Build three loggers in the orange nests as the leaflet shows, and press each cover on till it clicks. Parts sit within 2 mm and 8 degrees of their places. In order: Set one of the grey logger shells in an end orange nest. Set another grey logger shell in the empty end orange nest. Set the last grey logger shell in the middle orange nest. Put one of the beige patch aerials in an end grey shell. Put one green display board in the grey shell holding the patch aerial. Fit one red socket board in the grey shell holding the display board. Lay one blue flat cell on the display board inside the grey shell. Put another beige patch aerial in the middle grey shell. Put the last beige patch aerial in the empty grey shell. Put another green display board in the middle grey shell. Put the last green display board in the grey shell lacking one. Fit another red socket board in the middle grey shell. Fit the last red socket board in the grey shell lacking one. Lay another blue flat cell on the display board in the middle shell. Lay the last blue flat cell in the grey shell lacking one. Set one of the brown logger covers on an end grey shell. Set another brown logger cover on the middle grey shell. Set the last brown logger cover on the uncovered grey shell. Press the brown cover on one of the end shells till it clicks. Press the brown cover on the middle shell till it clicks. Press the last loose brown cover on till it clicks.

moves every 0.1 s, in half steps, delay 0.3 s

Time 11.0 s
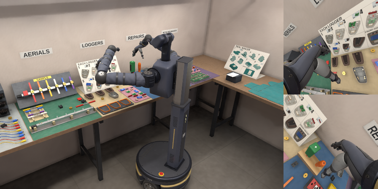C528 R490690811500600500416500555096t515488623i521606624m504606625r487607622l472604602e576686812 L419689717500600500584500445096t515512623i521394624m504394625r487393622l472396602e428671629

hold
R500496500 L500496500
R500484500e500484500 L500484500e500484500
R500466500e500466500 L500466500e500466500
R501452499e499456501 L501452499e499454501
R501450499e496458502 L501452499e500456503
R500460500e497464500 L500460500e500464500
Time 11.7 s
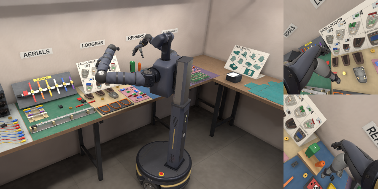C528 R490688811500600500416500555096t515488623i521606624m504606625r487607622l472604602e576685812 L419686717500600500584500445096t515512623i521394624m504394625r487393622l472396602e428669629

R500464500e500464500 L500462500e500464500
R500466500e500464500 L500466500e500466500
R500466500e500466500 L500466500e500468500
R500468500e500468500 L500468500e500468500
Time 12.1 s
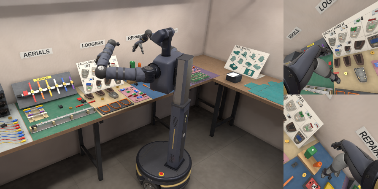C528 R490678811500600500416500555096t515488623i521606624m504606625r487607622l472604602e575676812 L419676717500600500584500445096t515512623i521394624m504394625r487393622l472396602e428660630

R500468500e500468500 L500468500e500468500
R500468500e500468500 L500470500e500468500
R500474500e504470498 L500474500e500470497
R501488499e507478498 Le500478497
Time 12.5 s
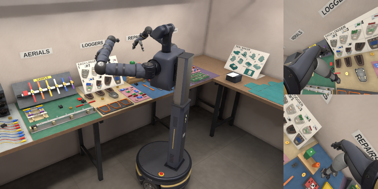C528 R490671811500600500416500555096t515488623i521606624m504606625r487607622l472604602e575668812 L419669717500600500584500445096t515512623i521394624m504394625r487393622l472396602e428653630

hold
hold
L500498500
hold
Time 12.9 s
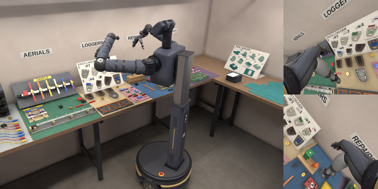C528 R490666811500600500416500554096t515488623i521606624m504606625r487607622l472604602e576662812 L419665717500600500584500445096t515512623i521394624m504394625r487393622l472396602e428646629

hold
B500500498
B499500493
B498500486
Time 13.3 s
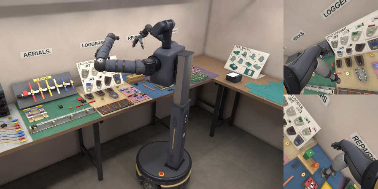C528 R490666811500600500416500555096t515488623i521606624m504606625r487607622l472604602e576662812 L419665717500600500584500445096t515512623i521394624m504394625r487393622l472396602e428647629

B497500480
B496500476
B495500471
B494500465
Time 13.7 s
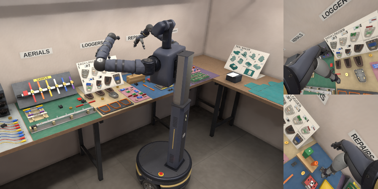C528 R494666812500600500418500557096t515488623i521606624m504606625r487607622l472604602e579662811 L421665721500600500582500443096t515512623i521394624m504394625r487393622l472396602e427646632

B494500460
R503498500 L502498501 B493500455
B492500450
L502500501 B491500446
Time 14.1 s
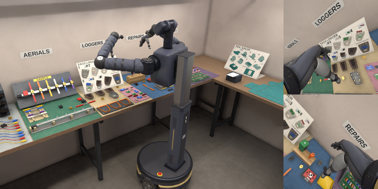C528 R509666816500600500423500564096t515488623i521606624m504606625r487607622l472604602e593662807 L428665732500600500576500435096t515512623i521394624m504394625r487393622l472396602e426646641

R503500499 B491501442
B490501437
R502500501 B489501434
L502498501 B489501431
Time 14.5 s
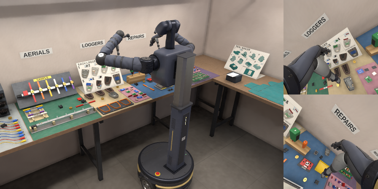C528 R534666820500600500434500575096t515488623i521606624m504606625r487607622l472604602e615662799 L441665749500600500566500425096t515512623i521394624m504394625r487393622l472396602e425646659

B489501428
B488501425
B487501422
B487501420
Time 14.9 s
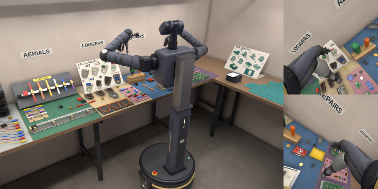C528 R569666818500600500451500587096t515488623i521606624m504606625r487607622l472604602e642662781 L463665768500600500549500413096t515512623i521394624m504394625r487393622l472396602e429646682

B487501418
B487501417
R500498498 L500500500 B486501415
B486501414
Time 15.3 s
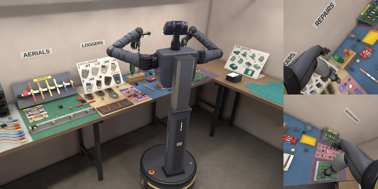C528 R607666807500600500473500596096t515488623i521606624m504606625r487607622l472604602e669662755 L492665784500600500527500404096t515512623i521394624m504394625r487393622l472396602e439646709

B486501414
B486501414
B486501414
B487501415
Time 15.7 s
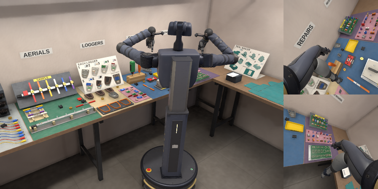C528 R644666786500600500498500600096t515488623i521606624m504606625r487607622l472604602e691662719 L527665793500600500501500400096t515512623i521394624m504394625r487393622l472396602e456646733

B487501416
B487501417
B487501419
B487501421
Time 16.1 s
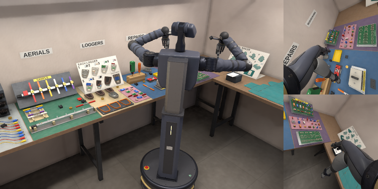C528 R674666755500600500524500597096t515488623i521606624m504606625r487607622l472604602e702662679 L563665792500600500476500403096t515512623i521394624m504394625r487393622l472396602e479646753

B488501424
B488501427
R499500501 B489501430
L497500500 B489501433
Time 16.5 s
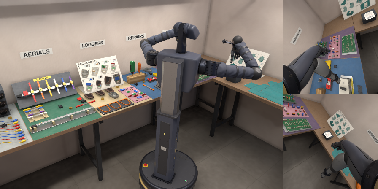C528 R695666720500600500547500588096t515488623i521606624m504606625r487607622l472604602e704662639 L596665783500600500453500412096t515512623i521394624m504394625r487393622l472396602e505646766

B490501437
B490501441
B491501445
R499500502 B492501449
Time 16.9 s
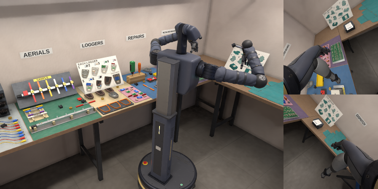C528 R705666687500600500564500576096t515488623i521606624m504606625r487607622l472604602e697662605 L621665769500600500435500424096t515512623i521394624m504394625r487393622l472396602e530646771

B493501454
L499500502 B494501459
B494501465
R499498502 B495501470
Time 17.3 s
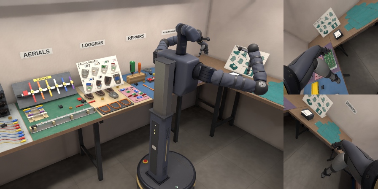C528 R709666660500600500576500565096t515488623i521606624m504606625r487607622l472604602e686662579 L639665754500600500424500435096t515512623i521394624m504394625r487393622l472396602e550646772

L497500501 B496501475
B497501480
B498501485
R501500504 L499500504 B499501490
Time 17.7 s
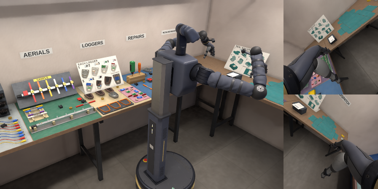C528 R708666643500600500582500557096t515488623i521606624m504606625r487607622l472604602e677662564 L649665744500600500417500444096t515512623i521394624m504394625r487393622l472396602e563646770

hold
hold
hold
B503500501
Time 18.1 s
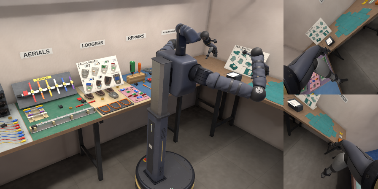C528 R708666637500600500585500553096t515488623i521606624m504606625r487607622l472604602e673662558 L652665740500600500415500447096t515512623i521394624m504394625r487393622l472396602e568646769

B512500503
B525500506
B537500507
B548500508
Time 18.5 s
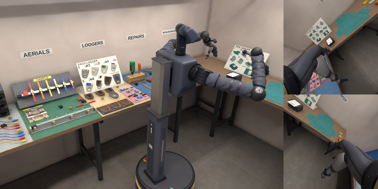C528 R708666638500600500584500554096t515488623i521606624m504606625r487607622l472604602e673662559 L652665741500600500416500446096t515512623i521394624m504394625r487393622l472396602e568647769

B556500511
B561500514
B563500516
B562501517
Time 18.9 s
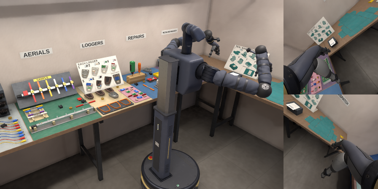C528 R723666653500600500582500557096t515488623i521606624m504606625r487607622l472604602e688662571 L663665754500600500417500444096t515512623i521394624m504394625r487393622l472396602e576647778

B558501517
B552500514
B544500511
B533500510
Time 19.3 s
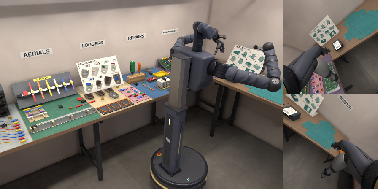C528 R745666677500600500579500561096t515488623i521606624m504606625r487607622l472604602e713662592 L680665775500600500420500439096t515512623i521394624m504394625r487393622l472396602e592646794

B520500507
B508500504
B501500514
B499500532
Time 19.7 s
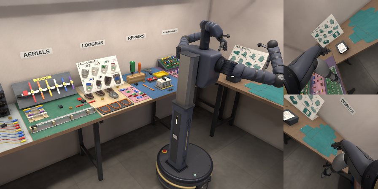C528 R758667693500600500577501563096t515488623i521606624m504606625r487607622l472604602e731662609 L690665788500600500422499437096t515512623i521394624m504394625r487393622l472396602e602646806

R496498503 L495498502 B499500550
B500500558
B500500557
R499500502 B500500547
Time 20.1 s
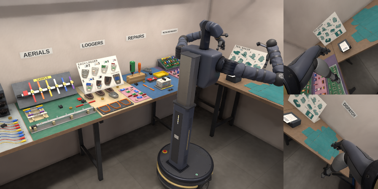C528 R757666700500600501574500568096t515488623i521606624m504606625r487607622l472604602e735662615 L683664792500600500426500433096t515512623i521394624m504394625r487393622l472396602e598646807

B500500530
B500500511
R505500494 L507500495
hold
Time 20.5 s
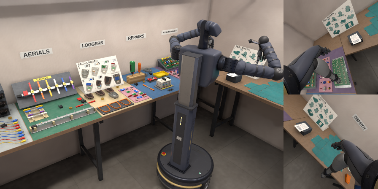C528 R750666725500600500562500578096t515488623i521606624m504606625r487607622l472604602e743662637 L663665804500600500438500422096t515512623i521394624m504394625r487393622l472396602e576647803

hold
R497500500
hold
hold
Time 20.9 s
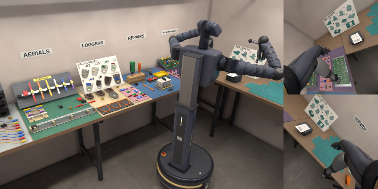C528 R750666725500600500562500579096t515488623i521606624m504606625r487607622l472604602e743662639 L663665804500600500438500422096t515512623i521394624m504394625r487393622l472396602e574647803

hold
hold
hold
hold
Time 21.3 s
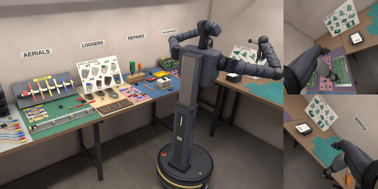C528 R750666725500600500562500579096t515488623i521606624m504606625r487607622l472604602e743662639 L662665804500600500438500422096t515512623i521394624m504394625r487393622l472396602e574647803

Lr500504501
Li501500500m501500500r500524499l501512505
Li502500500m502500500r501558481l504543504
Li502500500r502559455l507563480
Lr503538450l505550456
Lr501510465l502522458
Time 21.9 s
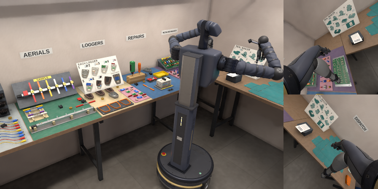C528 R750666725500600500562500579096t515488623i521606624m504606625r487607622l472604602e743662639 L662665804500600500438500421096t515512623i521394624m504394625r488401623l472398604e574647803

Lr501501486l500502477
Ll501499494
L497502500r500500498l501500498
L488506506l501500498
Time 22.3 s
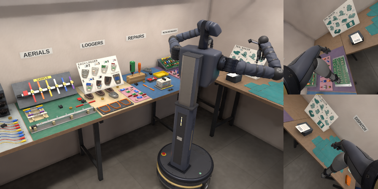C528 R750666725500600500562500579096t515488623i521606624m504606625r487607622l472604602e743662639 L662665804500600500438500421096t515512623i523394624m506394625r490460572l478463568e574647803

L473512514502500501500
L450520524
L429528535502502504500l500499499
L414536544503502505500
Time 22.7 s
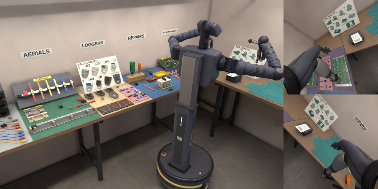C528 R750666725500600500562500579096t515488623i521606624m504606625r487607622l472604602e743662639 L662665804500600500438500421096t515512623i523394624m506394625r490460567l479462562e573647803

L406540548
L403542548505500504500
L403542548503500505500
L403542548503502505500e405500458
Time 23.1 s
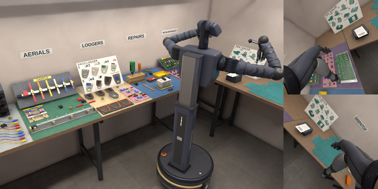C528 R750666725500600500562500579096t515488623i521606624m504606625r487607622l472604602e743662639 L648671812497600502437500422096t515512623i523394624m506394625r490460566l479461560e558651801

L402542550503502505500t500495501i501508501m500505500
L402540550505500504500
L402542550503500505500t500496501m500505500
L402542550503500505500t500497501m500501500
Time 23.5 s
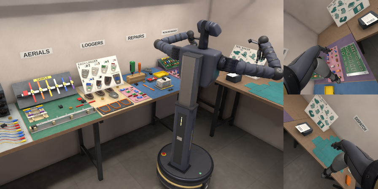C528 R750666725500600500562500579096t515488623i521606624m504606625r487607622l472604602e743662639 L626681822494600505437500422096t515512623i523394624m506394625r490460566l479461560e536654794

L403542548503500505500t500486502i499505501m500506500r500499498l500500498
L403542548505502504500t500497500i499500500m500501500r500499500l500500499
L403542551505502504500t500489501i499506501m500506500r500500499l500500499
L403542551505500504500t500505499i500497500m501500500r500500501l500500501
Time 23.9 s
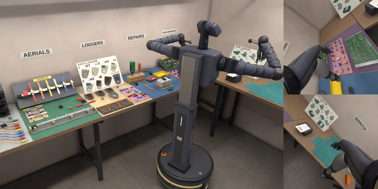C528 R750666725500600500562500579096t515488623i521606624m504606625r487607622l472604602e743662639 L605690833491599507437500423091t515507624i524403625m506399625r490460566l479461560e519653782

L403542548503500505500
L403542548503500505500m500498500
L402542550505502504500l501500500
L402542550505502504500
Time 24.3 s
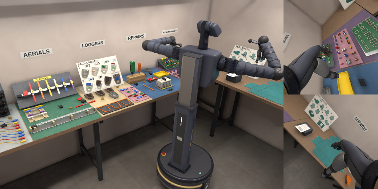C528 R750666725500600500562500579096t515488623i521606624m504606625r487607622l472604602e743662639 L584699844488599510436500423078t515498626i523406626m506404625r490460565l478461559e510651773

L402542550505500507500
L403542548505500507500
L405542549503502505500
L405542549505502504500
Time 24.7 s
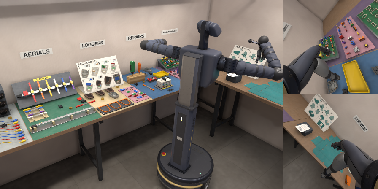C528 R750666725500600500562500579096t515488623i521606624m504606625r487607622l472604602e743662639 L562708855485598513435500424086t515504625i523402626m506402625r490460566l479461560e506649768

L405544549505500504500
L403544548505500507500
L410546546505502507500
L430552537
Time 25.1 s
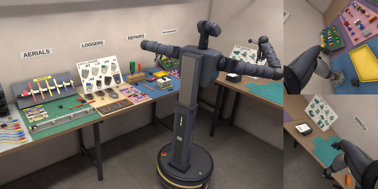C528 R750666725500600500562500579096t515488623i521606624m504606625r487607622l472604602e743662639 L541717866482597516434500424087t515504625i523402626m506402625r490460566l479461559e507650769

L453556524503500502500
L474556513
L488550506
L497538500e516512515
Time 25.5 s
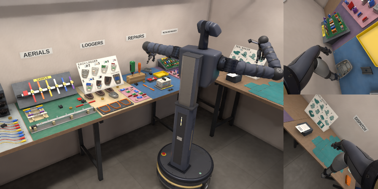C528 R750666725500600500562500579096t515488623i521606624m504606625r487607622l472604602e743662639 L522728876479596519434500425087t515504625i523402626m506402625r490460566l479461559e513655776

L500524500
L500508500
L500504497
hold
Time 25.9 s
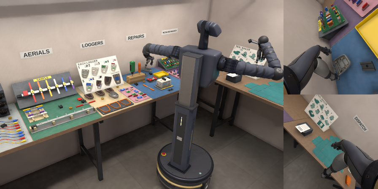C528 R750666725500600500562500579096t515488623i521606624m504606625r487607622l472604602e743662639 L518739877478596519434500425087t515504625i523402626m506402625r490460566l479461559e517660780

hold
hold
L500512500
L497526500
L496536499
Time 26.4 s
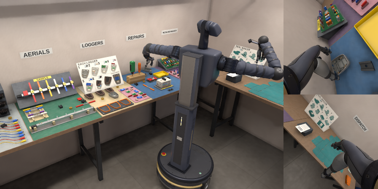C528 R750666725500600500562500579096t515488623i521606624m504606625r487607622l472604602e743662639 L518740877478596519434500425087t515504625i523402626m506402625r490460566l479461559e518660781

L496540499
L498534499
L500526500
L500512500
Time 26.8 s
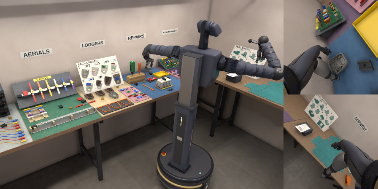C528 R750666725500600500562500579096t515488623i521606624m504606625r487607622l472604602e743662639 L518745877478596519434500425087t515504625i523402626m506402625r490460566l479461559e520663782

hold
hold
Lt500497500i500502500m500504500
Lt500496500i500503500m500505500
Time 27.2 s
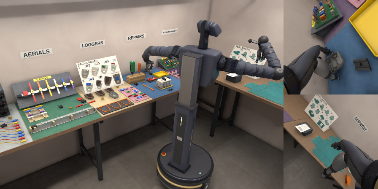C528 R750666725500600500562500579096t515488623i521606624m504606625r487607622l472604602e743662639 L518751877478596519434500425087t515504625i523402626m506402625r490460566l479461559e522667783

L500500500m500505500
Lt500497500i500502500m500505500
Lt500497500i500503500m500505500
Lt500497500m500505500
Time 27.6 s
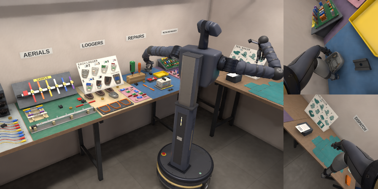C528 R750666725500600500562500579096t515488623i521606624m504606625r487607622l472604602e743662639 L518750877478596519434500425080t515500625i523405626m506406625r490460566l479461559e522667783

Lt500497500i500502500m500505500
Lt500497500i500502500m500505500
Lt500497500i500502500m500505500
Lt500497500i500502500m500505500
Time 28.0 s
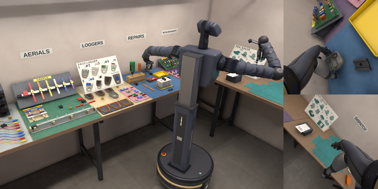C528 R750666725500600500562500579096t515488623i521606624m504606625r487607622l472604602e743662639 L518750877478596519434500425072t515497625i523408626m506412625r490460566l479461559e522667783

Lt500497500i500502500m500505500
Lt500502500i501502500m500499500
Li501502500m500499500
Li500503500
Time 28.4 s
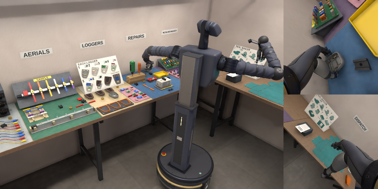C528 R750666725500600500562500579096t515488623i521606624m504606625r487607622l472604602e743662639 L518751877478596519434500425066t515495625i523410626m506417625r490460566l479461559e522667783

hold
Lt500501500i500503500
Li500503500
Li500503500
Lt500501500i500503500
Li500504500
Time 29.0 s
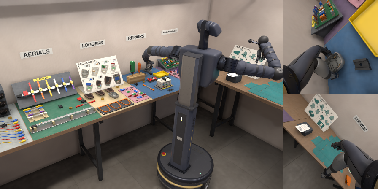C528 R750666725500600500562500579096t515488623i521606624m504606625r487607622l472604602e743662639 L518751877478596519434500425067t515497625i524415626m506416626r490460566l479461559e522667783

Lt500501500
Lt500501500i500504500
Lt500501500i500505500
Lt500501500i500506500
Lt500501500i500506500
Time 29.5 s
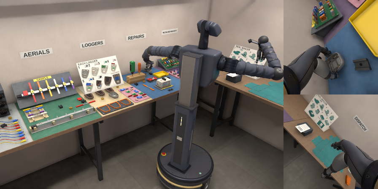C528 R750666725500600500562500579096t515488623i521606624m504606625r487607622l472604602e743662639 L518750877478596519434500425065t515498625i524419626m506416626r490460566l479461559e522667783

Lt500495500i500502499m500503499
Lt501488501i499503499m500505499r500500497l500500498
Lt501483501i499505499m500507499
Lt501486500i499507499r500500497l501500497
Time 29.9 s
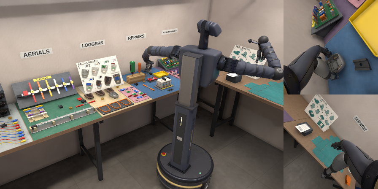C528 R750666725500600500562500579096t515488623i521606624m504606625r487607622l472604602e743662639 L518750877478596519434500425065t515500625i524424626m506416625r490460566l479461559e522667783

Li499510499m500506500r500500497
Lm500506499l501499497
Lm500505499r500500497
Lt500486500r500500497l500500498
L500498500i500508498l500500498
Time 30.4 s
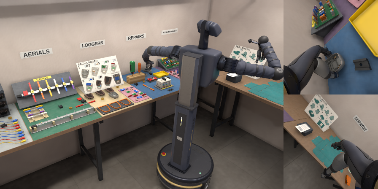C528 R750666725500600500562500579096t515488623i521606624m504606625r487607622l472604602e743662639 L518751877478596519434500425060t515496625i524422626m506419625r490460562l479461556e522667783

R499508492 L500486500r500499497l500500498
R499520482500498500500 L500470500e483488489
R499536466500496500500 L501446498
R496552451500494500500 L504426495t501486500i499508499r500499499l500499499
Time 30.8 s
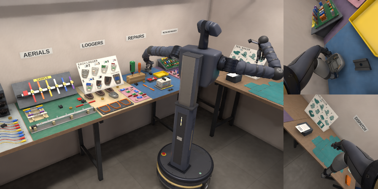C528 R750666725500600500562500579096t515488623i521606624m504606625r487607622l472604602e743662639 L518750877478596519434500425060t515497625i524424625m506420625r490460559l479460553e522667783

R497570436500492500500 L518416486500504500500
R496580428500492500500 L535420475500506500500
R494582424502492501500 L560438463500510500500r499499499l500499499
R493582425502492501500 L578458452500514500500
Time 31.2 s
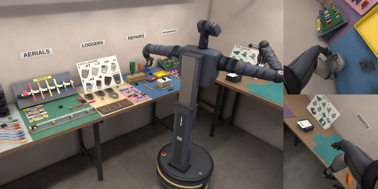C528 R749676717500600500559500581096t515488623i521606624m504606625r487607622l472604602e741663628 L519738877478595520434500425060t515497625i524424625m506420625r490458557l479460552e517661780

R495580429500492500500 L593476444498516499500
R495576435500492500500 L600488441498516499500
R498564445500494500500 L604492440498516499500
R499552456500496500500 L604490440500516500500
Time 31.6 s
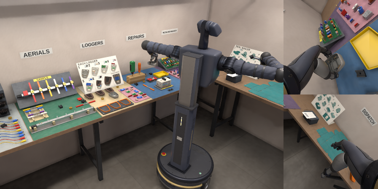C528 R748694701500600500554500584096t515488623i521606624m504606625r487607622l472604602e729649602 L533726868479595522428500431060t515496625i524423625m506420625r490458556l478458551e509651772

R498534470502496501500 L602488438500516500500
R499520482 L602490438498516499500
R499510492 L601490437498516499500
L602490438498518499500
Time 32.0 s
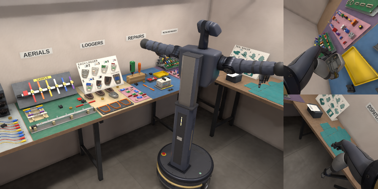C528 R747707690500600500550500587096t515488623i521606624m504606625r487607622l472604602e720635594 L555723855482595524420500440060t515496625i524423625m506420625r490458556l478458551e506646768

L601490440498518499500
L601490440500516500500
L601490437500516500500
L602488438498516499500
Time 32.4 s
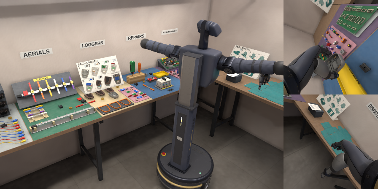C528 R747709688500600500550500587096t515488623i521606624m504606625r487607622l472604602e718633593 L577721842485596526413500451060t515496625i524423625m506420625r490458556l478458551e507646769

L601490440498516499500t502486500
L601490440500518500500
L601490440500518500500e546538544
L600488439500516500500
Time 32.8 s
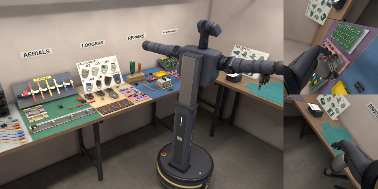C528 R747709688500600500550500587096t515488623i521606624m504606625r487607622l472604602e718633593 L599719829488596527408500461060t515496625i524423625m506420625r490458556l478458551e511652774

L601488440500516500500
L601490437498516499500
L601488437498518499500
L600488439500518500500e592534542
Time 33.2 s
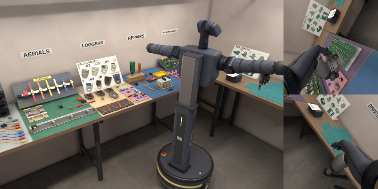C528 R747709688500600500550500587096t515488623i521606624m504606625r487607622l472604602e718633593 L621716815492595529404500473060t516496625i524423625m506420625r490458556l478458551e521660784

L601490440501516498500
L602490438501516498500
L601490437500516500500
L601488440500516500500
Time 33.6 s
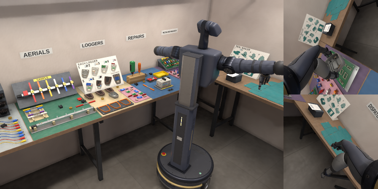C528 R747709688500600500550500587096t515488623i521606624m504606625r487607622l472604602e718634593 L643714802496596529401500486060t516496625i524423625m506420625r490458556l478458551e539669793

L600488439500516500500e615512509
L600488439500516500500e612504504
L597488442501516498500
L590490444501516498500
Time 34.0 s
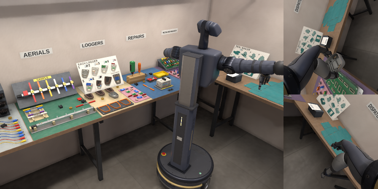C528 R747709688500600500550500587096t515488623i521606624m504606625r487607622l472604602e718634593 L666712789499596530400500498060t516496625i524423625m506420625r490458556l478458551e563676799

L577490454498514499500
L561494462498510499500
L541496474501506498500
L525496484501504498500t500487500
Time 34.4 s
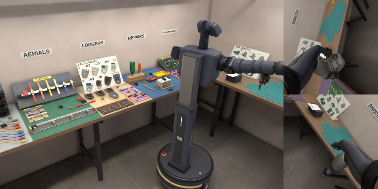C528 R747709688500600500550500587096t515488623i521606624m504606625r487607622l472604602e718634593 L686710776503595530400500510060t516496625i524423625m506420625r490458556l478458551e587677798

L511498493
L502498497498502499500
hold
L499500502500500500500
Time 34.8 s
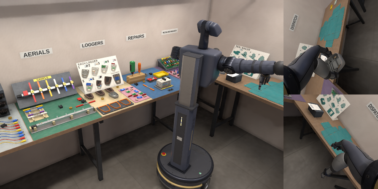C528 R747709688500600500550500587096t515488623i521606624m504606625r487607622l472604602e718634593 L695709771504595530401500514060t516496625i524423625m506420625r490458556l478458551e598677795

hold
B497500499
B492500497
B486500494
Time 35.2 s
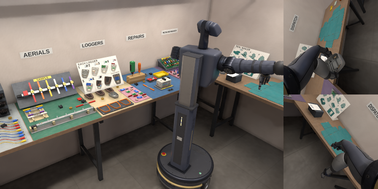C528 R747709688500600500550500587096t515488623i521606624m504606625r487607622l472604602e718634593 L695709771504596529401500514060t516496625i524423625m506420625r490458556l478458551e598677795

B480500491
B474500489
B468500488
B463501486
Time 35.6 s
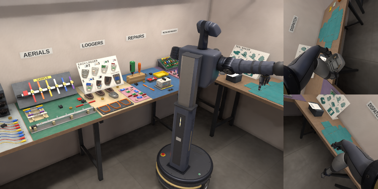C528 R745709684500600500551500586096t515488623i521606624m504606625r487607622l472604602e716634590 L694709767505596529401500516060t516496625i524423625m506420625r490458556l478458551e597677793

B458501483
B453501482
B449501482
B445501479
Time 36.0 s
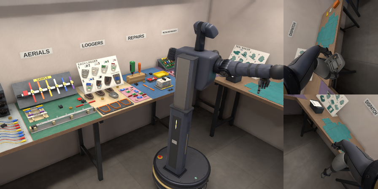C528 R736709667500600500554500584096t515488623i521606624m504606625r487607622l472604602e704634575 L688709752506596529402500520060t516496625i524423625m506420625r490458556l478458551e593677783

L498498499 B441501477
R499498497 B437501476
B435502474
B432502473
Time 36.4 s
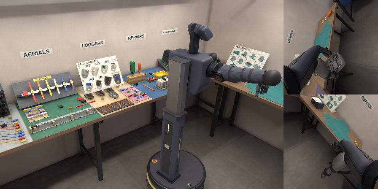C528 R721709641500600500559500581096t515488623i521606624m504606625r487607622l472604602e684634553 L678709730508596528403500525060t516496625i524423625m506420625r490458556l478458551e585677767

B430502473
B428502474
B427502472
B426502472
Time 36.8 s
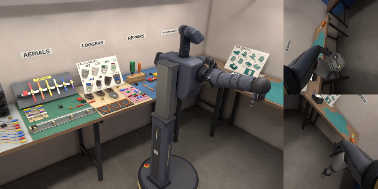C528 R699709610500600500565500576096t515488623i521606624m504606625r487607622l472604602e656633526 L664709701510596528406500533060t516496625i524423625m506420625r490458556l478458551e575677746

B426502472
B426502472
L500500500 B427502472
B428502473
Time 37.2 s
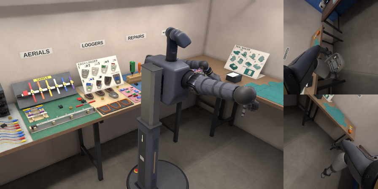C528 R673709578500600500572500570096t515488623i521606624m504606625r487607622l472604602e623633498 L645709672512596527409500541060t516496625i524423625m506420625r490458556l478458551e561677725

B430502474
B432502474
R499500502 B435502475
B438502477
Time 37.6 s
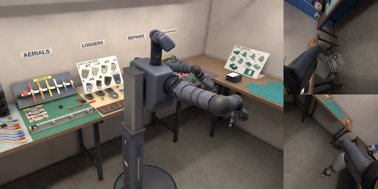C528 R644709549500600501577500563096t515488623i521606624m504606625r487607622l472604602e587633473 L625709645515596526413500549060t516496625i524423625m506420625r490458556l478458551e545677704

B441501478
B445501480
B449501480
B453501481
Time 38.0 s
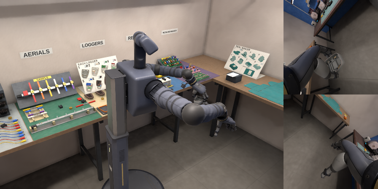C528 R616709525500600501582500557096t515488623i521606624m504606625r487607622l472604602e553633453 L604709622517595525417500555060t516496625i524423625m506420625r490458556l478458551e529677687

L502500502 B458501484
R502500502 B464501487
B469501489
B474501491
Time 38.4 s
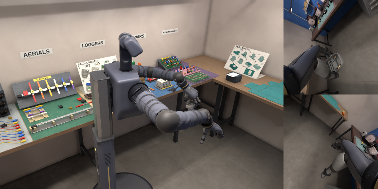C528 R593709508500600501585500552096t515488623i521606624m504606625r487607622l472604602e525633440 L587709606518595524420500560060t516496625i524423625m506420625r490458556l478458551e515677675

L502502502 B480500493
B486500496
B492500496
Lt499487500m500505498 B497500498
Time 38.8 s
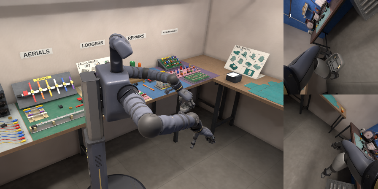C528 R579709499500600500587500549096t515488623i521606624m504606625r487607622l472604602e508633432 L577709597519595523422500563060t516496625i524423625m506420625r490458556l478458551e506677667

B500500502
B500500510
B500500519
B500500528
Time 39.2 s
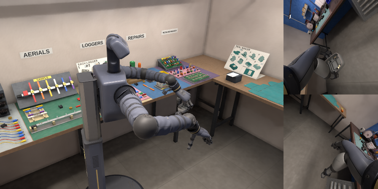C528 R577709498500600500587500549096t515488623i521606624m504606625r487607622l472604602e503633430 L574709596519595523422500563060t515496625i524423625m506420624r490458556l478458551e503677666

R499500504 L497498504 B500500535
R501500504 B500500542
B500500549
Lt502487500i499507499 B500500555
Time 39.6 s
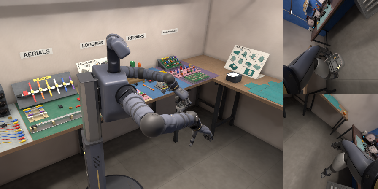C528 R580709506500600501584500555096t515488623i521606624m504606625r487607622l472604602e510633433 L571709604517596524418500558059t514496625i524424625m506420624r490458556l478458551e497677668

B500500561
L497500501 B500500566
B500500571
R499500502 L499500502 B500500574
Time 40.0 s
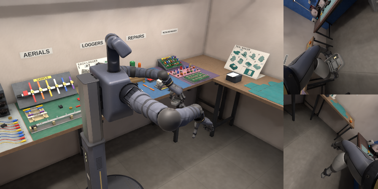C528 R586709527500600500574500567096t515488623i521606624m504606625r487607622l472604602e527634444 L562709622513596526411500545059t515496625i524423625m506420624r490458556l478458551e480677675

B500500577
B499500580
B499501583
B500501584
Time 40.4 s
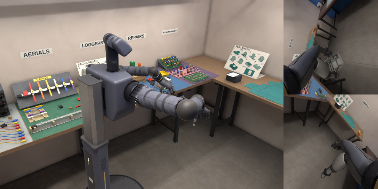C528 R589709558500600500558500581096t515488623i521606624m504606625r487607622l472604602e549634463 L545709646507596529403500524059t515496625i524423625m506420624r490458556l478458551e454677679

R499498501 B500501584
B500501583
B500501582
B500501580
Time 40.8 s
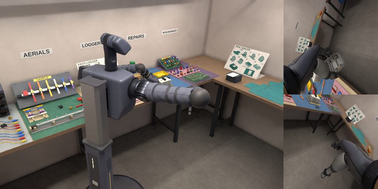C528 R584709593500600500536500593096t515488623i521606624m504606625r487607622l472604602e568634490 L520709667500596530400500499059t515496625i524423625m506420624r490458556l478458551e424677677

B499501578
B499501575
B500501571
B500501566
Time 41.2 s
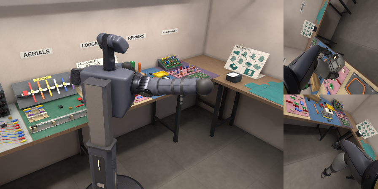C528 R571709625500600500512500599096t515488623i521606624m504606625r487607622l472604602e581634522 L490709681493596529403500475059t515496625i524423625m506420624r490458556l478458551e395677667

B499501560
R501500497 B499501554
B500501549
B500501542
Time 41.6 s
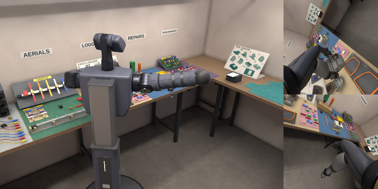C528 R553709650500600500491500600096t515488623i521606624m504606625r487607622l472604602e585634552 L463709687487596526411500455059t515496625i524423625m506420624r490458556l478458551e372677653

B499501535
R502500500 L502500500 B499501528
B500501521
R502500498 B500501513
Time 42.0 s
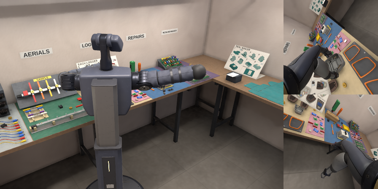C528 R539709663500600500477500597096t515488623i521606624m504606625r487607622l472604602e583634572 L444709688484596524418500443059t515496625i524423625m506420624r490458556l478458551e358677640

R502500498 L502500500
hold
hold
R500500500
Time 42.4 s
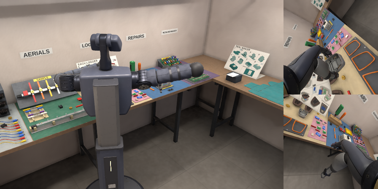C528 R533709668500600500472500596096t515488623i521606624m504606625r487607622l472604602e582634581 L437709688482596523421500439059t515496625i524423625m506420624r490458556l478458551e352677634

hold
hold
L508508501 B500500500
L520518504
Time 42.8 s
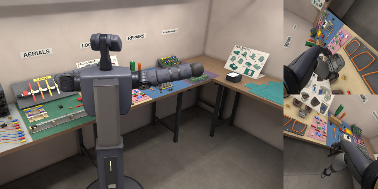C528 R533709668500600500472500596096t515488623i521606624m504606625r487607622l472604602e582633581 L437709687482596523421500439059t515496625i524423625m506420624r490458556l478458551e353677634

L539536508498500502500
L557552512
L572566517498500502500
L580574518498500504500
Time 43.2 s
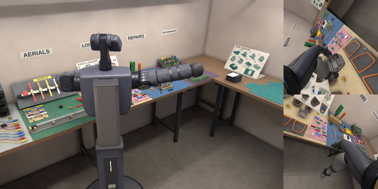C528 R533709668500600500472500596096t515488623i521606624m504606625r487607622l472604602e582634581 L440712688482596523421500439059t515496625i524423625m506420624r490458556l478458551e354678635

L580572516498500504500
L574566513498502502500
L555556511498502502500
L537544508
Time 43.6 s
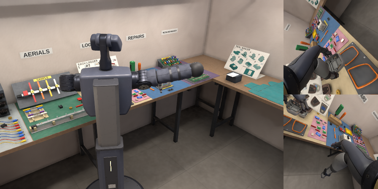C528 R533709668500600500472500596096t515488623i521606624m504606625r487607622l472604602e582634581 L456726692479595521421496439059t515496625i524423625m506420624r490458556l478458551e369684638

L518530504
L504516502
L500506500
hold
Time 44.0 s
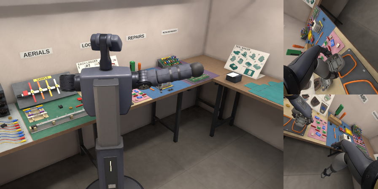C528 R533709668500600500472500596096t515488623i521606624m504606625r487607622l472604602e582634581 L467738694478595520421494440059t515496625i524423625m506420624r490458556l478458551e384688639

hold
L500498500
hold
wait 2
L497506492502500496500e488500499
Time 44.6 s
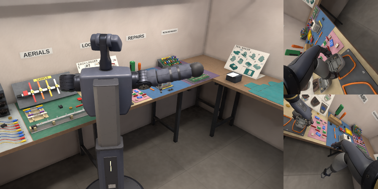C528 R533709668500600500472500596096t515488623i521606624m504606625r487607622l472604602e582634581 L467739694478595520421495440059t515496625i524423625m506420624r490458556l478458551e385689638

L494514484501502494500e477508494
L492524485501502494500
L495532488502502496500
L497534492
L498530498
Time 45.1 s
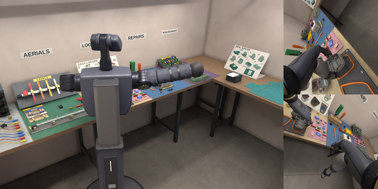C528 R533709668499600500472500596096t515488623i521606624m504606625r487607622l472604602e582634581 L467741693480596521420497440059t515496625i524423625m506420624r490458556l478458551e382690638

L500520500
L500510500
hold
hold
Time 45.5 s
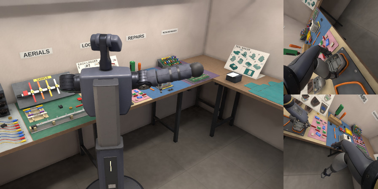C528 R533709668500600500472500596096t515488623i521606624m504606625r487607622l472604602e582634581 L466747691482596522420499441059t515496625i524423625m506420624r490458556l478458551e381694635

hold
L500500500 E506499
E524496
E551491
E582485
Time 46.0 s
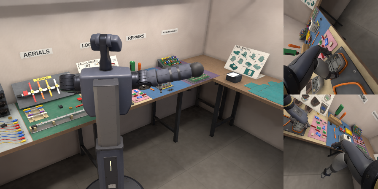C528 R533709668500600500472500596096t515488623i521606624m504606625r487607622l472604602e582634581 L466749691482596522419499441059t515496625i524423625m506420624r490458556l478458551e381695635

E611480
E635476
E652473
E660471
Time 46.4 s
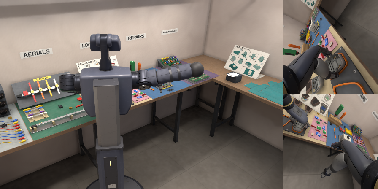C528 R533709668500600500472500596096t515488623i521606624m504606625r487607622l472604602e582634581 L466749691482596522420499441059t515496625i524423625m506421624r490458556l478458551e381695635

E660471
E652472
E636475
E613480
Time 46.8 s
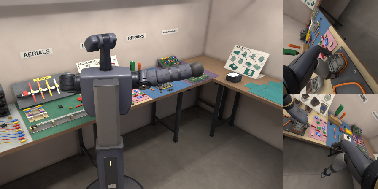C528 R533709668500600500472500596096t515488623i521606624m504606625r487607622l472604602e582634581 L466749691482596522420499441059t515496625i524423625m506421624r490458556l478458551e381695635

E583485
Lt500487500m500504500 E550491
hold
hold
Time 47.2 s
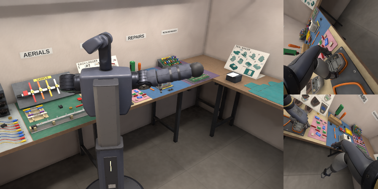C528 R533709668500600500472500596096t515488623i521606624m504606625r487607622l472604602e582634581 L466749691482596522420499441059t515496625i524423625m506421624r490458556l478458551e381695635

hold
hold
hold
hold
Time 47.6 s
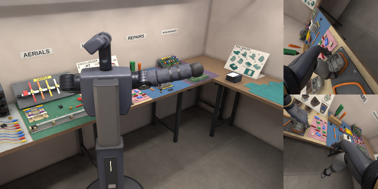C528 R533709668500600500472500596096t515488623i521606624m504606625r487607622l472604602e582634581 L466749691482596522420499441060t515496625i524423625m506420624r490458556l478458551e381695635

Lt500490500i499506499m500504499
Lt500496500i500502500m500501500
Lt500501500i500499500m500499500
Lt500502500i500498500m500498500
Lt500503500i500497500m500497500
Lt500504500i500496500m500496500
Lt500503500i500489500m500492500r500502503l500501501
Lt500499500i500490500m500493501r500502506l501502505
Lt500496500r500502506l500501504
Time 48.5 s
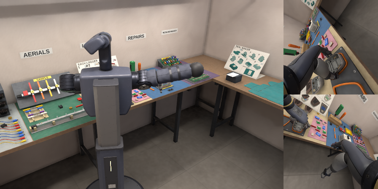C528 R533709668500600500472500596096t515488623i521606624m504606625r487607622l472604602e582634581 L466749691482596522420499441066t515500624i524421625m506418624r490458556l478458551e381695635

L500490500t500495500r500500503l500501503
L500474500r500500502l501502503
L498450498r500500502
L494430499l501501503
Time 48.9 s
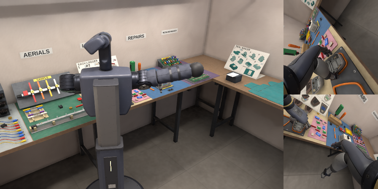C528 R533709668500600500472500596096t515488623i521606624m504606625r487607622l472604602e582634581 L466749691482596522420499441074t515499624i524410625m506410625r490460562l478460555e381695635

L481422494500496498500r500500502
L463424487500492496500r500500502e458470507
L436440477498486496500l500499501e435478495
L413458467498482494500e418492481
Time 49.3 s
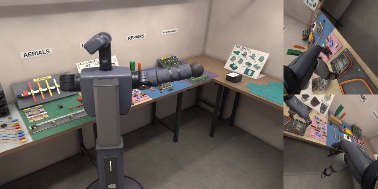C528 R533709668500600500472500596096t515488623i521606624m504606625r487607622l472604602e582634581 L465737691482596522420499440072t515497624i524410625m506410625r490460564l479462558e379691637

L399476462496480494500e407502468
L392484459496480494500e404502458
L390486459496478494500
L390486459496478494500
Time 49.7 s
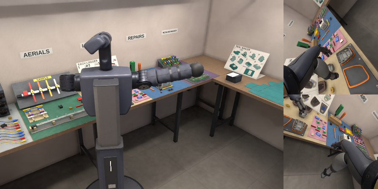C528 R533709668499600500472500596096t515488623i521606624m504606625r487607622l472604602e582634581 L450725685484597520427502432072t515497624i524410625m506410625r490460566l479461559e366687636

L390486457496478494500
L390486457496478494500
L388488459496478494500e413476423
L388486459496478494500e417466417
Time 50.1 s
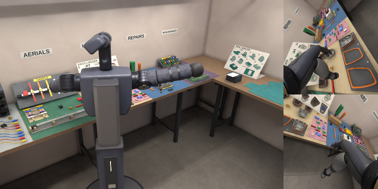C528 R533709668499600500472500596096t515488623i521606624m504606625r487607622l472604602e582634581 L427722676486598515439503421072t515497624i524410625m506410625r490460566l479461559e345687625

L390486459496478494500e422462408
L390486459496478494500
L390486459496478494500
L390484459496478494500
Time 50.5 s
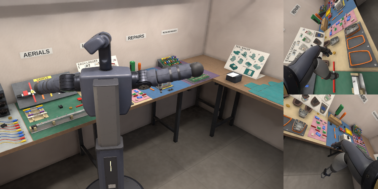C528 R533709668500600500472500596096t515488623i521606624m504606625r487607622l472604602e582634581 L403718667489599510453504412072t515497624i524410625m506410625r490460566l479461559e326682608

L390484459496478494500
L390484459498478494500
L390486459498478494500
L392486459495478492500
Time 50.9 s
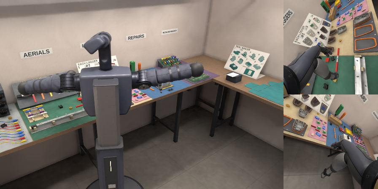C528 R533709668500600500472500596096t515488623i521606624m504606625r487607622l472604602e582633581 L379715658492600506468503405072t515497624i524410625m506410625r490460566l479461559e312672585

L394484461495478492500
L399486462496480494500
L413488469498482496500e514448433
L430490476498486496500
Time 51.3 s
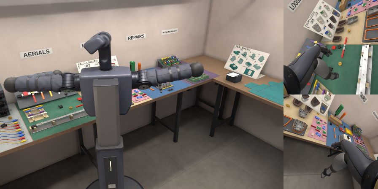C528 R533709668500600500472500596096t515488623i521606624m504606625r487607622l472604602e582633581 L356712649497600502484502401072t515497624i524410625m506410625r490460566l479461559e307654561

L452494482498492498500
L471496488498494500500
L488498495
hold
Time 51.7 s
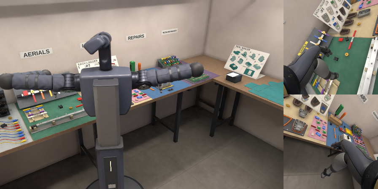C528 R533709667500600500472500596096t515488623i521606624m504606625r487607622l472604602e582634581 L338709642500600500496500400072t515497624i524410625m506410625r490460566l479461559e310642545

L500500500
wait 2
B500500495
B500500484
B500500471
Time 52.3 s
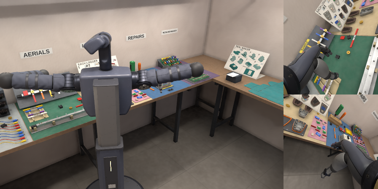C528 R533709668500600500472500596096t515488623i521606624m504606625r487607622l472604602e582634581 L336709641500600500498500400072t515497624i524410625m506410625r490460566l479461559e311639543

R502500498 L502500502 B500500459
R504500498 B500500448
B500500439
B500500433
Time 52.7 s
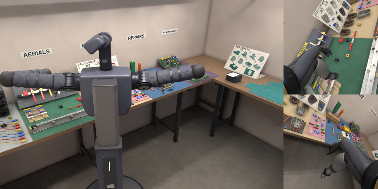C528 R540709662500600500478500597096t515488623i521606624m504606625r487607622l472604602e583634575 L341709647500600500492500400072t515497624i524410625m506410625r490460566l479461559e311639549

L502500501 B500500428
B500500424
R502500499 B500500423
B500500424
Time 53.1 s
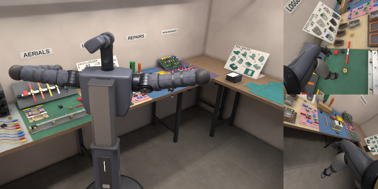C528 R558709643500600500496500600096t515488623i521606624m504606625r487607622l472604602e584633551 L360709666500600500474500404072t515497624i524410625m506410625r490460566l479461559e312640573

B500500426
B500500431
B500500438
L497500500 B501500447
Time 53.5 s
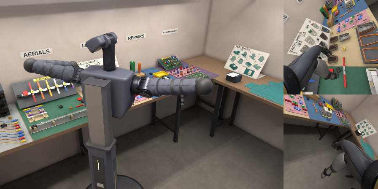C528 R576709615500600500519500598096t515488623i521606624m504606625r487607622l472604602e579633519 L388709683500600500452500412072t515497624i524410625m506410625r490460566l479461559e319640604

R498500501 B501500457
B500500468
B500500480
R499498501 L496500499 B499500492
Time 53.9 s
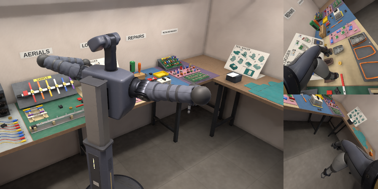C528 R585709591500600500537500593096t515488623i521606624m504606625r487607622l472604602e570633495 L412709692500600500437500422072t515497624i524410625m506410625r490460566l479461559e331640628

R497498503 B491500499
B476500501
L497498494500500497500 B461500501
B451500501
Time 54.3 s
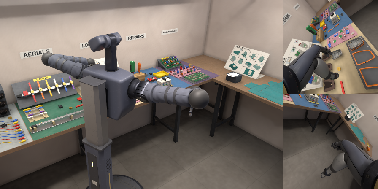C528 R586709584500600500541500591096t515488623i521606624m504606625r487607622l472604602e566633487 L419709693500600500433500425072t515497624i524410625m506410625r490460566l479461559e336640635

B447500501
B449500500
B457500500
R504504507 L504502507 B470500500
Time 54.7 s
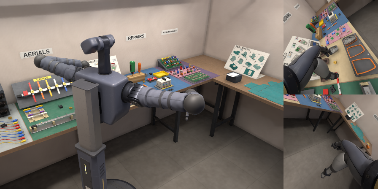C528 R576708569500600500541500591096t515488623i521606624m504606625r487607622l472604602e558634475 L409709678501600500433500425072t515497624i524410625m506410625r490460566l479461559e328639623

B486500501
B498500506
B502500515
B501500528
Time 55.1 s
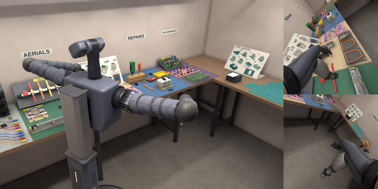C528 R567708555500600501541499591096t515488623i521606624m504606625r487607622l472604602e548633459 L400709664501600500433501425072t515497624i524410625m506410625r490460566l479461559e318639607

R497498500 L496500499 B500500540
R494496497 B500500551
B500500560
B500500567
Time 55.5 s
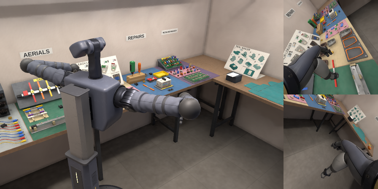C528 R566709565499600500536500593096t515488623i521606624m504606625r487607622l472604602e551634464 L393709663500600499438500422072t515497624i524410625m506410625r490460566l479461559e314639601

R501502504 L500502503 B500500572
B500500576
B500500577
B500500576
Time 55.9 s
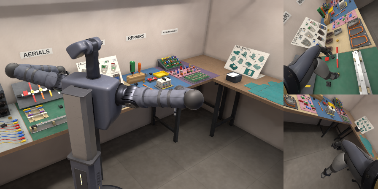C528 R556709589500600500518500598096t515488623i521606624m504606625r487607622l472604602e560634486 L367709654501600500454500411072t515497624i524410625m506410625r490460566l479461559e303639580

B500500573
B500500569
B500500562
B500500553
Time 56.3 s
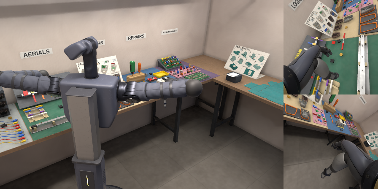C528 R538709617500600500495500600096t515488623i521606624m504606625r487607622l472604602e566634517 L339709636501600500475500403072t515497624i524410625m506410625r490460566l479461559e294639549

L502498500 B499500542
R502500500 B499500531
B500500519
R504500498 L502500502
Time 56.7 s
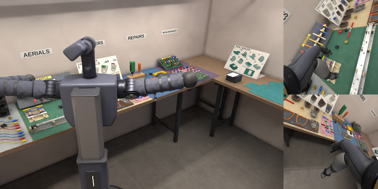C528 R520709635500600500477500597096t515488623i521606624m504606625r487607622l472604602e565634543 L321709618501600500493500400072t515497624i524410625m506410625r490460566l479461559e292639523

L502500504
R502500500
hold
hold
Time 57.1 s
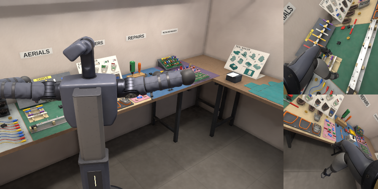C528 R515709639500600500472500596096t515488623i521606624m504606625r487607622l472604602e564634552 L317709613501600500498500400072t515497624i524410625m506410625r490460566l479461559e293639515

hold
hold
L490502495500496500500
L475504488500492500500
L454508476500488500500
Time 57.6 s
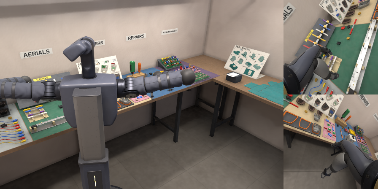C528 R516709638500600500473500596096t515488623i521606624m504606625r487607622l472604602e564633551 L318709613501600500498500400072t515497624i524410625m506410625r490460566l479461559e293639515

L434512464500482500500
L416514455500476500500
L401516451500472500500t500504500i500496500m500496500
L397518447500470500500t500512500i500487500m500487500
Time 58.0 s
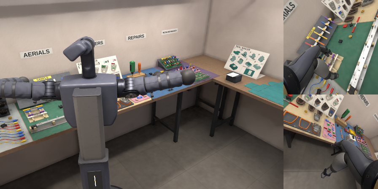C528 R516709638500600500473500596096t515488623i521606624m504606625r487607622l472604602e564633551 L312710611501600500503500400072t515497624i524410625m506410625r490460566l479461559e294636512

L395518445498470500500t500515499i500485499m500484500e516484476
L395518447498470502500
L395518447500470502500
L397518447500470500500
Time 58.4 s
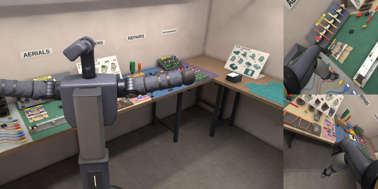C528 R516709638500600500473500596096t515488623i521606624m504606625r487607622l472604602e564633551 L292713600501600501523500403083t515502625i524404626m506405626r490460566l479461559e299629505

L395518445500470500500
L395518445498470502500
L395518447498470502500
L397518447500470500500
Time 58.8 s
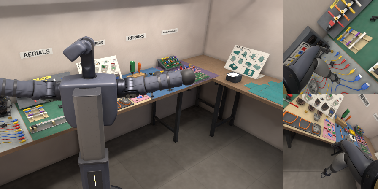C528 R516709638500600500473500596096t515488623i521606624m504606625r487607622l472604602e564634551 L269717589501600500544500410096t515512623i524394624m506393625r490460566l479461559e300627502

L395518447500470500500
L395518447500470502500
L397518447498470502500
L399518449498470502500
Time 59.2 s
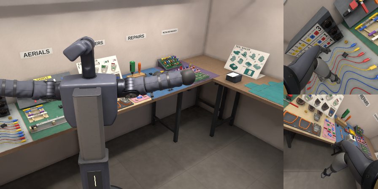C528 R516709638500600500473500596096t515488623i521606624m504606625r487607622l472604602e564633551 L247722577501600500563500422096t515512623i524394624m506393625r490460566l479461559e299630503

L405520452500472502500
L424534463500478502500
L447548473500484500500
L471554487
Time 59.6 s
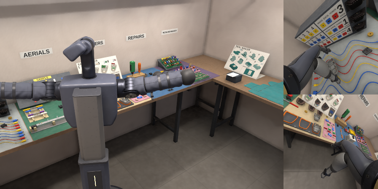C528 R516709638500600500473500596096t515488623i521606624m504606625r487607622l472604602e564633551 L224726565501600500579499439096t515512623i524394624m506393625r490460566l479461559e296637506

L486550495498496502500
L496540498
L500528498
hold
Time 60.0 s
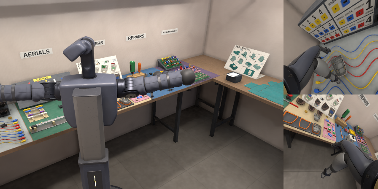C528 R515709638500600500473500596096t515488623i521606624m504606625r487607622l472604602e564633551 L212735559501600501586499449096t515512623i524394624m506393625r490460566l479461559e292647513

L500504500
hold
hold
hold
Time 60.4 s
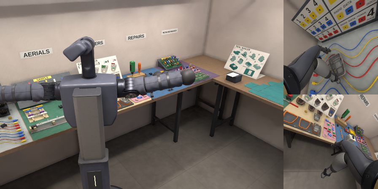C528 R516709638500600500473500596096t515488623i521606624m504606625r487607622l472604602e564633551 L212741559500600500586500449096t515512623i524394624m506393625r490460566l479461559e291649516

L502512498500504500500
L502524498500506500500
L502534500
L502538500500504500500
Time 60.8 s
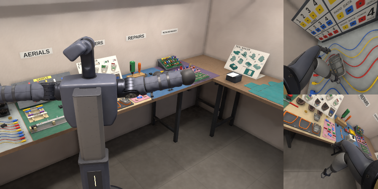C528 R516709638500600500473500596096t515488623i521606624m504606625r487607622l472604602e564634551 L212741559500600500586500449096t515512623i524394624m506393625r490460566l479461559e291650516

L500532500
L500522500
L500512498
hold
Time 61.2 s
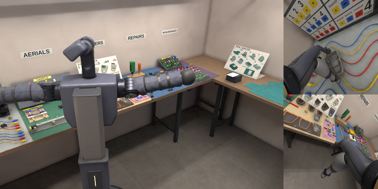C528 R515709638500600500473500596096t515488623i521606624m504606625r487607622l472604602e564634551 L212749559500600500584500446096t515512623i524394624m506393625r490460566l479461559e291653519

hold
Lt500491502i500504501m500504500
Li500505501m500505500
Lt500492501i500506501
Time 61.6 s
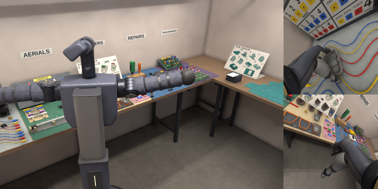C528 R516709638500600500473500596096t515488623i521606624m504606625r487607622l472604602e564634551 L212751558500600500584500446096t515512623i524394624m506393625r490460566l479461559e290655521

Lt500501500i500501500m500505500
Lt500501500m500505500
Lm500505500
Li500501500m500499500
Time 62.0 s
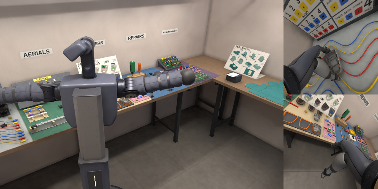C528 R516709638500600500473500596096t515488623i521606624m504606625r487607622l472604602e564634551 L212751558500600500584500446092t515505624i524399625m506398625r490460566l479461559e290655521

Lt500493501i500504501m500502500
Lt500487502i499506501m500505500r500500497l501500498
Lt500484502i499508502m500508500
Lt500486502r500500497l501500497
Li500509501m500509500r500500497l501500497
Lt500486502
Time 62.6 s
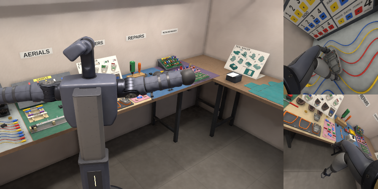C528 R516709638500600500473500596096t515488623i521606624m504606625r487607622l472604602e564634551 L212751558500600500584500446089t515504625i524400625m506401625r490460564l479461558e290655521

Lr500500497l500500498
Lt500484502i500506501r500499497l500500498
L500498500
L500488500t501484502r500499497l500499498
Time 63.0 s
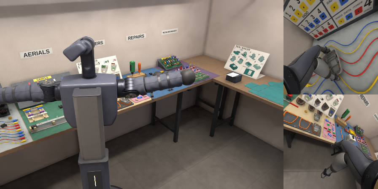C528 R516709638500600500473500596096t515488623i521606624m504606625r487607622l472604602e564634551 L212751558500600500584500446088t515505625i524402625m506402625r490460561l479461555e290655521

L502472500
L504448500
L506428501t501485502r500499499l500499499
L519416508
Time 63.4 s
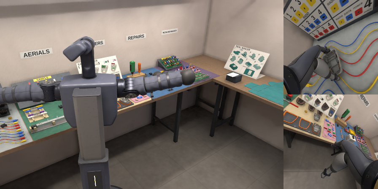C528 R515709638500600500473500596096t515488623i521606624m504606625r487607622l472604602e564634551 L212749559500600500584500446088t515505625i524402625m506402625r490459558l479460553e290655521

L536416521e518444454
L561428535r499499499l500499499e521432464
L582448545
L599466553
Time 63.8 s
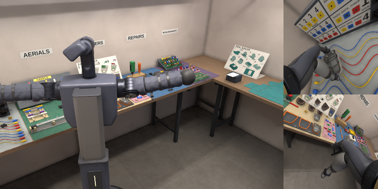C528 R515709638500600500473500596096t515488623i521606624m504606625r487607622l472604602e564634551 L215734559500600499584500446088t515505625i524402625m506402625r490458557l478459551e292646513

L605476557e517452490
L609482556e516480476
L607482557
L607482555
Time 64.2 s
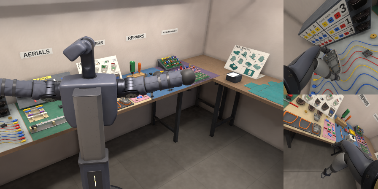C528 R516709638500600500473500596096t515488623i521606624m504606625r487607622l472604602e564633551 L233724569499600499584500446088t515505625i524402625m506402625r489458556l478458551e297630508

L607482555
L607482555
L607482557
L607482555
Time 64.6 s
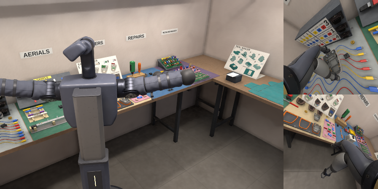C528 R516709638500600500473500596096t515488623i521606624m504606625r487607622l472604602e564634551 L257720581499600500584500446088t515505625i524402625m506402625r489458556l478458551e299628504

L605482555
L605482555
L605482555
L605482553
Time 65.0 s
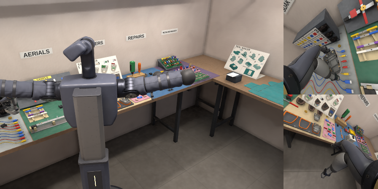C528 R516709638500600500473500596096t515488623i521606624m504606625r487607622l472604602e564634551 L280715593499600500584500446088t515505625i524402625m506402625r489458556l478458551e297631506

L601484551
L586486544
L569488536
L548490524
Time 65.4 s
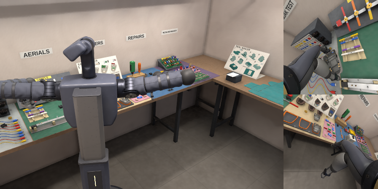C528 R516709638500600500473500596096t515488623i521606624m504606625r487607622l472604602e564634551 L303711605500600500584500446088t515505625i524402625m506402625r489458556l478458551e292641518

L531494513
L515498507
L504500502
hold
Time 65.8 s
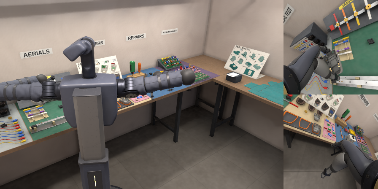C528 R516709639500600500473500596096t515488623i521606624m504606625r487607622l472604602e564634551 L316709612500600500584500446088t515505625i524402625m506402625r489458556l478458551e289654533

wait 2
E494501
Lt499485502r500499500 E475504
E445508
E411512
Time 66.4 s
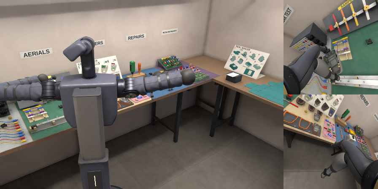C528 R516709638500600500473500596096t515488623i521606624m504606625r487607622l472604602e564634551 L318709612500600500584500446088t515505625i524402625m506402625r489458556l478458551e289656535

E381516
E361518
E353520
E359519
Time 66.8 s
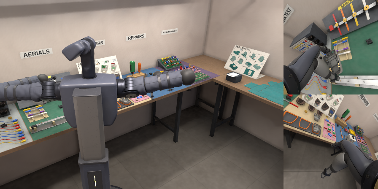C528 R516709638500600500473500596096t515488623i521606624m504606625r487607622l472604602e564634551 L317709612500600500584500446088t514505625i524402625m506402625r490457556l478458551e289656535

E376517
Lt501485502 E404513
E439508
hold
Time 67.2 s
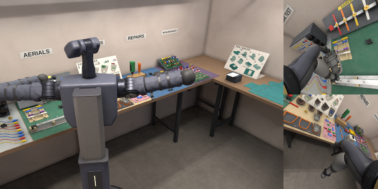C528 R516709638500600500473500596096t515488623i521606624m504606625r487607622l472604602e564634551 L317709612500600500584500446088t514505625i524402625m506402625r490457556l478458551e289656535

hold
hold
hold
hold
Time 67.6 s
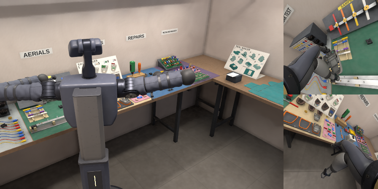C528 R516709638500600500473500596096t515488623i521606624m504606625r487607622l472604602e564634551 L317709612500600500584500446088t515505625i524402625m506402625r490457556l478458551e289656535

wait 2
B500500497
B500500489
B500500479
R503500499 B500500470
L502498501 B500500462
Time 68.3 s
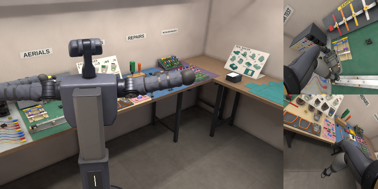C528 R516709638500600500473500596096t515488623i521606624m504606625r487607622l472604602e564634551 L318709613500600500584500446088t515505625i524402625m506402625r490457556l478458551e289656535

B500500454
L502500500 B500500447
R500500498 L502500500t502486502m499508501 B500500440
L502500500 B500500434
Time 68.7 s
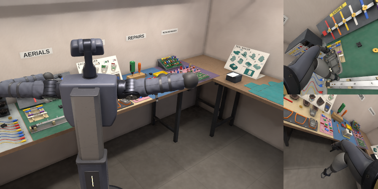C528 R527709629500600500483500598096t515488623i521606624m504606625r487607622l472604602e565633540 L327709624500600500578500438088t515505625i524402625m506402625r490457556l478458551e290656547

R502500498 B500500429
B500500425
B500500422
Lt499485502 B500500420
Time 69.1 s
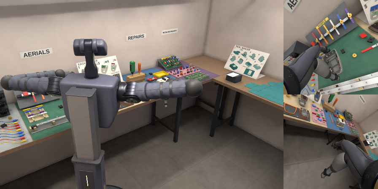C528 R544709609500600500501500600096t515488623i521606624m504606625r487607622l472604602e565633515 L347709641500600500565500424088t516505625i524402625m506402626r490457556l478458551e296656572

B500500418
B500500417
B500500418
B500500421
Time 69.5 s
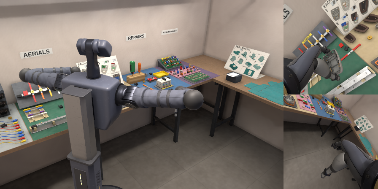C528 R560709579500600500525500597096t515488623i521606624m504606625r487607622l472604602e559633484 L376709657500600500546500411088t516505625i524402625m506402626r490457556l478458551e310656601

L500500500 B500500424
B500500427
B500500432
B500500438
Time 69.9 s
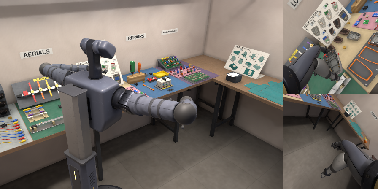C528 R569709546500600500547500588096t515488623i521606624m504606625r487607622l472604602e545633454 L410709666500600500523500403088t515505625i524402625m506402626r490457556l478458551e332656628

B500500444
B500500451
R500500503 B500500459
B500500468
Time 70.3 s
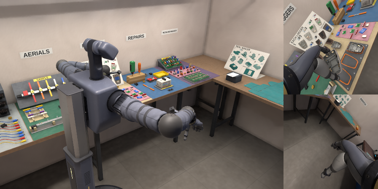C528 R570709518500600500564500577096t515488623i521606624m504606625r487607622l472604602e527633432 L438709667500600500503500400088t515505625i524402625m506402626r490457556l478458551e355656646

L497500500 B500500477
B500500486
R499498501 L496500501 B500500494
hold
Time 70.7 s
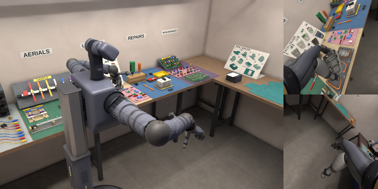C528 R568709502500600501573500569096t515488623i521606624m504606625r487607622l472604602e514633420 L454709665500600500491500400088t515505625i524402625m506402626r490457556l478458551e371656655

R500500503
hold
hold
Lt499486502m500508500
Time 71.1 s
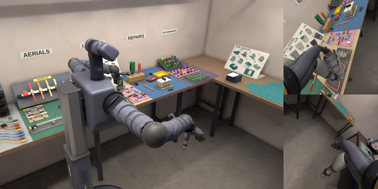C528 R568709499500600500574500567096t515488623i521606624m504606625r487607622l472604602e511633418 L456709665500600500489500401088t515505625i524402625m506402626r490457556l478458551e374655656

L500498500
hold
hold
hold
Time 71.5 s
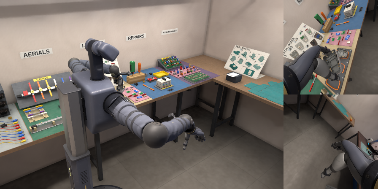C528 R568709500500600500574500568096t515488623i521606624m504606625r487607622l472604602e512634418 L456709665500600500489500401088t515505625i524402625m506402626r490457556l478458551e374655656

B501500500
B506500500
B513500501
B520500502
B526500502
B532500503
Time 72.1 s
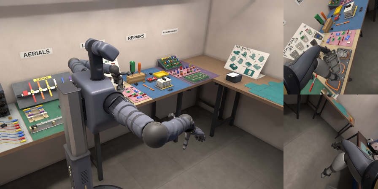C528 R568709500500600500574500568096t515488623i521606624m504606625r487607622l472604602e513634418 L457709665500600500489500401088t514505625i524402625m506402626r490457556l478458551e375655657

B538500503
B544500504
B549500504
B554500505
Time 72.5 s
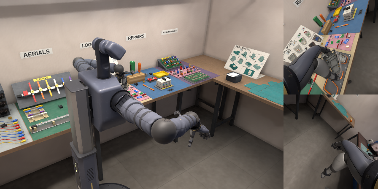C528 R578709507500600500573500568096t515488623i521606624m504606625r487607622l472604602e522634425 L465709672500600500490500401088t514505625i524402625m506402626r490457556l478458551e383655662

B559500505
B562500505
Lt501486502i499507502 B565500505
B568500505
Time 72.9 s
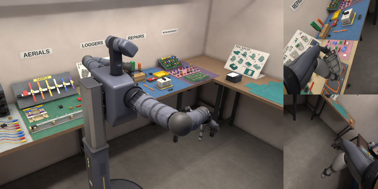C528 R595709520500600500573500569096t515488623i521606624m504606625r487607622l472604602e540634437 L481709684500600500491500400088t514505625i524402625m506402626r490457556l478458551e399655674

B571501506
B572501506
B573500505
B573500503
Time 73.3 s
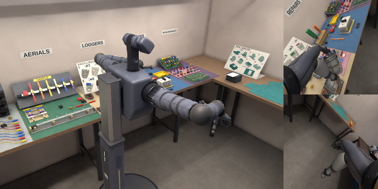C528 R619709538500600500572500570096t515488623i521606624m504606625r487607622l472604602e565634455 L502709700500600500492500400088t514505625i524401626m506402626r490457556l478458551e420655689

B572500506
B571501507
B570501506
B568500504
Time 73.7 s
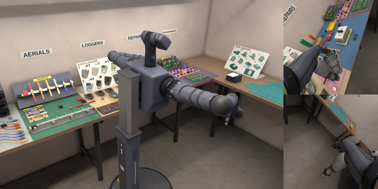C528 R645709560500600500571500571096t515488623i521606624m504606625r487607622l472604602e592634475 L525709720500600500494500400088t515505625i524401626m506402626r490457556l478458551e444655707

B565500503
B561500505
B557500505
B553500504
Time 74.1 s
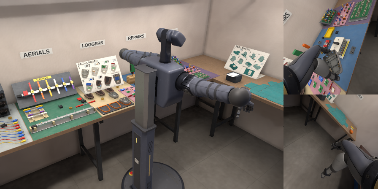C528 R669709581500600500569500572096t515488623i521606624m504606625r487607622l472604602e618634495 L547709739500600500496500400088t515505625i524401626m506402626r490457556l478458551e466655724

B548500504
B543500504
B537500503
B531500503
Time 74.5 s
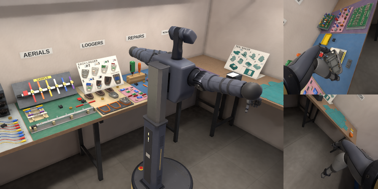C528 R690709598500600500568500573096t515488623i521606624m504606625r487607622l472604602e639634512 L565709754500600500497500400088t515505625i524401626m506402626r490457556l478458551e484656739

B525500502
B518500501
B511500501
hold
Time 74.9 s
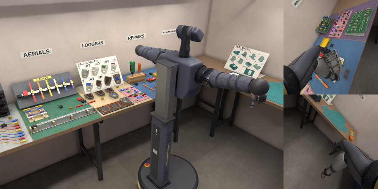C528 R703709610500600500568500574096t515488623i521606624m504606625r487607622l472604602e653634523 L577709765499600500498500400088t515505625i524401626m506402626r490457556l478458551e496656749

B501500503
B500500508
B500500515
B500500523
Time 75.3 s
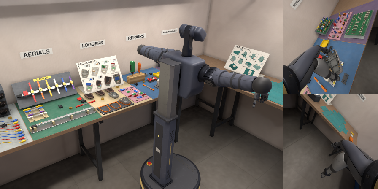C528 R707709614500600500567500574096t515488623i521606624m504606625r487607622l472604602e658634527 L581709769499600500498500400088t515505625i524401626m506402626r490457556l478458551e500656752

R500500503 L498500501 B500500530
B500500537
R498498501 L497500500 B500500542
B500500548
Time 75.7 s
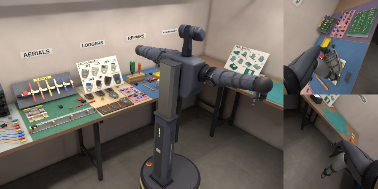C528 R707709619500600500564500577096t515488623i521606624m504606625r487607622l472604602e662634531 L575709769500600500503500400088t515505625i524401626m506402626r490457556l478458551e494656749

R501500502 B500500554
L498500501 B500500560
B500500564
R498500501 B500500568
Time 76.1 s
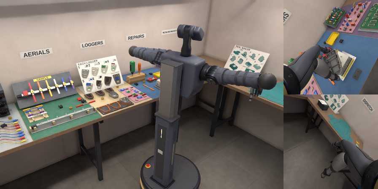C528 R707709637500600500554500584096t515488623i521606624m504606625r487607622l472604602e674634544 L557709768500600500515500401088t515505625i524401626m506402626r490457556l478458551e480655739

B500500572
B500500576
B500500579
B500500581
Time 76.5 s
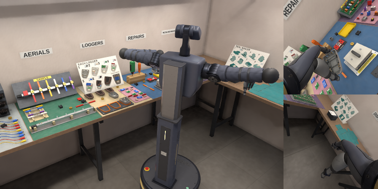C528 R703709664500600500537500593096t515488623i521606624m504606625r487607622l472604602e688634566 L530709764500600500534500406088t515505625i524401626m506402626r490457556l478458551e460655720

B500500583
B500500584
B500500585
B500500585
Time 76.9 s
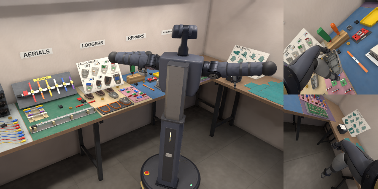C528 R690709695500600500514500599096t515488623i521606624m504606625r487607622l472604602e699634596 L499709752500600500555500416088t515505625i524401626m506402626r490457556l478458551e441655692

B500500585
B501500583
B501500581
B500500579
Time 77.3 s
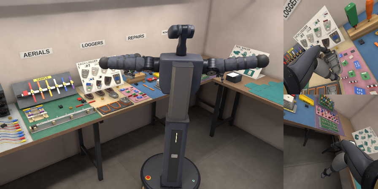C528 R669709725500600500489500599096t515488623i521606624m504606625r487607622l472604602e703634631 L469709731500600500574500433088t515505625i524401626m506402626r490457556l478458551e429655658

B499500577
B500500573
B500500569
B500500565
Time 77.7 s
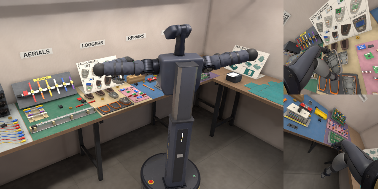C528 R642709747500600500465500594096t515488623i521606624m504606625r487607622l472604602e698634664 L447709704500600500588500453088t515505625i524401626m506402626r490457556l478458551e426655624

B500500560
B500500554
Lt500485502i500507501 B500500548
B500500543
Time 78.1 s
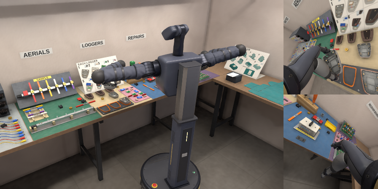C528 R615709760500600500446500584096t515488623i521606624m504606625r487607622l472604602e687634691 L434709677500600500596500473088t515505625i524401626m506402626r490457556l478458551e430655594

R503500500 B500500537
L501500501 B500500531
B500500524
L501498501 B500500517
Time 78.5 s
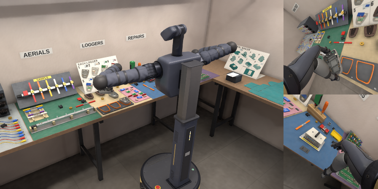C528 R595709766500600500434500575096t515488623i521606624m504606625r487607622l472604602e676634709 L428709656500600500599500488088t515505625i524402626m506402626r490457556l478458551e436655574

R503500500 L500498503 B500500509
hold
L501500502
hold
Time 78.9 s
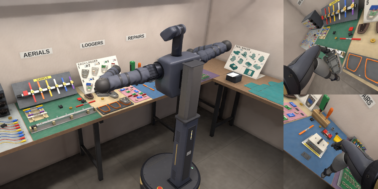C528 R584709768500600500428500569096t515488623i521606624m504606625r487607622l472604602e670634717 L426709646500600500600500495088t515505625i524402626m506402626r490457556l478458551e441655564

hold
hold
L498506504500506500500
L497514508500514500500
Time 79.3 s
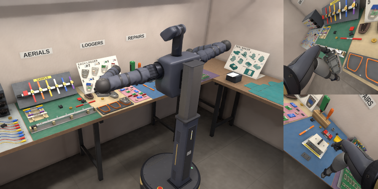C528 R584709768500600500428500569096t515488623i521606624m504606625r487607622l472604602e669634717 L426709645500600500600500496088t515505625i524402626m506402626r490457556l478458551e441655564

L495528515500526500500
L493540522500538500500
L489552528500548500500
L488558529500552500500
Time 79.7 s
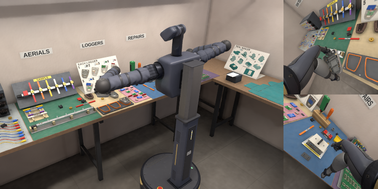C528 R584709768500600500428500569096t515488623i521606624m504606625r487607622l472604602e670634717 L426711647500600499599500488088t515505625i524402626m506402626r490457556l478458551e441655564

L488558532501554502500
L489558533503556500500
L488556532502554499500
L488552529502548499500
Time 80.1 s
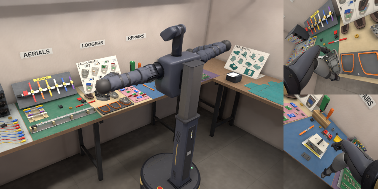C528 R584709768500600500428500569096t515488623i521606624m504606625r487607622l472604602e670634717 L424723653500600499589499454088t515505625i524402626m506402626r490457556l478458551e442656563

L493546522501538502500
L496538514501526502500
L498526507
L498514501500504500500
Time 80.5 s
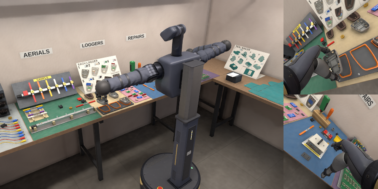C528 R584709768500600500428500569096t515488623i521606624m504606625r487607622l472604602e670634717 L421735659500600499566499425088t515505625i524402626m506402626r490457556l478458551e441659564

L500506500
hold
hold
hold
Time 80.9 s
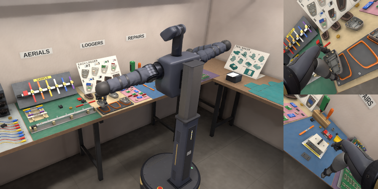C528 R584709768500600500428500569096t515488623i521606624m504606625r487607622l472604602e670634717 L421740661500600499559500419088t515505625i524402626m506402626r490457556l478458551e440662566

hold
L510504499
L519512497498498501500
L519524497
L512532498
L506532498
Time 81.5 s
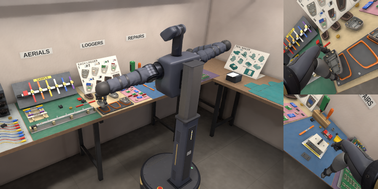C528 R584709768500600500428500569096t515488623i521606624m504606625r487607622l472604602e670634717 L421740661500600499559500419088t515505625i524402626m506402626r490457556l478458551e440662566

L502528499
L500520500
L500510500
L500504500
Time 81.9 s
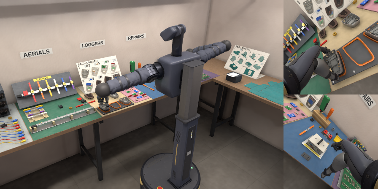C528 R584709768500600500428500569096t515488623i521606624m504606625r487607622l472604602e670634717 L424746660499600499559499420088t515505625i524402626m506402626r490457556l478458551e440664567

hold
L500500500
hold
Lt500489502i500505501m500506500
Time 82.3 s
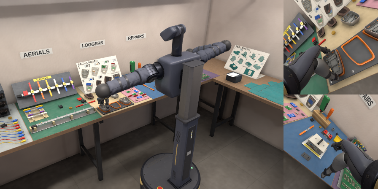C528 R584709768500600500428500569096t515488623i521606624m504606625r487607622l472604602e670634717 L424749660499600499559499420088t515505625i524402626m506402626r490457556l478458551e440666568

Lt500496501i500502500m500502500
Lt500501500i500499500m500499500
Lt500502500i500498500m500498500
Lt500502500i500497500m500497500
Lt500503499i500496499m500496500
Lt501503499i500496499m500495500r500502504l501502504
Lm500496500r500501503l500501503
Lr500502507l501502506
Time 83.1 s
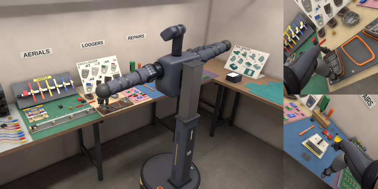C528 R584709768500600500428500569096t515488623i521606624m504606625r487607622l472604602e670634717 L424749660499600499559499420095t514509624i524398625m506400626r490457556l478458551e440666568

Lr500500504
Lr500500504l500500503
Lr500500502l500500502
Lr500500502
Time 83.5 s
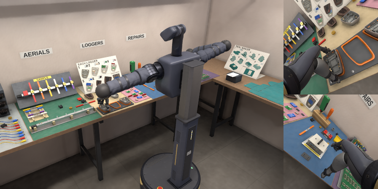C528 R584709768500600500428500569096t515488623i521606624m504606625r487607622l472604602e670634717 L424749660499600499559499420096t515511623i524395624m506395626r490459561l478460556e440666568

hold
Lr500501501l501500501
Lr500501501l501500501
hold
Lr500500501
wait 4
L500498500m500499500
L500486500
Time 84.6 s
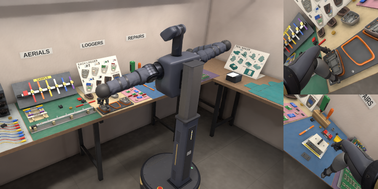C528 R584709768500600500428500569096t515488623i521606624m504606625r487607622l472604602e670634717 L424749660499600499559499420096t515512623i524395624m506395626r490460566l479461559e440666568

L501472502
L503460513
L506456529500498500500
L512468558
L519486584500498500500e479548565
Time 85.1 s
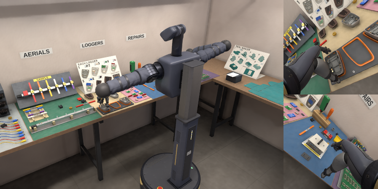C528 R584709768500600500428500569096t515488623i521606624m504606625r487607622l472604602e670634717 L424745661499600499559499420096t515512623i524395624m506394626r490460566l479461559e440665567

L521498605500498500500i500499500
L523500617500498500500
L526500620502496499500
L528500618
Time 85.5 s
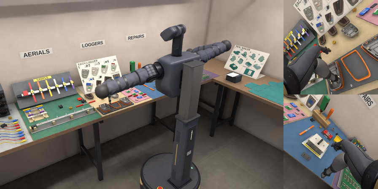C528 R584709768500600500428500569096t515488623i521606624m504606625r487607622l472604602e670634717 L427739675499600499561499420096t515512623i524395624m506394626r490460566l479461559e437670575

L525500613501498502500
L524498605501498502500e509528606
L520500588
L515500566
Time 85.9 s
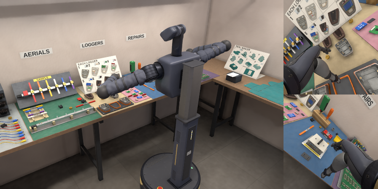C528 R584709768500600500428500569096t515488623i521606624m504606625r487607622l472604602e670634717 L433740701500600499562499422096t515512623i524394624m506394626r490459566l479461559e435683598

L508506538501498502500
L504512517
hold
hold
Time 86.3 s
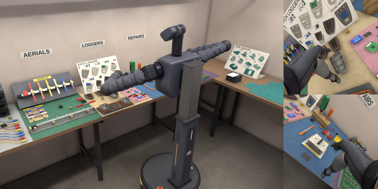C528 R584709768500600500428500569096t515488623i521606624m504606625r487607622l472604602e670634717 L437740718500600499563499422096t515512623i524394624m506394626r490459566l479461559e438688618

L500500500
hold
L500500500
hold
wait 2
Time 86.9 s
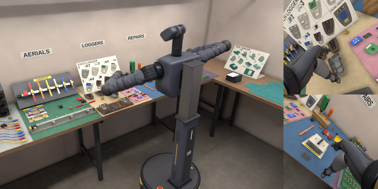C528 R584709768500600500428500569096t515488623i521606624m504606625r487607622l472604602e670634717 L437741719500600500563500423096t515512623i524394624m506394626r490459566l479461559e439689620

L499512498
L499524498
L500532500
L498534501
L500532500
L500524500
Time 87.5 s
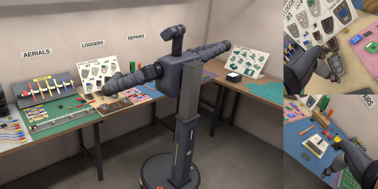C528 R584709768500600500428500569096t515488623i521606624m504606625r487607622l472604602e670634717 L437745719499600500564500423096t515512623i524394624m506394626r490459566l479461559e439690620

L500512500
L499504498
hold
Lt500491501i500504501m500504499
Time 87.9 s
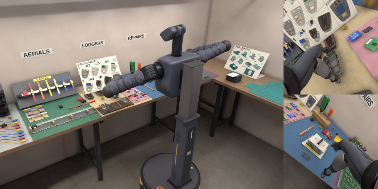C528 R584709768500600500428500569096t515488623i521606624m504606625r487607622l472604602e670634717 L437751719499600500563500423096t515512623i524394624m506394626r490459566l479461559e441693620

Li500505501
Lt500492501i500506501m500504500
Lt500499500m500506500
Li500501500
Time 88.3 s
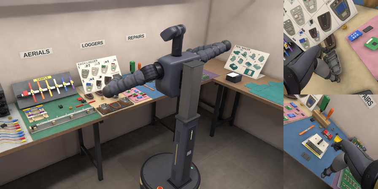C528 R584709768500600500428500569096t515488623i521606624m504606625r487607622l472604602e670634717 L437751719500600500563500423095t515507624i524396625m506397625r490459566l479461559e441693620

Lm500501500
Lt500491502i500503501m500501501r500500499
Lt500485502i499507502m500504501r500500497l500500498
Lt500482502i499509502m500507501
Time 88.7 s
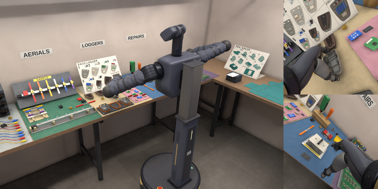C528 R584709768500600500428500569096t515488623i521606624m504606625r487607622l472604602e670634717 L437751719500600500563500423091t515506624i524399625m506401625r490459566l479461559e441693620

Li499510502m500508500r500500497l501500497
Lr500500497
Ll501499498
Lr500500497l500500498
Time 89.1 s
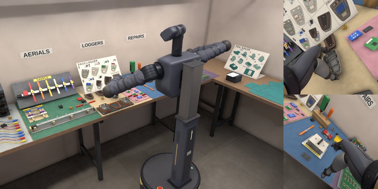C528 R584709768500600500428500569096t515488623i521606624m504606625r487607622l472604602e670634717 L437751719499600500563500423088t515503625i524400625m506401626r490460563l479461557e441693620

L500498500
L500490500r500499497l500500498
L502476499
L502456493r500499497l500499498
L501442483e481470484
L503446463500502500500
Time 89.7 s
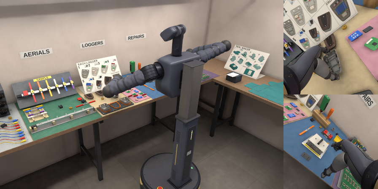C528 R584709768500600500428500569096t515488623i521606624m504606625r487607622l472604602e670634717 L437750719500600500563500423087t515503625i524400625m506401626r490460559l479460554e441693620

L506462442r500499499l500499499
L506480418499504498500
L508492401
L511498393500504500500
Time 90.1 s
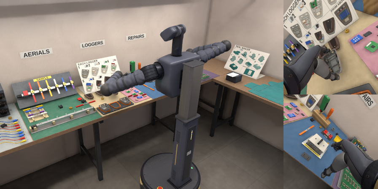C528 R584709768500600500428500569096t515488623i521606624m504606625r487607622l472604602e670634717 L437740715499600500563500422087t515503625i524400625m506401626r490459557l478460552e437688616

L511500396500504500500
L509500406499504498500
L508500423499504498500
L506506445
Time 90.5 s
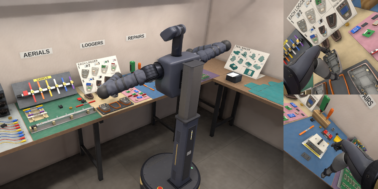C528 R584709768500600500428500569096t515488623i521606624m504606625r487607622l472604602e670634717 L439737695499600500561500421087t515503625i524400625m506401626r490458556l478459551e435683597

L503512463
L502514480
L499512493
L500506500
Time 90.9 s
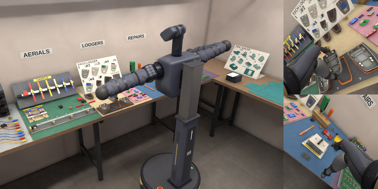C528 R584709768500600500428500569096t515488623i521606624m504606625r487607622l472604602e670634717 L441737678500600500559500419087t515503625i524400625m506401626r490458556l478459551e437676580

hold
hold
hold
hold
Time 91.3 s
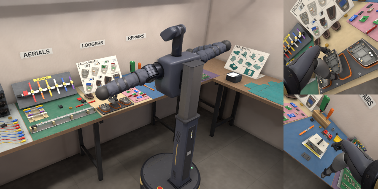C528 R584709768500600500428500569096t515488623i521606624m504606625r487607622l472604602e670634717 L441740676500600500559500419087t515503625i524400625m506401626r490458556l478459551e437675578

L509504498
L517512496502500499500
L519524494
L515532495
L507534499e501510504
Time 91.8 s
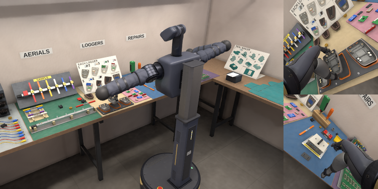C528 R584709768500600500428500569096t515488623i521606624m504606625r487607622l472604602e670634717 L442740675500600500559500419087t515503625i524400625m506401626r490458556l478459551e437675578

L502530499e500504506
L500518500e500504503
L500510500
hold
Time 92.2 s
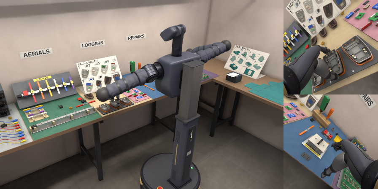C528 R584709768500600500428500569096t515488623i521606624m504606625r487607622l472604602e670634717 L445747675500600500559500419087t515503625i524400625m506401626r490458556l478459551e438678579

hold
hold
Lt500492501i500504501m500504500
Lt500499500i500500501m500500501
Lt500501500i500498500m500498500
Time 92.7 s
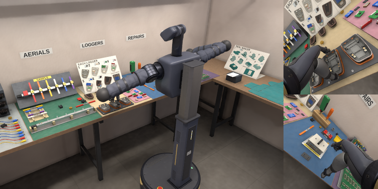C528 R584709768500600500428500569096t515488623i521606624m504606625r487607622l472604602e670634717 L445749675500600500559500419087t515503625i524400625m506401625r490458556l478459551e438678579

Lt500503500i500498500m500497500
Lt500504500i500498499m500496499
Lt500506499i500498499m500496500r500501502l500500501
Li500498499m500497500r500503503l500501504
Li500497499r500501506l500501503
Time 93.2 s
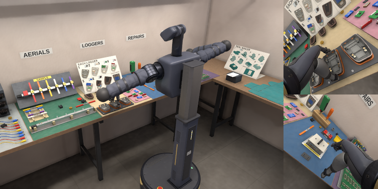C528 R584709768500600500428500569096t515488623i521606624m504606625r487607622l472604602e670634717 L445749675500600500559500419094t515506624i524396625m506398626r490458556l478459551e438678579

Li500496499r500501504l501502505
Lr500500503l500500503
Lr500500502l500500503
Li500501500r500500502l500500502
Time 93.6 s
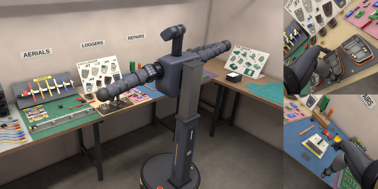C528 R584709768500600500428500569096t515488623i521606624m504606625r487607622l472604602e670634717 L445749675500600500559500419096t515511623i524396625m506395626r490460561l478460555e438678579

Lr500500502
L500500500r500500502
Lr500500502l501500501
hold
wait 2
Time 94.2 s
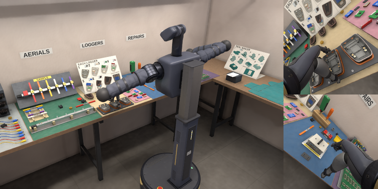C528 R584709768500600500428500569096t515488623i521606624m504606625r487607622l472604602e670634717 L445749675500600500559500419096t515511623i524395624m506395626r490460565l478460559e438678579

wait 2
L500494500
L500486500
L500474500
L500462500
L500460500
L500470500
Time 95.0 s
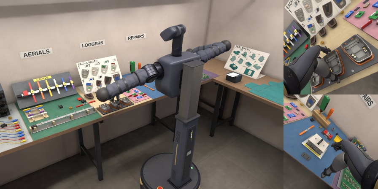C528 R584709768500600500428500569096t515488623i521606624m504606625r487607622l472604602e670634717 L445748675500600500559500419096t515511623i524395624m506395626r490460566l479460559e438678579

L500484500
hold
hold
L500500500
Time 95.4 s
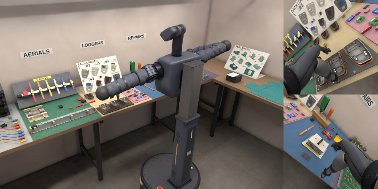C528 R584709768500600500428500569096t515488623i521606624m504606625r487607622l472604602e670634717 L445740675500600500559500419096t515511623i524395624m506395626r490460566l479460559e437675578

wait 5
Li498500500m499508500
Lt500501500i495500500m498535493
Li493500500m499555471
Li493500500m501549455
Li496500500m502526462
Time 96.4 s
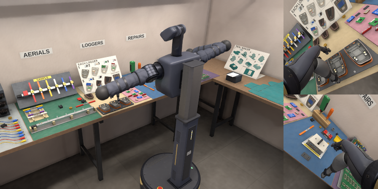C528 R584709768500600500428500569096t515488623i521606624m504606625r487607622l472604602e670634717 L445740675500600500559500419096t515511623i523395624m506400626r490460566l479460559e437675578

hold
Lm500502493
Lm500500495
L501500502500502500500t500491501i500504501
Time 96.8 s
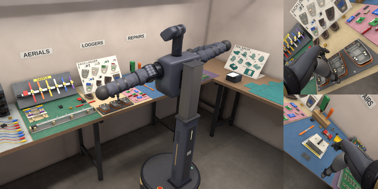C528 R584709768500600500428500569096t515488623i521606624m504606625r487607622l472604602e670634717 L445740675500600500559500419072t515512623i515395624m506456581r490460566l479460559e437675578

L508500503501508502500t500489502i500513502
L519498510501516502500t500487501i500516498m500500499
L533500520500528503500t500489497i500513495
L546500529501540504500t500490492i500512486
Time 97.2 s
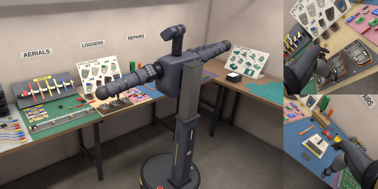C528 R584709768500600500428500569096t515488623i521606624m504606625r487607622l472604602e670634717 L445740675500600500558500419065t515507624i515397625m506457575r490460566l479460559e437675578

L554500533502548506500t500489485i501512485
L557500533502550506500t501491485i501510489
L557500533501550504500t501489489i501510495
L557500533501550504500t501488495i501509499
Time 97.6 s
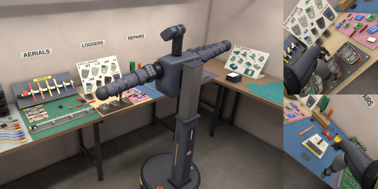C528 R584709768500600500428500569096t515488623i521606624m504606625r487607622l472604602e670634717 L453740680498600501537502407039t515492620i515418615m506457574r490460566l479460559e437676580

L557500533501550504500i501505500
L557500533502550506500t500497500i500503500e491504545
L557500533502550506500i500501500
L555498534501550504500t500501500
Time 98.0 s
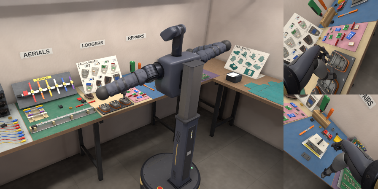C528 R584709768500600500428500569096t515488623i521606624m504606625r487607622l472604602e670634717 L465740687494600504500504400019t516478606i517431608m506457574r490460566l479460559e436679587

L557498533501552504500
L556502531501550504500t501498499i501503499m500500499r500500499
L552508530501546504500t501497500i500501500m500499500r499500500
L545516528501542504500t500497499i500503499m500500499
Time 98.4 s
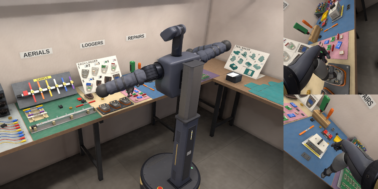C528 R584709768500600500428500569096t515488623i521606624m504606625r487607622l472604602e670634717 L477739695493599507463504407017t516476607i517432608m506457574r490460566l479460559e434680598

L533528520501530504500t500499500i499499500m500500501r500500501
L519538510501516502500i500499500
L507536502500506500500
L502526499500502500500
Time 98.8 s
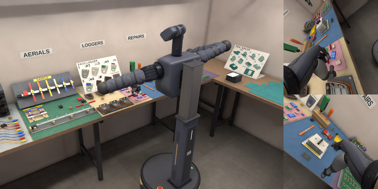C528 R584709768500600500428500569096t515488623i521606624m504606625r487607622l472604602e670634717 L488742701492599510434502425013t517474606i517434607m506457574r490460566l479460559e434682611

L499512498
hold
L500500500
hold
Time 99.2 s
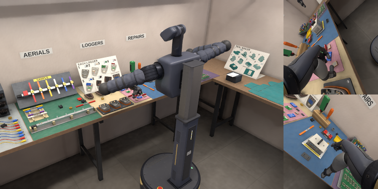C528 R584709768500600500428500569096t515488623i521606624m504606625r487607622l472604602e670634717 L490749702492599511431502428014t517474606i517433607m506457575r490460566l479460560e436685614

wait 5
L498506501500502500500
L497516500
L497524500500502500500
L496528501500504500500
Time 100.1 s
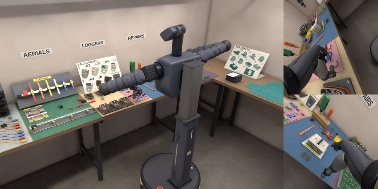C528 R584709768500600500428500569096t515488623i521606624m504606625r487607622l472604602e670634717 L490749702492599511431502428014t517474606i517433607m506457575r490460566l479460560e436685614

L498524501
L500516500
hold
hold
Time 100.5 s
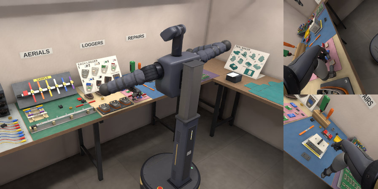C528 R584709768500600500428500569096t515488623i521606624m504606625r487607622l472604602e670634717 L489754702492599511429502430014t517474606i517433607m506457575r490460566l479460560e436686614

L500500500t500496500i500504500
hold
Lt500496500i500505500
Lt500497500i500505500
Li500505500
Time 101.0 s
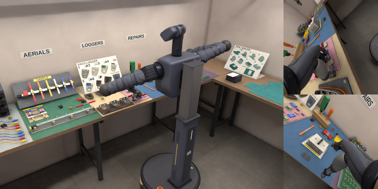C528 R584709768500600500428500569096t515488623i521606624m504606625r487607622l472604602e670634717 L489756702492599511429502430013t517473606i517434607m506457575r490460566l479460560e437687614

Lt500498500i500505500
Lt500502500i500501500
Lt501499499i501502498m500500498r500499498l500500498
Lm500500497r500500497
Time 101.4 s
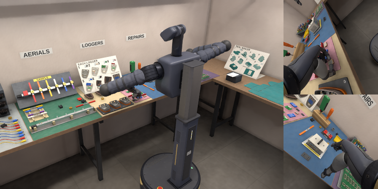C528 R584709768500600500428500569096t515488623i521606624m504606625r487607622l472604602e670634717 L489756702492599511429502430006t517469606i518439608m506457575r490460566l479460560e437687614

Lt501497499i501503499m500500497r500500497l500500497
Lm500500497r500500497
Lt500498499i500503499m500500497r500500497l500500498
Lm500500497r500499498l500499498
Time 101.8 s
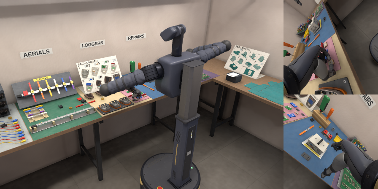C528 R584709768500600500428500569096t515488623i521606624m504606625r487607622l472604602e670634717 L489756702492599511429502430006t518469606i519440607m506457573r490460565l479460558e437687614

L500500500m500500497r500499498
L500490500
L500474500
L497452500498494501500
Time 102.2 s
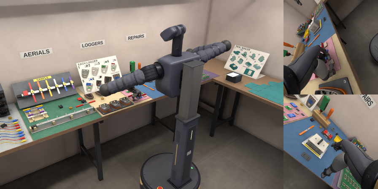C528 R584709768500600500428500569096t515488623i521606624m504606625r487607622l472604602e670634717 L489755702492599511429502430005t518468606i518440608m506457569r490460561l478460555e437687614

L495436497497488500500
L488440492493474501500
L480454486488462502500e492482488
L476474484487452500500e497490490
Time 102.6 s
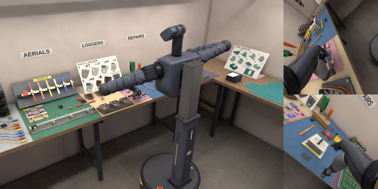C528 R584709768500600500428500569096t515488623i521606624m504606625r487607622l472604602e670634717 L489750702492599511430502429005t518468606i518440608m506457567r490459560l478459555e436685614

L473490484486448499500
L474498482484446500500
L474500482486446502500
L473500484486446502500
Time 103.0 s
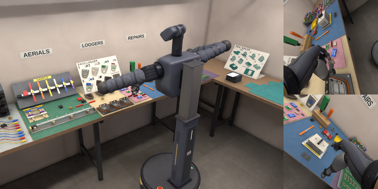C528 R584709768500600500428500569096t515488623i521606624m504606625r487607622l472604602e670634717 L485740699490599501451496413005t518468606i518440608m506457567r490459560l478459555e434682611

L474500482484446500500
L473500481484446500500
L472500482484446503500
L470500483484446503500
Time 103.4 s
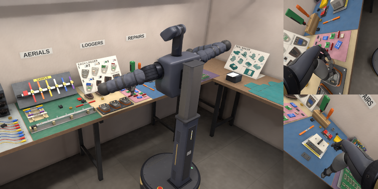C528 R584709768500600500428500569096t515488623i521606624m504606625r487607622l472604602e670634717 L479740695492599486489486402005t518468606i518440608m506457567r490459560l478459555e435684610

L472502482486446502500
L474510482487450500500e502502512
L476520484487456500500
L482532489490470501500
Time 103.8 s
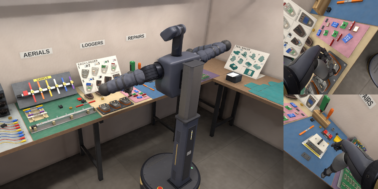C528 R584709768500600500428500569096t515488623i521606624m504606625r487607622l472604602e670634717 L473739690499596473529475408005t518468606i518440608m506457567r490459560l478459555e436685612

L492540494496484501500
L499532498498494501500
L500518500
hold
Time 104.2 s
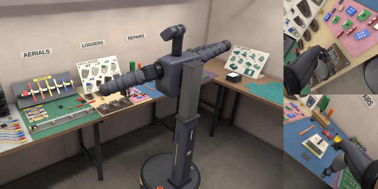C528 R584709768500600500428500569096t515488623i521606624m504606625r487607622l472604602e670634717 L468744687509594466556467424005t518468606i518440608m506457567r490459560l478459555e437687614

hold
hold
hold
hold
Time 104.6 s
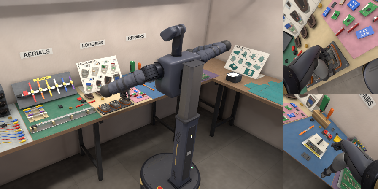C528 R584709768500600500428500569096t515488623i521606624m504606625r487607622l472604602e670634717 L468748686510593466559467426005t518468606i518440608m506457567r490459560l478459555e438689614

L499502498503500495500
L497506497505500490500
L496510495505500490500t499498499
L497514497502500493500
L499512498
L500506500
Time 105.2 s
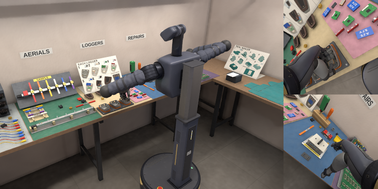C528 R584709768500600500428500569096t515488623i521606624m504606625r487607622l472604602e670634717 L468749686513594468557466425005t518468606i518440608m506457567r490459560l478459555e437689612

L501504502
hold
L501502502
L500502503
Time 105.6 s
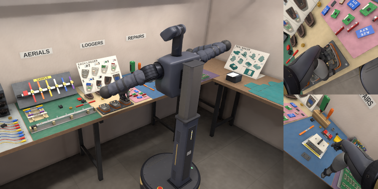C528 R584709768500600500428500569096t515488623i521606624m504606625r487607622l472604602e670634717 L468751686516594468556465425005t517468607i518440608m506457567r490459560l478459555e438689610

hold
hold
Lt499499499i500503499
Lt500500499i500501500
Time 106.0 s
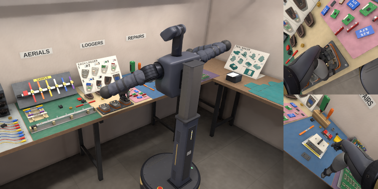C528 R584709768500600500428500569096t515488623i521606624m504606625r487607622l472604602e670634717 L468752686515594468556465425005t517468607i518440608m506457567r490459560l478459555e438690611

Lt500501500i500499500
Lt500502500i500498500
Lt500504501i500496500
Lt500502500
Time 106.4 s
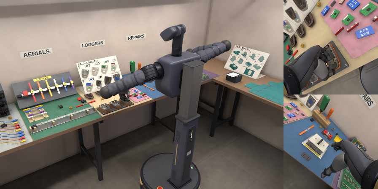C528 R584709768500600500428500569096t515488623i521606624m504606625r487607622l472604602e670634717 L468752686515594468556465425005t517468607i518440608m506457567r490459560l478459555e438690611

Lt500501500
Li499496501
L498498501
L498488501i499496501
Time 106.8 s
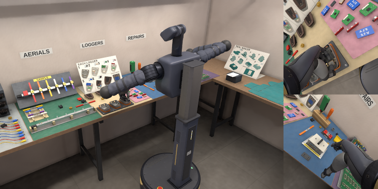C528 R584709768500600500428500569096t515488623i521606624m504606625r487607622l472604602e670634717 L468752686515594468556465425009t517472607i518438607m506457567r490459560l478459555e438690610

L498476501t501496499i500501500m500500507r500501506l501502505
L502458506503500500500t501497499m500500506r500501505
L506444516504500502500i501504499m500500502r500500502l500501501
L513454539508498503500t500501500i500501500m500499502r500500501l500500501
L520474564514498507500t500498499i500502499m500499500r500500499l500499499
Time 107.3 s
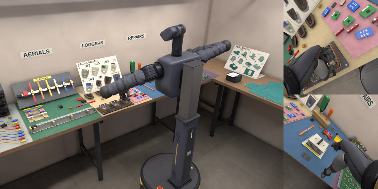C528 R584709768500600500428500569096t515488623i521606624m504606625r487607622l472604602e670634717 L468749686515594469556466425010t517471607i517435608m506457569r490459561l479460556e437689611

L526488586518498511500t500501500i500501500m500500502r500500502l500500502e516512571
L529496599520498512500t500498499i500503499m500500499r499500500l501500500e524514580
L531500605523498512500t500499501i500500501m500500501r500500501l500500501e532518581
L533500603523498512500t500498500i500501500e538520575
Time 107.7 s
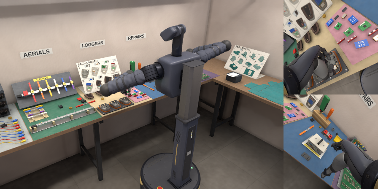C528 R584709768500600500428500569096t515488623i521606624m504606625r487607622l472604602e670634717 L470740695513596475558472423007t518469606i518438608m506456573r490460565l479461558e438688617

L530502593522496513500t500500501i500499501r500500501e539516567
L524510580519496510500
L517528557514498507500m500500501
L510542533510500505500
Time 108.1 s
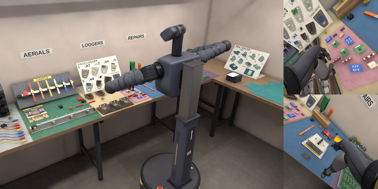C528 R584709768500600500428500569096t515488623i521606624m504606625r487607622l472604602e670634717 L476740717505599490561490421004t518467606i518439608m506456573r490460565l479461559e444692635

L505540515
L501528504
L499514498
hold
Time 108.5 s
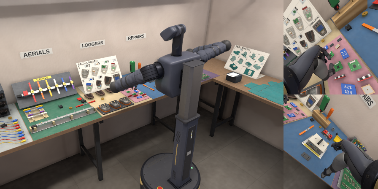C528 R584709768500600500428500569096t515488623i521606624m504606625r487607622l472604602e670634717 L480745731499600501563501422005t518467607i518439608m506456574r490460566l478461559e451696643

hold
hold
hold
hold
L500508500
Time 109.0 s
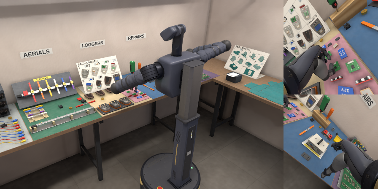C528 R584709768500600500428500569096t515488623i521606624m504606625r487607622l472604602e670634717 L480749732499600502562502422005t518468607i518439608m506456574r490460566l478461559e452697643

L499516498
L497524497
L496526498
L499522498
L500514500
L500508500
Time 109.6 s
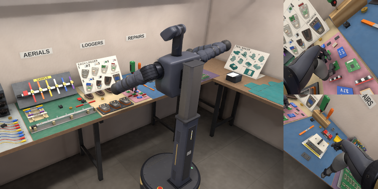C528 R584709768500600500428500569096t515488623i521606624m504606625r487607622l472604602e670634717 L480752731498600502562502422005t518468607i518439608m506456574r490460566l478461559e453698642

hold
hold
L500500500t500496500i500505500
Lt500495500
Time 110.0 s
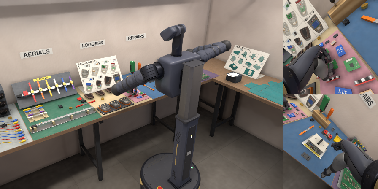C528 R584709768500600500428500569096t515488623i521606624m504606625r487607622l472604602e670634717 L480755731498600502562502422005t518467606i518439608m506456574r490460566l478461559e454700642

Li501506499
Li500501499
hold
Lt500499500
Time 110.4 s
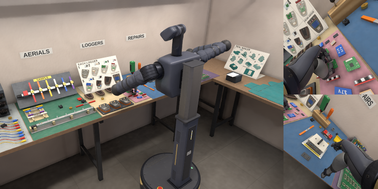C528 R584709768500600500428500569096t515488623i521606624m504606625r487607622l472604602e670634717 L480755731499600502562502422000t518464606i518443608m507456574r490460566l478461559e454700642

Lt500498500
Lt500497500
Lt500496500
Lt500496500
Lt500500499i500502499m500500499r500500499
Lt500499498i501505498m500500497r500500497l501500497
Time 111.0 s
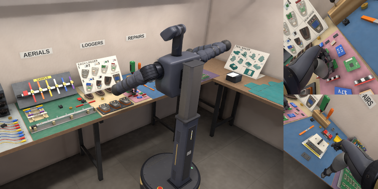C528 R584709768500600500428500569096t515488623i521606624m504606625r487607622l472604602e670634717 L480755731499600502562502422000t518461606i519443608m507456574r490460566l478461559e454700642

hold
Lt501497498m500500497r500500497
Lm500500497r500500497l500500498
Lm500500497l500500498
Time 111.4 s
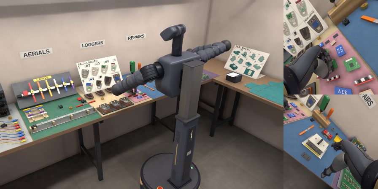C528 R584709768500600500428500569096t515488623i521606624m504606625r487607622l472604602e670634717 L480755731499600502562502422000t518460606i519444607m507456573r490460565l479461559e454700642

Lm500500497r500500497l500499498
L500498500
L500488500i500503499m500500497r500499498l500499498e493490504
L499474498
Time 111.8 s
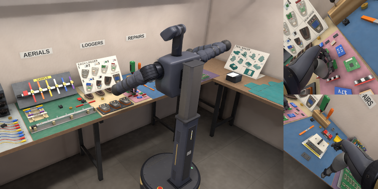C528 R584709768500600500428500569096t515488623i521606624m504606625r487607622l472604602e670634717 L480755731499600502562502422000t518460606i519444607m507456569r490460561l479461555e454700642

L496454493
L493440485501500502500t500496498m500499498r500499499l500499499
L484442466505498503500
L473454444507498505500
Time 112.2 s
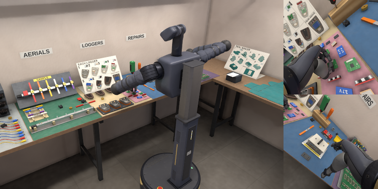C528 R584709768500600500428500569096t515488623i521606624m504606625r487607622l472604602e670634717 L480752731498600502562502422000t518460606i519444608m507456566r490459559l478459553e452698642

L464474421510498505500e458484423
L456492406510498505500e457484400
L454500400511496507500e465486388
L455502404511496507500e473484389
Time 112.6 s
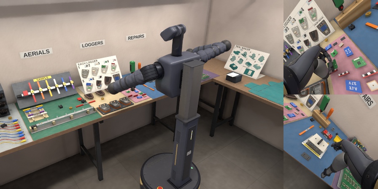C528 R584709768500600500428500569096t515488623i521606624m504606625r487607622l472604602e670634717 L476741724496600505563506423000t518460606i519444608m507455564r490459558l478459552e447695636

L462510419510498505500e482482402
L470518437507498505500
L482530460
L490540479501500502500
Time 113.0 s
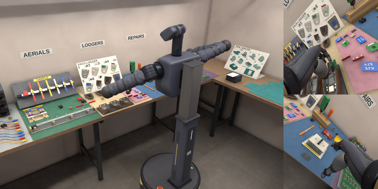C528 R584709768500600500428500569096t515488623i521606624m504606625r487607622l472604602e670634717 L466740704491599513564516425000t517460606i519444608m507455564r490459558l478458552e439691613

L496532493
L497518497
L500506500
hold
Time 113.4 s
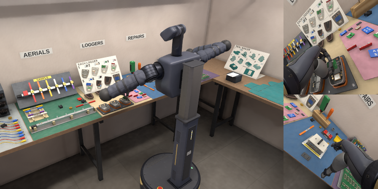C528 R584709768500600500428500569096t515488623i521606624m504606625r487607622l472604602e670634717 L462745694489598517564520426000t517460606i519444608m507455564r490459558l478458552e438690601

hold
hold
hold
L500506500503500500500
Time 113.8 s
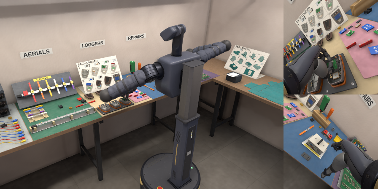C528 R584709768500600500428500569096t515488623i521606624m504606625r487607622l472604602e670634717 L462748694489598517564520426000t517460606i519444608m507455564r490459558l478458552e439691600

L502510499506500500500
L500512497
L499512498
L500510500
hold
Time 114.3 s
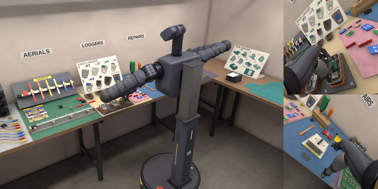C528 R584709768500600500428500569096t515488623i521606624m504606625r487607622l472604602e670634717 L462749694489598519564522427000t517460606i519444608m507455564r490459558l478458552e439692600

L500504500
L500504500
L502502499
L503500497
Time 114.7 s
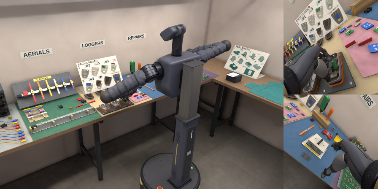C528 R584709768500600500428500569096t515488623i521606624m504606625r487607622l472604602e670634717 L462751694489597519564522427000t517460606i519444608m507455564r490459558l478458552e440693599

hold
hold
hold
Lt500498499i500502499
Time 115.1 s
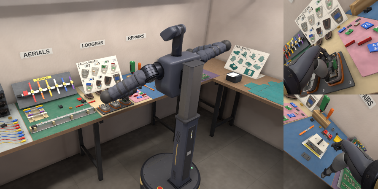C528 R584709768500600500428500569096t515488623i521606624m504606625r487607622l472604602e670634717 L462752694489597519564522427000t517460606i519444608m507455564r490459558l478458552e440693599

Lt500501500i500501500
Lt500502500i500498500
Lt500503500i500497500
Lm500501502r500500502l500501501
Lt500502500i500499500m500501505r500502503l500500503
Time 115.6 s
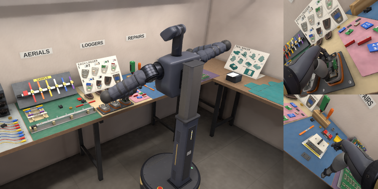C528 R584709768500600500428500569096t515488623i521606624m504606625r487607622l472604602e670634717 L462752694489597519564522427000t517461606i519444608m507455564r490459558l478458552e440693599

L500494500m500501507r500503504l501502505
L500484500m500500506r500502503l500501503
L499468498m500500505
L499452498m500500502r500500502l500500502e487476503
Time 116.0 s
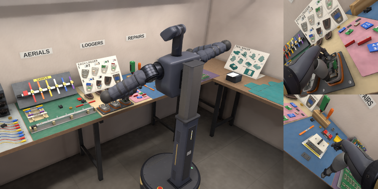C528 R584709768500600500428500569096t515488623i521606624m504606625r487607622l472604602e670634717 L462751694489597519564522427000t517463606i519442608m507456568r490460560l478459554e440693599

L500450500m499500502
L500464500
L500480500m500500501r500499501l501500501
Lr500499501
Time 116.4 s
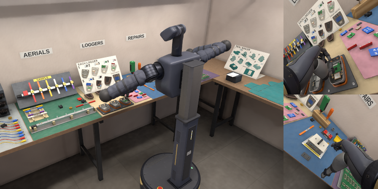C528 R584709768500600500428500569096t515488623i521606624m504606625r487607622l472604602e670634717 L462743694488597519564522427000t517464606i519442608m507457573r490461563l478460558e438690599

hold
Lr500499501l500501501
hold
Lt500501501i499499502
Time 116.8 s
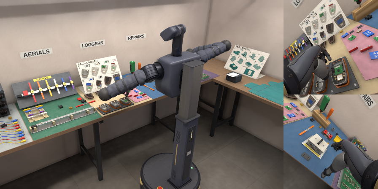C528 R584709768500600500428500569096t515488623i521606624m504606625r487607622l472604602e670634717 L462740694489597519564522427000t517464606i519442608m506457574r490460565l479460559e437688600

Lt501509509i498490511
Lt500524517i496472517
Lt500538516i497460513
Lt500536508i499466504
Lt498525500i501481498
hold
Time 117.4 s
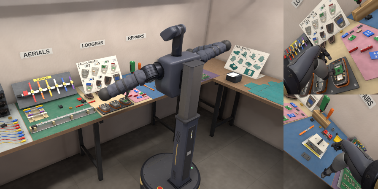C528 R584709768500600500428500569096t515488623i521606624m504606625r487607622l472604602e670634717 L462740694489597519564522427016t518474616i516429620m507457574r491460566l479461560e437688600

hold
hold
L511498507501500502500t500488501i500508501
L524498516t500484501i500511501
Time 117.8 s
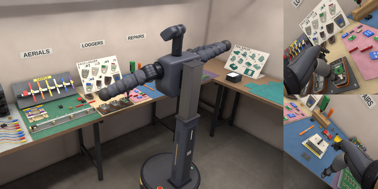C528 R584709768500600500428500569096t515488623i521606624m504606625r487607622l472604602e670634717 L462740694489597519564522427070t516511624i515395624m507457574r491460566l479461560e437688600

L539500527501500502500i500512501
L550502534501500504500t499489500i499513500
L557500539502500506500t499487500i499514500e522536566
L558500540504502505500t500486500i500512500e525532566
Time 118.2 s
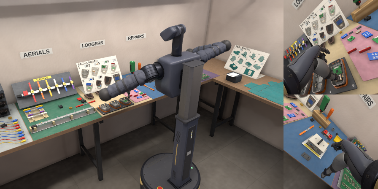C528 R584709768500600500428500569096t515488623i521606624m504606625r487607622l472604602e670634717 L465739695488597520564523427057t516502625i515402625m507457574r491460566l479461560e438690602

L557500538503502503500t500488500i500512500e529530565
L558500537503500503500t500490500i500512500e533530564
L558500537501500504500t500492500i500512500
L557500538501502504500t500491500i501512500
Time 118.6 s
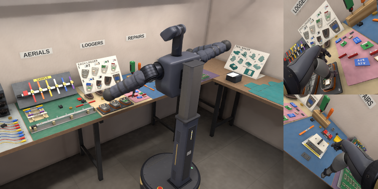C528 R584709768500600500428500569096t515488623i521606624m504606625r487607622l472604602e670634717 L476740703485596522563526427034t515486624i515419625m507457574r491460566l479461560e443698615

L555500537504502505500t500490500i501512500
L555500537504500505500t500489500i500505500e541518557
L558502537503500503500t500496500i500505500e544514557
L557500538503502503500t500496500e545512553
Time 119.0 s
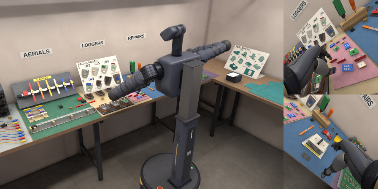C528 R584709768500600500428500569096t515488623i521606624m504606625r487607622l472604602e670634717 L488740712483596523562529427015t515475625i515433625m507457574r491460566l479461560e451704629

L551504535503502503500t500497499i501506499m500500499l500500499e543512545
L543510529503500503500t500498500i500501500m499500500l500499500e540512537
L527516516501500502500
L511520507m500500501
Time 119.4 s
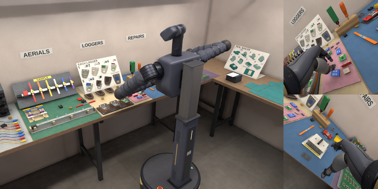C528 R584709768500600500428500569096t515488623i521606624m504606625r487607622l472604602e670634717 L500740720480595525561532427003t515467625i516441626m507457574r491460566l479461560e460707641

L501514502
Ll500501500
hold
hold
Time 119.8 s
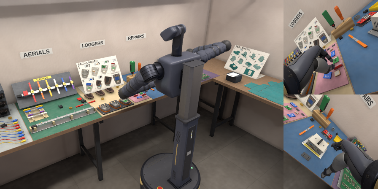C528 R584709768500600500428500569096t515488623i521606624m504606625r487607622l472604602e670634717 L507743724478594526560534427000t515465625i516442626m506457574r490460566l479460560e466710646

hold
hold
hold
hold
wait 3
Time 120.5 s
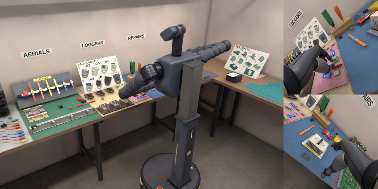C528 R584709768500600500428500569096t515488623i521606624m504606625r487607622l472604602e670634717 L507743724479594526560534427000t515465625i516442626m506457574r490460566l478461560e466710645

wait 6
L499506498500502500500
L499516498500506500500
L499524498500506500500
L499526498500506500500
L499522498
L497516500500502500500
L500508500
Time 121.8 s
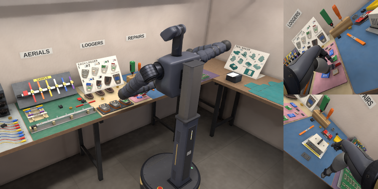C528 R584709768500600500428500569096t515488623i521606624m504606625r487607622l472604602e670634717 L506747724479594527558534426000t515465625i516442626m506457574r490460566l478461560e466710644

hold
Lt500498500i501505500
Lt500497500
Li501506500
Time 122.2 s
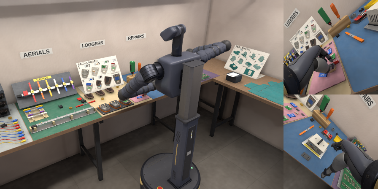C528 R584709768500600500428500569096t515488623i521606624m504606625r487607622l472604602e670634717 L506750724480594527556534424000t515462624i516442626m506457574r490460566l478461560e465711643

Lt500497500
Lt500498499i500505498m500500499l501500499
Lt500497499m500500497r500500498l501499498
Lt500495499i501507498r500500497l501500497
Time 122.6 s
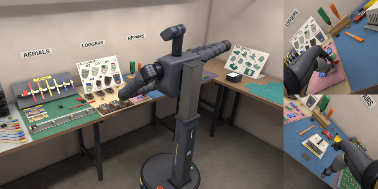C528 R584709768500600500428500569096t515488623i521606624m504606625r487607622l472604602e670634717 L506750724480594527556534424000t515460624i516445626m506457574r490460566l478461560e466711643

Lt501494499i501506499m500500497
Lm500500497r499500497l500500498
Lm500500497r499499498
hold
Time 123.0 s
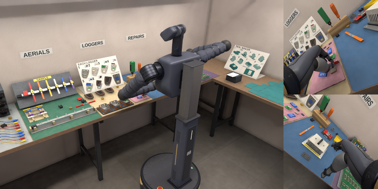C528 R584709768500600500428500569096t515488623i521606624m504606625r487607622l472604602e670634717 L506750724480594527556534424000t515460624i516447626m506456572r491460564l479461558e466711643

L500500500r500499499l500499499
L500488500
L497472500e491488508
L488454495e482480507
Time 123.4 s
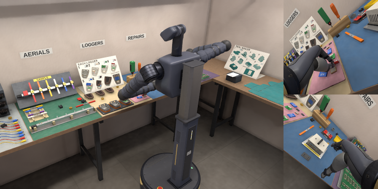C528 R584709768500600500428500569096t515488623i521606624m504606625r487607622l472604602e670634717 L506750724480594527556534424000t515461625i517448626m506456569r490459561l479461556e466711643

L474444485498498501500e472478498
L451454471e458478475
L428474456496496501500e444476450
L408490445494494500500e436472428
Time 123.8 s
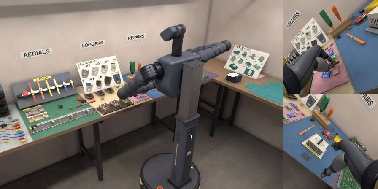C528 R584709768500600500428500569096t515488623i521606624m504606625r487607622l472604602e670634717 L505744724480594527556534424000t515461625i517448626m506456569r490459561l479460555e464709643

L397498438493494501500e434466414
L393500436494494502500e438460406
L396498439494494502500e445456405
L408500445494496502500e457456413
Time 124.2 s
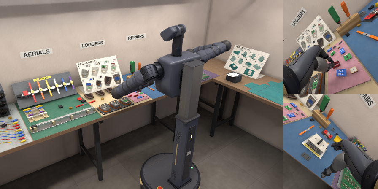C528 R584709768500600500428500569096t515488623i521606624m504606625r487607622l472604602e670634717 L491738715479595524558532425000t515461625i517448626m506456568r490459561l479460555e452703634

L420504453496496501500e469460424
L445518466497496500500i500503499
L466532479
L485530492
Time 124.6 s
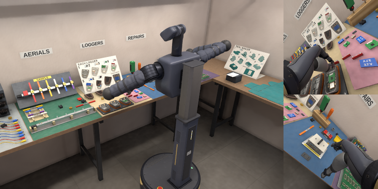C528 R584709768500600500428500569096t515488623i521606624m504606625r487607622l472604602e670634717 L469738702476595519560530426000t515461625i517448626m506456568r490459561l479460555e441694614

L496520498498500501500
hold
hold
L500500500
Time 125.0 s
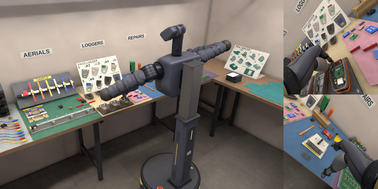C528 R584709768500600500428500569096t515488623i521606624m504606625r487607622l472604602e670634717 L460743696476596517562528427000t515461625i517448626m506456568r490459561l479460555e439691605

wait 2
L500504500497500497500
L498508501495500494500
L498510501495500497500
L497512500496500498500
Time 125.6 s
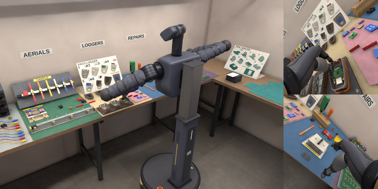C528 R584709768500600500428500569096t515488623i521606624m504606625r487607622l472604602e670634717 L460744696476596517562528426000t515461625i517448626m506456568r490459561l479460555e439692605

L499510498
L500506500
hold
L503500500
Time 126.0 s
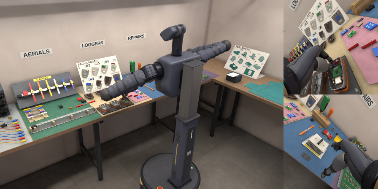C528 R584709768500600500428500569096t515488623i521606624m504606625r487607622l472604602e670634717 L460746696478597513562524426000t515461625i517448626m506456568r490459561l479460555e439692606

L503500500502500499500
L501502502503500497500
L499502498505500493500
L497504497508500488500
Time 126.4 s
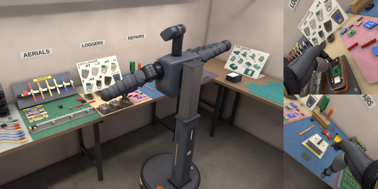C528 R584709768500600500428500569096t515488623i521606624m504606625r487607622l472604602e670634717 L460747696479597513562524425000t515461625i517448626m506456568r490459561l479460555e439692606

hold
hold
hold
Lt501495498
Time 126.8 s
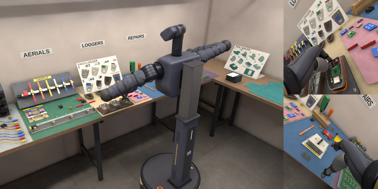C528 R584709768500600500428500569096t515488623i521606624m504606625r487607622l472604602e670634717 L460747696483597517563523426000t515461625i517448626m506456568r490459561l479460555e439692603

Lt500498500i500501500
Lt500501500i500499500
Lt500502500i500498500
Lt500504500i499496500
Lt500505500i499495500
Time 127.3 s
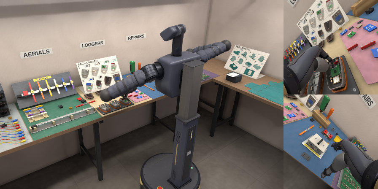C528 R584709768500600500428500569096t515488623i521606624m504606625r487607622l472604602e670634717 L460747696485597518564523427000t515461625i516448626m506456568r490459561l479460555e439692603

Lt500505500
Lt500506501i499494502
L497500500t500507501i499493502
L498494501i499492502
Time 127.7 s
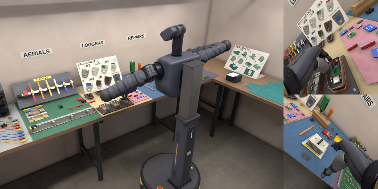C528 R584709768500600500428500569096t515488623i521606624m504606625r487607622l472604602e670634717 L460747696485597518564523427000t515462624i517447625m506456569r490459561l479460555e439692603

L498486501t500508502i499491502
L498474501e491486502
L498466501t500500501i499494501e490482503
L500470500t500495499i499500500m500500502r500500502l500500501
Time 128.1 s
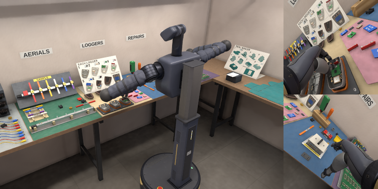C528 R584709768500600500428500569096t515488623i521606624m504606625r487607622l472604602e670634717 L460746696485597517564523427001t515466624i516445625m506456568r490459561l479460555e439692603

L502480499t500494499i500503499l500501502
Li501504499m500500502l501501503
L500498500m500500502r500500502
Lm500500502r500500502l500500502
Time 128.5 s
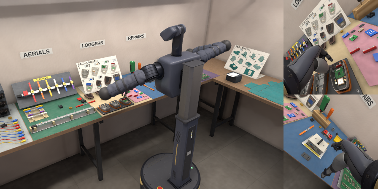C528 R584709768500600500428500569096t515488623i521606624m504606625r487607622l472604602e670634717 L460740696485597518564523427004t515467625i515439627m506457569r490459562l478460556e437689603

Li500501500m500500502r500500502
Lm500500502l500500501
Lt500504501i499494501
Lt499519502i498477502
Lt500536501i499462500r500501501
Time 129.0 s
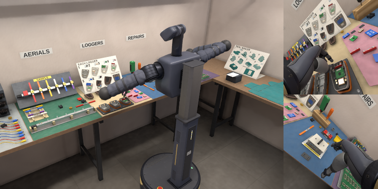C528 R584709768500600500428500569096t515488623i521606624m504606625r487607622l472604602e670634717 L460740696485597517564523427000t515464625i516442626m506457573r490459565l478461559e437688603

Lt500541498i500460497m500500501
Lt501531496
hold
hold
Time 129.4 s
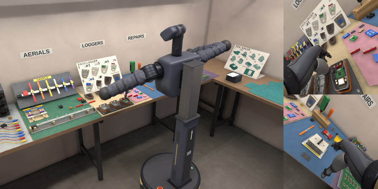C528 R584709768500600500428500569096t515488623i521606624m504606625r487607622l472604602e670634717 L460740696485597517564523427040t514489627i515413628m506457574r490459566l479461559e437688603

hold
Li500499500
hold
Lt500496501i500509502
L504498507500506500500t500488502i500512502
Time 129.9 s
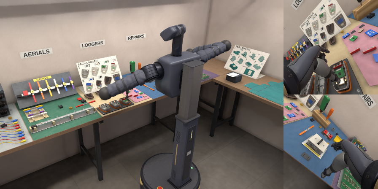C528 R584709768500600500428500569096t515488623i521606624m504606625r487607622l472604602e670634717 L460740696485597517564523427071t515512623i515395624m506457574r490460566l479461559e437688603

L507498515498514501500t500487501i500512501
L516500528497528503500t500488499
L524502540495542504500t500490494
L527500550494550505500t500489487i500505490
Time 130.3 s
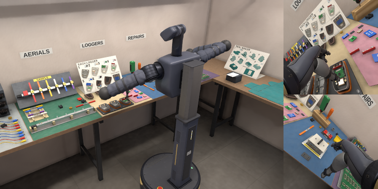C528 R584709768500600500428500569096t515488623i521606624m504606625r487607622l472604602e670634717 L461739697485597518561523425058t515505625i515407627m506457574r490460566l479461559e437688603

L528498555492554506500t500489484i500509486e489474536
L528500555492556506500t501490487i501510483e488470542
L531500555494556505500t500495494i501510490e489468546
L531498555494556505500t500497498i500503495
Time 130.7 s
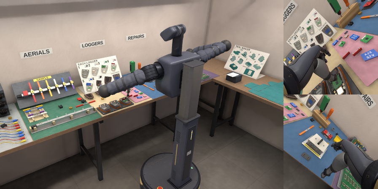C528 R584709768500600500428500569096t515488623i521606624m504606625r487607622l472604602e670634717 L466740707487598518534521408038t516489616i515415621m506457574r490460566l479461559e436686607

L530498556494556505500t500497500i500503499
L530500556494556505500t500499499i500502499
L531500555494554505500t500498499i500503499m500500497r500500498l500500498
L530498551494550505500t500501500i500501500m499500500r500500501l501500500
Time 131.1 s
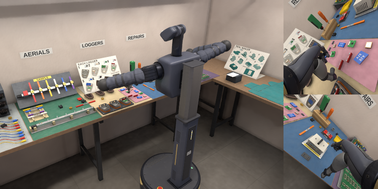C528 R584709768500600500428500569096t515488623i521606624m504606625r487607622l472604602e670634717 L473740719490598517492517402026t516482607i516424608m506457575r490460566l479461559e434679618

L526498546494546505500t500499500i500502500m500500499r500500499l500500499
L522498544494544505500i500501500m500500501r500500501l500500501e523454573
L521500543494542505500i500502500e527490559
L522502541494544505500i500500501m500500501
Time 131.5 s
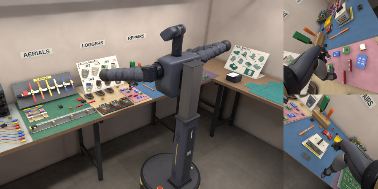C528 R584709768500600500428500569096t515488623i521606624m504606625r487607622l472604602e670634717 L479740730492598516454511412024t516480606i517427607m506457573r490460566l479461559e435668634

L525508542495544504500
L525516539494542502500i500499500
L519530528497530503500
L511538517498518501500
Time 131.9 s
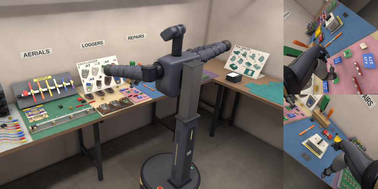C528 R584709768500600500428500569096t515488623i521606624m504606625r487607622l472604602e670634717 L484740740493599514428505431022t516479606i517428608m506457574r490460566l478461559e440664648

L504536505
L500526500501504502500
L499514498
L500504500500500500500
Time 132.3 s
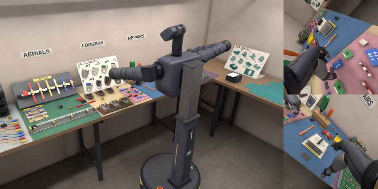C528 R584709768500600500428500569096t515488623i521606624m504606625r487607622l472604602e670634717 L488747745495599512416502446022t516479606i517427608m506457574r490460566l478461559e448673656

hold
hold
hold
hold
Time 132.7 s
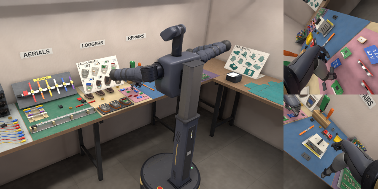C528 R584709768500600500428500569096t515488623i521606624m504606625r487607622l472604602e670634717 L487749745495599513416502446022t516479606i517427608m506457574r490460566l478461559e449676657

hold
hold
hold
L499498498
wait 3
L499508498
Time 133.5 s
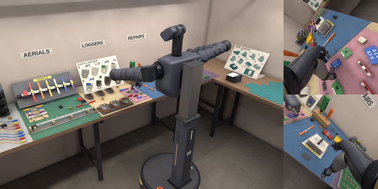C528 R584709768500600500428500569096t515488623i521606624m504606625r487607622l472604602e670634717 L487749745495599513416502446022t516479606i517427608m506457574r490460566l478461559e449676657

L497516497
L497524497
L499528496e506510500
L500524497
L499514498
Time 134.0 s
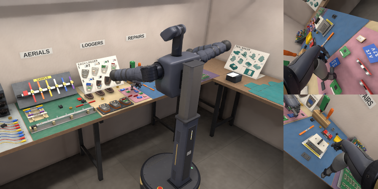C528 R584709768500600500428500569096t515488623i521606624m504606625r487607622l472604602e670634717 L487751745495599513416502446022t516479606i517427608m506457574r490460566l478461559e450677656

L500506500
L500502500
hold
Lt501496500i500504500
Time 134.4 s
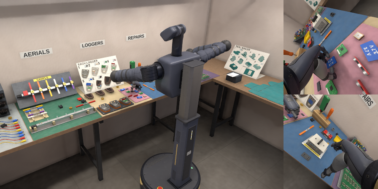C528 R584709768500600500428500569096t515488623i521606624m504606625r487607622l472604602e670634717 L487756744495599513416502446022t516479606i517427608m506457574r490460566l478461559e451679657

Lt501495500i501505500
hold
Li500505500
Lt500498500i500505500
Li500505500
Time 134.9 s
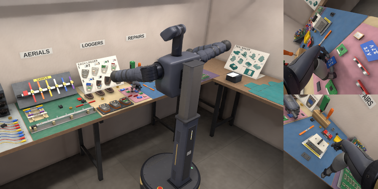C528 R584709768500600500428500569096t515488623i521606624m504606625r487607622l472604602e670634717 L487756745495599513416502446018t517476606i517430608m506457574r490460566l478461559e451679657

Lt500501500i500501500
Lt500499499i500502499m500500499r500500499l501500499
Lt500498499m500500497r500500497l501500497
Lt501496499i501503499
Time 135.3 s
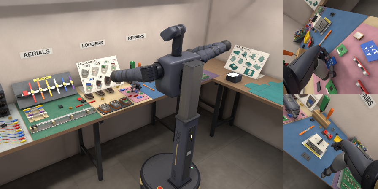C528 R584709768500600500428500569096t515488623i521606624m504606625r487607622l472604602e670634717 L487756745495599513416502446013t517474606i517435608m506457574r490460566l478461559e451679657

Lm500500497r500500497
Lt500498499m500500497r500500497l500500498
Li500504498m500500497
L500500500m500500497r500499498l500499498
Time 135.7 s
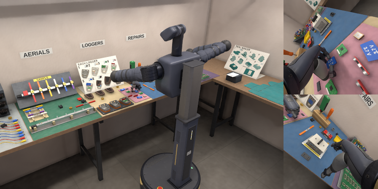C528 R584709768500600500428500569096t515488623i521606624m504606625r487607622l472604602e670634717 L487756744495599513416502446013t517473606i518435608m506457572r490460563l479461557e451679657

L500490500
L499476498
L498452494500496500500m500499499r499499499
L497434490500490500500
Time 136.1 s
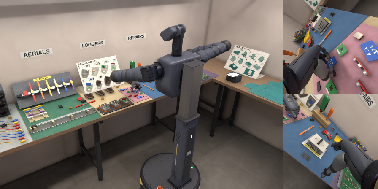C528 R584709768500600500428500569096t515488623i521606624m504606625r487607622l472604602e670634717 L487756744495599512416502446013t517473606i517434608m506456568r490460560l479460554e451679657

L489436478500478500500e462440474
L484452463499466498500e459432464
L478472453499460498500e461432457
L479490447500456497500e468444459
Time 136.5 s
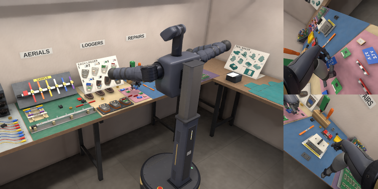C528 R584709768500600500428500569096t515488623i521606624m504606625r487607622l472604602e670634717 L486745743494599512419502442013t517473607i517435608m506456567r490459560l479460554e447673654

L479498444499452496500e469480445
L479500444497450497500e471514435
L475500443499448498500
L472500440500446497500
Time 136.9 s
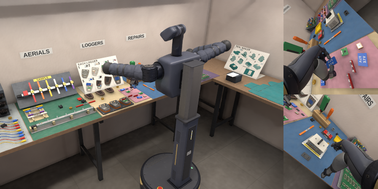C528 R584709768500600500428500569096t515488623i521606624m504606625r487607622l472604602e670634717 L481740732491599510440503420013t517473607i517435608m506456567r490459560l479460554e439659646

L472498440500444497500
L472498440499442498500
L472500440499442498500
L474500438499444498500e497522453
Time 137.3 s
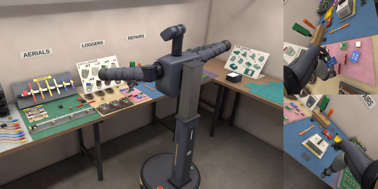C528 R584709768500600500428500569096t515488623i521606624m504606625r487607622l472604602e670634717 L476740719491599506475503403013t517473607i517435608m506456567r490459560l478460554e433665631

L472500437499444498500e497514460
L471500438499444498500e500512466
L475504443499448498500e501514470
L478510450499454498500e503516479
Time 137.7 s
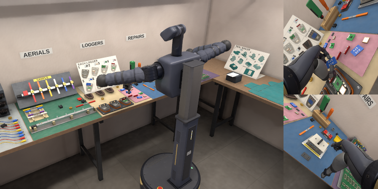C528 R584709768500600500428500569096t515488623i521606624m504606625r487607622l472604602e670634717 L470739706490600501518503402013t517473607i517435608m506456567r490459560l478460554e432672619

L483522462499466498500e504516486
L490536477499480498500e505518493
L495536488497490500500
L499526496
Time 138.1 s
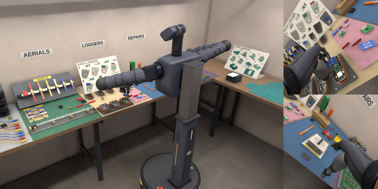C528 R584709768500600500428500569096t515488623i521606624m504606625r487607622l472604602e670634717 L465741694492600498552502415013t517473607i517435608m506456567r490459560l478460554e432675612

L500512500
L500506500500500500500
hold
L500500500
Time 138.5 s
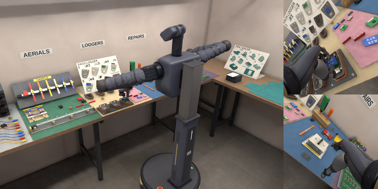C528 R584709768500600500428500569096t515488623i521606624m504606625r487607622l472604602e670634717 L464747691493600496558501419013t517473607i517435608m506456567r490459560l478460554e433678611

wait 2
L500502500502498496500
L500504500503498492500
L499508498
L499510498500500497500
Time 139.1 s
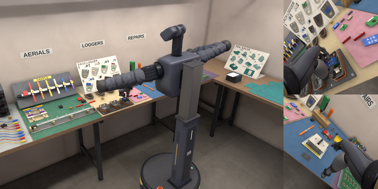C528 R584709768500600500428500569096t515488623i521606624m504606625r487607622l472604602e670634717 L464747691493600496558501419013t517473607i517435608m506456567r490459560l478460554e433678611

L500508500
L501506502
hold
L500504500
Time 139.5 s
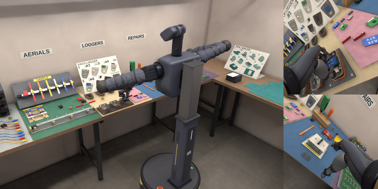C528 R584709768500600500428500569096t515488623i521606624m504606625r487607622l472604602e670634717 L464749691497600497559500419013t517473607i517435608m506456567r490459560l478460554e433679609

hold
hold
hold
Lt500499499i501502499
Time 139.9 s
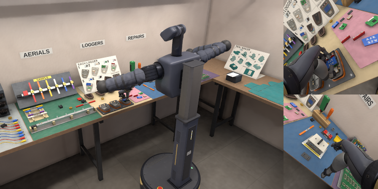C528 R584709768500600500428500569096t515488623i521606624m504606625r487607622l472604602e670634717 L464750692497600497559500419013t517473607i517435608m506456567r490459560l478460554e433679610

Lt499500500i500501500
Lt500502500i500498500
Lt499503500i499497500
Lt500503500i499495500m500500501r500500501l500500501
Lm500501504r500501503l500501502
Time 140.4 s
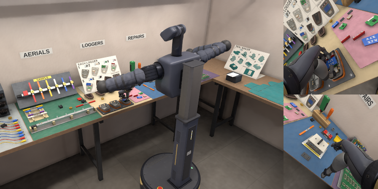C528 R584709768500600500428500569096t515488623i521606624m504606625r487607622l472604602e670634717 L464750692497600497559500419013t517473607i518434608m506456567r490459560l478460554e433679610

Lm500501505r500502503l501502503
Lr500501503l501501502
L500494500l500500502
L500480500r500499501
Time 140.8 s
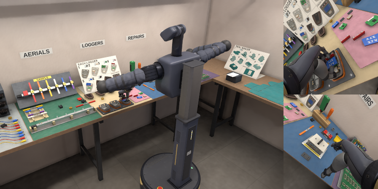C528 R584709768500600500428500569096t515488623i521606624m504606625r487607622l472604602e670634717 L464750691497600497559500419018t517476607i517430608m506456568r490459561l478460555e433679610

L501464504t500498499i500502499m500500503r500500502l500500502
L503450513500498500500t500496499i501504499m500499500r500499500l501500500
L507454536498496501500t500499500i500501500m500500502r500500502l501500501e498486541
L513472565498494501500t500497499i500502499m500500499r500500499l501500499e507496576
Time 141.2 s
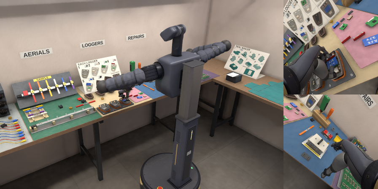C528 R584709768500600500428500569096t515488623i521606624m504606625r487607622l472604602e670634717 L464748692497600497559500419019t517477607i517429608m506457572r490460564l478461558e433679609

L517490588498492504500t500501500i500501500m500500502r500500501l500500501e518508598
L520498607497490505500t500499499i500503499m500500499r500500499l500500499e532516615
L522500615497488505500t500502501i500499501m500500501r500500502l500500501e543512621
L525498615498488504500t500500501i500499501r500500501
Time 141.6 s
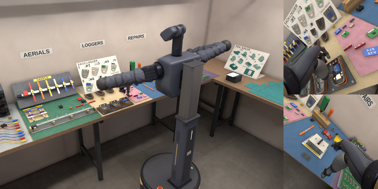C528 R584709768500600500428500569096t515488623i521606624m504606625r487607622l472604602e670634717 L465740699496600497561500421015t517474606i517432607m506456573r490460565l479461559e433676618

L524498614500488506500
L522500615498488507500
L521502611498488507500
L519506599500488506500e576494585
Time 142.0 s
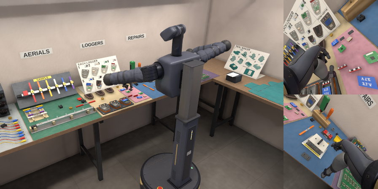C528 R584709768500600500428500569096t515488623i521606624m504606625r487607622l472604602e670634717 L470740723493600494567500426015t517474606i517432608m506456574r490460566l478461559e442679643

L515518579500492503500
L509536553500496503500
L504544526501498502500
L499536508
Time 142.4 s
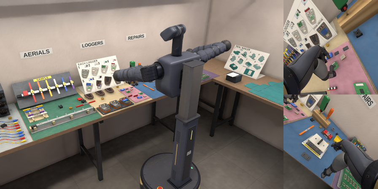C528 R584709768500600500428500569096t515488623i521606624m504606625r487607622l472604602e670634717 L474740747490599491574501433014t517474606i517432608m506456574r490460566l478461559e458679664

L498522501
L499510498501500502500
hold
hold
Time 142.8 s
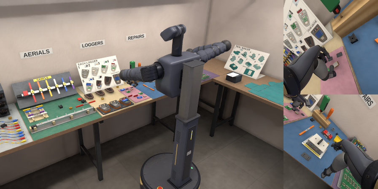C528 R584709768500600500428500569096t515488623i521606624m504606625r487607622l472604602e670634717 L476748754489599490575502434014t517474606i517432608m506456574r490460566l478461559e467682670

hold
hold
L499508498
L500516497
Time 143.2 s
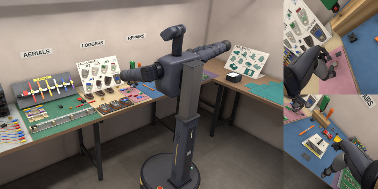C528 R584709768500600500428500569096t515488623i521606624m504606625r487607622l472604602e670634717 L476749754489599491575503434014t517474606i517432608m506456574r490460566l478461559e467683670

L499524496
L499526496
L500524497
L500514500500498500500
L500506500
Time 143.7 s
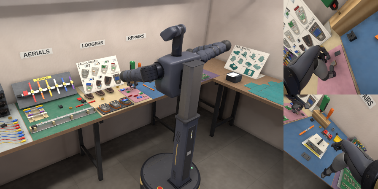C528 R584709768500600500428500569096t515488623i521606624m504606625r487607622l472604602e670634717 L475752754489599491576503435014t517474606i517432608m506456574r490460566l478461559e468685669

L502502499500500500500
hold
Lt501495500i501505500
hold
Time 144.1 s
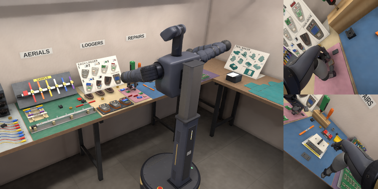C528 R584709768500600500428500569096t515488623i521606624m504606625r487607622l472604602e670634717 L475755754489599491576502435014t517474606i517432608m506456574r490460566l478461559e469686669

Li500505500
Lt500498500i500505500
Li500505500
Lt500498500i501505500
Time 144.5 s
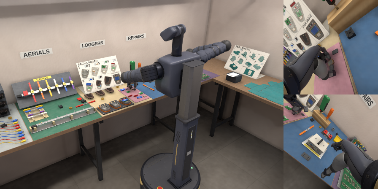C528 R584709768500600500428500569096t515488623i521606624m504606625r487607622l472604602e670634717 L476756753489599491576502435009t518470607i518436608m506456574r490460566l478461559e469686669

Lt500501499i500501499
Lt500499498i500502498m500500498r500500498l501499498
Lm500500497r500500497
Lt500496499i500503499m500500497l501500497
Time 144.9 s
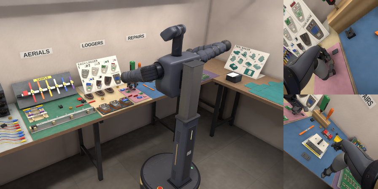C528 R584709768500600500428500569096t515488623i521606624m504606625r487607622l472604602e670634717 L476756753489599491576502435006t518469607i518440609m506456574r490460566l478461559e469686669

Lm500500497r500500497l500500498
Lt500498500m500500497l500500498
Li501504498m500500497r500499498l500499498
L498494501
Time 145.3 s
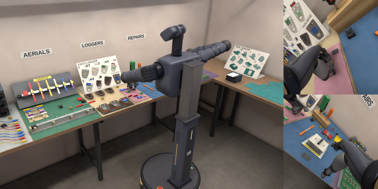C528 R584709768500600500428500569096t515488623i521606624m504606625r487607622l472604602e670634717 L476756753489599491576502435006t518469606i518440608m506456571r490460563l479460557e469686669

L498482501
L498462494
L495438485499502498500e467470492
L488432468497502497500e451464479
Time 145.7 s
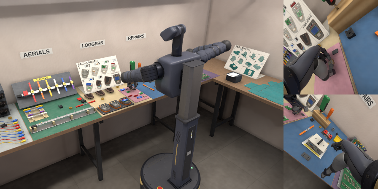C528 R584709768500600500428500569096t515488623i521606624m504606625r487607622l472604602e670634717 L476755753489599491576502435005t518468607i518440608m506456568r490459561l479460555e469686669

L480446443495504494500e438472461
L470468418491504492500e428482440
L462486401489506491500
L461498389489508491500
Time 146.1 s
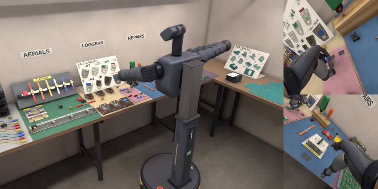C528 R584709768500600500428500569096t515488623i521606624m504606625r487607622l472604602e670634717 L475744750490599490575501434005t518469607i518440608m506456568r490459561l479460554e462681667

L459502385488508489500
L459502385488508489500e440488399
L461500386488508489500e449484397
L461500386488506489500e456480393
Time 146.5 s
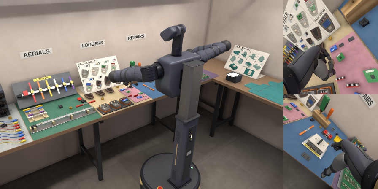C528 R584709768500600500428500569096t515488623i521606624m504606625r487607622l472604602e670634717 L467739730495599484572493431005t518469607i518440608m506456568r490459561l479460554e446678651

L459502385488506489500e465478391
L461502386488508489500t500498498i500504499r500499499e473476389
L461500389488508489500e482476387
L463504398489506491500e491476397
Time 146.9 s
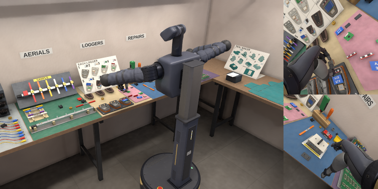C528 R584709768500600500428500569096t515488623i521606624m504606625r487607622l472604602e670634717 L459739705501597477567482428005t518469607i518440608m506456568r490459561l479460554e435675628

L470512413491506492500e498480415
L478524437493504495500e502488441
L487538464496502495500
L494540484
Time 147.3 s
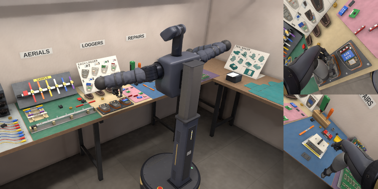C528 R584709768500600500428500569096t515488623i521606624m504606625r487607622l472604602e670634717 L451740681507595469562471427005t518468607i518440609m506456567r490458560l479460554e431670604

L498528494
L500512500
L500504500
hold
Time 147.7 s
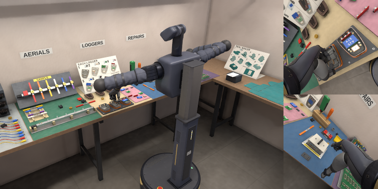C528 R584709768500600500428500569096t515488623i521606624m504606625r487607622l472604602e670634717 L448747671510593466559467426005t518468607i518440609m506456567r490458560l479460554e431670596

L500500500
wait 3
L503508500
L503514500502502499500
L502514499
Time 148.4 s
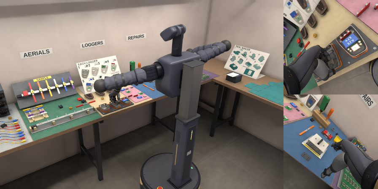C528 R584709768500600500428500569096t515488623i521606624m504606625r487607622l472604602e670634717 L448748671509593466559467426005t518468607i518440609m506456567r490458560l479460554e431671596

L499508498502500499500
L500506500
L500504500
L501504502
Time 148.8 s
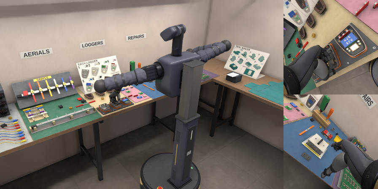C528 R584709768500600500428500569096t515488623i521606624m504606625r487607622l472604602e670634717 L448751671510594466558467426005t518468607i518440609m506456567r490458560l479460554e432671596

L500502503
hold
hold
hold
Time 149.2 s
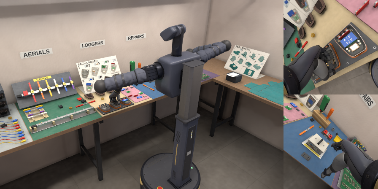C528 R584709768500600500428500569096t515488623i521606624m504606625r487607622l472604602e670634717 L448752671510594467558467426005t518468607i518440609m506456567r490458560l479460554e432672596

Lt500499500i500502499
Lt499500500i500501500
Lt500502500i500498500
Lt500503500i500497500
Lt500504500i499494500m500500501r500500501l500500501
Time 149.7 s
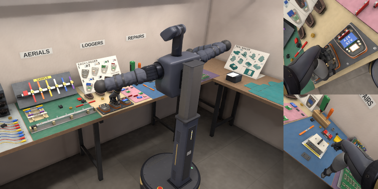C528 R584709768500600500428500569096t515488623i521606624m504606625r487607622l472604602e670634717 L448752671510594467558467426005t518468607i518440609m506456567r490458560l479460554e432672596

Lt500502500m500500502r500500502
Li499496500
Lr500501501
L500494500i499497500
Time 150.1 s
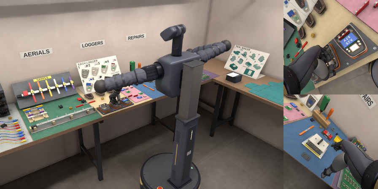C528 R584709768500600500428500569096t515488623i521606624m504606625r487607622l472604602e670634717 L448752671510594467558467426010t518472607i518437609m506456568r490458560l478460555e432672596

L500482500
L504464505t500502500i500497500m500500502r500500502l500500502
L512446511501500502500i500499499m500500503
L528448521503500503500m500500504r500500502
L550466537505500506500r500500502l500500501
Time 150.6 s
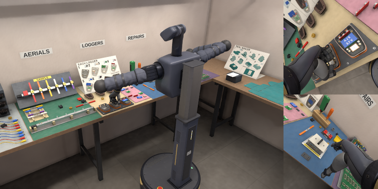C528 R584709768500600500428500569096t515488623i521606624m504606625r487607622l472604602e670634717 L448750671510594467558467426012t518472607i517433609m506456569r490459562l478460555e432671596

L569484557509500508500l500500501e499518572
L584496568511500509500e505528595
L592498571511500509500i500501500r500501501e516536608
L594500570511500509500l501501501e527540611
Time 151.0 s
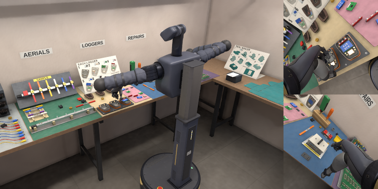C528 R584709768500600500428500569096t515488623i521606624m504606625r487607622l472604602e670634717 L454740676508595469559471425015t518474607i517432608m506457573r490459564l478460557e431670600

L592500571512500511500e535538612
L592500571513500510500e548536612
L594500573513500510500e557532609
L591502572512500511500l500500501e567528606
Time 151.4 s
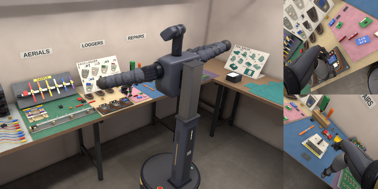C528 R584709768500600500428500569096t515488623i521606624m504606625r487607622l472604602e670634717 L473740691501597477561481423015t518474607i517432608m506456574r490460566l478460558e434678622

L587504568511500509500e571524595
L582506562511500509500e569520581
L564518548509500508500
L543534532507500505500
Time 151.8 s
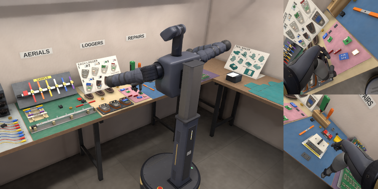C528 R584709768500600500428500569096t515488623i521606624m504606625r487607622l472604602e670634717 L492740707493599486562493422014t518474607i517433608m506456574r490460566l479461559e446685646

L521540519
L508536506
L500522500
hold
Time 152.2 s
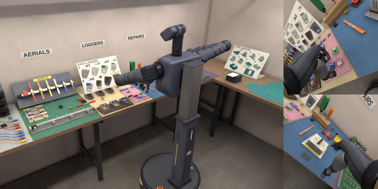C528 R584709768500600500428500569096t515488623i521606624m504606625r487607622l472604602e670634717 L506744718487599492562502422014t518474607i517433608m506456574r490460566l479461560e459689659

hold
L500500500
hold
hold
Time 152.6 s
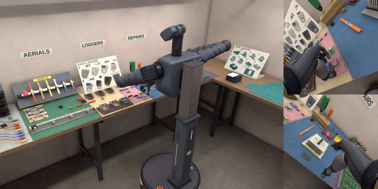C528 R584709768500600500428500569096t515488623i521606624m504606625r487607622l472604602e670634717 L507749719488599492562502422014t518474607i517433608m506456574r490460566l479461560e461692659

hold
L500506500501502502500
L500514500501504502500
L500524497500504500500
L499528498500504500500
L500522500e502504499
L500514500
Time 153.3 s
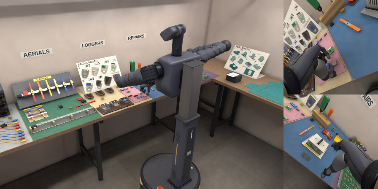C528 R584709768500600500428500569096t515488623i521606624m504606625r487607622l472604602e670634717 L508751719487599493561503421014t518474607i517433608m506456574r490460566l479461560e461692659

hold
L502502499
Lt500496500i501504500
Lt500495500i501505500
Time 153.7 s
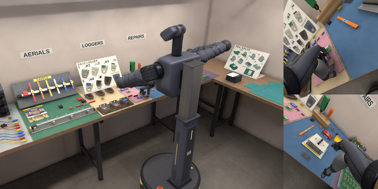C528 R584709768500600500428500569096t515488623i521606624m504606625r487607622l472604602e670634717 L507755719487599493560503420014t518474607i517433608m506456574r490460566l479461560e462694658

Li501505500
Lt500497500i500505500
Li500505500
Lt500498500i500505500
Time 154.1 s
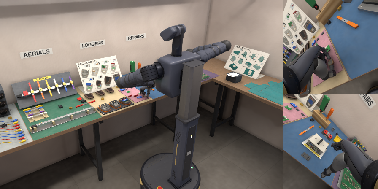C528 R584709768500600500428500569096t515488623i521606624m504606625r487607622l472604602e670634717 L508756719487599493560503420010t518471607i518436608m506456574r490460566l479461560e462694658

Lt500501499i500501499l500500499
Lt500499498i500502498m500500498r500500498l500500498
Lm500500497r500500497l500500497
Lt500496499i500503499m500500497r500500497
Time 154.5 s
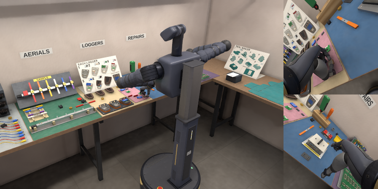C528 R584709768500600500428500569096t515488623i521606624m504606625r487607622l472604602e670634717 L508755719487599493560503420006t518469607i518440608m506456574r490460566l479461560e462694658

Lt500497499m500500497r500500497l501500498
Lm500500497l501499498
Lm500500497r500499498l500499498
L498500501
L498488501
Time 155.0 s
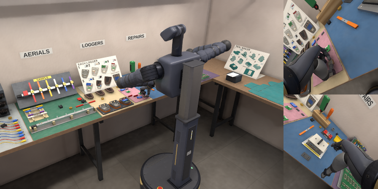C528 R584709768500600500428500569096t515488623i521606624m504606625r487607622l472604602e670634717 L508755719487599493560503420006t518469606i518440608m507456570r490460563l479461557e462694658

L499472498
L492448494499500498500i501504498r499499499
L481432484e469466495
L461440470496500495500e454464476
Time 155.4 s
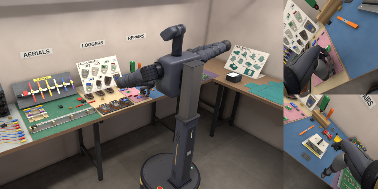C528 R584709768500600500428500569096t515488623i521606624m504606625r487607622l472604602e670634717 L507754719487599493560503420005t518468607i518440608m507456567r491459561l478460555e462694659

L440458454493500495500e440470451
L420478440492498494500e429472426
L406492430491498492500e428472406
L402500426489500493500e433472394
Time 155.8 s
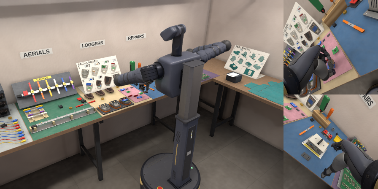C528 R584709768500600500428500569096t515488623i521606624m504606625r487607622l472604602e670634717 L503742716488599492560501420005t518468607i518440608m507456567r490459560l478459555e455688656

L402500426489500493500e442466389
L405500426489498493500e452462388
L405500426489498493500
L402500426489498493500
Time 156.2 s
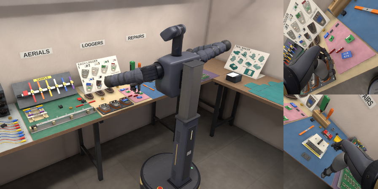C528 R584709768500600500428500569096t515488623i521606624m504606625r487607622l472604602e670634717 L484740701493599486560492420005t518468607i518440608m507456567r490459560l478459555e440682637

L402500426491500492500
L402500426491500492500
L404500427489498493500e501456402
L405498429489498493500e507458413
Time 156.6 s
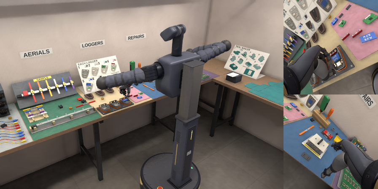C528 R584709768500600500428500569096t515488623i521606624m504606625r487607622l472604602e670634717 L464740685499597478560483422005t518468607i518440608m507456567r490459560l478459555e432674612

L406500430491498492500e513468420
L418506438492498494500e513476439
L435516448493500495500
L456530467
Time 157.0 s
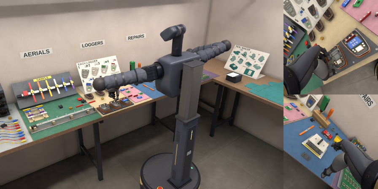C528 R584709768500600500428500569096t515488623i521606624m504606625r487607622l472604602e670634717 L443739668504595470559474424005t518468607i518440608m507456567r490459560l478459555e432665589

L476542481497500500500
L491534492
L497520500
L501508502
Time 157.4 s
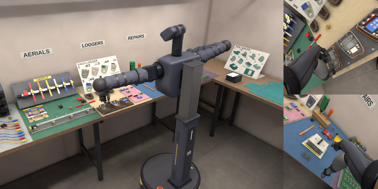C528 R584709768500600500428500569096t515488623i521606624m504606625r487607622l472604602e670634717 L429743657508594466559468426005t518468607i518440608m507456567r490459560l478459555e434661579

hold
hold
L499500498
hold
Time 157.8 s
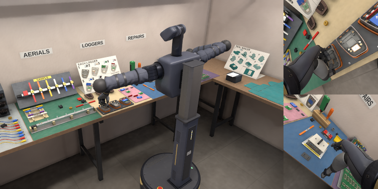C528 R584709768500600500428500569096t515488623i521606624m504606625r487607622l472604602e670634717 L427748656508594466559468426005t518468607i518440608m507456567r490459560l478459555e434663580

L500500500
hold
hold
hold
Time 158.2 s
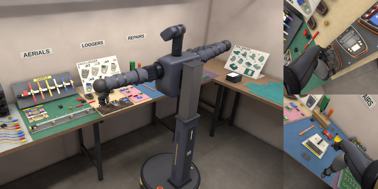C528 R584709768500600500428500569096t515488623i521606624m504606625r487607622l472604602e670634717 L427748656508594466559468426005t518468607i518440608m507456567r490459560l478459555e434663580

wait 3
L503504500497500503500
L506508500495500504500
L506512500495502504500
L503512500
L502510499
L500506500
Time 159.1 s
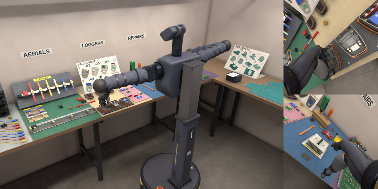C528 R584709768500600500428500569096t515488623i521606624m504606625r487607622l472604602e670634717 L428749656507593464559467426005t518468607i518440608m507456567r490459560l478459555e434664581

L500504500
hold
L501502502
L500502503
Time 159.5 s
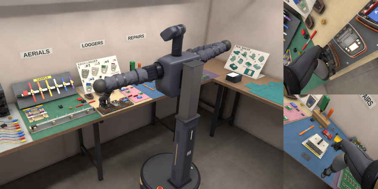C528 R584709768500600500428500569096t515488623i521606624m504606625r487607622l472604602e670634717 L428751656506593463559467426005t518468607i518440608m507456567r490459560l478459555e433665582

hold
hold
Lt500499499
Lt500499500i500501500
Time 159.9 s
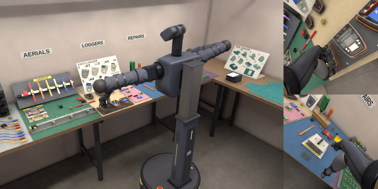C528 R584709768500600500428500569096t515488623i521606624m504606625r487607622l472604602e670634717 L428752656506593463559467426005t518468607i518440608m507456567r490459560l478459555e433665583

Lt500501500i500499500
Lt500502500i500497500
Lt500504500i500496500
Lt500502500i499496500m500500503r500500502l500500502
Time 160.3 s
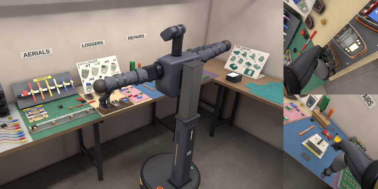C528 R584709768500600500428500569096t515488623i521606624m504606625r487607622l472604602e670634717 L428752656506593463559467426005t518468607i518440608m507456567r490459560l478459555e433665583

hold
Li499497500
L500498500i500497501r500501501l501501501
L500490500
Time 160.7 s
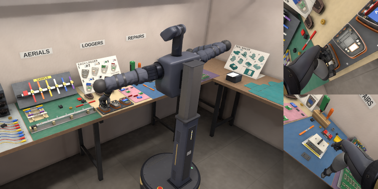C528 R584709768500600500428500569096t515488623i521606624m504606625r487607622l472604602e670634717 L428752656506593463559467426009t517471607i518437608m507456568r490459560l478459555e433665583

L498476501t500496500i500502501m500500504r500501504l501501503
L502458506t500497499i500503499m500500503r500500503l500501502
L509446516503498500500i500504498m499500500r500499500l500500499
L518454537504496502500t500501499i500501499m500500501r500500501l500500501
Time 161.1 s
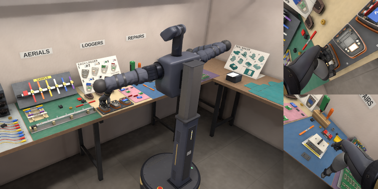C528 R584709768500600500428500569096t515488623i521606624m504606625r487607622l472604602e670634717 L428751656506593463559467426011t517471607i518434608m507456570r490459563l479460557e433665582

L525472557507496502500t500499499i500503499m500500499r500500499l501500499
L533488579510494502500m500500498r500500498l501499498e485510565
L540496592511492504500t500499501i500501501m500500502r500500501l500500501
L543500600512492505500t500499500i500501500m500500502r500500501l500500501
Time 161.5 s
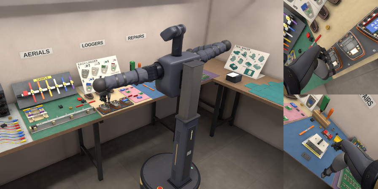C528 R584709768500600500428500569096t515488623i521606624m504606625r487607622l472604602e670634717 L430741660505593465560469427006t517468606i518438607m506457572r490459564l478461558e433663583

L546500600514492504500t500501501i500499501m500500503r500500502l500501502
L545498599514492504500t500500501r500500501
L545500599514492504500t500500501
L545502599514492504500e514522593
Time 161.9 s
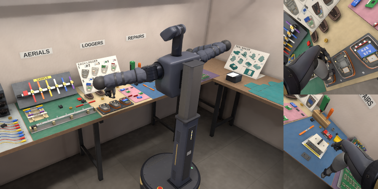C528 R584709768500600500428500569096t515488623i521606624m504606625r487607622l472604602e670634717 L438740680505596473565476428004t517467606i518439608m506457573r490460565l478461559e430667599

L545500599514492504500
L545498599514492507500
L546500597515492505500
L545500599514492504500e538516588
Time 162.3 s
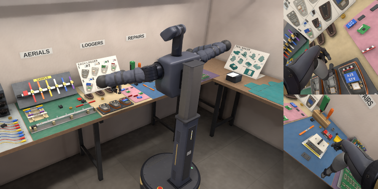C528 R584709768500600500428500569096t515488623i521606624m504606625r487607622l472604602e670634717 L448740702504598483570485430005t517468607i518438608m506457574r490460566l478461559e432673619

L543500597514494504500
L538504588512494505500
L534512574511494504500
L523526551507496502500
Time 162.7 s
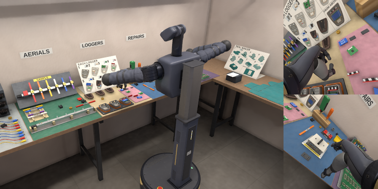C528 R584709768500600500428500569096t515488623i521606624m504606625r487607622l472604602e670634717 L458740724501600493574494433005t517467607i518438608m506457574r490460566l478461559e439677639

L515540530504498502500
L506538513e516512513
L501526504503500500500
hold
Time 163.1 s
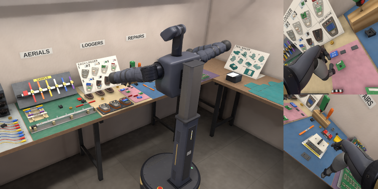C528 R584709768500600500428500569096t515488623i521606624m504606625r487607622l472604602e670634717 L465743740498600500577501436005t517467607i518438608m506457574r490460566l478461559e449681653

L500504497
hold
hold
L500500500
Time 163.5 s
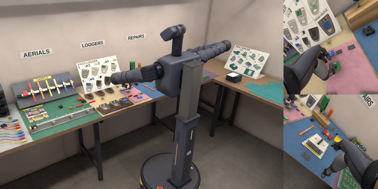C528 R584709768500600500428500569096t515488623i521606624m504606625r487607622l472604602e670634717 L466749742498600501577502437005t517467607i518438608m506457574r490460566l478461559e451683654

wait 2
L500508500
L500516500
L500522500500498500500
L497524500
L497522500
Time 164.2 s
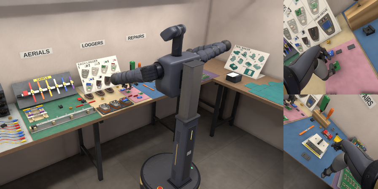C528 R584709768500600500428500569096t515488623i521606624m504606625r487607622l472604602e670634717 L465750742498600501577502437005t517467607i518438608m506457574r490460566l478461559e451684654

L500516500
hold
hold
Lt500496500i500504500
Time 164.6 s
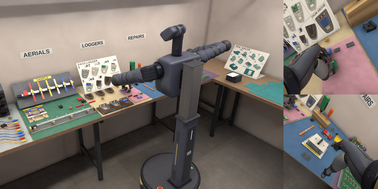C528 R584709768500600500428500569096t515488623i521606624m504606625r487607622l472604602e670634717 L465755742498600501578502437005t517467607i518438608m506457574r490460566l478461559e453686654

Lt500495500i500505500
Lt500496500i500505500
Li500501500
hold
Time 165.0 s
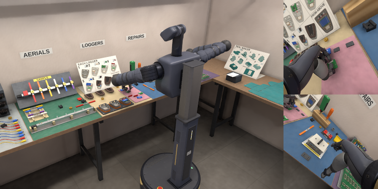C528 R584709768500600500428500569096t515488623i521606624m504606625r487607622l472604602e670634717 L465755742498600501578502437002t517465606i518440608m506457574r490460566l478461559e453687654

Lt500499500
Lt500498500
Lt500497500
Lt500496500
Lt500496500
Lt500500499i500503499m500500499
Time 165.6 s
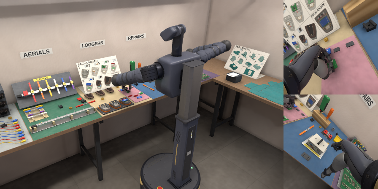C528 R584709768500600500428500569096t515488623i521606624m504606625r487607622l472604602e670634717 L465755742498600501578502437000t517461606i518442608m506457574r490460566l478461559e453687654

Lt501499498i501505498m500500497r500500497l501499498
Lt501498498i501505498
Lm500500497r500500497l501500497
Lt500496498m500500497r500500497l500500498
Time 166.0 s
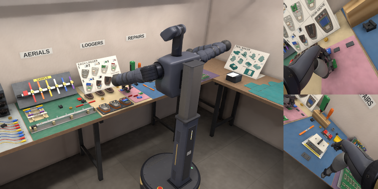C528 R584709768500600500428500569096t515488623i521606624m504606625r487607622l472604602e670634717 L465755742498600501578502437000t517459606i518443608m506457574r490460566l479461559e453687654

Lm500500497l500500498
Lm500500497r500500497l500500498
L500498500
L500488500m500500497r500499497l501499498
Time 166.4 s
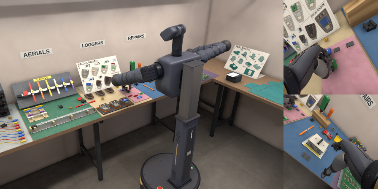C528 R584709768500600500428500569096t515488623i521606624m504606625r487607622l472604602e670634717 L465755742498600501578502437000t518460606i519444608m506457570r490460562l479461556e453687654

L499474498
L496454493
L494440481501502502500m500499499r500499499l500499499e473468487
L486442462503504503500
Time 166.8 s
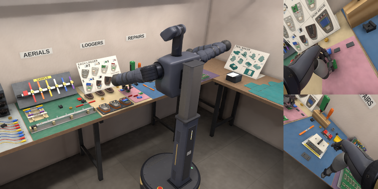C528 R584709768500600500428500569096t515488623i521606624m504606625r487607622l472604602e670634717 L465753742498600501578502437000t518460606i519444608m507457566r490459559l479460554e453686654

L478456440504504502500
L471476417505506503500
L464490399507508505500
L460500392507510505500e454486387
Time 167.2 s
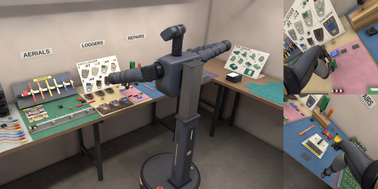C528 R584709768500600500428500569096t515488623i521606624m504606625r487607622l472604602e670634717 L463742737496600503577505436000t518460606i519444608m506456565r490458558l479459552e447681650

L460500392507508505500e461480383
L463500392505508503500e471480380
L463502392504510505500e480478375
L462500393505510506500e490472374
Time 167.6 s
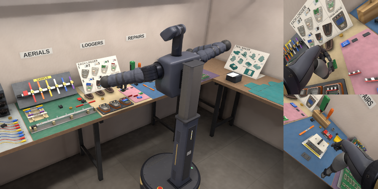C528 R584709768500600500428500569096t515488623i521606624m504606625r487607622l472604602e670634717 L455740715493599509572511432000t518460606i519444608m506456565r490458558l479459552e436678629

L463502398507508505500
L468508414505506503500
L476518431504504502500
L485530458503504503500
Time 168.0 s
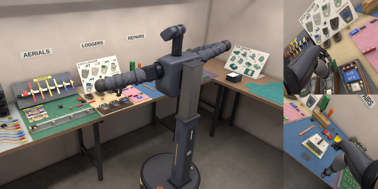C528 R584709768500600500428500569096t515488623i521606624m504606625r487607622l472604602e670634717 L447739692490599514567517428000t518460606i519444608m506456565r490458558l479459552e431673602

L492540478
L496532493
L499518498
hold
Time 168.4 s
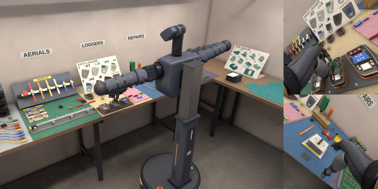C528 R584709768500600500428500569096t515488623i521606624m504606625r487607622l472604602e670634717 L442744679488598517564521426000t518460606i519444608m506456565r490458558l479459552e434670585

L500502500
hold
hold
hold
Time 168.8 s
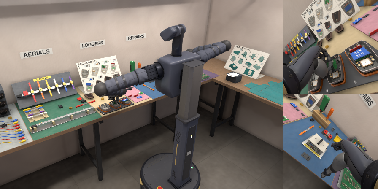C528 R584709768500600500428500569096t515488623i521606624m504606625r487607622l472604602e670634717 L442748679488598517564520426000t518460606i519444608m506456565r490458558l479459552e434672585

L497504500502498499500
L497508500504496499500
L500512500
L500512500503498500500
L500508500
L500504500
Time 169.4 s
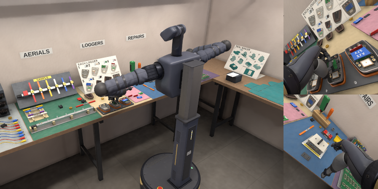C528 R584709768500600500428500569096t515488623i521606624m504606625r487607622l472604602e670634717 L442749679489598518565521427000t518460606i519444608m506456565r490458558l479459552e434672585

L500504500
L500504500
L502504499
L502502496
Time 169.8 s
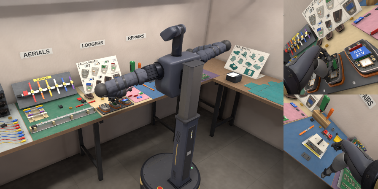C528 R584709768500600500428500569096t515488623i521606624m504606625r487607622l472604602e670634717 L442751679488597519566522428000t518460606i519444608m506456565r490458558l479459552e435673585

hold
hold
hold
Lt500498499i500502499
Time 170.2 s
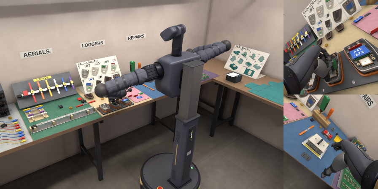C528 R584709768500600500428500569096t515488623i521606624m504606625r487607622l472604602e670634717 L442751679488597519566522428000t518460606i519444608m506456565r490458558l479459552e435674585

Lt501500500i500501500
Lt500502500i500498500
Lt500503500i500497500
Lt500503500i500498500m500500501r500500501l500500501
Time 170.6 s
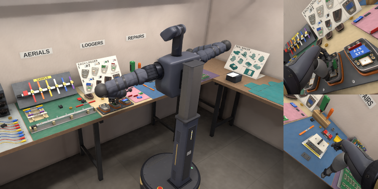C528 R584709768500600500428500569096t515488623i521606624m504606625r487607622l472604602e670634717 L442751679488597519566522428000t517460606i519444608m507456565r490458558l479459552e435674585

Lt500503500m500501505r500500502l500502503
L500492500m500500506r500503504l501503503
L500480500m500500506r500503504l501502503
L504464505t500504500i500497500m500500505r500502503l501501502e494480500
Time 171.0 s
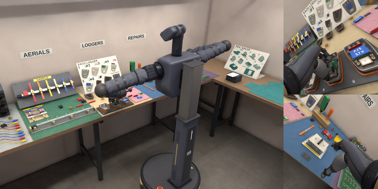C528 R584709768500600500428500569096t515488623i521606624m504606625r487607622l472604602e670634717 L442751679488597519566522428000t518463606i519441608m506456565r490458558l479459553e435674585

L512448511499502498500m500500502r500500502l500500502
L526450528496502498500i499498500m500500502r500500502
L546468548496504498500l500500502
L563486567495506497500r500500502
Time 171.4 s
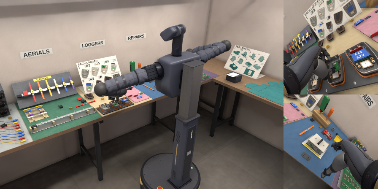C528 R584709768500600500428500569096t515488623i521606624m504606625r487607622l472604602e670634717 L442746679488597519566522428002t518466606i519440608m507456573r491461563l479462557e434672584

L574496581492506497500e494534610
L580500587492506497500r500499501l500499501e503532626
L582500587492506497500e513530626
L583500587492506497500e523528622
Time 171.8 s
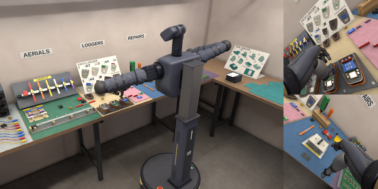C528 R584709768500600500428500569096t515488623i521606624m504606625r487607622l472604602e670634717 L453740690491598516564518425005t518467606i518439608m507456574r491461565l479462559e432673595

L582498587492506497500e532522620
L581498586492508497500e541518615
L581500586492508497500e548514609
L579502583495506497500e554512601
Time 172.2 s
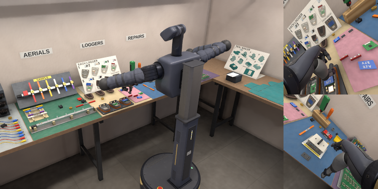C528 R584709768500600500428500569096t515488623i521606624m504606625r487607622l472604602e670634717 L471740709494599510561511421005t518467606i518439608m507456574r491460566l479461559e435680622

L573502577495506497500e557510588
L558514561495504497500e552512566
L538534541e541516542
L521542522499502498500
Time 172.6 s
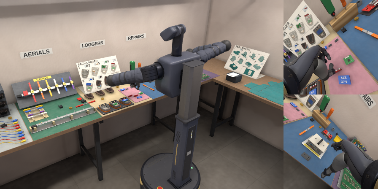C528 R584709768500600500428500569096t515488623i521606624m504606625r487607622l472604602e670634717 L489740727497600504557505418005t518467606i518439608m507456574r491460566l479461559e445683646

L509534508
L501520502
L499510498
hold
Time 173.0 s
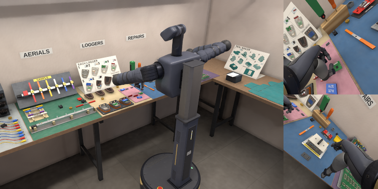C528 R584709768500600500428500569096t515488623i521606624m504606625r487607622l472604602e670634717 L496747735499600501555502417005t518467606i518439608m507456574r491460566l479461559e454686656

hold
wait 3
L498506501
L498514501
L498522501501498502500
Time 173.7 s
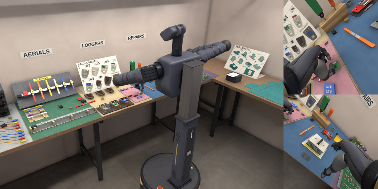C528 R584709768500600500428500569096t515488623i521606624m504606625r487607622l472604602e670634717 L496749735499600502555502417005t518467606i518439608m507456574r491460566l479461559e455688656

L497526503
L498522501
L500514500502500499500
hold
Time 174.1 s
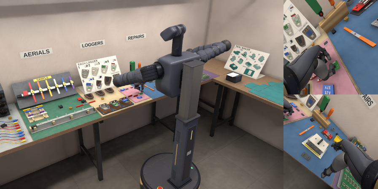C528 R584709768500600500428500569096t515488623i521606624m504606625r487607622l472604602e670634717 L496752736498600502556503417005t518467606i518439608m507456574r491460566l479461559e456689656

hold
hold
Lt500495500i501505500
hold
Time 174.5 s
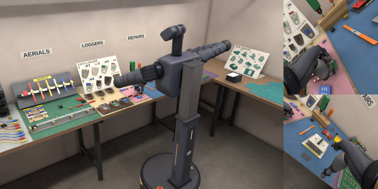C528 R584709768500600500428500569096t515488623i521606624m504606625r487607622l472604602e670634717 L496755736499600503556503417005t518467606i518439608m507456574r491460566l479461559e457691655

Li501505500
Li500505500
Li500505499
Lt500499500
Lt500502500i500501500
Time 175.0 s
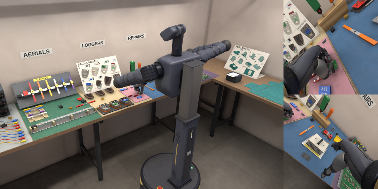C528 R584709768500600500428500569096t515488623i521606624m504606625r487607622l472604602e670634717 L496755736499600503556503417000t518463606i519443608m507456574r491460566l479461559e457691655

Lt500500499i500502499m500500499
Lt501498498i501504498m500500497r500500497l500500497
Lt500496498i501505497l501500497
Li501504498m500500497
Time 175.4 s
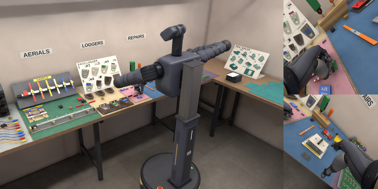C528 R584709768500600500428500569096t515488623i521606624m504606625r487607622l472604602e670634717 L496755736499600503556503417000t518463607i519447608m507456574r491460566l479461559e457691655

Lm500500497r499500497l501499498
Lm500500497l500500498
Lm500500497r500500497l500500498
Lm500500497r500499497l500500498
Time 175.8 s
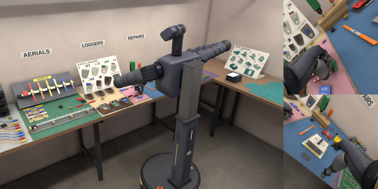C528 R584709768500600500428500569096t515488623i521606624m504606625r487607622l472604602e670634717 L496755736499600503556503417000t518463606i519448608m507456571r491460563l479461557e457691655

L500494500
L500480500m500499498l500499498
L495460497
L488438489m500499498r500499499l500499499e476468497
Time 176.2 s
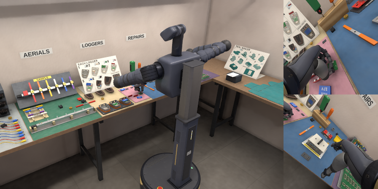C528 R584709768500600500428500569096t515488623i521606624m504606625r487607622l472604602e670634717 L496755736499600503556503417000t517463606i519448608m507456567r490460559l479460554e457691655

L472434474501498502500e462462483
L454448455503498503500e451470458
L435470437504496502500e443478430
L419486424504496502500e441482409
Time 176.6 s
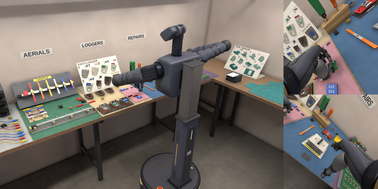C528 R584709768500600500428500569096t515488623i521606624m504606625r487607622l472604602e670634717 L494745734498600503556503417000t517463606i519448608m507455565r490459558l478459552e454687655

L413498417504496502500e443484393
L413502414505496503500e451482387
L413500414505496503500e460478382
L412500415505496503500e470474378
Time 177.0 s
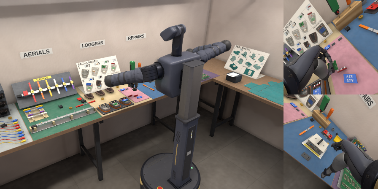C528 R584709768500600500428500569096t515488623i521606624m504606625r487607622l472604602e670634717 L479739720496600506558507419000t517463606i519448608m507455564r490459558l478459552e442682641

L412500415505496503500e480470378
L412502415505496503500e490466380
L412502415505496503500e498462381
L412500415505494503500e508460386
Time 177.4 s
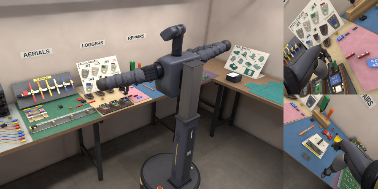C528 R584709768500600500428500569096t515488623i521606624m504606625r487607622l472604602e670634717 L460739702494599511560512421000t517463606i519448608m507455564r490459558l478459552e433677615

L412500415505494503500e517460391
L413500417505496503500e524458398
L418502423504496502500
L429508432504496502500
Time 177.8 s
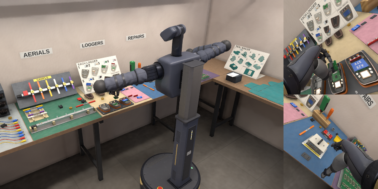C528 R584709768500600500428500569096t515488623i521606624m504606625r487607622l472604602e670634717 L441739684491599514563517424000t517463606i519448608m507455564r490459558l478459552e432669589

L447520450504498502500
L468534469
L485538486
L495528497501498502500
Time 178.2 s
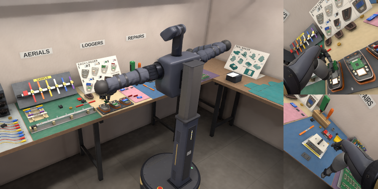C528 R584709768500600500428500569096t515488623i521606624m504606625r487607622l472604602e670634717 L424740668489598518565521426000t517463606i519448608m507455564r490459558l478459552e438661571

L498514501
L500504500
hold
hold
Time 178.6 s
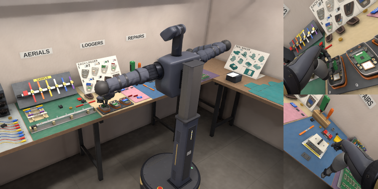C528 R584709768500600500428500569096t515488623i521606624m504606625r487607622l472604602e670634717 L421747665488598519565522427000t517463606i519448608m507455564r490459558l478459552e438662570

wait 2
L500504500
L502510499500498500500
L502514499
L500512500
L500508500
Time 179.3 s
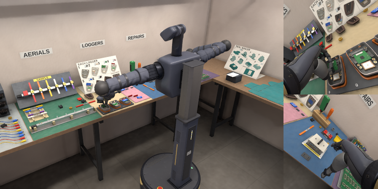C528 R584709768500600500428500569096t515488623i521606624m504606625r487607622l472604602e670634717 L421748665488598519565522427000t517463606i519448608m507455564r490459558l478459552e438663570

L502506499
L502504499
L500504500
L500502500
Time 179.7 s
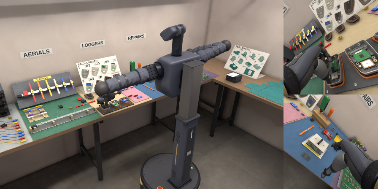C528 R584709768500600500428500569096t515488623i521606624m504606625r487607622l472604602e670634717 L421750665488598519566522428000t517463606i519448608m507455564r490459558l478459552e438664571

L502502499
Lt501496498r499499500
hold
hold
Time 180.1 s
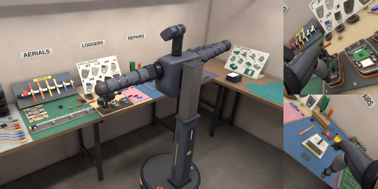C528 R584709768500600500428500569096t515488623i521606624m504606625r487607622l472604602e670634717 L421751665488598519566522428000t517463606i519448608m507455564r490459558l478459552e438664571

Lt500498499i500502499
Lt499500500i500500501r501500500
Lt500502500i500498500
Lt500503500i500497500
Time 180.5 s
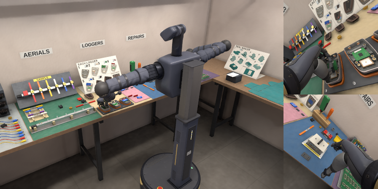C528 R584709768500600500428500569096t515488623i521606624m504606625r487607622l472604602e670634717 L421751664488598519566522428000t518463606i519448608m507455564r490458558l478459552e438664571

Li499494499m500501502r500501501l500501501
Lt500499500m500501505r499500503l501502503
L500494500m500500506r499500504l501501505
L502482499m500500506r500501503
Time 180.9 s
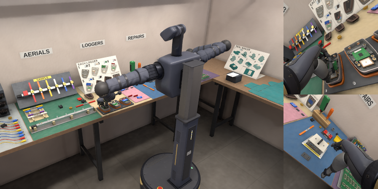C528 R584709768500600500428500569096t515488623i521606624m504606625r487607622l472604602e670634717 L421751664488598519566522428000t517465606i519446608m507455564r491458558l478459552e438664571

L502466499m499500505r500500502l500500503
L500452500r500500502
L500452500r500500502l500500502
L500464500m500500501r500500502
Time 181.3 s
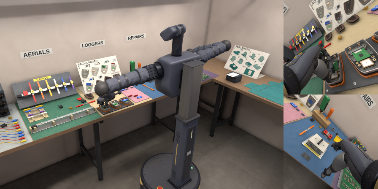C528 R584709768500600500428500569096t515488623i521606624m504606625r487607622l472604602e670634717 L421749664488598519566522428001t517464606i518441608m507456570r490459562l479461557e438663570

L500480500m500500501r500500502
hold
Lr500501501
Lr500501501
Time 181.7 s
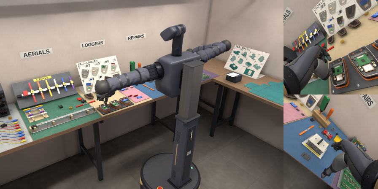C528 R584709768500600500428500569096t515488623i521606624m504606625r487607622l472604602e670634717 L421740664488598519566522428000t517464606i518441608m506456573r490459564l479461559e439660567

hold
Lt500501502i499499503
Lt501508508i498490511
Lt500525517i497472517
Lt499539516i497461513
Lt499538508i499467504
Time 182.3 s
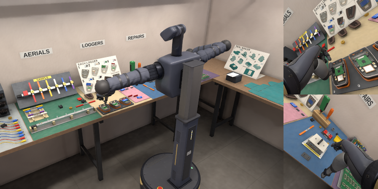C528 R584709768500600500428500569096t515488623i521606624m504606625r487607622l472604602e670634717 L421739664488598519566522428001t517464607i518441608m506456574r490460566l479461559e440659567

Lt498524500i501482498
Lt498511498i501494498
hold
hold
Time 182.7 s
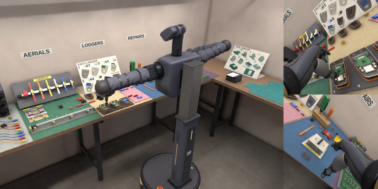C528 R584709768500600500428500569096t515488623i521606624m504606625r487607622l472604602e670634717 L421739664488598519566522428058t517502625i514401626m506456574r490460566l479461559e440659567

hold
hold
hold
hold
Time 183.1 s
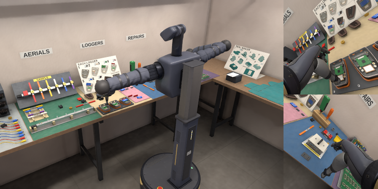C528 R584709768500600500428500569096t515488623i521606624m504606625r487607622l472604602e670634717 L421739664488598519566522428070t515512623i515398625m506456574r490460566l479461559e440659567

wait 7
L509498508t500488502i500507501
L523498517t500482502i500512501
L539500530501502502500t500484501
L548502541503504503500t500489500
L553500544t500489500i500506499e483520541
L553500544501504502500t500487500i500509499
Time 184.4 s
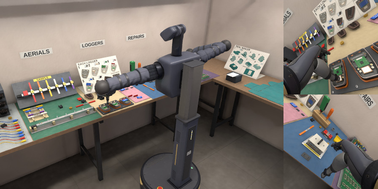C528 R584709768500600500428500569096t515488623i521606624m504606625r487607622l472604602e670634717 L424739666488598519566522428057t515503625i515406627m506456574r490460566l479461559e439660568

L553498544503504503500t500488500i500509500
L554500541503504503500t500491500i500511500
L554500541t500491500i500512500
L553500544501504502500t500491500i500512500
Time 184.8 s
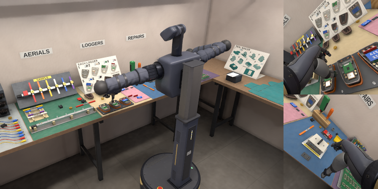C528 R584709768500600500428500569096t515488623i521606624m504606625r487607622l472604602e670633717 L434739675487597520563524426036t515487625i516415626m506456574r490460566l479461559e436665576

L553500544503504503500t500490500i500513500e492528562
L553500544503504503500t500489500i500513500
L553500544503504503500t500496499i500505499
L555500543t500498500i500504500
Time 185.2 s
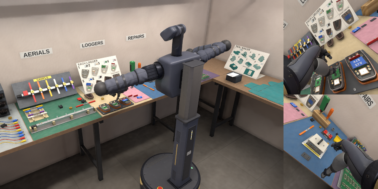C528 R584709768500600500428500569096t515488623i521606624m504606625r487607622l472604602e670633717 L446739685486596522561526425018t515475625i516429626m506456574r490460566l479461559e434672587

L554500541501502502500t500498499i500504499
L552500542503504503500t500493498i501508498m500500498r500500498l500500499e508528564
L553500544503504503500t500499500i500502500m500501500r500500501l500501500e510526567
L553500544503504503500t500497499i500503499m500500499r500500499l500500499e515526566
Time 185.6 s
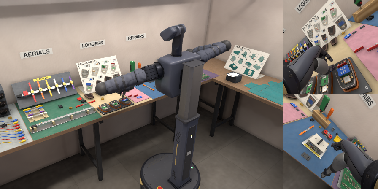C528 R584709768500600500428500569096t515488623i521606624m504606625r487607622l472604602e670634717 L458739694484596524559529424004t515467624i516440625m506456574r490460566l479461559e433679600

L553500544t500501501i500497501m500500501r500500501l501500501
L552500542503504503500
L554500541
L554500541503504503500e528522563
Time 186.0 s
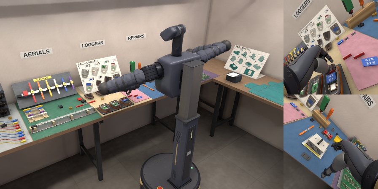C528 R584709768500600500428500569096t515488623i521606624m504606625r487607622l472604602e670634717 L469739704483595526556531423000t515464624i516444625m506457573r490460566l478461559e436685614

L549504539i499499500
L540510534501502502500
L525516520501502502500
L512520508
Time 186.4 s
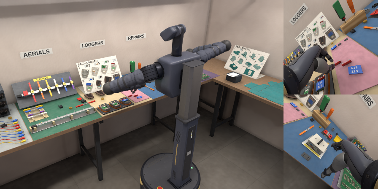C528 R584709768500600500428500569096t515488623i521606624m504606625r487607622l472604602e670634717 L481739713482594528553533422000t515464624i516443625m506456574r490460566l479461560e441691628

L503514500
hold
hold
L500500500
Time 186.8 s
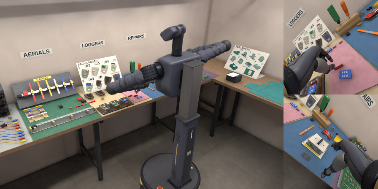C528 R584709768500600500428500569096t515488623i521606624m504606625r487607622l472604602e670634717 L487742718481594529552535422000t515464624i516442625m506456574r490460566l479461560e446695634

hold
hold
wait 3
L500508500
L498516501
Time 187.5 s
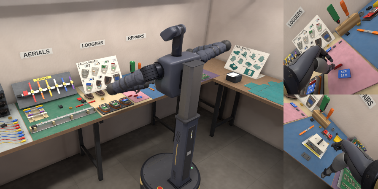C528 R584709768500600500428500569096t515488623i521606624m504606625r487607622l472604602e670634717 L487743718481594529552535422000t515464624i516442625m506456574r490460566l479461560e446695634

L500526503
L501530502e508508503
L502524499500498500500
L500514500
L500508500
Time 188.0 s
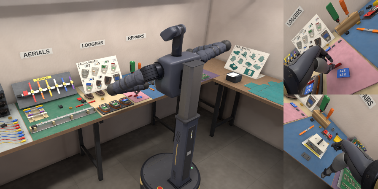C528 R584709768500600500428500569096t515488623i521606624m504606625r487607622l472604602e670634717 L487746718481594529552535422000t515464624i516442625m506456574r490460566l479461560e447696634

hold
hold
Lt500496500i500503500
Lt500495500i501504500
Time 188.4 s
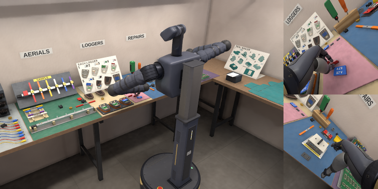C528 R584709768500600500428500569096t515488623i521606624m504606625r487607622l472604602e670634717 L487750718481594529553535422000t515464624i516442625m506456574r490460566l479461560e448697634

Li501504500
Lt500496500i501504500
Lt500498499i500502499
Lt500496498i500504498m500500498r500500498l500500498
Lm500500497r500500497
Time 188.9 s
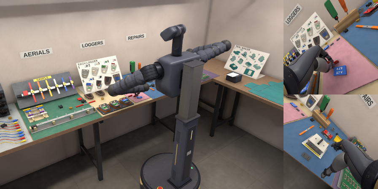C528 R584709768500600500428500569096t515488623i521606624m504606625r487607622l472604602e670634717 L487750718481594529553535422000t515460624i517445626m506456574r490460566l479461560e448697634

Lt501495499i501505499m500500497l500500497
Lm500500497r500500497
Lm500500497l500499498
hold
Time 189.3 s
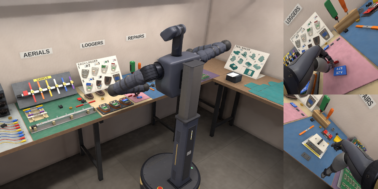C528 R584709768500600500428500569096t515488623i521606624m504606625r487607622l472604602e670634717 L487750718481594529553535422000t515460624i516446625m506456572r490460564l479461558e448697634

L500498500r500499499
L500488500
L499474498
L492456494
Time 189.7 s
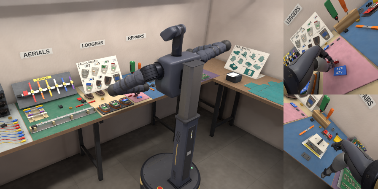C528 R584709768500600500428500569096t515488623i521606624m504606625r487607622l472604602e670634717 L487750718481594529553535422000t515460625i517446626m506456569r490460562l479460556e448697634

L483442486498498501500e475468492
L464452470e468462475
L444470456496496501500
L427486442496494501500
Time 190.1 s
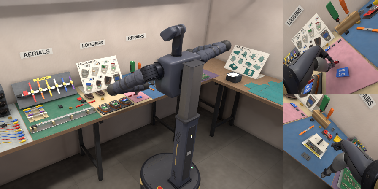C528 R584709768500600500428500569096t515488623i521606624m504606625r487607622l472604602e670634717 L486745718481594529553535422000t515460625i517446626m506456568r490459561l479460555e446696633

L414496434496492501500e465464409
L409500428496492501500e468456404
L409500428496492501500e475454400
L411500429496492501500e484454401
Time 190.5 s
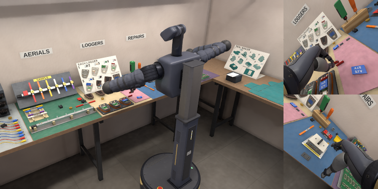C528 R584709768500600500428500569096t515488623i521606624m504606625r487607622l472604602e670634717 L475737709479594526555533423000t515460625i517446626m506456568r490459561l479460555e439688623

L413500432496492501500e492454407
L424502439496492501500e499460422
L439508450496494501500
L459522467
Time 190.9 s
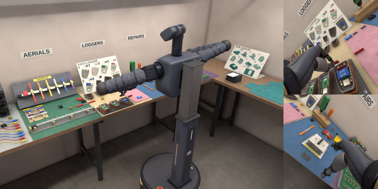C528 R584709768500600500428500569096t515488623i521606624m504606625r487607622l472604602e670634717 L455737693477595522559531426000t515460625i517446626m506456568r490459561l479460555e433678602

L474532482498498501500
L488528492
L497518497
L500508500
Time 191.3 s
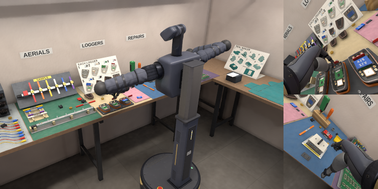C528 R584709768500600500428500569096t515488623i521606624m504606625r487607622l472604602e670633717 L442739682476595518562530427000t515460625i517446626m506456568r490459561l479460555e433672588

hold
hold
hold
hold
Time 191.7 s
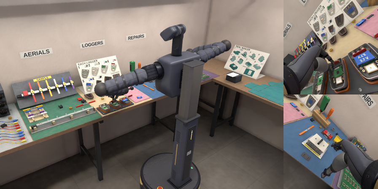C528 R584709768500600500428500569096t515488623i521606624m504606625r487607622l472604602e670633717 L440744681475595518562530427000t515460625i517446626m506456568r490459561l479460555e434673588

L501504502499498498500
L501510502
L500514500499498498500
L500514500499500498500
L500508500
L500504500
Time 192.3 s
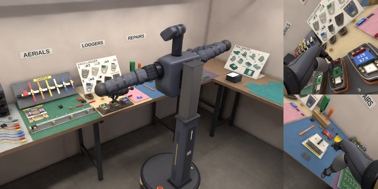C528 R584709768500600500428500569096t515488623i521606624m504606625r487607622l472604602e670633717 L440745681475595517563529428000t515460625i517446626m506456568r490459561l479460555e434674588

hold
hold
L501500502
L501502502502500499500
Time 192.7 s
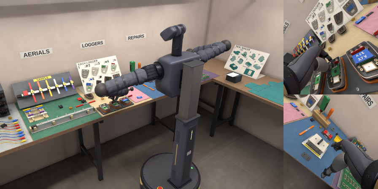C528 R584709768500600500428500569096t515488623i521606624m504606625r487607622l472604602e670633717 L440747681476596516563528428000t515460625i517447626m506456568r490459561l479460555e434675589

L500502500506500492500
L496504498508500488500
L496504498506500492500
L499502498
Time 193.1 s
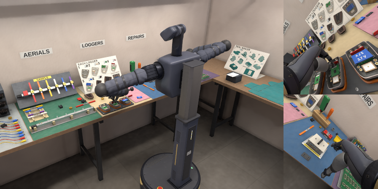C528 R584709768500600500428500569096t515488623i521606624m504606625r487607622l472604602e670633717 L441747682476596517563528428000t515460625i517447626m506456568r490459561l479460555e434675589

hold
hold
Lt501497499i500502499
Lt501500500i500499500
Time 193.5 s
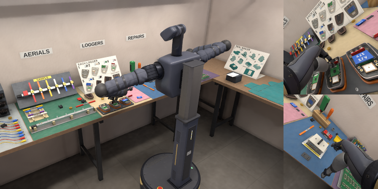C528 R584709768500600500428500569096t515488623i521606624m504606625r487607622l472604602e670633717 L440748681482596521565528429000t515460625i517447625m506456568r490459561l479460555e434674586

Lt500502500i500498500
Lt500503500i500497500
Lt500504500
hold
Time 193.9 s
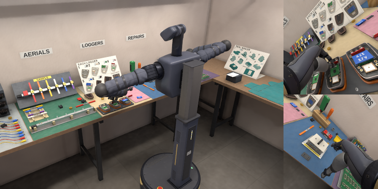C528 R584709768500600500428500569096t515488623i521606624m504606625r487607622l472604602e670633717 L440748681482596521565528429000t515460625i517447625m506456568r490459561l479460555e434674586

L501494502i500496501
L501484502t500504501i499495501
L503472503t500508501i499491501m500500502r500500502l500500501
L506460508t500505500i499494500m500501503l500500502
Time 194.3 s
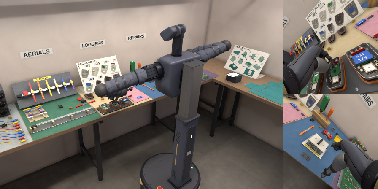C528 R584709768500600500428500569096t515488623i521606624m504606625r487607622l472604602e670633717 L440747681482596521565528429000t515461624i517446625m506456568r490459561l479460555e434674586

L519464523t500502500i499497500m500501504e491494521
L538480541501502502500i499500500m500500502r500500502l500500502e491512547
L556494560503504503500m500500502e494532570
L567498572503504503500i500501500m500499502r500500502e500542589
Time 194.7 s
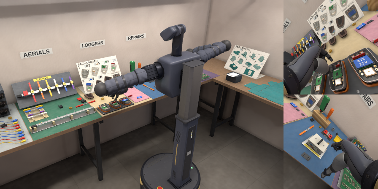C528 R584709768500600500428500569096t515488623i521606624m504606625r487607622l472604602e670633717 L441741683482596521565528429006t515468625i516438625m506457571r490459563l478460557e434672586

L575500578503504503500l500501501e508546601
L576500580504504505500r500501501e516544605
L573500577504504505500e523542598
L568500571503504503500l501500501e528534592
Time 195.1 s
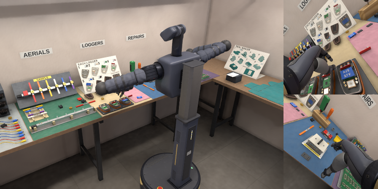C528 R584709768500600500428500569096t515488623i521606624m504606625r487607622l472604602e670634717 L454739696481595523562530428005t515467625i516439626m506457574r490459565l478460558e433678600

L558502561503504503500e528528576
L543508545e524522556
L529514528503502500500
L513520512
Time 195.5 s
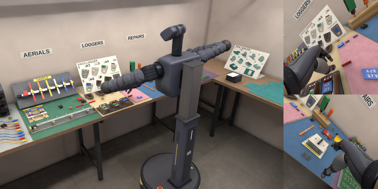C528 R584709768500600500428500569096t515488623i521606624m504606625r487607622l472604602e670634717 L469739712479594526559533427005t515467625i516439626m506456574r490460566l479461559e438687622

L503516503
L500508500
hold
hold
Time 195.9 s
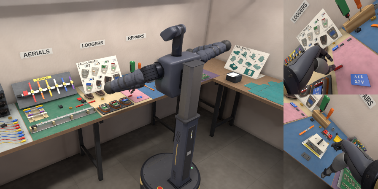C528 R584709768500600500428500569096t515488623i521606624m504606625r487607622l472604602e670634717 L474743718478594527558535427005t515467625i516439626m506456574r490460566l479461560e442691630

hold
hold
L500506497
L499516496500502500500
L499526496
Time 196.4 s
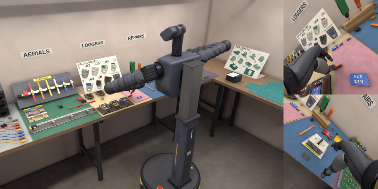C528 R584709768500600500428500569096t515488623i521606624m504606625r487607622l472604602e670634717 L474743718479594527558535427005t515467625i516439626m506456574r490460566l479461560e442691630

L500530497
L502524499
L500514500
L502508499
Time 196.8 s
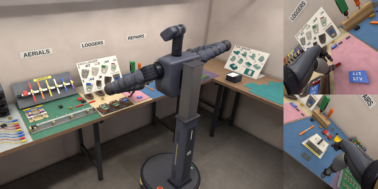C528 R584709768500600500428500569096t515488623i521606624m504606625r487607622l472604602e670634717 L474747717479594527558535426005t515467625i516439626m506456574r490460566l479461560e443693629

hold
hold
Lt499495500i500504500
Lt500494500i501505500
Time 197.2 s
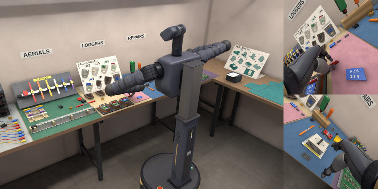C528 R584709768500600500428500569096t515488623i521606624m504606625r487607622l472604602e670634717 L475750717479594528558535426005t515467625i516439626m506456574r490460566l479461560e444695629

Lt500494500i501505500
Lt500494500i500505500
Lt500495500i500505500
Lt500497499
Lt501495498i501505498m500500498r500499499l500500498
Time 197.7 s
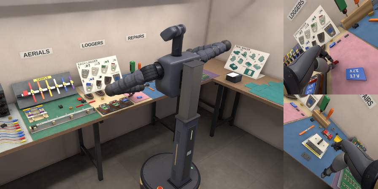C528 R584709768500600500428500569096t515488623i521606624m504606625r487607622l472604602e670634717 L475750717479594528558535426000t515462625i516443626m506456574r490460566l479461560e444695629

Lm500500497r500500497
Lt500492498i501506498m500500497l500500497
L499498498m500500497r500500497
L499488498m500500497l500500498e493486504
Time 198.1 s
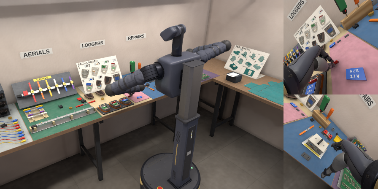C528 R584709768500600500428500569096t515488623i521606624m504606625r487607622l472604602e670634717 L475750717479594528558535426000t515460625i516446626m506456574r490460566l479461559e444695629

L499472498t501494498
L492454494r499499499
L483444486
L464452467497498500500
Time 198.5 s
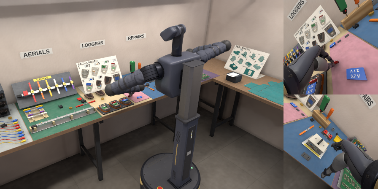C528 R584709768500600500428500569096t515488623i521606624m504606625r487607622l472604602e670634717 L474749717479594528558535426000t515458625i516446626m506456570r490460562l479460556e443693629

L446470449496498501500e466462439
L427488433496498501500e467458415
L417496424497496500500e471454398
L414500418497496500500e482454392
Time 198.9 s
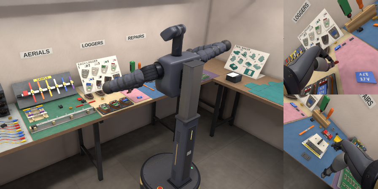C528 R584709768500600500428500569096t515488623i521606624m504606625r487607622l472604602e670634717 L470739713479594527558534426000t515459625i516446626m506456569r490459561l478460556e439688625

L414500418496496501500e490454393
L414500421e500452398
L414500421496498501500e506450400
L414500421496496501500e514454406
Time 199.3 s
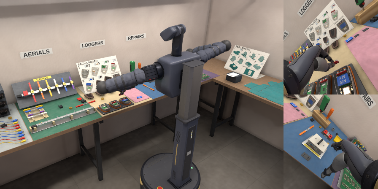C528 R584709768500600500428500569096t515488623i521606624m504606625r487607622l472604602e670634717 L453737698478594524560533427000t515459625i516446626m506456569r490459561l478460556e433678604

L417500421496496501500e518452413
L427502430497496503500
L439506444
L458520463497498500500
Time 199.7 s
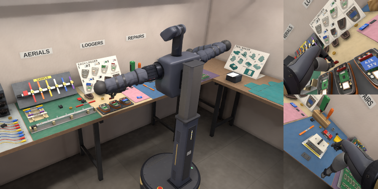C528 R584709768500600500428500569096t515488623i521606624m504606625r487607622l472604602e670634717 L435737680476595520561531427000t515459625i516446626m506456569r490459561l478460556e434668582

L473532478
L489530491
L497518497
L500506500
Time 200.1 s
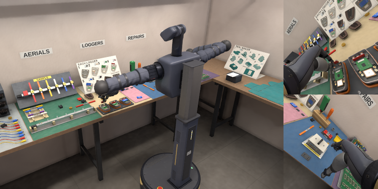C528 R584709768500600500428500569096t515488623i521606624m504606625r487607622l472604602e670634717 L421739668475595518562530428000t515459625i516446626m506456569r490459561l478460556e438662571

hold
hold
hold
hold
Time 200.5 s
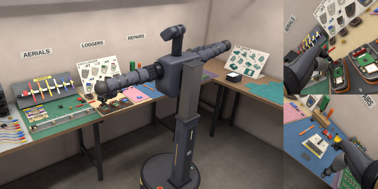C528 R584709768500600500428500569096t515488623i521606624m504606625r487607622l472604602e670634717 L420744666475595518562530428000t515459625i516446626m506456569r490459561l478460556e438663571

L503506500
L504512502
L503516500
L500514500
L500508500
L500504500
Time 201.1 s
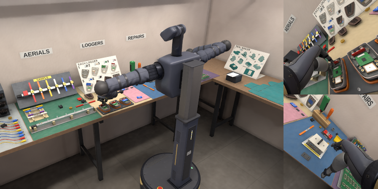C528 R584709768500600500428500569096t515488623i521606624m504606625r487607622l472604602e670634717 L420745666475595518562530428000t515459625i516446626m506456569r490459561l478460556e437664572

L500502500
L501502502
hold
L501500502503500497500
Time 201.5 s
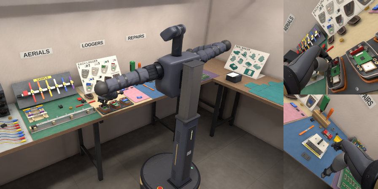C528 R584709768500600500428500569096t515488623i521606624m504606625r487607622l472604602e670634717 L420747667475595518562530428000t515459625i516446626m506456569r490459561l478460556e437665573

L500502500506500492500
L497504497509500489500
L497502497506500492500
hold
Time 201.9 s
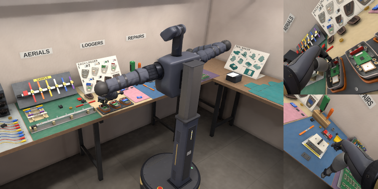C528 R584709768500600500428500569096t515488623i521606624m504606625r487607622l472604602e670634717 L421747667476595518563530428000t515459625i516446626m506456569r490459561l478460556e437665573

hold
Lt501496499i501505498
Lt500499500i500502500
Lt500501500i500499500
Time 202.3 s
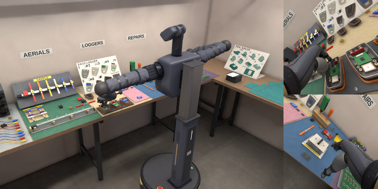C528 R584709768500600500428500569096t515488623i521606624m504606625r487607622l472604602e670634717 L421748666481596522564529429000t515459625i516446626m506456569r490459561l478460556e438664571

Lt500502500i500498500
Lt500504500i500496500
Lt500504500i499495500
Lt500504500
Lt500505501i499495501
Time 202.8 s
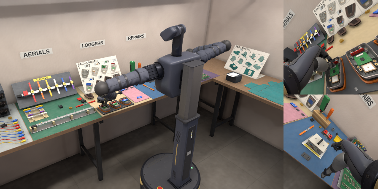C528 R584709768500600500428500569096t515488623i521606624m504606625r487607622l472604602e670634717 L421747666481596522564529429000t515459625i516446626m506456569r490459561l478460556e438664571

Li499494501
L498494501t500506501
L498484501i499493502
L500472500t499505501i499493502
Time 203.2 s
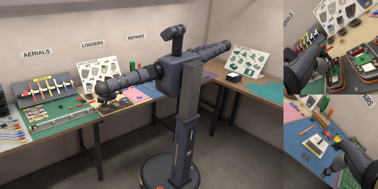C528 R584709768500600500428500569096t515488623i521606624m504606625r487607622l472604602e670634717 L421747666481596522564529429000t515461624i516445625m506456569r490459561l478460556e438664571

L500464500t499500500
L500468500t500498500i500502500m500500502r500500502l500500502
L501480502i500504499r500501503
L500492500t501498500i501505499m500500502
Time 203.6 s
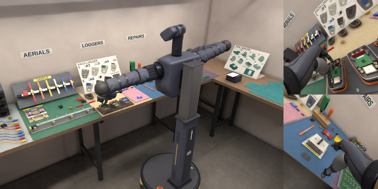C528 R584709768500600500428500569096t515488623i521606624m504606625r487607622l472604602e670634717 L421744667481596522564529429004t515466625i515439627m506456569r490459561l478460556e438663570

Lm500500502r500500502l501500502
Lm500500502r500500502
Lm500500502
Lm500500502
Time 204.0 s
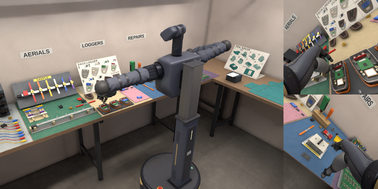C528 R584709768500600500428500569096t515488623i521606624m504606625r487607622l472604602e670634717 L421739667481596522564529429000t515464625i516442626m506456571r490460564l478460558e439661568

Lt500505500i499493501
Lt499519502i498477502
Lt499536501i498462500
Lt500541498i500461497
Lt501531496i501474496
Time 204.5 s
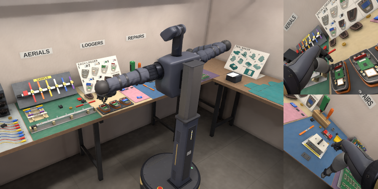C528 R584709768500600500428500569096t515488623i521606624m504606625r487607622l472604602e670634717 L421739667481596522564529429004t515466625i516439627m506456574r490460566l479461559e439661568

Li501488497
L500498500
hold
L501500502t500497501i500504501
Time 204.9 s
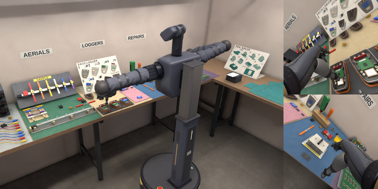C528 R584709768500600500428500569096t515488623i521606624m504606625r487607622l472604602e670634717 L421739667481596522564529429068t515509624i515396624m506456574r490460566l479461559e439661568

L505500512t500489501i500511501
L509500526497500500500i500512501
L517498548494502500500t500488500i500513495
L526500570493502498500t500491496i500513488e475524566
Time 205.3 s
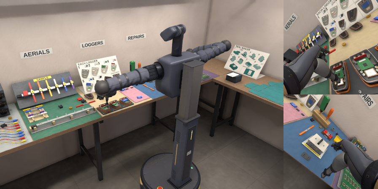C528 R584709768500600500428500569096t515488623i521606624m504606625r487607622l472604602e670634717 L421739667481596522564529429069t515510624i515398625m506456574r490460566l479461559e439661568

L530500582492502499500t500489489i501513483e472524582
L530498585492502499500t500488483i501510487
L533500585490502498500t500491486i501508494
L533500585490500498500t500491492i500503499
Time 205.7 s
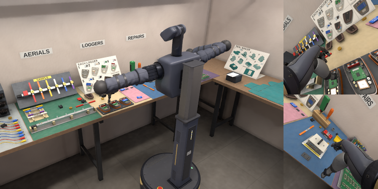C528 R584709768500600500428500569096t515488623i521606624m504606625r487607622l472604602e670634717 L425739679482597519564526428043t516495623i515417617m506456574r490460566l479461559e435665577

L533498585493500498500t500496497i500503500
L532498586493502498500t501495499e498512596
L533500585492502499500t500499499i500503499e502506598
L533498585492502499500t500499500i500501500
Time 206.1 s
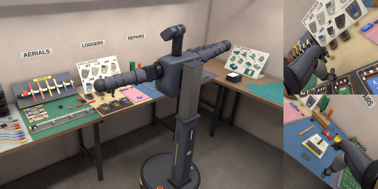C528 R584709768500600500428500569096t515488623i521606624m504606625r487607622l472604602e670634717 L432739697484598512564520425026t516482607i516426608m506456574r490460566l479461559e431670597

L532498583492502499500i500502500
L532498583492502499500t500499500m500500498r500500498l500500498
L533500585493502498500t501500500i500499500m500501500r500500501l500501500
L532498586493502498500t501499500r500500501e533500591
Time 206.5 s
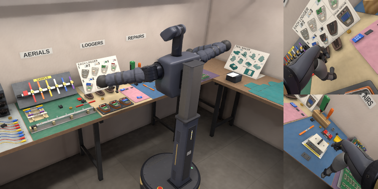C528 R584709768500600500428500569096t515488623i521606624m504606625r487607622l472604602e670634717 L439739715485599506563514423022t516480606i517428607m506456574r490460566l479461559e432673618

L530498585492502499500e538496591
L532500583492502499500m500500501e544500586
L532506581493502498500e549504579
L528512573494502500500e551504572
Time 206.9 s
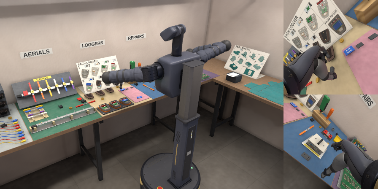C528 R584709768500600500428500569096t515488623i521606624m504606625r487607622l472604602e670634717 L446739734486599500562508422021t517479606i517428607m506457574r490460566l478461559e438674638

L520528551
L510540531497500500500
L503538513
L501526504
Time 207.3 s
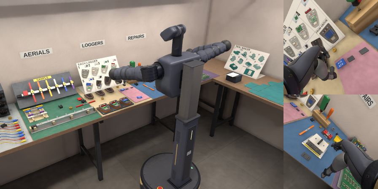C528 R584709768500600500428500569096t515488623i521606624m504606625r487607622l472604602e670634717 L453741750487599494561503420021t517478606i517428607m506457574r490460566l478461559e448674656

L500514500
L500504500
hold
hold
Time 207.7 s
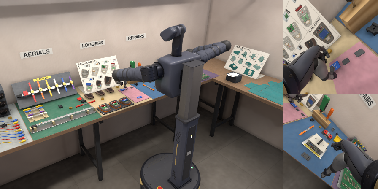C528 R584709768500600500428500569096t515488623i521606624m504606625r487607622l472604602e670634717 L454748753487599493561502421021t517478606i517428607m506457574r490460566l478461559e454678661

hold
L499500498
hold
L499500498
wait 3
L501506489500498500500
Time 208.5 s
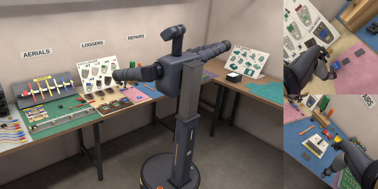C528 R584709768500600500428500569096t515488623i521606624m504606625r487607622l472604602e670634717 L453749753487599493561502421021t517478606i517428607m506457574r490460566l478461559e454679661

L503512482500496500500
L501520483
L501522492
L500522497
L500518500
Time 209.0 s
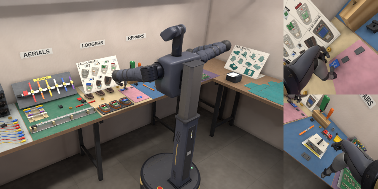C528 R584709768500600500428500569096t515488623i521606624m504606625r487607622l472604602e670634717 L454750751487599493562502421021t517478606i517428607m506457574r490460566l478461559e453679659

hold
hold
hold
Lt500495500i500505500
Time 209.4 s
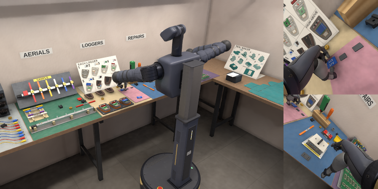C528 R584709768500600500428500569096t515488623i521606624m504606625r487607622l472604602e670634717 L454754750487599493562502422021t517478606i517428607m506457574r490460566l478461559e454682659

L500500500
hold
Li500505500
Lt500499500
Lt500498500i500505500
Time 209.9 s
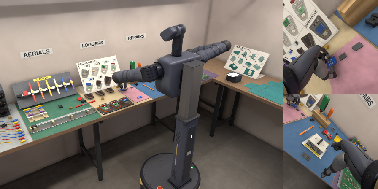C528 R584709768500600500428500569096t515488623i521606624m504606625r487607622l472604602e670634717 L454755750487599493562502422016t517475606i517431608m506457574r490460566l478461559e454682659

Lt500501500i500501500
Lt500499499i500502499m500500497r500499498l501499498
Lr500500497
Lt501496499i501504499m500500497r500500497l501500497
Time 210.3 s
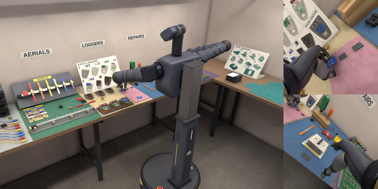C528 R584709768500600500428500569096t515488623i521606624m504606625r487607622l472604602e670634717 L454755750487599493562502422013t517474607i517435608m506457574r490460566l478461559e454682659

Lm500500497r500500497l500500498
Lm500500497r500500497l500500498
Lm500500497r500500497l500499498
L500494500i500504498m500500497r500499498
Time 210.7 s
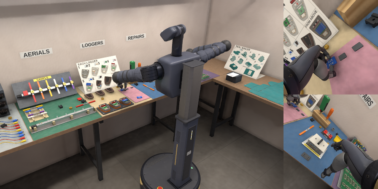C528 R584709768500600500428500569096t515488623i521606624m504606625r487607622l472604602e670634717 L454755750487599493562502422013t517474606i517435608m506457571r490460564l479461557e454682659

L500482500
L499462496e485476495
L498440486e473464487
L494434465502500499500e460464468
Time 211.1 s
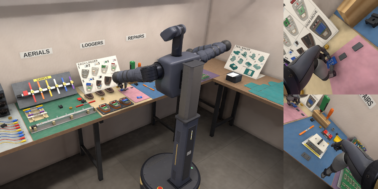C528 R584709768500600500428500569096t515488623i521606624m504606625r487607622l472604602e670634717 L454754749487599493562502422012t518473607i518435608m506457568r490460560l479460554e454682659

L492448441
L487468417
L483486396500502497500
L481496385e447490395
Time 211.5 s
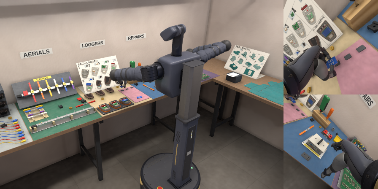C528 R584709768500600500428500569096t515488623i521606624m504606625r487607622l472604602e670634717 L453743746487599494562503422012t518473607i517435608m506457567r490459560l479460554e448676655

L481500379500502497500e455486391
L481500379500502497500e464486386
L482502381500502497500e474486386
L482502381500502497500
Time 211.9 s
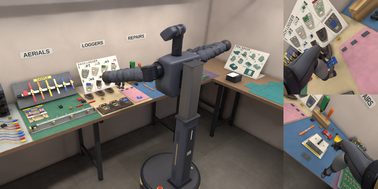C528 R584709768500600500428500569096t515488623i521606624m504606625r487607622l472604602e670634717 L450739725489599495561503421012t518473607i517435608m506457567r490459560l479460554e437673636

L484502382500504497500
L484504392500502497500
L485510408500502497500
L490520433
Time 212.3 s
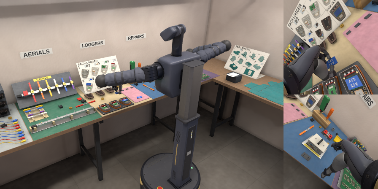C528 R584709768500600500428500569096t515488623i521606624m504606625r487607622l472604602e670634717 L446739699490599496560503420012t518473607i517435608m506457567r490459560l479460554e431670611

L495534460
L497536481
L498528494t499497498m500499500r500499499l500499499
L499514498
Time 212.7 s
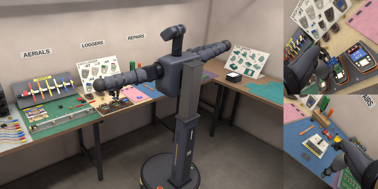C528 R584709768500600500428500569096t515488623i521606624m504606625r487607622l472604602e670634717 L443741679491600497559503419012t518473607i517435608m506457567r490459560l479460554e432667590

L500504500
hold
hold
hold
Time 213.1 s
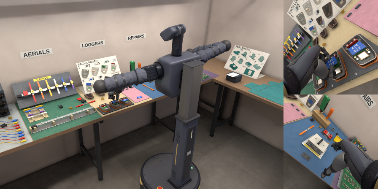C528 R584709768500600500428500569096t515488623i521606624m504606625r487607622l472604602e670634717 L443747677492600497559502419013t518473607i517435608m506456566r490458559l478459553e432669589

hold
hold
hold
L501500502
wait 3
L502502499503500495500
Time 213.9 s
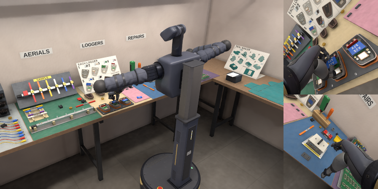C528 R584709768500600500428500569096t515488623i521606624m504606625r487607622l472604602e670634717 L443747677492600497559502419013t517473607i517434608m506456566r490458559l478459553e432669589

L502506499504500489500
L500510497502500490500
L500512500
L500510500
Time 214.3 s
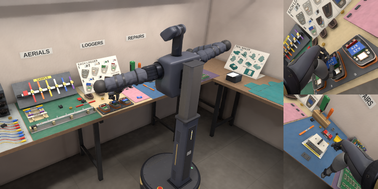C528 R584709768500600500428500569096t515488623i521606624m504606625r487607622l472604602e670634717 L443747677494600498559502419013t517473607i517434608m506456566r490458559l478459553e433669588

L500506500
L500504500502500499500
L500504500
Le498494504
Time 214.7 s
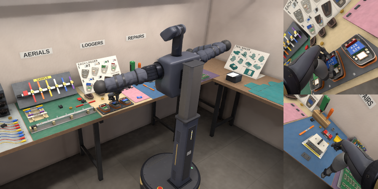C528 R584709768500600500428500569096t515488623i521606624m504606625r487607622l472604602e670634717 L443750677497600498559500419013t517473607i517434608m506456566r490458559l478459553e433669588

hold
hold
hold
hold
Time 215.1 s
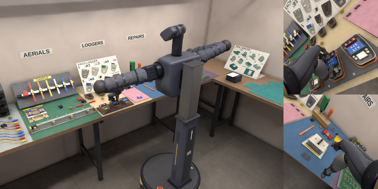C528 R584709768500600500428500569096t515488623i521606624m504606625r487607622l472604602e670633717 L443750677498600499559500419013t517473607i517434608m506456566r490458559l478459553e433669588

hold
hold
hold
hold
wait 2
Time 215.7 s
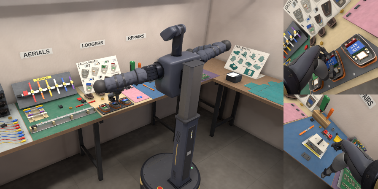C528 R584709768500600500428500569096t515488623i521606624m504606625r487607622l472604602e670633717 L443750677498600499559500419013t517473607i517434608m506456566r490458559l478459553e433668588

hold
hold
hold
hold
hold
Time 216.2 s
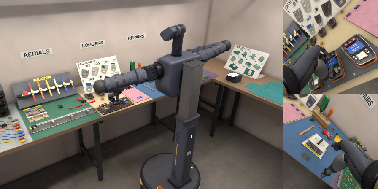C528 R584709768500600500428500569096t515488623i521606624m504606625r487607622l472604602e670633717 L443750677498600499559500419013t517473607i517434608m506456566r490458559l478459553e433668588

hold
hold
hold
hold
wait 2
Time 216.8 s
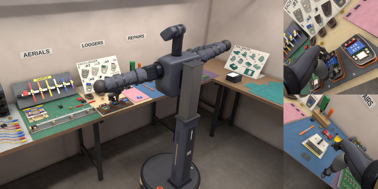C528 R584709768500600500428500569096t515488623i521606624m504606625r487607622l472604602e670633717 L443750677498600499559500419013t517473607i517434608m506456566r490458559l478459553e433668588

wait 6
Lt499498499
Lt499499500i500501500
Lt500501500i500499500
Lt500502500i500498500
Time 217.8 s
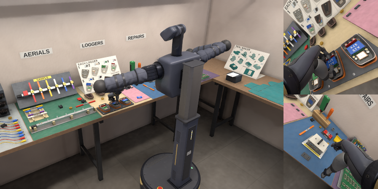C528 R584709768500600500428500569096t515488623i521606624m504606625r487607622l472604602e670633717 L443750677498600499559500419013t517473607i517434608m506456566r490458559l478459553e433668588

Lt500504500i499496500
Lt500503500i499496500m500500502r500500501l500501501
Lm500500503r500500502
Ll500500502
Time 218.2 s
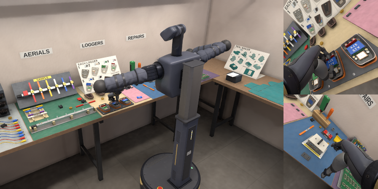C528 R584709768500600500428500569096t515488623i521606624m504606625r487607622l472604602e670633717 L443750677498600499559500419014t517474607i517434608m506456566r490458559l478459553e433668588

L502498499r500501502l500500502
L502488499
L501472502t500502500i500497500m500501502r500501502
L507456505498502501500m500501503r500500502l500500502
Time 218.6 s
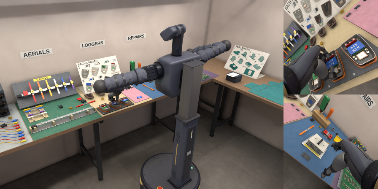C528 R584709768500600500428500569096t515488623i521606624m504606625r487607622l472604602e670633717 L443750677498600499559500419019t517477607i517430608m506456569r490458561l478460554e433668588

L518448511498504501500i500498499m500500503r500500502
L540460529500508503500m500500503r500500502
L562480545498512504500r500500502l501500501
L581494557498516504500l501501502e492522589
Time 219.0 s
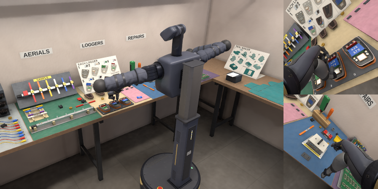C528 R584709768500600500428500569096t515488623i521606624m504606625r487607622l472604602e670633717 L444745677498600499558500419021t517478607i517428608m506457571r490459563l478460556e432667587

L591500567500518506500l501501501
L597500570498518507500l500501501
L598500569498518507500e516532620
L597500567500518506500e523526617
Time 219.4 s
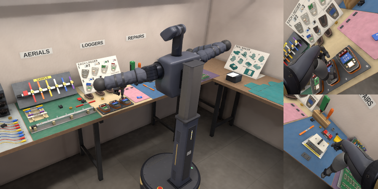C528 R584709768500600500428500569096t515488623i521606624m504606625r487607622l472604602e670634717 L456739686495600498551501414022t517479607i517427607m506457574r490459565l479460558e431669598

L594500567500518506500e532524612
L586504561498518504500e538520599
L575512551498516504500
L554528535500510503500
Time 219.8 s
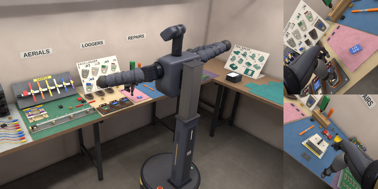C528 R584709768500600500428500569096t515488623i521606624m504606625r487607622l472604602e670634717 L477739701490599498539503408022t517479607i517427607m506457574r490459566l478461559e434675624

L532542522501506502500
L513540510
L504528502500502500500
L500514500
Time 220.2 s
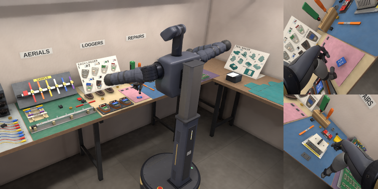C528 R584709768500600500428500569096t515488623i521606624m504606625r487607622l472604602e670634717 L493742712486599498529502404022t517479607i517427607m506457574r490459566l478461559e442681642

hold
hold
hold
hold
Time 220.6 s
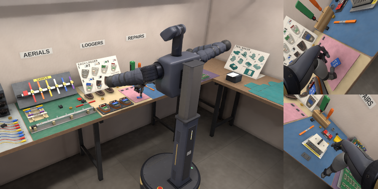C528 R584709768500600500428500569096t515488623i521606624m504606625r487607622l472604602e670634717 L495749714486599499527502404022t517479607i517427607m506457574r490459566l478461559e444684643

L500508500
L500518500
L500526500e504508502
L501528502e505508503
L500522503
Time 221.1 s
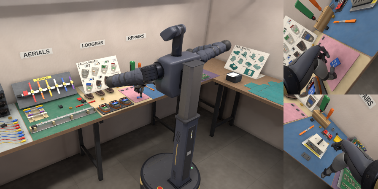C528 R584709768500600500428500569096t515488623i521606624m504606625r487607622l472604602e670634717 L495750714486599499527502404022t517479607i517427607m506457574r490459566l478461559e444685643

L500516500
hold
hold
hold
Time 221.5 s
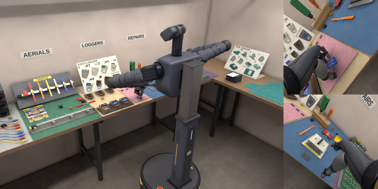C528 R584709768500600500428500569096t515488623i521606624m504606625r487607622l472604602e670634717 L495755714486599499527502404022t517479607i517427607m506457574r490459566l478461559e445687643

Lt500495499i500505500
hold
hold
Lt500498500i500505500
hold
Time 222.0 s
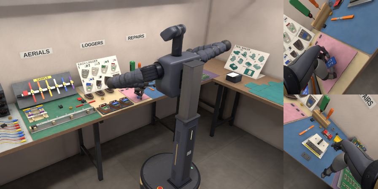C528 R584709768500600500428500569096t515488623i521606624m504606625r487607622l472604602e670634717 L495756714486599499527503404018t517477607i517430607m506457574r490459566l478461559e446687643

Lt500498500i500505500
Lt500501500i500501500
Lt500499499i500502499m500500499r500500499l501500499
Lt500498499m500500497r500500497l501500497
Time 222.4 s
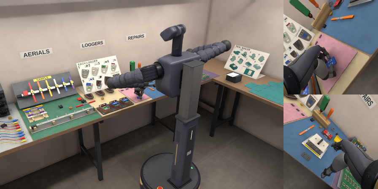C528 R584709768500600500428500569096t515488623i521606624m504606625r487607622l472604602e670634717 L495756714486599499527503404013t517474606i517435608m506457574r490459566l478461559e446687643

Lt500497499i500503499
Lm500500497r500500497l500500497
Li501504499m500500497r500500497
Lm500500497l500499498
L500494500m500500497r500499498
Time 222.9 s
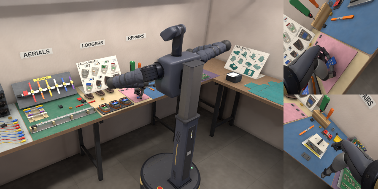C528 R584709768500600500428500569096t515488623i521606624m504606625r487607622l472604602e670634717 L495756714486599499527503404013t517473606i517435608m506457572r490459563l479461557e446687643

L500482500
L495460497
L488436492
L473432481500496500500e472460479
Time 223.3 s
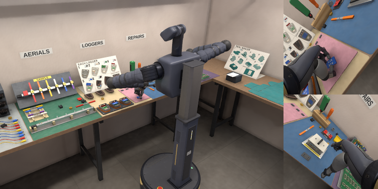C528 R584709768500600500428500569096t515488623i521606624m504606625r487607622l472604602e670634717 L495755714486599499527503404013t517473607i518434608m506457568r490459560l479460555e446687643

L452444465502492499500e462458456
L430464449500490497500e458466426
L411484436500488497500e458470402
L403496430500486497500e463468389
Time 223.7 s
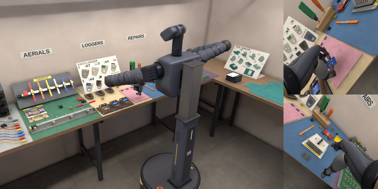C528 R584709768500600500428500569096t515488623i521606624m504606625r487607622l472604602e670634717 L492744712486599499528503404012t517473607i518434608m506457567r490459560l479460554e442681641

L402500428500486497500e472470382
L402502428500486500500e482468384
L402502428500486500500
L401500430500486497500
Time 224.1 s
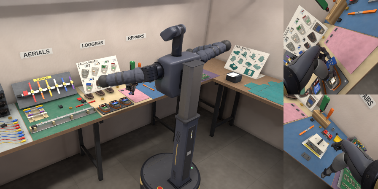C528 R584709768500600500428500569096t515488623i521606624m504606625r487607622l472604602e670634717 L474739699488599498537503407012t517473607i518434608m506457567r490459560l479460554e433674621

L401500430500486497500
L401498430502486499500
L402500428502486499500
L410502435500486497500
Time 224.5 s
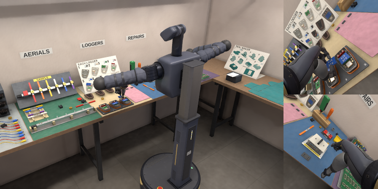C528 R584709768500600500428500569096t515488623i521606624m504606625r487607622l472604602e670634717 L453739684489599497546503411012t517473607i518434608m506457567r490459560l479460554e431667595

L422506446499488498500
L442518460500492500500
L465536475500494500500
L484538487
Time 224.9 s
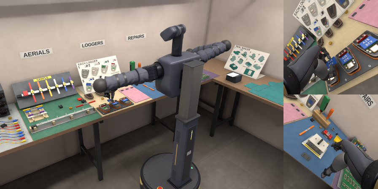C528 R584709768500600500428500569096t515488623i521606624m504606625r487607622l472604602e670634717 L432739668492600497555502417012t517473607i518434608m506457567r490459560l479460554e435661576

L495526497
L500512500
L501504502
hold
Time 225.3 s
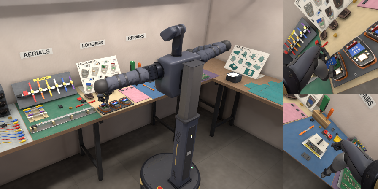C528 R584709768500600500428500569096t515488623i521606624m504606625r487607622l472604602e670634717 L423745662492600497559502419012t517473607i518434608m506457567r490459560l479460554e437660572

hold
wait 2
L502504499497498500500e497498505
L502508499e495498512
L500510500497498500500
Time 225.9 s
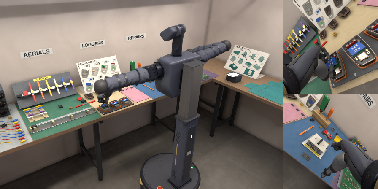C528 R584709768500600500428500569096t515488623i521606624m504606625r487607622l472604602e670634717 L423747662492600497559502419012t517473607i518434608m506457567r490459560l479460554e437661573

L500512500
hold
L502504499
L500504500
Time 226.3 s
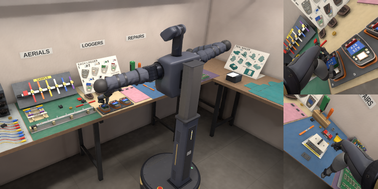C528 R584709768500600500428500569096t515488623i521606624m504606625r487607622l472604602e670634717 L423748662492600495560501420012t517473607i518434608m506457567r490459560l479460554e436661574

L500504500
hold
hold
hold
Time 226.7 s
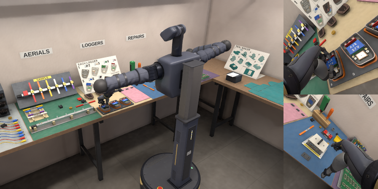C528 R584709768500600500428500569096t515488623i521606624m504606625r487607622l472604602e670634717 L424750662492600495560500420012t517473607i518434608m506457567r490459560l479460554e436661575

Lt500499499i500503498m500499499l500500499
Lt500499500i500501500m500500499l500500499
Lt500501500i500499500m500501500l500500501
Lt500502500i500498500m500501501l500500501
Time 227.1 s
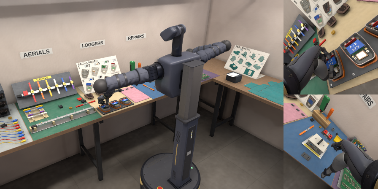C528 R584709768500600500428500569096t515488623i521606624m504606625r487607622l472604602e670634717 L424750662492600495560500420012t517473607i518434608m506457567r490459560l479460554e436662575

L500500500t500504500i500496500
Lt500503500i500496500m500500503r500500502l500500502
Lt500501500m500500505r500502503
Li499499500m500499505r500502503
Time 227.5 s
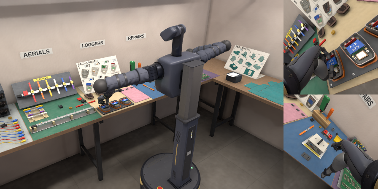C528 R584709768500600500428500569096t515488623i521606624m504606625r487607622l472604602e670634717 L424750662492600494560500420014t517474607i518434608m506457567r490459560l478460554e436662575

Lr500501503l500500502
L500490500
L500476500m500500501
L500460500m500500501r500500502l500500501
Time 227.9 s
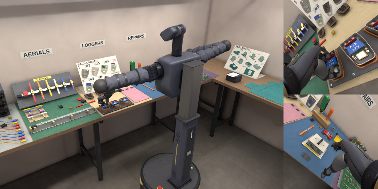C528 R584709768500600500428500569096t515488623i521606624m504606625r487607622l472604602e670634717 L423750662492600495560500420018t517476607i517430608m506457571r491460562l478460556e436662575

L502452499m500500501l501501502
L500458500m500500501
L500474500
L500488500
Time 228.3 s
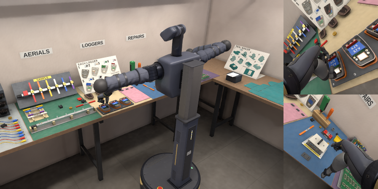C528 R584709768500600500428500569096t515488623i521606624m504606625r487607622l472604602e670634717 L424746662492600494560500420018t517476607i517430608m506456573r490460565l478460558e436660573

L500496500
hold
hold
Lt500501501i500499502m500500501
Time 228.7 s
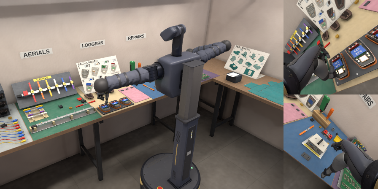C528 R584709768500600500428500569096t515488623i521606624m504606625r487607622l472604602e670634717 L424739662492600495560500420018t517476607i517430608m506456574r491460566l479461560e437658571

Lt500506508i500492510m499499512
Lt500518516i501479516m498488533
Lt500529515i505470513m499459547
Lt501528508i506478506m501445536
Lt498518501i506490501m502452517
Lt498508499i503495499m502472503
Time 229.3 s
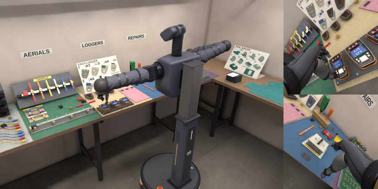C528 R584709768500600500428500569096t515488623i521606624m504606625r487607622l472604602e670634717 L424739662492600495560500420031t517483616i516420619m505455589r491460566l479461560e437658571

Lm500489500
hold
hold
L499500511
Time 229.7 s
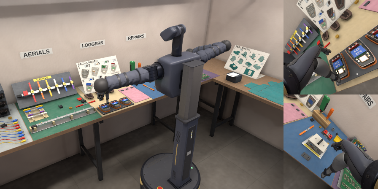C528 R584709768500600500428500569096t515488623i521606624m504606625r487607622l472604602e670634717 L424739662492600495560500420096t516511623i523398625m506397626r491460566l479461560e437658571

L501500528
L500500555502500499500
L499500579
L499500601502500499500
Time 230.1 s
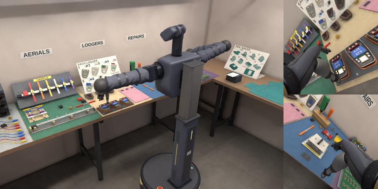C528 R584709768500600500428500569096t515488623i521606624m504606625r487607622l472604602e670634717 L424739663492600495560500420096t516512623i523395625m506394626r491460566l479461560e437658572

L500498613502500496500e476516607
L501498618502500496500e482510608
L502498619503500497500e491516610
L503498618504500499500e499514606
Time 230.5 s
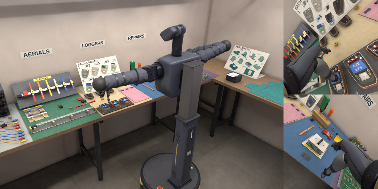C528 R584709768500600500428500569096t515488623i521606624m504606625r487607622l472604602e670634717 L424739679493600495560500420096t516512623i523395625m506394626r491460566l479461560e432662586

L502500616503500497500
L501498618503500497500
L501498618503502497500
L500498611504502499500
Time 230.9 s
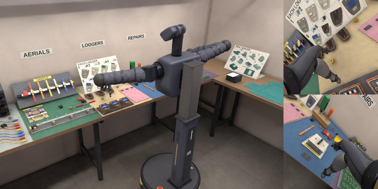C528 R584709768500600500428500569096t515488623i521606624m504606625r487607622l472604602e670634717 L424739705496600497560500420096t516512623i523395625m506394626r491460566l479461560e430665610

L501500599504500499500
L501500581e532504575
L499502561502500499500
L499508535
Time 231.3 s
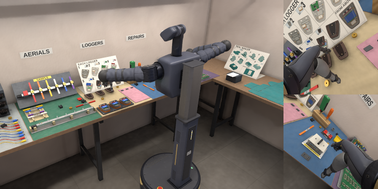C528 R584709768500600500428500569096t515488623i521606624m504606625r487607622l472604602e670634717 L424739730499600498559500420096t516512623i523395625m506394626r491460566l479461560e434668633

L499516514
L497512503
hold
hold
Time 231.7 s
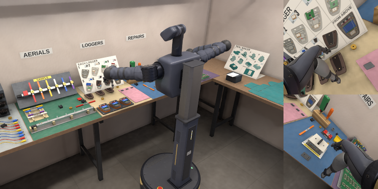C528 R584709768500600500428500569096t515488623i521606624m504606625r487607622l472604602e670634717 L425740744500600499559499420096t516512623i523395625m506394626r491460566l479461560e441669646

hold
hold
L500512500500502500500
L498526501
L498536501502502499500
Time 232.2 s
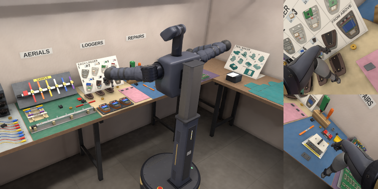C528 R584709768500600500428500569096t515488623i521606624m504606625r487607622l472604602e670634717 L424741744500600500560500420096t516512623i523395625m506394626r491460566l479461560e441670647

L498538501
L500534500500502500500
L500524500
L500512500
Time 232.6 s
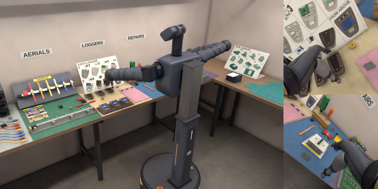C528 R584709768500600500428500569096t515488623i521606624m504606625r487607622l472604602e670634717 L424746745500600500558500419096t516512623i523395625m506394626r491460566l479461560e442673648

hold
hold
Lt499491502i500505501m500504500
Li500506501m500505500
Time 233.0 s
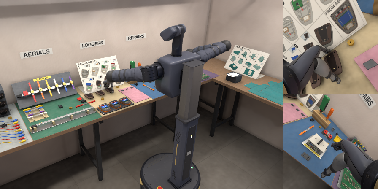C528 R584709768500600500428500569096t515488623i521606624m504606625r487607622l472604602e670634717 L424752745500600500558500418096t516512623i523395625m506394626r491460566l479461560e444676649

Lt500492501i500504500
Lt500499500i500496499m500504500
Lm500504499
Lt500500501m500504500
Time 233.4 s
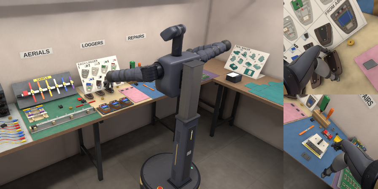C528 R584709768500600500428500569096t515488623i521606624m504606625r487607622l472604602e670634717 L424751745500600500558500418093t515507624i523401626m506398626r491460566l479461560e444676649

Lt500497501m501500500
Lt500491502i500502501m500501501r500499499l500500499
Lt500487502i500504501m500503500r500500497l500500497
Lt500487501i500505501m500507500
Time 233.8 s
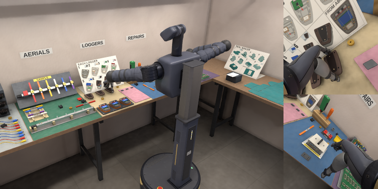C528 R584709768500600500428500569096t515488623i521606624m504606625r487607622l472604602e670634717 L424752745500600500558500418094t515508624i523397625m506401625r491460566l479461560e444676649

Lt500489501i500504501m500508500r500500497l501500497
Lr500500497l501499497
hold
Lr499500497l500500498
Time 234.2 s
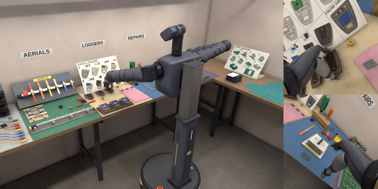C528 R584709768500600500428500569096t515488623i521606624m504606625r487607622l472604602e670634717 L424752745500600500558500418089t515503625i523399626m506399625r491460563l479461557e444676649

Lr499500497l500500498
L502498499
L502488499
L502474499r500499498l500499498
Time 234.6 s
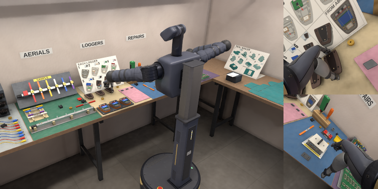C528 R584709768500600500428500569096t515488623i521606624m504606625r487607622l472604602e670634717 L424752745500600500558500418089t515503625i523399626m506400625r490460560l479460554e444676649

L503456492e483472486
L511444482e475466474
L524450461t499490501r500498499l500499499e468468456
L540470439
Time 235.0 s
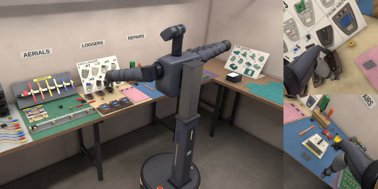C528 R584709768500600500428500569096t515488623i521606624m504606625r487607622l472604602e670634717 L425748745500600500558500418089t515503625i523399626m506400625r490460557l479459552e443675648

L550488420500498500500
L558496408
L563500401e476494423
L565502400
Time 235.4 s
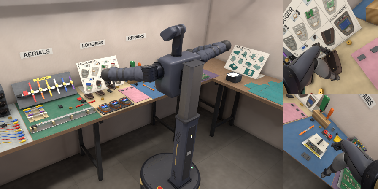C528 R584709768500600500428500569096t515488623i521606624m504606625r487607622l472604602e670634717 L431739735500600500558501419089t515504625i523399626m506400625r490458556l478458551e437669639

L563502401
L563504404499498498500
L558502411e496504443
L552502422e497498453
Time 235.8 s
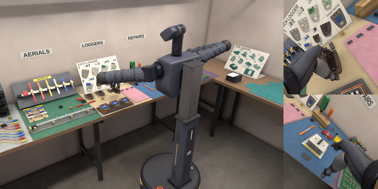C528 R584709768500600500428500569096t515488623i521606624m504606625r487607622l472604602e670634717 L444739714499600501559501419089t515504625i523399626m506400625r490458556l478458551e431668622

L540504439
L530504456
L516506476
L505510490
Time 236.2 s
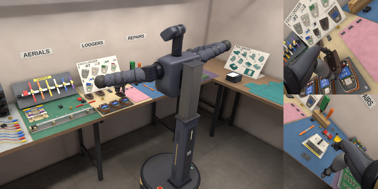C528 R584709768500600500428500569096t515488623i521606624m504606625r487607622l472604602e670634717 L456739696499600501559501420089t515504625i523399626m506400625r490458556l478458551e430669609

L500508497
hold
hold
hold
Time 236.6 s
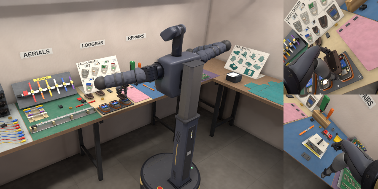C528 R584709768500600500428500569096t515488623i521606624m504606625r487607622l472604602e670634717 L459740691500600501559501419089t515504625i523399626m506400625r490458556l478458551e431670605

hold
L509504498
L519508497502500499500
L526514496504500499500
L527518495
L519518494t501490502r500499500
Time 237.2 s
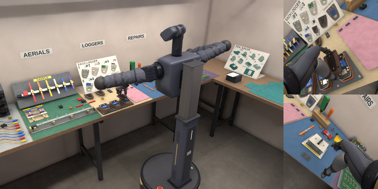C528 R584709768500600500428500569096t515488623i521606624m504606625r487607622l472604602e670634717 L460741691500600500559501420089t515504625i523399626m506400625r490458556l478458551e431670605

L509516498
L502512499
L500506500
L499502498
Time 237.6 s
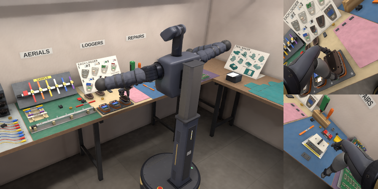C528 R584709768500600500428500569096t515488623i521606624m504606625r487607622l472604602e670634717 L465744690500600502559502419089t515504625i523399626m506400625r490458556l478458551e432674607

L499502496
hold
hold
Lt499490501
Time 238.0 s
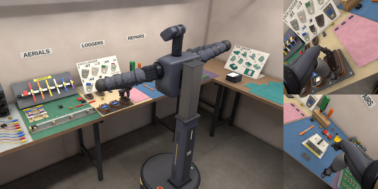C528 R584709768500600500428500569096t515488623i521606624m504606625r487607622l472604602e670634717 L465746690500600502559502420089t515504625i523399626m506400625r490457556l478458551e432675607

hold
Lt499493501i500503501m500506501
Lt500498500i500501500m500502500
Lt500501500i500499500m500499500
Lt500502500i500498499m500498500
Lt500503500i500497499m500497500
Lm500497500
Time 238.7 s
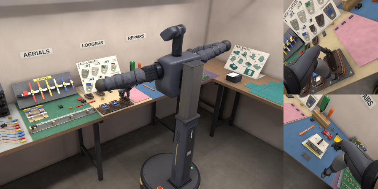C528 R584709768500600500428500569096t515488623i521606624m504606625r487607622l472604602e670634717 L465746689500600502559502420090t516505625i523399626m506400625r490457556l478458551e432675606

Lt500502500i500499500r500501502l500501501
Lt500502499r500500504l501502505
Lt500502499r500501504l500501504
Lr500503504l501502504
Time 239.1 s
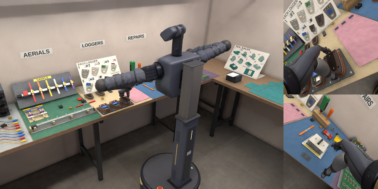C528 R584709768500600500428500569096t515488623i521606624m504606625r487607622l472604602e670634717 L465746689500600502559502420096t516508624i523396625m506396625r490457556l478458551e432675606

L500498500t500502499i500499499m500498500r500502504l500501504
L500486500r500502504l501501504
L498474501r500500502
L488468508r500500502e494478500
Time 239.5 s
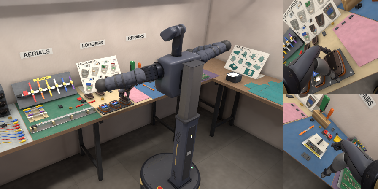C528 R584709768500600500428500569096t515488623i521606624m504606625r487607622l472604602e670634717 L465746689500600502559502420096t516510623i523396625m506396625r490460561l479461556e432675606

L475470516l500500501e494474502
L449482533r500500502e495478504
L428494548e496482511
L412498560500498500500e497484521
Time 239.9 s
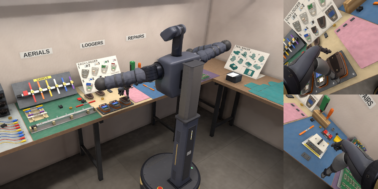C528 R584709768500600500428500569096t515488623i521606624m504606625r487607622l472604602e670634717 L463741691500600502559502420096t516512622i523399626m506394625r490460565l479461559e431672606

L403498565e498486528
L400498567498498501500
L398498569
L400498567500498500500
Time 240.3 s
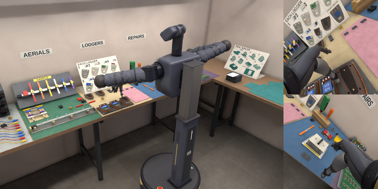C528 R584709768500600500428500569096t515488623i521606624m504606625r487607622l472604602e670634717 L447739701500600502560501420096t516512622i523399626m506394625r490460566l479461560e430668608

L400500564500498500500e507496554
L404500563e509492560
L412500560500498503500
L428500548
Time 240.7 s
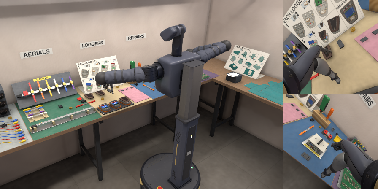C528 R584709768500600500428500569096t515488623i521606624m504606625r487607622l472604602e670634717 L425739716501600501561500421096t516512622i523399626m506394625r490460566l479461560e430667618

L446502535
L467510520
L487516509
L497512503
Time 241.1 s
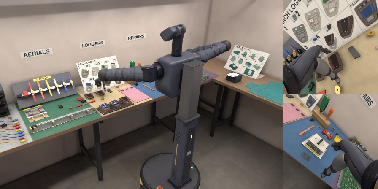C528 R584709768500600500428500569096t515488623i521606624m504606625r487607622l472604602e670634717 L407739728500600500562500421096t516512622i523399626m506394625r490460566l479461560e433666631

hold
hold
hold
hold
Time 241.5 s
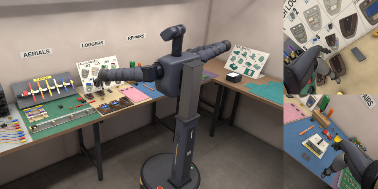C528 R584709768500600500428500569096t515488623i521606624m504606625r487607622l472604602e670634717 L404741730500600500562501421096t516512622i523399626m506394625r490460566l479461560e435668635

L500514497
L500528497
L502538499500498500500
L500540500
L500534500
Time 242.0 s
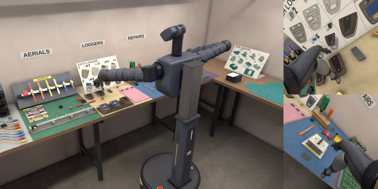C528 R584709768500600500428500569096t515488623i521606624m504606625r487607622l472604602e670634717 L404743730500600500562501421096t516512622i523399626m506394625r490460566l479461560e435669635

L499524498
L500512500
hold
hold
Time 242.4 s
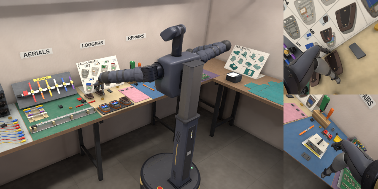C528 R584709768500600500428500569096t515488623i521606624m504606625r487607622l472604602e670634717 L404751730500600500562500422096t516512622i523399626m506394625r490460566l479461560e437673637

Lt499493502i501501500m500504500
Lt499492502i501502500m500505500
Li500501499m500505500
Lt500500501i500495499m500505500
Lm500505500
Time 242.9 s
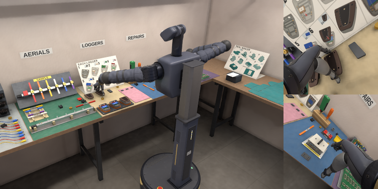C528 R584709768500600500428500569096t515488623i521606624m504606625r487607622l472604602e670634717 L404752730499600500562501422096t515509623i524401626m506396625r490460566l479461560e437674637

Lm500505500
Lt500498500m500501500
Lt500493502i500501500m500502500r500499499l500499499
Lt500488503i500503501m500504501r500500497l501500497
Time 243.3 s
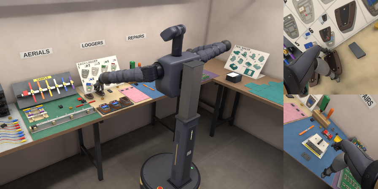C528 R584709768500600500428500569096t515488623i521606624m504606625r487607622l472604602e670634717 L404752730499600500562501422094t515509624i524399626m506401625r490460566l479461560e437674637

Lt500488503i500503501m500506501
Lm500506500r500500497l501500497
Lm500507500r500500497l501500497
hold
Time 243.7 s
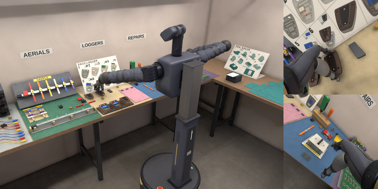C528 R584709768500600500428500569096t515488623i521606624m504606625r487607622l472604602e670634717 L404752730499600500562501422091t515507625i523401626m506402625r491460564l479461558e437674637

Lr499500497l500500498
hold
L500498500t499490502r500500497l500499498
L500490500
L502476499
L505454493r500499499l500499499e486468483
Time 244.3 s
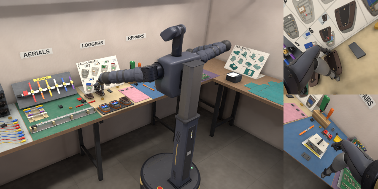C528 R584709768500600500428500569096t515488623i521606624m504606625r487607622l472604602e670634717 L404752729499600500562501422090t515506625i524400626m506402625r490460560l479461554e437674637

L511440482
L524450461
L539470441499502498500r499499499l500499499
L550486423
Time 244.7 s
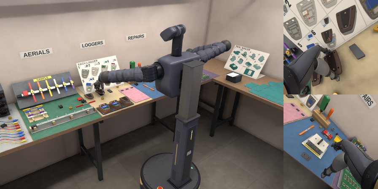C528 R584709768500600500428500569096t515488623i521606624m504606625r487607622l472604602e670634717 L405746729499600500562501422090t514506625i524400626m506402625r491460558l479460552e436671635

L558496408e483486409
L563502401500502500500r500498499
L564500403
L564502403499502498500
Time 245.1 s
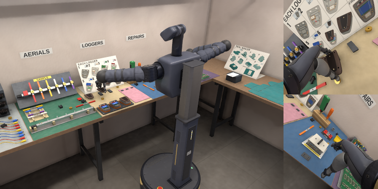C528 R584709768500600500428500569096t515488623i521606624m504606625r487607622l472604602e670634717 L412739717499600500562501421090t514506625i524400626m506402625r490459557l478458551e431666621

L564502406
L559502412499502498500
L550502423499504498500e511488436
L539502441e509488453
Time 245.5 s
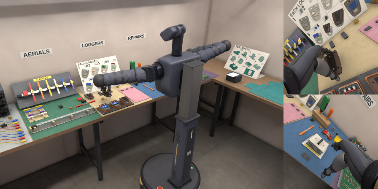C528 R584709768500600500428500569096t515488623i521606624m504606625r487607622l472604602e670634717 L426739696499600501561501421090t514506625i524400626m506402625r490457556l478458551e430664600

L529504457
L516508476
L505510490
hold
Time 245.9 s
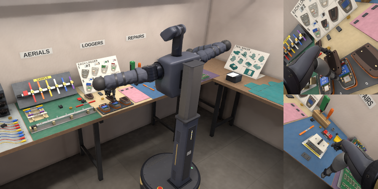C528 R584709768500600500428500569096t515488623i521606624m504606625r487607622l472604602e670634717 L437739680499600501559501420090t514506625i524400626m506402625r490457556l478458551e432663586

L500502500
hold
hold
hold
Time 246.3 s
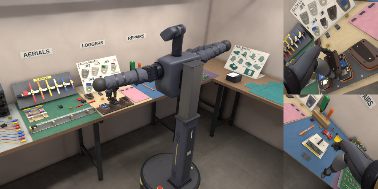C528 R584709768500600500428500569096t515488623i521606624m504606625r487607622l472604602e670634717 L439740677500600500559500420090t514506625i524400626m506402625r490457556l478458551e433663584

L507504499
L516508497
L525514495503498500500
L527518495
L519518497
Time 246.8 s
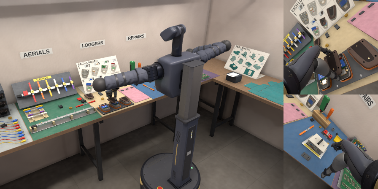C528 R584709768500600500428500569096t515488623i521606624m504606625r487607622l472604602e670634717 L440741676500600500559500420090t514506625i524400626m506402625r490457556l478458551e433663584

L507516499
L500512500t500491502i500503501
L499508498
L500504497
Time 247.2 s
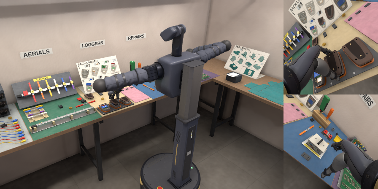C528 R584709768500600500428500569096t515488623i521606624m504606625r487607622l472604602e670634717 L445745676499600501560501420090t514506625i524400626m506402625r490457556l478458551e433665585

L500502494
hold
hold
hold
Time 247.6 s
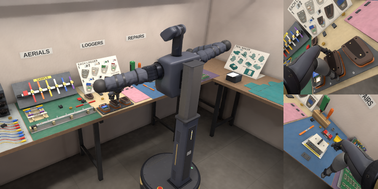C528 R584709768500600500428500569096t515488623i521606624m504606625r487607622l472604602e670634717 L445746675500600501560501420090t514506625i524401626m506402625r490457556l478458551e433666585

Lt500496501i500501500m500503500
Lt500501500i500499500m500501500
Lt500501500m500498500
Lt500501499i500498499m500497500
Lt500501500
hold
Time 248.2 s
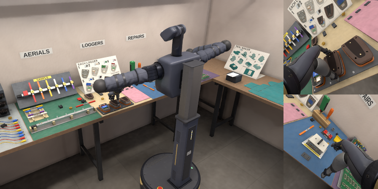C528 R584709768500600500428500569096t515488623i521606624m504606625r487607622l472604602e670634717 L445746675500600501560501420092t514508624i524401626m506401625r490457556l478458551e433666585

hold
Li500497499
hold
hold
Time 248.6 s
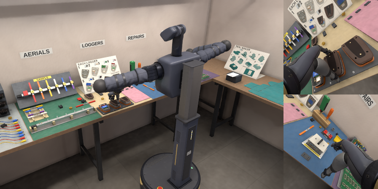C528 R584709768500600500428500569096t515488623i521606624m504606625r487607622l472604602e670634717 L444746675500600501560501420094t514509624i524401626m506399625r490457556l478458551e433666585

Li500497499
Lt500499500i500496499
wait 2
Lt500501500i500499500m500496500r500502502l500501501
Lt500502500r500503504l500502505
Lr500502506l500501504
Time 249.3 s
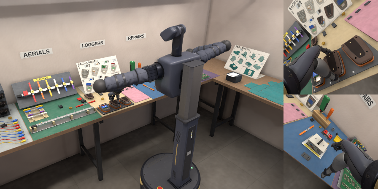C528 R584709768500600500428500569096t515488623i521606624m504606625r487607622l472604602e670634717 L445746675500600501560501420095t515508624i524398625m506399625r490457556l478458551e433666585

Li500499500l500501503
L500492500t501502499i500498499m500498500r500500502l501502503
L500480500i500498499r500500502
L493470504m500499500r500500502l501501502
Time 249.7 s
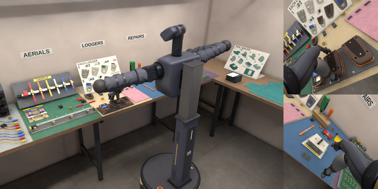C528 R584709768500600500428500569096t515488623i521606624m504606625r487607622l472604602e670634717 L444746675500600501560501420096t515510624i524397625m506395625r490460561l478460555e433666585

L482466510t500501500r500500502l500500502
L461474522r500500502
L436488539r500500502l500499501
L415496554500502500500l500499501e488490539
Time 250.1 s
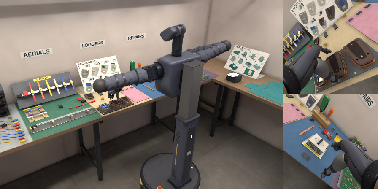C528 R584709768500600500428500569096t515488623i521606624m504606625r487607622l472604602e670634717 L443741676500600502560502420096t515512623i523399626m506394625r490460564l479462558e433665584

L402500560
L397500564
L399500563498502501500
L397498561
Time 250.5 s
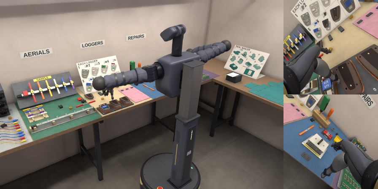C528 R584709768500600500428500569096t515488623i521606624m504606625r487607622l472604602e670634717 L429739685500600501559501420096t515512623i523399626m506394625r490460566l478461559e431663588

L396498563e496498575
L399500563e499500582
L403500559500502500500
L417500550
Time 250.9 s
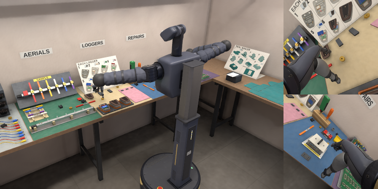C528 R584709768500600500428500569096t515488623i521606624m504606625r487607622l472604602e670634717 L406739698500600500559500419096t515512623i523399626m506394625r490460566l478461560e429663601

L434502540
L457508526
L479516513
L493516504
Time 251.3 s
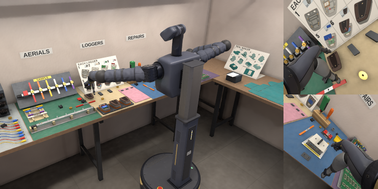C528 R584709768500600500428500569096t515488623i521606624m504606625r487607622l472604602e670634717 L387739711501600500558500418096t515512623i523399626m506394625r490460566l478461560e430664619

L497508500
hold
hold
hold
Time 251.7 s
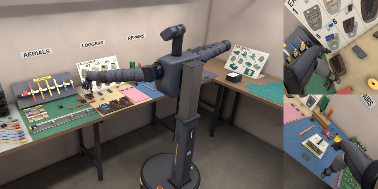C528 R584709768500600500428500569096t515488623i521606624m504606625r487607622l472604602e670634717 L382741713500600500558500418096t515512623i523399626m506394625r490460566l478461560e432668627

hold
L500514500
L499526498500502500500
L499536498
L500538500
L502536499
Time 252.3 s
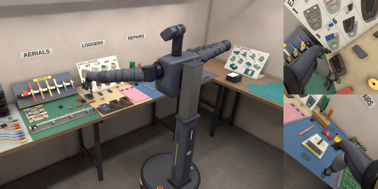C528 R584709768500600500428500569096t515488623i521606624m504606625r487607622l472604602e670634717 L382742713500600500558500418096t515512623i523399626m506394625r490460566l478461560e433668627

L500524500
L500514500
L500504500
hold
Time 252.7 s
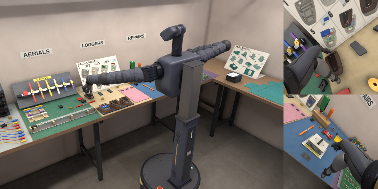C528 R584709768500600500428500569096t515488623i521606624m504606625r487607622l472604602e670634717 L382750713500600500557500418096t515512623i523399626m506394625r490460566l478461560e434673629

Lt500496501i500501500m500504500
Li500502500m500505500
Lt500496501m500505500
Li501494499m500505500
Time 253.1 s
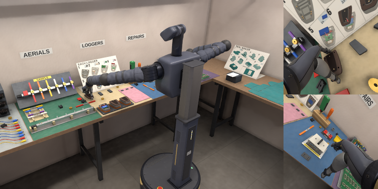C528 R584709768500600500428500569096t515488623i521606624m504606625r487607622l472604602e670634717 L382752713500600500557500418096t515512623i523399626m506394625r490460566l478461560e435674630

Lm500505500
Lm500505500
Li500499500m500501500
Lt500493501i500503501m500501500
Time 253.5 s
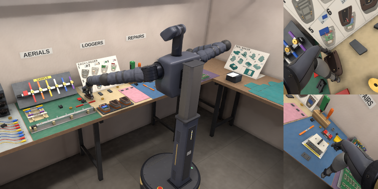C528 R584709768500600500428500569096t515488623i521606624m504606625r487607622l472604602e670634717 L382752713500600500557500418094t515509624i523401626m506400625r490460566l478461560e435674630

Lt500488502i499506502m500503500r500500497l501500498
Lt500487502i499507501m500506500
Li500505501m500508500r500500497l501500497
Li500505501m500509500r500500497l501500497
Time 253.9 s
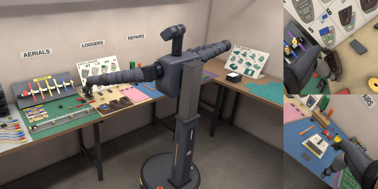C528 R584709768500600500428500569096t515488623i521606624m504606625r487607622l472604602e670634717 L382752713500600500557500418093t515507624i524397625m506401625r490460566l478461560e435674630

Lt499489502r500500497
Lr500500497l500500498
Lr500500497l500500498
L500498500
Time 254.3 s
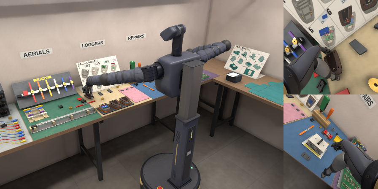C528 R584709768500600500428500569096t515488623i521606624m504606625r487607622l472604602e670634717 L382752713500600500557500418089t516505625i524400626m506401625r490460562l479461556e435674630

L500488500r500499498l500499498
L500474497
L503454492e485464473
L513442484i500503501r499499499l500499499e479452460
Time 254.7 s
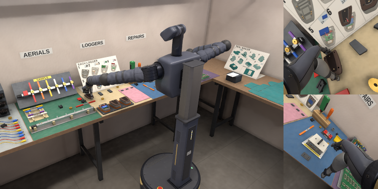C528 R584709768500600500428500569096t515488623i521606624m504606625r487607622l472604602e670634717 L382752713500600500557500418089t515505625i524401626m506402625r490460559l479461554e435674630

L527450464
L540470442
L553486423500498500500r500499499l500499499
L564496411
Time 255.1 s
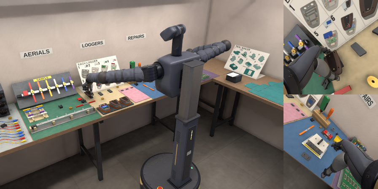C528 R584709768500600500428500569096t515488623i521606624m504606625r487607622l472604602e670634717 L383743711500600500557500418089t515505625i524401626m506401625r490459558l479460552e432667625

L569500405
L569502405500498497500
L568502407e518486401
L567502409e523484407
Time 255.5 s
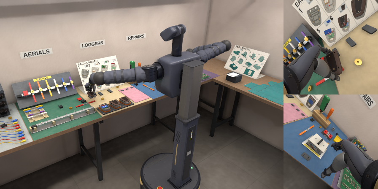C528 R584709768500600500428500569096t515488623i521606624m504606625r487607622l472604602e670634717 L394739696499600500558501419089t515505625i524400626m506401625r490458556l478458551e429662604

L562502416499500498500e525484418
L554502425
L541500444
L530504458499498498500
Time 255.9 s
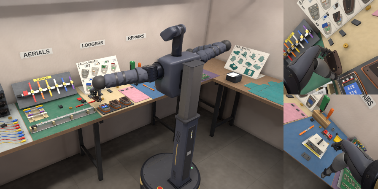C528 R584709768500600500428500569096t515488623i521606624m504606625r487607622l472604602e670634717 L408739676499600501559501419089t515505625i524400626m506401625r490458556l478458551e433659582

L517508477
L506510492
L502506499
L500502500
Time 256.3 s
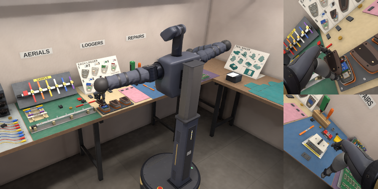C528 R584709768500600500428500569096t515488623i521606624m504606625r487607622l472604602e670634717 L418739663500600501560501420089t515505625i524400626m506401625r490458556l478458551e438657570

hold
Lt501489502m500508501r500499499
hold
hold
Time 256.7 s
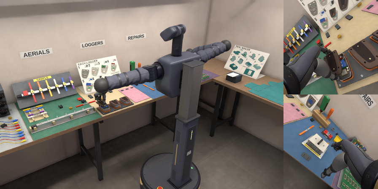C528 R584709768500600500428500569096t515488623i521606624m504606625r487607622l472604602e670634717 L419740661500600500560500420089t515505625i524400626m506401625r490458556l478458551e438657569

L507504499502500499500
L516508497503500497500
L523514493505500496500
L526518494505500493500
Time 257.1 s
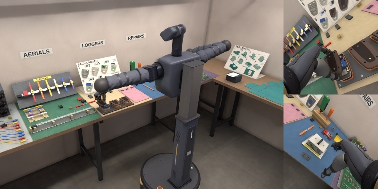C528 R584709768500600500428500569096t515488623i521606624m504606625r487607622l472604602e670634717 L419740662500600501560500420089t516505625i524400626m506402626r490457556l478458551e438657569

L519518497
L507516499
L500512500t499489501
L500506500
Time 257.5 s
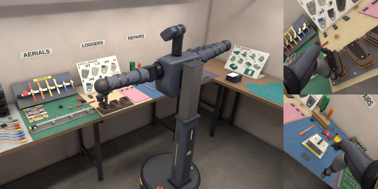C528 R584709768500600500428500569096t515488623i521606624m504606625r487607622l472604602e670634717 L424744661504600504560501420089t516505625i524400626m506402626r490457556l478458551e439657568

L500502497
L500500494
hold
hold
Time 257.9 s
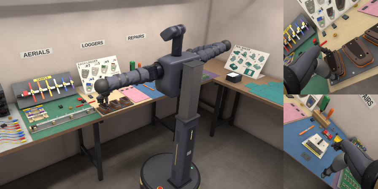C528 R584709768500600500428500569096t515488623i521606624m504606625r487607622l472604602e670634717 L424746661504600504560500420089t515505624i524400626m506402626r490457556l478458551e438658569

hold
Lt500495501i500502500m500504500
Lt500499500i500499500m500500501
Lt500501500i500498500m500498500
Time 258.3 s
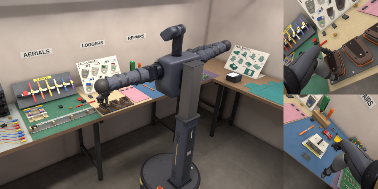C528 R584709768500600500428500569096t515488623i521606624m504606625r487607622l472604602e670634717 L424746660504600504560500420089t515505624i524400626m506402626r490457556l478458551e439658568

Lt500503500i500498500m500497500
Lt500504500m500497500
hold
Lt500502499i500498499m500497499r500501504l500501503
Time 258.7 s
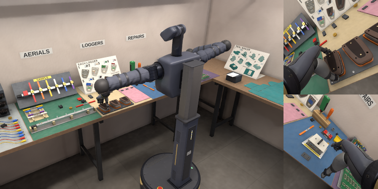C528 R584709768500600500428500569096t515488623i521606624m504606625r487607622l472604602e670634717 L424746660504600504560500420093t515507624i524399626m506400626r490457556l478458551e439658568

hold
Lt500501500r500502507l501502506
Li500498500r500501504l500501503
Lr500500504l500500503
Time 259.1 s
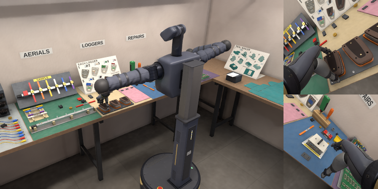C528 R584709768500600500428500569096t515488623i521606624m504606625r487607622l472604602e670634717 L424746660504600504560500420096t515510623i524398625m506396625r490458558l478459552e439658568

Lr500500502l500500502
Lr500500502
Lr500500502
Lr500500502l501500501
hold
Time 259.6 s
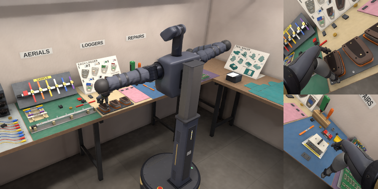C528 R584709768500600500428500569096t515488623i521606624m504606625r487607622l472604602e670634717 L424746660504600504560500420096t515511623i524396625m506395625r490459564l478460558e439658568

L500494500r500501501
L500484500l500501501
L500474500t500493501i500510501m500509501
L504470502t500489501i500513501m500513501
L516478510t500486500i500512500m500512500
L534490524498502501500t500489500i500510500m500511500
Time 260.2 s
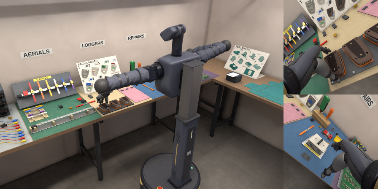C528 R584709768500600500428500569096t515488623i521606624m504606625r487607622l472604602e670634717 L424744660504600503560500420096t515511623i524396625m506395625r490460566l479460559e439658568

L548498538t500489500i500509500m500511500
L556500544498500501500t500496500i500502500m500503500r500500499
L562502547t500492500i500503500m500504500r500500498l500499498
L564500548500500503500t499500500i500499500m500501500r500499500l501500500
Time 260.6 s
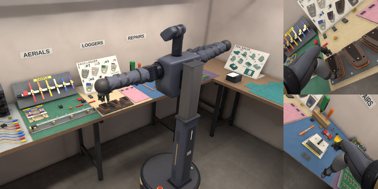C528 R584709768500600500428500569096t515488623i521606624m504606625r487607622l472604602e670634717 L428740662504600503559501420071t515496624i524411626m506410625r490460566l479461560e439657568

L563500546t500496500i500502500m500504500r500499500l501500500e479516565
L563500546498500501500t499500500i500502500m500502500r500500501l500500501e482520571
L563500549497502503500t500497500i500501500e484526574
L564500548t500501500i500501500e488526576
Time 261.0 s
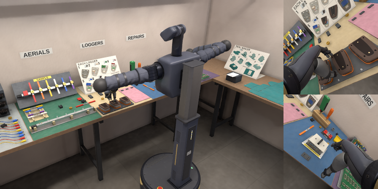C528 R584709768500600500428500569096t515488623i521606624m504606625r487607622l472604602e670634717 L441740672502600503559501420058t515489625i524416626m506416626r490460565l479461559e434662578

L562500545498500501500t500501500e492524577
L555500540498500501500t500501500e497522574
L544500533
L529498522
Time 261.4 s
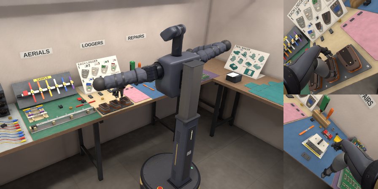C528 R584709768500600500428500569096t515488623i521606624m504606625r487607622l472604602e670634717 L454740683501600501559501419055t515488625i524417626m506418626r490460566l479461560e431666594

L518506511
L507514505
L500520500
L499522498
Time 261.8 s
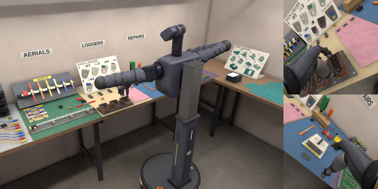C528 R584709768500600500428500569096t515488623i521606624m504606625r487607622l472604602e670634717 L464740690500600501559500419056t515489625i524417626m506418626r490460566l479461560e431670607

L500522500
L500526497m500499500
L500528497497500500500
Lm501499500
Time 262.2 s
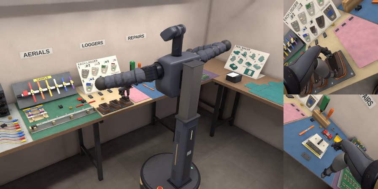C528 R584709768500600500428500569096t515488623i521606624m504606625r487607622l472604602e670634717 L465743691500600501559501419056t515490624i524418626m506419625r490460566l479461560e431672608

Lt502498500
Lm501498501
hold
L499520496t503497501m500498501
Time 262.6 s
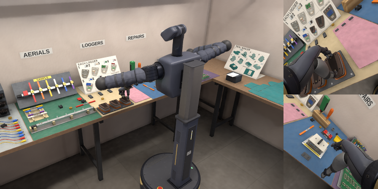C528 R585709768499600500428500569096t515488623i521606624m504606625r487607622l472604602e670634717 L465743691500600501559501419057t514490624i523418626m506418625r490460566l479461560e431673609

L499510496i500500499
L496498495
L495484494
L485478489t501500500
L469486476t499501500i500500501m500501500e494472463
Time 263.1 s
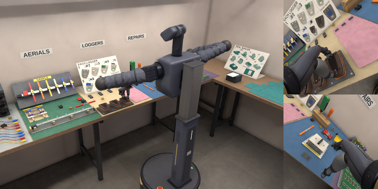C528 R584709768500600500428500569096t515488623i521606624m504606625r487607622l472604602e670634717 L465743690500600500559500419056t515488624i524418625m507417625r490460566l479461560e431673608

L453496464
L437498454t499501500
L434500451
L442500457
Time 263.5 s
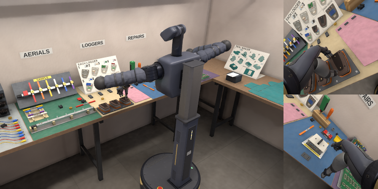C528 R584709768500600500428500569096t515488623i521606624m504606625r487607622l472604602e670634717 L460740687500600500559500419055t516488625i524418625m507417626r490460566l479461560e430669604

L457506468
L474514482
L488522492
L496524498
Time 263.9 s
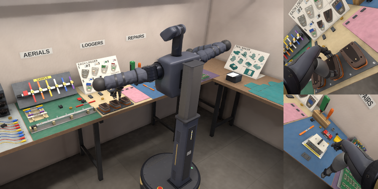C528 R584709768500600500428500569096t515488623i521606624m504606625r487607622l472604602e670634717 L447740677500600500559500419056t516488625i524418626m507417626r490460566l479461560e432664588

L500520500
L500526497m500499500
L500528497
hold
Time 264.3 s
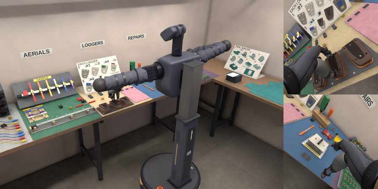C528 R584709768500600500428500569096t515488623i521606624m504606625r487607622l472604602e670634717 L445743676499600501559501419056t515490625i524418626m506418625r490460566l479461560e433664585

hold
Lt501498500
hold
L499522496
L499510496i501499500m500498501
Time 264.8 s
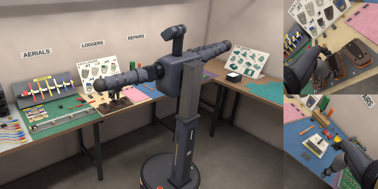C528 R585709768499600500428500569096t515488623i521606624m504606625r487607622l472604602e669634717 L445743676500600501559501419057t514490624i523418625m506418625r490460566l479461560e432665585

L498498494
L495484494t501498501m500499501
L485478489t500500501
L471484478t500501500i499500500m500501500
L453494464
L436500452
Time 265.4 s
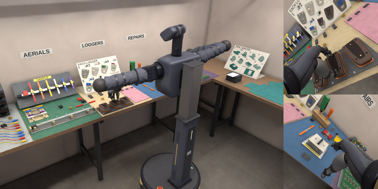C528 R584709768500600500428500569096t515488623i521606624m504606625r487607622l472604602e670634717 L444742675500600500559500419056t515488624i524417625m506416626r490460566l479461560e433664584

L432500451
L442500457
L460506468
L476516481
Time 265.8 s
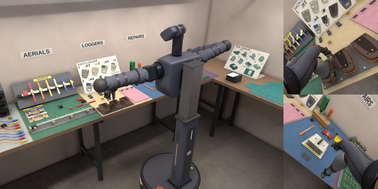C528 R584709768500600500428500569096t515488623i521606624m504606625r487607622l472604602e670634717 L435740668500600500559500419056t515489624i523417625m506417626r490460566l479461560e436660575

L488522492
L496522498
L500520500
L500526497m500499500
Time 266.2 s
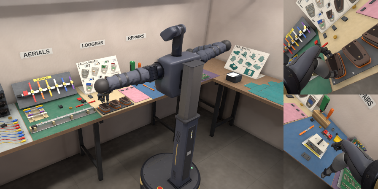C528 R584709768500600500428500569096t515488623i521606624m504606625r487607622l472604602e670634717 L425741661500600500559500419057t515489624i523417625m506417626r490460566l479461560e439658568

L500528497t500498500
Li501500500
Lt501497501
L499526496
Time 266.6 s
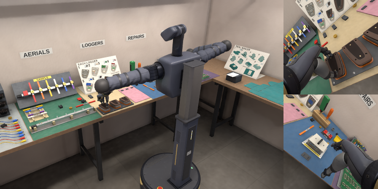C528 R585709768499600500428500569096t515488623i521606624m504606625r487607622l472604602e670633717 L425743661499600501559501419057t515490624i523418625m506419625r490460566l479461560e438658569

Li501500500m501498501
L499522496
L499512496t501496500
L499492496t501506500i501490500m500488501
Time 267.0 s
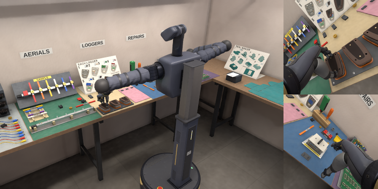C528 R585709768499600500428500569096t515488623i521606624m504606625r487607622l472604602e669634717 L425743661500600501559501419057t514490624i523418625m506418625r490460566l479461560e438658569

L499464496t501518500i500479500m500477500
L492436494t500524498m500473498
L484424487t500516498i499488498m500486499
L469426476m500497500
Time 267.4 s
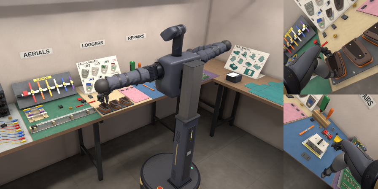C528 R584709768500600500428500569096t515488623i521606624m504606625r487607622l472604602e670634717 L425743661500600500559499419059t515489625i524415625m507415626r490460566l479461560e438658568

L456434467
L452444465
L458456470
L469468476
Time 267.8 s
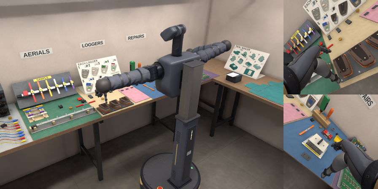C528 R584709768500600500428500569096t515488623i521606624m504606625r487607622l472604602e670634717 L421728658500600500559500419096t515512623i524398625m507392625r490460566l479461560e442654562

L480478486
L489488493
hold
hold
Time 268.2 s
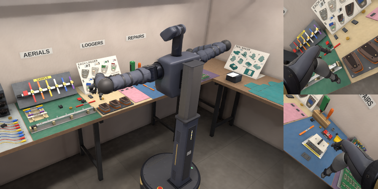C528 R584709768500600500428500569096t515488623i521606624m504606625r487607622l472604602e670634717 L412718651500600500559500419096t515512623i523399626m507393625r490460566l479461560e447651555

hold
hold
L500500500
hold
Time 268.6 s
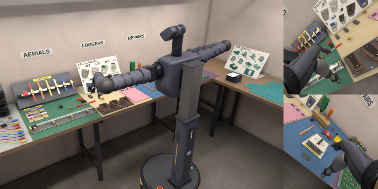C528 R584709768500600500428500569096t515488623i521606624m504606625r487607622l472604602e670634717 L410716650500600500559500419096t515512623i523399626m507393625r490460566l479461560e447651555

hold
hold
hold
hold
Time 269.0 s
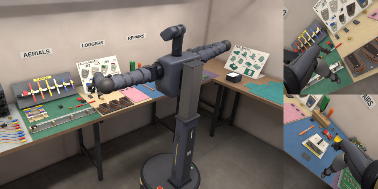C528 R584709768500600500428500569096t515488623i521606624m504606625r487607622l472604602e670634717 L410716650500600500559500419096t515512623i523399626m507393625r490460566l479461560e447651555

hold
hold
hold
hold
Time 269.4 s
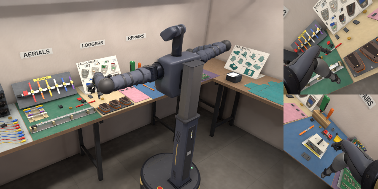C528 R584709768500600500428500569096t515488623i521606624m504606625r487607622l472604602e670634717 L410716650500600500559500419096t515512623i523399626m507393625r490460566l479461560e447651555

done
